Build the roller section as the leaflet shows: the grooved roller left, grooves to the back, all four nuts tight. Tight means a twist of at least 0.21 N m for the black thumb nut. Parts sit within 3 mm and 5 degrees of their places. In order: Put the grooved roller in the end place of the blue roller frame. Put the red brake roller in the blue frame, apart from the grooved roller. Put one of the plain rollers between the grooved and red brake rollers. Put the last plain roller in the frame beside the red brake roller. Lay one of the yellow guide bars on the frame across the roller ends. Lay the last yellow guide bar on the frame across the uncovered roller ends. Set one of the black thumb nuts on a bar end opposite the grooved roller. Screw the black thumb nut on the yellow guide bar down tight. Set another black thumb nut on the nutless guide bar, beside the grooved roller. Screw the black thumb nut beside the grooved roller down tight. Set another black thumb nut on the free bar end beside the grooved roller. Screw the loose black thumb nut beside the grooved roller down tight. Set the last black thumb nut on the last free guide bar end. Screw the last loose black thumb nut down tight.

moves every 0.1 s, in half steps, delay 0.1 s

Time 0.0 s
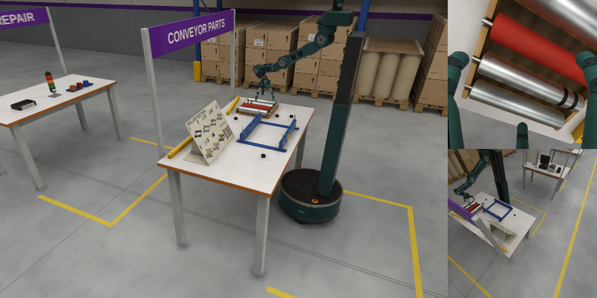C531 R585719838500600500412500548148t500416653i573542653m427542653e616637806

hold
R495502505504500503500
R487506514507500507500
R484512519512508512500t500506500i495497500m505497500
R486518522513520517500t500512500i490494500m510494500
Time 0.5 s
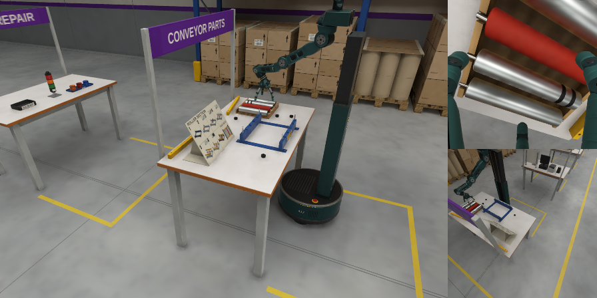C531 R583720841495600505413494550148t500417653i572541653m428541653e616638805

R492520519513528517500i490494500m510494500
R494516519511532516500t500509500i491495500m509495500
R499510516507534516500t500506500i491495500m509495500
R499504516504536513500t500505500i491495500m509495500
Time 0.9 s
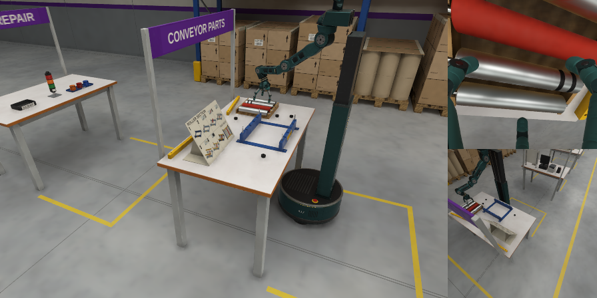C531 R581724845486598514428480566121t500430653i559534653m441534653e622645804

R504498513500538510500t500505500i491495500m509495500
R504494511499538508500t500507500i491495500m509495500
R504492509495538507500t500508500i490495500m510495500
R503490507495536507500t500508500i490494500m510494500
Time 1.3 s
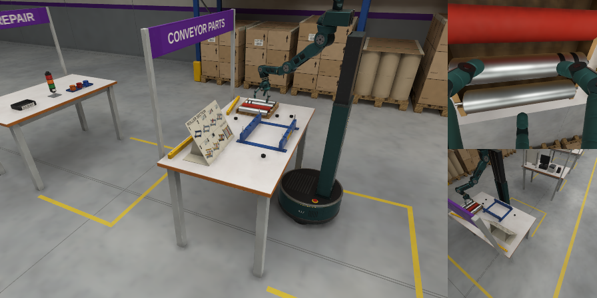C531 R582723847485597517450477583100t500438653i549528653m451528653e626647805

R501488506493536505500t500508500i492495500m508495500
R502490502491538502500t500508500i496498500m504498500
R498488502490538500500t500508500i497498500m503498500
R498488498490536498500t500508500
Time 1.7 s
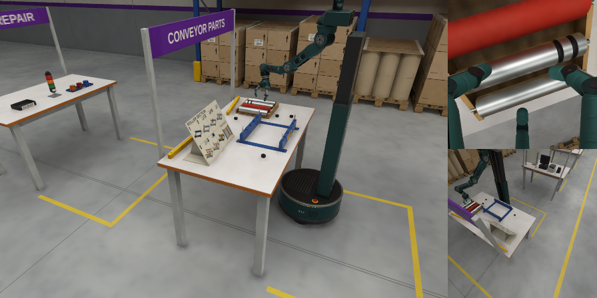C531 R582721848487598516471481594083t500447653i542524653m458524653e627647806

R496484499491536496500t500502500i493496499m507496499
R494480501491538496500t500510498i484491496m516491496
R491474502492538497500t500503499i498499499m502499499
R491470504492538497500t500501500i505503501m495503501
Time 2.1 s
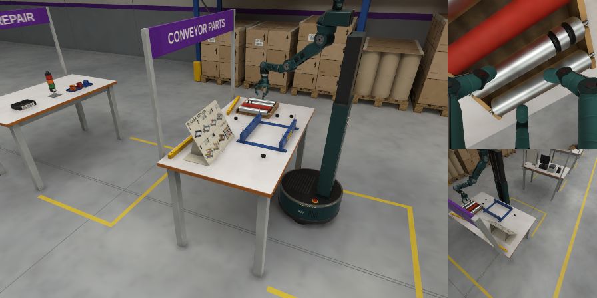C531 R581716848494599512500488599060t500456652i531518651m469518651e626644809

R492462509495536495500
R489456514497538493500
R489450514499538494500i502501500m498501500
R492448513503536494500
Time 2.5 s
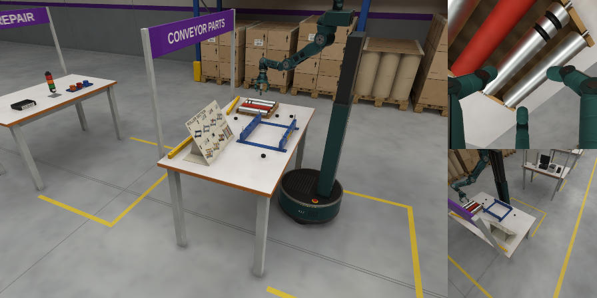C531 R579708850501599510527490596076t500454653i540523653m460523653e625642810

R496454509505530495500
R497464506505524497500
R499478504503514496500
R500490502500506498500
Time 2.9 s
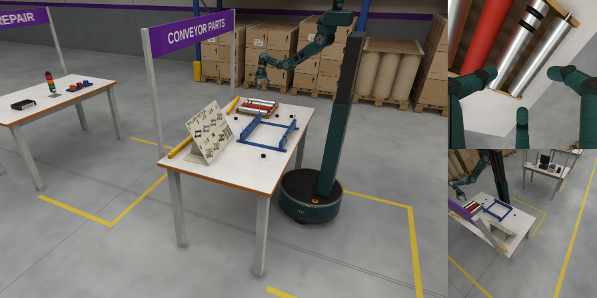C531 R579700852506599513543486589076t500454653i540523653m460523653e625642810

hold
hold
hold
R500504500
R500516500e500518498
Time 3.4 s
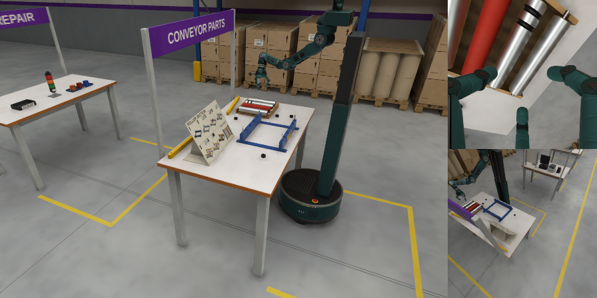C531 R579700852506599512543486589076t500454653i540523653m460523653e625642810

R500532500e500536498
R500548500e500548498
R500556500e500548498
R500556500e500548498
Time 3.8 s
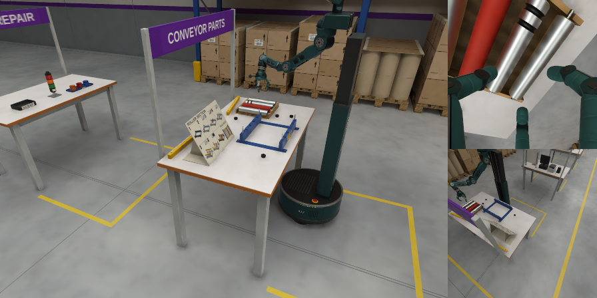C531 R579707852506599512543486589076t500454653i540523653m460523653e625651810

R500552500e500546498
R500546500e500546500
R500544500e500546500
R500544500e500546500
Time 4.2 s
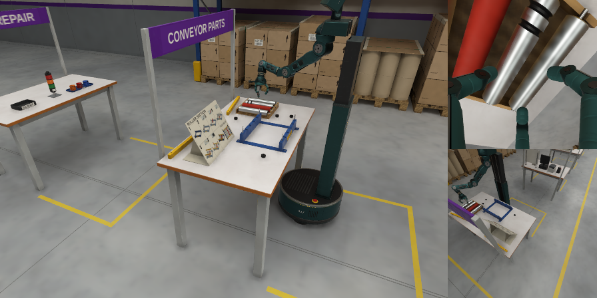C531 R579718852506599512543486589076t500454653i540523653m460523653e625660810

R500538500e500546498
R500524500e500540500
Re500520500
R500500500
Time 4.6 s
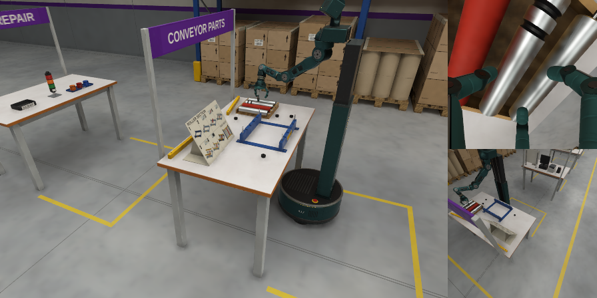C531 R579725852506599512543486589076t500454653i540523653m460523653e625668810

hold
hold
hold
R500520502
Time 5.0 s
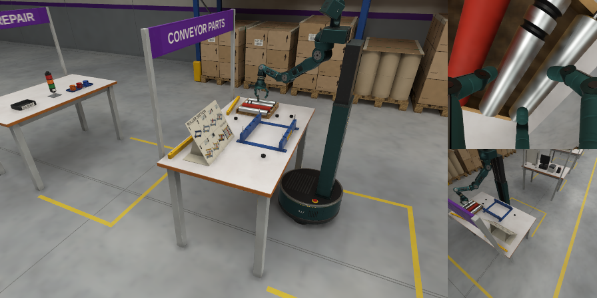C531 R579724852506599512543486589076t500454653i540523653m460523653e625667810

R498538502
R498554502
R498558502
R500554502
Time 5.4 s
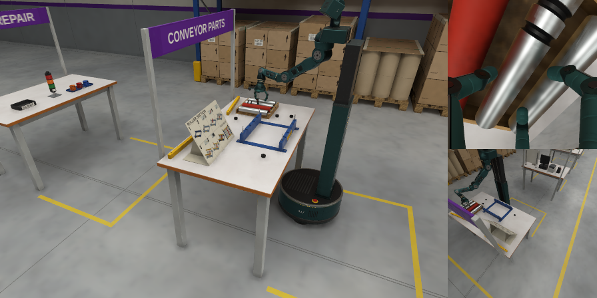C531 R579734852506599512543486589076t500454653i540523653m460523653e625666811

R500540502t500503500i497499500m503499500
R502522500t500509500i493496500m507496500
R502508502t500512500i490494500m510494500
R501500504t500503499i496498499m504498499
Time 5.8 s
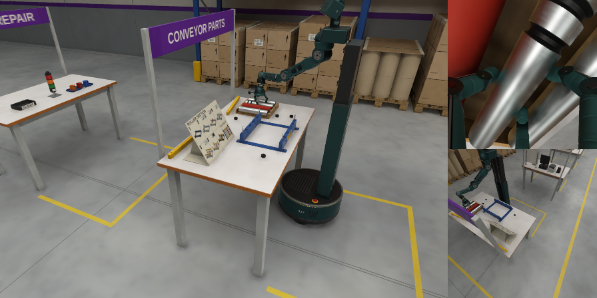C531 R579740852506599512543486589066t500458653i535520653m465520653e624664812

Rt500511497i486492496m513492496
R501500504t500521493i476486490m524486490
Rt500526491i471484487m528484487
hold
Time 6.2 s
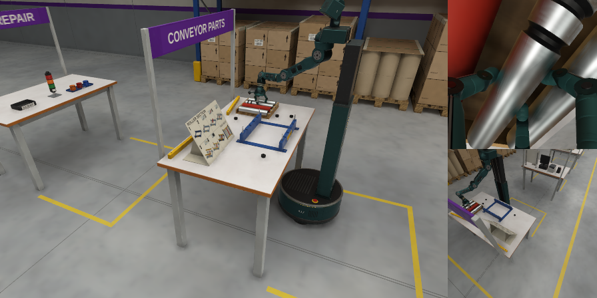C531 R579740853506599512543486589056t500456653i528516651m472516650e624664812

Rt500532490i476486489m524486489
Ri480488490m521488490
Ri481489491m519489491
Ri480488490m520489490
R500496500
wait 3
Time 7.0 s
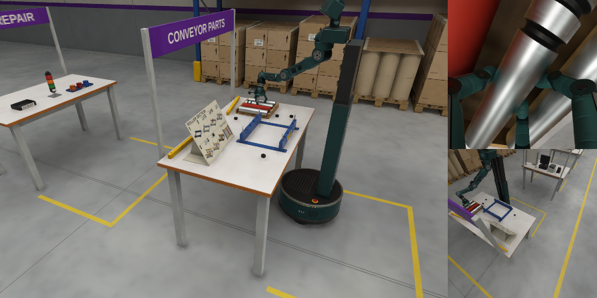C531 R579740853506599513543486589049t500454653i523513649m477513649e624663812

hold
R500492498
hold
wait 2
R500480500
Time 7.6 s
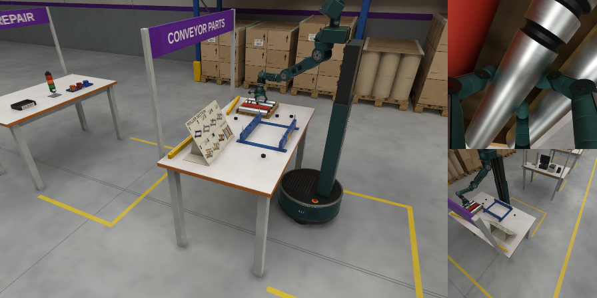C531 R579740853506599513543486589049t500454653i523513649m477513649e624664812

R500460500
R500438500
R500426498
R500424498
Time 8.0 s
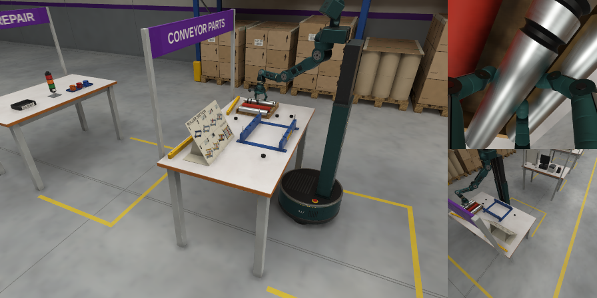C531 R579732853506599513543486589049t500454653i522513649m478513649e625666811

R500438498
R500466498500500500500
hold
hold
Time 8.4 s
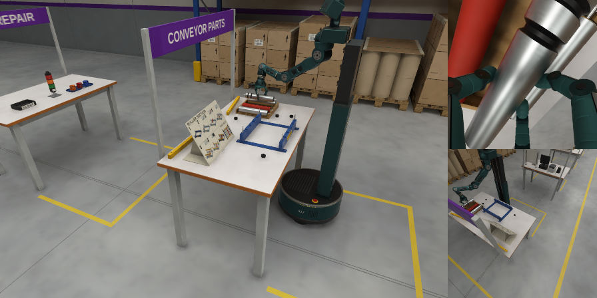C531 R579722853506599513543486589049t500454653i522513649m478513649e625667810

hold
R486490487498502502500
R467484470495506503500
R445476447491508504500
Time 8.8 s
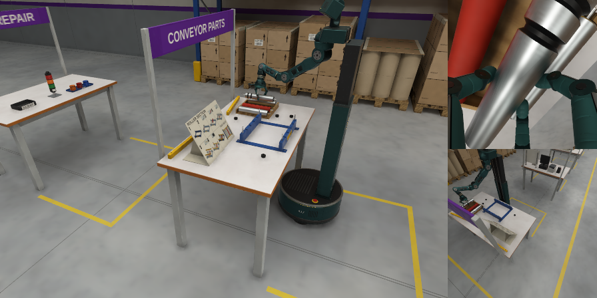C531 R577722851506599512544487589049t500454653i522513649m478513649e624666809

R433470431489510506500
R430464418489510506500
R435460411489510506500
R442456406491510504500
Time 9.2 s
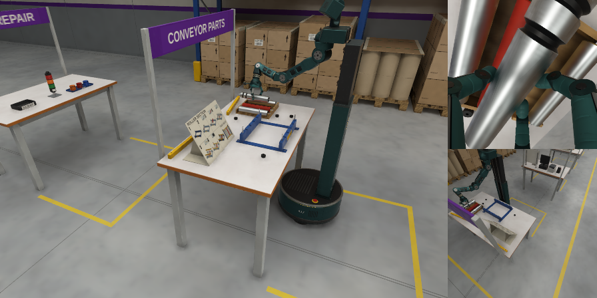C531 R564716837503600505550494586049t500454653i522513649m478513649e618667803

R452456406491508504500
R462460399493506503500
R469466393493504503500
R480474389
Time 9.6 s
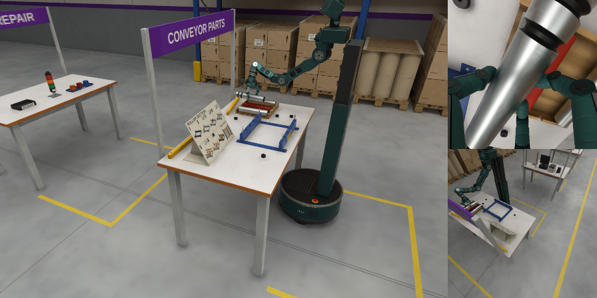C531 R554709816501600500555499584049t500454653i522513649m478513649e615671794

R490482386
R499488384498500502500
R505492385
R511494384500498502500
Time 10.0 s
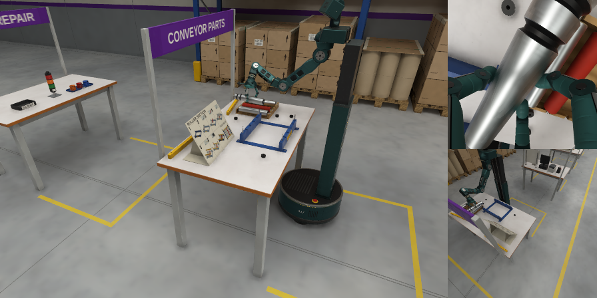C531 R552706793500600498555501583049t500454653i522513649m478513649e616678781

R515498385500496502500
R519502386500496502500
R523506386500496500500
R525508387500494500500
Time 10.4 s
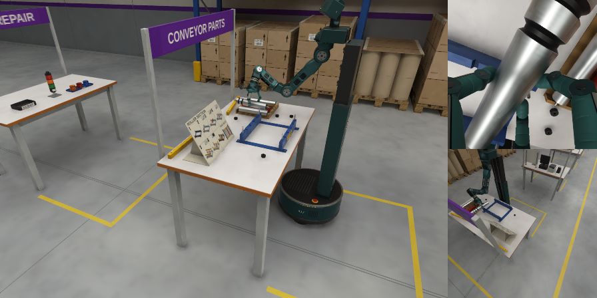C531 R555707772499600499554501584049t500454653i522513649m478513649e619683772

R526510389
R526510389498494502500
R526510389498494502500
R526512389500494500500
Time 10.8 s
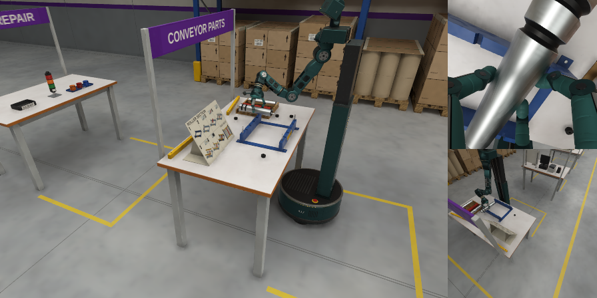C531 R561710746499600500550501587049t500454653i522513649m478513649e626688759

R528514389500494500500
R528516389498494500500
R528520391498494500500
R526524393
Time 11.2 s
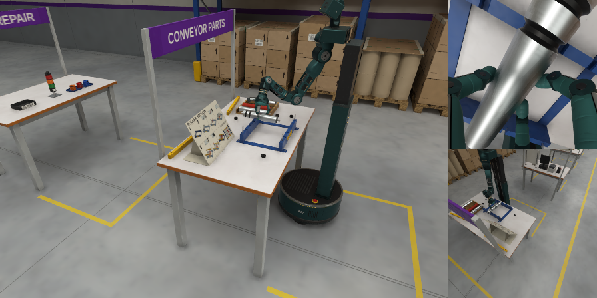C531 R566714723500600500546500589049t500454653i522513649m478513649e631690749

R525528399498496500500
R521524418498496500500
R514518444498496500500
R507506473
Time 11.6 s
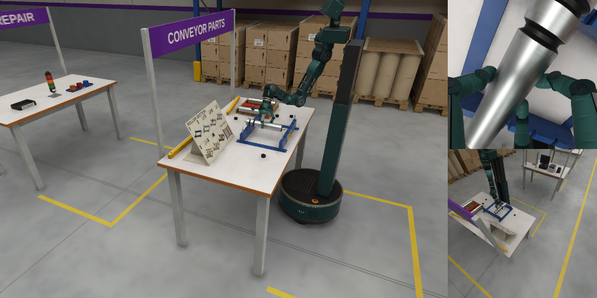C531 R571720704501600501544499590049t500454653i522513649m478513649e633690743

hold
hold
hold
R502494500
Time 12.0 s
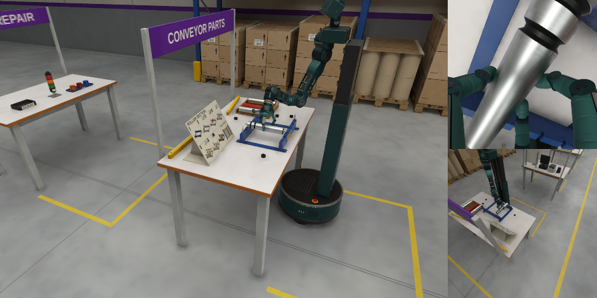C531 R571721702501600500543500590049t500454653i522513649m478513649e634690743

hold
R502496500
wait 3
R500512502
R497530504500500502500
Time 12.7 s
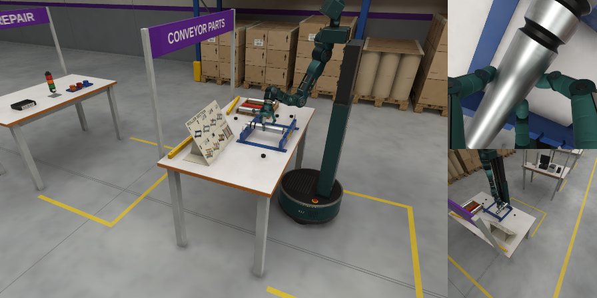C531 R571721701501600500543500590049t500454653i522513649m478513649e634690743

R499544504
R500544502
R502536500
R502526500
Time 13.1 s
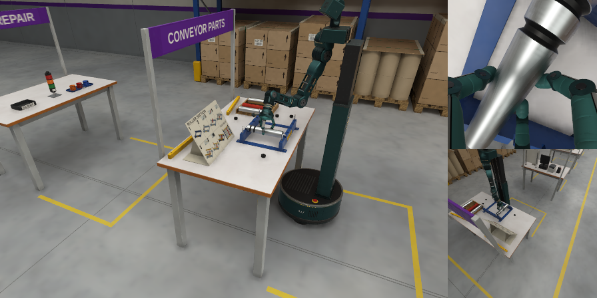C531 R571731702500600500543500590049t500454653i522513649m478513649e637692744

R502512500
hold
hold
R500502500t500526493i486491493m514491493
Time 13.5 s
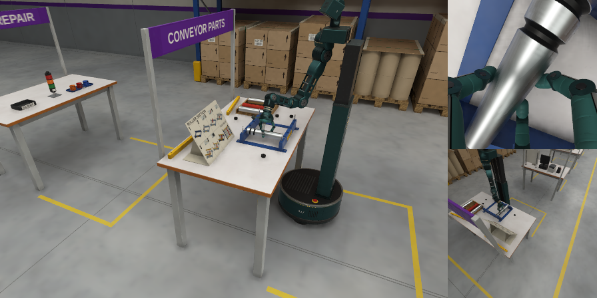C531 R571734702500600500543500590049t500454653i522513649m478513649e637692745

R500502498t500509499i495497498m505497498
R500500498t500499500i501500500m499500500
R498500498t500499500
R499500496t500499500i501501500m498501500
R499498496t500499500i502501500m498501500
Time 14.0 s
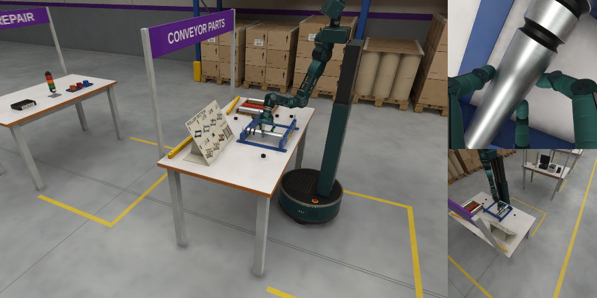C531 R571734702500600500543500590053t500451653i524514649m476514649e637692744

R497496493t500495500i507504501m493504501
R497494493t500493499i517510502m483510502
R499492496t500496500i520512503m480511503
R500492498t500501500i519511502m481511502
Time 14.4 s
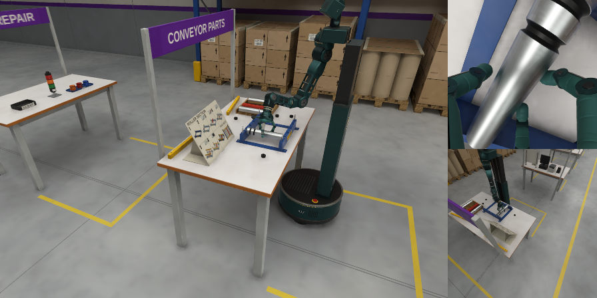C531 R571733701500600500543500590078t500445652i537522651m463522651e636692744

R500492500t500504500i506504501m494503501
R500492500t500505500i499499500m501499500
R500492502t500505500i495497500
R500492500m503498500
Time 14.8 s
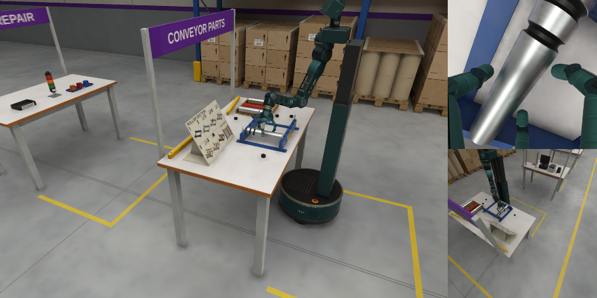C531 R571731701500600500543500590083t500450653i543525652m457525652e636691744

R500490500
R500490500
hold
hold
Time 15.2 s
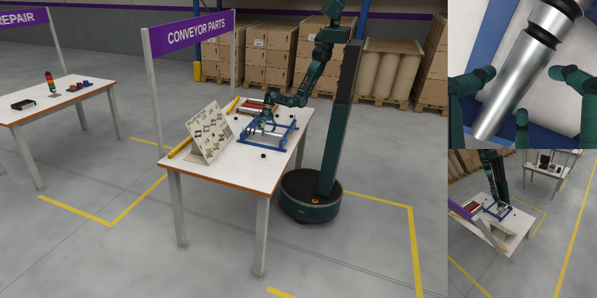C531 R571729701500600500543500590080t500452653i541524652m458524652e636691744

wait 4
R500502500
hold
R500500500
hold
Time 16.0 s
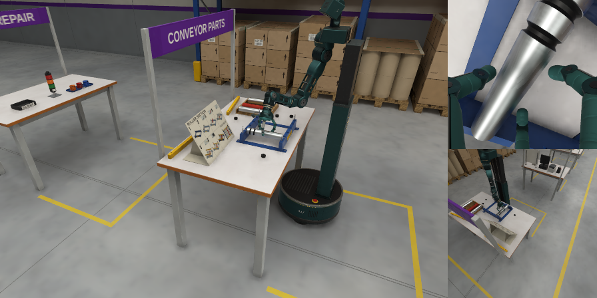C531 R571730701500600500543500590080t500452653i541524652m458524652e636691744

R500496500
R500482500
R497462504
R491440515
R484430534t500502500i499499500m502499500
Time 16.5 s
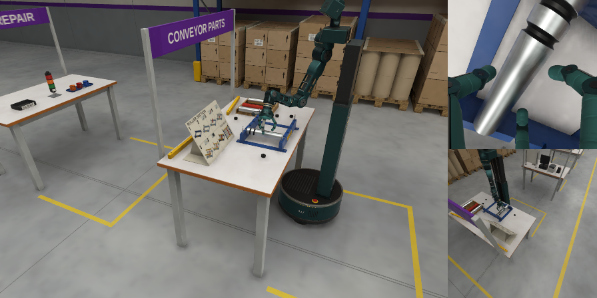C531 R570724701500600500543500590080t500452653i541524652m458524652e633690743

R470448562t500504499i495497499m505497500
R460476586t500502500i499499500m501499500
R453492601
R451492603t500499500
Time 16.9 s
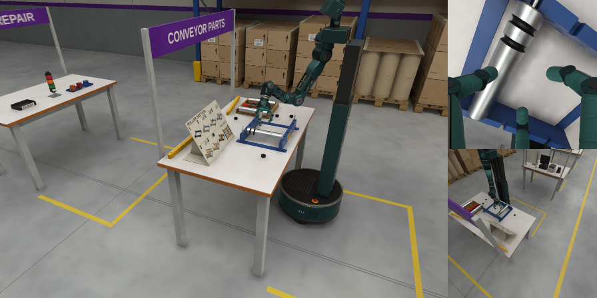C531 R564716715500600500543501590074t500454652i539522652m461523652e627688748

R453494601
R453494601
R455494602
R457492602
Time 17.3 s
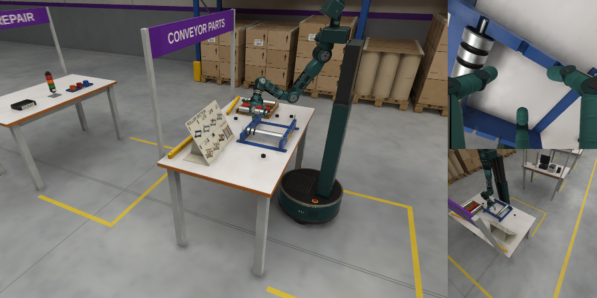C531 R554714736500600499543501590076t500454652i540523652m460523652e620684757

R459494604502502500500
R462496605
R470498608
R478500608
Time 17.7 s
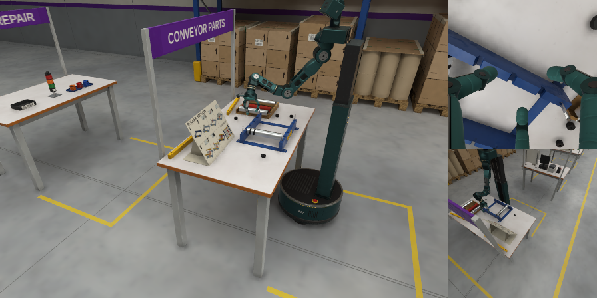C531 R546713755500600500544500590076t500454652i540523652m460523652e615680764

R492506610
R504510611
R519514609
R527516607
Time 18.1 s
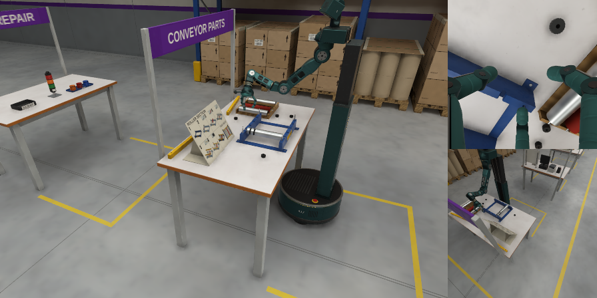C531 R544715780500600500544500590076t500454652i540523652m460523652e612676778

R536520602
R538520601
R545520600
R547520598
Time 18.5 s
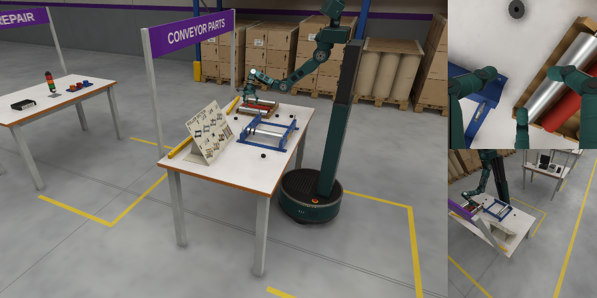C531 R551719802500600500544500590076t500454652i540523652m460523652e617675788

R551522597
R554522595
R556518592
R557514588
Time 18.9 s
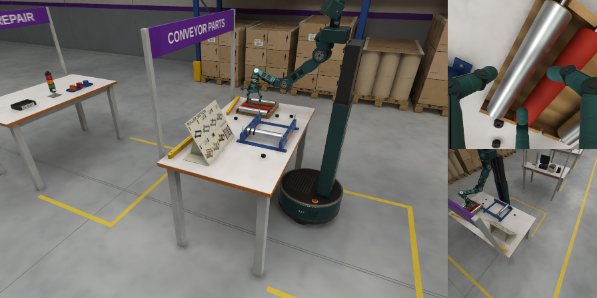C531 R562723822500600500544500590076t500454652i540523652m460523652e622674798

R546510569
R534508547
R518504524
hold
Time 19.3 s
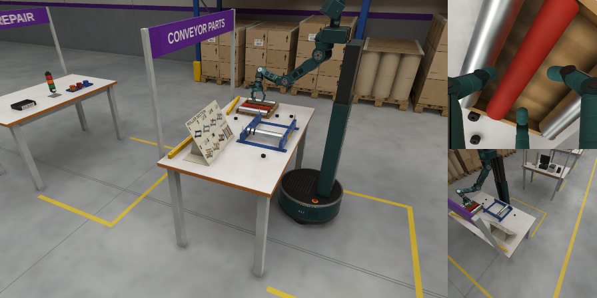C531 R570725834500600500544500590076t500454652i540523652m460523652e624672803

hold
hold
hold
R500518502
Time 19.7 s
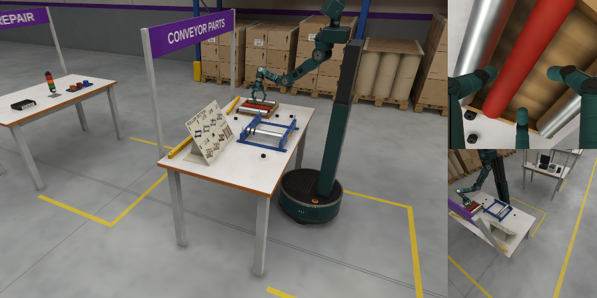C531 R571725835500600500544500590076t500454652i540523652m460523652e625672804

R498536502
R498552500
R498558500
R500554500
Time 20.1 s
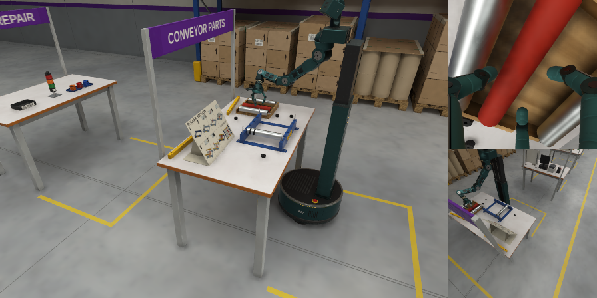C531 R571733835500600500544500590076t500454652i540523652m460523652e624672804

R502540500t500503500i498499500m502499500
R502520502t500508500i493496500m507496500
Rt500512500i490494500m510494500
R501500504t500501500i494496500m507496500
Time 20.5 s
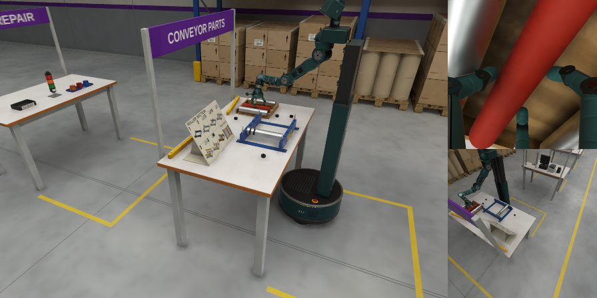C531 R571740836500600500544500590069t500457653i537521653m463521652e624671805

Rt500506498i493496498m507496498
R501500504t500517495i482490493m518490494
R501500504t500528491i473484487m527484488
Rt500528491i475485489
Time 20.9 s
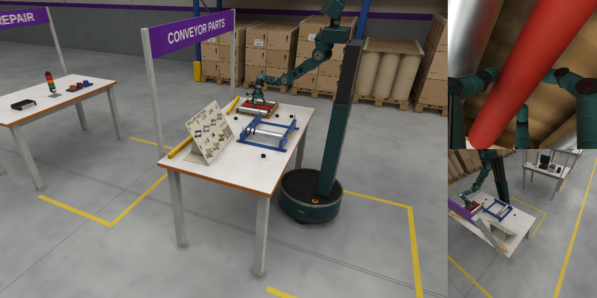C531 R571740836500600500544500590060t500457652i530518651m469518651e624670805

Rt500532489i476485489m524485489
Rt500531490i478486490m523485490
Ri478485490m522485490
Ri478485490m522485490
Ri479485490m521484490
Ri479484490m521484490
Ri479484490m521483490
R500496502i480483490m521483490
R500482502i480483490m520483490
R500464502i480483490m520482490
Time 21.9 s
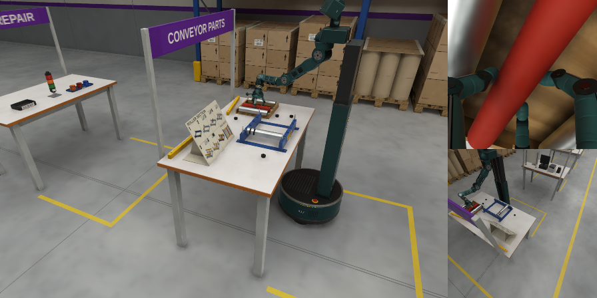C531 R571740836500600500544500590056t500457652i528516651m471516651e624671805

R500438502i481482490m520482489
R500420500i481482490m520481490
R503418496i481482490m519481490
R500434498i482482491m519481490
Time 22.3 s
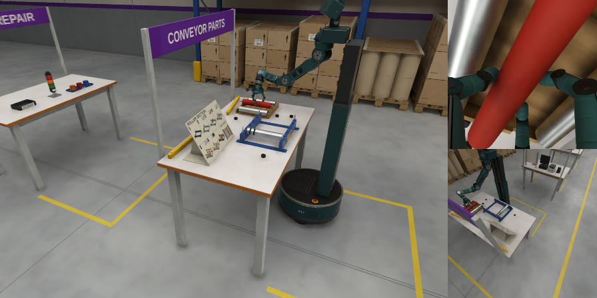C531 R571727837500600501544499590056t500457653i528516651m472516651e625672804

R500462498i482481491m519481490
Ri482481491m518481490
Ri482481490m518481490
Ri483481490m518480490
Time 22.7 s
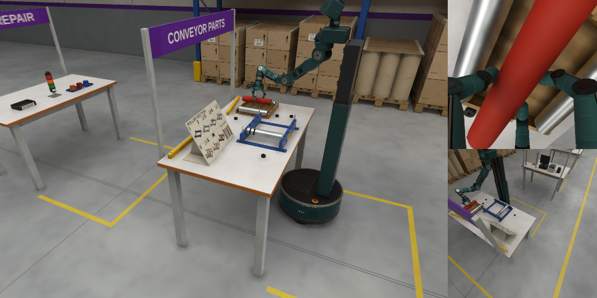C531 R571723837500600500544499590056t500457652i528516651m472516651e624672804

R501492496i483481490m517480490
R499490486499506504500i483481490m517480490
R500486467499512508500i484480490m517480490
R503478440498522512500i484480491m516480491
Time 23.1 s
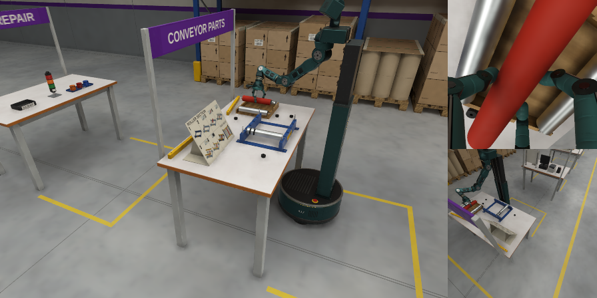C531 R571723835499600500546500589056t500457652i528516651m472516651e625672803

R509468416499528516500i484480491m516480491
R516462399497528516500i485480491m516480491
R523456396497524516500i485480491m516479491
R531452400497518516500i485480491m515479491
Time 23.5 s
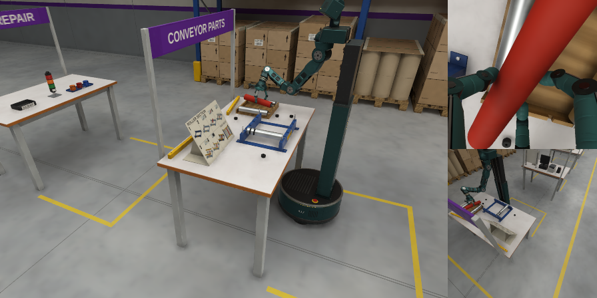C531 R574717815488599500563507577056t500457652i528516651m472516651e636688788

R534450405497514514500i486480491m515479491
R534452403496510509500i486480491m515479491
R533458400497506508500i486479491m514479491
R529466396i487479491m514479491
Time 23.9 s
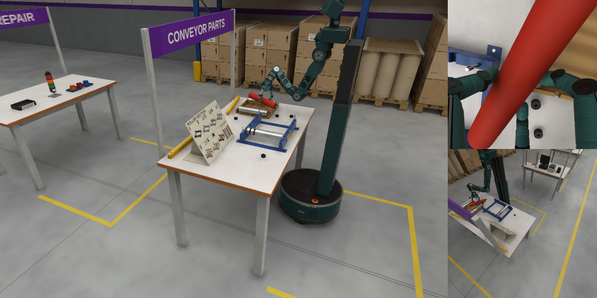C531 R580708795481598500568513572056t500457652i528516651m471516651e645694776

R525474395500498502500i487479491m514479491
R518482393500492498500i487479491m513478491
R514490391501488494500i488479491m513478491
R508500390502486490500i488479492m513478491
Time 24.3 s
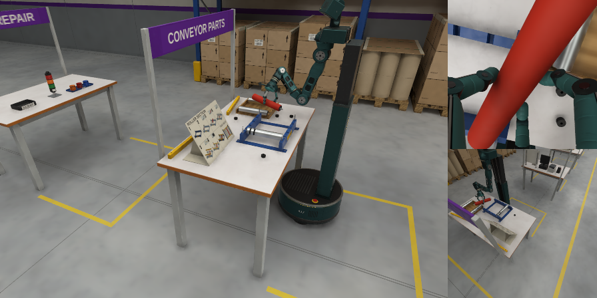C531 R584706775482598500566512574056t500457652i528516651m471517651e649696769

R506508391502482490500t500531489i488479492m513478491
R503518393502480490500i488479492m513478491
R505528395500480488500i488479492m513478491
R506538401500478488500i488479492m513478491
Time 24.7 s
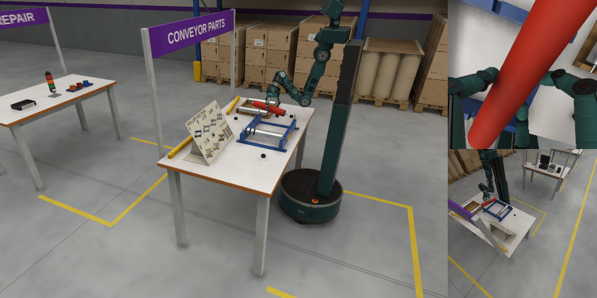C531 R586710750491600501555504583056t500457652i528516651m471516651e650697760

R506546412500478488500i488479492m513478491
R506542434499482492500i488479492m513478491
R504532456497488493500i488479492m513478491
R502516480i488479492m513478491
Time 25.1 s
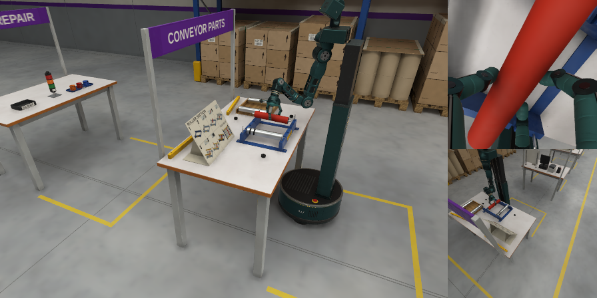C531 R587720735499600501544499590056t500457652i528516651m471516651e651697757

Ri488479492m513478491
Ri488479492m513478491
Ri488479492m513478491
Ri488479492m513478491
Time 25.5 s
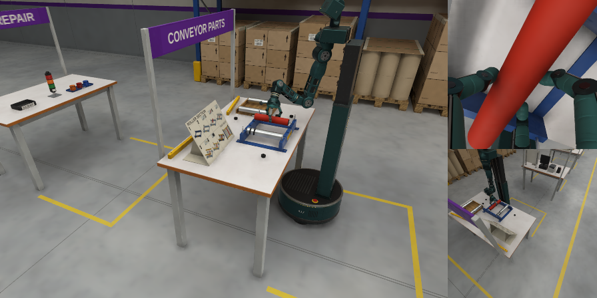C531 R587721735499600501544500590056t500457652i528516651m471516651e652697757

Ri488479492m513478491
R502502500i488479492m513478491
R502520500i488479492m513478491
R502536502i488479492m513478491
R500542502i488479492m513478491
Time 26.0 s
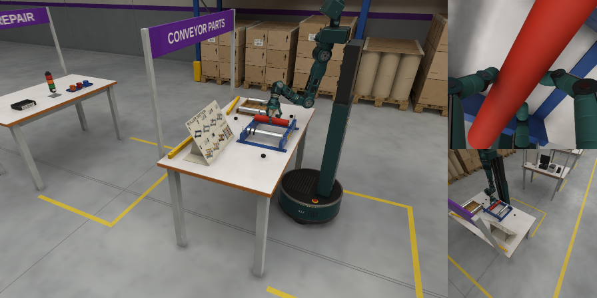C531 R587726735499600501544500590056t500457652i528516651m471516651e654698757

R500538500i488479492m513478491
R502530500i488479492m513478491
R502518500i488479492m513478491
Ri488479492m513478491
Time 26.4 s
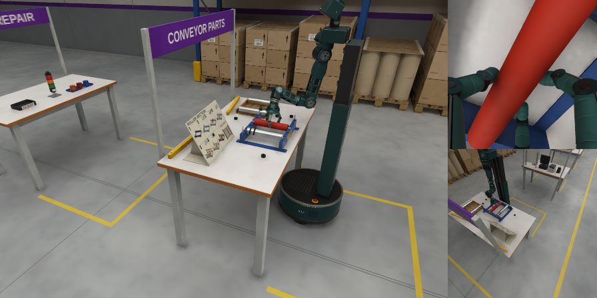C531 R587733735499600501544500590056t500457652i528516651m471516651e657698757

Ri488479492m513478492
Ri488479492m512478492
Ri488479492m512478492
R500502500t500516496i492492497m508492497
Rt500501500i499500500m501500500
Rt500499500i501500500m499500500
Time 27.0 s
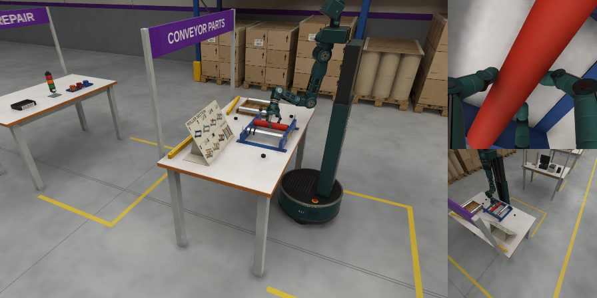C531 R587733735499600500544500590057t500456652i528516651m471517651e657698757

Rt500499500i501501500m499501500
R500502498t500499500i502501500m498501500
Rt500498500i502501500m498501500
Rt500494500i511507501m489506501
Rt500494500i514508501m487508501
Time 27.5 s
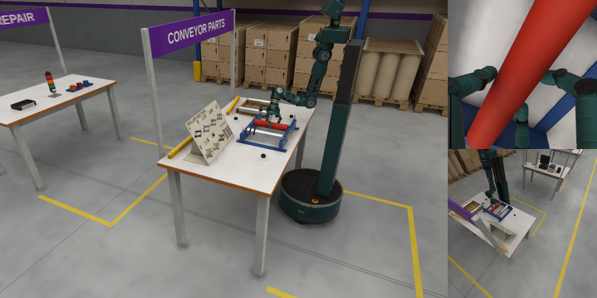C531 R587733735499600500544500590062t500453653i531518651m469518651e657698757

Rt500497500m488507501
Rt500502500i504503500m495503500
Rt500504500m500500501
Rm502499500
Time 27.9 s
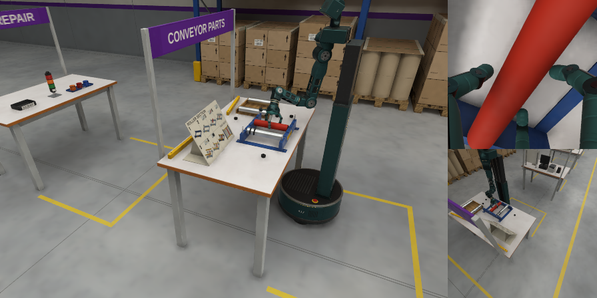C531 R587734735499600500544500590084t500449653i543525652m457525652e657698757

R500498500i499499500
R500494500
R498490500
R498488500
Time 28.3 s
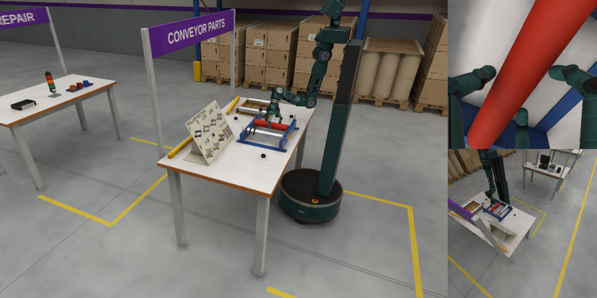C531 R587733735499600500544500590080t500452653i542524652m459524652e657698757

R500486500
R502484500
R500486500
R500492500
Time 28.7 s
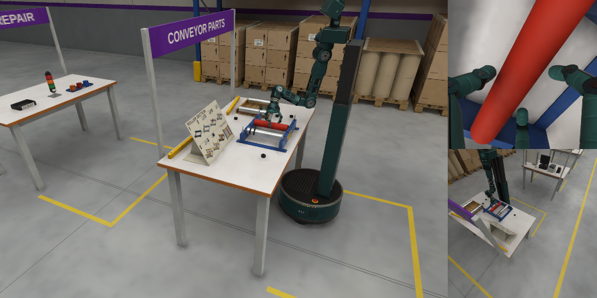C531 R587730735499600500544501590080t500452653i542524652m459524652e656698757

hold
hold
hold
R500480500
R498458502
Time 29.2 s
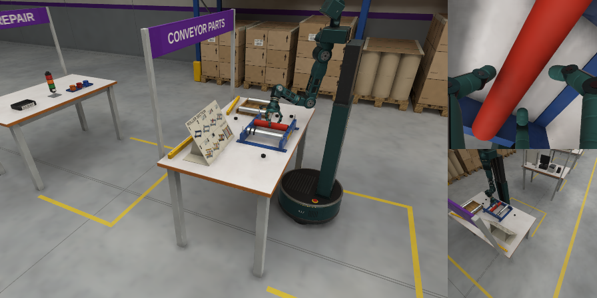C531 R587729735499600500544500590080t500452653i542524652m459524652e655698757

R489434514
R478424533500504500500t500502500i498499500m501499500
R459438560500508502500t500504500i495497500m505497500
R444460581500510502500t500502500i499499500m501499500
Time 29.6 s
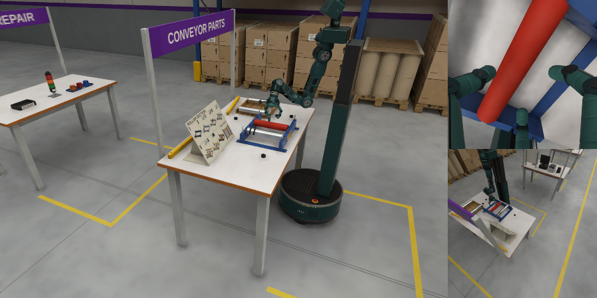C531 R584716739498600500545501589078t500453653i541524652m459524652e645696758

R440476597500510502500
R443482601499508504500t500499500
R445486602499508504500
R449488602499508504500
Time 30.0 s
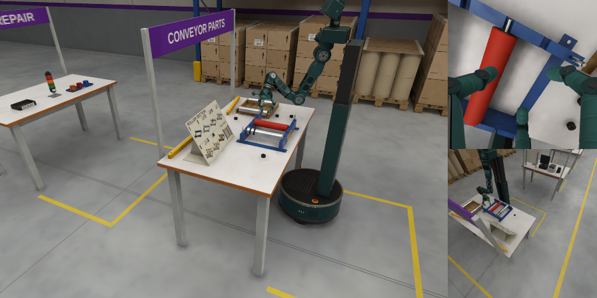C531 R572711759496600499551503586075t500454653i540523652m460523652e634692766

R454496605
R462504609
R472516611
R480526610502498498500
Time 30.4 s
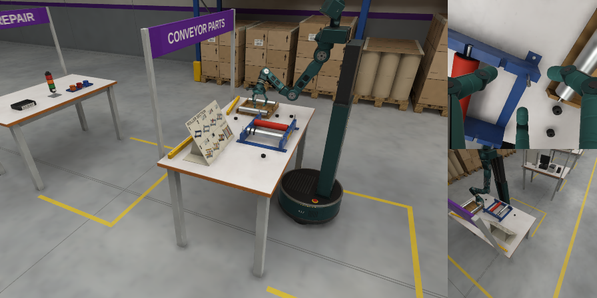C531 R563710780495600498554504584076t500454653i540523652m460523652e627687776

R490536608503494496500
R497540607503490496500
R503544606503488496500
R506542601503488496500
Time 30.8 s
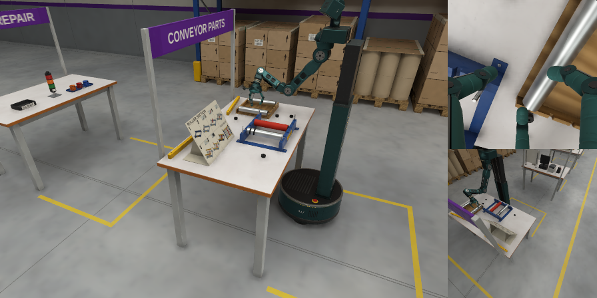C531 R561718803497600499549502587076t500454653i540523652m460523652e624681787

R510536581501490496500
R508524556500492498500
R505512529
R502504511
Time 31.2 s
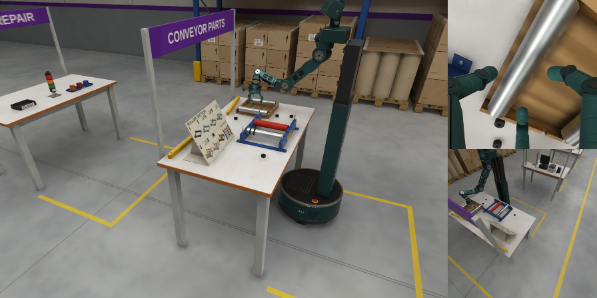C531 R562725818500600499543501590076t500454653i540523652m460523652e622676795

hold
hold
R500518498
R500538498
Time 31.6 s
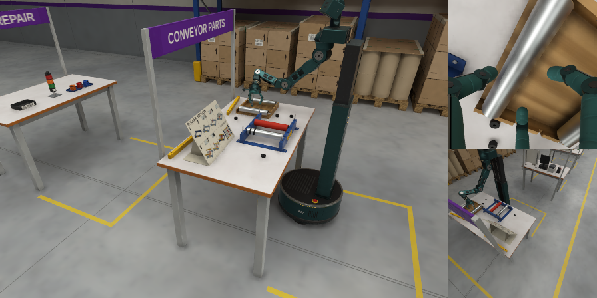C531 R562725819499600500543501590076t500454653i540523652m460523652e622676795

R500554498
R500556500502500500500
R500552500
R500540500t500503500i498499500m502499500
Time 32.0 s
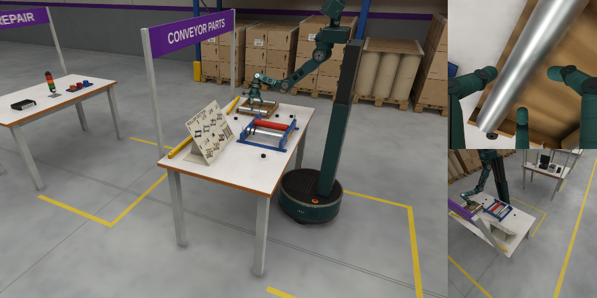C531 R562736819500600500543500590076t500454653i540523652m460523652e622677794

R500522500t500509500i493496500m507496500
R502508502t500512500i490494500m510494500
R501500504t500504500i497498500m503498500
Rt500509497i490494497m510494497
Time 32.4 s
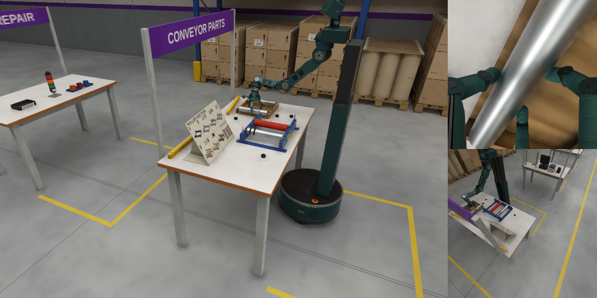C531 R562740819499600500543500590065t500458653i535520653m465520653e622677794

R501500504t500520493i479488492m521488492
Rt500527490i471483487m529483487
Rt500528490i476485489m525485489
R500498500t500532490i479487491m522486491
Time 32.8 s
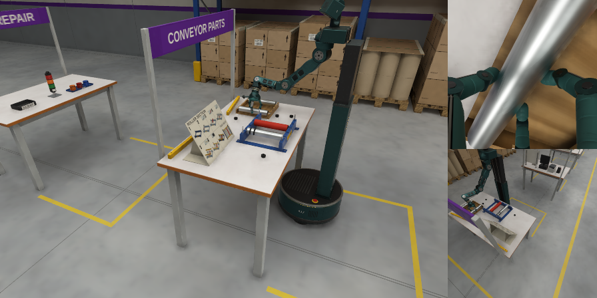C531 R563740820500600500543500590056t500456653i528516650m472516650e622676795

Rt500532490i478487490m522487490
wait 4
R500496500
hold
hold
R500480500
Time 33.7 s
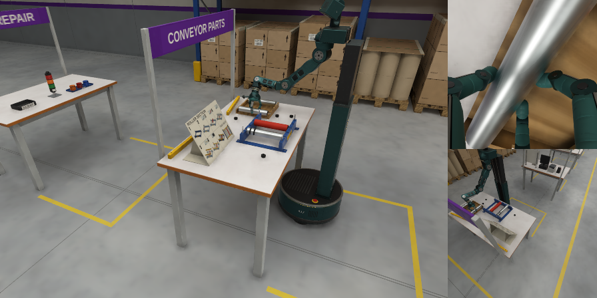C531 R563740820500600500543500590051t500455653i524514649m476514650e622676795

R500462500
R500438500
R500420498
R500424498
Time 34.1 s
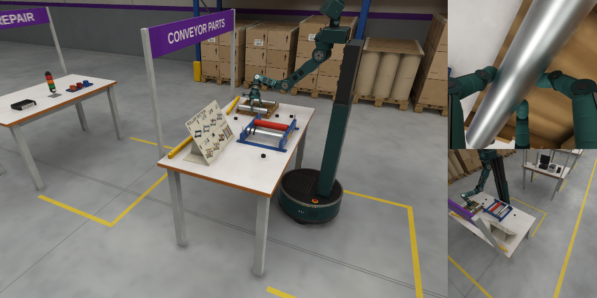C531 R563732820500600501543500590050t500454653i524514649m476514650e623677794

R500442500
R502470500
hold
hold
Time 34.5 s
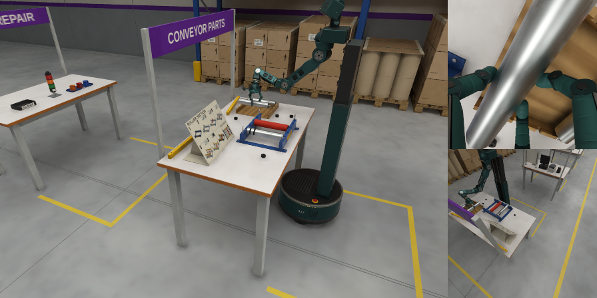C531 R563723820500600501543500590050t500454653i524514649m476514649e622676795

R500494498
hold
R498492498
R489482492498502500500
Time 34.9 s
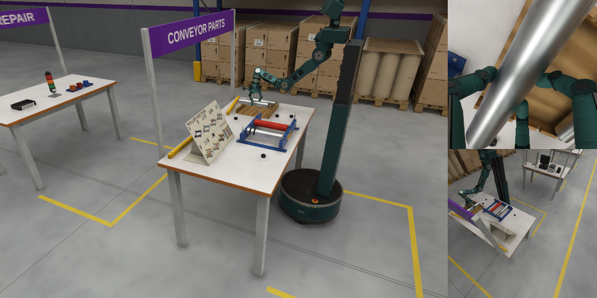C531 R563723819500600501543500590050t500454653i524514649m476514649e622676795

R477468484496506499500
R461448466496508499500
R452436453494510499500
R447428435494512501500
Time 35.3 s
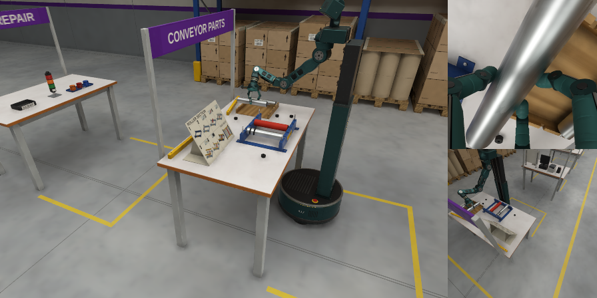C531 R557716815501600499547501588050t500454653i524514649m476514649e617672794

R455434425494512501500
R470446411496508499500
R485460402498506500500
R503478395500502502500
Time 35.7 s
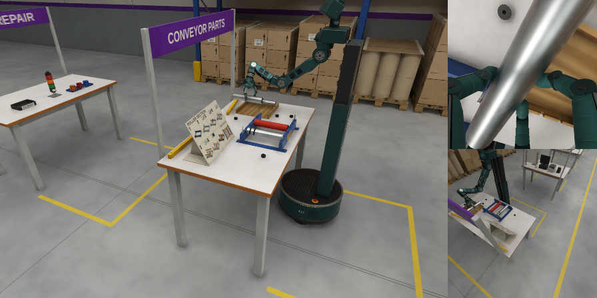C531 R548704798501600496553503585050t500454653i524514649m476514649e612672786

R518492393502500502500
R527502395502498502500
R533506396502498502500
R537510399500496502500
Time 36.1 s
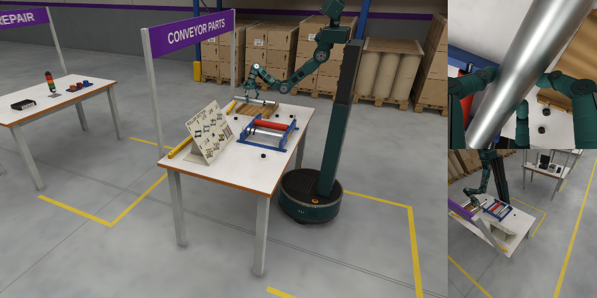C531 R552704777500600497553502585050t500454653i524514649m476514649e617681774

R539512399500496500500
R542514402500496500500
R544516402502494500500
R546520405502494500500
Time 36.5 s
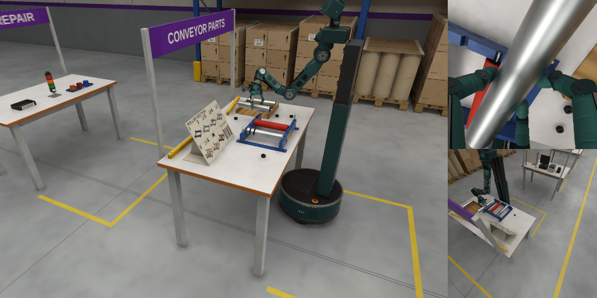C531 R559707758500600498551502586050t500454653i524514649m476514649e623686766

R546522405500494500500
R548524405498494500500
R548526407500494500500
R545530409500494500500
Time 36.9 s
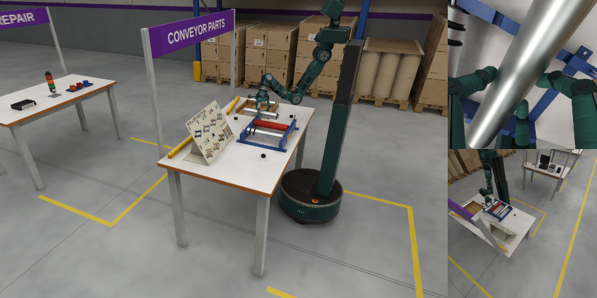C531 R570713736500600500547500588050t500454653i524514649m476514649e635692755

R542530414500494500500
R535526433498496500500
R525518454498496500500
R512506478
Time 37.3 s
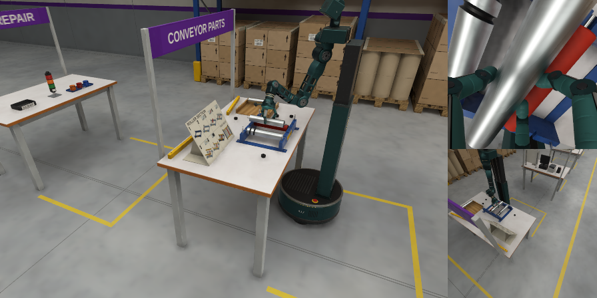C531 R578720720500600501544499590050t500454653i523514649m477513649e641694751

R505498493
hold
hold
R500512502
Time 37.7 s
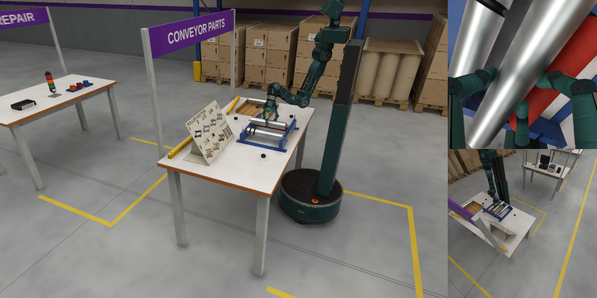C531 R579720718500600500543500590050t500454653i523514649m477513649e642695751

R500530502
R500544502
R500544500
R502536500
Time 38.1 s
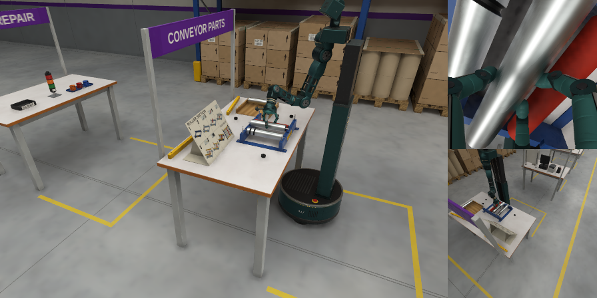C531 R579728719500600500543500590050t500454653i523514649m477513649e645696752

R502526500
R500510500
hold
hold
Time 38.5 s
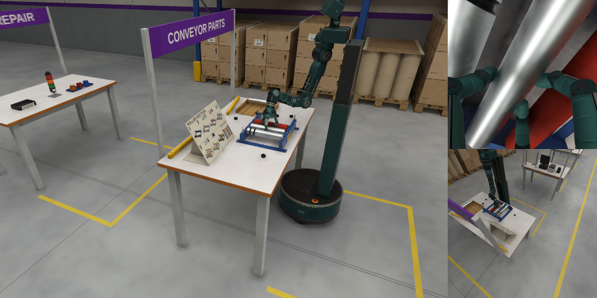C531 R579733719500600500543500590050t500454653i523514649m477513649e646696752

R500500500500500500500t500526493i485491493m515491493
R500500498t500509499i495497498m505497498
Rt500499500i501500500m499500500
Rt500499500
R498500498t500499500i501501500m499501500
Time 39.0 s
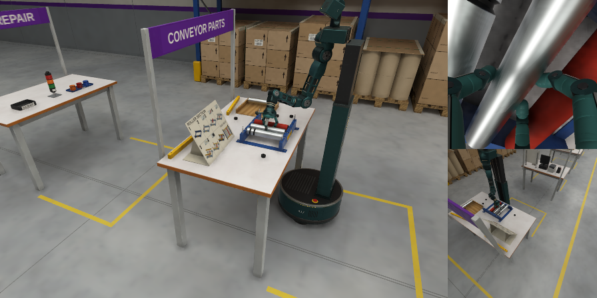C531 R579733719500600500543500590054t500451653i525514650m475514650e646696752

Rt500499500i502501500m498501500
Rt500495500i507504501m493504501
Rt500493499i516509502m483510502
Rt500496499i519511502m481511502
Rt500500499i514508502
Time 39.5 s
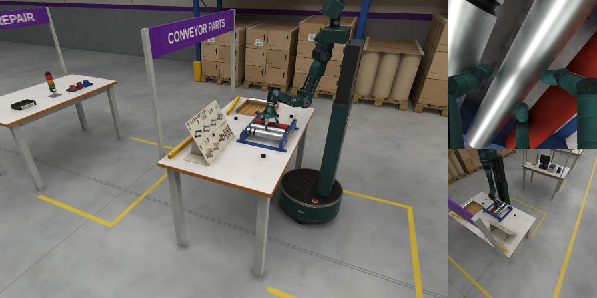C531 R579733718500600500543500590078t500445652i538522652m462522652e646696752

Rt500504500i505503501m496502501
Rt500505500i499499500
R500500500t500505500m503498500
R500498498i498499500m502499500
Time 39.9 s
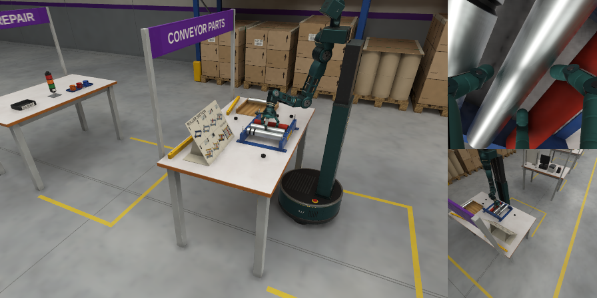C531 R579733718500600500543500590082t500450652i542524652m458525653e646696752

hold
R498496498
R498494500
R500492500
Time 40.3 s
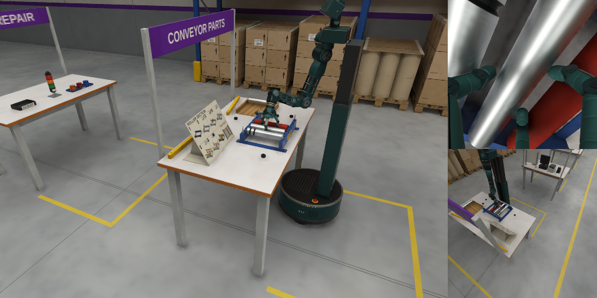C531 R578732718500600500543500590079t500452652i542524652m459524652e646696752

R500490500
R500490500
R500492500
R500492500
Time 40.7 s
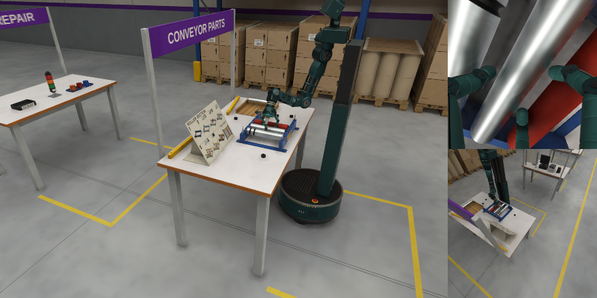C531 R578730718500600500543500590079t500452652i541524652m459524652e645696752

R500490500
hold
hold
hold
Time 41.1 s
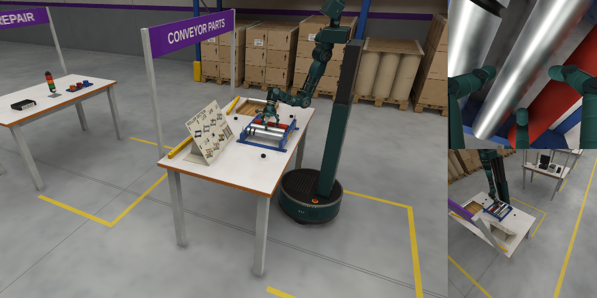C531 R578729718500600500543500590079t500452652i541524652m459524652e645696752

hold
hold
R500502500
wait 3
R502482500
R501460504
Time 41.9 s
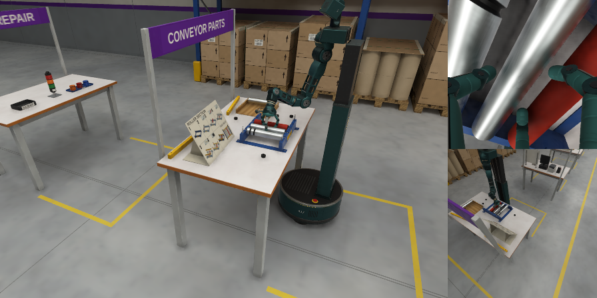C531 R578729718500600500543500590079t500452652i541524652m459524652e645696752

R503438517500504500500
R508432536500508500500t500502500i499499500m501499500
R516452568500514500500t500504500i495497500m505497500
R522478593500520500500t500502500i499499500m501499500
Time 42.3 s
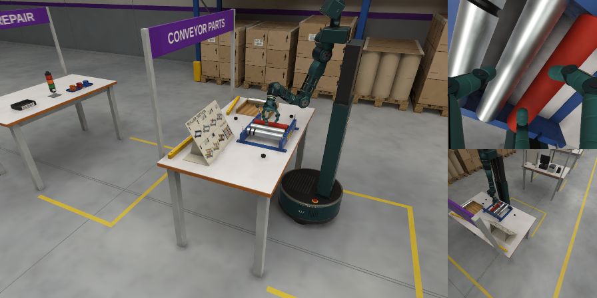C531 R580717723500600500547500589078t500453652i541524652m459524652e643695753

R525494608500524500500
R526498611500524500500t500499500
R526498611502522500500
R525498608502522500500
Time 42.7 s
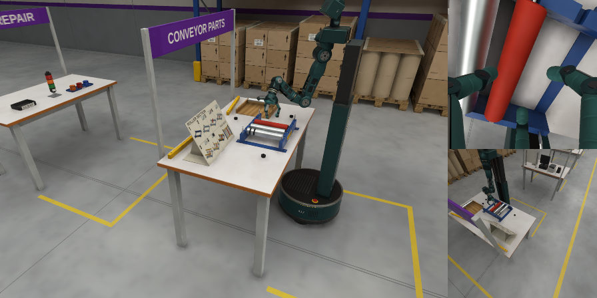C531 R585715745499600499560501580075t500454652i540523652m460523652e650697760

R521498608502524500500
R521500610500524500500
R518500611500524500500
R518500611502524500500
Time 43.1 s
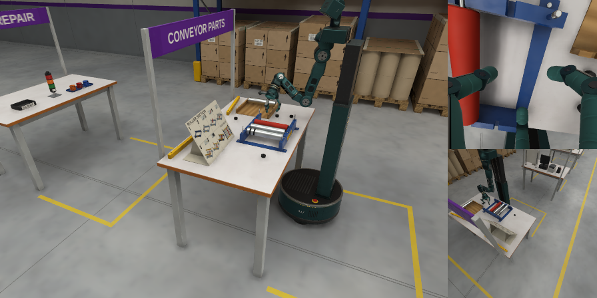C531 R589715768498600499573502568076t500454652i540523652m460523652e653698764

R514502612502524500500
R510504612502522500500
R504506611500522500500
R500508612502522498500
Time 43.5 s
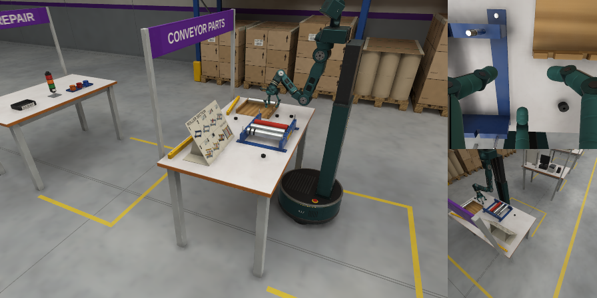C531 R592716788498600499582502557076t500454652i540523652m460523652e652697769

R496512611502522498500
R494512611502522498500
R490514610500524500500
R490514610500524500500
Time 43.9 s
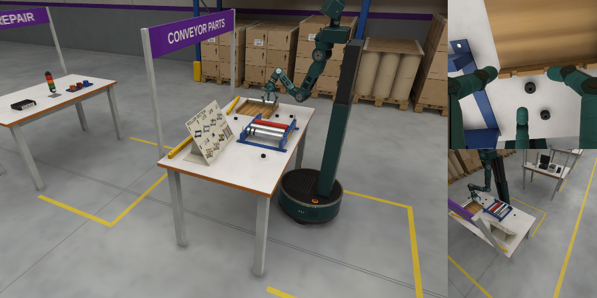C531 R591718811499600499590502543076t500454652i540523652m460523652e648694779

R488514610502522498500
R486514609502522498500
R486516611502522500500
R486516609502522500500
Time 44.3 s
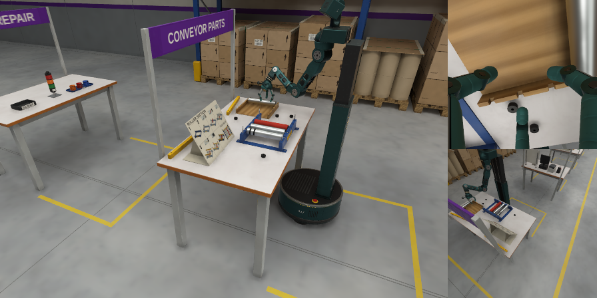C531 R588721837500600499597501526076t500454652i540523652m460523652e642687794

R486514609502522500500
R487514603502520500500
R489512583502516500500
R491508559502512500500
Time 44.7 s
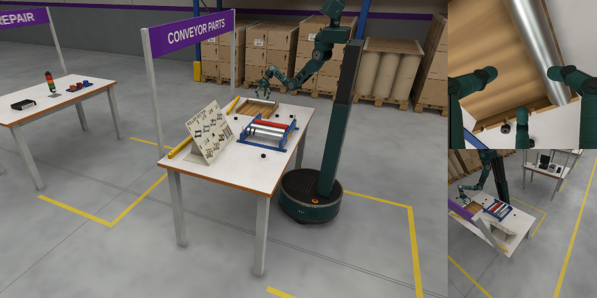C531 R585724858500600499599500511076t500454652i540523652m460523652e638677807

R495504530
R498500510502502500500
hold
hold
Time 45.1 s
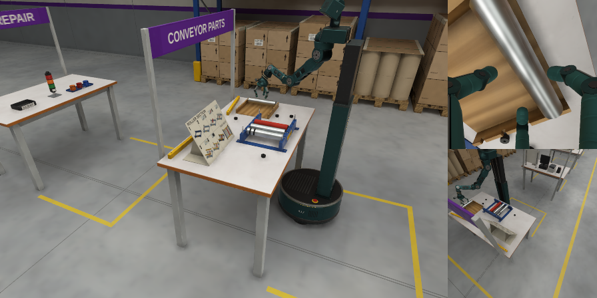C531 R585725864500600500600500507076t500454652i540523652m460523652e637675810

hold
hold
R498518500
R498538498
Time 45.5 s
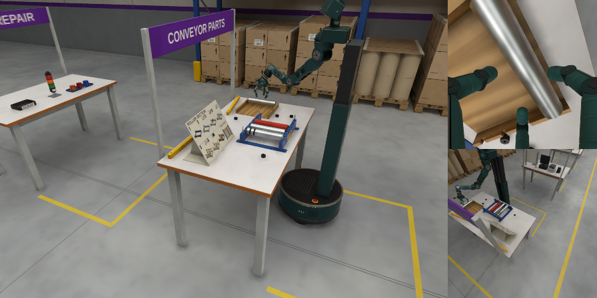C531 R584725864500600500600500507076t500454652i540523652m460523652e637675810

R498554498
R500558500
R500552500
R500540500t500503500i498499500m502499500
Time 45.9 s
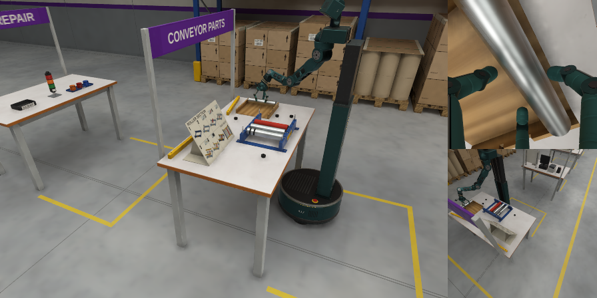C531 R584737864500600500600500507076t500454652i540523652m460523652e637675809

R498522500t500508500i493496500m507496500
R498506498t500512500i490494500m510494500
Rt500501500i499499500m501500500
R497500495t500504499i491495498m507496498
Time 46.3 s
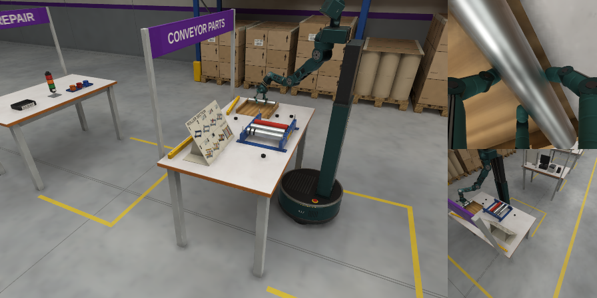C531 R584740864500600500600500507064t500461653i537522653m466520653e636675809

R497500495t500513495i478487492m518490493
R499500496t500523492i467481486m529483487
hold
Rm522487490
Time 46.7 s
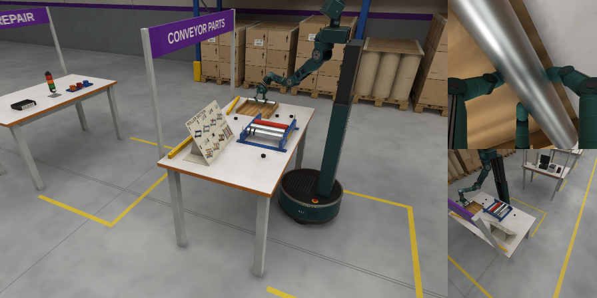C531 R584740863500600500600500507055t500468650i538522652m473516650e636675809

R500498500t500513495
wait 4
R500496500
hold
hold
R500480502
R500462502
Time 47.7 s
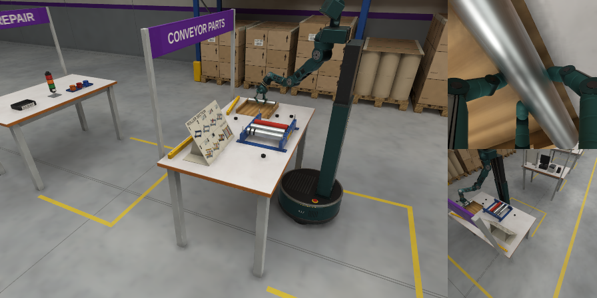C531 R584740863500600500600500507053t500470649i539522653m475515650e636675809

R500438502
R502420498
R500422498
R500440500
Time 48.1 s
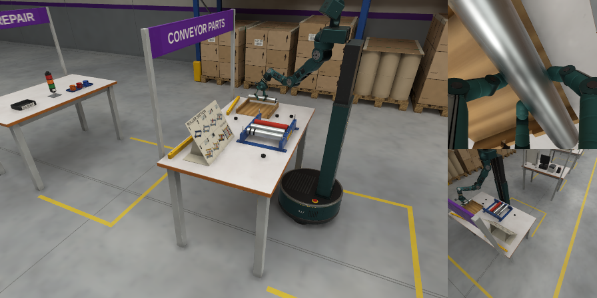C531 R584728863500600500600500507052t500471649i539523653m475514649e637675809

R500468500
hold
hold
R491490484
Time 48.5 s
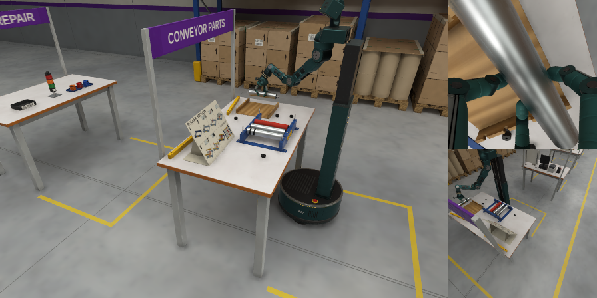C531 R584723863500600500600500507052t500471649i539523653m475514649e636675809

R480482464
R464474439
R455468425
R447464413
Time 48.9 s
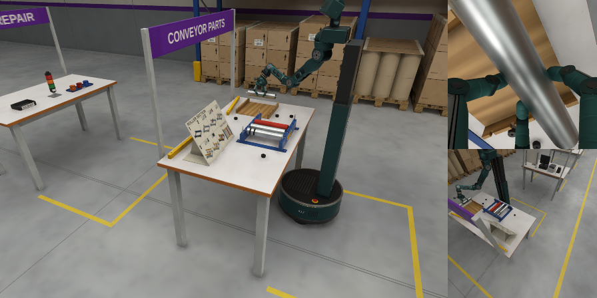C531 R579720855500600500600500507052t500471649i539523653m475514649e634678803

R447464411
R447464411
R447464413500498500500
R447464413
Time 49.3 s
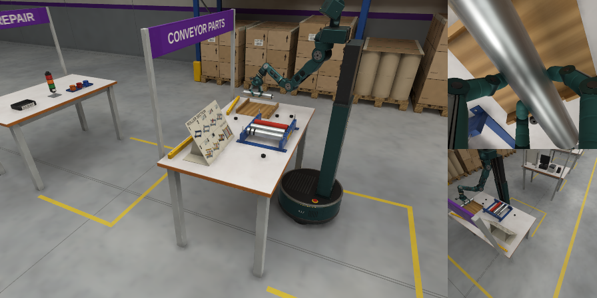C531 R569714839500600500600500507052t500471649i539523653m475514649e630680797

R445464411500498498500
R445466411
R445464411
R447464413500498498500
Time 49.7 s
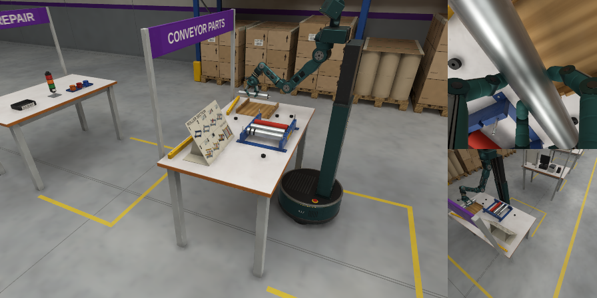C531 R556707819501600500600499509052t500471649i539523653m475514649e622680787

R447466413498498498500
R447472411
R446478409
R446490409
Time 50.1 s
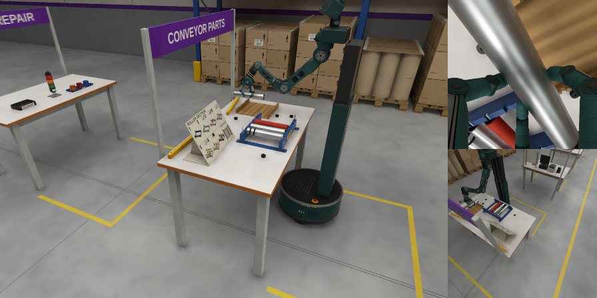C531 R545702800502600499600498509052t500471649i539523653m475514649e614676779

R445506411
R450524416502498500500
R455536423502498502500
R466536441
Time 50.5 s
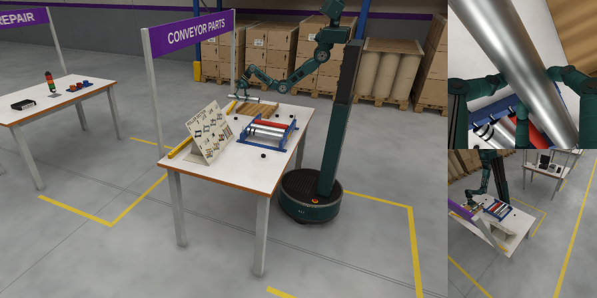C531 R534705782502600500599498510052t500471649i539523653m475514649e609675770

R479526462501500504500
R489512484
hold
hold
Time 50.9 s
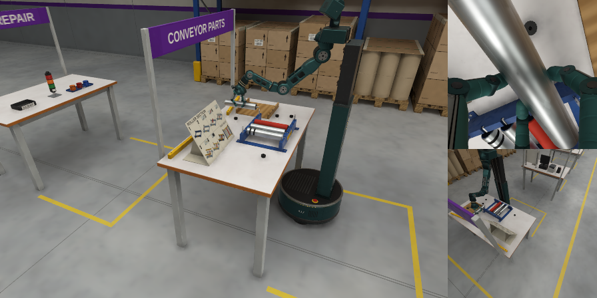C531 R530711775501600500599499510052t500471649i539523653m475514649e609675767

hold
hold
R502494498
B497500500
B489500499
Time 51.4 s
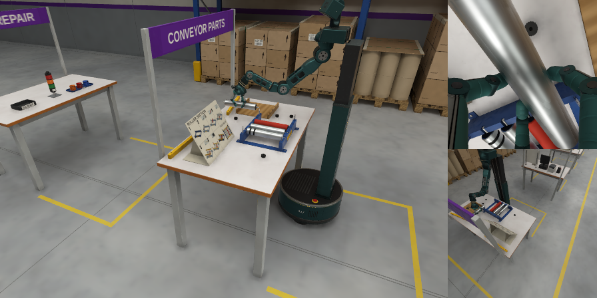C531 R530711775500600500599500510052t500471649i539523653m475514649e609675768

B476500498
B464500497
B452500497
B444500496
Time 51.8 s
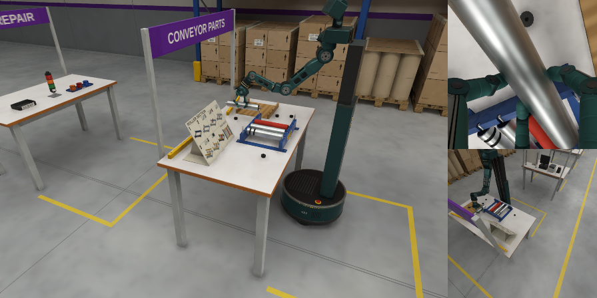C531 R539711771501600500600499510052t500471649i539523653m475514649e621675761

B437500496
B433500495
B431500495
B433500495
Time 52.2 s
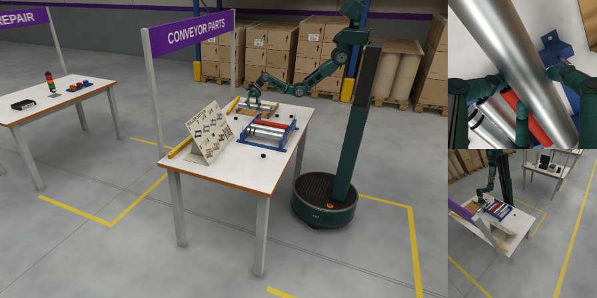C531 R563711759500600500600500509052t500471649i539523653m475514649e645675749

B438500495
B444500496
B453500496
B463500497
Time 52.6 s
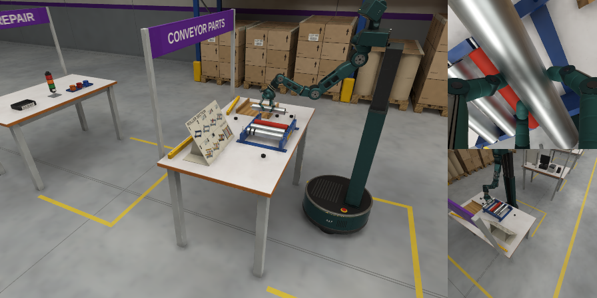C531 R585710748500600500600500508052t500471649i539523653m475514649e666675738

B476500498
B488500499
hold
hold
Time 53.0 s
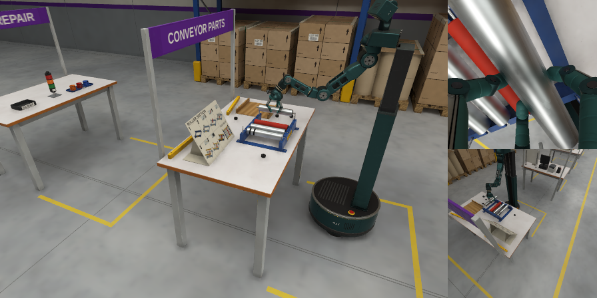C531 R593710745500600500600500507052t500471649i539523653m475514649e672675735

hold
hold
hold
hold
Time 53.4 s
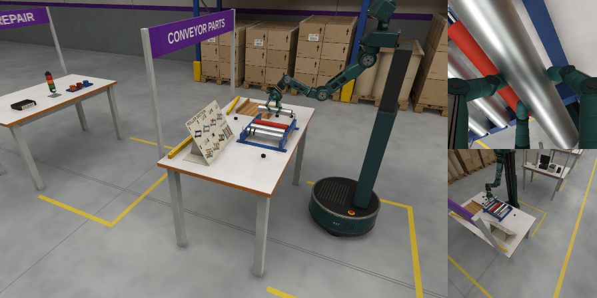C531 R592711745500600500600500507052t500471649i539523653m475514649e671675735

hold
hold
R500510500
R500526500
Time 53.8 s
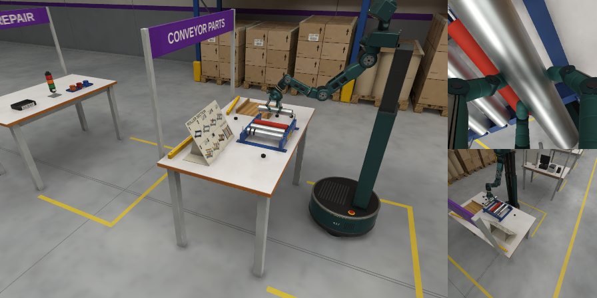C531 R592711745500600500600500507052t500471649i539523653m475514649e671675735

R502542500
R500548502
R500552502
R498552502
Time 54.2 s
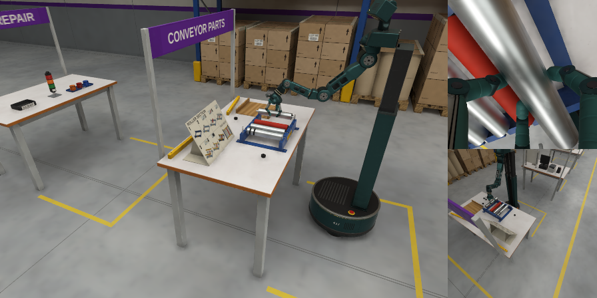C531 R592721745500600500600500507052t500471649i539523653m475514649e673677735

R500546500
R502538500
R502528500
R502522500
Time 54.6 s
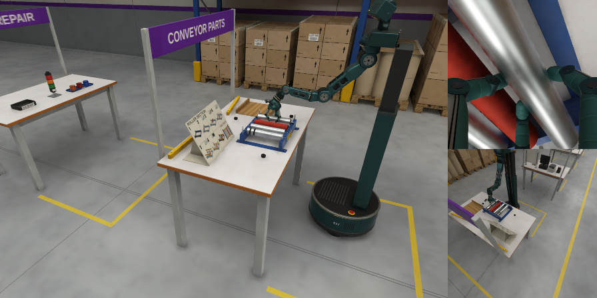C531 R592731745500600500600500507052t500471649i539523653m475514649e674678734

hold
hold
hold
R500502500t500510496i466481486
Rt500504499i474485491m510494496
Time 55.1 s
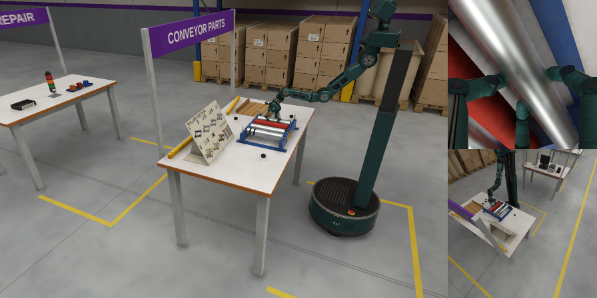C531 R592733745500600500600500507052t500471649i539523653m475514649e674678734

Rt500491502i489494497m495503501
Rt500482503i501500499m484509503
R502502500t500481503i502501500m483510503
Rt500485502m483510502
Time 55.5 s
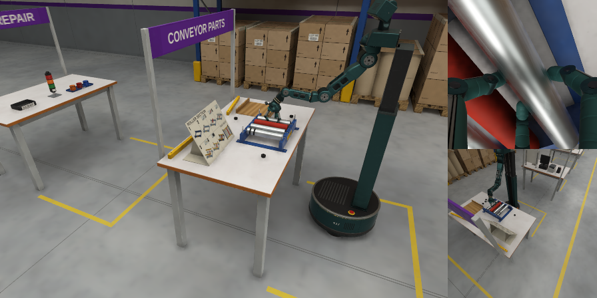C531 R592733746500600500600500507066t500459651i540523652m467519651e674678734

Rt500495501m493504501
Rt500500501
Rt500502500
hold
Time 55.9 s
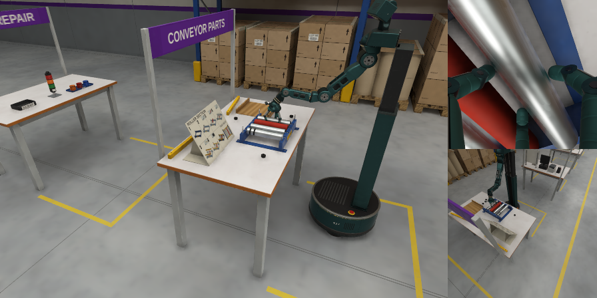C531 R592733746500600500600500507080t500451653i541524653m458524653e674678735

hold
R500498500
R502496500500500500500
R502492500
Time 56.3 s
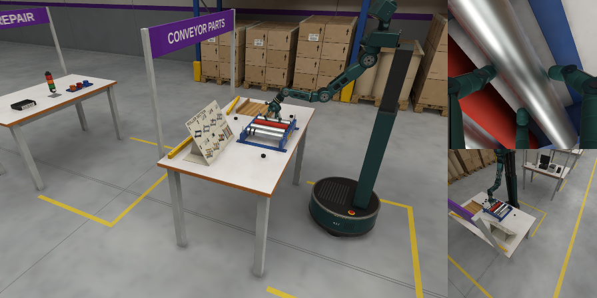C531 R592733746500600500600500507080t500452653i541524653m458524653e674678735

R500490502m500500499
R500488502m501499500
R500488502
R500488500
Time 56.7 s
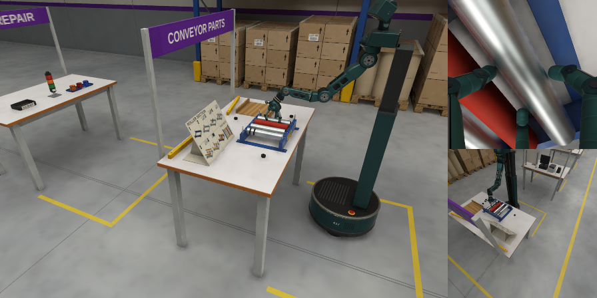C531 R592731746500600500600500507080t500452653i541524653m458524653e674678735

R500488500
R500490500
hold
hold
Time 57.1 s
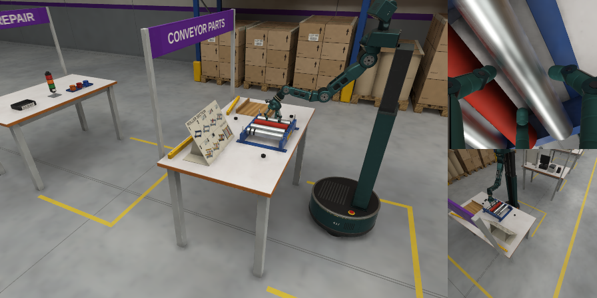C531 R592729746500600500600500507079t500452653i541524653m459524653e674678735

hold
hold
hold
R500502500
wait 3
R500480498
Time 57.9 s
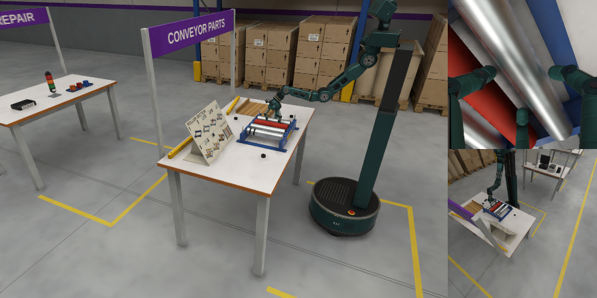C531 R592730746500600500600500507079t500452653i541524653m459524653e674678735

R502458502
R509440520500502500500
R521440542500506500500t500503500i498499500m503499500
R536464572500512500500t500509500i493496500m507496500
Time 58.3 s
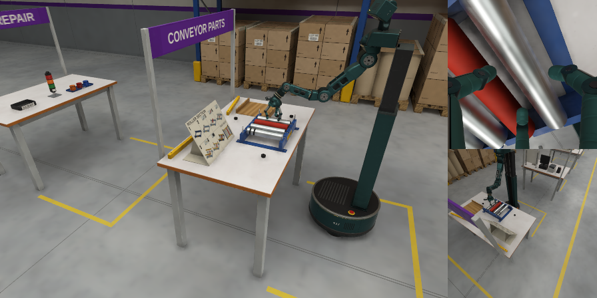C531 R593722747500600500600500507079t500452653i541524653m459524653e674677735

R548496594500514500500t500512500i490494500m511494500
R552512605498516500500t500512500i489494500m511494500
R552514605500516500500t500504499i496498499m504498499
R552514605500516500500t500512497i486492496m514492496
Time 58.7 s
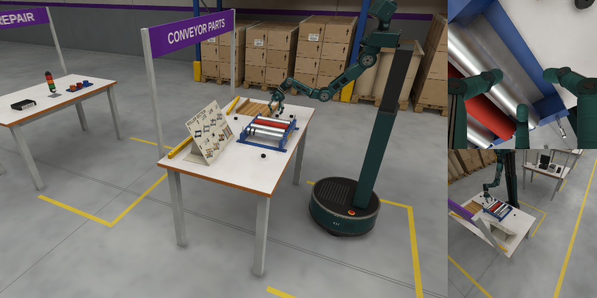C531 R601719764500600500600500498058t500463653i533519653m468519653e679680743

R552512603500516500500t500502500i497498500m503498500
R552512605500516498500t500509498i490494497m511494497
R552514605500516498500t500497502i503502502m497502502
R550514605502514500500t500497501
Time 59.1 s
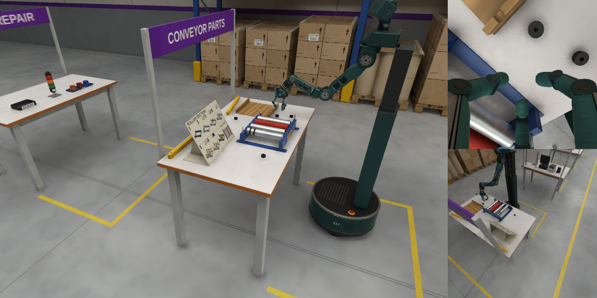C531 R612721786500600499599500486042t500470652i525515651m475514651e684681751

R550512603502514500500
R550512603502516500500t500498500
R552512605500516500500
R552512605500516500500
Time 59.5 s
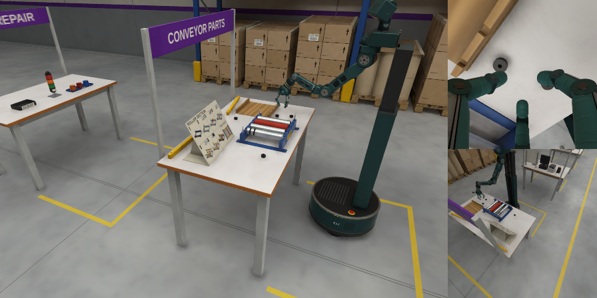C531 R622724808500600500597500475047t500467653i528516653m473516653e688679761

R549510600500516500500
R540510581502512500500
R528506556502508500500
R515502529
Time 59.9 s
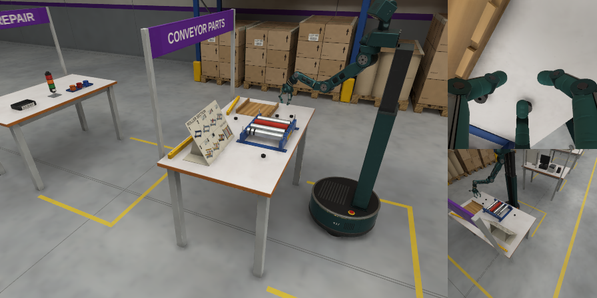C531 R633727829499600500594500465048t500467652i528516653m473516653e691673773

R504500509
hold
hold
hold
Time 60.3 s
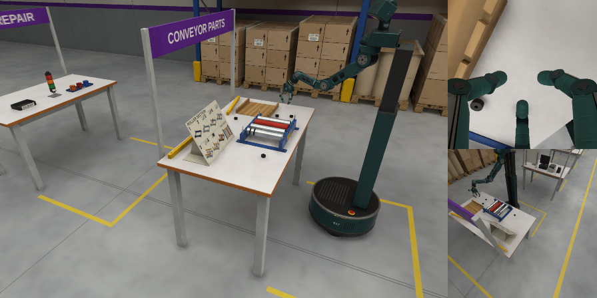C531 R634727832499600500593501464048t500467652i528516653m473516653e691672773

B501500500
B507500505
B518500513
B533501524
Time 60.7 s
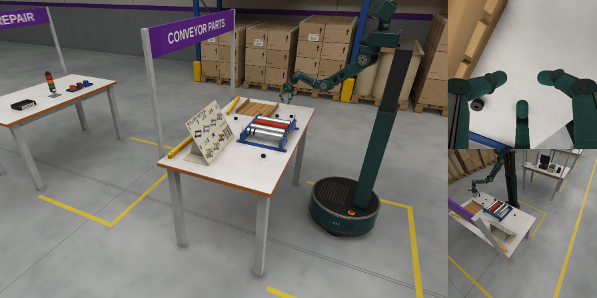C531 R633727832499600500593501464048t500467652i528516653m473516653e690672774

R491506502 B545501533
B555502540
B562503544
B566503547
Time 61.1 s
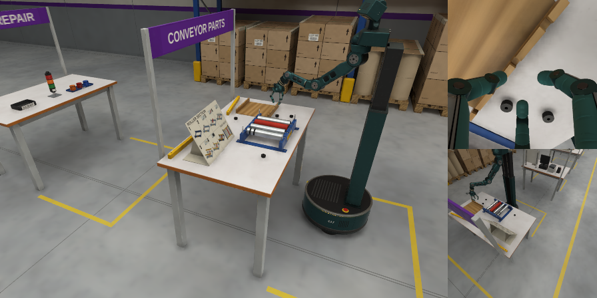C531 R609727830499600500596501472048t500467652i528516653m473516653e671672777

B565503545
R500498498 B563503544
B556502540
B548502533
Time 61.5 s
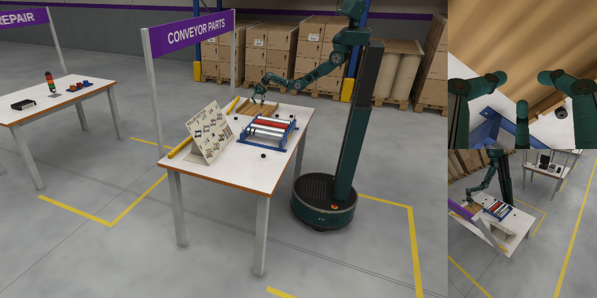C531 R565727821500600500599500487048t500467652i528516653m473516653e632672778

B537501526
B524501517
R508496501 B511500506
B509500496
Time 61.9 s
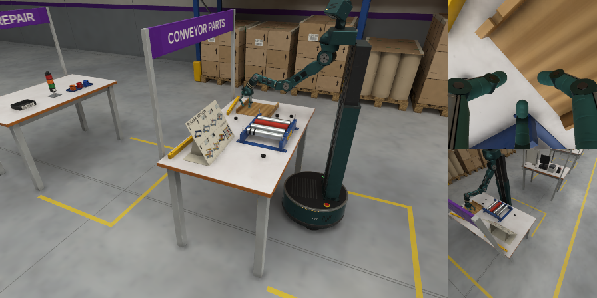C531 R546728815500600500600500494048t500467652i528516653m473516653e619672777

B519500486
B535500475
R491508502 B549499466
B558498459
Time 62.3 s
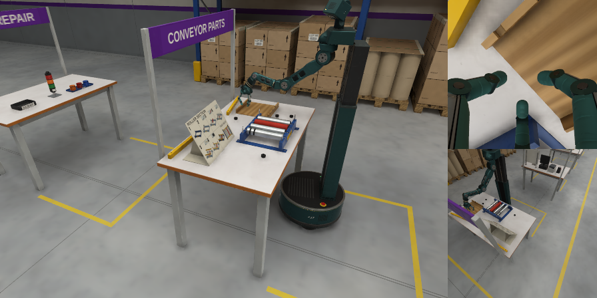C531 R543726823499600500599501489048t500467652i528516653m473516653e610672784

R493506505 B563498457
B562498459
R506494501500502500500 B557498461
B547498466
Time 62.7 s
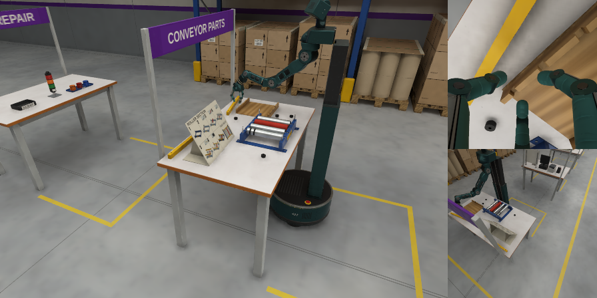C531 R528727848500600500597500477048t500467652i528516653m473516653e591672800

R503498496500500500500 B535499476
R503498496 B520500487
R503496494
hold
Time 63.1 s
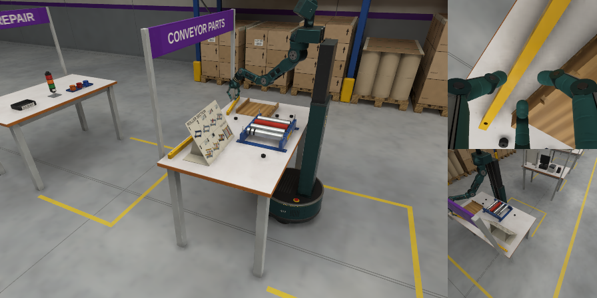C531 R522728862500600500596500471048t500467652i528516653m473516653e585672808

hold
hold
hold
hold
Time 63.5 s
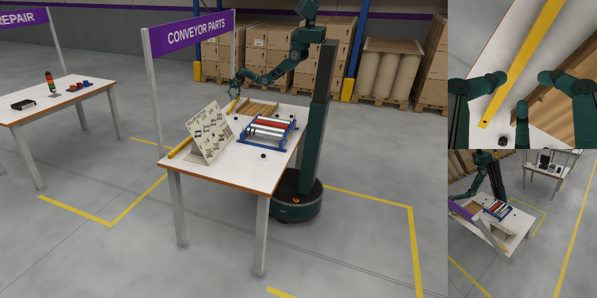C531 R524727861500600500596500471048t500467652i528516653m473516653e585672807

hold
hold
R502514498
R500534500
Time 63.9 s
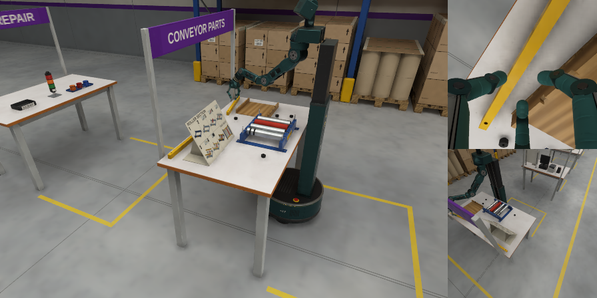C531 R523727861500600500596500471048t500467652i528516653m473516653e585672807

R500554502
R500560502
R500552500
R500538500t500503500i497498500m503498500
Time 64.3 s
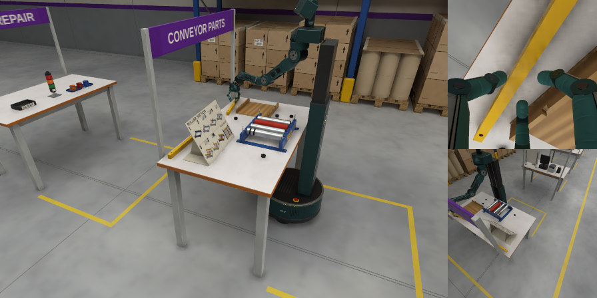C531 R523737861500600500596500471048t500467652i528516653m473516653e585671808

R502520500t500508500i492496500m508495500
Rt500512500i489494500m510494500
R504500501t500502500i497498499m504498499
R504500499t500507496i490494494m510494494
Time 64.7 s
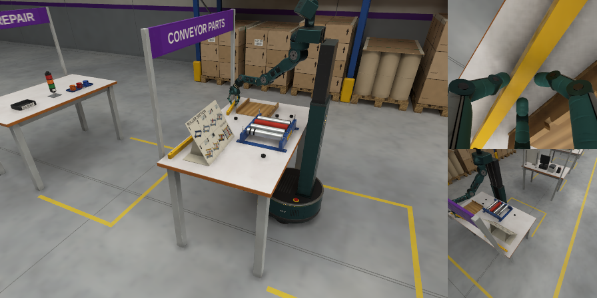C531 R523742861500600500596500471032t500475653i521512653m480512653e585671808

R505500497t500515492i481489488m519489488
Rt500522488i475485483m526485482
Ri480488487m521488486
R500498500t500526487i483490490m518489489
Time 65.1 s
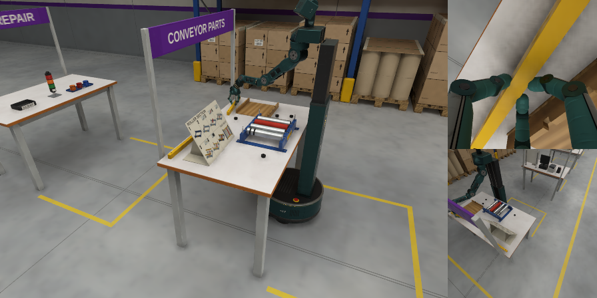C531 R524742861500600500596500471018t500473652i511506647m489506647e585672808

Rt500526488i488492493m513491492
Ri488492493m513491492
Ri489491493m512490492
Ri489490492m512490491
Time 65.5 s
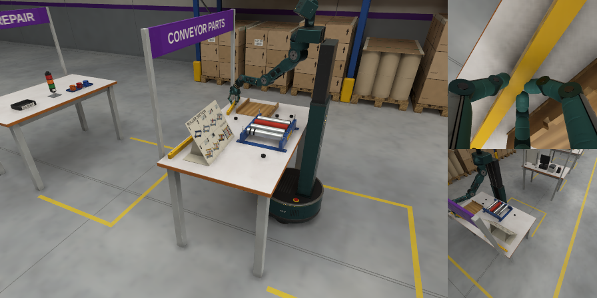C531 R524742861500600500596500471017t500473652i510506647m490506647e585672808

Rt500527487i489490492m512489491
Ri490489492m511489491
R500496500i490489492m511488491
R500488500i491488492m510488491
R500478500i491488493m510487492
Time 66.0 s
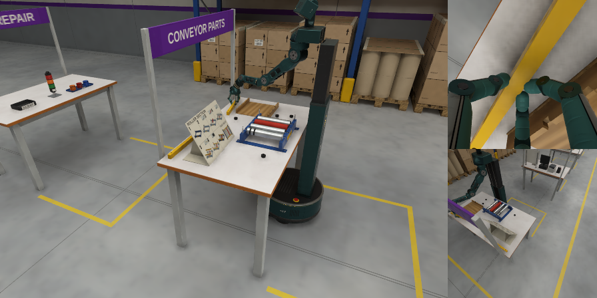C531 R524742861500600500596500471017t500473652i510506647m490506648e585672808

R500462500i492488493m509487492
R500450500i492487493m509487492
R500452500i492487493m509486492
R502464500t500528486i493487493m508486492
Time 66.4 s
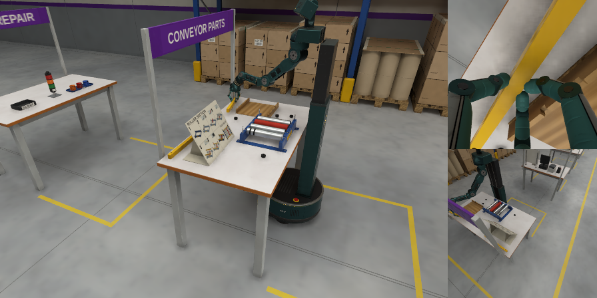C531 R524733861500600500596500471017t500473652i510506648m490506648e586673807

R500480498i493487493m508486492
Ri494487493m507486492
Ri494487493m507486492
Ri495486494m506485493
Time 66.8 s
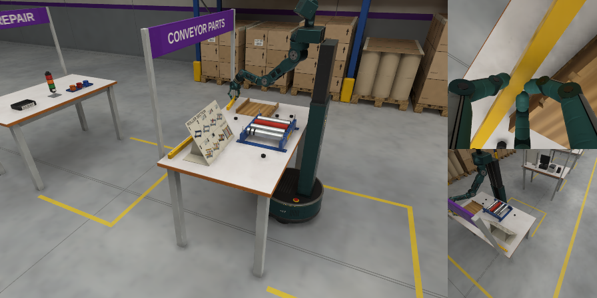C531 R524731860500600500596500471017t500473652i510506648m490506648e586673807

R500494500i495486494m506485493
R500478500i496486494m505485493
R500460502i496486494m505485493
R500450500i497486494m504485493
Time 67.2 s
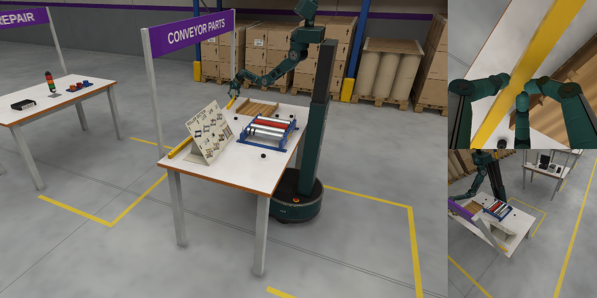C531 R524727861500600500596500471017t500473652i510506648m490506648e586673807

R502452500t500529485i497486495m504485494
R502470500i498486495m504484494
Ri498485495m503484494
Ri498485495m503484494
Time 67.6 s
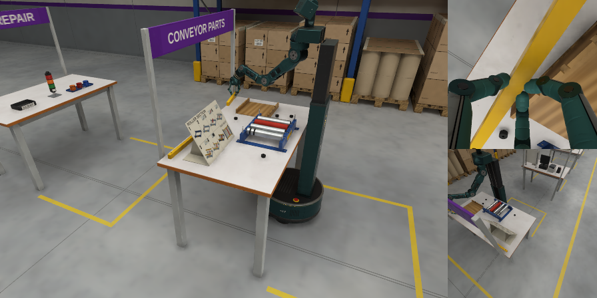C531 R524721861500600500596500471017t500473652i510506647m490506648e586672807

Ri498485496m503484495
Ri499485496m503484495
R500496498i499485496m503484495 B499500495
Ri498485495m503484494 B496500487
Ri498485495m503484494 B493500476
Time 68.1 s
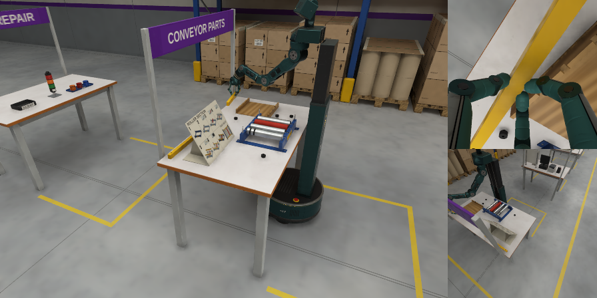C531 R525720861500600500595500470017t500473652i510506648m490506648e587672808

R504498501i498485495m503484494 B490500467
Rt500529484i498485495m503484494 B488500458
Ri498485495m503484494 B486501450
R502496500i498485495m503484494 B484501442
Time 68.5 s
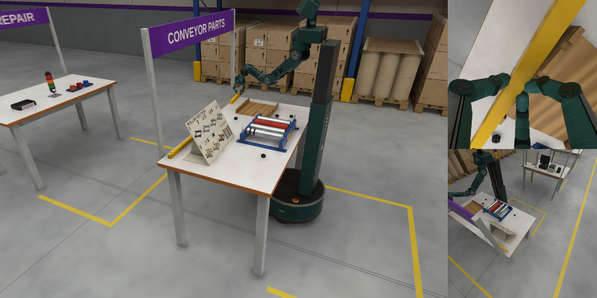C531 R541721871500600500592500461017t500473652i510506648m490506648e598672812

Ri498485495m503485494 B481501436
R502498500i498485495m503485494 B480501430
Ri499485495m503485494 B478501424
R502496500i499485495m503485494 B477502419
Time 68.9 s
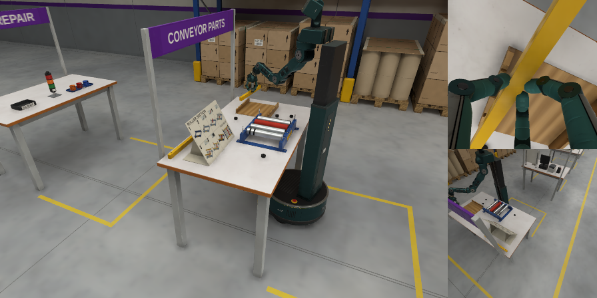C531 R573721885500600500583500444017t500473651i510506648m490506648e618672816

Ri499485495m503485494 B476502417
R502496498502502500500i499485496m503485495 B477502416
Ri499485496m503485495 B476502416
Ri499485496m503485495 B476502416
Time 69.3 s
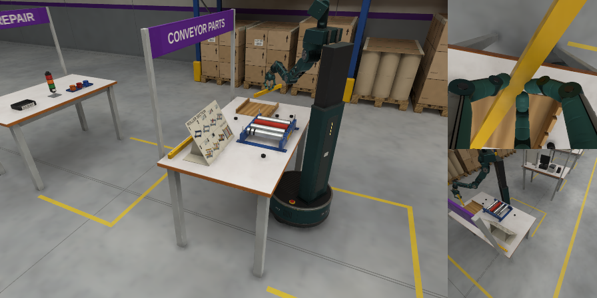C531 R610720893500600500569500427017t500473651i510506648m490506648e636672816

Ri499485496m503485495 B477502418
Ri498485496m503485495 B478502421
Ri498485496m503485495 B479502425
Ri498485495m503485494 B480502431
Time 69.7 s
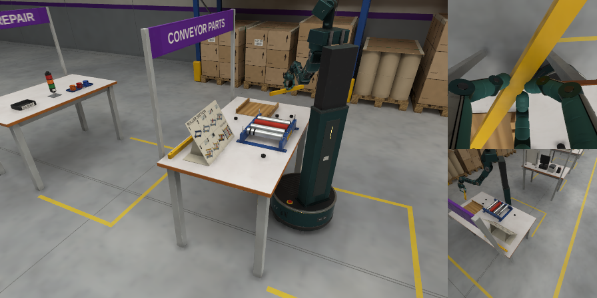C531 R657720891500600501547501412017t500473651i510506648m490506648e665673809

Ri498485495m503485494 B482502436
R498498500i498485495m503485494 B484501443
Ri498485495m503485495 B486501452
R496498501i498485495m503485495 B489501460
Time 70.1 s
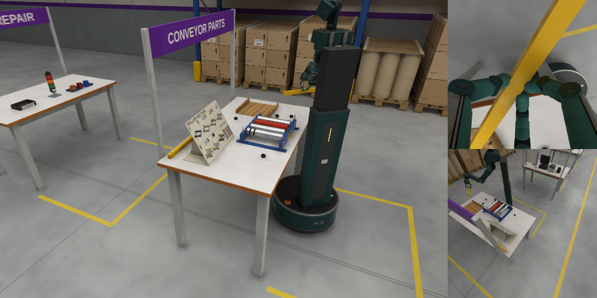C531 R688720883500600501530501405017t500473651i510506648m490506648e680673802

Ri498485495m503485495 B491501467
R496498501500498500500i498485495m503485495 B494501477
Ri498485495m503485495 B497501487
R498498502i498485495m503485495 B497501495
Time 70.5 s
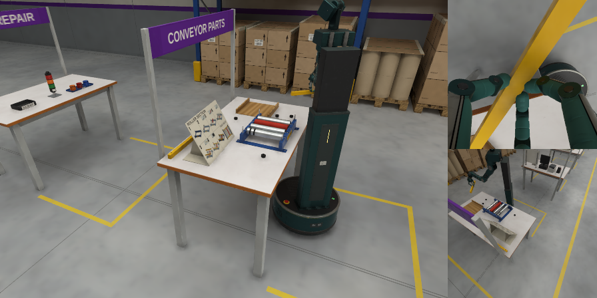C531 R701720878500600501523501403017t500473651i510506648m490506648e686673798

R498500502i498485495m503485495 B491501495
Ri498485495m503485495 B481501492
Ri498485495m503485495 B470501489
Ri498485495m503485495 B460501488
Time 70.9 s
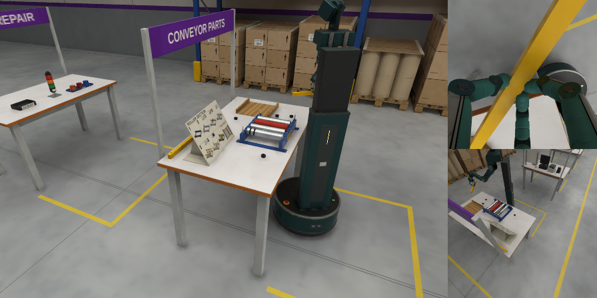C531 R705721873500600500520500402017t500473651i510506648m490506648e689672791

Ri498485495m503485495 B450501486
Ri498485495m503485495 B443501483
Ri498485495m503485495 B437501480
R500496498i498485495m503485495 B433501477
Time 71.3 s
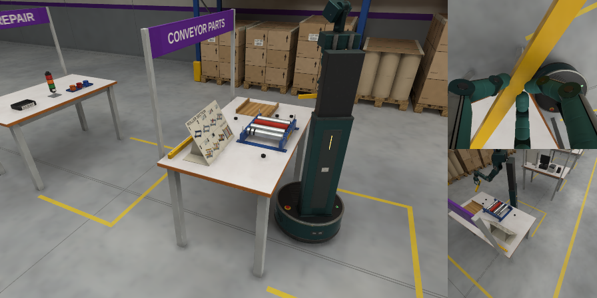C531 R715721849500600500515500401017t500473651i510506648m490506648e693672767

Ri498485495m503485495 B430501475
Ri498485495m503485495 B429501474
Ri498485495m503485495 B430501473
Ri498485495m503485495 B431501473
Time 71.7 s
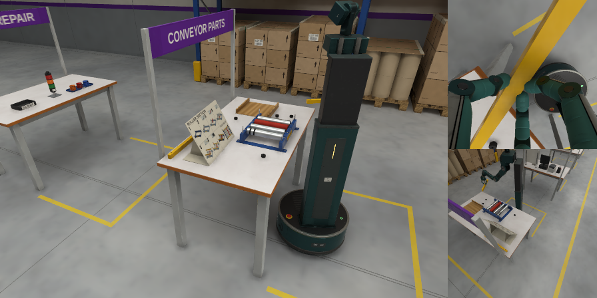C531 R724720820500600501508501400017t500473651i510506648m490506648e697672743

Ri498485495m503485495 B435501474
Ri498485495m503485495 B440501476
Ri498485495m503485495 B448501479
Ri498485495m503485495 B456500482
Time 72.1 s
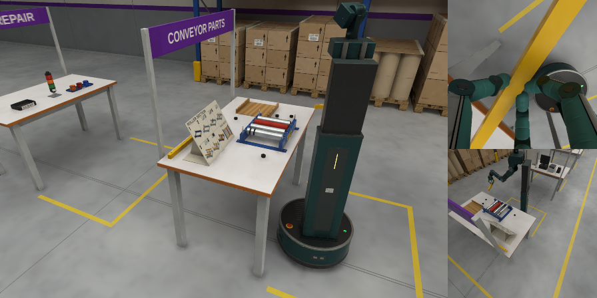C531 R733720784500600501500501400017t500473651i510506648m490506648e700673708

Ri498485495m503485495 B465500486
Ri498485495m503485495 B474500489
Ri498485495m503485495 B485500493
R499500504i498485495m503485495
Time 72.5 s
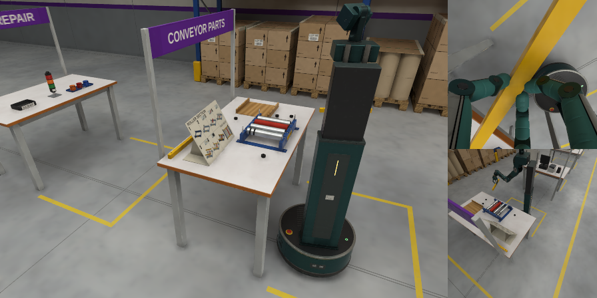C531 R736720768500600501496501400017t500473651i510506648m490506648e700673695

Ri498485495m503485495
Ri498485495m503485495
R500500502i498485495m503485495
Ri498485495m503485495
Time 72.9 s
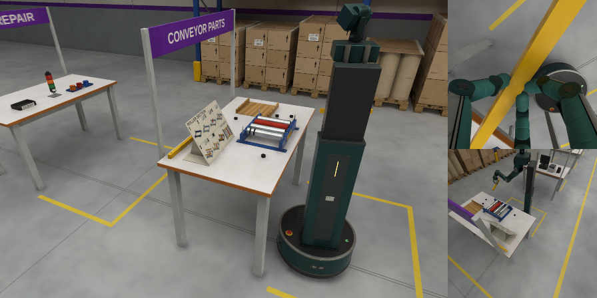C531 R736721769500600500496500400017t500473651i510506648m490506648e700672696

Ri498485495m503485495
Ri498485495m503485495
Ri498485495m503485495
Ri498485495m503485495
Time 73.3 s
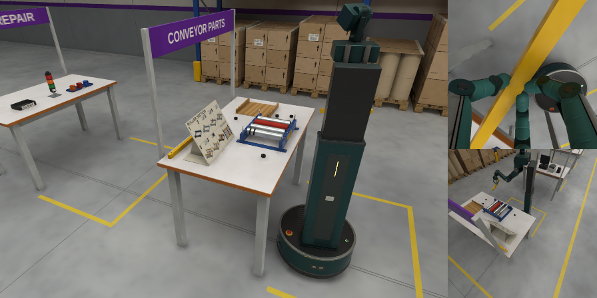C531 R736720768500600501496501400017t500473651i510506648m490506648e700672695

Ri498485495m503485495
Ri498485495m503485495
R500490498i498485495m503485495e500494500
R500478500i498485495m503485495e500480500
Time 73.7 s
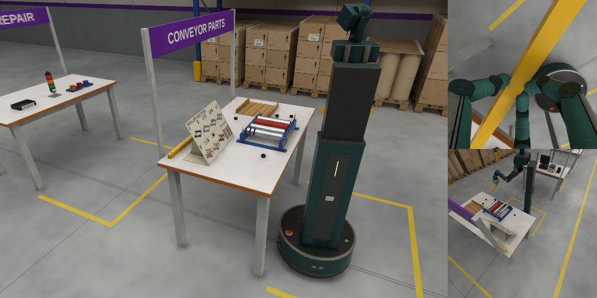C531 R736720768500600500496500400017t500473651i510506648m490506648e700672695

R500462500i498485495m503485495e500464500
R498450500i498485495m503485495e500454500
R498440498i498485495m503485495e500452502
R498446498i498485495m503485495e500454502
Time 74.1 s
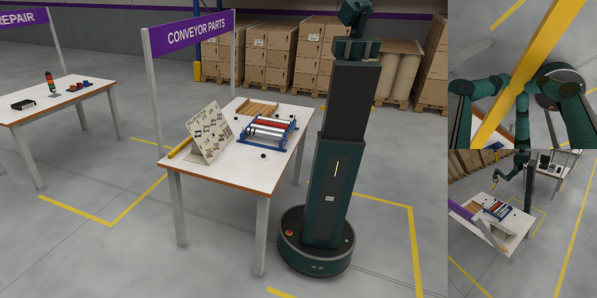C531 R736712768500600500496500400017t500473651i510506648m490506648e700664695

R500450500i498485495m503485495e502454500
R500452500i498485495m503485495e500454500
R500452502i498485495m503485495e500454500
R500456500i498485495m503485495e500456500
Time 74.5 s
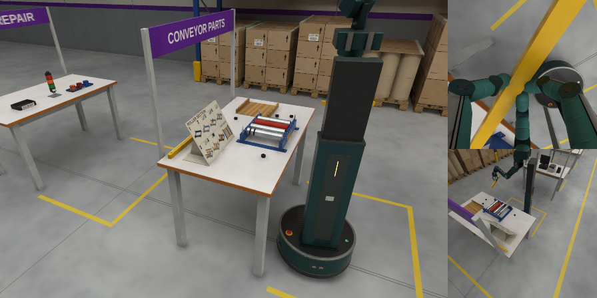C531 R736703768500600500496500400017t500473651i510506648m490506648e700657696

R500460500i498485495m503485495e500456500
R500472498i498485495m503485495e500462498
Ri498485495m503485495
Ri498485495m503485495
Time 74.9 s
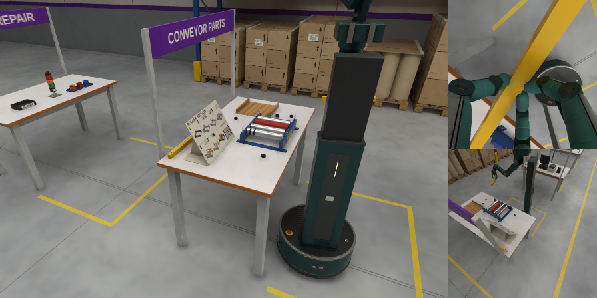C531 R736695768500600501496501400017t500473651i510506648m490506648e700647695

R500498500i498485495m503485495
Ri498485495m503485495
Ri498485495m503485495
R494496499i498485495m503485495
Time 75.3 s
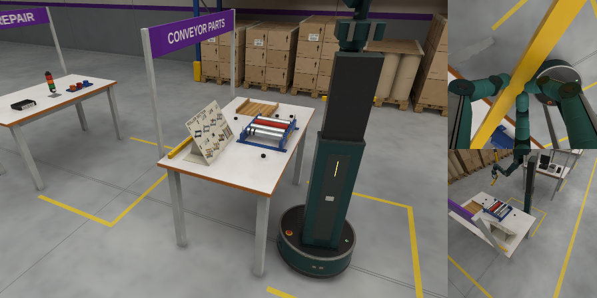C531 R736695768500600500496500400017t500473651i510506648m490506648e700647695

R474494495500496500500i498485495m503485495
R448494493500490500500i498485495m503485495
R421492490500484500500i498485495m503485495
R399492486500482500500i498485495m503485495
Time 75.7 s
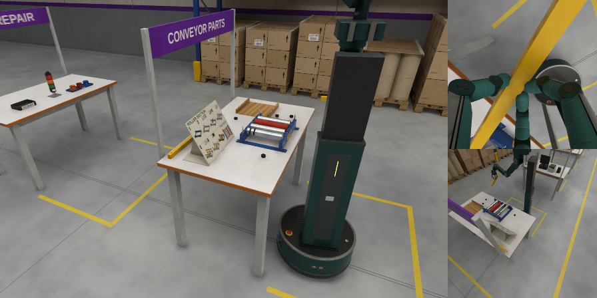C531 R730695767500600501500501400017t500473651i510506648m490506648e695652693

R388492481500480500500i498485495m503485495
R386492481500480500500i498485495m503485495
R388490481500480500500i498485495m503485495
R389492482498480500500i498485495m503485495
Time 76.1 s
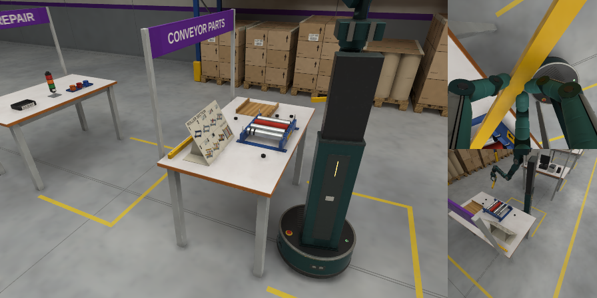C531 R707693764501600501515501401017t500473651i510506648m490506648e684659688

R389492482498480500500i498485495m503485495
R387492483500480500500i498485495m503485495
R387492483500480502500i498485495m503485495
R388492481500480502500i498485495m503485495
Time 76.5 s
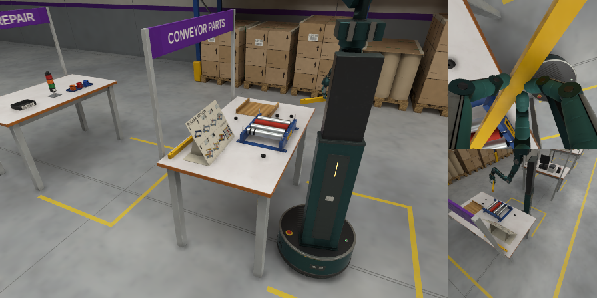C531 R684692760501600501529500404017t500473651i510506648m490506648e674663684

R389492482500480502500i498485495m503485495
R389492482500478500500i498485495m503485495
R387492483500478500500i498485495m503485495
R387492483500480500500i498485495m503485495
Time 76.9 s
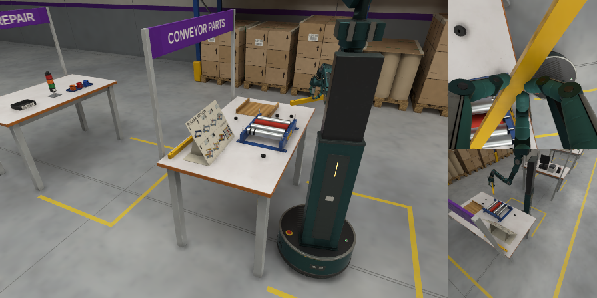C531 R664691756501600501541500409017t500473651i510506648m490506648e668665682

R389492482500480502500i498485495m503485495
R389490482500480502500i498485495m503485495
R388490481500480500500i498485495m503485495
R387490483500480500500i498485495m503485495
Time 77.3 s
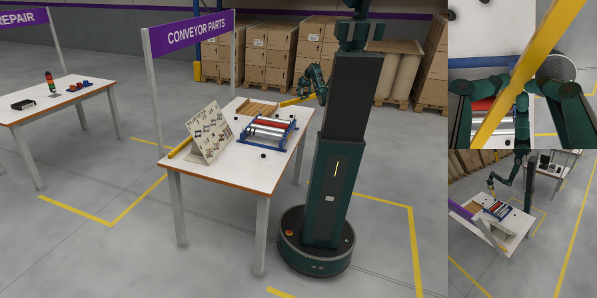C531 R637689752501600501555500417017t500473651i510506648m490506648e657664681

R389492484500480502500i498485495m503485495
R389492484500480502500i498485495m503485495
R389492482500480500500i498485495m503485495
R388490481500480500500i498485495m503485495
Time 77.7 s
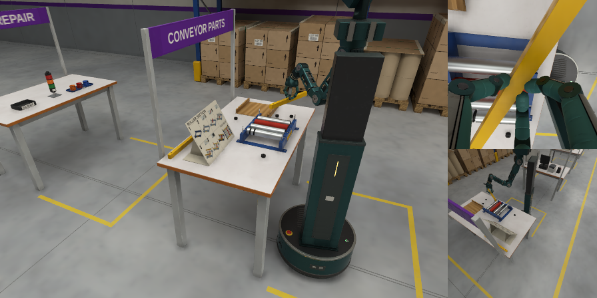C531 R617688749501600501565500424017t500473651i510506648m490506648e650663682

R388490481500480502500i498485495m503485495
R389492482500480502500i498485495m503485495
R389492482500480500500i498485495m503485495
R389490484500480500500i498485495m503485495
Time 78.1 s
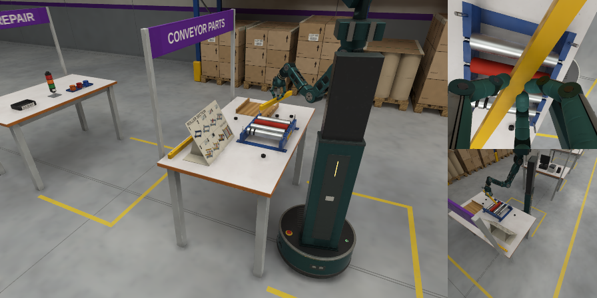C531 R594687745502600500576499434017t500473651i510506648m490506648e639658684

R389490484500480502500i498485495m503485495
R389490482500480502500i498485495m503485495
R389490482500480502500i498485495m503485495
R397490483502480502500i498485495m503485495
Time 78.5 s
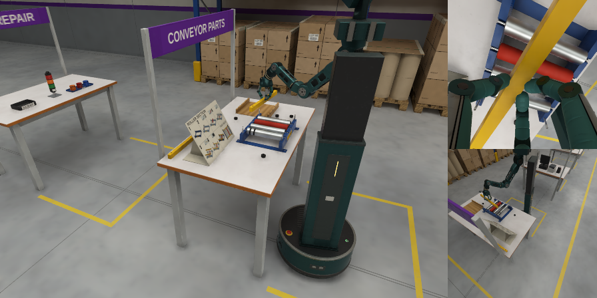C531 R568685741502600500585498448017t500473651i510506648m490506648e623648687

R421492488502484502500i498485495m503485495
R447494490500490500500i498485495m503485495
R476496496500496500500i498485495m503484494
Ri498485495m503484494
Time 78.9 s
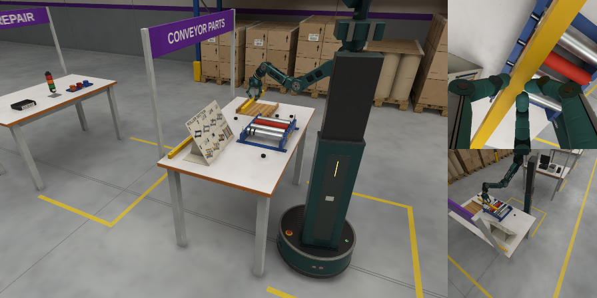C531 R553684738502600500590498456017t500473651i510506648m490506648e616642688

Ri498485495m503485495
Ri498485495m503485495
Ri498485495m503485495
R500498500i498485495m503485495
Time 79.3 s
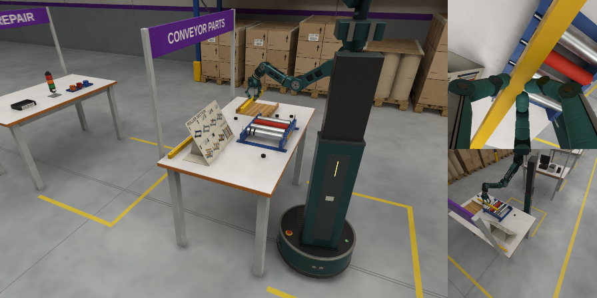C531 R553684738502600500590498456017t500473651i510506648m490506648e616641688

R500504500i498485495m503485495e500506500
R500516500i498485495m503485495e500520500
R502532500i498485495m503485495e500536500
R502544500i498485495m503484495e502546500
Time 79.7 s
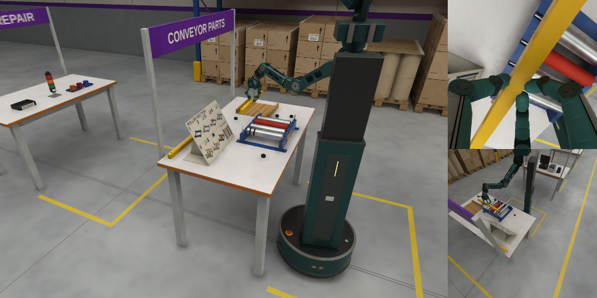C531 R553687738502600500590499456017t500473651i510506648m490506648e616643688

R500554500i498485495m503484495e502550498
R500556500i498485495m503484494e502550498
R500550500i498485495m503484494e502548498
R500542500i498485495m503484494e500546500
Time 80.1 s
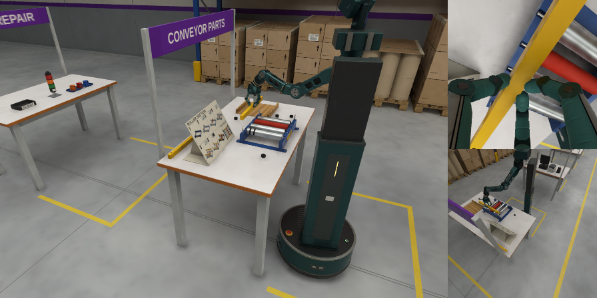C531 R553700739502600500590499456017t500473651i510506648m490506648e616655688

R500540498i498485495m503485494e500546500
R502542498i498485495m503485494e500546500
R502536500i498485495m503485494e500544500
R500522500i498485495m503485495e500536502
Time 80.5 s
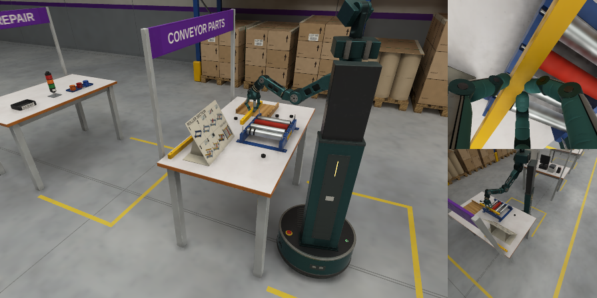C531 R553708738502600500590498456017t500473651i510506648m490506648e616662688

R500506500i498485495m503485495e500518502
Ri498485495m503485495
Ri498485495m503484495
Ri498485495m503484495
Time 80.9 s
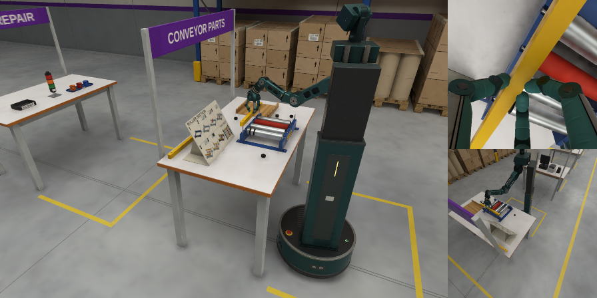C531 R553709739502600500590499456017t500473651i510506648m490506648e616667688

Ri498485495m503484495
R500502498i498485495m503484494
R499506494500500502500i498485495m503484494
R498508491i498485495m503484494
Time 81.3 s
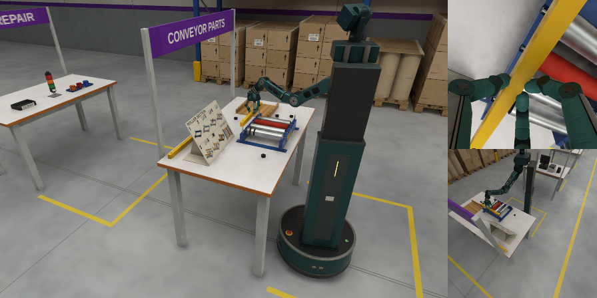C531 R553710738502600500590499456017t500473651i510506648m490506648e616667688

R499512494502498502500i498485495m503485494
R501514496i498485495m503485494
R500516498i498485495m503485495
R500512500i498485495m503485495
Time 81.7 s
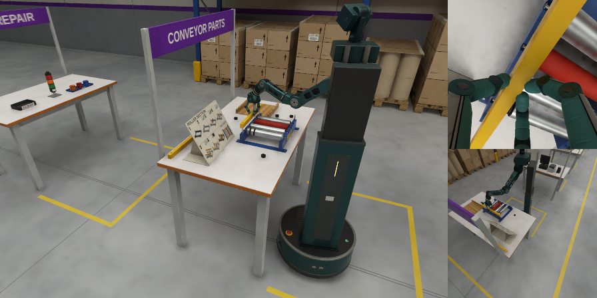C531 R552713737501600501590500457017t500473651i510506648m490506648e617669686

Ri498485495m503485495
Ri498485495m503484495
Ri498485495m503484495
Ri498485495m503484495
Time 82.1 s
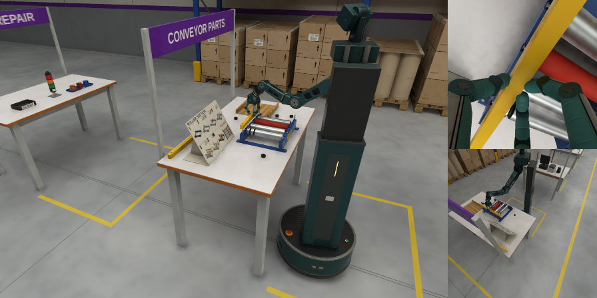C531 R552714737501600501590500457017t500473651i510506648m490506648e617669686

R500502500i498485495m503484494
R500516500i498485495m503484494
R500530498i498485495m503484494
R500538498i498485495m503484494
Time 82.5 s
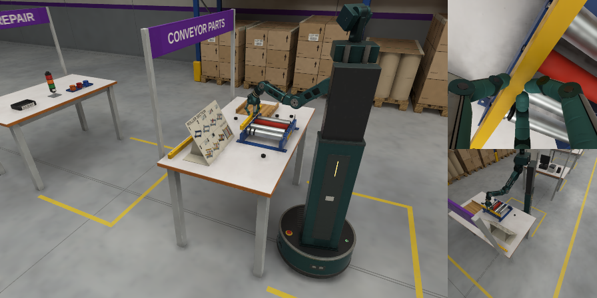C531 R552718737501600501590500457017t500473651i510506648m490506648e617669686

R500538498i498485495m503484494
R502532500i498485495m503484494
R502520500i498485495m503485495
R500508500i498485495m503485495
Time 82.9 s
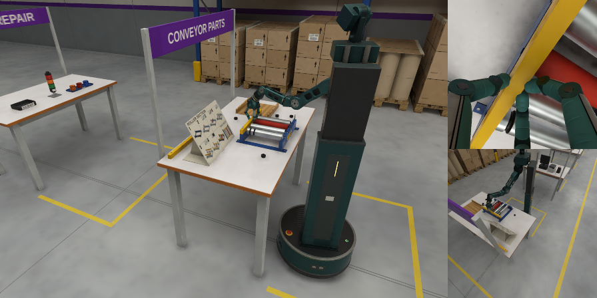C531 R552724737501600501590500457017t500473651i510506648m490506648e618670686

Ri498485495m503485495
Ri498485495m503485494
Ri498485495m503485494
Rt500518492i497494498m502491497
R500502500t500503499i500498500m500498500
Rt500499500i501500500m499500500
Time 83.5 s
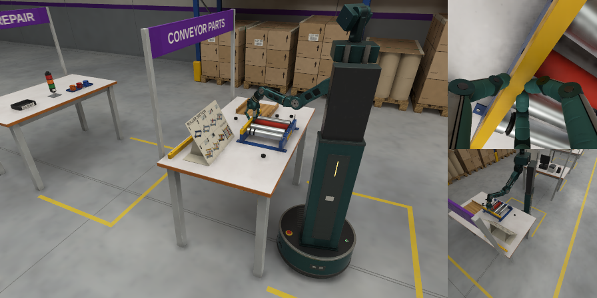C531 R552724737500600501590500457017t500473651i510506648m490506648e618670686

Rt500499500i501501500m499501500
Rt500499500i502501500m498501500
Rt500499499i503502500m497502500
Rt500495500i511506502m489506502
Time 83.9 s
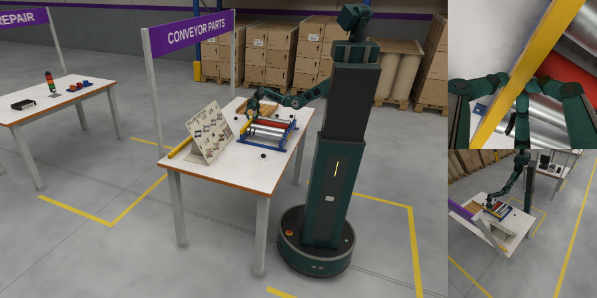C531 R552725737500600501590500457022t500470652i512507648m488507648e618670686

Rt500494501i516509504m484509504
Rt500496501i513508504m487507504
Rt500500501i507504503
Rt500503500
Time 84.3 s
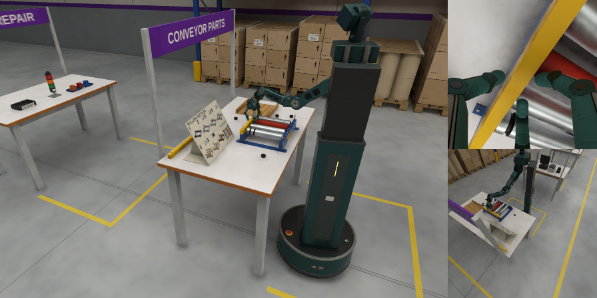C531 R552725737500600501590500457047t500465652i526515652m474515652e618670686

Rt500504500
Rm498501501
R498500502i501500500
R498498502m498501501
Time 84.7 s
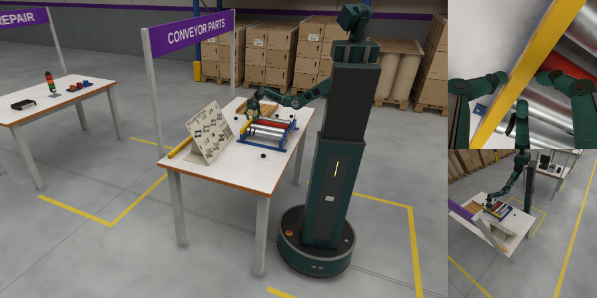C531 R552725737501600501590500457045t500469652i527515653m474515652e617670686

Rm498501501
R500498500
R500496500m498501500
R500496500
R500496500m500500499
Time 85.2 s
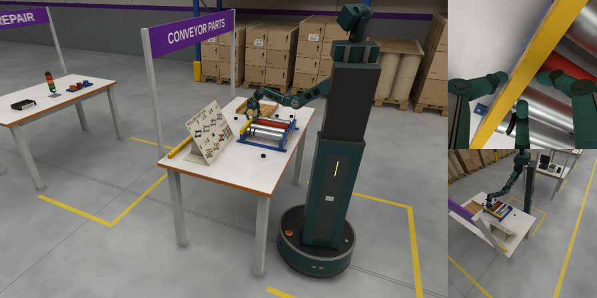C531 R552724738501600501590500457047t500469652i527516653m472516653e617670686

R500496500m501499500
hold
hold
hold
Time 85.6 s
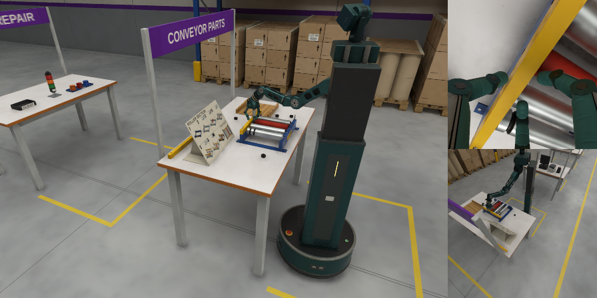C531 R552723738500600501590500457046t500469652i527516653m473516653e617670686

R500490500
R500476500
R500460500
R500452500
R500454500
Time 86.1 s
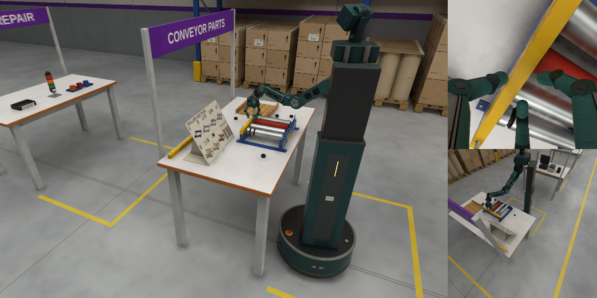C531 R552719738500600501590500457046t500469652i527516653m473516653e617669686

R500466500
R500484500
R500494500
hold
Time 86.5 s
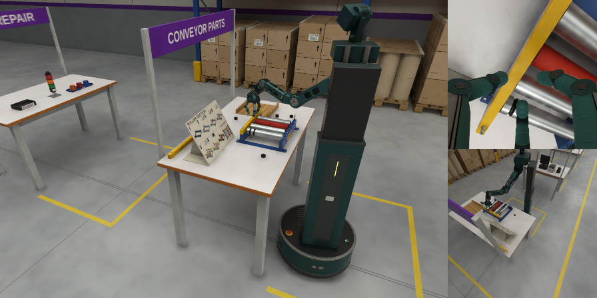C531 R552712738500600501590500457046t500469652i527516653m473516653e616668687

hold
hold
B497500500
B491500499
B484500498
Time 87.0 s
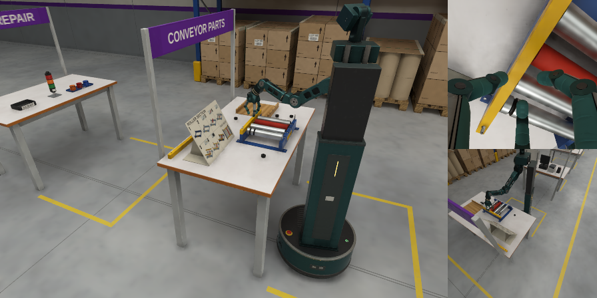C531 R552712737500600501590500457046t500469652i527516653m473516653e616668686

B478500496
B471500495
B465500494
R500500498 B459500493
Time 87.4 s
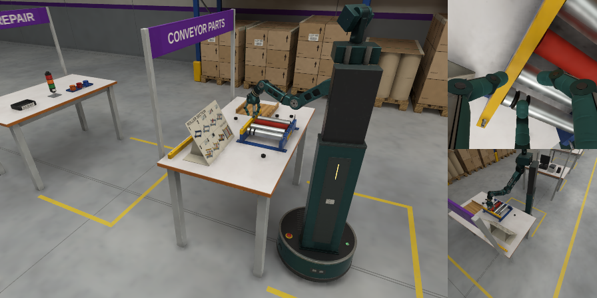C531 R550712728500600501590500457046t500469652i527516653m473516653e614668675

B454501493
B448501493
B444501494
B439500494
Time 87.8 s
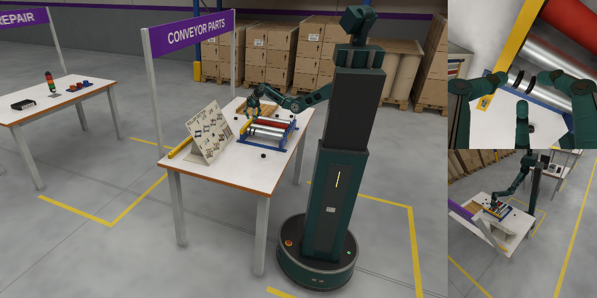C531 R549712711500600501589500455046t500469652i527516653m473516653e611668656

B435501493
B432501492
B429501491
B426501493
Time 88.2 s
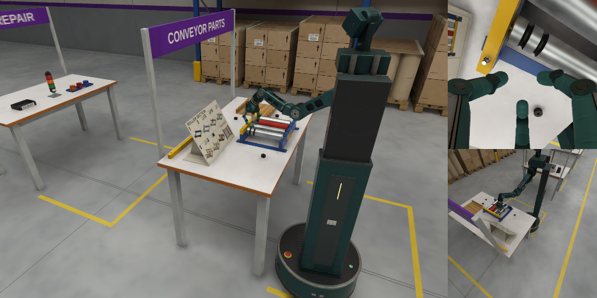C531 R545712687501600501588500453046t500469652i527516653m473516653e606668630

B425501491
B424501492
B422501492
B423501492
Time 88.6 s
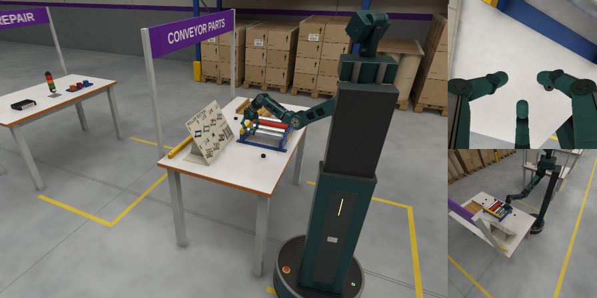C531 R541712663501600501587500451046t500469652i527516653m473516653e601668608

B423501491
B424501491
B426500492
B429500492
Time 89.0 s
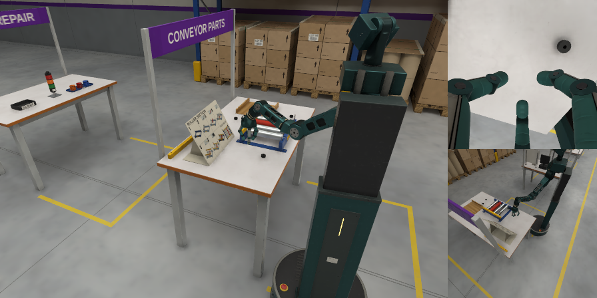C531 R534712632501600501585500448046t500469652i527516653m473516653e592668571

B432500492
B434501491
B438500492
B442500493
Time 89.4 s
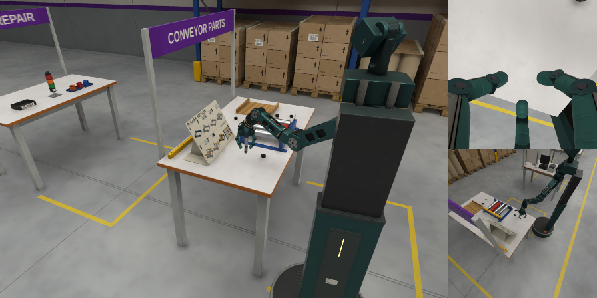C531 R528712607501600501584500446046t500469652i527516653m473516653e585668546

B448500494
B453500493
B458500494
B464500495
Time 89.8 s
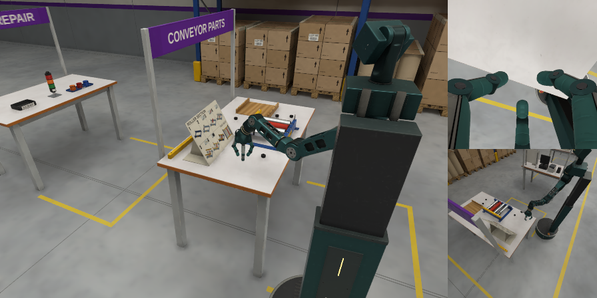C531 R523712588501600501583500445046t500469652i527516653m473516653e579668528

B470500496
B476500497
B482500498
B490500498
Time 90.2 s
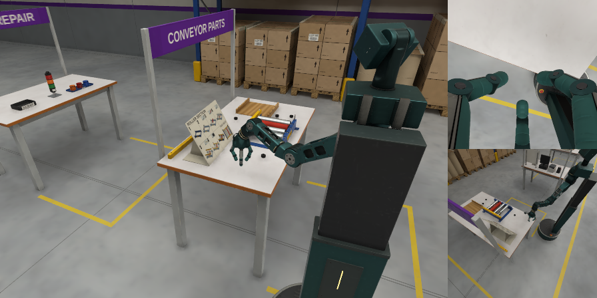C531 R521712579501600501583500444046t500469652i527516653m473516653e577668520

B496500500
B499500504
B499500512
B498500521
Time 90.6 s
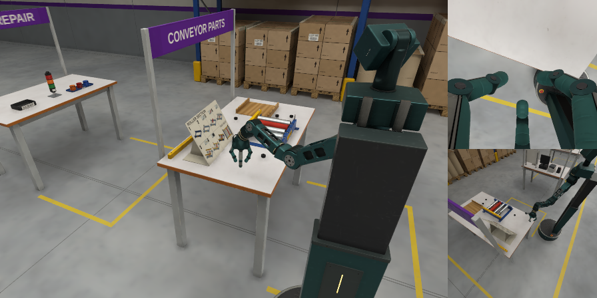C531 R520712577501600501583500444046t500469652i527516653m473516653e575668517

B497500530
R497498495 B497500538
B496500545
B495500551
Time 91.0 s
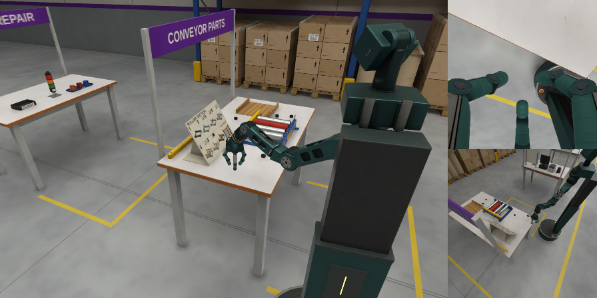C531 R508712566501600501588500452046t500469652i527516653m473516653e568668511

B494500558
R498500498 B494500564
B494500570
B493500574
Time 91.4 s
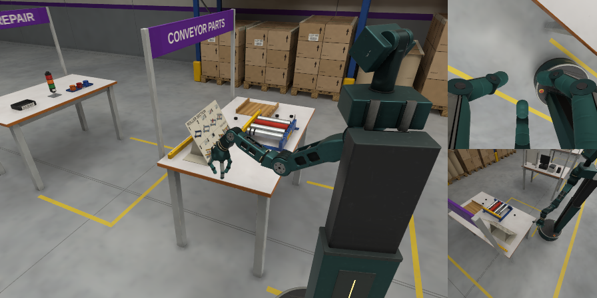C531 R491712548500600501594500465046t500469652i527516653m473516653e560668503

B493500578
B492500582
B492500585
R500500498 B492499587
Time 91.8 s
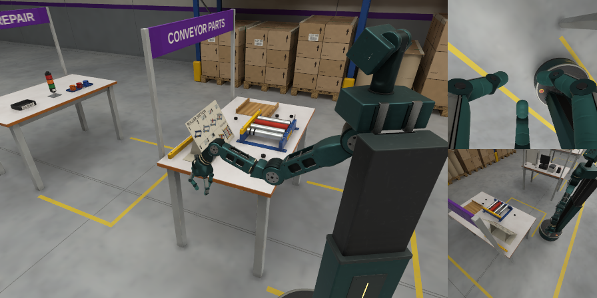C531 R469712511500600501599500490046t500469652i527516653m473516653e545668483

B492499589
B491499589
B491499588
B492499587
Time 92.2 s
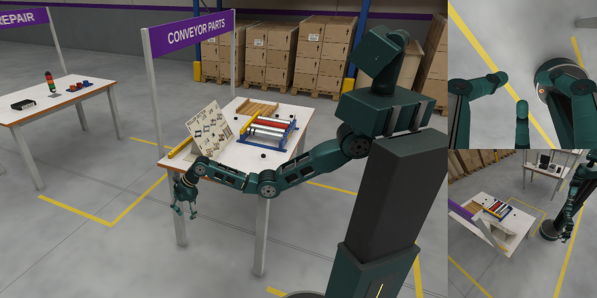C531 R458712475500600501599500512046t500469652i527516653m473516653e539668467

B492499585
B492499582
B492500578
B493500573
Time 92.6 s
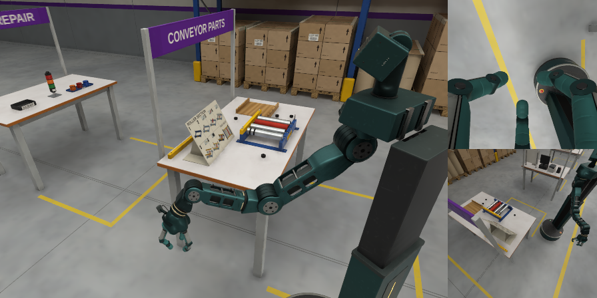C531 R455712434500600501594500535046t500469652i527516653m473516653e536668445

B494500569
B494500563
B495500556
R499498504 B495500550
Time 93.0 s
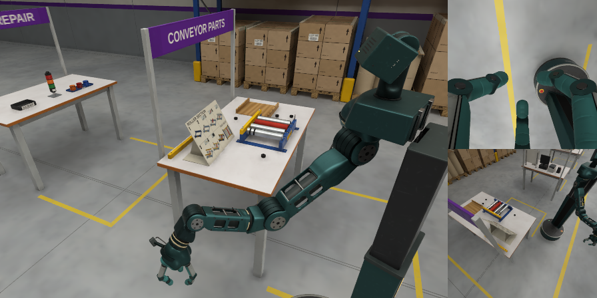C531 R461712397499600501584500555046t500469652i527516653m473516653e538668424

B496500543
B496500535
R500500502 B497500527
B498500519
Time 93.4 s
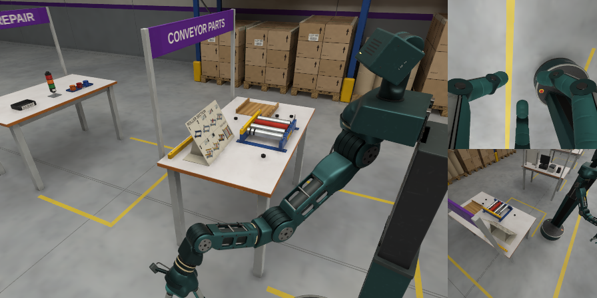C531 R468712378499600501576500564046t500469652i527516653m473516653e540668415

B499500511
R499500504 B501500503
B504500500
B509500500
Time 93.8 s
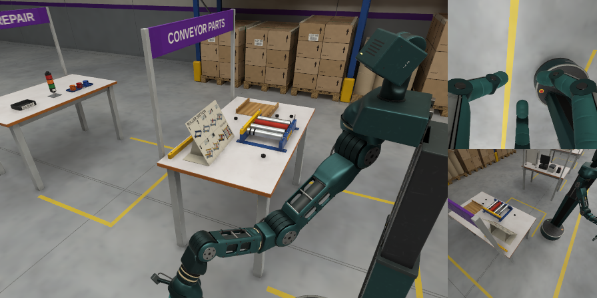C531 R469712374499600501575500567046t500469652i527516653m473516653e540668414

B514500501
B520500502
B525500502
B530500503
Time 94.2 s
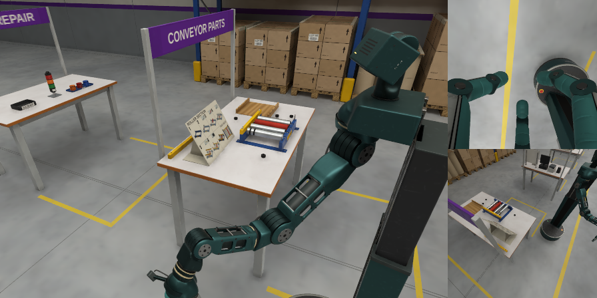C531 R465712376499600501574500567046t500469652i527516653m473516653e537668417

B534500504
B538500505
B543500505
B548500506
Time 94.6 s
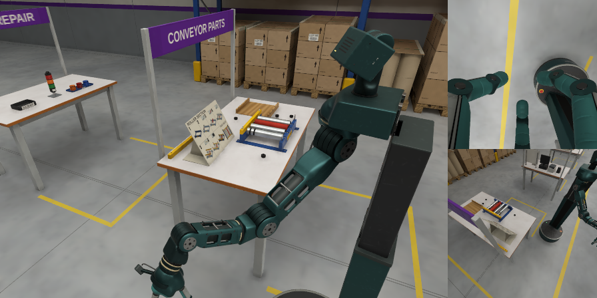C531 R453712384499600501573500568046t500469652i527516653m473516653e522668426

B552500507
B555500508
B559500508
B563501508
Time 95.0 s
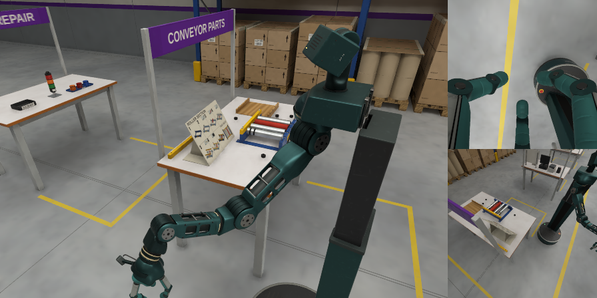C531 R436712393499600501572500569046t500469652i527516653m473516653e503668436

B566501509
B568501508
B571500507
B573500508
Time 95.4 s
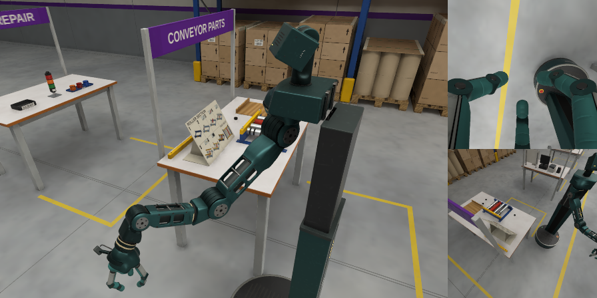C531 R417712402499600501571500571046t500469652i527516653m473516653e486668446

B575501510
B577501511
B578501509
B578500508
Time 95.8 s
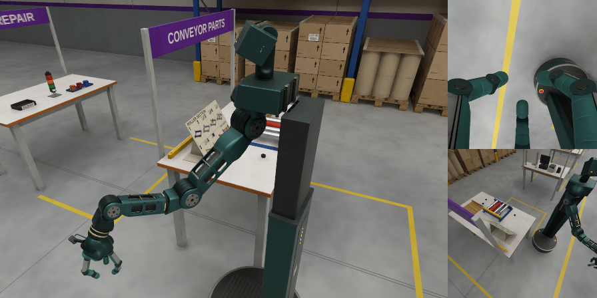C531 R392712414499600501569500573046t500469652i527516653m473516653e460668459

B579501510
R500500500 B579501510
B579501510
B578500508
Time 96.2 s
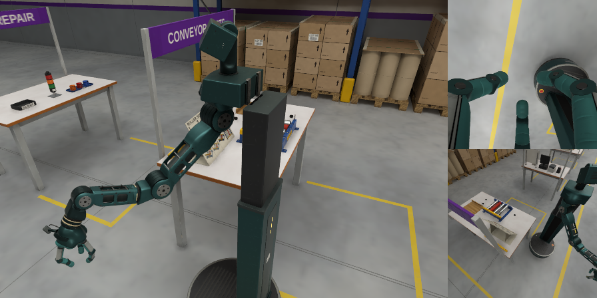C531 R362712427499600501566500575046t500469652i527516653m473516653e425668476

B578501509
B577501510
B575501510
B573501508
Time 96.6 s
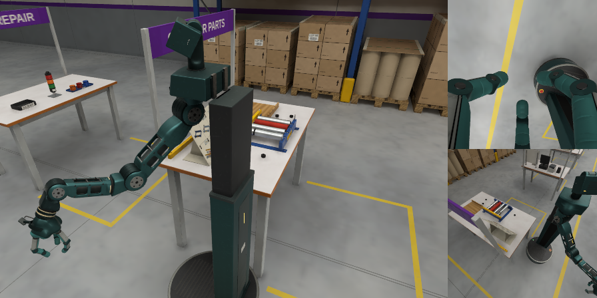C531 R335712438499600501564500577046t500469652i527516653m473516653e397668489

B571501508
B568500507
B565500507
B562500508
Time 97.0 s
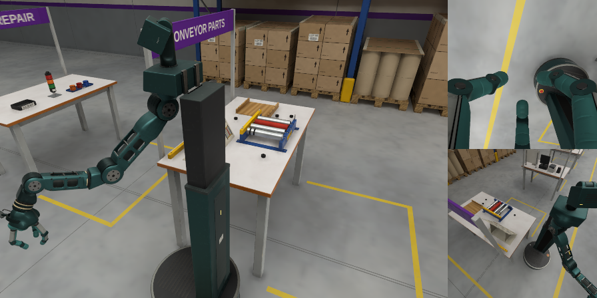C531 R314712446499600501563500578046t500469652i527516653m473516653e378668497

B559501509
B555500507
B551500506
B547500505
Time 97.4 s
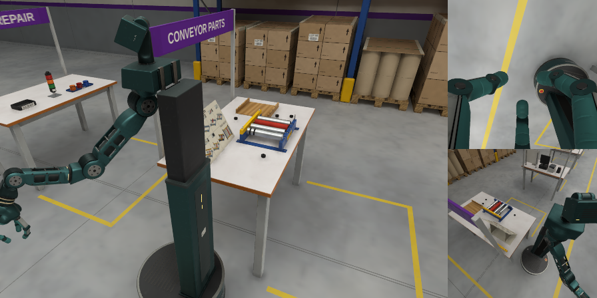C531 R291712454499600501561500579046t500469652i527516653m473516653e351668507

B543500507
B538500505
B534500505
B529500504
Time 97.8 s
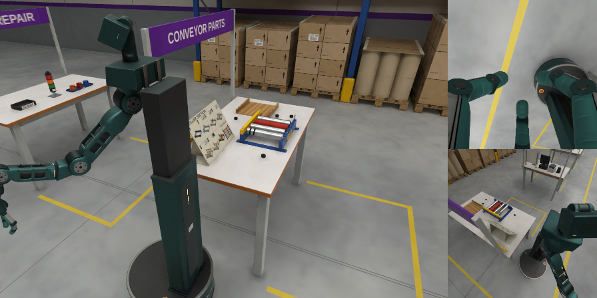C531 R278712459499600501560500580046t500469652i527516653m473516653e340668512

B524500503
B519500502
B514500502
B509500502
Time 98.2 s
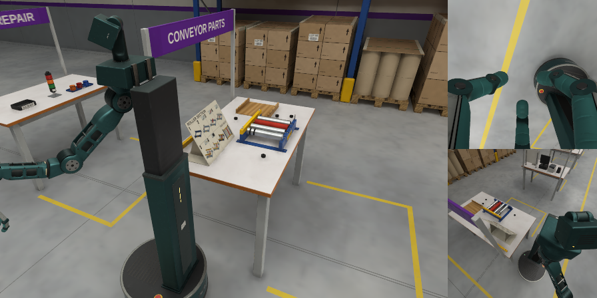C531 R268712462499600501559500581046t500469652i527516653m473516653e329668515

hold
hold
hold
R509502520500502500500t500499500i501500500m499500500
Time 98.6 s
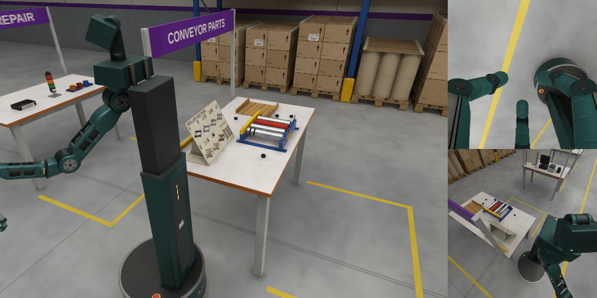C531 R267712462499600501559500581046t500469652i527516653m473516653e329668516

R516506546500506500500
R525510576500510500500
R533512596500512500500
R541514607500514500500
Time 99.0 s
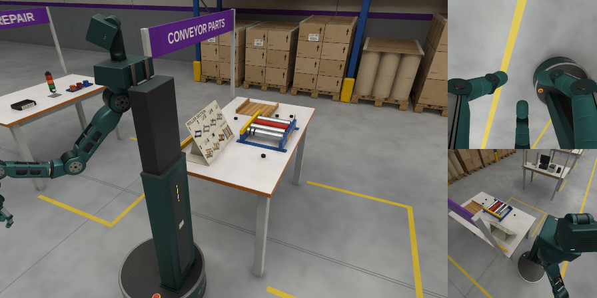C531 R270713470499600501562500579048t500468652i528516653m472516653e332675521

R543514608500516500500
R543512608500516498500
R543514608500516498500
R543514608500518498500
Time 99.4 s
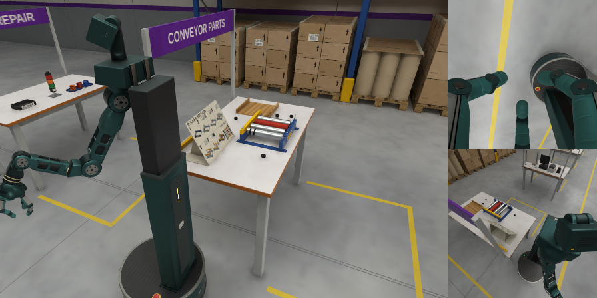C531 R279716495499600500571501571048t500468652i528516653m472516653e345689538

R545514608500518498500
R548512606500520498500
R550512605502520498500
R550512603502522498500
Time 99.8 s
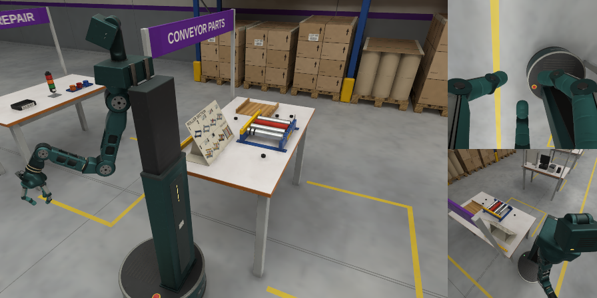C531 R289719517499600499580501560048t500468652i528516653m472516653e358696549

R553512601500524498500
R555512600500526498500
R557512600500526498500
R559510600500528498500
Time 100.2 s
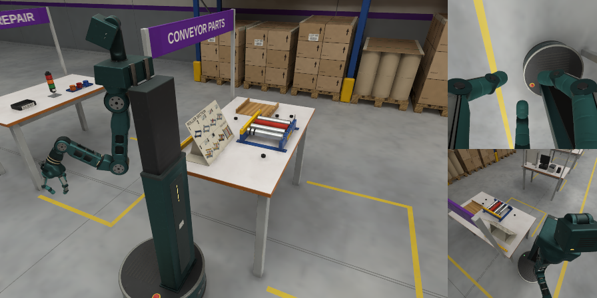C531 R298721535499600499588501548048t500468652i528516653m472516653e369698554

R561510599500528498500
R564510597500530498500
R564510595500530498500
R566510595500532498500
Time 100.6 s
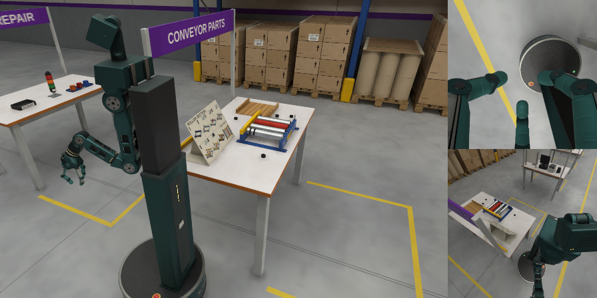C531 R313723558500600498597500526048t500468652i528516653m472516653e387699555

R568512594498532498500
R571512590498532498500
R576510587501534496500
R580510584503536496500
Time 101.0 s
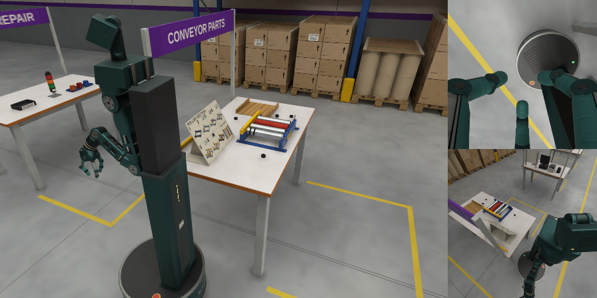C531 R327725577500600496600500503048t500468652i528516653m472516653e394698547

R585512579502538498500
R591512572502538498500
R594512564502540498500
R595508556502540498500
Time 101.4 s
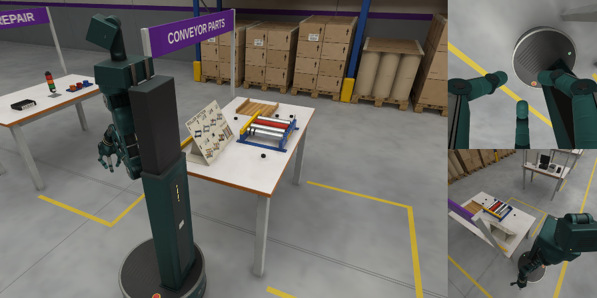C531 R342727591500600496598499480048t500468652i528516653m472516653e392697539

R597506550502540498500
R596500542504540499500
R597498536504540501500
R598492530504540501500
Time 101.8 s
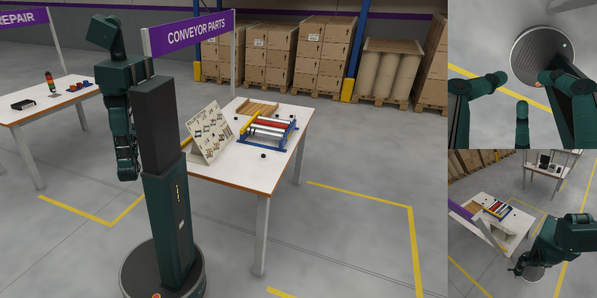C531 R362728601498600497588500453048t500468652i528516653m472516653e382696534

R597488528506540501500
R595482528506540501500
R593478527506538501500
R588470528506538503500
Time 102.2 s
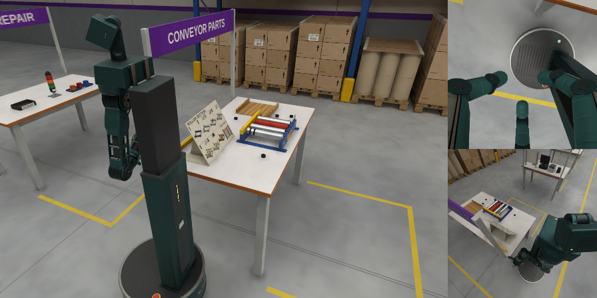C531 R384725608496600502568505427048t500468652i528516653m472516653e373698542

R584464530505540505500
R581454535505540505500
R575444544508538503500
R563432556508536501500
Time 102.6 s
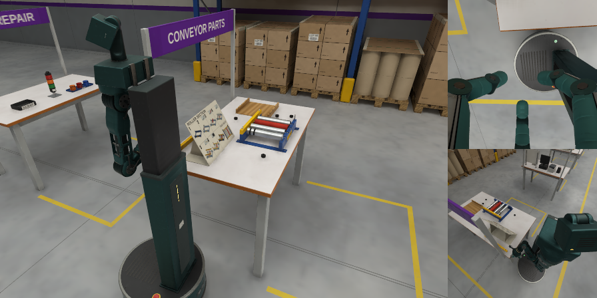C531 R401716614493599508545510411048t500468652i528516653m472516653e379699555

R549424566506532501500
R537420574504528499500
R530424581504526499500
R528436591502522498500
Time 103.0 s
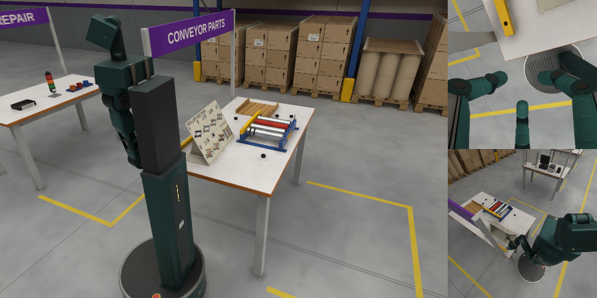C531 R411701629495599514525514404048t500468652i528516653m472516653e394697574

R531452597500518498500
R536472602498512498500
R542492605496508497500
R544512606494506499500
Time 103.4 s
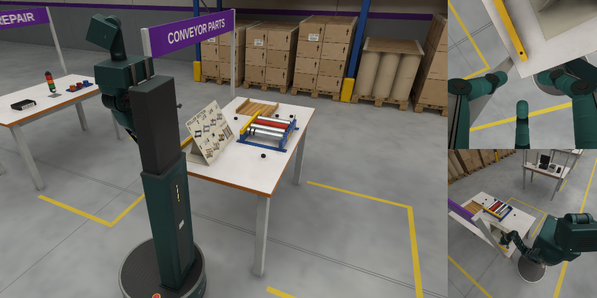C531 R416692646497599513514514402048t500468652i528516653m472516653e400691588

R544528604494504499500
R541544599492502497500
R536558592492500497500
R527574584492502497500
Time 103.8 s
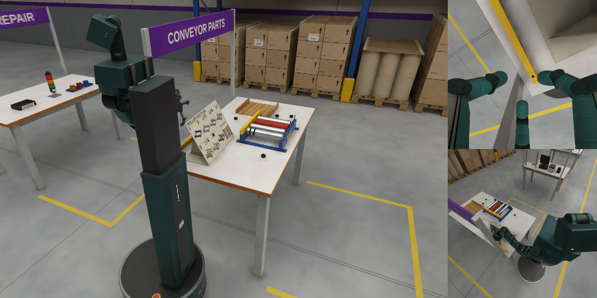C531 R426699670498600507511507401048t500468652i528516653m472516653e405681603

R523586575494504497500
R515596564496504497500
R507600552496504497500
R502586535498504498500
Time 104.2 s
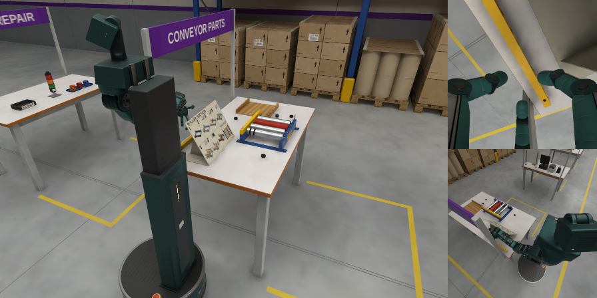C531 R430716685499600501508501400048t500468652i528516653m472516653e405676610

R500564520498504498500
R501536508
R500514502
hold
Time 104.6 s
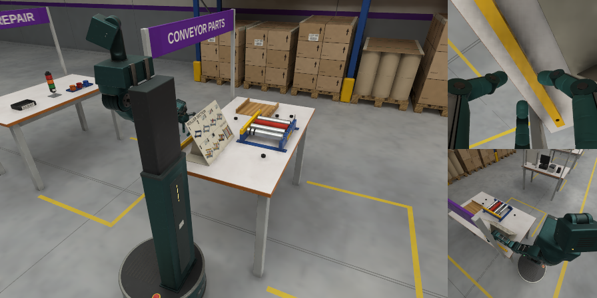C531 R430727689500600499506499400048t500468652i528516653m472516653e404675611

hold
R502516502
R505534505
R505554507
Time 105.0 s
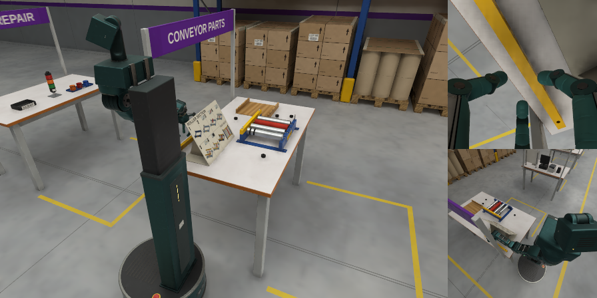C531 R430729689501600500506500400048t500468652i528516653m472516653e405675612

R505562507502500500500
R504554503
R502540500t500503500i497498500m503498500
R498522500t500508500i492496500m508495500
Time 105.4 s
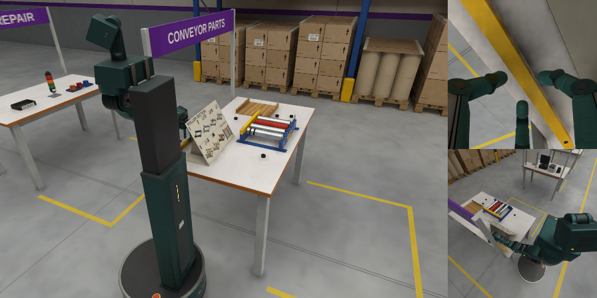C531 R431740691500600500506500400048t500468652i528516653m472516653e406673613

R496508501t500512500i489494500m511494500
R495500503t500506498i492495497m508495497
Rt500513494i482490491m517490491
R496500501t500517491i477486485m522487486
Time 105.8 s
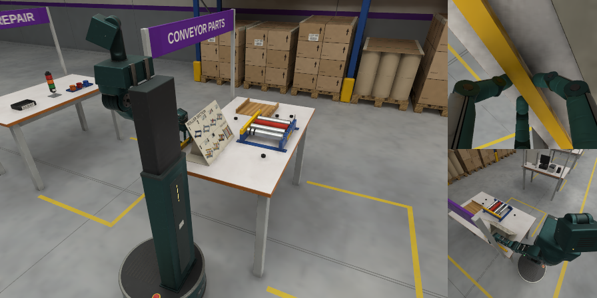C531 R430742691500600500506500400030t500477652i521512653m481511652e405673613

R498498502t500513494i480489489m518490490
hold
R500496500
hold
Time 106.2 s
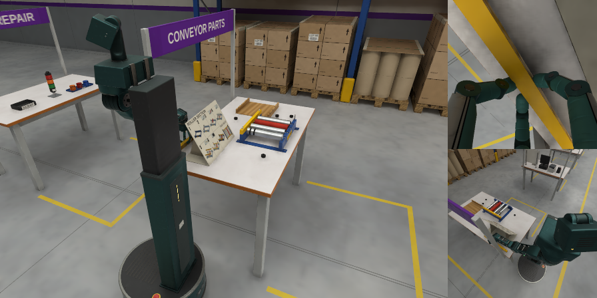C531 R430742691500600500506500400022t500483649i522512652m486508649e405673613

hold
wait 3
R498496500
hold
hold
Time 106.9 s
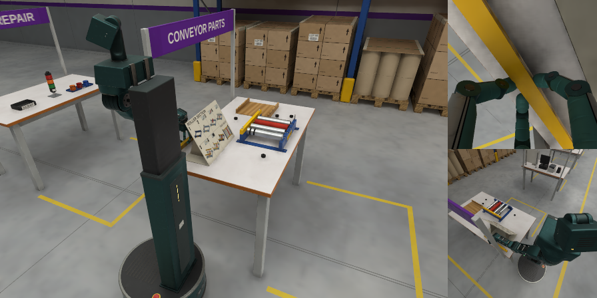C531 R430742691500600501506501400022t500483649i522513652m486508649e405673613

hold
R500488498
R500476498
R500460498
R500450500t500509496i477487487m514492491
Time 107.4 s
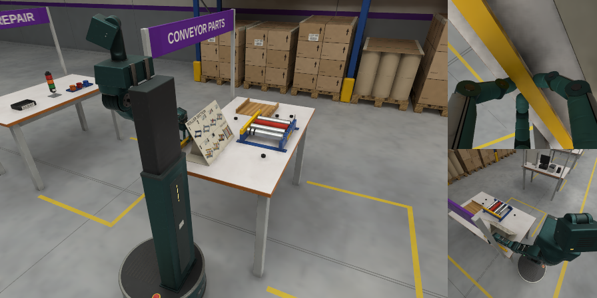C531 R430739691500600501506501400022t500484649i522513652m486508649e405674612

R500452500t500511494i474485485m517490489
R500464500t500513493i472484483m520489487
R500480498t500514492i470483481m521488485
R500492500
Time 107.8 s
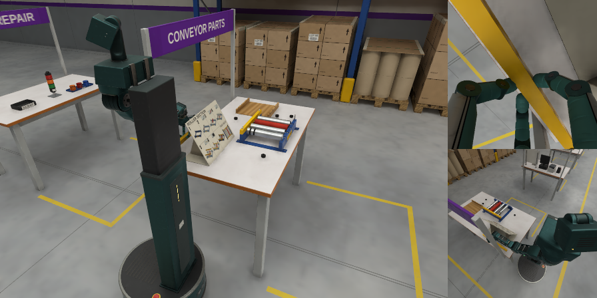C531 R430731691500600501506501400020t500485648i522513652m488507649e405674612

Rm519489486
hold
Rt500511494
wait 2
R500500500
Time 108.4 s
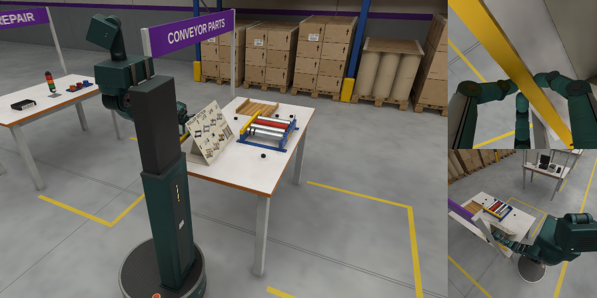C531 R430731691500600501506501400019t500486648i522513652m489507648e405674612

hold
hold
hold
R501478494
R502454490
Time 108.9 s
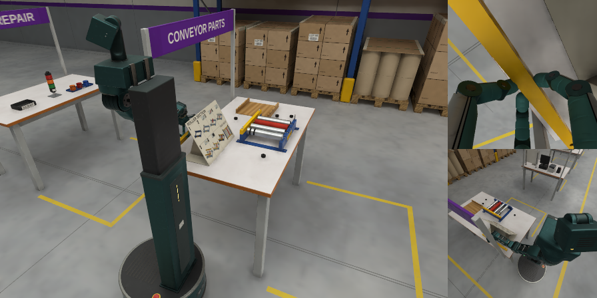C531 R430731691500600501506501400019t500486648i522513652m489507648e405674612

R503424484502500500500
R502402478502500500500
R504390476
R504388478502500500500
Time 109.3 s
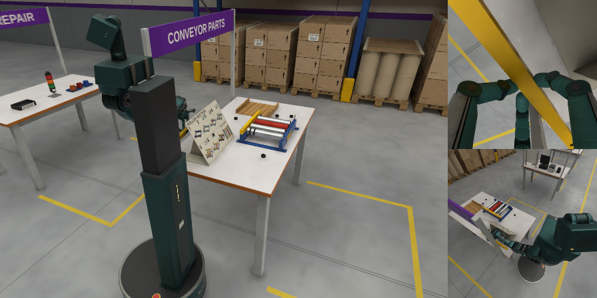C531 R430714688500600502506502400019t500486648i522513652m489507648e405675611

R504386487
R505384493500500500500
R508384499
R509386506498500500500
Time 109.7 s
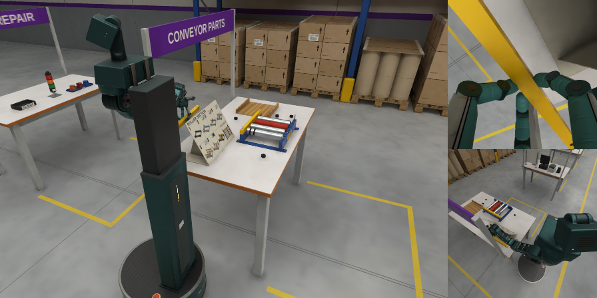C531 R431691685501600503506503400019t500486648i522513652m489507648e409668616

R510386512496500501500
R509394516
R509414516
R506438511498498500500
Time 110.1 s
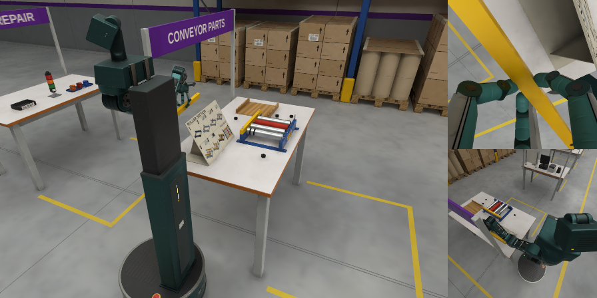C531 R434669688500600501506501400019t500486648i522513652m489507648e413654625

R503466505
hold
hold
hold
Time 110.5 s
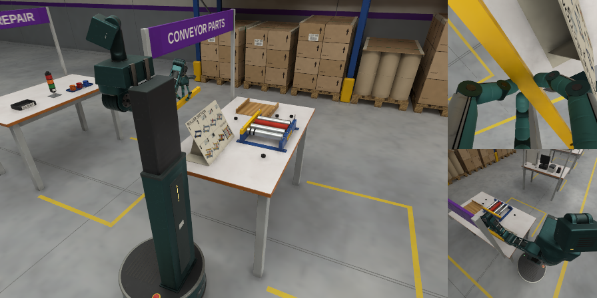C531 R434663689500600500507500400019t500486648i522513652m489507648e414650627

B498500499
R500498500 B491500495
B479500490
B467500484
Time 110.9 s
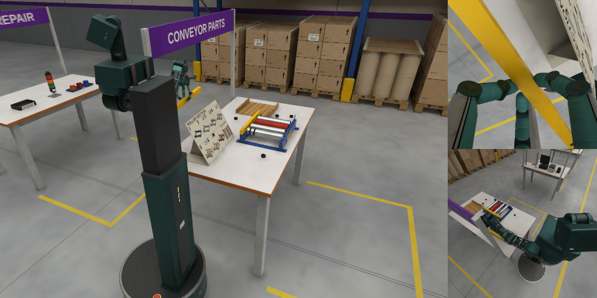C531 R438664688501600500506500400019t500486648i522513652m489507648e419650625

B456501479
B447501474
B440502472
B435502471
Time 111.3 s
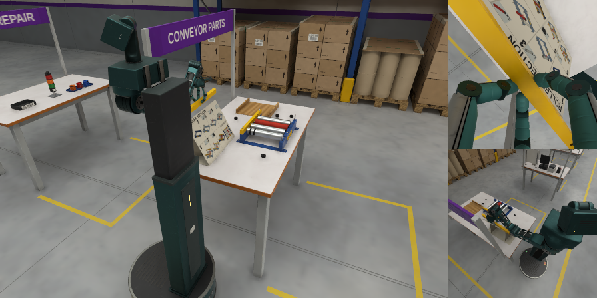C531 R468664676500600500499500400019t500486648i522513652m489507648e443650615

B432502469
B429502469
R503498496 B431502468
R503498496500502500500 B433502469
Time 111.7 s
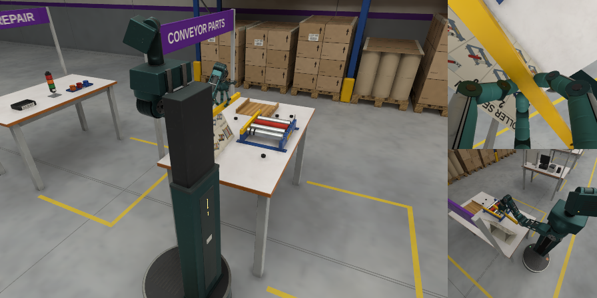C531 R505664657500600501490501401019t500486648i522513652m489507648e474650599

B438502472
B445501475
B454501480
B464501483
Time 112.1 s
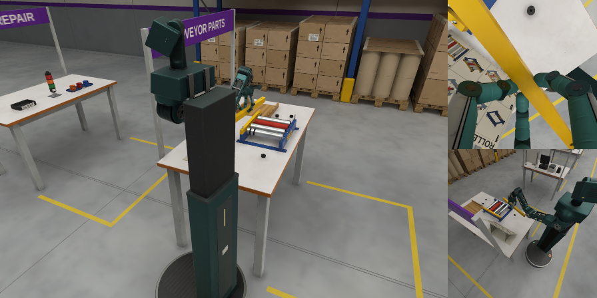C531 R532664641500600501482501402019t500486648i522513652m489507648e494650587

R491498504 B474501488
B486500494
B494500500
B497500505
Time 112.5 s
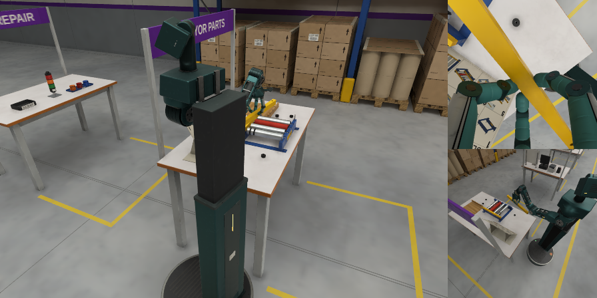C531 R543663633500600501479501402019t500486647i523513652m489507648e506650579

B493500510
B487500516
B481500521
R505496493500498500500 B477500528
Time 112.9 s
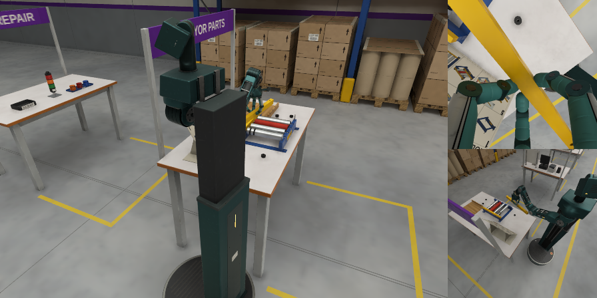C531 R541664634500600500483500401019t500486648i522513652m489507648e507650577

B473499533
B469499539
B464499543
R500498500 B460499547
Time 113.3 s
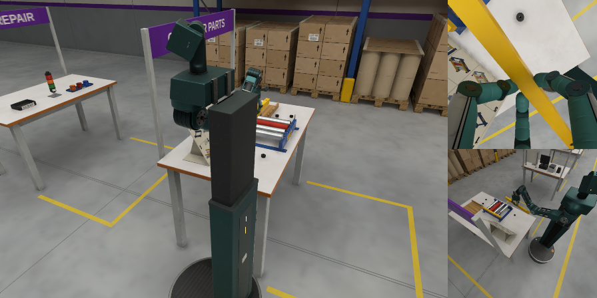C531 R537663633501600500494500400019t500486647i522513652m489507648e510650573

B456498553
B453498558
B449497562
B446497565
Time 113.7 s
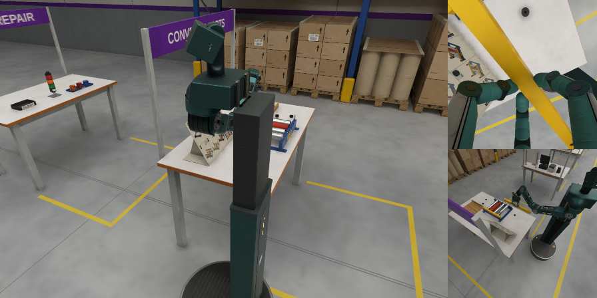C531 R533663631500600500510500401019t500486647i523513652m489507648e515650568

B443496569
R500498500 B439496573
B436495576
B434495578
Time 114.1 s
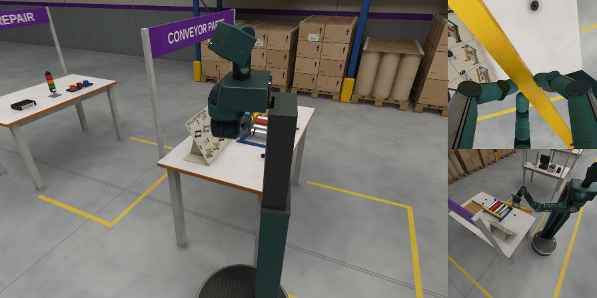C531 R527663628500600500531500405019t500486647i523513652m489507648e523650563

B432495581
B430494582
B428494585
B427494586
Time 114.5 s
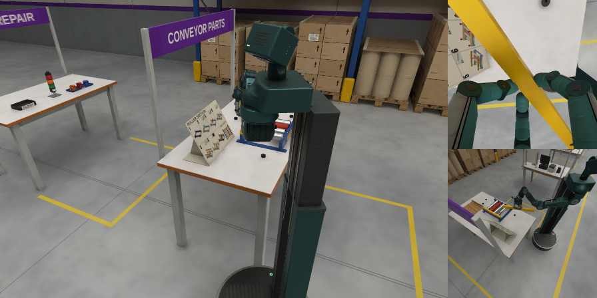C531 R521663623500600500553500415019t500486647i522513652m489507648e533650559

B426493587
B425493589
B424493588
B423493588
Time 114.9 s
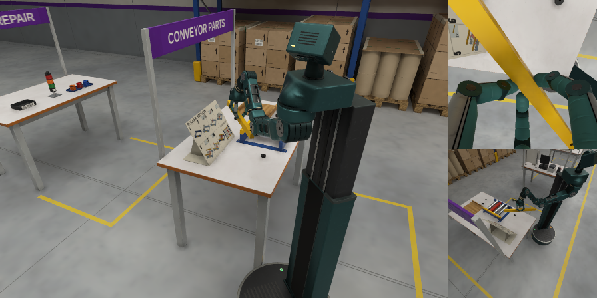C531 R517663616500600501573500431019t500486647i522513652m489507648e544650557

B424493589
B424493588
B425493587
B425493587
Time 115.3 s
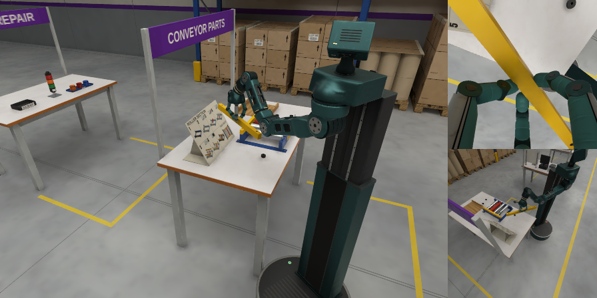C531 R515663608500600501588500453019t500486647i522513652m489507648e557650559

B427493585
B428493584
B430494582
B432494578
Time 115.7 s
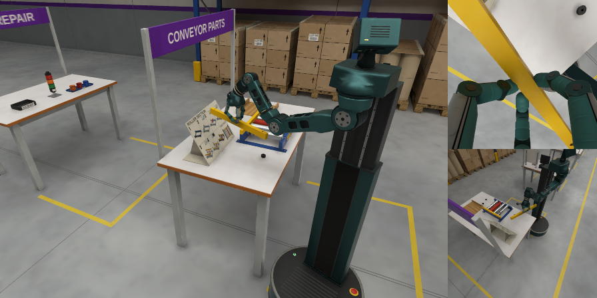C531 R514663600500600500597500476019t500486647i522513652m489507648e567650563

B434494575
B436495573
B439495567
B442496564
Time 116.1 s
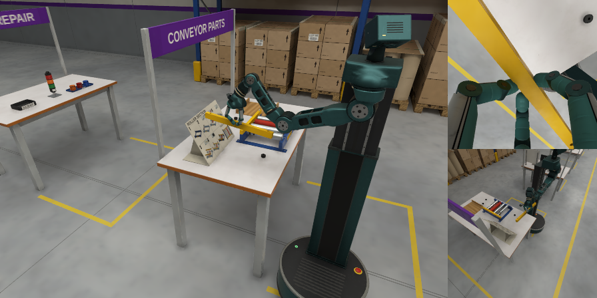C531 R515663595500600500600500496019t500486647i522513652m489507648e574650567

B445496561
B449497556
B453497552
B457498547
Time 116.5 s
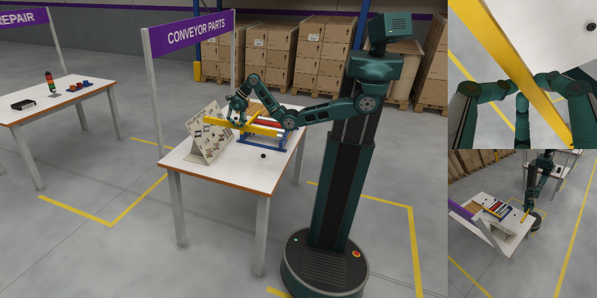C531 R517663589500600500599500517019t500486647i522513652m489507648e581650575

B460498543
R500498500 B463498538
B468499534
B472499527
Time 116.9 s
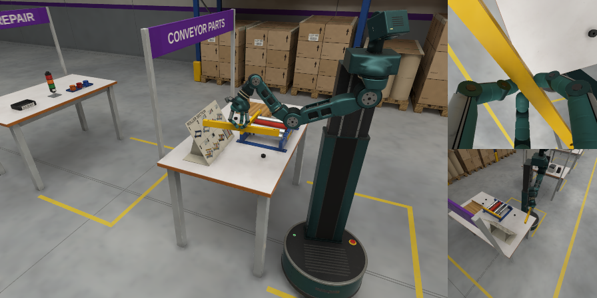C531 R519663585500600500596500529019t500486647i522513652m489507648e584650580

B477499522
B481499518
R500498500 B486500513
B490500509
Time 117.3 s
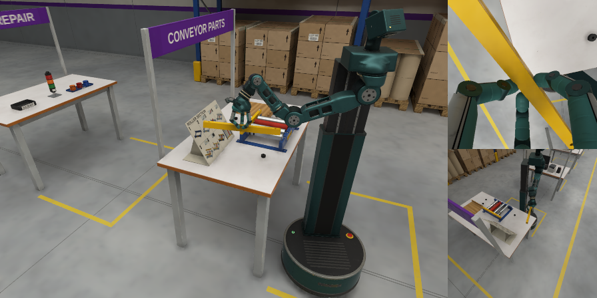C531 R520663585500600500594500535019t500486647i522513652m489507648e586650583

B495500506
B497500503
B495500499
B489500495
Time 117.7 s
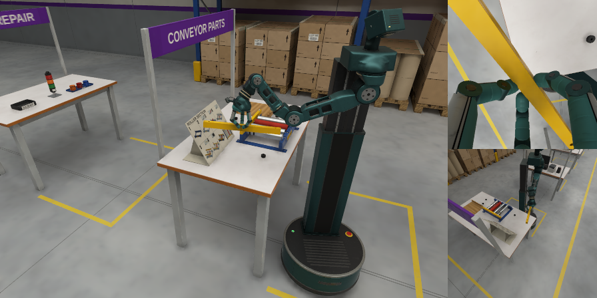C531 R521663586500600500593500536019t500486647i522513652m489507648e586650585

B482500490
B475500484
B469501479
B463501474
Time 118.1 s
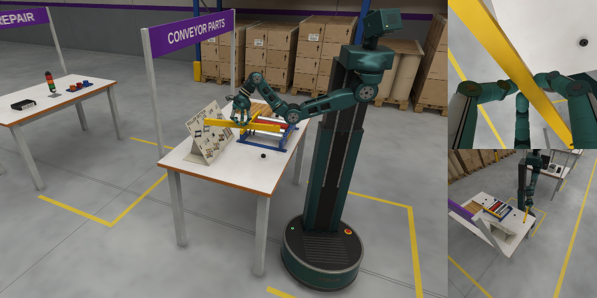C531 R521663599500600500594500533019t500486647i522513652m489507648e587650596

B458501471
R502498502 B453502469
B448502465
B443503464
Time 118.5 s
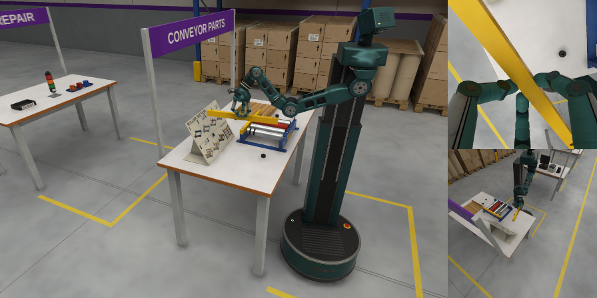C531 R524663628500600501597500526019t500486647i522513652m489507648e589650621

B439503463
R504498503500502500500 B435504462
B432504462
B429504461
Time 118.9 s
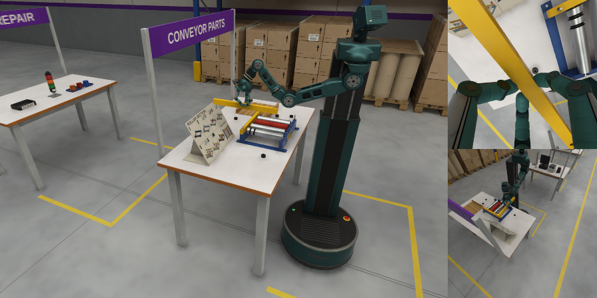C531 R532664670500600500599500515019t500486647i522513652m489507648e596650655

R502496500 B426504461
B425504461
B423504461
B423504461
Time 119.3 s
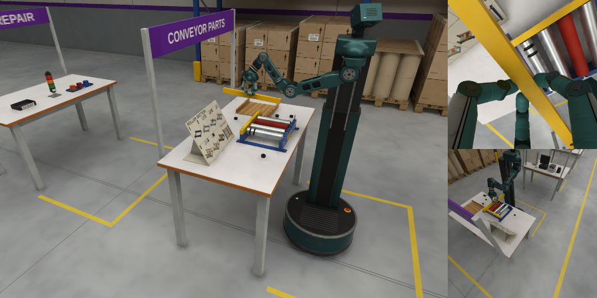C531 R547664716500600500600500503019t500486647i522513652m489507648e609650694

B422504460
B423504460
B423504461
B425503462
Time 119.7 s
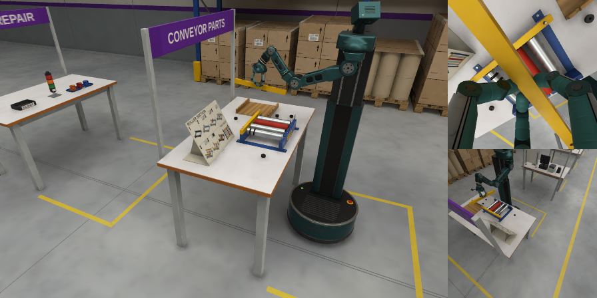C531 R568664762500600500600500490019t500486647i522513652m489507648e626650732

B427503463
B429503463
B431503463
B434503466
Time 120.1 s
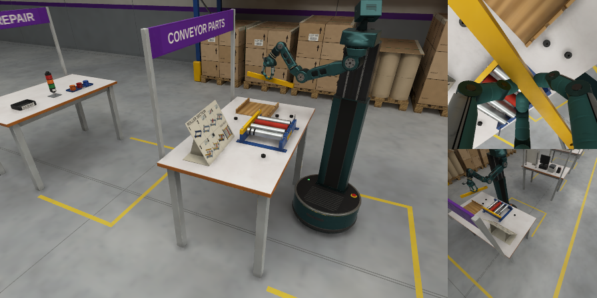C531 R591664800500600500598500480019t500486647i522513652m489507648e646650764

B439503468
B444502471
B447502475
R497498493 B452501477
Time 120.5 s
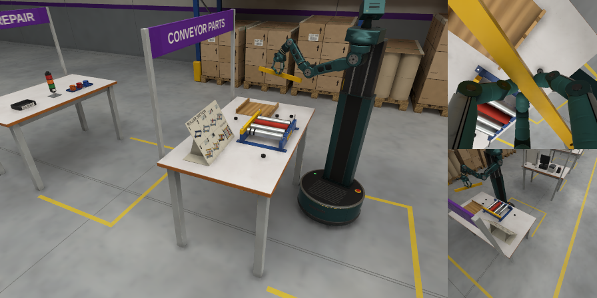C531 R614663831500600500596500470019t500486647i522513652m489507648e665650789

B458501480
B464501483
R499498496 B469501485
B475501489
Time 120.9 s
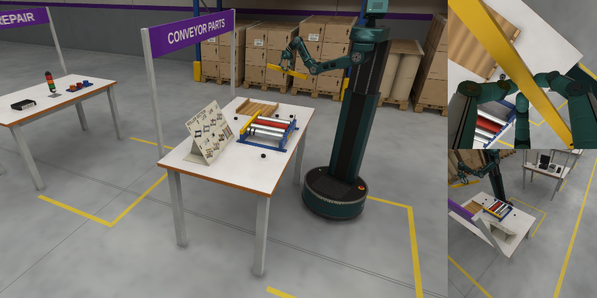C531 R631664849500600500594500465019t500486647i522513652m489507648e679650805

B481500493
B488500497
B494500498
hold
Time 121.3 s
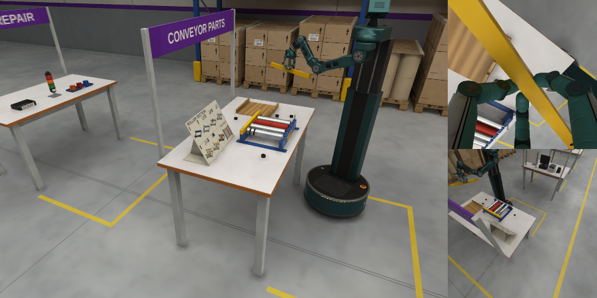C531 R636664854500600500593500463019t500486647i522513652m489507648e683650809

hold
hold
hold
R502496500
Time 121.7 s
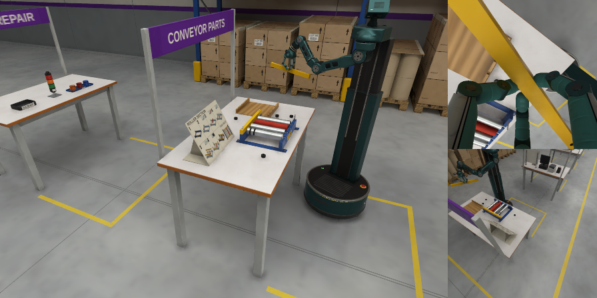C531 R636664854500600500593500463019t500486647i522513652m489507648e684650809

hold
hold
hold
R495504483500494500500
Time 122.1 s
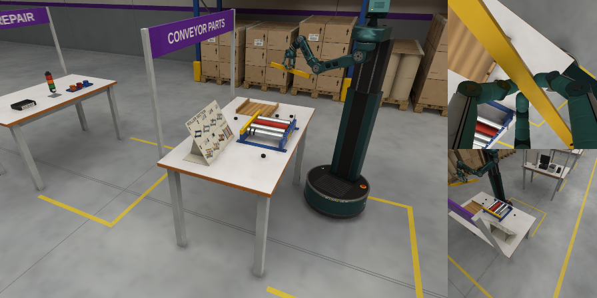C531 R636663854500600500593500463019t500486647i522513652m489507648e684650810

R492512466500488500500
R489518451500482500500
R488518445500480500500
R484518442500480500500
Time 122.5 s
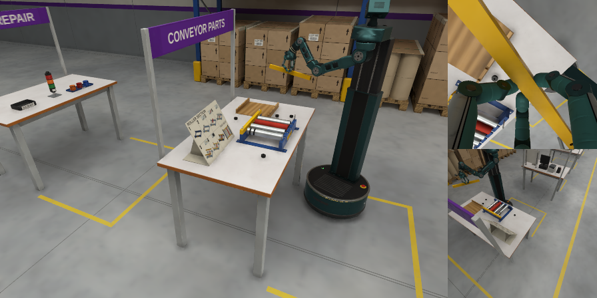C531 R634667846500600500596500474019t500486647i523513652m489507648e683655805

R486520445500480500500
R486520445500480500500
R486520445498480500500
R486520445498480500500
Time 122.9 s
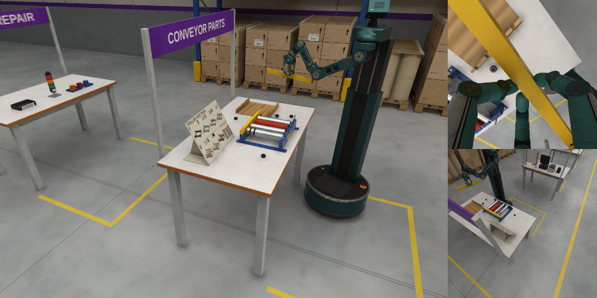C531 R631671834500600500599500488019t500486647i523513652m489506648e682661799

R486520445500478500500
R486520445500480500500
R486518445500480500500
R488518445500480500500
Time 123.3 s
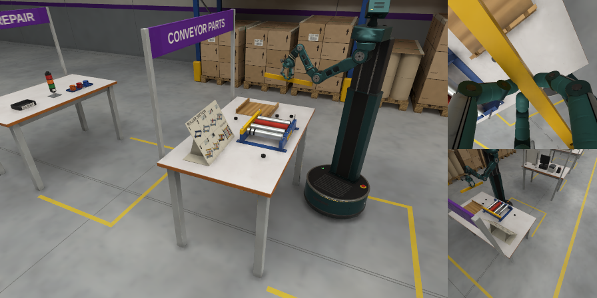C531 R628676823500600500600500502019t500486647i523513652m489506648e681665793

R488518445498478500500
R486518445498480502500
R486520445500480502500
R486520443500480500500
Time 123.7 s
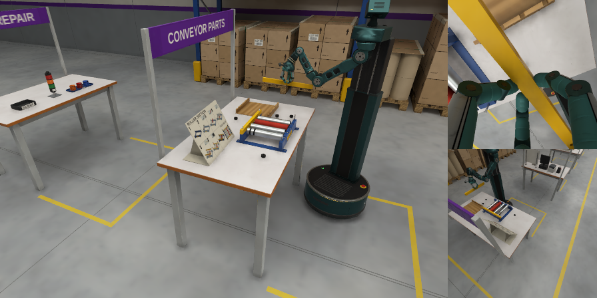C531 R625679813499600500599501515019t500486647i523513652m489506648e680668789

R488518443500480500500
R488516443500478500500
R488516445500478500500
R490516445500480500500
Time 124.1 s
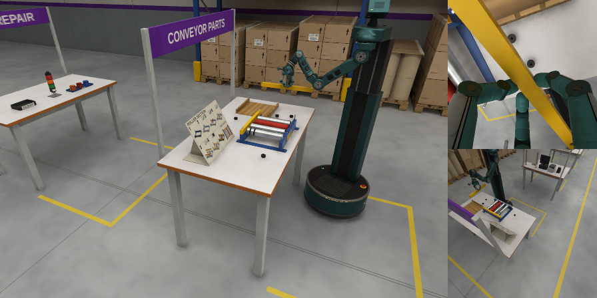C531 R622684800499600500595501532019t500486647i523513652m489506648e680673781

R490516443500480502500
R490516443500480502500
R490516445500478500500
R490514445500478500500
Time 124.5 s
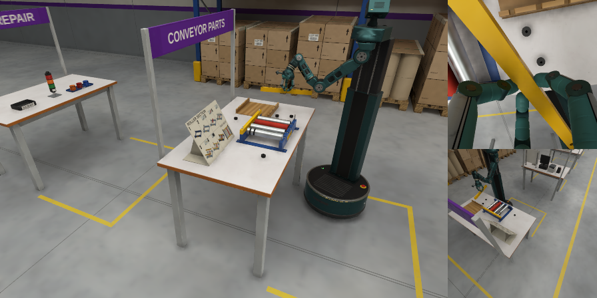C531 R620688788498600500589501546019t500486647i523513652m489506648e680676775

R492512446500480500500
R492512444500480500500
R492512444500478500500
R494512444500478500500
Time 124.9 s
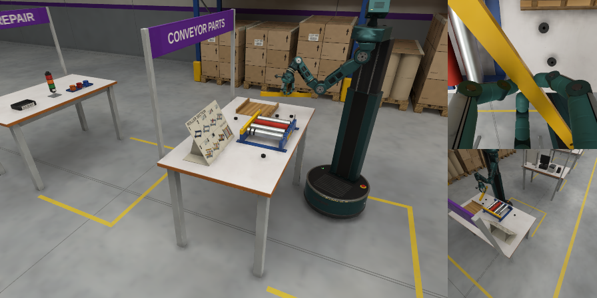C531 R618691776499600500581501559019t500486647i523513652m489506648e679677770

R494510446500480500500
R494510446500480500500
R494510446500480500500
R496508446502478500500
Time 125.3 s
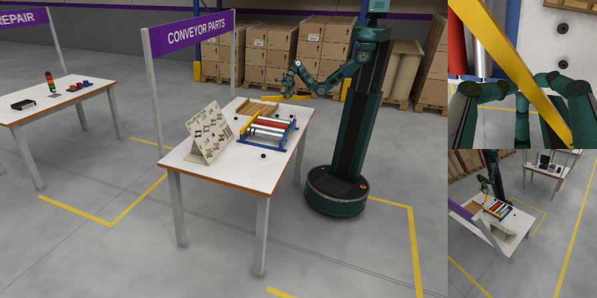C531 R617693765499600500571501570019t500486647i523513652m489506648e679678764

R496508446502478500500
R496508446500480500500
R496508446500480500500
R496508446502480500500
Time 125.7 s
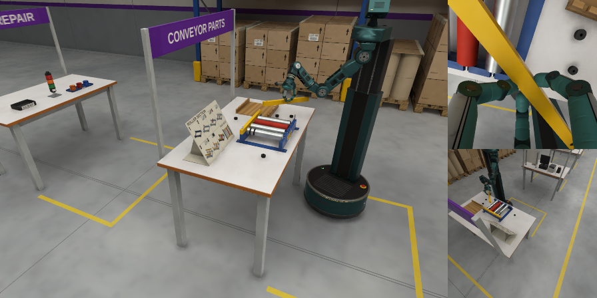C531 R616695755499600501562500579019t500486647i523513652m489506648e679679760

R498508447502480500500
R498506447502480500500
R497506449502478500500
R497508449502478500500
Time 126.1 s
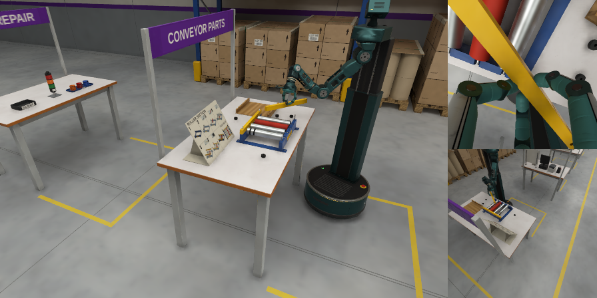C531 R615697743498600502547499588019t500486647i523513652m489506648e678679754

R499508449502480498500
R499508449502480498500
R499506449502480500500
R499508449502480500500
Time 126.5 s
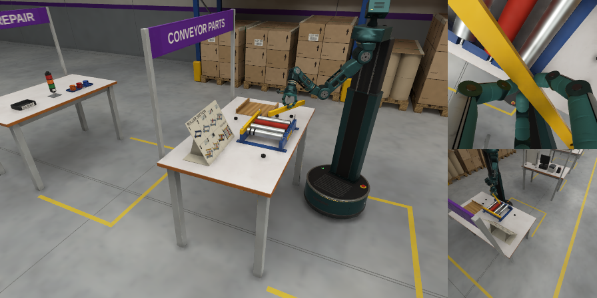C531 R615700733499600504534497594019t500486647i523513652m489506648e677678748

R499508449502478500500
R499512449504478501500
R499514449504480501500
R501518449504480501500
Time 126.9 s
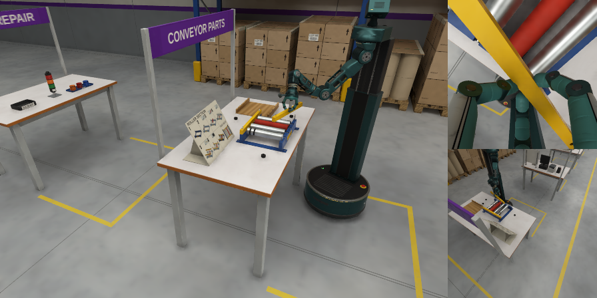C531 R615702722498600506519494598019t500486647i523513652m489506648e676677743

R501520449502480500500
R501524449502478500500
R499524451502480500500
R500526455502482500500
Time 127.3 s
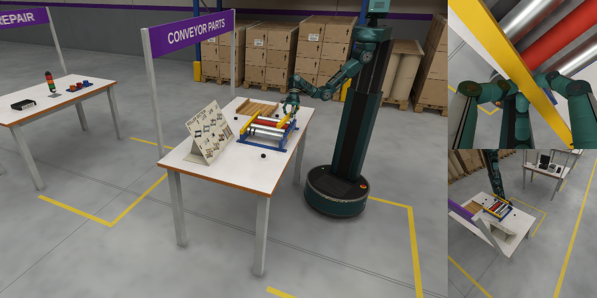C531 R615708712497600508505492600019t500486647i523513652m489506648e676676737

R499524461502484502500
R500514478
hold
R502498500500500500500
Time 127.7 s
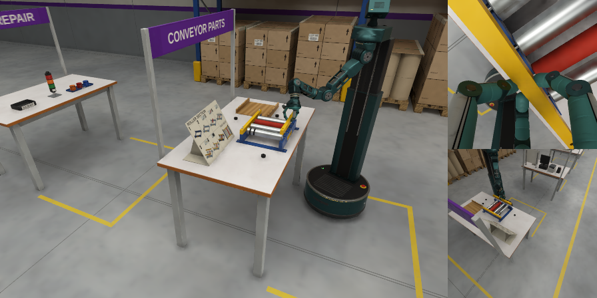C531 R615711706495600509497491600019t500486647i523513652m489506648e676676735

hold
hold
R500504500
R502512498
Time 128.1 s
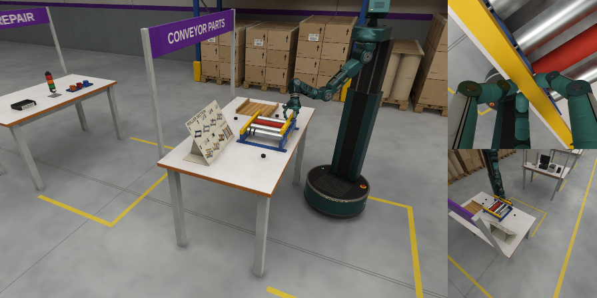C531 R615711706496600508497491600019t500486647i523513652m489506648e676676735

R502518498
R502516500
R500508500
R500502500
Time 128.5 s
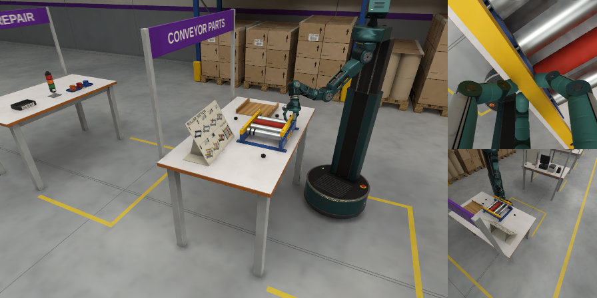C531 R615715706496600509497491600019t500486647i523513652m489506648e677677735

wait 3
R502498500
hold
R502498500
hold
hold
R502512500
R502526500
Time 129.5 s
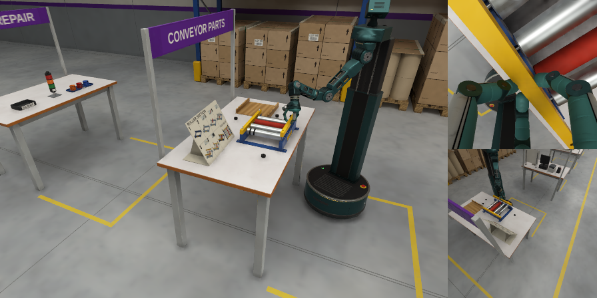C531 R615715706496600508497491600019t500486647i523513652m489506648e678677735

R502538500502500500500
R500540500m518490487
R500534500
R500524500
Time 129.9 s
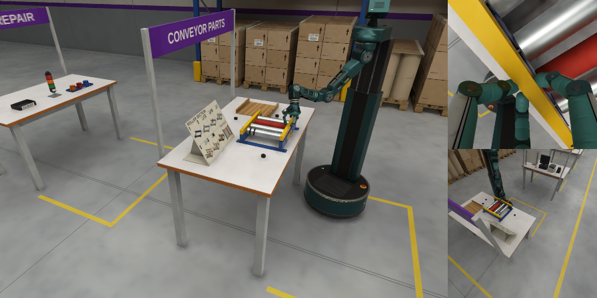C531 R615723706496599509497491600018t500487647i523513652m489506648e680679735

hold
R502502500
hold
hold
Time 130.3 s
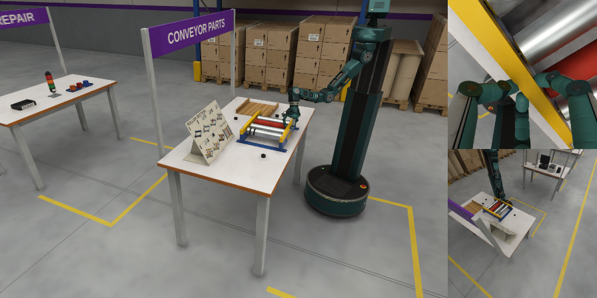C531 R615725706496599509497491600018t500487647i523513652m489506648e680679735

R500500500m517490488
Rt500504498i477487487m510494493
Rt500491503i492495496m495503501
Rt500483505i503502500m485509504
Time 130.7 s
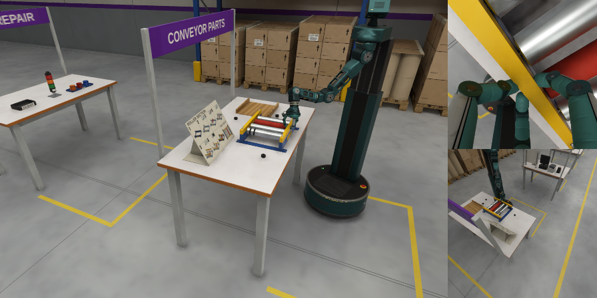C531 R615725706495599509497491600019t500486648i523513652m489506648e680679735

Rt500481505i504502500m483510505
Rt500484503i505503500m483510504
Rt500495501m493504502
Ri501501500m499501500
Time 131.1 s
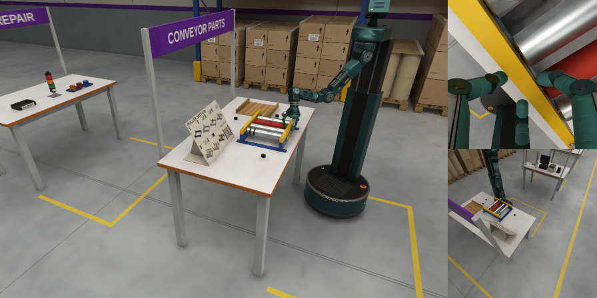C531 R615725706495599509497491600049t500466653i527516652m471517653e680679735

Rt500502500
hold
R498500502t500501500
R498498502
R500496500
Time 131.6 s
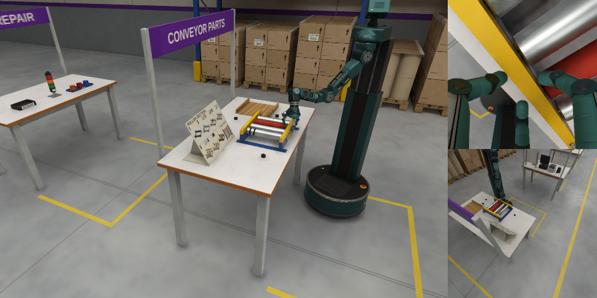C531 R615725706496599509497491600047t500468653i528516652m472516652e680679735

R500494500
R500494500
R500492500
R500492500
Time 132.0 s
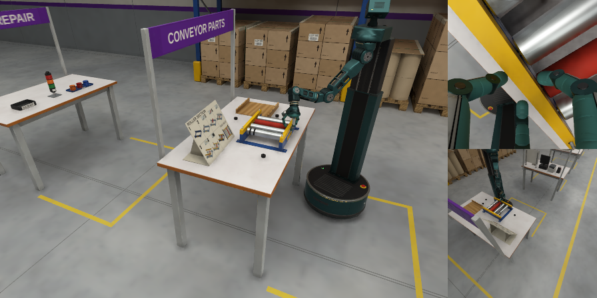C531 R615724707495599509497491600047t500469653i528516652m472516652e680679735

R500492500
R500492500
hold
hold
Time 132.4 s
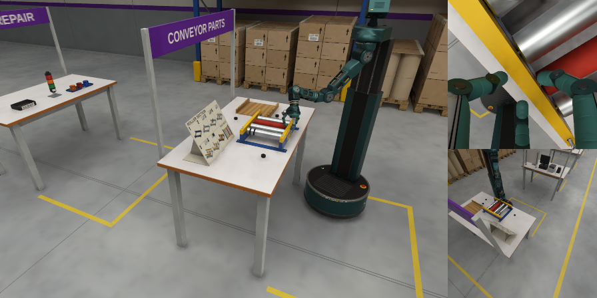C531 R615723707495599509497491600047t500469653i528516652m472516652e679679735

hold
R500480500
R499460504500502500500
R502442521498508500500
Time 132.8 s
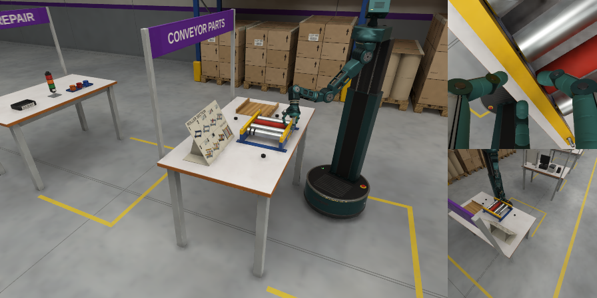C531 R615720707495599509498491600047t500469653i528516652m472516652e679678735

R508440544496514499500
R513458574494524499500
R517480597492532499500
R519494605492536497500
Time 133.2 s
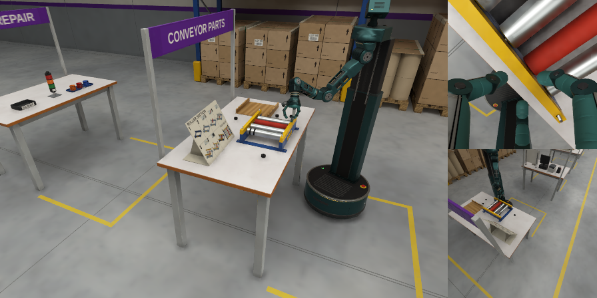C531 R617710717496600506510494599047t500469653i528516652m473516652e680681742

R521496608494536497500
R521498606496536497500
R521500606496536499500
R524506604498536500500
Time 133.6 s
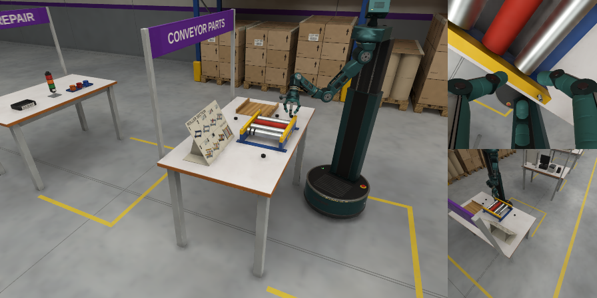C531 R621709740499600502536498593047t500469653i528516652m473516652e686685753

R526514602498536498500
R526522600498536498500
R527528598500536500500
R529536597500534500500
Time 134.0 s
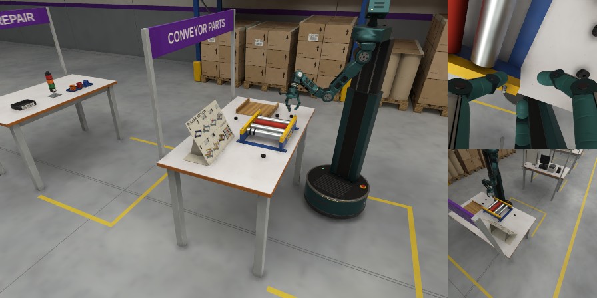C531 R626713761500600500558500581047t500469653i528516652m473516652e693688761

R532542593500534500500
R532546591500534500500
R532548591502534500500
R530548591502532500500
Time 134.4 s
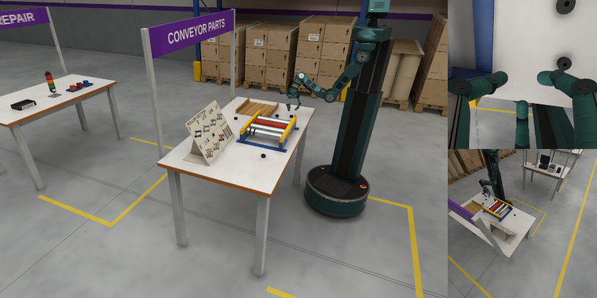C531 R632721780500600499576500564047t500469653i528516652m473516652e701691766

R529548585500530500500
R524538567500526500500
R518526546502518500500
R510514522
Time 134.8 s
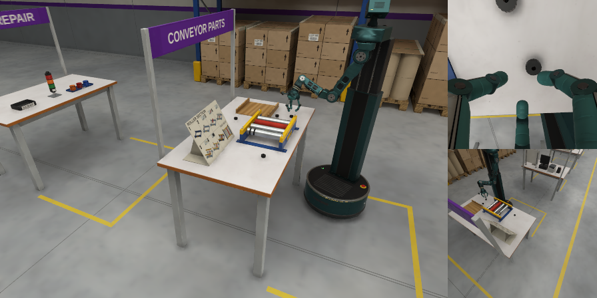C531 R638730796500600499588500548047t500469653i528516652m473516652e705692769

R503504507502502500500
hold
hold
hold
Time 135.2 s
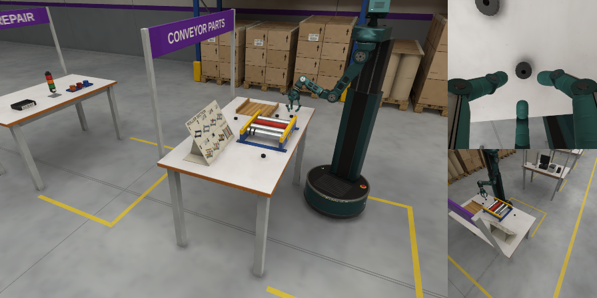C531 R638731798500600500589500546047t500469653i528516652m473516652e706692769

R500514502
R499532504
R499550504
R499556504
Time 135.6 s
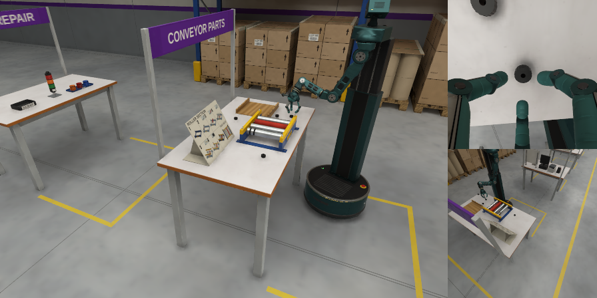C531 R638735798500600500589500546047t500469653i528516652m473516652e706693769

R500550502
R502536500t500503500i498499500m502499500
R500520498t500509500i493496500m507496500
R500508498500498500500t500512500i490494500m510494500
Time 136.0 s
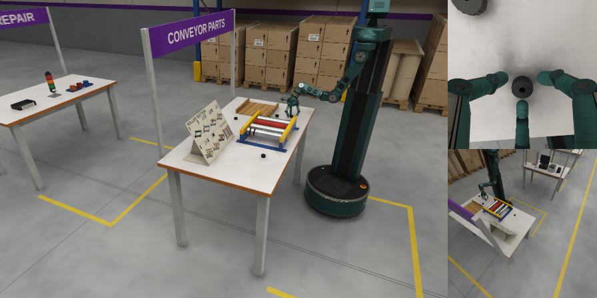C531 R638745799500600500589500546042t500472653i526515652m474515652e707693768

R500500500t500512500i490494500m510494500
R500498502500498500500t500505500i492495500m504497500
R500498500500498500500i499500500
Rt500509495i489493493m512493493
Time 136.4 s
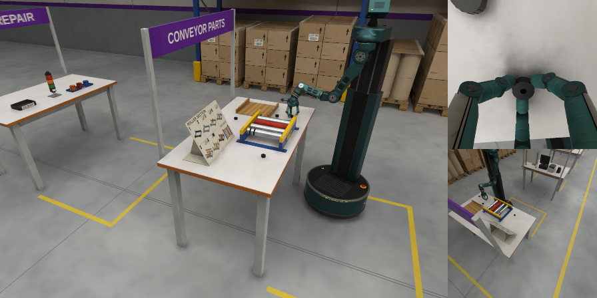C531 R638745799500600500588500547027t500480653i519511653m480511653e707693769

Rt500519490i478488486m523487486
R500500500t500524486i472484480m529483480
Ri472484481
hold
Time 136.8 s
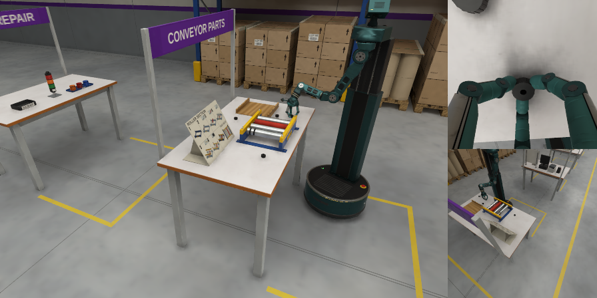C531 R638745799500600500588500547023t500482652i518510651m482510652e707693769

R500498500
R500484500m529483481
R500468500
R500458500
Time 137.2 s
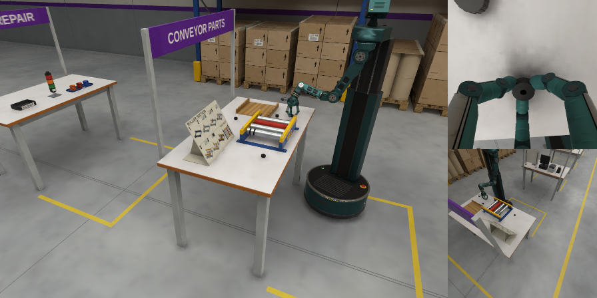C531 R638742799500600500588500547023t500482652i518510651m482510652e707693769

R500458500
R500472500
hold
hold
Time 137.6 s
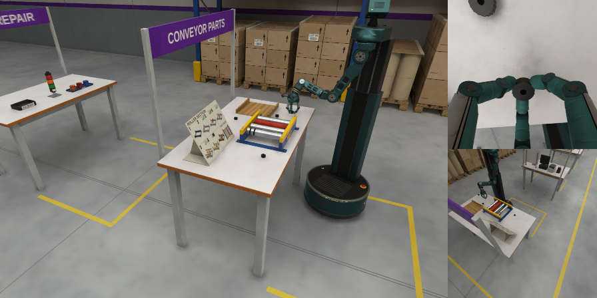C531 R638736799500600500588500547023t500482652i518510651m482510652e706693769

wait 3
R500492500e500492500
R500478500e500478500
R500460500e500464500
R500448500e500456502
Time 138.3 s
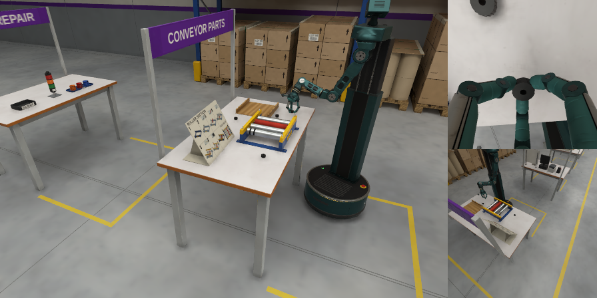C531 R638733799500600500588500547023t500482652i518510651m482510652e706689769

R500446500e498454502
R500452500e500456500
R500456500e500458500
R500460500e500458500
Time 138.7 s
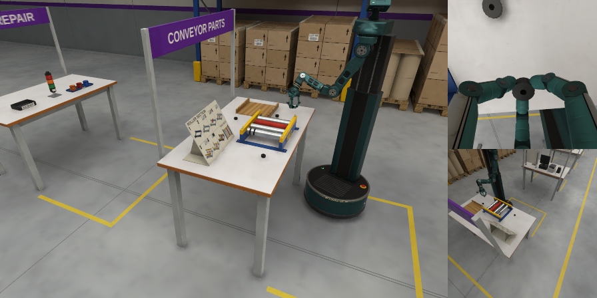C531 R638724799500600500588500547023t500482652i518510651m482510652e706682770

R500460500e500458500
R502460500e502458500
R502460500e502458498
R500468500e502458498
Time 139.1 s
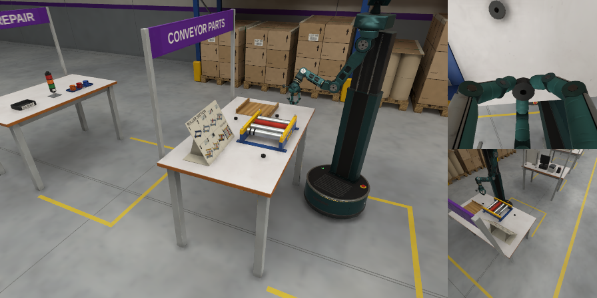C531 R638714799500600500588500547023t500482652i518510651m482510652e706671770

R500482498e502470498
hold
hold
hold
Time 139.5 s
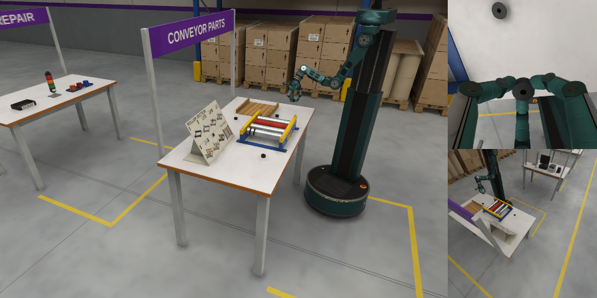C531 R638711799500600500588500547023t500482652i518510651m482510652e706667769

hold
R498498491500494500500
R496496479500486500500
R495496462500476500500
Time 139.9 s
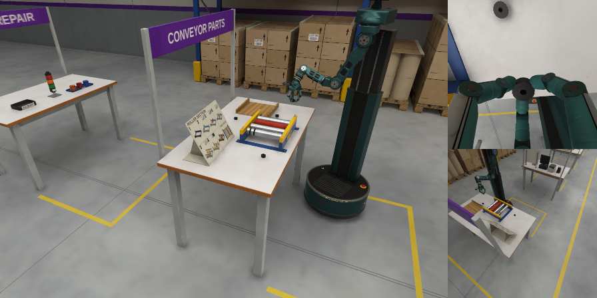C531 R638711797500600500586500551023t500482652i518510651m482510652e706667769

R493496450500468500500
R492494442500464500500
R491494439500464500500
R492494442500464500500
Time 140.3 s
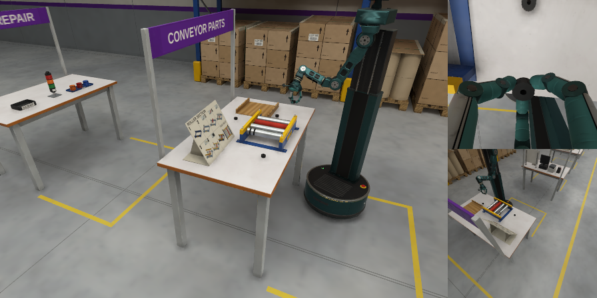C531 R636710786500600501571500570023t500482652i518510651m482510652e705667766

R492494442498462500500
R492494442498462500500
R490496441498464500500
R490498441500464500500
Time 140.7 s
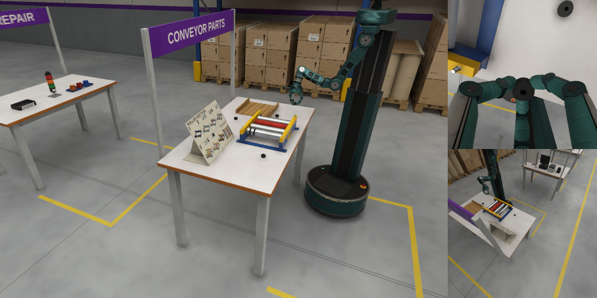C531 R635709775500600500553500585023t500482652i518510651m482510652e703667764

R492498444500464500500
R492498442500464500500
R492500442498462500500
R492504444498462500500
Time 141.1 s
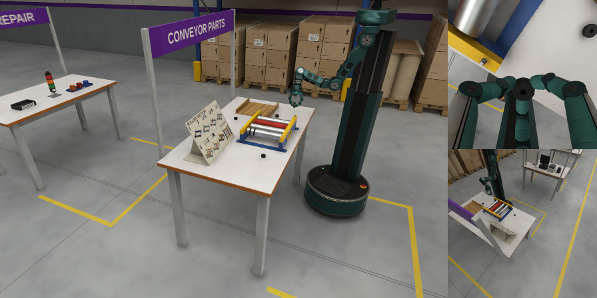C531 R633708763500600501529500596023t500482652i518510651m482510652e700666761

R494506446500464500500
R494508446500464500500
R495510448500466500500
R497508461498472500500
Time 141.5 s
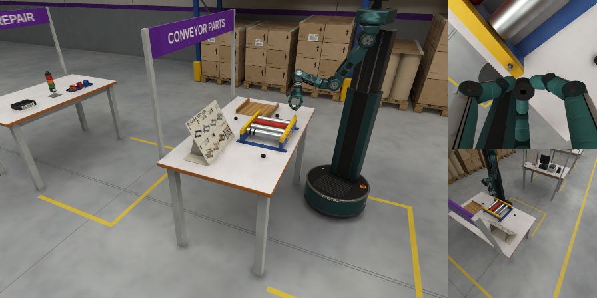C531 R632710752500600500503500600023t500482652i518510651m482510652e697665757

R499506473498482500500
R499504486500490500500
hold
hold
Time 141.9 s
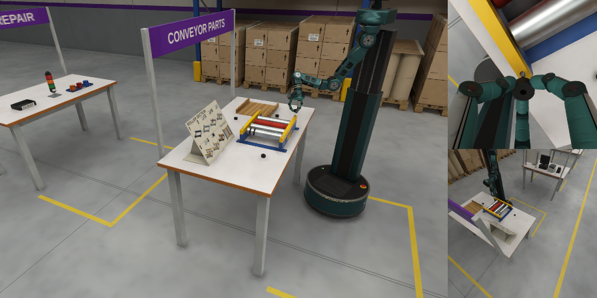C531 R632711747500600500491500600023t500482652i518510651m482510652e695664755

hold
R500512500
R500524500
R502528500
R500524500
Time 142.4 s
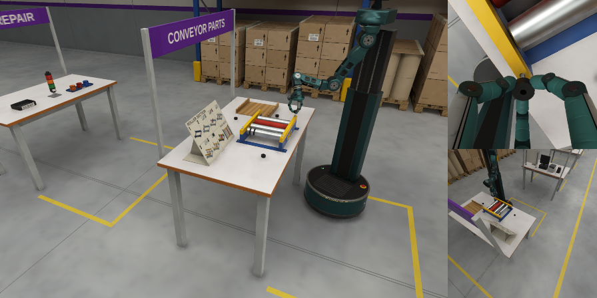C531 R632714747500600500491500600023t500482652i518510651m482510652e695665755

R500522500
R500520500
R500512500i472485482m529484481
Ri472485482
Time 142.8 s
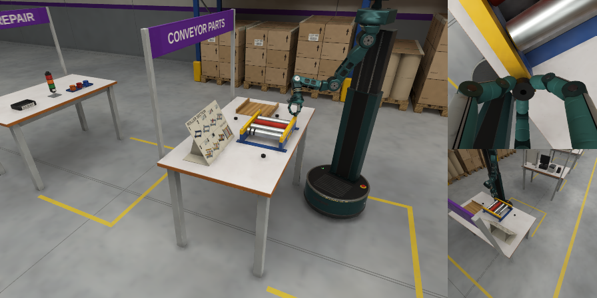C531 R632719747500600500491500600023t500482652i518510651m482510652e695665755

Ri472485482m529484481
Ri472485482m529484481
R500502500500508500500i472485482m529484481
R500502500500544500500i472485482m529484481
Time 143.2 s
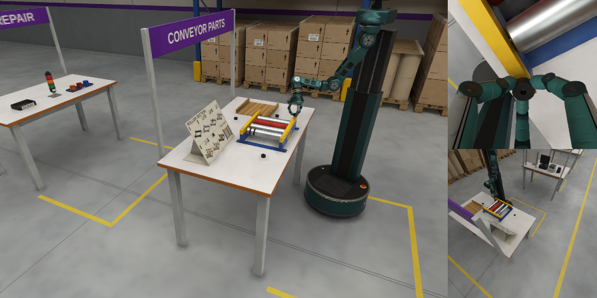C531 R632719747500600500493500600023t500482652i518510651m482510652e696665755

R500502500500586500500i472485482m529484481
R502502500500608500500i472485482m529484481
R502502500500606500500t500517491i478488487m523488486
R502500500500568502500t500506498i492496497m508496497
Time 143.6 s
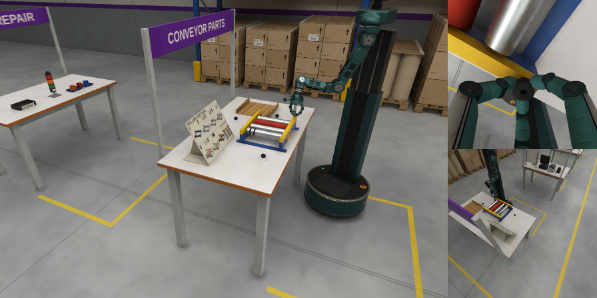C531 R631719747500600500555500584023t500482652i518510651m482510652e706669753

R502500498500526502500t500499500i501500500m499500500
R502502498500502500500t500499500
R502502500500490500500t500499500i501501500m499501500
R502502500500454500500t500498500i501501500m498501500
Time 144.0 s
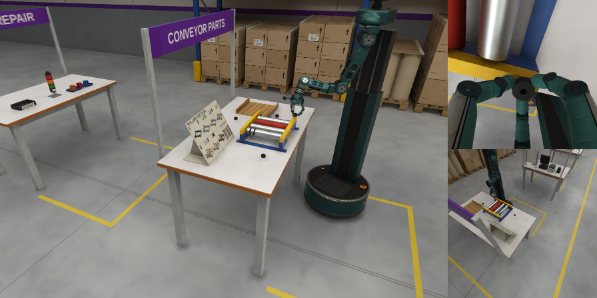C531 R632719747500600500562500578027t500479652i520511652m481511652e708670753

R500502500500416498500t500494500i504503500m495503500
R498500500500396498500t500486499i511506500m490506500
R498498502500400500500t500484500i514508500m490506501
R498496512498436500500t500490500i508505500
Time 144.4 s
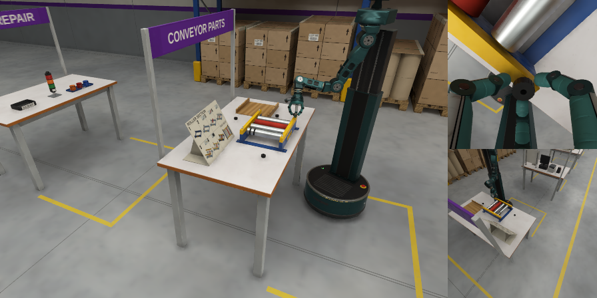C531 R632719747500600501502499600048t500467652i528516652m473516652e698666755

R498494524498474500500
R498494532m498501500
R498496532
R498500520t500501500
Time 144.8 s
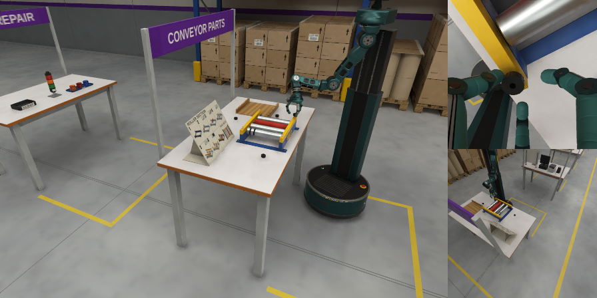C531 R631718752500600499490501600059t500459653i532519652m469518653e694664757

hold
R499502506t500508499
Rt500509499
R497500508t500511499
R488500510t500512498
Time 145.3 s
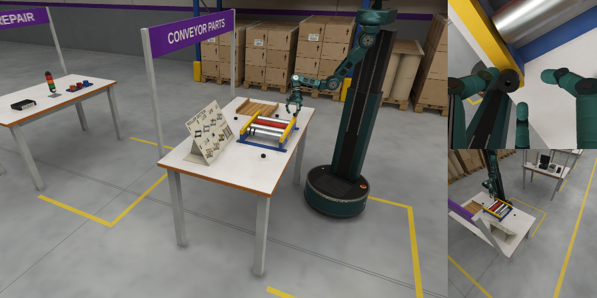C531 R631718752500600499490501600061t500457653i532519652m469518653e694664758

R479502516t500513498
R473502524t500514497
R480502531t500516497
R494502531t500517496
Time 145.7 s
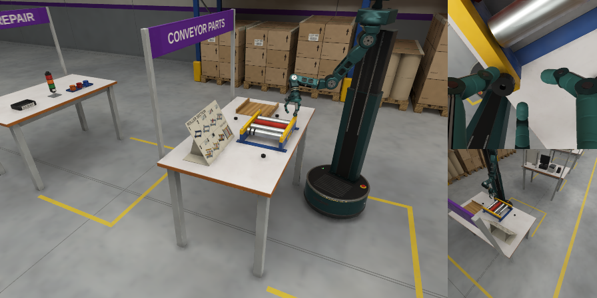C531 R628718753500600499490501600061t500457654i532519652m469518653e691662759

R513502529t500516496
R527500519
R533498506t500503499
R536500494t500493502
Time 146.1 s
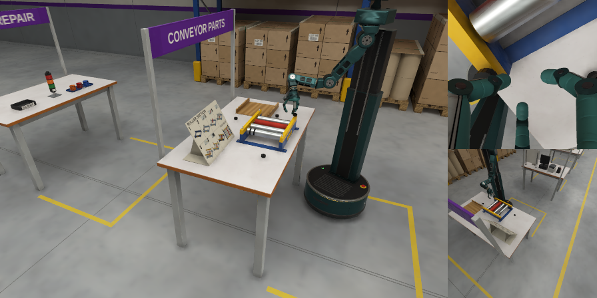C531 R629718759500600499491501600049t500475650i532519652m469518653e692662760

R535502486t500490503
R530504481t500487504
R520502477t500485504
R505502474t500485503
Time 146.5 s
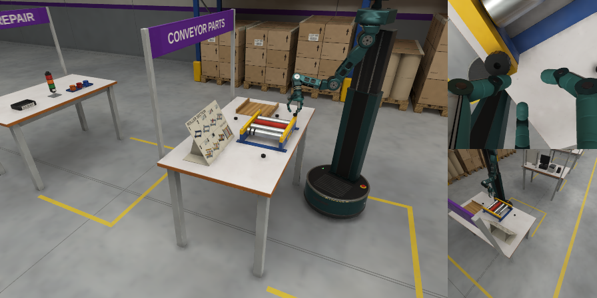C531 R636718757500600500491500600051t500471651i532519652m469518653e699666758

R488502477t500489502
R474502485t500499500
R466500496t500504500
R464500506t500506499
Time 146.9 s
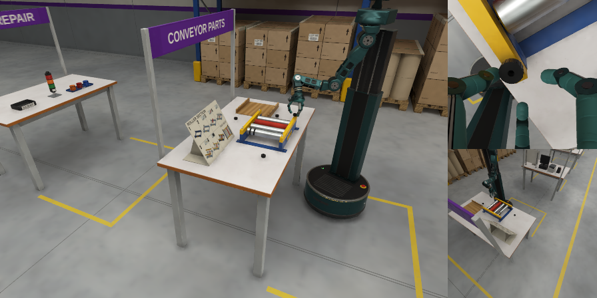C531 R633719753500600500491500600060t500458654i532519652m469518653e695664758

R465498514t500507499
R472498521t500510498
R481500527t500513497
R495500530t500515497
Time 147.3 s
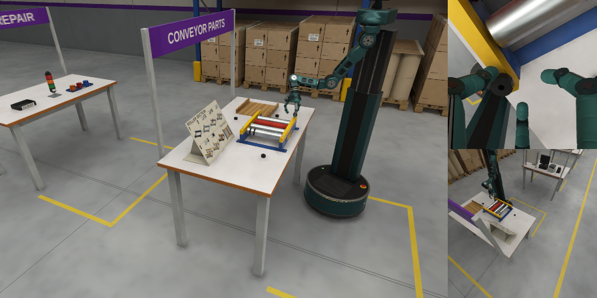C531 R627718754500600499491501600062t500455654i532519652m469518653e690661759

R509500528t500515497
R525500521t500513497
R537498509
R543500496
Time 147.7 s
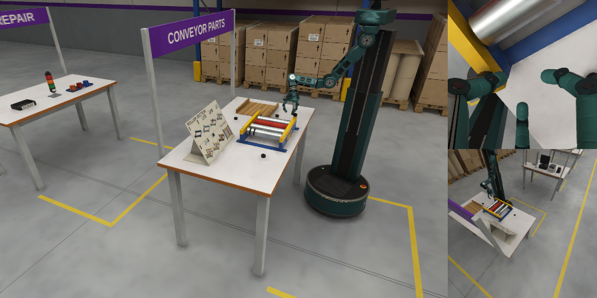C531 R627719759500600500492500600052t500471651i532519652m469518653e690661760

R543502488t500496501
R534504480t500493502
R525504476t500490503
R506502477t500488504
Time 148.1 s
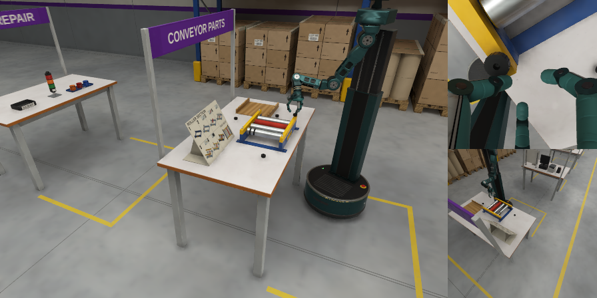C531 R635718757500600500491500600049t500475649i532519652m469518653e698666758

R491502480t500487504
R474500487t500491502
R463500493t500493501
R459500503
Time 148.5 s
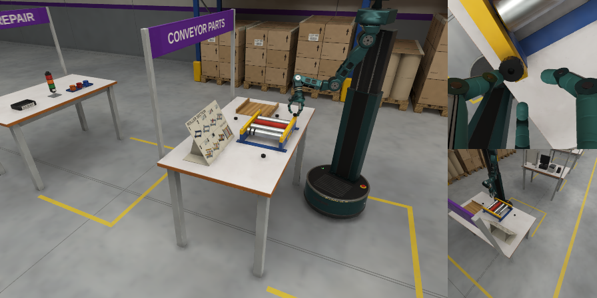C531 R634718753501600499490501600059t500459653i532519652m469518653e695664758

R461500511t500502500
R470500521t500506500
R481500525t500508499
R497500526t500510499
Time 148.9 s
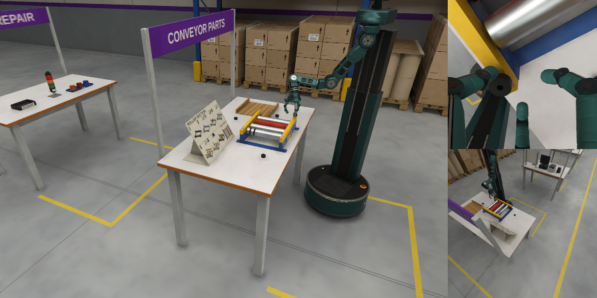C531 R627719755500600499491501600063t500454654i532519652m469518653e690661759

R510500524t500512498
R523500520t500513498
R538502513t500514497
R552502503t500510497
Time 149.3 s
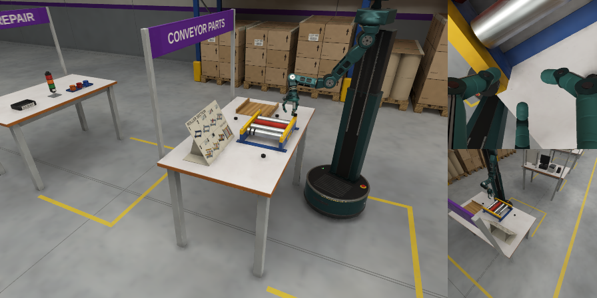C531 R626718758499600500492500600058t500461653i532519652m469518653e690661760

R561502491
R546500480t500495501
R529502473t500492503
R504502476t500491503
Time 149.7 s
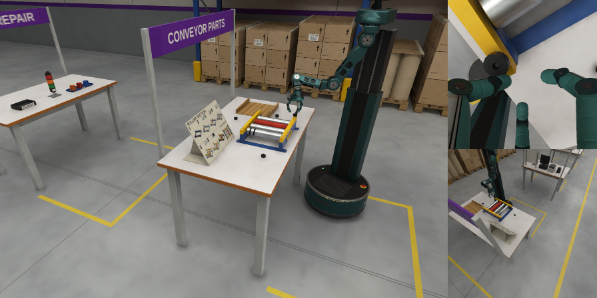C531 R635718758499600499492501600050t500473650i532519652m469518653e697665759

R487504483
R473502491t500496501
R466498496t500496501
R469498500
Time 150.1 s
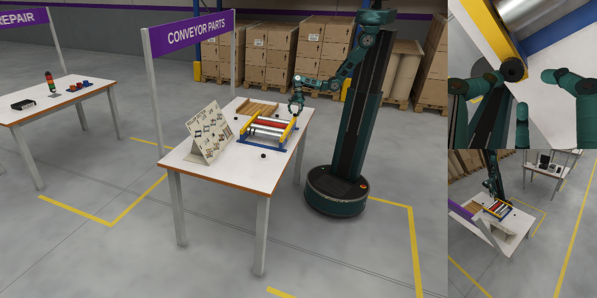C531 R634719753501600499490501600058t500461653i532519652m469518653e695664758

Rt500504499
Rt500507499
Rt500508499
Rt500509498
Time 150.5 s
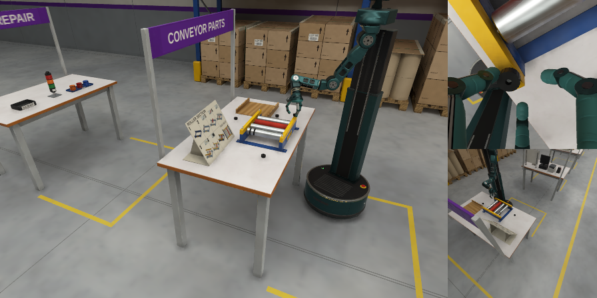C531 R631719752500600499490501600061t500458653i532519652m469518653e694664758

R499500506t500511498
R497502508t500512498
R486500512t500513498
R476500518t500513497
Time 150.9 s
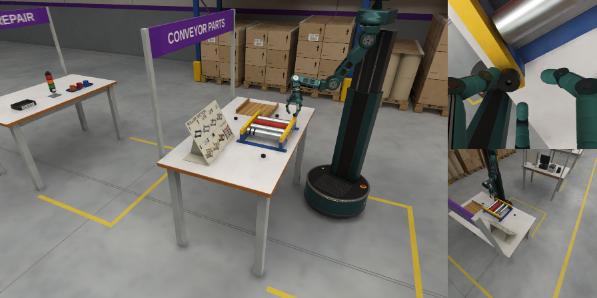C531 R631719752500600499490501600060t500458653i532519652m469518653e694664758

R473500526t500514497
R482500531t500516496
R496500534t500516496
R513500529t500515496
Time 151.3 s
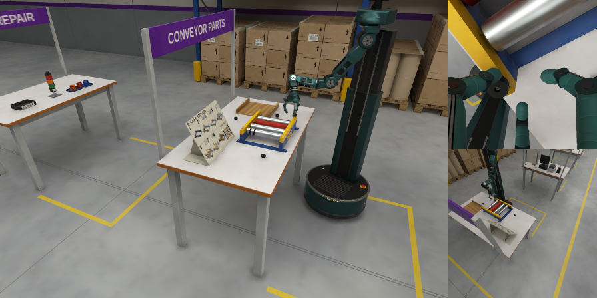C531 R626719755500600499491501600057t500464652i532519652m469518653e689661760

R525498519
R531498508t500499500
R533502496t500491503
R535502488t500489503
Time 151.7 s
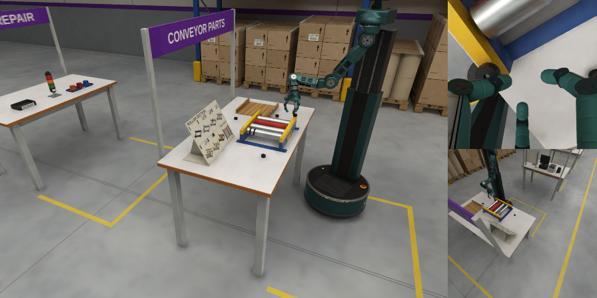C531 R631718759500600500491500600049t500475649i532519652m469518653e694663760

R532504481t500487504
R525504476t500485504
R507502475t500485504
R488502475t500487502
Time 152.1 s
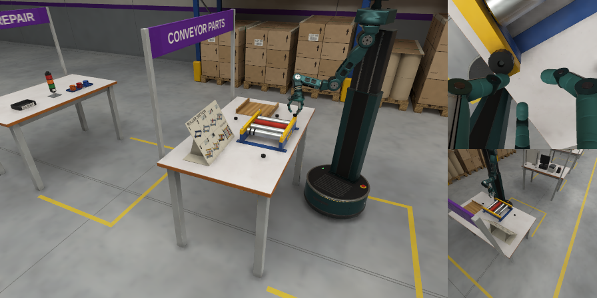C531 R637719756500600499491501600056t500464653i532519652m469518653e699666758

R472500485t500499500
R466500496t500504499
R477500502t500506499
Rt500508499
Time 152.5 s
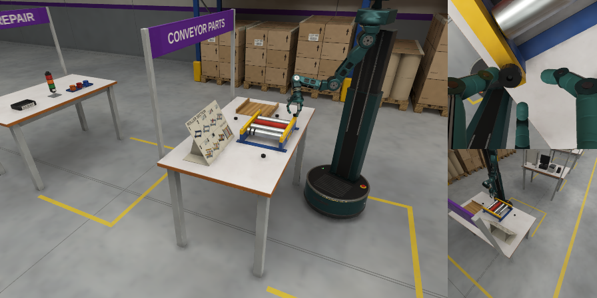C531 R632719753501600500491500600061t500457654i532519652m469518653e695664758

Rt500510498
Rt500511498
R493500507t500512498
R484498511t500512498
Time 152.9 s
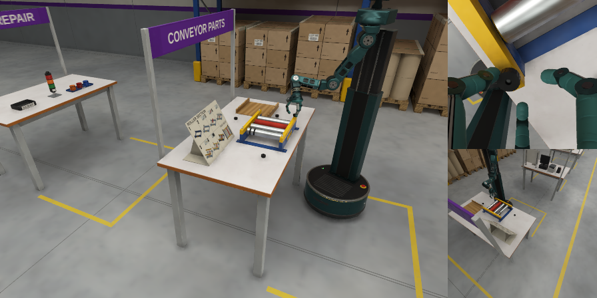C531 R632719752500600499490501600060t500458653i532519652m469518653e694664758

R474498518t500513497
R473498524t500515497
R482500531t500516496
R496500532t500517496
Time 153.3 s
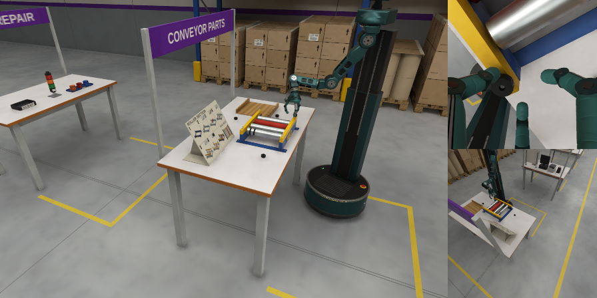C531 R628719753500600499491501600060t500458654i532519652m469518653e691662759

R513500529t500514496
R525498517t500505499
R530498505t500494502
R532500494t500490503
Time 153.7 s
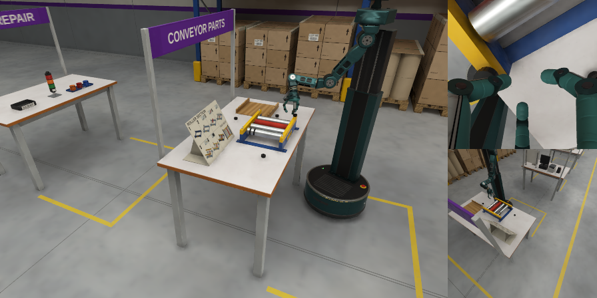C531 R628719759500600499491501600049t500475650i532519652m469518653e691662760

R535502486t500489503
R534504480t500487503
R525504474t500484504
R507502473t500483504
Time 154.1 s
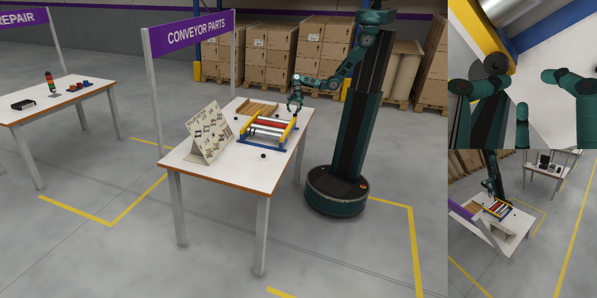C531 R636718758500600500491500600052t500471651i532519652m469518653e698666758

R488502475t500487502
R474502487t500500499
R464502497t500505499
R464500506t500507499
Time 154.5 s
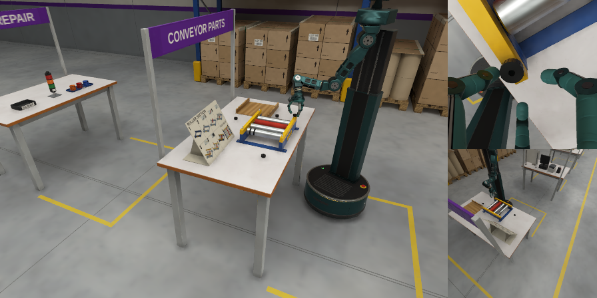C531 R633719753500600500491500600061t500457653i532519652m469518653e695664758

R467498512t500508499
R474498520t500511499
R481500527t500513498
R495500530t500515498
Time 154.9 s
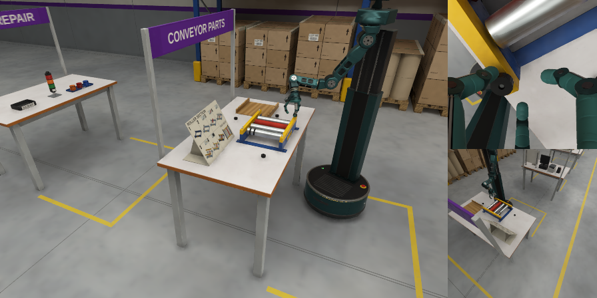C531 R627719754500600499491501600062t500456654i532519652m469518653e690661759

R509500528t500515497
R522500522t500516497
R535500519t500518496
R551502511t500520496
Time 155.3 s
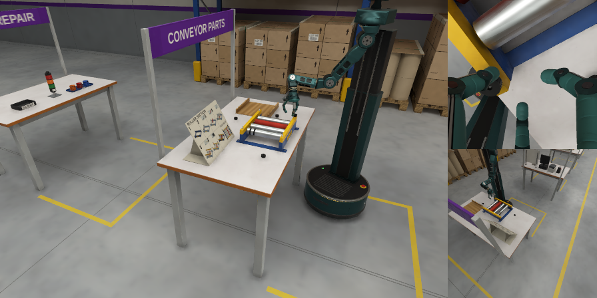C531 R626719757498600499492501600062t500456654i532519652m469518653e691662760

R564502506t500521495
R571502501t500522494
R574502495t500522494
R569502492t500522493
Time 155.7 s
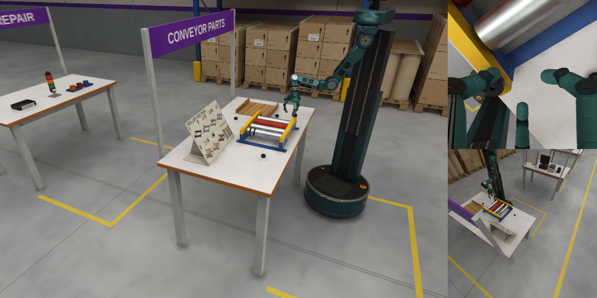C531 R627719755495600500496500600059t500459654i532519652m469518653e697665758

R519488506500500502500m499501500
Rt500520493
hold
Rt500523492
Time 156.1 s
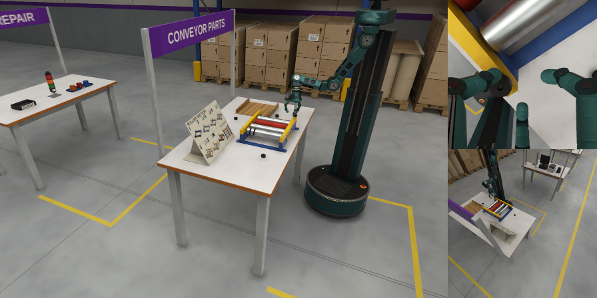C531 R628717754492600500499500600059t500461653i532519652m468518653e697665758

hold
R508506514t500512497i499499501m502499500
R508510510503496494500t500502500i494496501m507496500
R506514503504496491500t500499501i490494501m511494500
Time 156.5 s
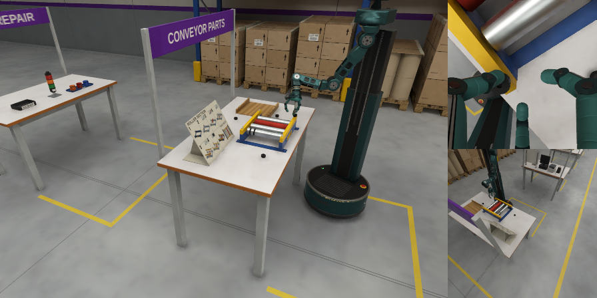C531 R628717754493600499498501600056t500464652i532518653m469518653e696665758

R498520498503498486500t500499501i489494500m511494500
R496522491503498484500i488493499m511494499
R505510485t500501500i497498498m502499498
R518494479t500510498i488493494m511494494
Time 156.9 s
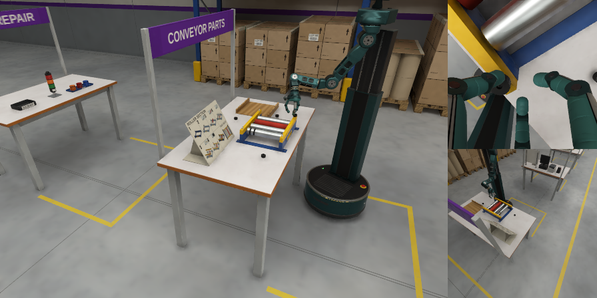C531 R627718754500600499497501600036t500465651i519511653m481511652e691662758

R531490475t500519495i480488488m520488488
R533494476t500524491i473485482m527485483
R523496486i480489487m520489487
Rt500513495i484491490m516491490
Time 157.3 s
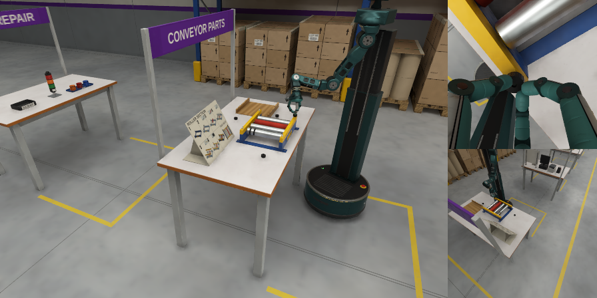C531 R632716749501600500497500600002t500486645i506503645m494503645e696665756

hold
Rt500488509i510506507m490506508
Rt500490508
Rt500493507i510506506m490506506
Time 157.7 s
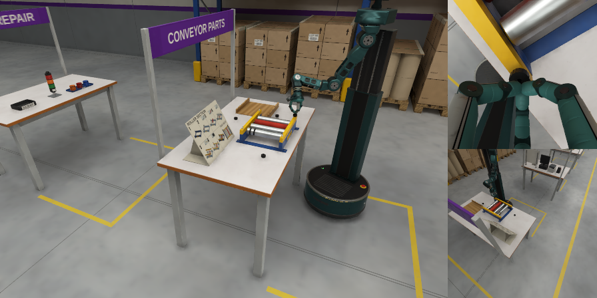C531 R632716749501600500496500600005t500486648i508504648m492505648e696665756

Rt500499501i501501500m499501500
R502504498t500506497i490494495m511494494
R499512496500502500500t500512494i483490490m518490489
R498516491
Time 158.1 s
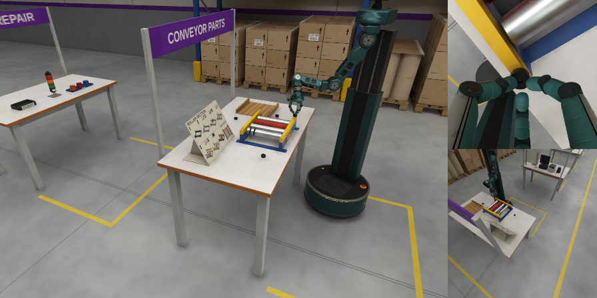C531 R633716748501600500496500600012t500484651i511507650m488507650e696665756

R498520491500504502500t500506497i491495494m509495494
R497520493t500501500i494496496m507496496
Rt500499501i495497498m506497498
Rt500490506i509505505m491505505
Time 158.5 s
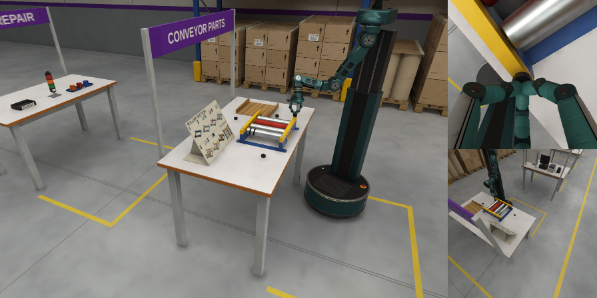C531 R632717747499600500499500600000t500492646i506503647m494504647e696665755

Rt500491505i505503504m495503504
Rt500496503i500500501m500500501
R499520496500496498500t500495503i500500501m500500501
R499520496500488498500t500490504i506504503m494503503
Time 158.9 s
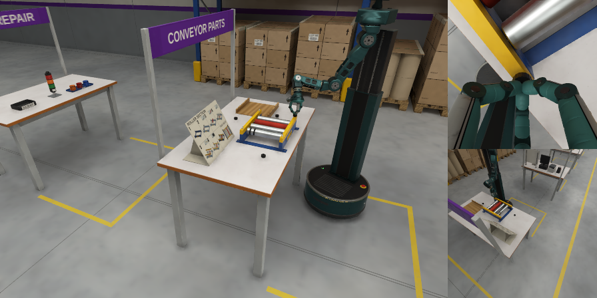C531 R632717747499600500498500600000t500491647i507504647m493504647e696665755

R499520496500486498500t500491505i506504504m494504504
R501520496500494498500t500495504i502501502m498501502
R501520496500502498500t500500502i496498499m504498499
R500520498500504498500t500505499i490494495m510494495
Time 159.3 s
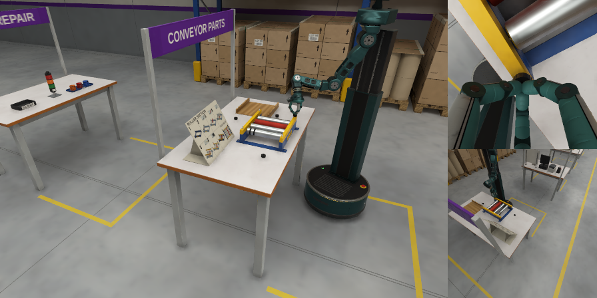C531 R632717747500600500492500600001t500491647i507504647m492504647e695665755

R500520498500504498500t500504499i491495495
R500520498502504498500t500502500i493496497m507496497
R500520500502522498500t500500501i496497498m504497498
R500520500500558498500t500498502i497498500m503498500
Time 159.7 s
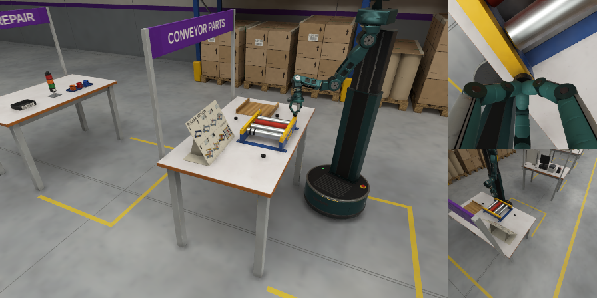C531 R632717747500600500495500600000t500492647i506504647m494504647e696665755

R500520500500586498500t500497502i499499500m501499500
R500520500500598498500t500496503i500500501m500500501
R500522498500602498500i501501501m499500501
R502522498500602498500t500496503m499501502
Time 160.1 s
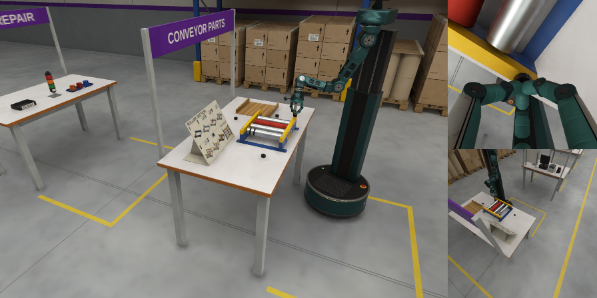C531 R632717747500600500552500585000t500491647i506504648m493504648e706669753

R502522500500600498500i502501502
R502522500500600498500t500495503m498501502
R502522500502584498500
R502522500502546498500t500495503i502501502
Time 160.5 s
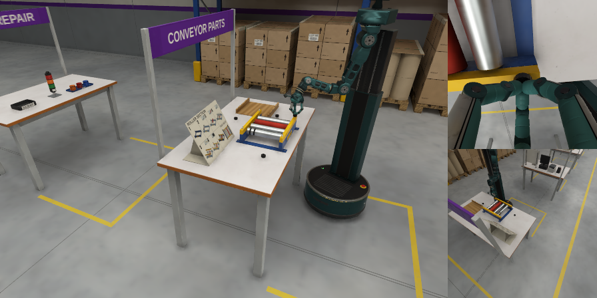C531 R632717747500600499595501532000t500491648i507504648m493504648e713671750

R502522500500516498500
hold
Rm497501502
Rt500494503i503502502m496502502
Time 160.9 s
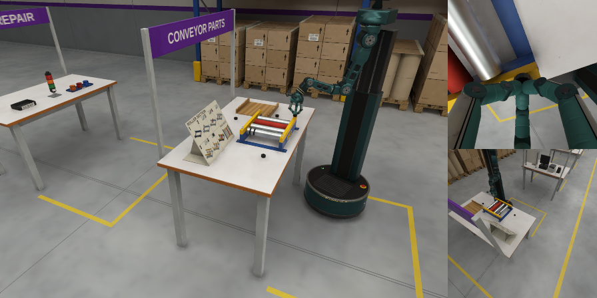C531 R631717747499600500598501520000t500491647i507504648m493504648e714671750

Rt500489504i509505503m491505503
Rt500483505i515509505m485509505
Rt500481505i517510505m483510505
Rt500479506i519511506m481511506
Rt500485504i519511506m481511506
Rt500497501i522512507m478512507
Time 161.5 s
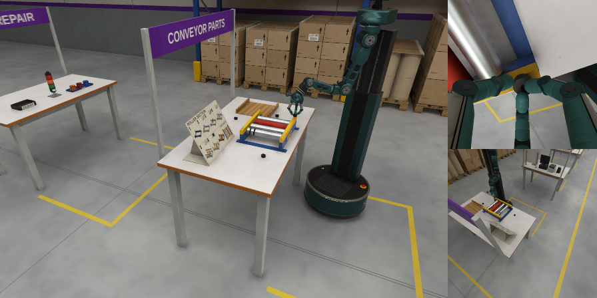C531 R631717747499600500598501520019t500474652i512507647m488507647e714671750

R506520499t500501500i523513507m478513507
Ri523513507m477513507
Ri511506503m490506503
Ri495497499m505497499
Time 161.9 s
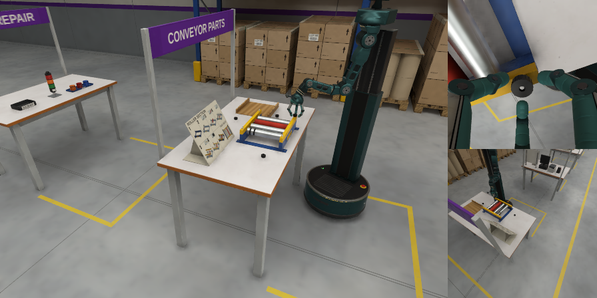C531 R632720747501600500598500520055t500471653i534520654m466520654e714672750

Ri490494498m510494498
hold
R500500500500482500500
R500500500500444500500i498499500
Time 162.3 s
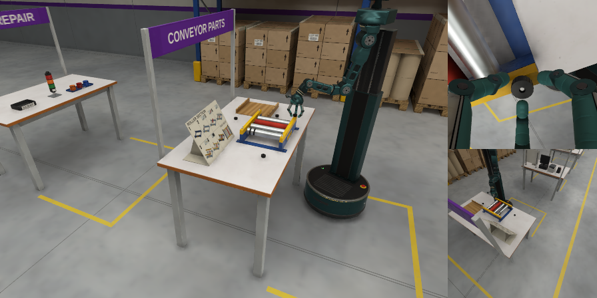C531 R632720747500600500598500521043t500471653i526515653m474515653e714672750

R500500500500412500500
R500500502500398500500
R498500502500396500500
R498500502500396500500
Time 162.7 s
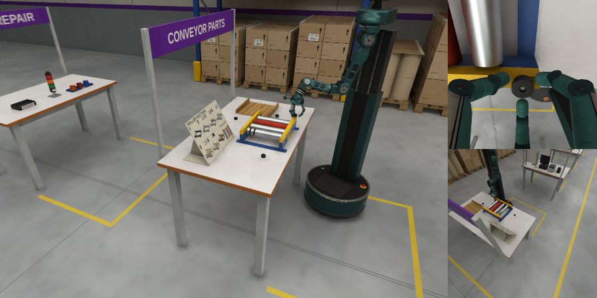C531 R632720747501600500568499573041t500471653i525514653m475515652e708670753

R498500500500398500500
R498500500498398500500
R498500500498416500500t500506500i495497500m504497500
Rt500511500i490495500m509495500
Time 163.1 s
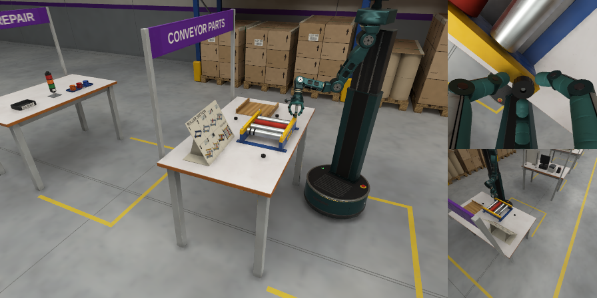C531 R632720747500600501511499599041t500471653i525514653m475515652e699666755

R502500500500492500500t500503499i497498499m503498499
R502500500t500510496i487493494m513493495
R502500500500506500500t500517491i478487486m522487487
Rt500519491i475486485m524486486
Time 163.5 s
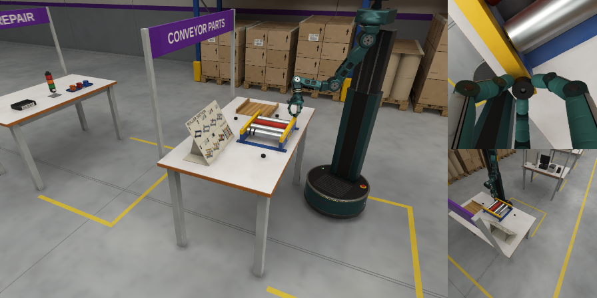C531 R632720747500600500493500600026t500480651i519511652m482511651e696665755

R500500500500522500500t500515493i478487488m520489489
R500500500502556500500
R502498500502586500500
R502498500500598500500
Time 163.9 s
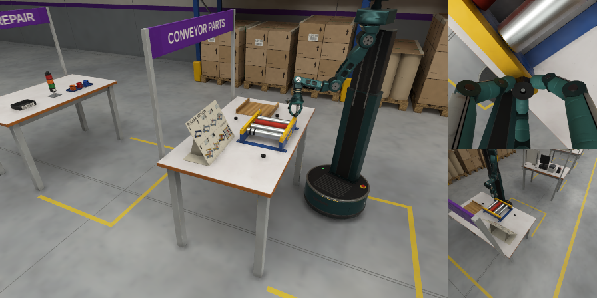C531 R632720747500600500512500599024t500481651i518510652m482510651e699666755

R502500500500600500500t500517492i476486486m522487487
R502500500500600500500t500520490i473484482m525486484
R502500500500600500500t500522488i470483480m527485482
R502500500500600500500
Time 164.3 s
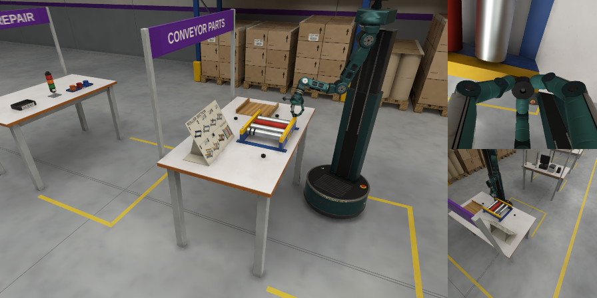C531 R632720747501600500578499562023t500480651i518510652m483510651e711671751

R502498500502584502500
R500498498502548502500i472484481
hold
hold
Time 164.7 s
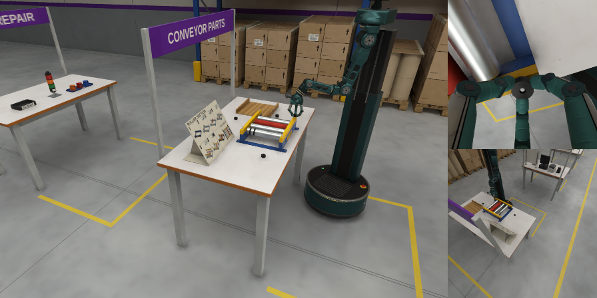C531 R632720747500600500598500522023t500480651i517510652m483510651e714672750

hold
Rt500513494i483490491m516491492
Rt500501500i498499500m502499500
Rt500499500i501500500m499500500
Rt500498500i501501500m499501500
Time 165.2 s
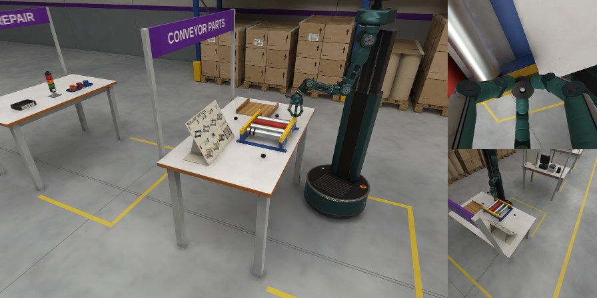C531 R632720747500600500598500521024t500480652i518510652m483510651e714672750

Rt500498499i501501499m499501499
Rt500498499i501501499m498501499
Rt500495500i504502499m495503500
Ri505503500m495503501
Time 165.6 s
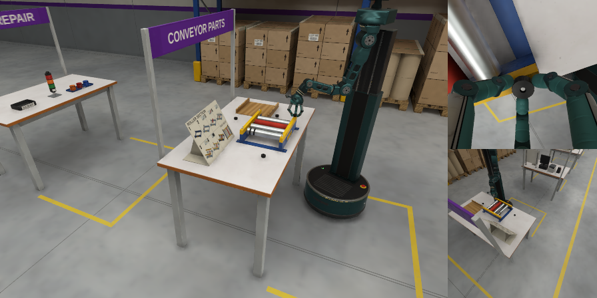C531 R632720747500600500598500520029t500477651i521512652m481511651e714672750

Rt500496501i503502500
hold
Ri500500501
hold
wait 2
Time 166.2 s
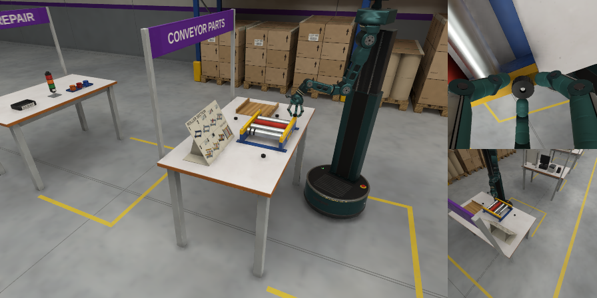C531 R632720747500600500598500520039t500472652i525514653m476514652e714672750

R502478500
R504456503500498500500
R513446506500488500500
R526450513500476500500t500497501i503501500m497502501
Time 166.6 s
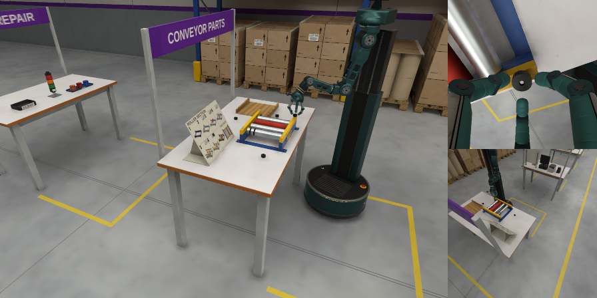C531 R632714747500600500598500521039t500472652i524514653m476514652e714671750

R540468517500466500500
R543488520500462498500t500497500m497502500
R545500520498460498500
R545504520498458500500
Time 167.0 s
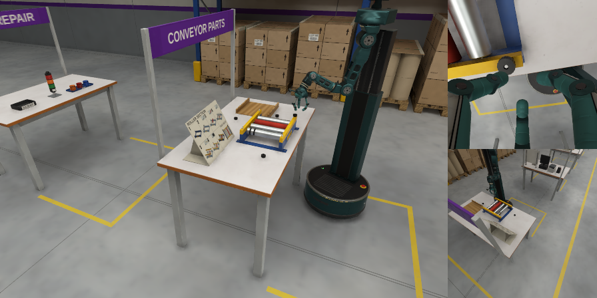C531 R641708751500600500588500547045t500469652i527516653m473515652e719672752

R543506520500458500500
R543508520500460498500
R543510522500460498500
R543516522500460500500
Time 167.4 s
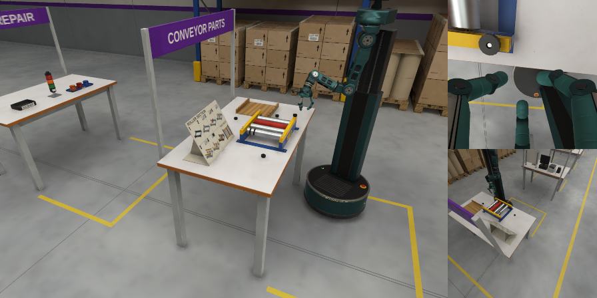C531 R650710755500600500571500571046t500469652i527516653m473516652e723673752

R541520520500460500500
R541524520500460498500
R541526520500460498500
R541528520500460500500
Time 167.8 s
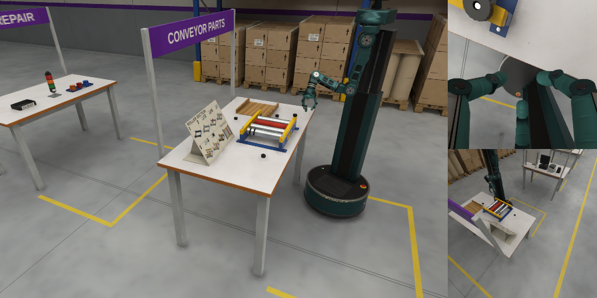C531 R658714759500600500551500586046t500469652i527516653m473516652e726673752

R541528520500460500500
R540528517500460498500
R532522516502468498500
R522516512502478498500
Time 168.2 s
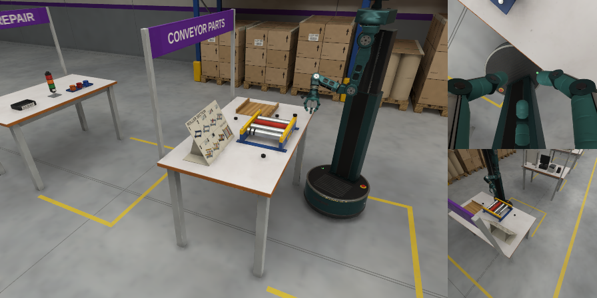C531 R667720763500600500522500597046t500469652i527516653m473516652e729674752

R511508506500488500500
hold
hold
hold
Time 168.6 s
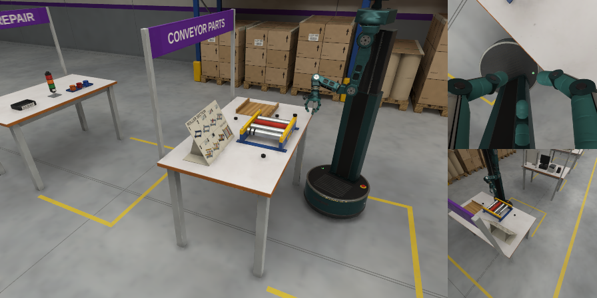C531 R668721764500600500517500599046t500469652i527516653m473516652e729674752

hold
hold
R498500500
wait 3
B502500497
B508500491
B515500480
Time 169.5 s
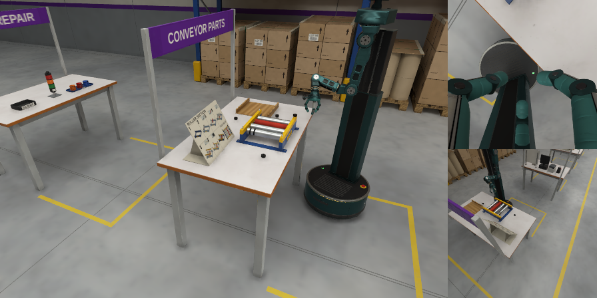C531 R667721764500600500518500598046t500469652i527516653m473516652e728674751

R496502499 B523499469
B531499458
B539498449
B545498441
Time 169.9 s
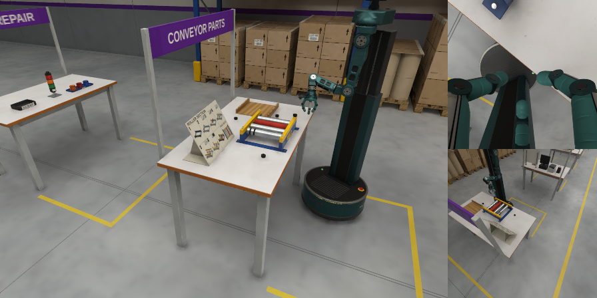C531 R659721766500600500529500596046t500469652i527516653m473516652e718674746

B550497433
B554496427
B558496422
R500500502 B561495420
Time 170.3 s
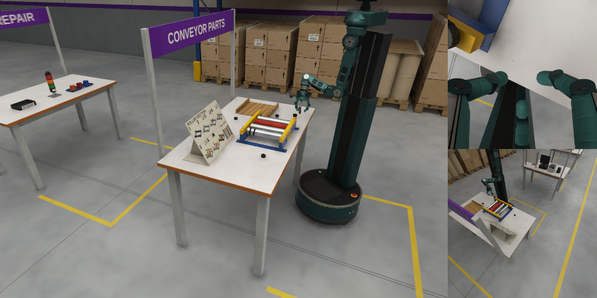C531 R644721771500600500548500588046t500469652i527516653m473516652e697674739

B563495418
B563495417
B562495419
B560495420
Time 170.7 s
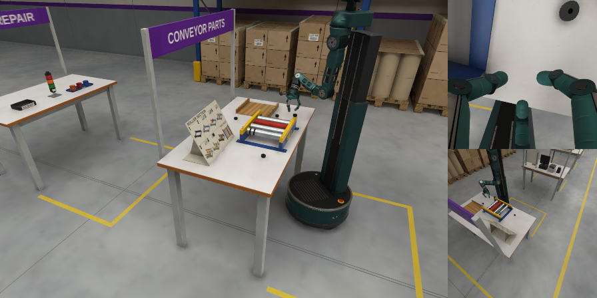C531 R627721780500600500568500574046t500469652i527516653m473516652e672674737

B557495424
B554496430
B550497436
B544497444
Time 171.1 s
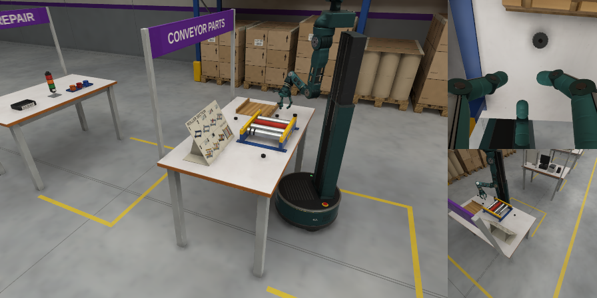C531 R615721792500600500581500558046t500469652i527516653m473516652e650674740

B537498450
R502500500 B530498460
B522499472
B514499482
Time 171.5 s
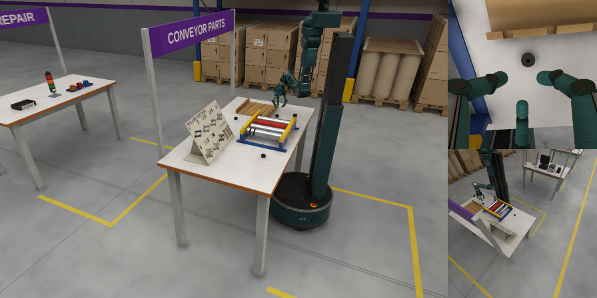C531 R609721799500600500588500548046t500469652i527516653m473516652e637674744

B506499491
hold
R502498498
hold
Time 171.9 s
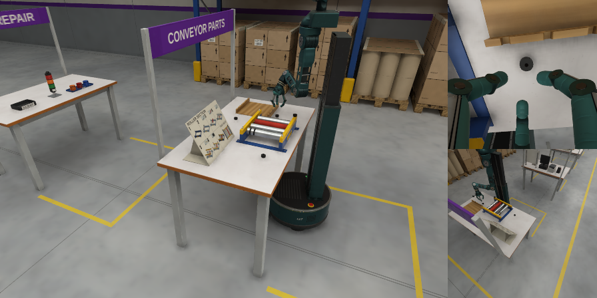C531 R608721800500600500589500547046t500469652i527516653m473516652e636674744

hold
hold
hold
hold
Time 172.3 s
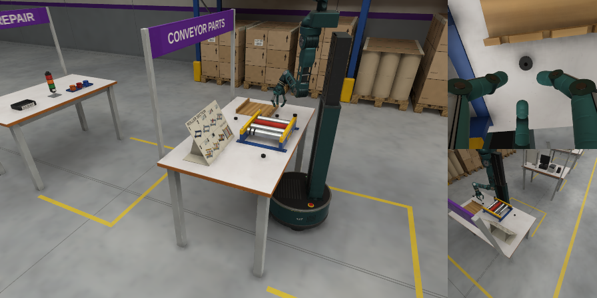C531 R609721800500600500589500546046t500469652i527516653m473516652e636674744

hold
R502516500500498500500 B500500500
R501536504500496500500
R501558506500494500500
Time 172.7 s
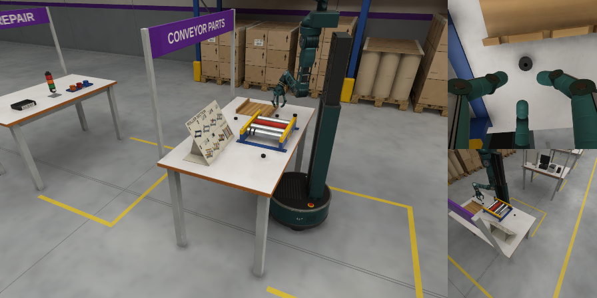C531 R609725800500600500588500547046t500469652i527516653m473516652e636674744

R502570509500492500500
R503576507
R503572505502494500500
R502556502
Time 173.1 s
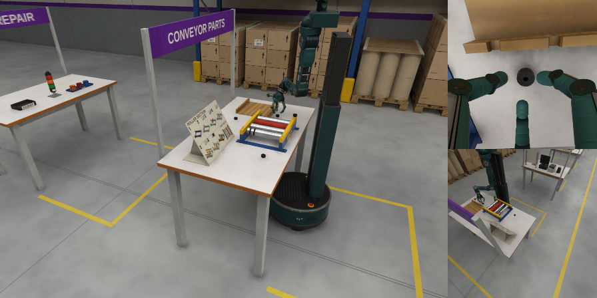C531 R609740802500600500586500551046t500469652i527516653m473516652e636673747

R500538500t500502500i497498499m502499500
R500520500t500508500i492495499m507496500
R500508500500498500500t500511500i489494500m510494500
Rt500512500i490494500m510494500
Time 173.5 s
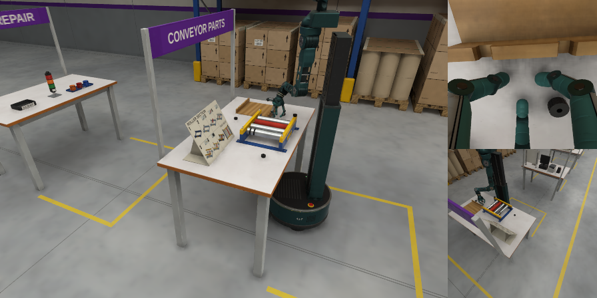C531 R609745802500600500585500552033t500475652i521512652m478513652e636673748

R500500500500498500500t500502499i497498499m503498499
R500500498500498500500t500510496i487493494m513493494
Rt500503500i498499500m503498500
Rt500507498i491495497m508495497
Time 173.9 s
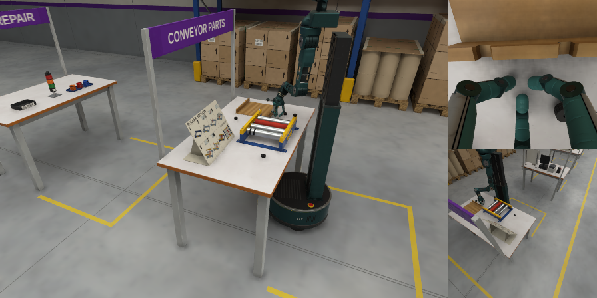C531 R609745802500600500584500553011t500485650i511506650m488507649e635673748

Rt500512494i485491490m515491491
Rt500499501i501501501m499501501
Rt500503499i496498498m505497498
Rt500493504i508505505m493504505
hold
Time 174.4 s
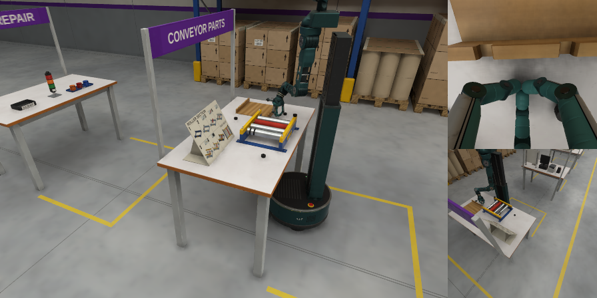C531 R609745802500600500584500553003t500489650i507504649m492504649e635673748

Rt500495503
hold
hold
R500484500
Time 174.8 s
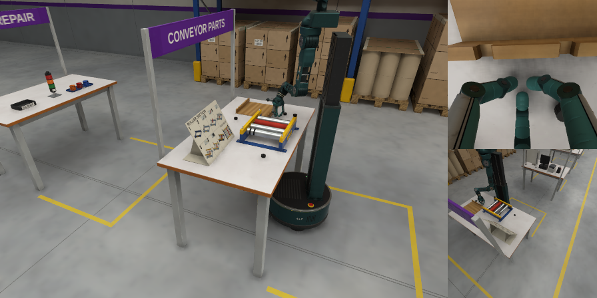C531 R609745802500600500585500553015t500484653i514508652m487508652e635673748

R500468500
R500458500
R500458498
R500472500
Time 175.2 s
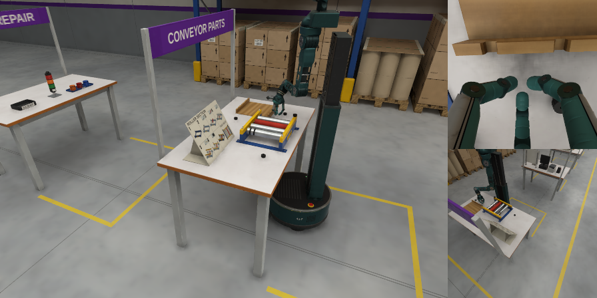C531 R609739802500600500584500553016t500484653i514508652m486508652e636673746

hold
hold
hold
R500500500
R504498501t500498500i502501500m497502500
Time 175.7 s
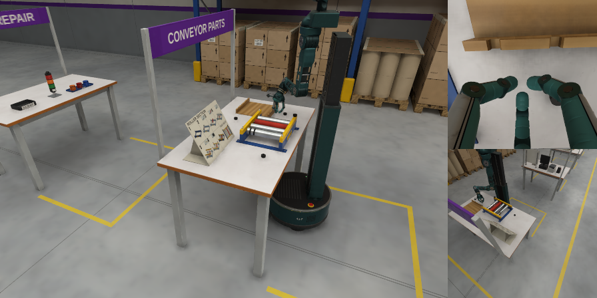C531 R609736802500600500585500553016t500484653i514508652m486508652e636673746

R519494510500506500500t500492500i507504500m492504500
R537490519500514500500t500487500i512507500m488507500
R561484534500522502500t500487500i511507500m489506500
R578480541500528500500t500492500
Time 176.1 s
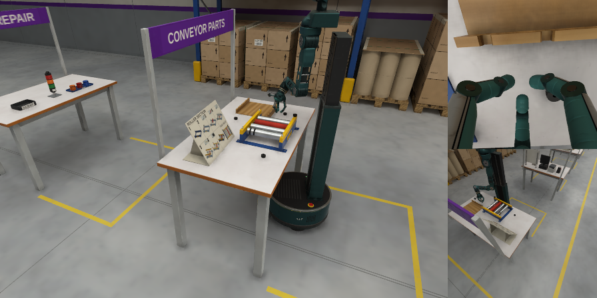C531 R615735804500600500588500548034t500474653i521512652m478512652e636673748

R572482538500526500500
R554486528498518500500
R528492515500510498500
R509496504500504498500
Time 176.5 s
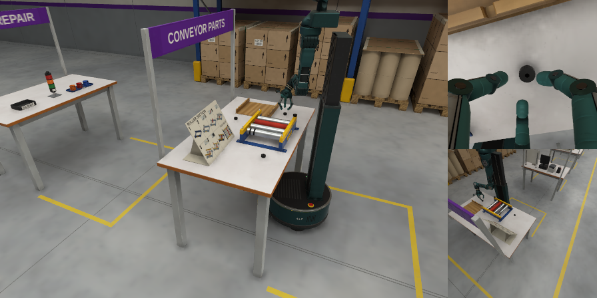C531 R628731812499600500594501533045t500469653i527515652m473515652e638673752

hold
R498500500
R498504500
R500516500
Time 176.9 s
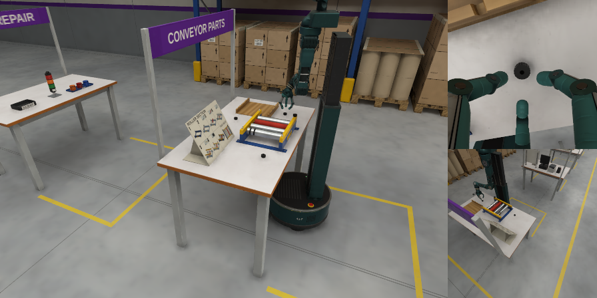C531 R628731812499600500595501533046t500469653i527516652m473515652e638673752

R500530500
R498546500
R498556500
R498550500
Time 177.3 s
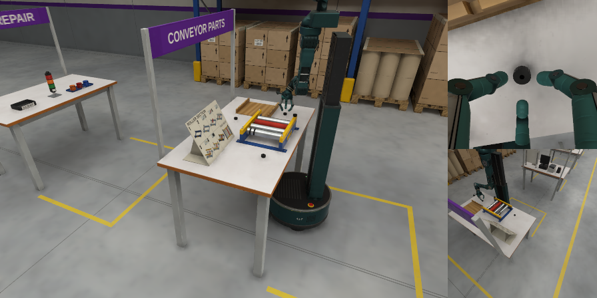C531 R628739812500600500595500533046t500469653i527516652m473515652e638673753

R500536500t500503500i498499500m502499500
R500520500500498500500t500509500i493496500m507496500
Rt500512500i490494500m510494500
R500500500500496500500t500512500i490494500m510494500
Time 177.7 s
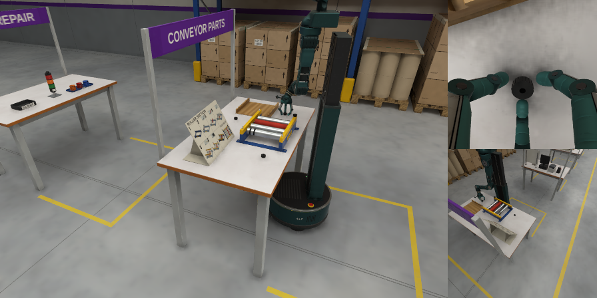C531 R628745812500600500594501533037t500474653i524514652m477514653e638672754

Rt500506500i496497500m505497500
Rt500502499i499499499m502499499
Rt500510495i488493493m513493493
Rt500518490i477487486m523487486
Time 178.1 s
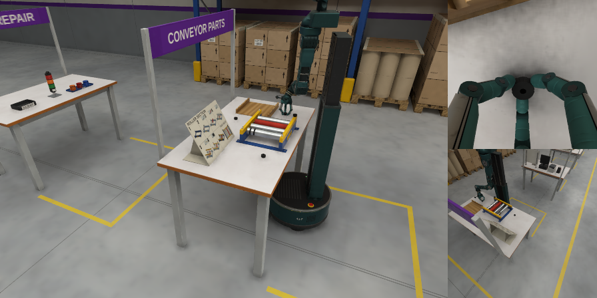C531 R628745812500600500594500535026t500480653i519511653m481511653e638672754

Rt500523487i472484481m529483480
Rt500523487i472484481m529483480
Rt500523487i472484481
R500496500
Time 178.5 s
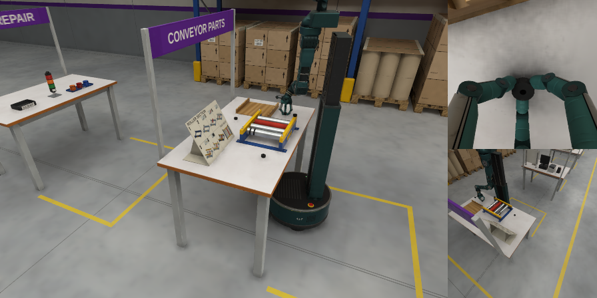C531 R628745812500600500594501535023t500482652i518510651m483510652e638672754

R500484500
R500470500
R500460500
R500458498
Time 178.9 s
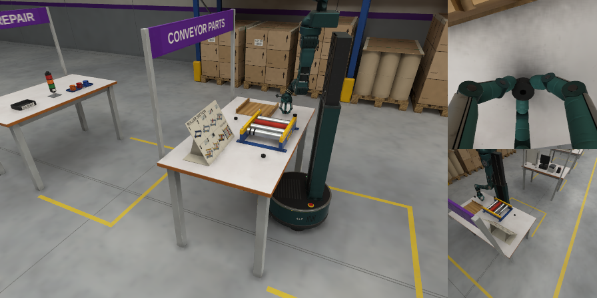C531 R628740812500600500594501535023t500482652i518510651m483510652e638673753

R500472500
hold
hold
R500500500
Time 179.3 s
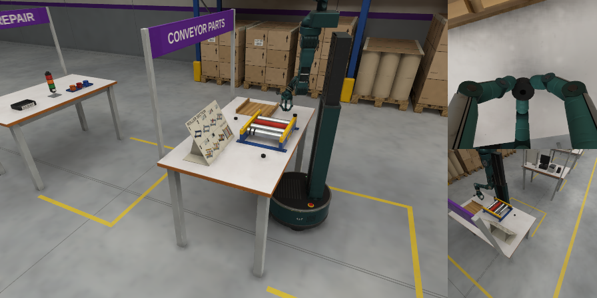C531 R628736812500600500594501535023t500482652i518510651m483510652e638673752

R496498497500498500500
R484496485502494500500
R469492468502490500500
R447486446502482500500
R429482430502474498500
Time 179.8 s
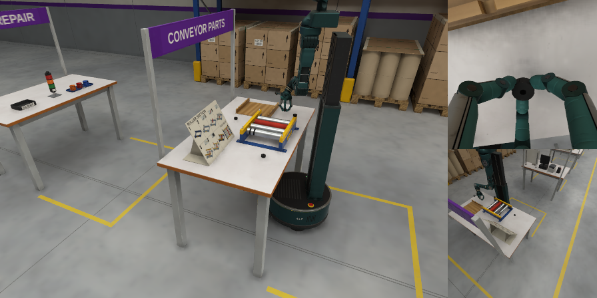C531 R624735807500600501592500539023t500482652i518510651m483510652e637673747

R421478420502470498500
R423474419500470500500
R423470419500470502500
R425468419500468502500
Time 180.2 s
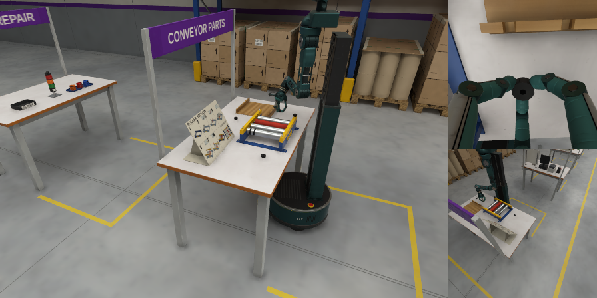C531 R610731793501600502583498556023t500482652i517510651m483510652e637674737

R426466417500466500500
R428466418498466500500
R428466418498466502500
R428464418498464502500
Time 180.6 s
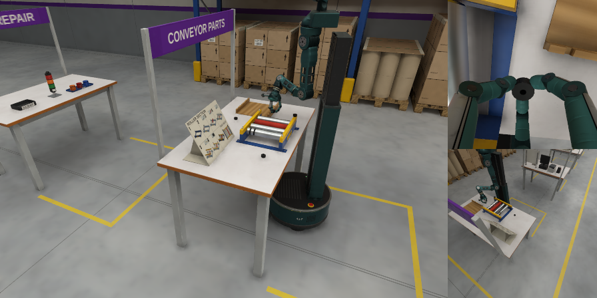C531 R595724776501600503568498573023t500482652i517510651m483510652e641673732

R428464416498464502500
R428466416496462501500
R426472413496462501500
R424476413498462502500
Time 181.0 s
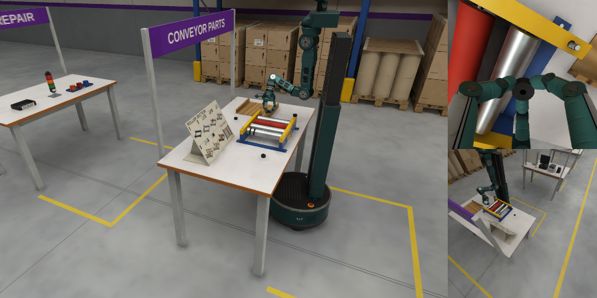C531 R581717759500600502547498588023t500482652i517510651m483510652e641673736

R424480413498464502500
R424482413498464502500
R424484413498462502500
R422484413498462502500
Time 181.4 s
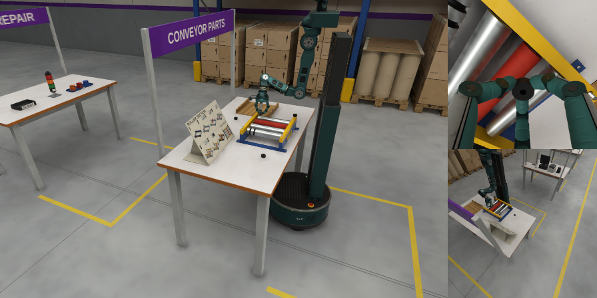C531 R564712738499600501519499598023t500482652i517510651m483510652e627673741

R422486413498462500500
R422486413498460500500
R424490413498460500500
R426494415498460502500
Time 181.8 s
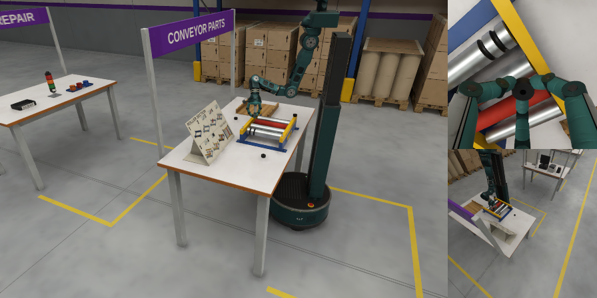C531 R550710722500600501494499600023t500482652i517510651m483510652e613670739

R429502420498462502500
R434506427498462500500
R448510442500470500500
R463510459500478500500i472485482m530484480
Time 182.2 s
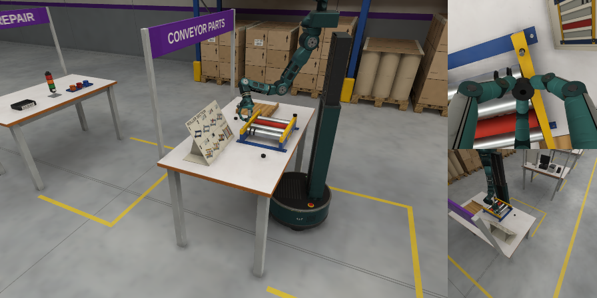C531 R534710704500600500464500593023t500482652i517510651m483510652e591660731

R482506478
R495500493498496502500
hold
hold
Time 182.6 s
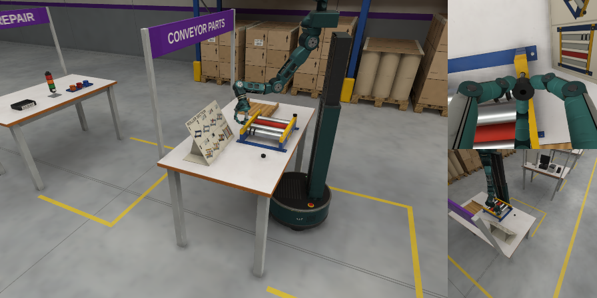C531 R531711699500600500457500590023t500482652i518510651m483510652e588658729

hold
hold
R500512500
R500524500
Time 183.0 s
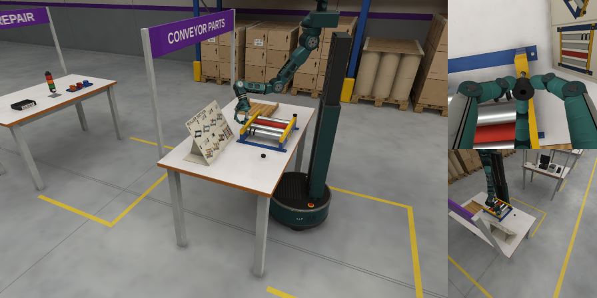C531 R531711700500600500457500590023t500482652i518510651m483510652e588658729

R502528502
R500524502i472485481m530484479
R500522500i472485481m530484479
R500520500i472485482m530484480
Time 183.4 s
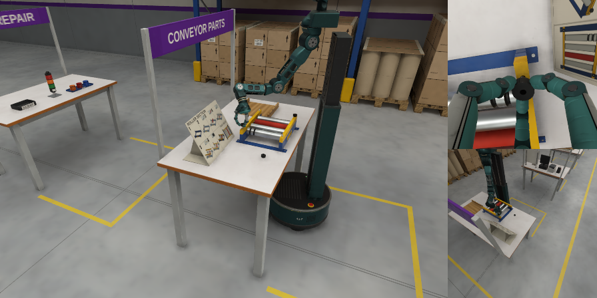C531 R531717700500600499457500590023t500482652i517510651m483510652e588658729

R500512500i472485482m530484480
Ri472485482m530484480
Ri472485482m530484480
Ri472485482m530484480
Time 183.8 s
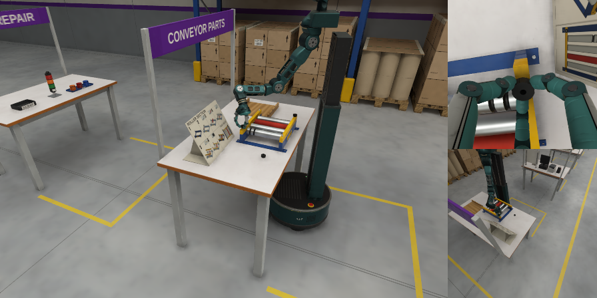C531 R531719700500600499457500590023t500482652i518510651m483510652e588658729

R500502500500506500500i472485482m530484480
R500502500500544500500i472485482m530484480
R500502500500586500500i472485482m530484480
R500502502500608500500i472485482m530484479
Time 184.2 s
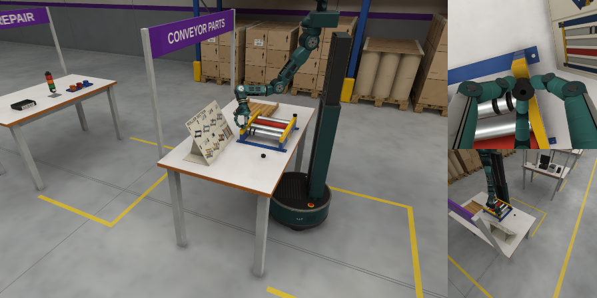C531 R531719700500600500476500597023t500482652i517510651m483510652e590659730

R500502500500606500500t500518491i478488488m523488486
R500502500500568500500t500506498i492496497m508496497
Rt500499500i501500500m499500500
R500502500500502502500t500499500
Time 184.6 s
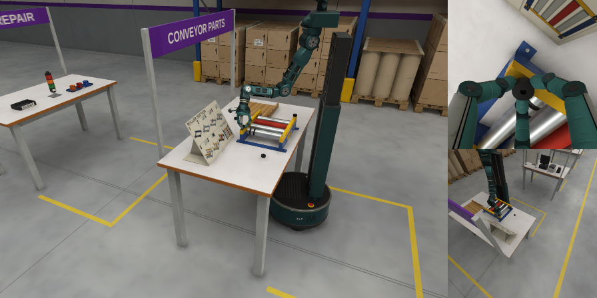C531 R531719700500600500534500594024t500481652i518510652m482510652e601665731

R502504500500488502500t500498500i501501500m499501500
R502502500500454500500i502501500m499501500
R500502500500418498500t500494500i505503500m495503500
R498500500500396500500t500487499i511506500m490506500
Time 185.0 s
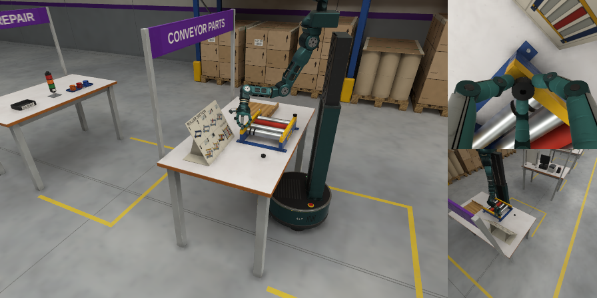C531 R531719700500600500504500600031t500477653i521512652m480512652e597663731

R498498502500398500500t500485499i512507500m489506500
R494496509500434500500t500490500i508505500
R488494520i503502500
R487496528
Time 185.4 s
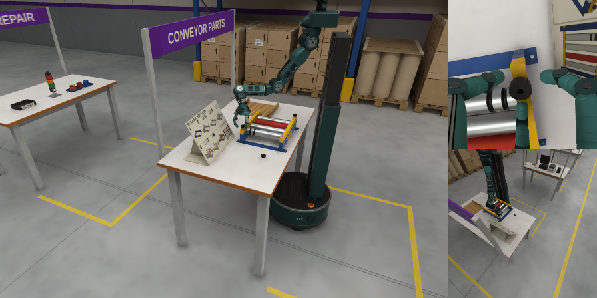C531 R530719702500600500457500590056t500463652i532518652m469518652e588658730

R484496530
R490498521
Rt500505499
Rt500508499
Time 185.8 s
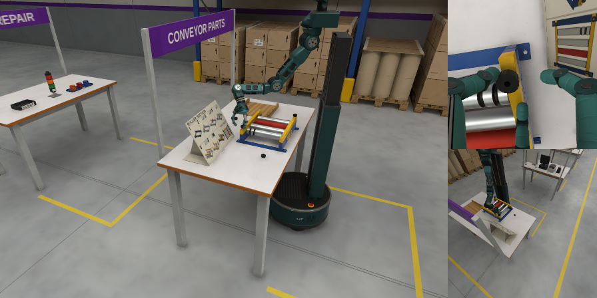C531 R529718705500600500457500590061t500457653i532518652m469518652e586656731

Rt500510498
Rt500511498
R487502506t500513498
R474502507t500514498
R467500514t500515497
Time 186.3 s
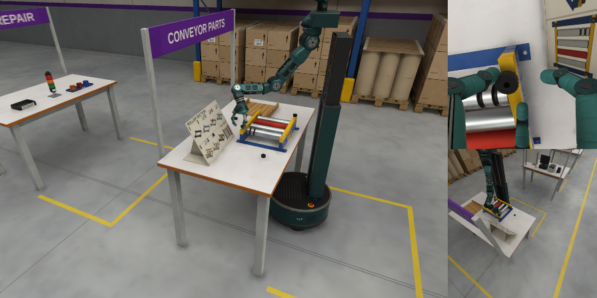C531 R527718704500600499457501590060t500457653i532518652m469518652e584655731

R471500523t500516497
R484502530t500516496
R502502531t500514496
R518500526t500508498
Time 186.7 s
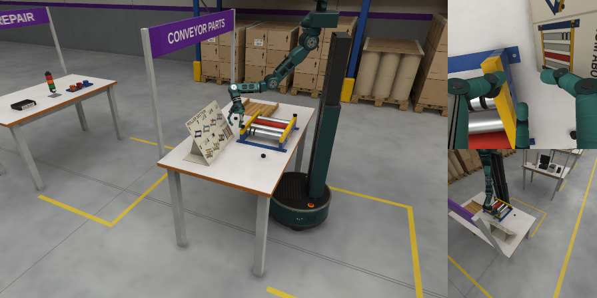C531 R522719709500600500458500591050t500472650i532518652m469518652e581652733

R527498517t500501500
R533500506t500494502
R537502499t500490502
R536504492500498498500t500487503
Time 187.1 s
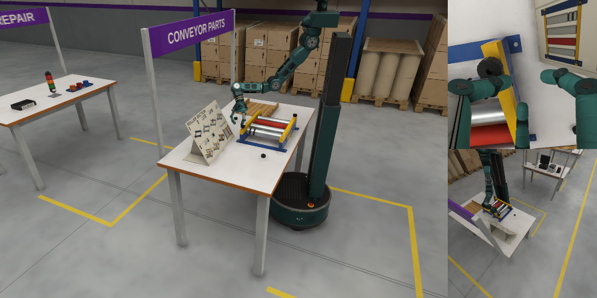C531 R529718712499600500458500591048t500475649i532518652m469518652e587658734

R529504485t500485504
R515502476t500485504
R497500473t500488503
R480500478t500497500
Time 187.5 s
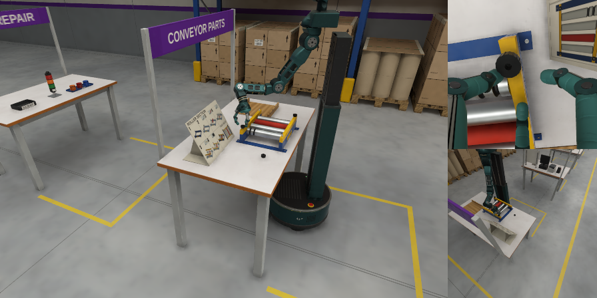C531 R532718708500600500457500590059t500459653i532518652m469518652e590659733

R468502484t500503499
R465500492t500506499
R463498501500502502500t500508499
R468498510t500510498
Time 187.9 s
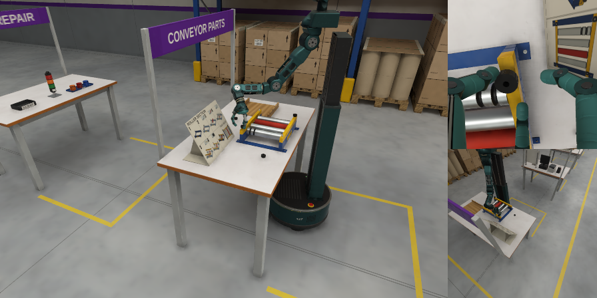C531 R527719705500600500456500590062t500455654i532518652m469518652e584655731

R472500519t500513498
R485500526t500514497
R499500530t500514497
R515500529t500512497
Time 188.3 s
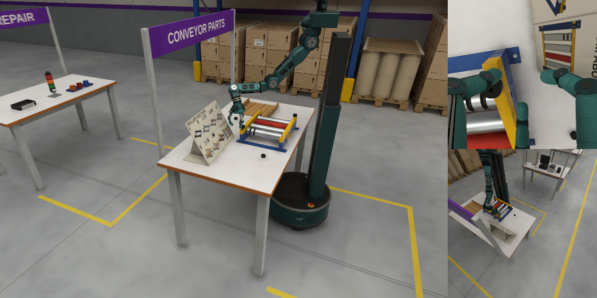C531 R522719708499600500458500591055t500465652i532518652m469518652e581652732

R530500524
R542500514
R546502502t500498501
R542504493t500493502
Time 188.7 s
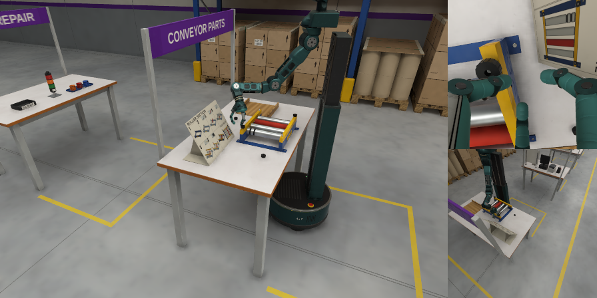C531 R529718712499600500458500591048t500475649i532518652m469518652e587657734

R529504485t500490503
R514502480t500488503
R496500477t500489503
R482500478t500491502
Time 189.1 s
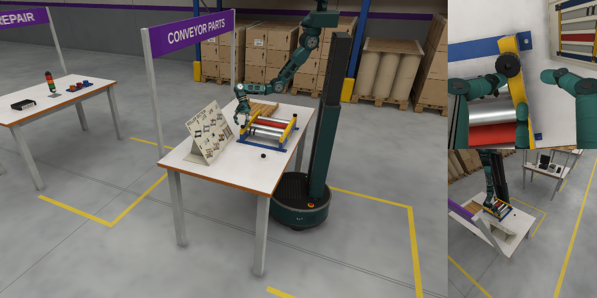C531 R533719708500600500457500590054t500467652i532518652m469518652e590659733

R467500480t500493502
R457500488t500497501
R456502498
R464502510t500506499
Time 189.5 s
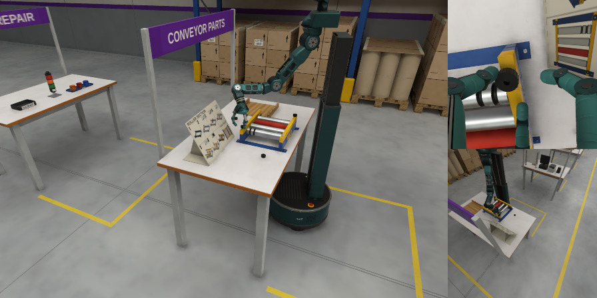C531 R527719705500600500456500590062t500454654i532518652m469518652e583654731

R474500518t500509499
R489500524t500510498
R501500529t500512498
R513500527t500513498
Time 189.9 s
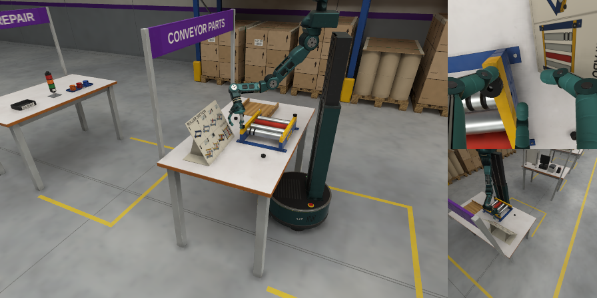C531 R522719707499600499458500591061t500456654i532518652m469518652e581652732

R530502526t500514498
R547502521t500510498
R559502513
R549500497t500495501
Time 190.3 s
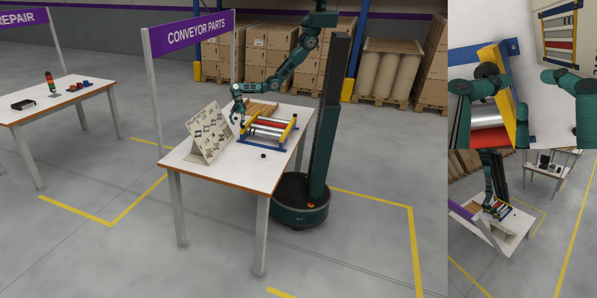C531 R528719712499600500458500591048t500475650i532518652m469518652e587657734

R533502484t500492502
R510502477t500492501
R494504479t500494501
R479502482t500495501
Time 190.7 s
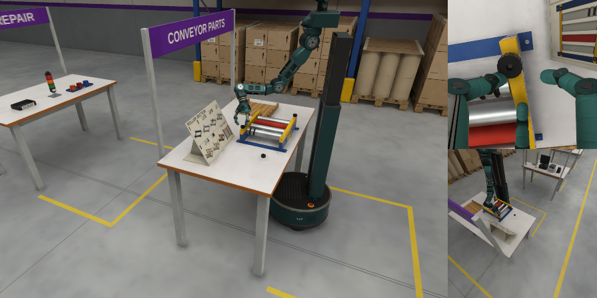C531 R533719708500600500457500590053t500467651i532518652m469518652e590660733

R466498484t500495501
R455498490t500497501
R454502498t500503500
R460502509t500507499
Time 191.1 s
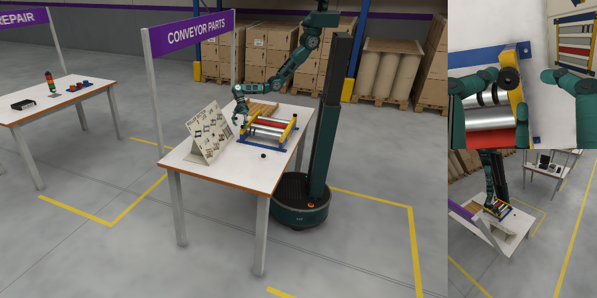C531 R528719705500600500456500590061t500455653i532518652m469518652e585656731

R472502519t500510499
R487500528t500511498
R500500531t500512498
R515502527t500512498
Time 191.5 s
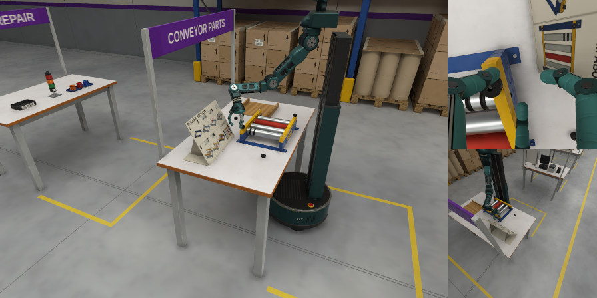C531 R522719708499600499458500591057t500461653i532518652m469518652e580652732

R531502522t500509498
R546502517
R550502507t500497501
R543502496t500493502
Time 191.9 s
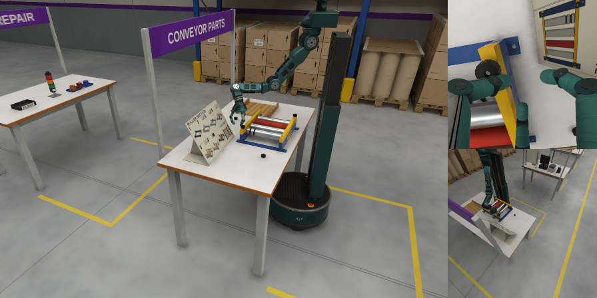C531 R528719712499600500458500591049t500475649i532518652m469518652e587657734

R532502483t500490503
R514504478t500489503
R496502477t500489503
R479500480t500493501
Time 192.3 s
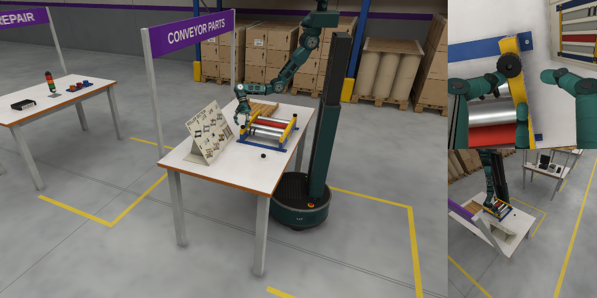C531 R533719708500600500457500590055t500465652i532518652m469518652e590660733

R468500484t500494501
R471500491
Rt500503500
Rt500506499
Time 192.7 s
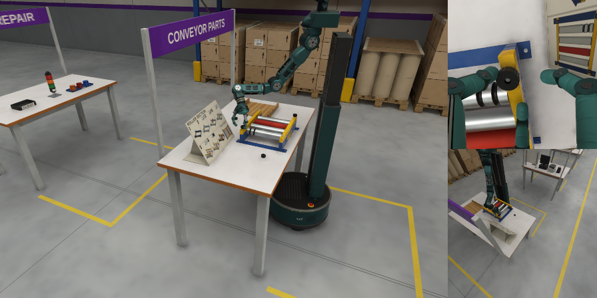C531 R529719705500600500457500590061t500456654i532518652m469518652e586657732

Rt500508499
Rt500509498
R495500505t500511498
R483500505t500512498
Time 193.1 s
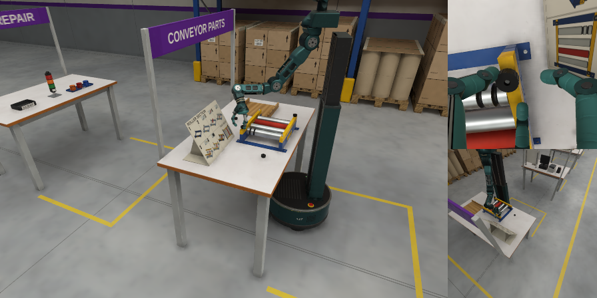C531 R529719705500600500457500590060t500457653i532518652m469518652e586656731

R472498507t500513498
R467498514t500514497
R473500524t500515497
R484500530t500516497
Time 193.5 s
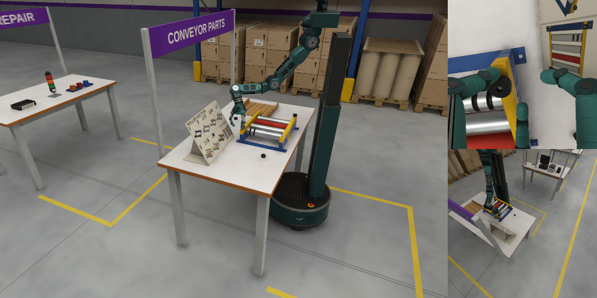C531 R524719705500600500457500590060t500458653i532518652m469518652e582653731

R500498533t500514497
R517498528t500506498
R525500519t500497500
R533500508t500492502
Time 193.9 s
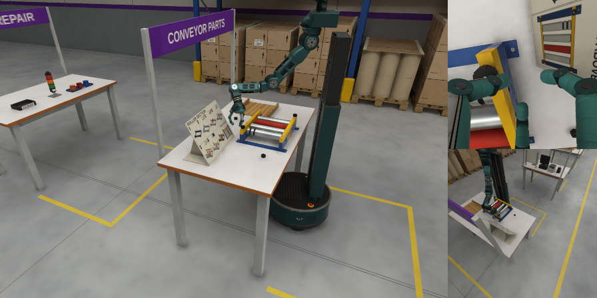C531 R525719711499600500458500591049t500474650i532518652m469518652e583654734

R539502499t500490503
R538504491t500488503
R532504483t500486503
R514502478t500485503
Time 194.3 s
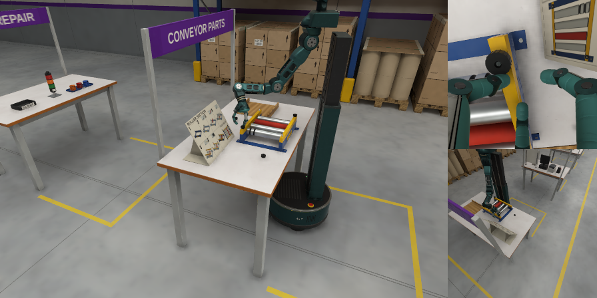C531 R532719711500600500457500590053t500468651i532518652m469518652e590660734

R496500475t500488502
R480502478t500500501
R471500480t500504499
R484498477t500507499
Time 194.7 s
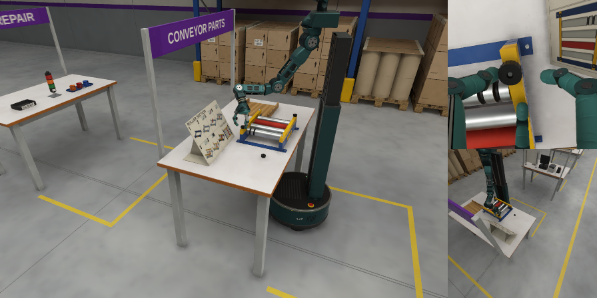C531 R531719706500600500457500590060t500457654i532518652m469518652e589659732

R499498471t500508498
R509500471t500508499
R510500477i498499500m502499500
R506500489500502500500t500506500i493496500m507496500
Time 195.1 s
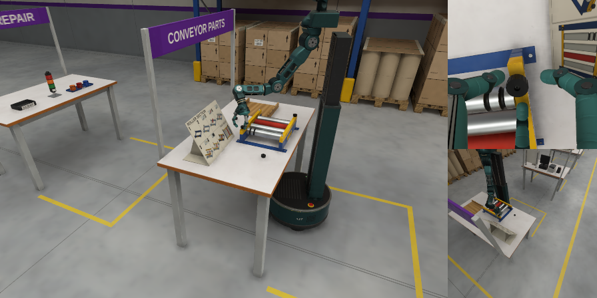C531 R530719701500600500457500590055t500465652i531518652m469518652e587657730

R503502496t500510500i490494500m510494500
R500502500500504500500t500511500i490494500m510494500
Rt500511500i490494500m510494500
R500500500500504500500t500501500i497499499m503498499
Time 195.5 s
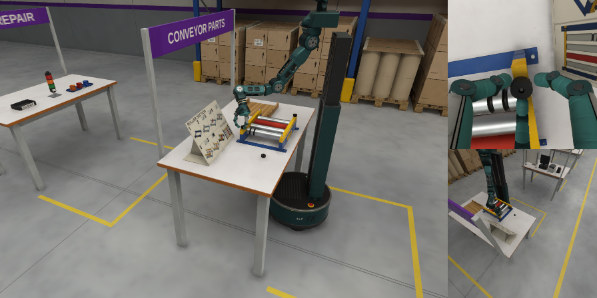C531 R531719700500600500459500591031t500477652i521512652m480512652e588658729

R500500500500504500500t500508497i489494495m511493495
R500500500500504500500t500517491i480489488m521488487
R500498500498510500500
R500498500500544500500t500515493i483490490m518489489
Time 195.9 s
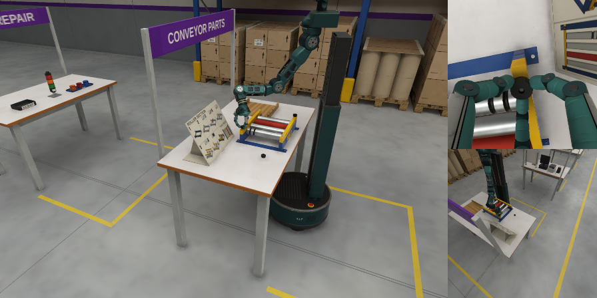C531 R531720700500600500463500593024t500479651i517510651m482510651e589658730

R500498500500580500500m519489489
R500498500500600502500t500516492i482489489m520488488
R500498500500604502500t500518491i479488487m523487486
R500498500500606500500t500520489i477486484m525485483
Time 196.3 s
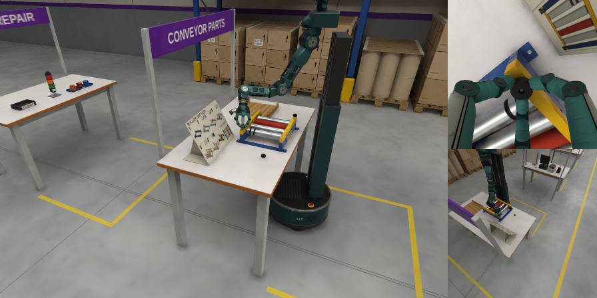C531 R531720700500600500525500597023t500479651i516509650m483510651e600665731

R500498500500606500500i476486484m526485483
R500498500500606502500t500520489
R498496500500598502500
R498496500500564502500
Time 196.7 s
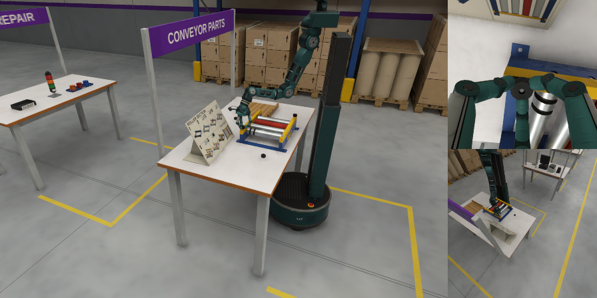C531 R531720700500600500578500563023t500480651i516509650m483510651e607668731

hold
hold
R498496500500504500500
hold
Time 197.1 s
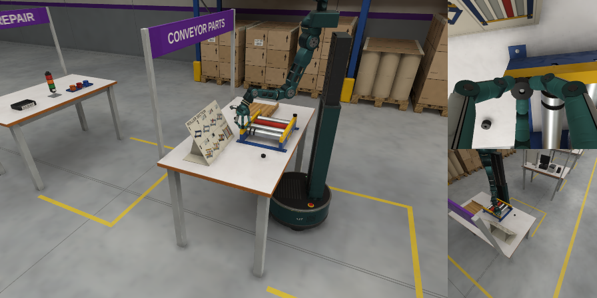C531 R531720700500600500588500547023t500480651i516509650m482510651e609668730

hold
Rt500515493i482489489m520488488
Rt500505498i493496497m507496497
Rt500499500i501500500m499500500
Rt500499500
Rt500498500i501501500m499500500
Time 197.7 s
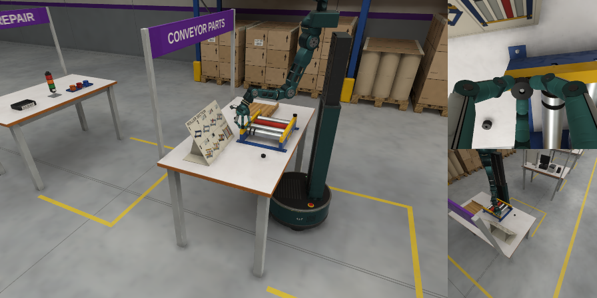C531 R531719700499600500589500546027t500479651i518510651m480511652e609668730

Rt500498500i502501500m500500499
Rt500497500m499500499
Rt500499500
hold
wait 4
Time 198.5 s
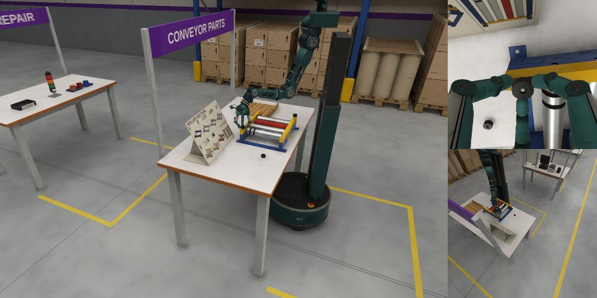C531 R531719700500600500589500546031t500476651i520512651m479512651e609668730

Rt500498500i502501500m499501500
R502502500t500497501i503502501m498501501
Rt500496501i504502501m497501501
hold
Rt500498501
hold
R500496500500498500500
R500480500500494500500
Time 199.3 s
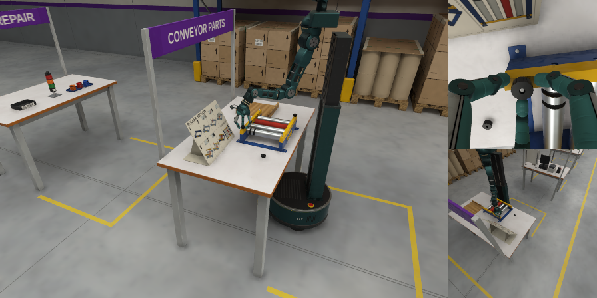C531 R531719700500600500589500546039t500472652i524514652m476514652e609668730

R503462496500490500500
R512446480500482500500
R524444456500472500500t500497500i503502501m497502501
R537468432500466500500
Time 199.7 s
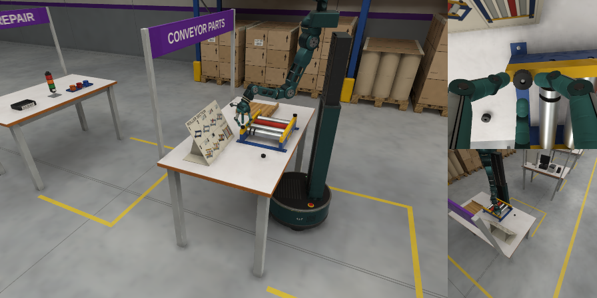C531 R533711697499600500584500554039t500472653i524514652m476514652e608668729

R546496413500464498500m497502500
R550520405500464498500
R550530407500464500500
R549538411500466500500
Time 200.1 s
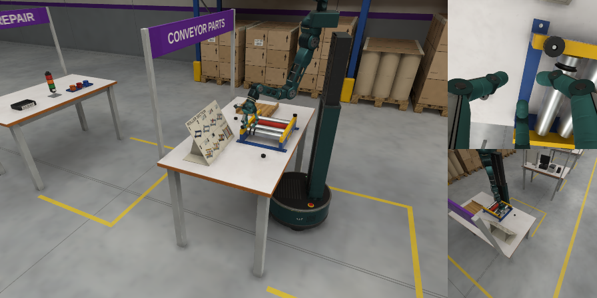C531 R542711680500600501567500574045t500469653i526515653m473516652e611668724

R548544413498466500500
R546548413498466500500
R546552417498466500500
R545552419498466500500
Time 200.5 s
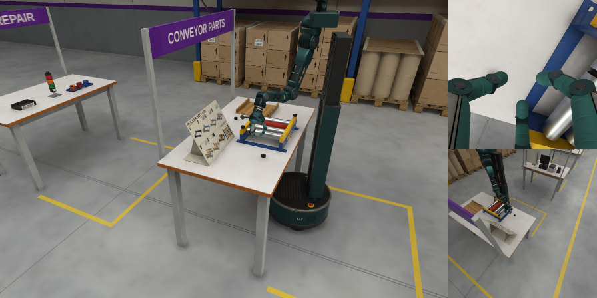C531 R552720662500600501547500588046t500469653i526515653m473516652e612667718

R543552422498468500500
R534540437498474500500
R524528458498482500500
R512514478
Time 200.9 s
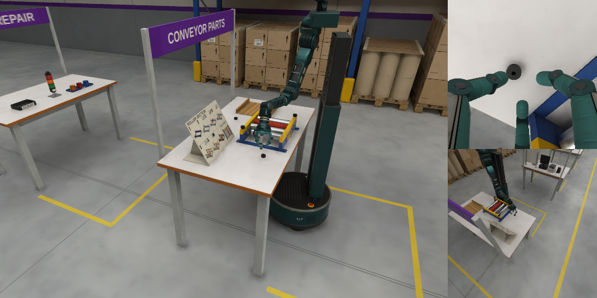C531 R560730647500600500528500596046t500469653i526515653m473516652e611665711

hold
R500500500500500500500
hold
R500502502
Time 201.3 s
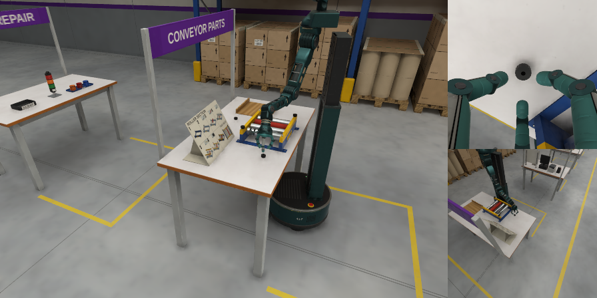C531 R561731646500600500526500597046t500469653i526515653m473516652e610664711

R500514502
R502530502
R500548502
R500556502
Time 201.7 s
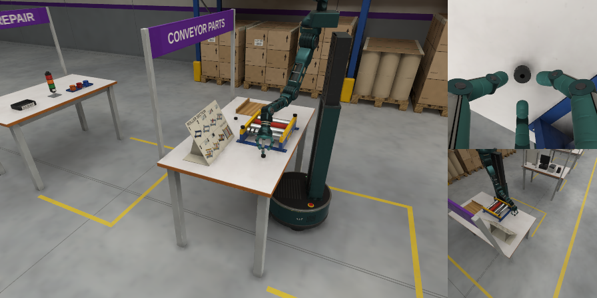C531 R561737646500600500526500597046t500469653i526515653m473516652e610664710

R500550502
R500536500t500503500i497498500m502499500
R500520500498498500500t500509500i492495500m507496500
Rt500512500i489494500m510494500
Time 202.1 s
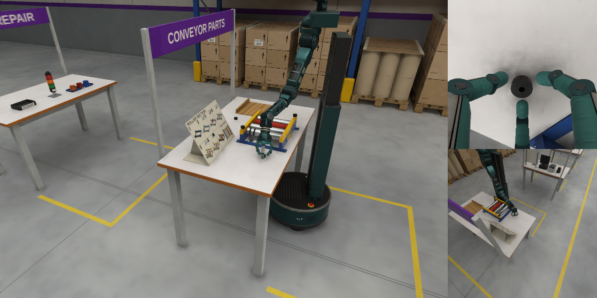C531 R561745646500600500525500597040t500472653i524514653m474515652e607662708

R500498500500496500500t500512500i490494500m510494500
R500498500t500506500i494497499m504498500
Rt500504498i494496497m505497498
Rt500513493i482490490m516491491
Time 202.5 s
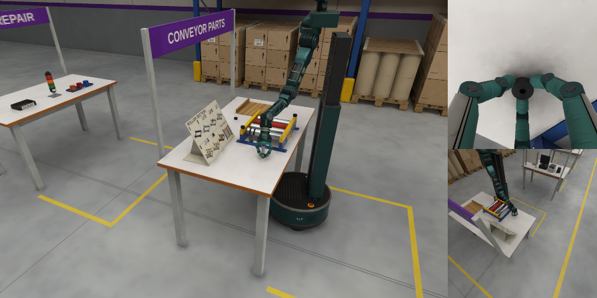C531 R561745646500600500524500597026t500480653i518510654m480511653e607662708

Rt500520489i474485483m525485484
Rt500522488i472484481m527484482
Rt500523487i471483479m528484481
Rm528484481
R500498500i470483479
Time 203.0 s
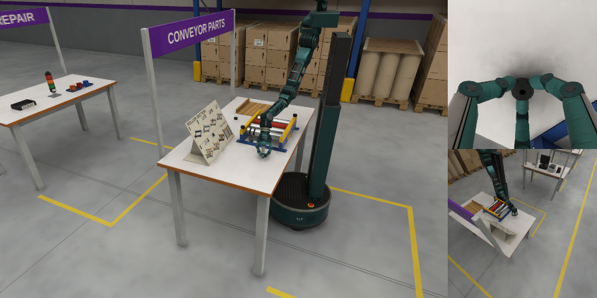C531 R561745646500600500524500597023t500481652i516509652m482511652e607662708

R500484500
R500468500
R500458500
R500460502
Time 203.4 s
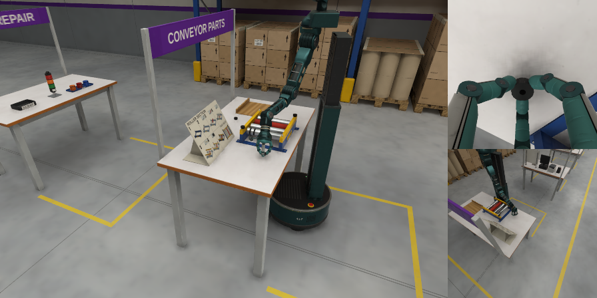C531 R561739646500600500524500597023t500481652i516509652m482511652e609663709

R502474502
R500490500500500500500
hold
hold
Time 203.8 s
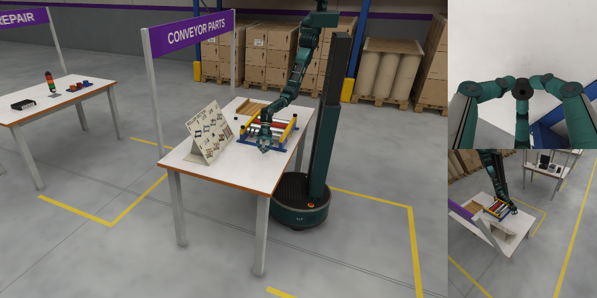C531 R561736646500600500524500597023t500481652i516509652m482511652e610664710

hold
hold
R506490503500494500500
R513480506500486500500
R523468510500476500500
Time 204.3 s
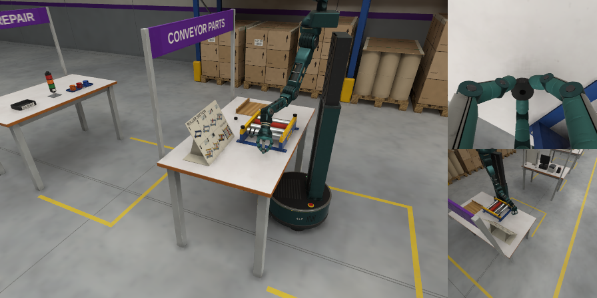C531 R562736646500600500522500598023t500481652i516509652m482511652e610664710

R530458514500468500500
R534452514500464500500
R536452517500464500500
R536454517500464498500
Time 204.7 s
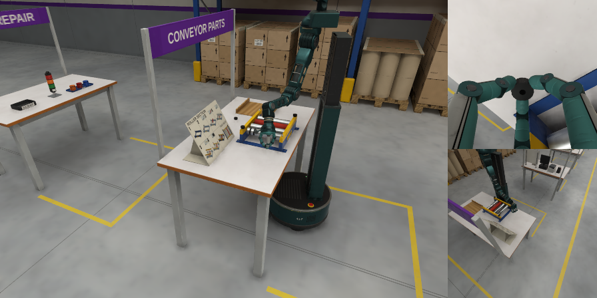C531 R567727649499600500502500600023t500481652i516509652m482511652e613666714

R535454519500464498500
R537456521500464498500
R538458525500464500500
R540462528502462500500
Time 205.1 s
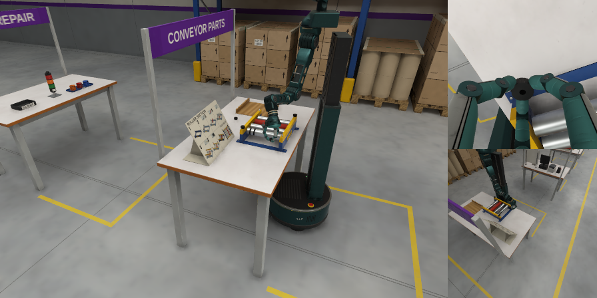C531 R576717653500600499473501596023t500481652i516509652m482511652e617669718

R543466532502462498500
R544472535500464498500
R544480539500464498500
R545490541500464498500
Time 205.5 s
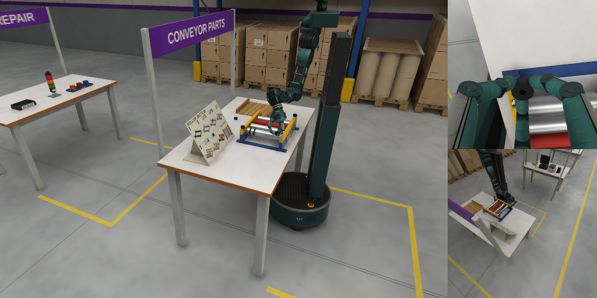C531 R585710660500600499448501586023t500481652i516509652m482511652e620670722

R547500543502466498500
R540508538502474500500
R528510525500482500500
R514508513500490498500
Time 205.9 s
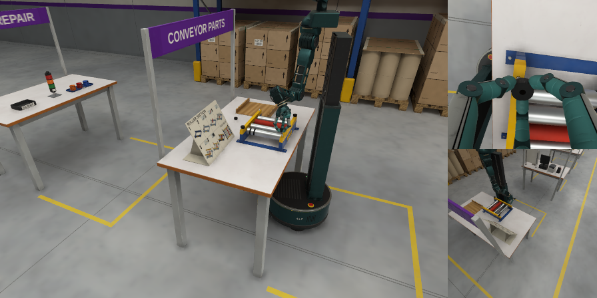C531 R593710668499600500431500572023t500481652i516509652m482511652e625672727

hold
hold
R500500500
hold
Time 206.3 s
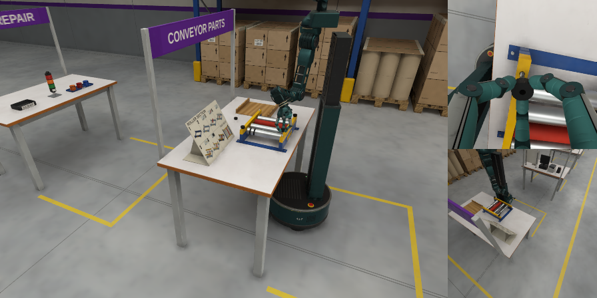C531 R594711669500600500429500570023t500481652i516509652m482511652e625672727

R502512502
R500522500
R500528500
R498526500
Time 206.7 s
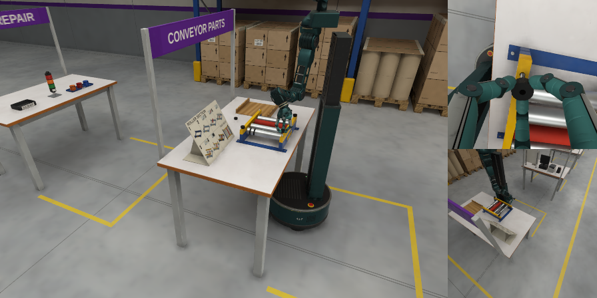C531 R594714669500600500429500570023t500481652i516509652m482511652e626672728

R500522500
R500518500
R500512500
hold
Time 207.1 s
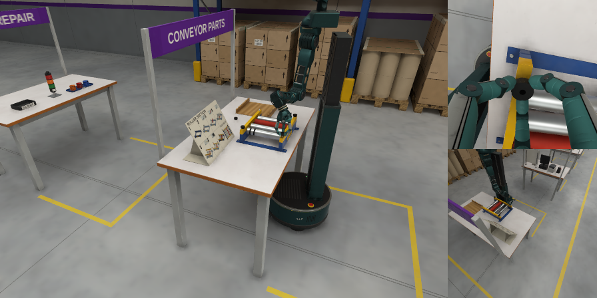C531 R594718669500600500429500570023t500481652i516509652m482510652e626672729

hold
R500502502500544500500
R500502502500588500500
R500502502500612500500
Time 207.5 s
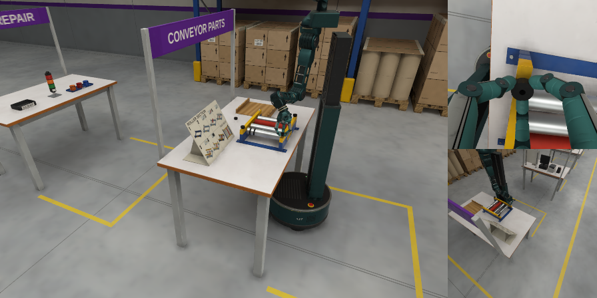C531 R594719669500600500436500577023t500481652i516509652m482511652e628673730

R500502502500606500500t500518491i477487486m522487487
R502500500500568500500t500506497i491495496m508495496
Rt500499500i501500500m499500500
R500502500500502500500t500499500
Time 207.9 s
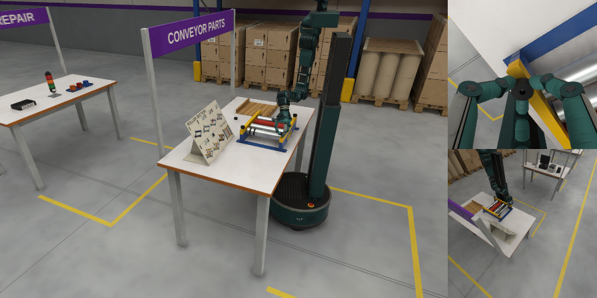C531 R594718669500600500499500600024t500480652i517510653m481511652e635674737

R502502500500488500500t500498500i501501500m499501500
R502502500500454500500t500498500i501501500m499501500
R500502500500418500500t500494500i506503500m495503500
R498500500498398500500t500487500i511507499m490506500
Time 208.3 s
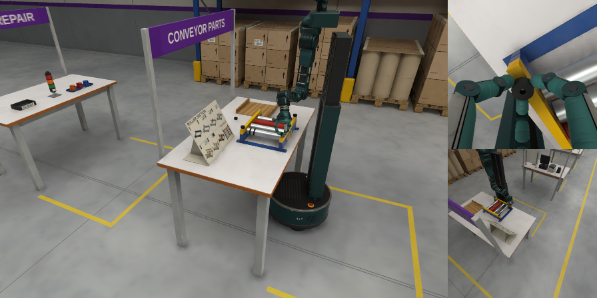C531 R594719670500600500478500598029t500477652i520511653m480512652e632673734

R496498499498398500500t500485500i514508499m489506500
R491496506500434500500t500490500i509505500
R485494516t500497500m496502500
R482496523
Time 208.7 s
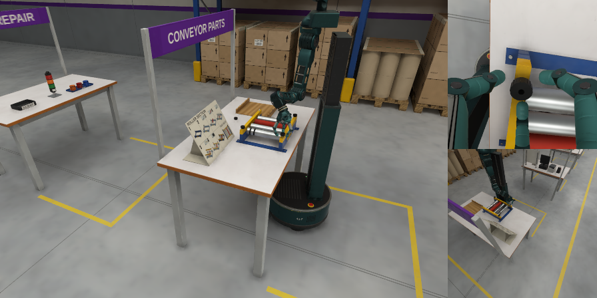C531 R593718670500600500429500570056t500463652i532518652m469518652e626672729

R479498525500500500500
R485500516
R490502508i499500500
Rt500508499
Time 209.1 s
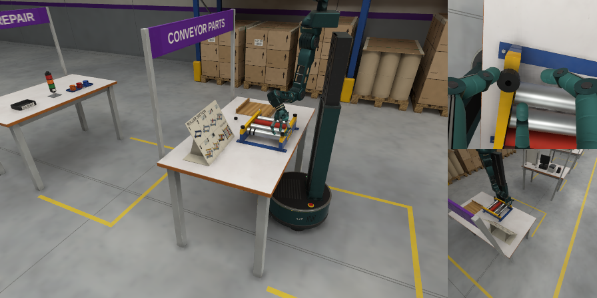C531 R590718673500600499428501570061t500457653i532519653m469518652e626672729

Rt500509498
Rt500511498
R486502501t500512498
R474502499t500513498
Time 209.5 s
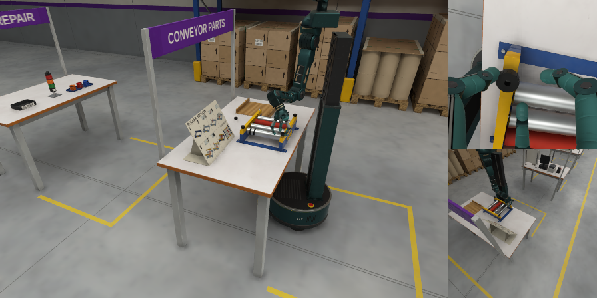C531 R590718673501600499428501570061t500457653i532518653m468518652e625672729

R465502502t500515497
R466502510t500517497
R476502522t500518496
R490502531t500517496
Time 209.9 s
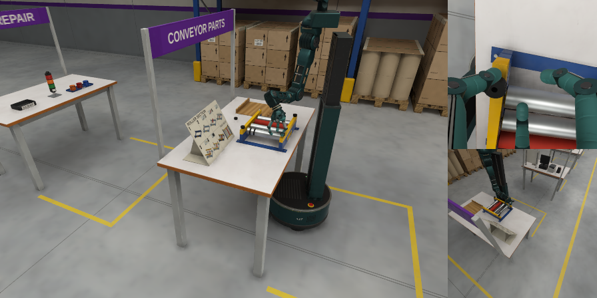C531 R583718673500600499429501570055t500466652i532518653m469518652e622672727

R508500532t500508497
R520498524t500498501
R529500518t500491502
R534502512t500489503
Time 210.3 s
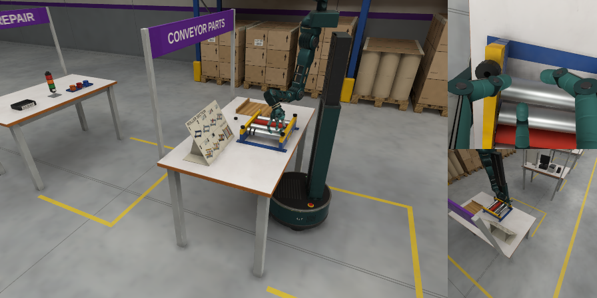C531 R586718679500600499429500570049t500475649i531518653m468518652e625672731

R536504505t500487503
R531504496t500485504
R521502486t500484504
R507500475t500488502
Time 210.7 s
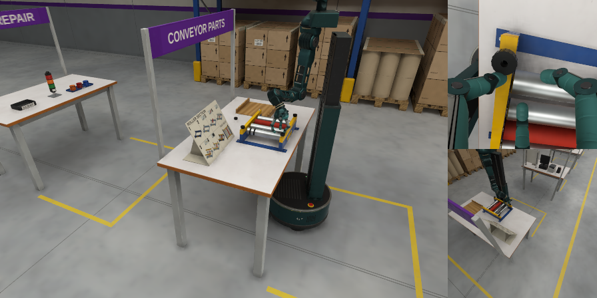C531 R592718679500600499429500570058t500461653i531518653m468518652e629673733

R489500474t500499500
R476502473t500505499
R469500480t500507499
R466498488t500509499
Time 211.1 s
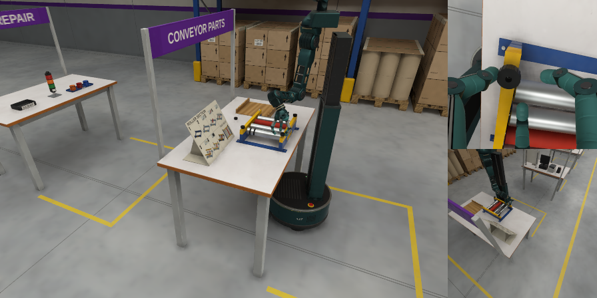C531 R590718674500600500428501569062t500455654i531518653m468518652e625672729

R466500498t500511498
R468502508t500514498
R476500518t500516497
R491500529t500516497
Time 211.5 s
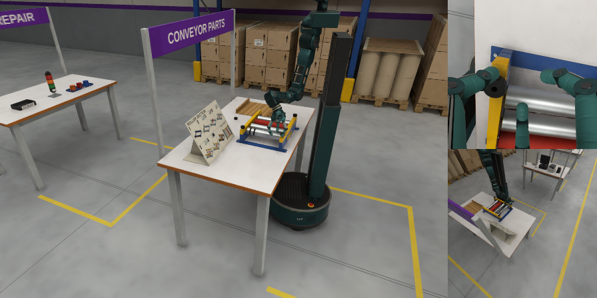C531 R584718672500600499429500570060t500457654i531518653m468518652e623672727

R508500534t500513497
R523500531t500507498
R532500524t500500499
R540502517t500496501
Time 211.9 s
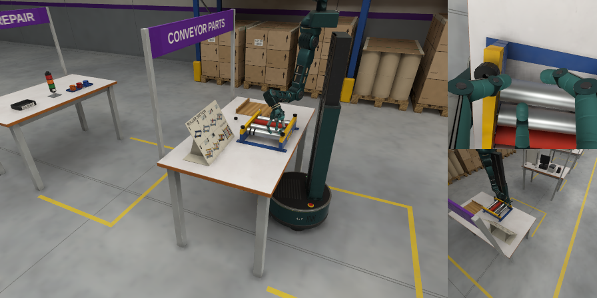C531 R586718679500600499429500570048t500475649i531518653m468518652e625672731

R537502507t500492502
R531502498t500490503
R517502487t500489503
R504502478t500489503
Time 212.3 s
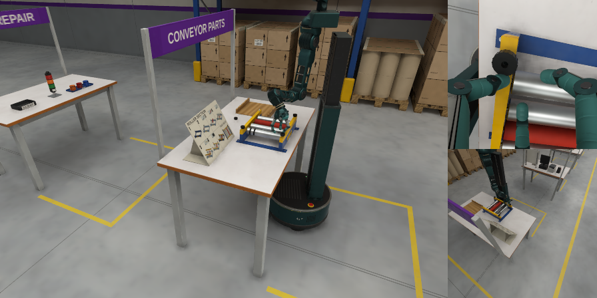C531 R592718679500600500429500570052t500469651i531518653m468518652e629673733

R489500474t500493502
R477500471t500493502
R466500473
R460502483t500503500
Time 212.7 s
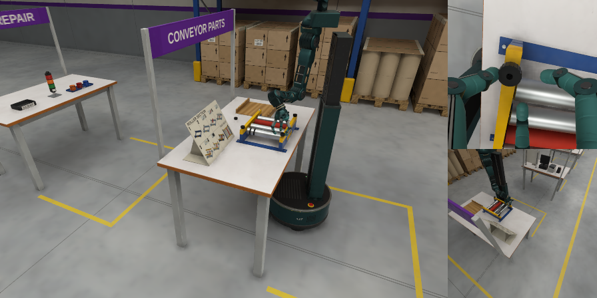C531 R590718674500600500428500569062t500455654i531518653m468518652e625672729

R462502495t500507499
R470500509t500510498
R480500519t500512498
R491500527t500514497
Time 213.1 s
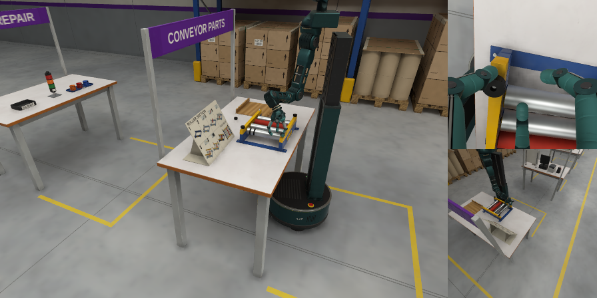C531 R584719673500600499429501570063t500454654i531518653m468518652e622672727

R506500532t500515497
R522502533t500512497
R539502534
R546500525t500498501
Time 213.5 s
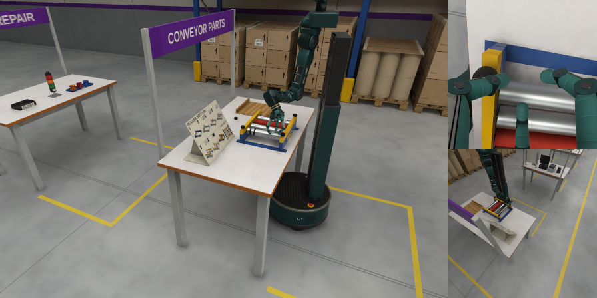C531 R585719678500600499429500571049t500475649i531518653m468518652e625672730

R543502512t500493502
R533502498t500491503
R517502485t500491503
R504502478t500492502
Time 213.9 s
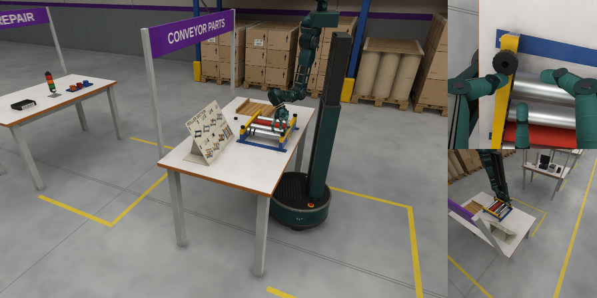C531 R592719679500600500429500570053t500468651i531518653m468518652e629673733

R488500475t500494502
R474500473t500494501
R466500475
R460502483t500503499
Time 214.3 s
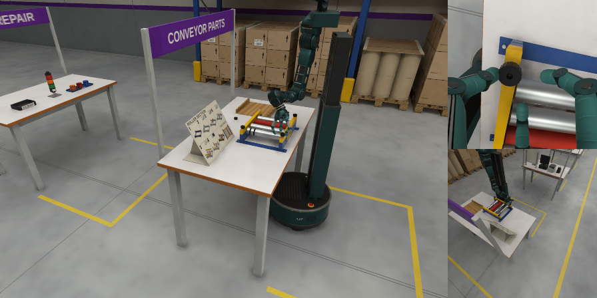C531 R590719674500600500428501569062t500455654i531518653m468518652e625672729

R462502495t500508499
R466500508t500511499
R478500518t500513498
R491500527t500514498
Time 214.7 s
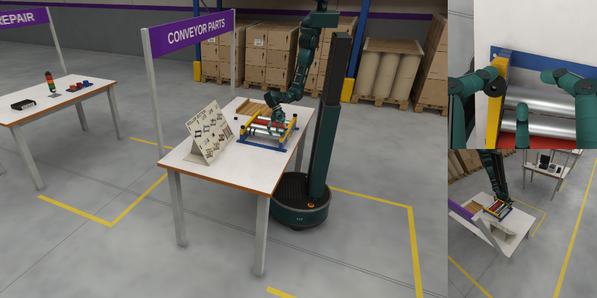C531 R584719673500600499429501570062t500455654i531518653m468518652e623672727

R508502532t500513498
R522502533t500510498
R537502531
R543502522t500497501
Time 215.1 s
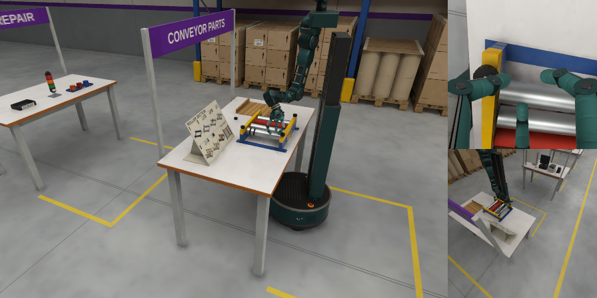C531 R585719678500600499429500571049t500475650i531518653m468518652e625672731

R541502510t500493502
R533502498t500490503
R519502487t500488503
R504502478t500489502
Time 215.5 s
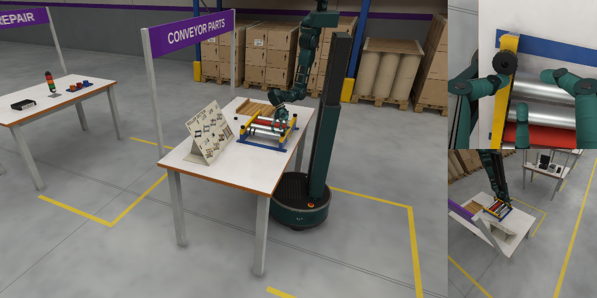C531 R592719679500600500429500570054t500467652i531518653m468518652e629673733

R488500475t500492501
R476498473
R477500480
Rt500503499
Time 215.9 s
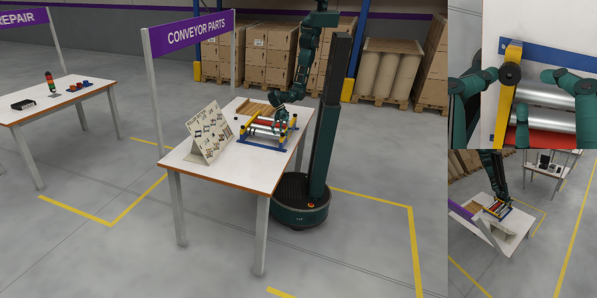C531 R591719675500600500428500569062t500456654i531518653m468518652e627673731

Rt500507499
R494500501t500508499
Rt500510499
Rt500511499
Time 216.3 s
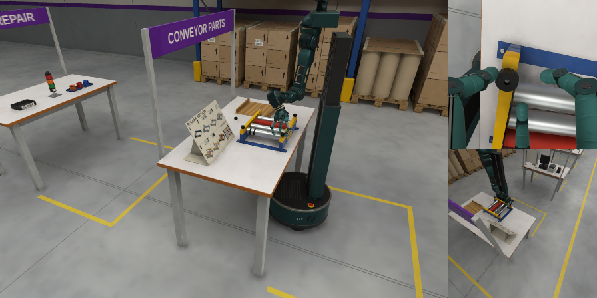C531 R590719674500600500428501570061t500456653i531518653m468518652e626672729

Rt500512498
R487500502t500513498
R478500500t500514497
R467498500t500515497
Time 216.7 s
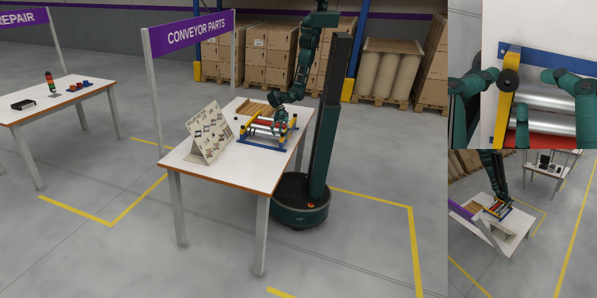C531 R589719673500600499428501570061t500457654i531518653m468518652e625672729

R464500506t500517496
R470500517t500518496
R483500527t500517496
R498500532t500512497
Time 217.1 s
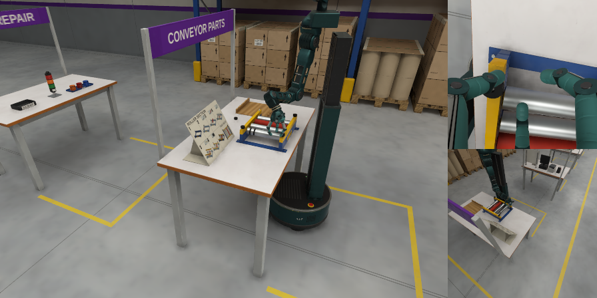C531 R583719674500600500429500570051t500472650i531518653m468518652e622672728

R511498526t500499500
R523498520t500491502
R530500516t500489503
R535504510t500488503
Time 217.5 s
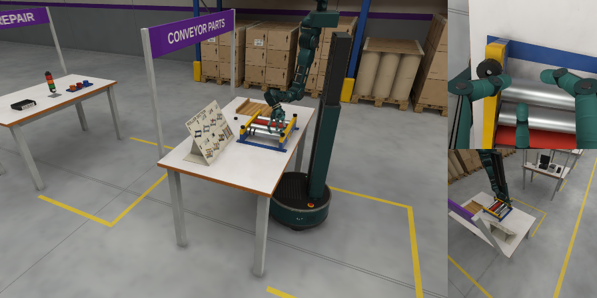C531 R587718679500600499429500570049t500474650i531518653m468518652e626673731

R536504505t500486504
R530502493t500484504
R518500481t500485503
R499502473t500493501
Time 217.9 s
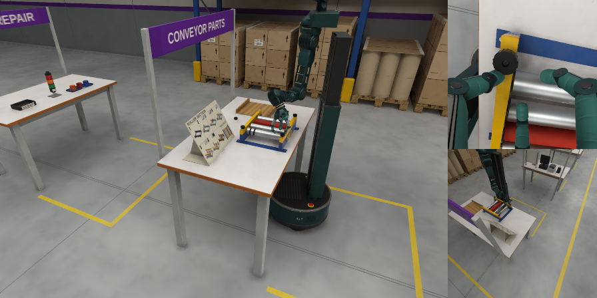C531 R593719679500600500429500570059t500459653i531518653m468518652e629673733

R481502472t500502499
R483500472t500506499
R501498472t500508499
R517498473t500510499
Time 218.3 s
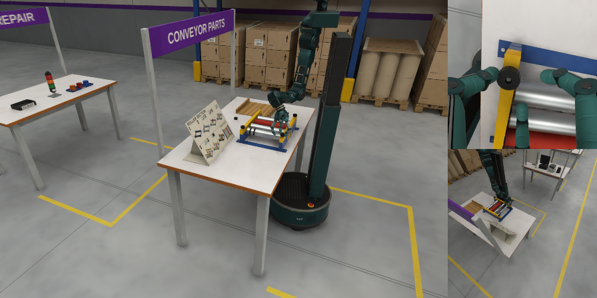C531 R591719673500600500428500570060t500458653i531518653m468518652e626673730

R520500479t500507499
R515500486t500505499i495497500m504498500
R507502495500502500500t500508500i491495500m508495501
R502502498500504500500t500512500i489494500m510494500
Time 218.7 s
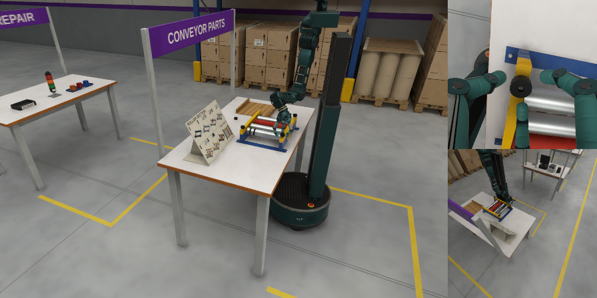C531 R594719670500600500429500570051t500467652i530517653m470517652e627672729

R500500500500504500500t500511500i489494500m510494500
R500500500500504500500t500511500i490494500m511494500
R500500500500504500500t500505498i493496497m507496497
R500500502500504500500t500512494i485491491m515491492
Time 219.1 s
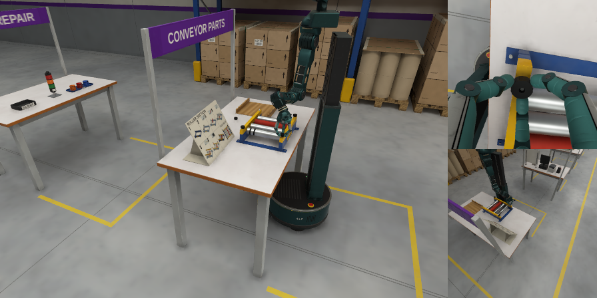C531 R594719669500600500431500572027t500478653i518511653m481511653e627672729

R498500502500504500500t500520488i475486482m524486483
R498500502500522500500t500522487i473484481m526485482
R500498502500560500500i474485482
R500498502500592502500i475485483
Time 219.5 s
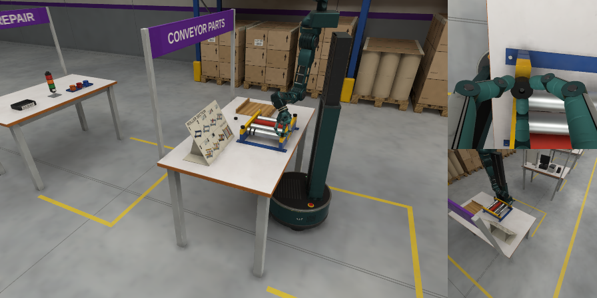C531 R594720670500600500446500584023t500480651i517510651m483510651e629673731

R500498502500606502500t500521489
R500496502500608502500
R500496502500608500500
R498496500498588502500
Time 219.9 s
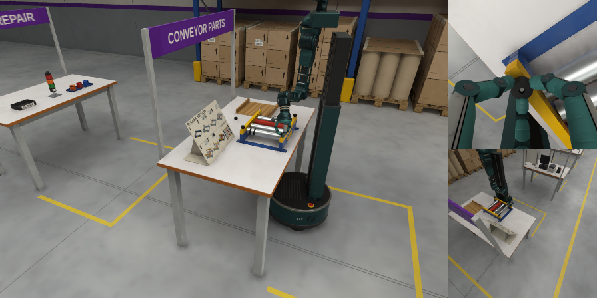C531 R594720670500600501509499600023t500480651i517510651m483510651e635674737

R498496500498548502500
R498496500498516502500
hold
hold
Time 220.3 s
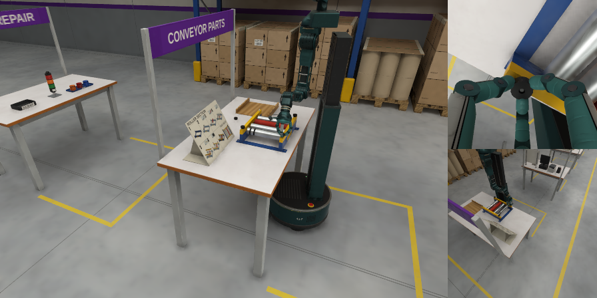C531 R594720670500600500538500593024t500480651i517510651m482510651e637674740

Rt500512495i485491492m515491492
Rt500501500i498499500m502499500
Rt500499500i501500500m499500500
Rt500499500i501501500m499500500
Rt500498499i501501499m499500499
R500500500t500498499i502501499m499500499
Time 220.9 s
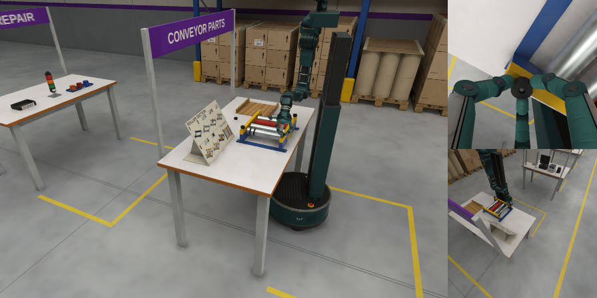C531 R594719670500600500538500593028t500478652i519511652m480512652e637674740

Rt500497500i502501500m499501499
Rt500499500i502501500
hold
Rt500499500i502501500
Rt500498501i503502501m499501501
Rt500497501m498501501
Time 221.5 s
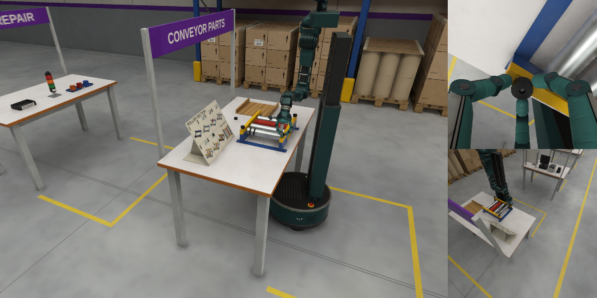C531 R594719670500600500538500592033t500475651i521512651m478513651e637674740

Rm498501501
R502500500500480500500i502501501m498501501
R502500502502440500500
R500500502502406500500
R498500500500390500500
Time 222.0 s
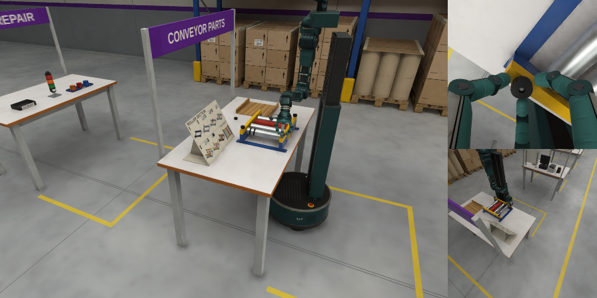C531 R594719670500600501521499598039t500473652i524514653m476514652e637674739

R498500498498388500500
R498500498498388498500
R498498498500410498500t500504501i495497500m505497500
R498498500500454500500t500510501i490494500m509495500
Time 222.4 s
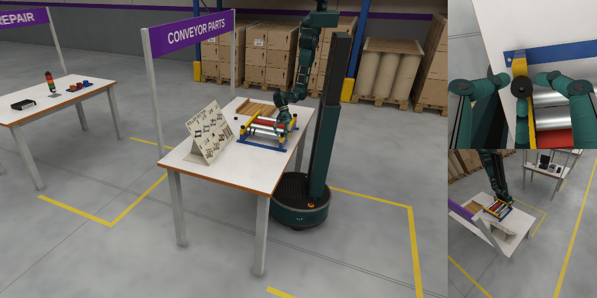C531 R594719670500600500438500579039t500473652i524514653m476514653e628673730

R500500500500490500500t500502499i495497498m504497498
R502500502500504500500t500511495i485492493m514492493
R500500502500506500500t500517491i479488487m522487487
Rm521488489
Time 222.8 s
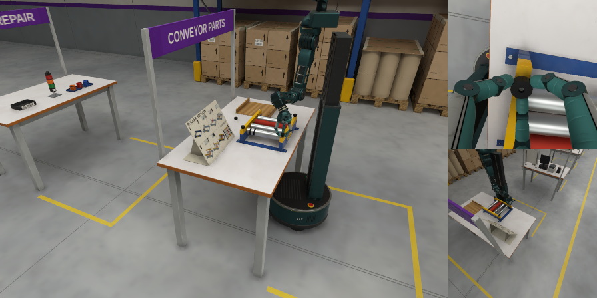C531 R594719670500600499431500572025t500478651i517510651m482510651e627673730

R500498500500522500500t500517492i479488488m521488488
R500498500502562500500t500519491i477487486m523486486
R500498500500594500500t500522489i475485483m526485483
R500500502500606500500t500523488i474484482m527484482
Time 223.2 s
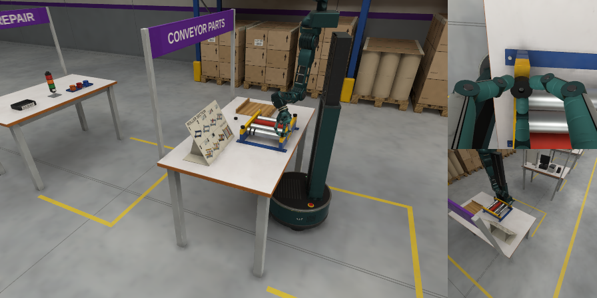C531 R594719670500600501454499589024t500479651i516509651m483510651e631673733

R502500500500606500500
R502498498500608502500i476486484m527484482
R500498498500590502500
R500498498498550502500
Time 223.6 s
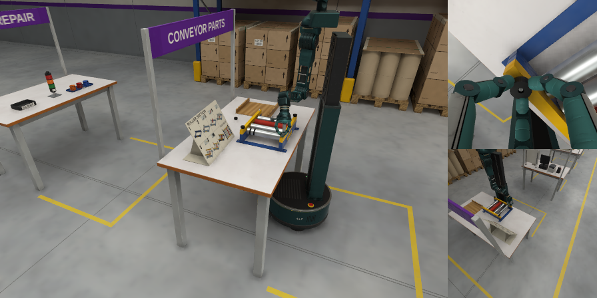C531 R594719670500600501517499598023t500479652i515509651m483510651e636674738

Ri475485482m527483481
hold
hold
hold
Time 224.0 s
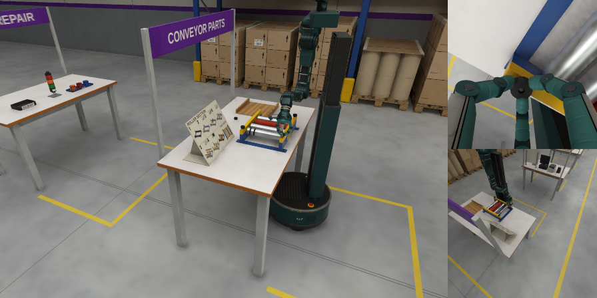C531 R594719670500600500536500593023t500479651i516509651m483510651e637674740

Rt500518491i479487487m523486486
Rt500507497i491495496m509494496
Rt500499500i500500501m499500500
Rt500499500i501500500
Rt500498500i501501500m499500500
Rt500498500i502501499m499500499
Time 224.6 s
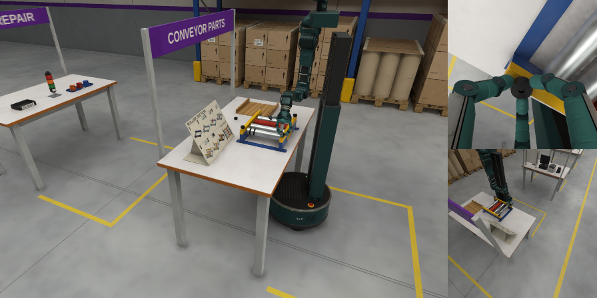C531 R594719670500600500538500593028t500477652i518510652m480512652e637674740

Rt500496500i503502499m498501499
Rt500498500i503502499m497502499
Rm498501500
Rt500499500i503502501m498501501
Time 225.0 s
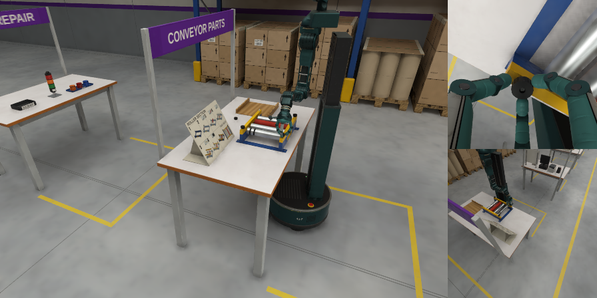C531 R594719669500600500538500592034t500474652i521512651m477513651e637674740

Rt500498500
Ri503501501
Rm499501500
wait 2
R500480500
R497458506500502500500
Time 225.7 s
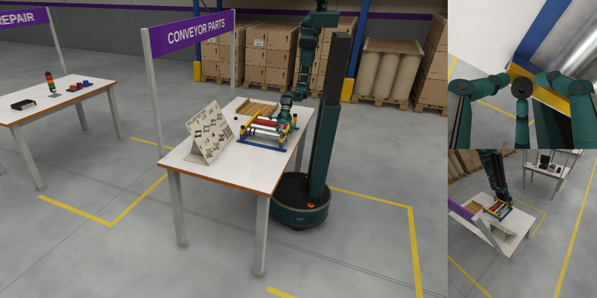C531 R594719670500600500538500592039t500472652i524514652m476514652e637674740

R483446527500508500500
R468452553500514500500t500496500i503502500m497502500
R453472579500522500500
R444492593502526500500
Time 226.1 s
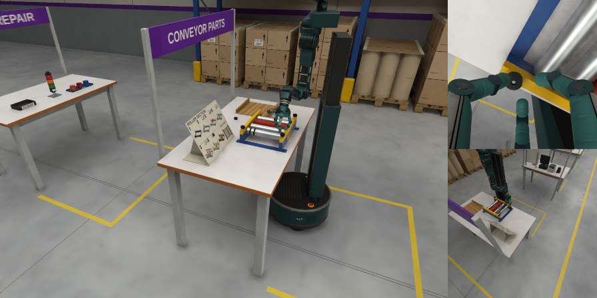C531 R591710675500600500543501590040t500472652i524514652m475514652e637674740

R441502601502526498500
R441502599502526500500
R441504599502528500500
R439504599502528500500
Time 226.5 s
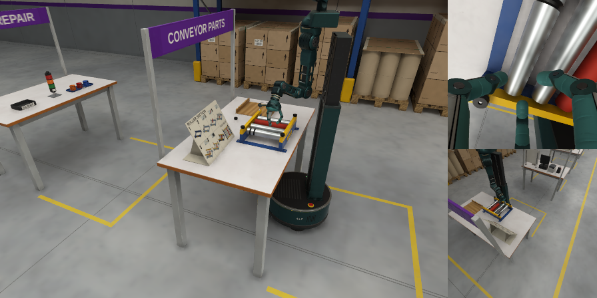C531 R577709697500600500561500579046t500469652i527516652m473516652e642673742

R439504599502526500500
R439502599502526502500
R439504599502528500500
R439504599502528500500
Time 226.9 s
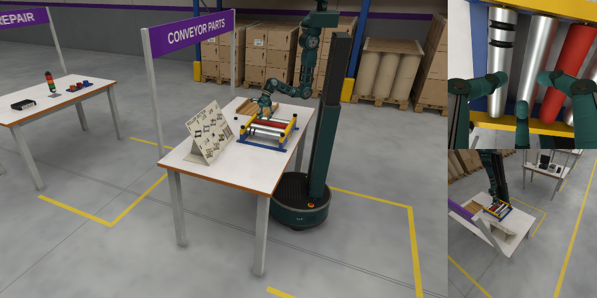C531 R565710717500600500575500566046t500469652i527516652m473516652e638674740

R439506599502526500500
R439506599502526500500
R441508599502528500500
R441510601502528500500
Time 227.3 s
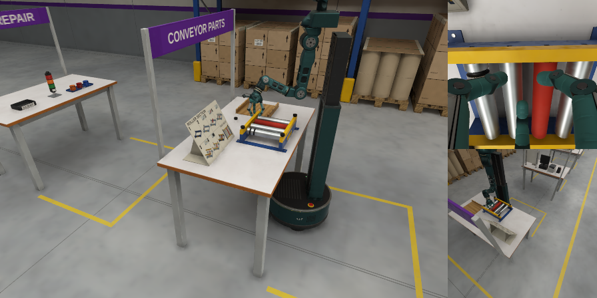C531 R552711738501600500586500550046t500469652i527516652m473516652e628673741

R443514599502528500500
R444520597502528502500
R445528598502528502500
R448534596502528500500
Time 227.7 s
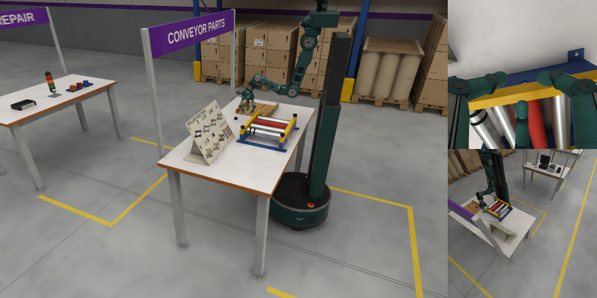C531 R540715758500600500595500532046t500469652i527516652m473516652e617671746

R450540595502526500500
R450546593502526500500
R452548593502528502500
R456548587502526502500
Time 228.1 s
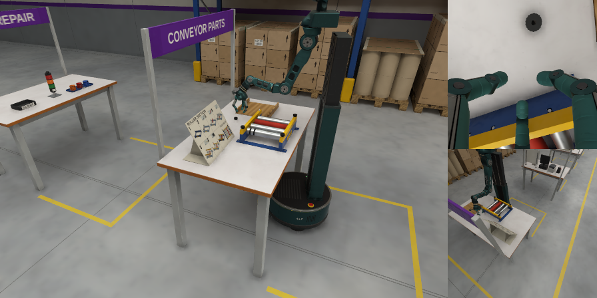C531 R530723778501600500599499513046t500469652i527516652m473516652e605666754

R465540571502520502500
R475528548502514502500
R487514524502508502500
hold
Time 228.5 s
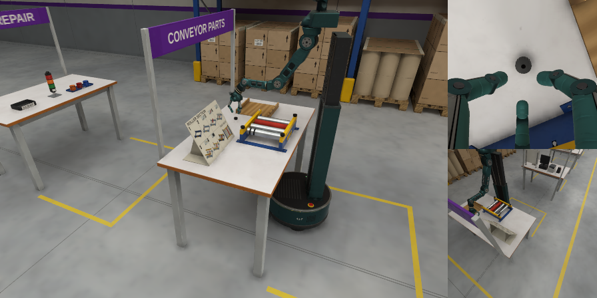C531 R523731791500600500600500499046t500469652i527516652m473516652e598661760

hold
R500500498500500500500
hold
hold
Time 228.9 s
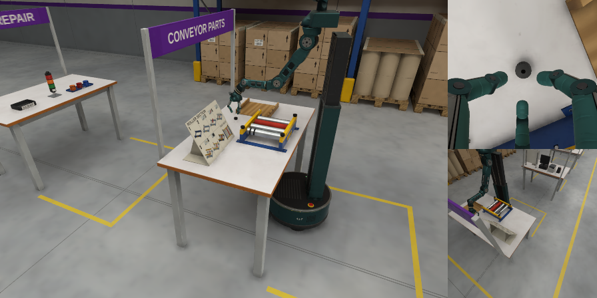C531 R523731792500600500600500499046t500469652i527516652m473516652e598661760

hold
hold
hold
R498500498
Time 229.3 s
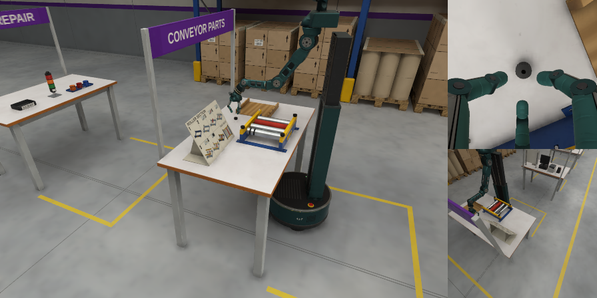C531 R523731792500600500600500499046t500469652i527516652m473516652e598661760

hold
hold
hold
R502516502
R501532504
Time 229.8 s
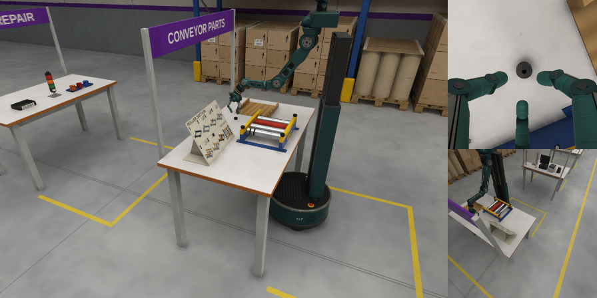C531 R523731791500600500600500499046t500469652i527516652m473516652e598661761

R501550504
R501556506
R501552504
R500538502t500501500i498499500m502499500
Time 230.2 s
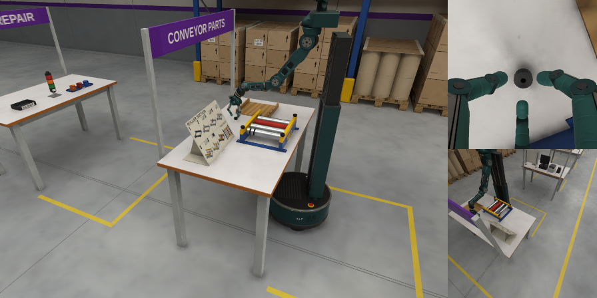C531 R523741792500600500600500499046t500469652i527516652m473516652e594658763

R500520500t500507500i493496500m507496500
Rt500511500i490494500m510494500
R500500500500498500500t500511500i490494500m510494500
R500500498500496500500t500505501i497498500m504498500
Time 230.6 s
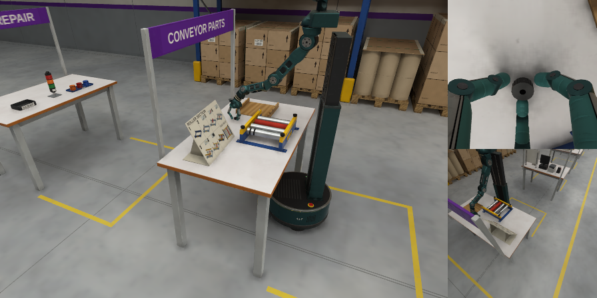C531 R523745793500600500600500499031t500476652i520512652m479512652e592657764

Rt500505498i492495496m508495496
Rt500513493i480489488m520489488
Rt500522487i471483480m529483480
Rm528484481
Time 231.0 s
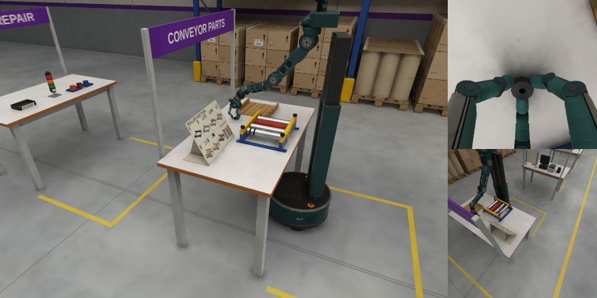C531 R523745792500600500600500501024t500480652i518510652m482510652e592657764

Rt500520489i473484482
Rm527485482
R500498500
R500484500
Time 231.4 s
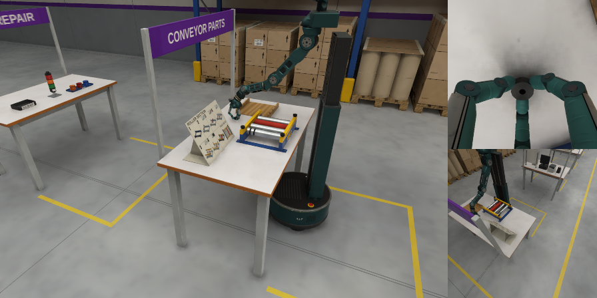C531 R523745792500600500600500501023t500480651i517510651m483510651e592657764

R500468500
R502458500
R502458500
R502474500
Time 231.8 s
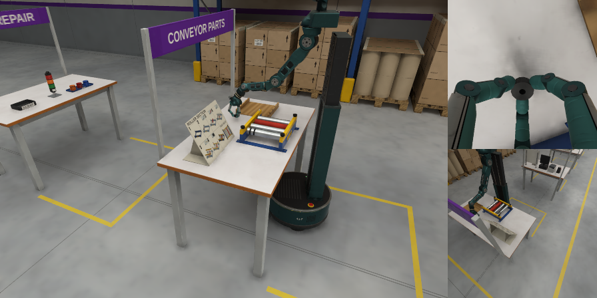C531 R523737792500600500600500501023t500480651i517510651m483510651e596660762

R500490500
hold
hold
hold
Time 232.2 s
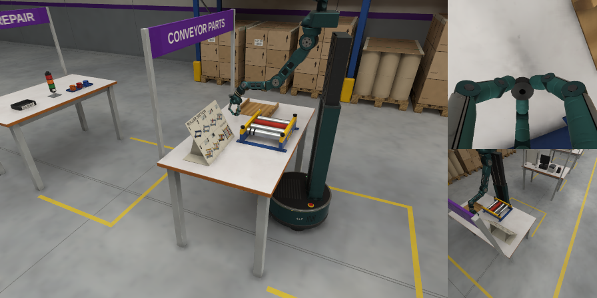C531 R523736792500600500600500501023t500480651i517510651m483510651e597660762

R513488496500494500500
R526476493500484500500
R543460486500474500500
R556448482500466500500
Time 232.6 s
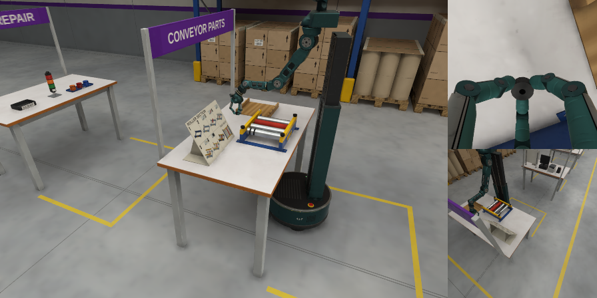C531 R528732791500600500599500511023t500480651i517510651m483510651e602664760

R567442480500462500500
R569442478500462500500
R569444478498462498500
R569446478498460498500
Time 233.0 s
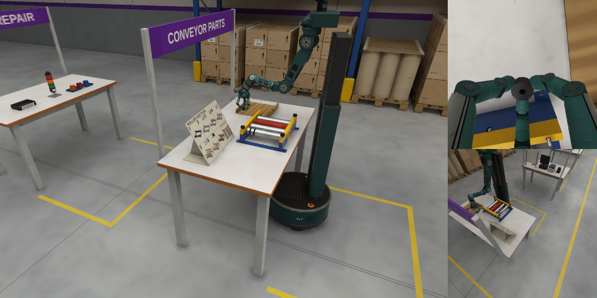C531 R540721787499600501594501533023t500480651i517510651m483510651e611668756

R571450476498460498500
R574456475500460498500
R578470472498462498500
R581484470498464498500
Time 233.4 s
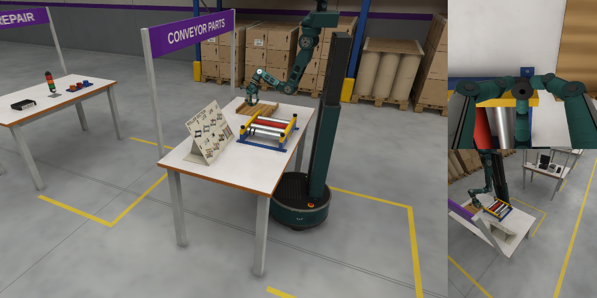C531 R555711782499600501581500559023t500480651i517510651m483510651e619671753

R570500474498470498500
R552508481498478498500
R526508489
R509504498500496500500
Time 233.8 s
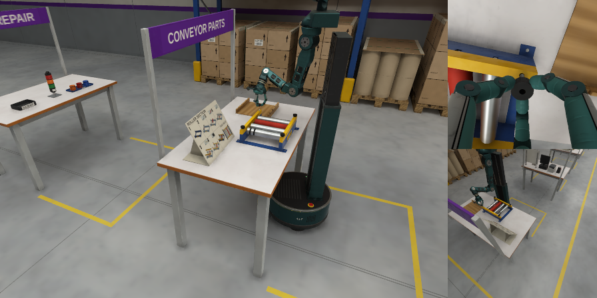C531 R569711777500600500568500573023t500480651i517510651m483510651e627673748

R500500502500500500500
hold
R500502500
R500512500
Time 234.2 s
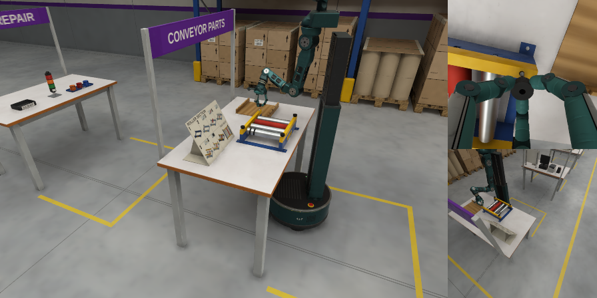C531 R569711778500600500568500573023t500480651i517510651m483510651e628673748

R500524500
R500528500
R500526500
R500522500
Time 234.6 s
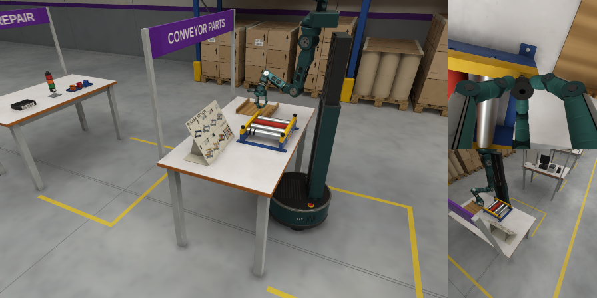C531 R569716778500600500568500573023t500480651i517510651m483510651e628673747

R500520500
hold
R500504500
hold
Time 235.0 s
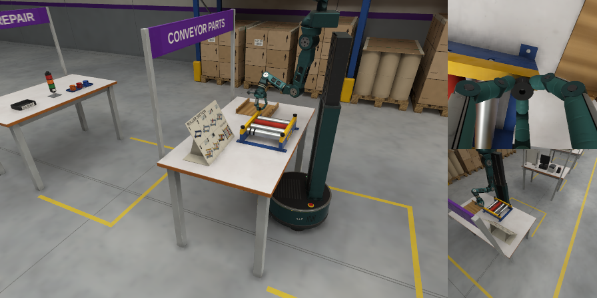C531 R569719777500600500568500573023t500480651i517510651m483510651e629673747

hold
R500502500500544500500
R500502500500588500500
R500502500500612500500
R500502500500608500500t500515492i479488488m521488488
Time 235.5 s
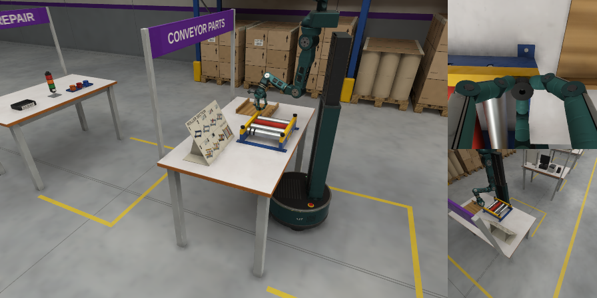C531 R569719777500600500591500542023t500480651i517510651m483510651e635674741

R500502500500568502500t500505498i493496497m507496497
Rt500499500i501500500m499500500
R500502500500502500500t500499500
R500502500500488500500t500498500i501501500m499501500
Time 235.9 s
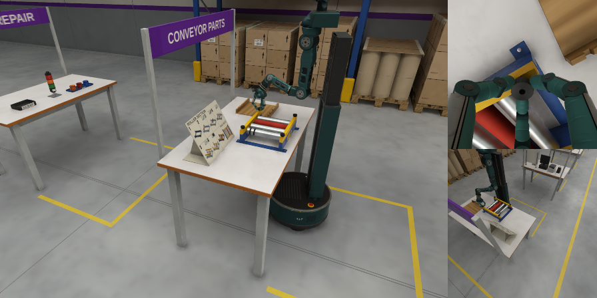C531 R569719777499600500600501503026t500479651i518511652m481511652e638674739

R500502500500454500500t500498500i501501500m499501500
R500502500500418500500t500494500i506503500m495503500
R498500500500396500500t500486500i512507500m489506500
R499498504500398500500t500488501
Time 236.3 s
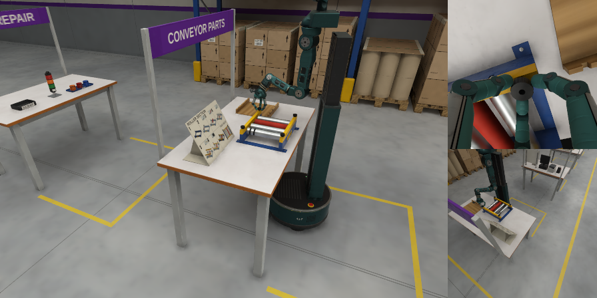C531 R569719777500600500591500542034t500474651i522512652m478513652e633674743

R504496509500434500500m492504501
R513494517i503502501
R521496520
R522498522
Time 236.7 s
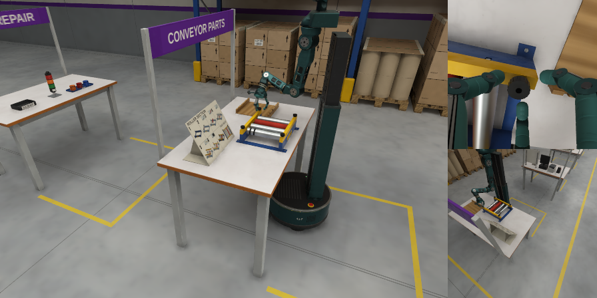C531 R570718780500600500568500573055t500464652i531518652m469518652e629673747

R516500515500500498500
hold
Rt500508499
Rt500509499
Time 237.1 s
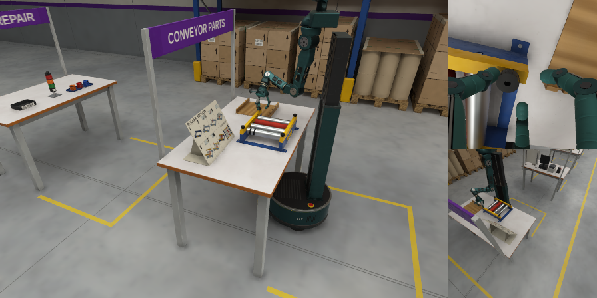C531 R572718781500600500568500574060t500457653i531518653m469518653e629673748

R503502507t500510499
R499502516t500512498
R497502526t500513498
R500502533t500514497
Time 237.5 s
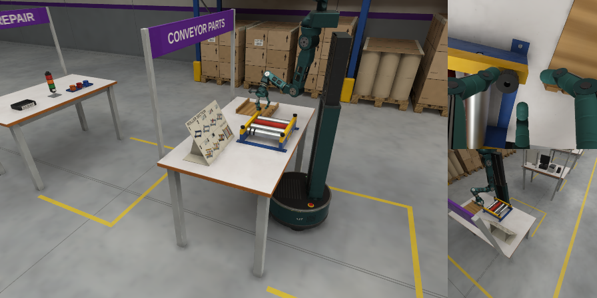C531 R572718783500600499567501574060t500457654i531518653m469518653e628673749

R510502532t500515497
R520502524t500516497
R529502509t500515497
R530500493t500509497
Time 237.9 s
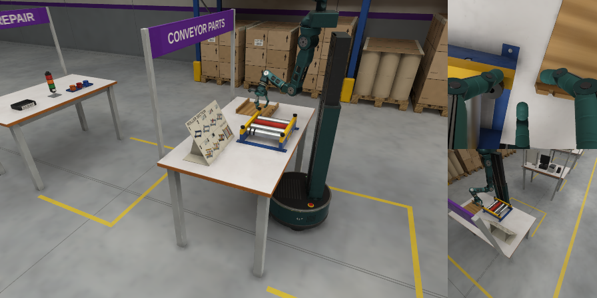C531 R572718788500600500568500573054t500466652i531518653m469518653e627672751

R526500480t500502499
R520500471t500498500
R515502464t500494502
R507502463t500491503
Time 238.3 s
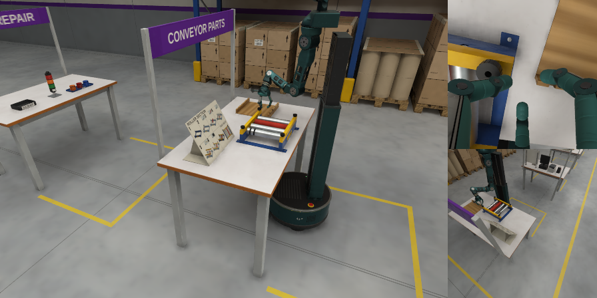C531 R577718786500600500568500573047t500477649i531518653m469518653e630673748

R500502467t500488504
R488502479t500486504
R477502494t500487503
R472502511t500494501
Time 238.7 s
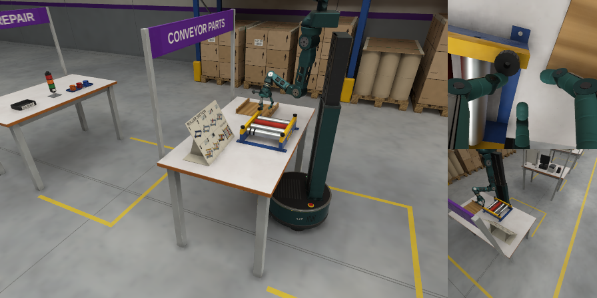C531 R577718779500600500568500573054t500466652i531518653m469518653e632673745

R469500525
R476500532
R483500536t500504499
R495500536t500508499
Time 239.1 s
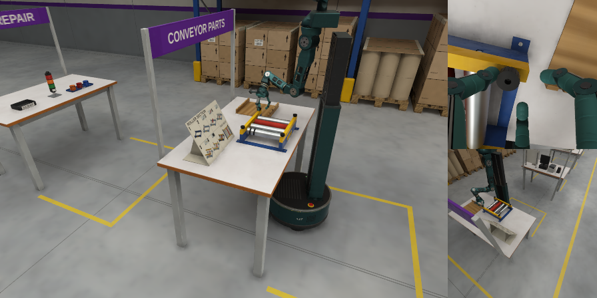C531 R573718782500600500567500574061t500455654i531518653m469518653e629673748

R506500532t500511498
R516500521t500512498
R525500509t500514498
R532500494t500513498
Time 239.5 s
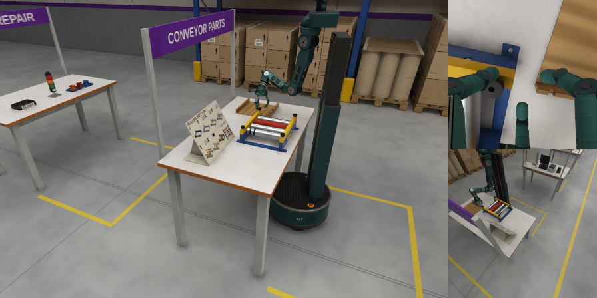C531 R572719788500600500568500573059t500459653i531518653m469518653e627672751

R532502479t500510498
R533502463t500505498
R524500456t500497500
R512502455t500492502
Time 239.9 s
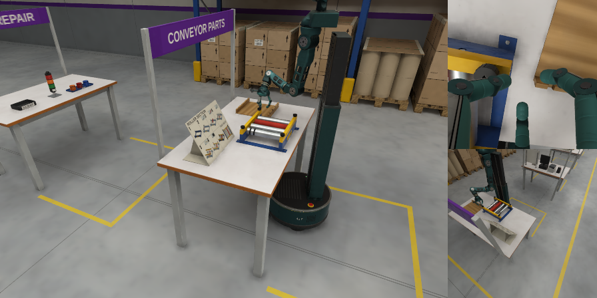C531 R578718785500600500569500573047t500476649i531518653m469518653e631673747

R498504465t500489503
R485504481t500488504
R478502496t500491503
R475500512t500493502
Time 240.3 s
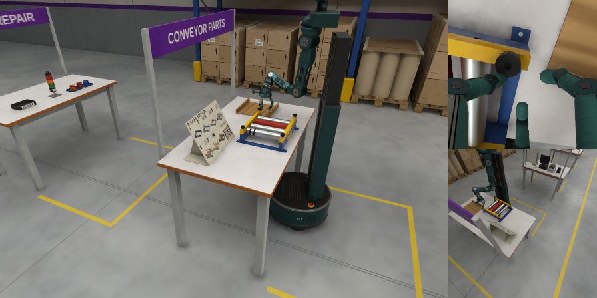C531 R578719779500600500568500573053t500467651i531518653m469518653e633673744

R471498523
R473500534t500498500
R481502537t500503499
R494502535t500507499
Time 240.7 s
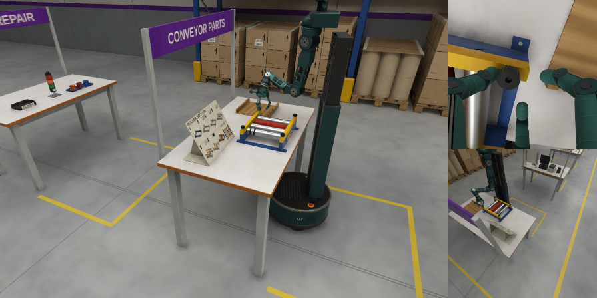C531 R572719783500600500567500574062t500455654i531518653m469518653e628673749

R506500532t500510499
R519500520t500511498
R525500509t500512498
R530500493t500513497
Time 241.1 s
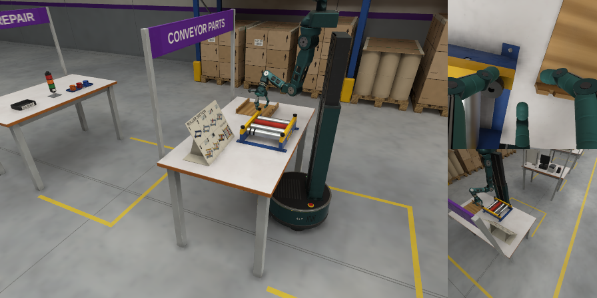C531 R572719788499600500568500573060t500457654i531518653m469518653e627672751

R532500479t500511498
R535500464t500506498
R529500454
R515502454t500492502
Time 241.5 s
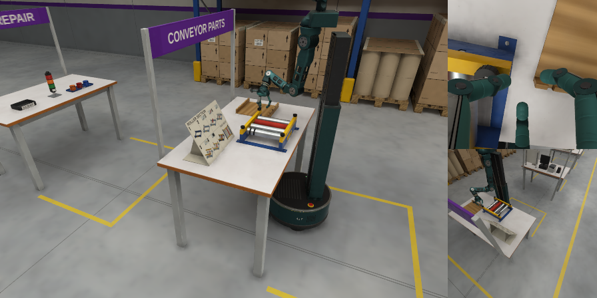C531 R577718786500600500569500572048t500476649i531518653m469518653e631673746

R499504463t500489503
R485504481t500489504
R478502498t500491503
R475500514
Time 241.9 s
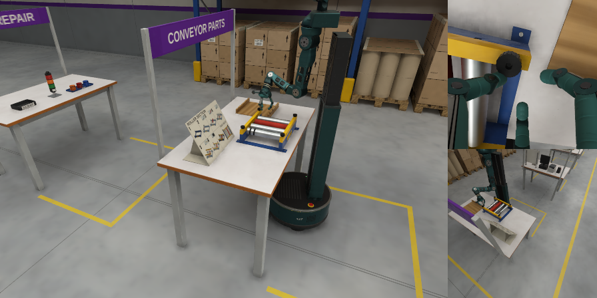C531 R577719779501600500568500573054t500466652i531518653m469518653e632673744

R473498524
R476500532
R481502535t500505499
R493502537t500508498
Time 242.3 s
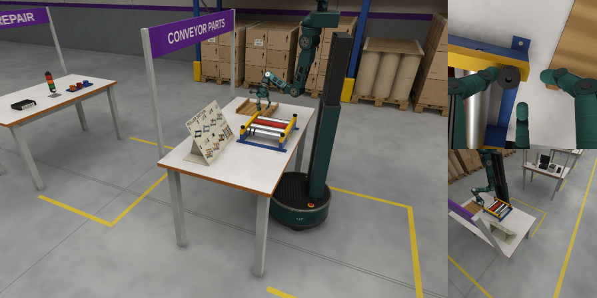C531 R572719782500600500567500574061t500455654i531518653m469518653e628673749

R506500534t500510498
R518500522t500512498
R527500509t500512498
R532500494t500512497
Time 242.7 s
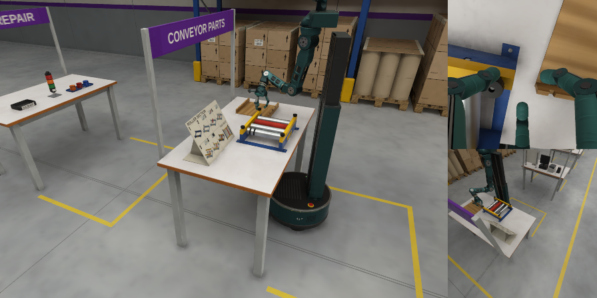C531 R572719788499600500568500573058t500460653i531518653m469518653e627672751

R532500479
R531500465
R524500458t500496501
R512502455t500492503
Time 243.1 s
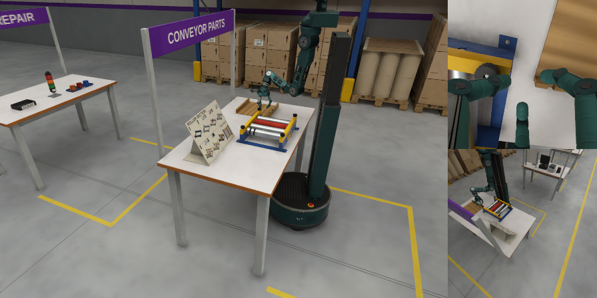C531 R578719785500600500569500573048t500475649i531518653m469518653e631673747

R498504465t500489504
R485504481t500488504
R478502496t500490503
R474500511t500492501
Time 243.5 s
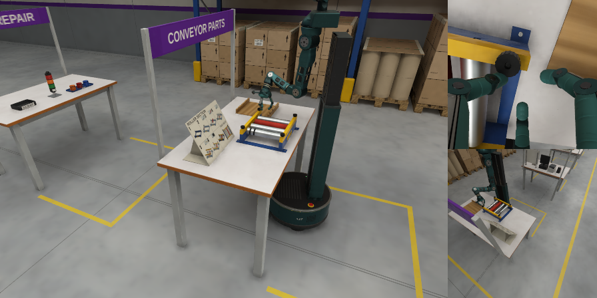C531 R577719779500600500568500573054t500467652i531518653m469518653e632673744

R472500521t500494501
R480500521
Rt500503500
R499500508t500505499
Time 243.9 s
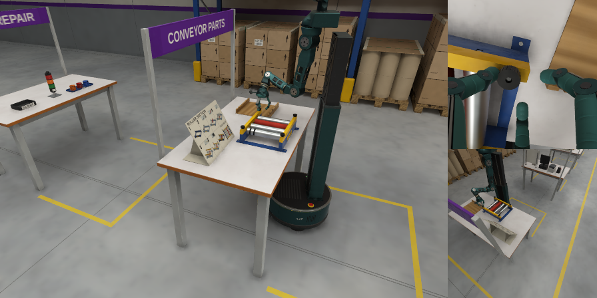C531 R573719781500600500568500574061t500456654i531518653m469518653e629673748

Rt500507499
Rt500508499
R501500506t500509498
R497500516t500511498
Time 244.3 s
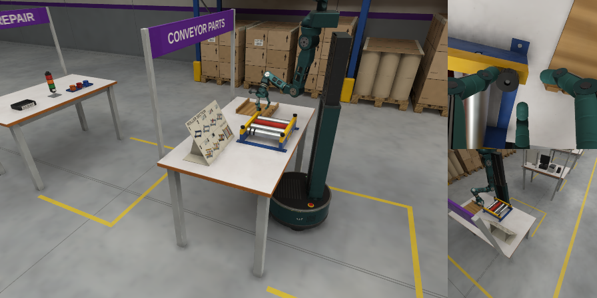C531 R572719781500600500568500574060t500457654i531518653m469518653e629673748

R495500528t500512498
R500500535t500513497
R510500532t500514497
R522500522t500515497
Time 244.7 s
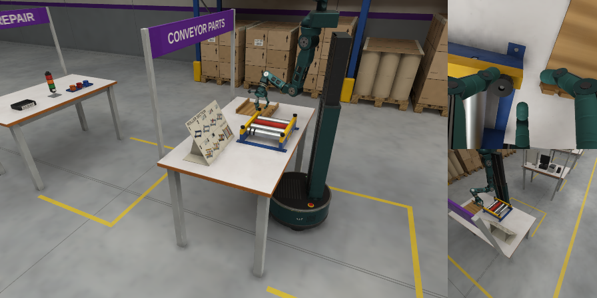C531 R571719786500600500568500573059t500458653i531518653m469518653e627672751

R526500513t500513497
R516498511t500508498
R499500514t500501500
R477500504t500494502
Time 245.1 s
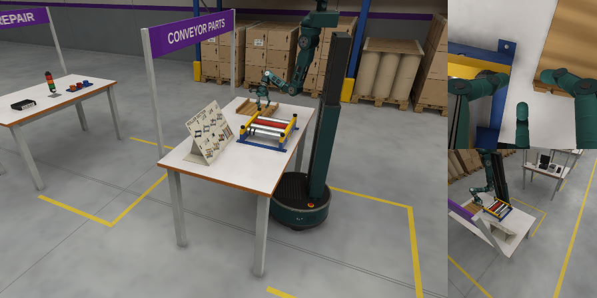C531 R574719789500600500568500573050t500472650i531518653m469518653e626672752

R464502483t500492502
R468500464
R484500454
R499500449
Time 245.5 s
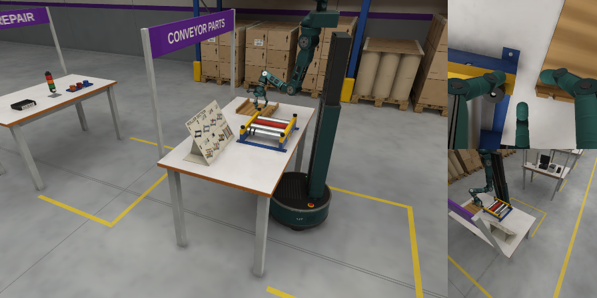C531 R568719785501600500568500573055t500465652i531518653m469518653e626672751

R505500452t500503500i497498500m503498500
R504500468500502502500t500508500i492495500m508496500
Rt500512500i489494500m511494500
R500502500500504500500t500512500i489494500m511494500
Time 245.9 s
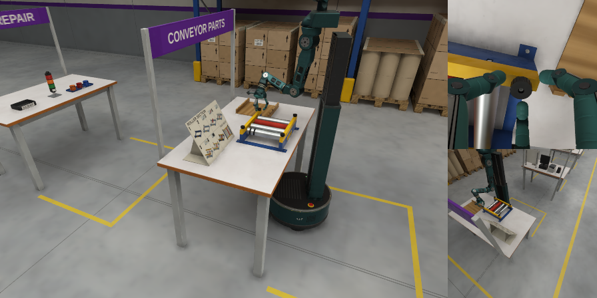C531 R569719777500600500569500573045t500469652i527516653m473515653e629673746

Rt500512500i489494500m510494500
R500500500500504500500t500506498i492495497m508495497
R500498500500504500500t500512494i483490490m517490490
R500500500500504500500t500515491i479488486m522487486
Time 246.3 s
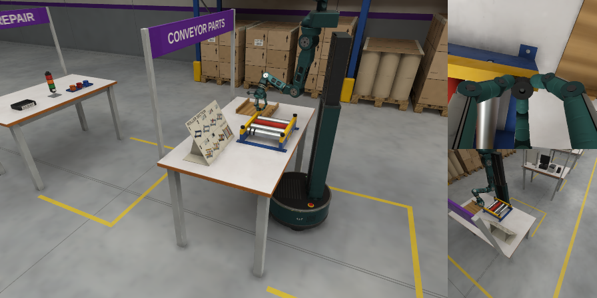C531 R568719777500600500570500571026t500479652i518510653m481511653e629673746

R500500500500510500500i480488488m520488488
R500498500500544500500
R500498500500582500500
R500498500500602500500m520488488
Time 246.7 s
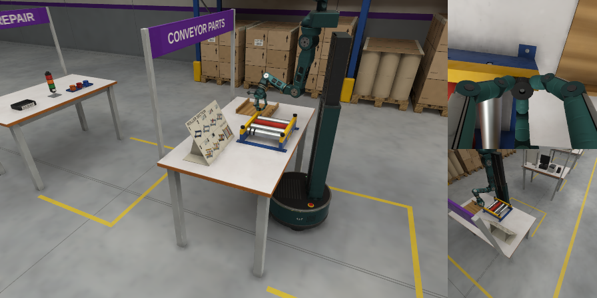C531 R568720777501600500584499555023t500480651i517510652m482510652e633673743

R500498500502606500500
R500498500502606502500t500516493i479488488m521487487
R500498500502600502500t500518491i477486485m524486484
R498496500500566502500t500520490i474485483m527484482
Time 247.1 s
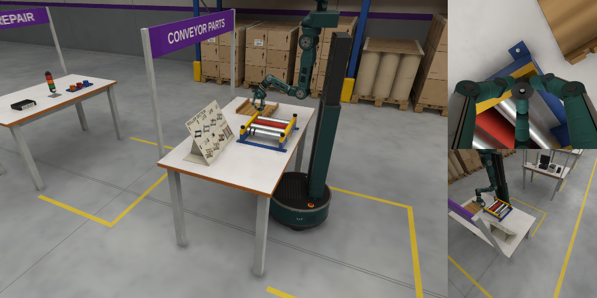C531 R569720777500600500599500484023t500480651i517510652m482510652e640674737

Rt500521489i473484482m528484481
Ri473484481
hold
Rt500516492i479488487m522487487
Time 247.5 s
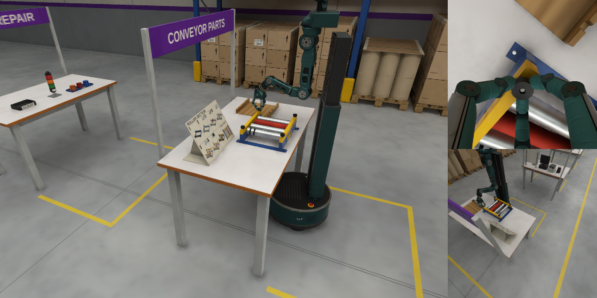C531 R569720777500600500594500466023t500481651i517510652m483510652e640674737

Rt500506498i492495497m508495497
Rt500499500i501500500m499500500
Rt500499500
Rt500498499i501501499m499501499
R500500500500502500500t500498499i501501499m499501499
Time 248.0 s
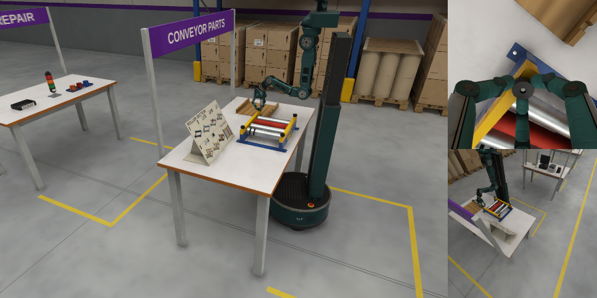C531 R568719778500600500594500465028t500479651i519511652m480512652e640674737

Rt500495500i504503499m496502499
Rt500495501i505503500m496503500
Rt500496501
Rt500497501
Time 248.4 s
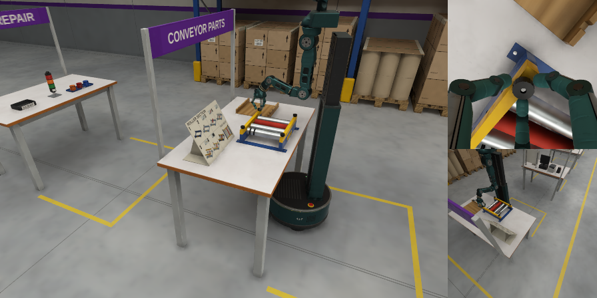C531 R568719778500600500593500464038t500474652i524514652m476514652e640674737

hold
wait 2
R500482498
R500458498500498500500
R500430500500492500500
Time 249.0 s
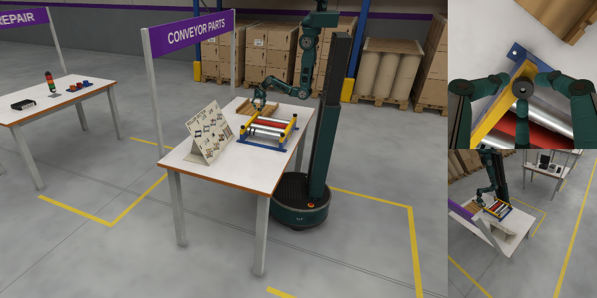C531 R568717777500600500593500464040t500472652i525514652m476514652e640674738

R500414502500484500500t500496500i503502500m497502500
R500414502500474500500t500491500i508505500m492505500
R500424500500468498500t500486500i512507500m488507500
R500442500498472498500t500483500i515509500m485509500
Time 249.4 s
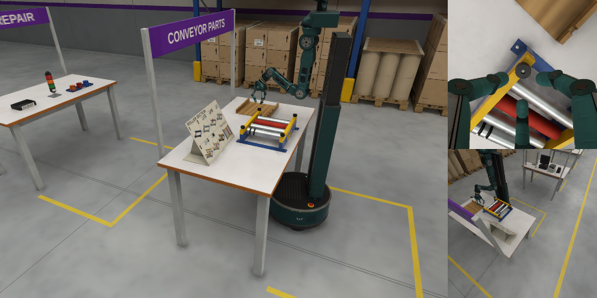C531 R568700777499600500597501478050t500466652i529517652m471517652e634674742

R500460500498480500500t500483500i515509500m485509500
R500480500500490500500
R500492500
hold
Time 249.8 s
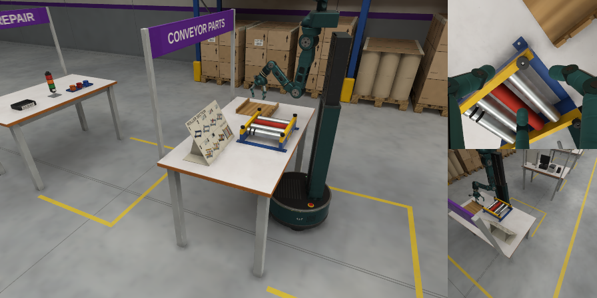C531 R568693777500600500599500490087t500448652i544526652m456526652e630673744

R500500500
hold
hold
hold
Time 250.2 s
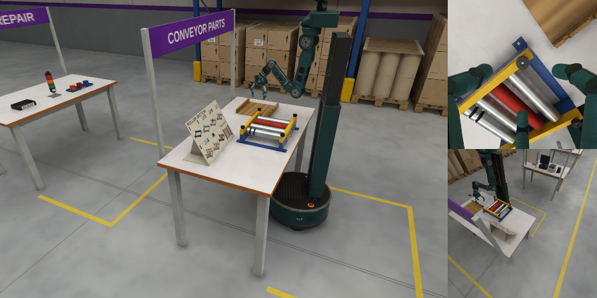C531 R568693777500600500599500490089t500447652i546526652m454526652e630673744

hold
hold
hold
hold
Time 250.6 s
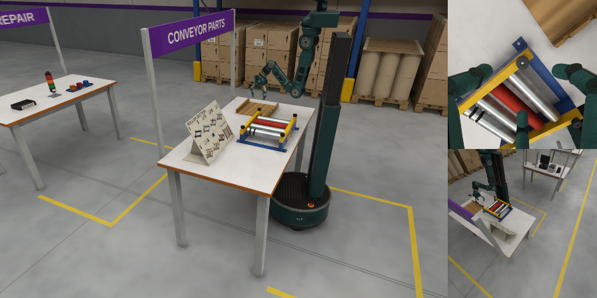C531 R568693777500600500599500490089t500447652i546526652m454526652e630673744

done
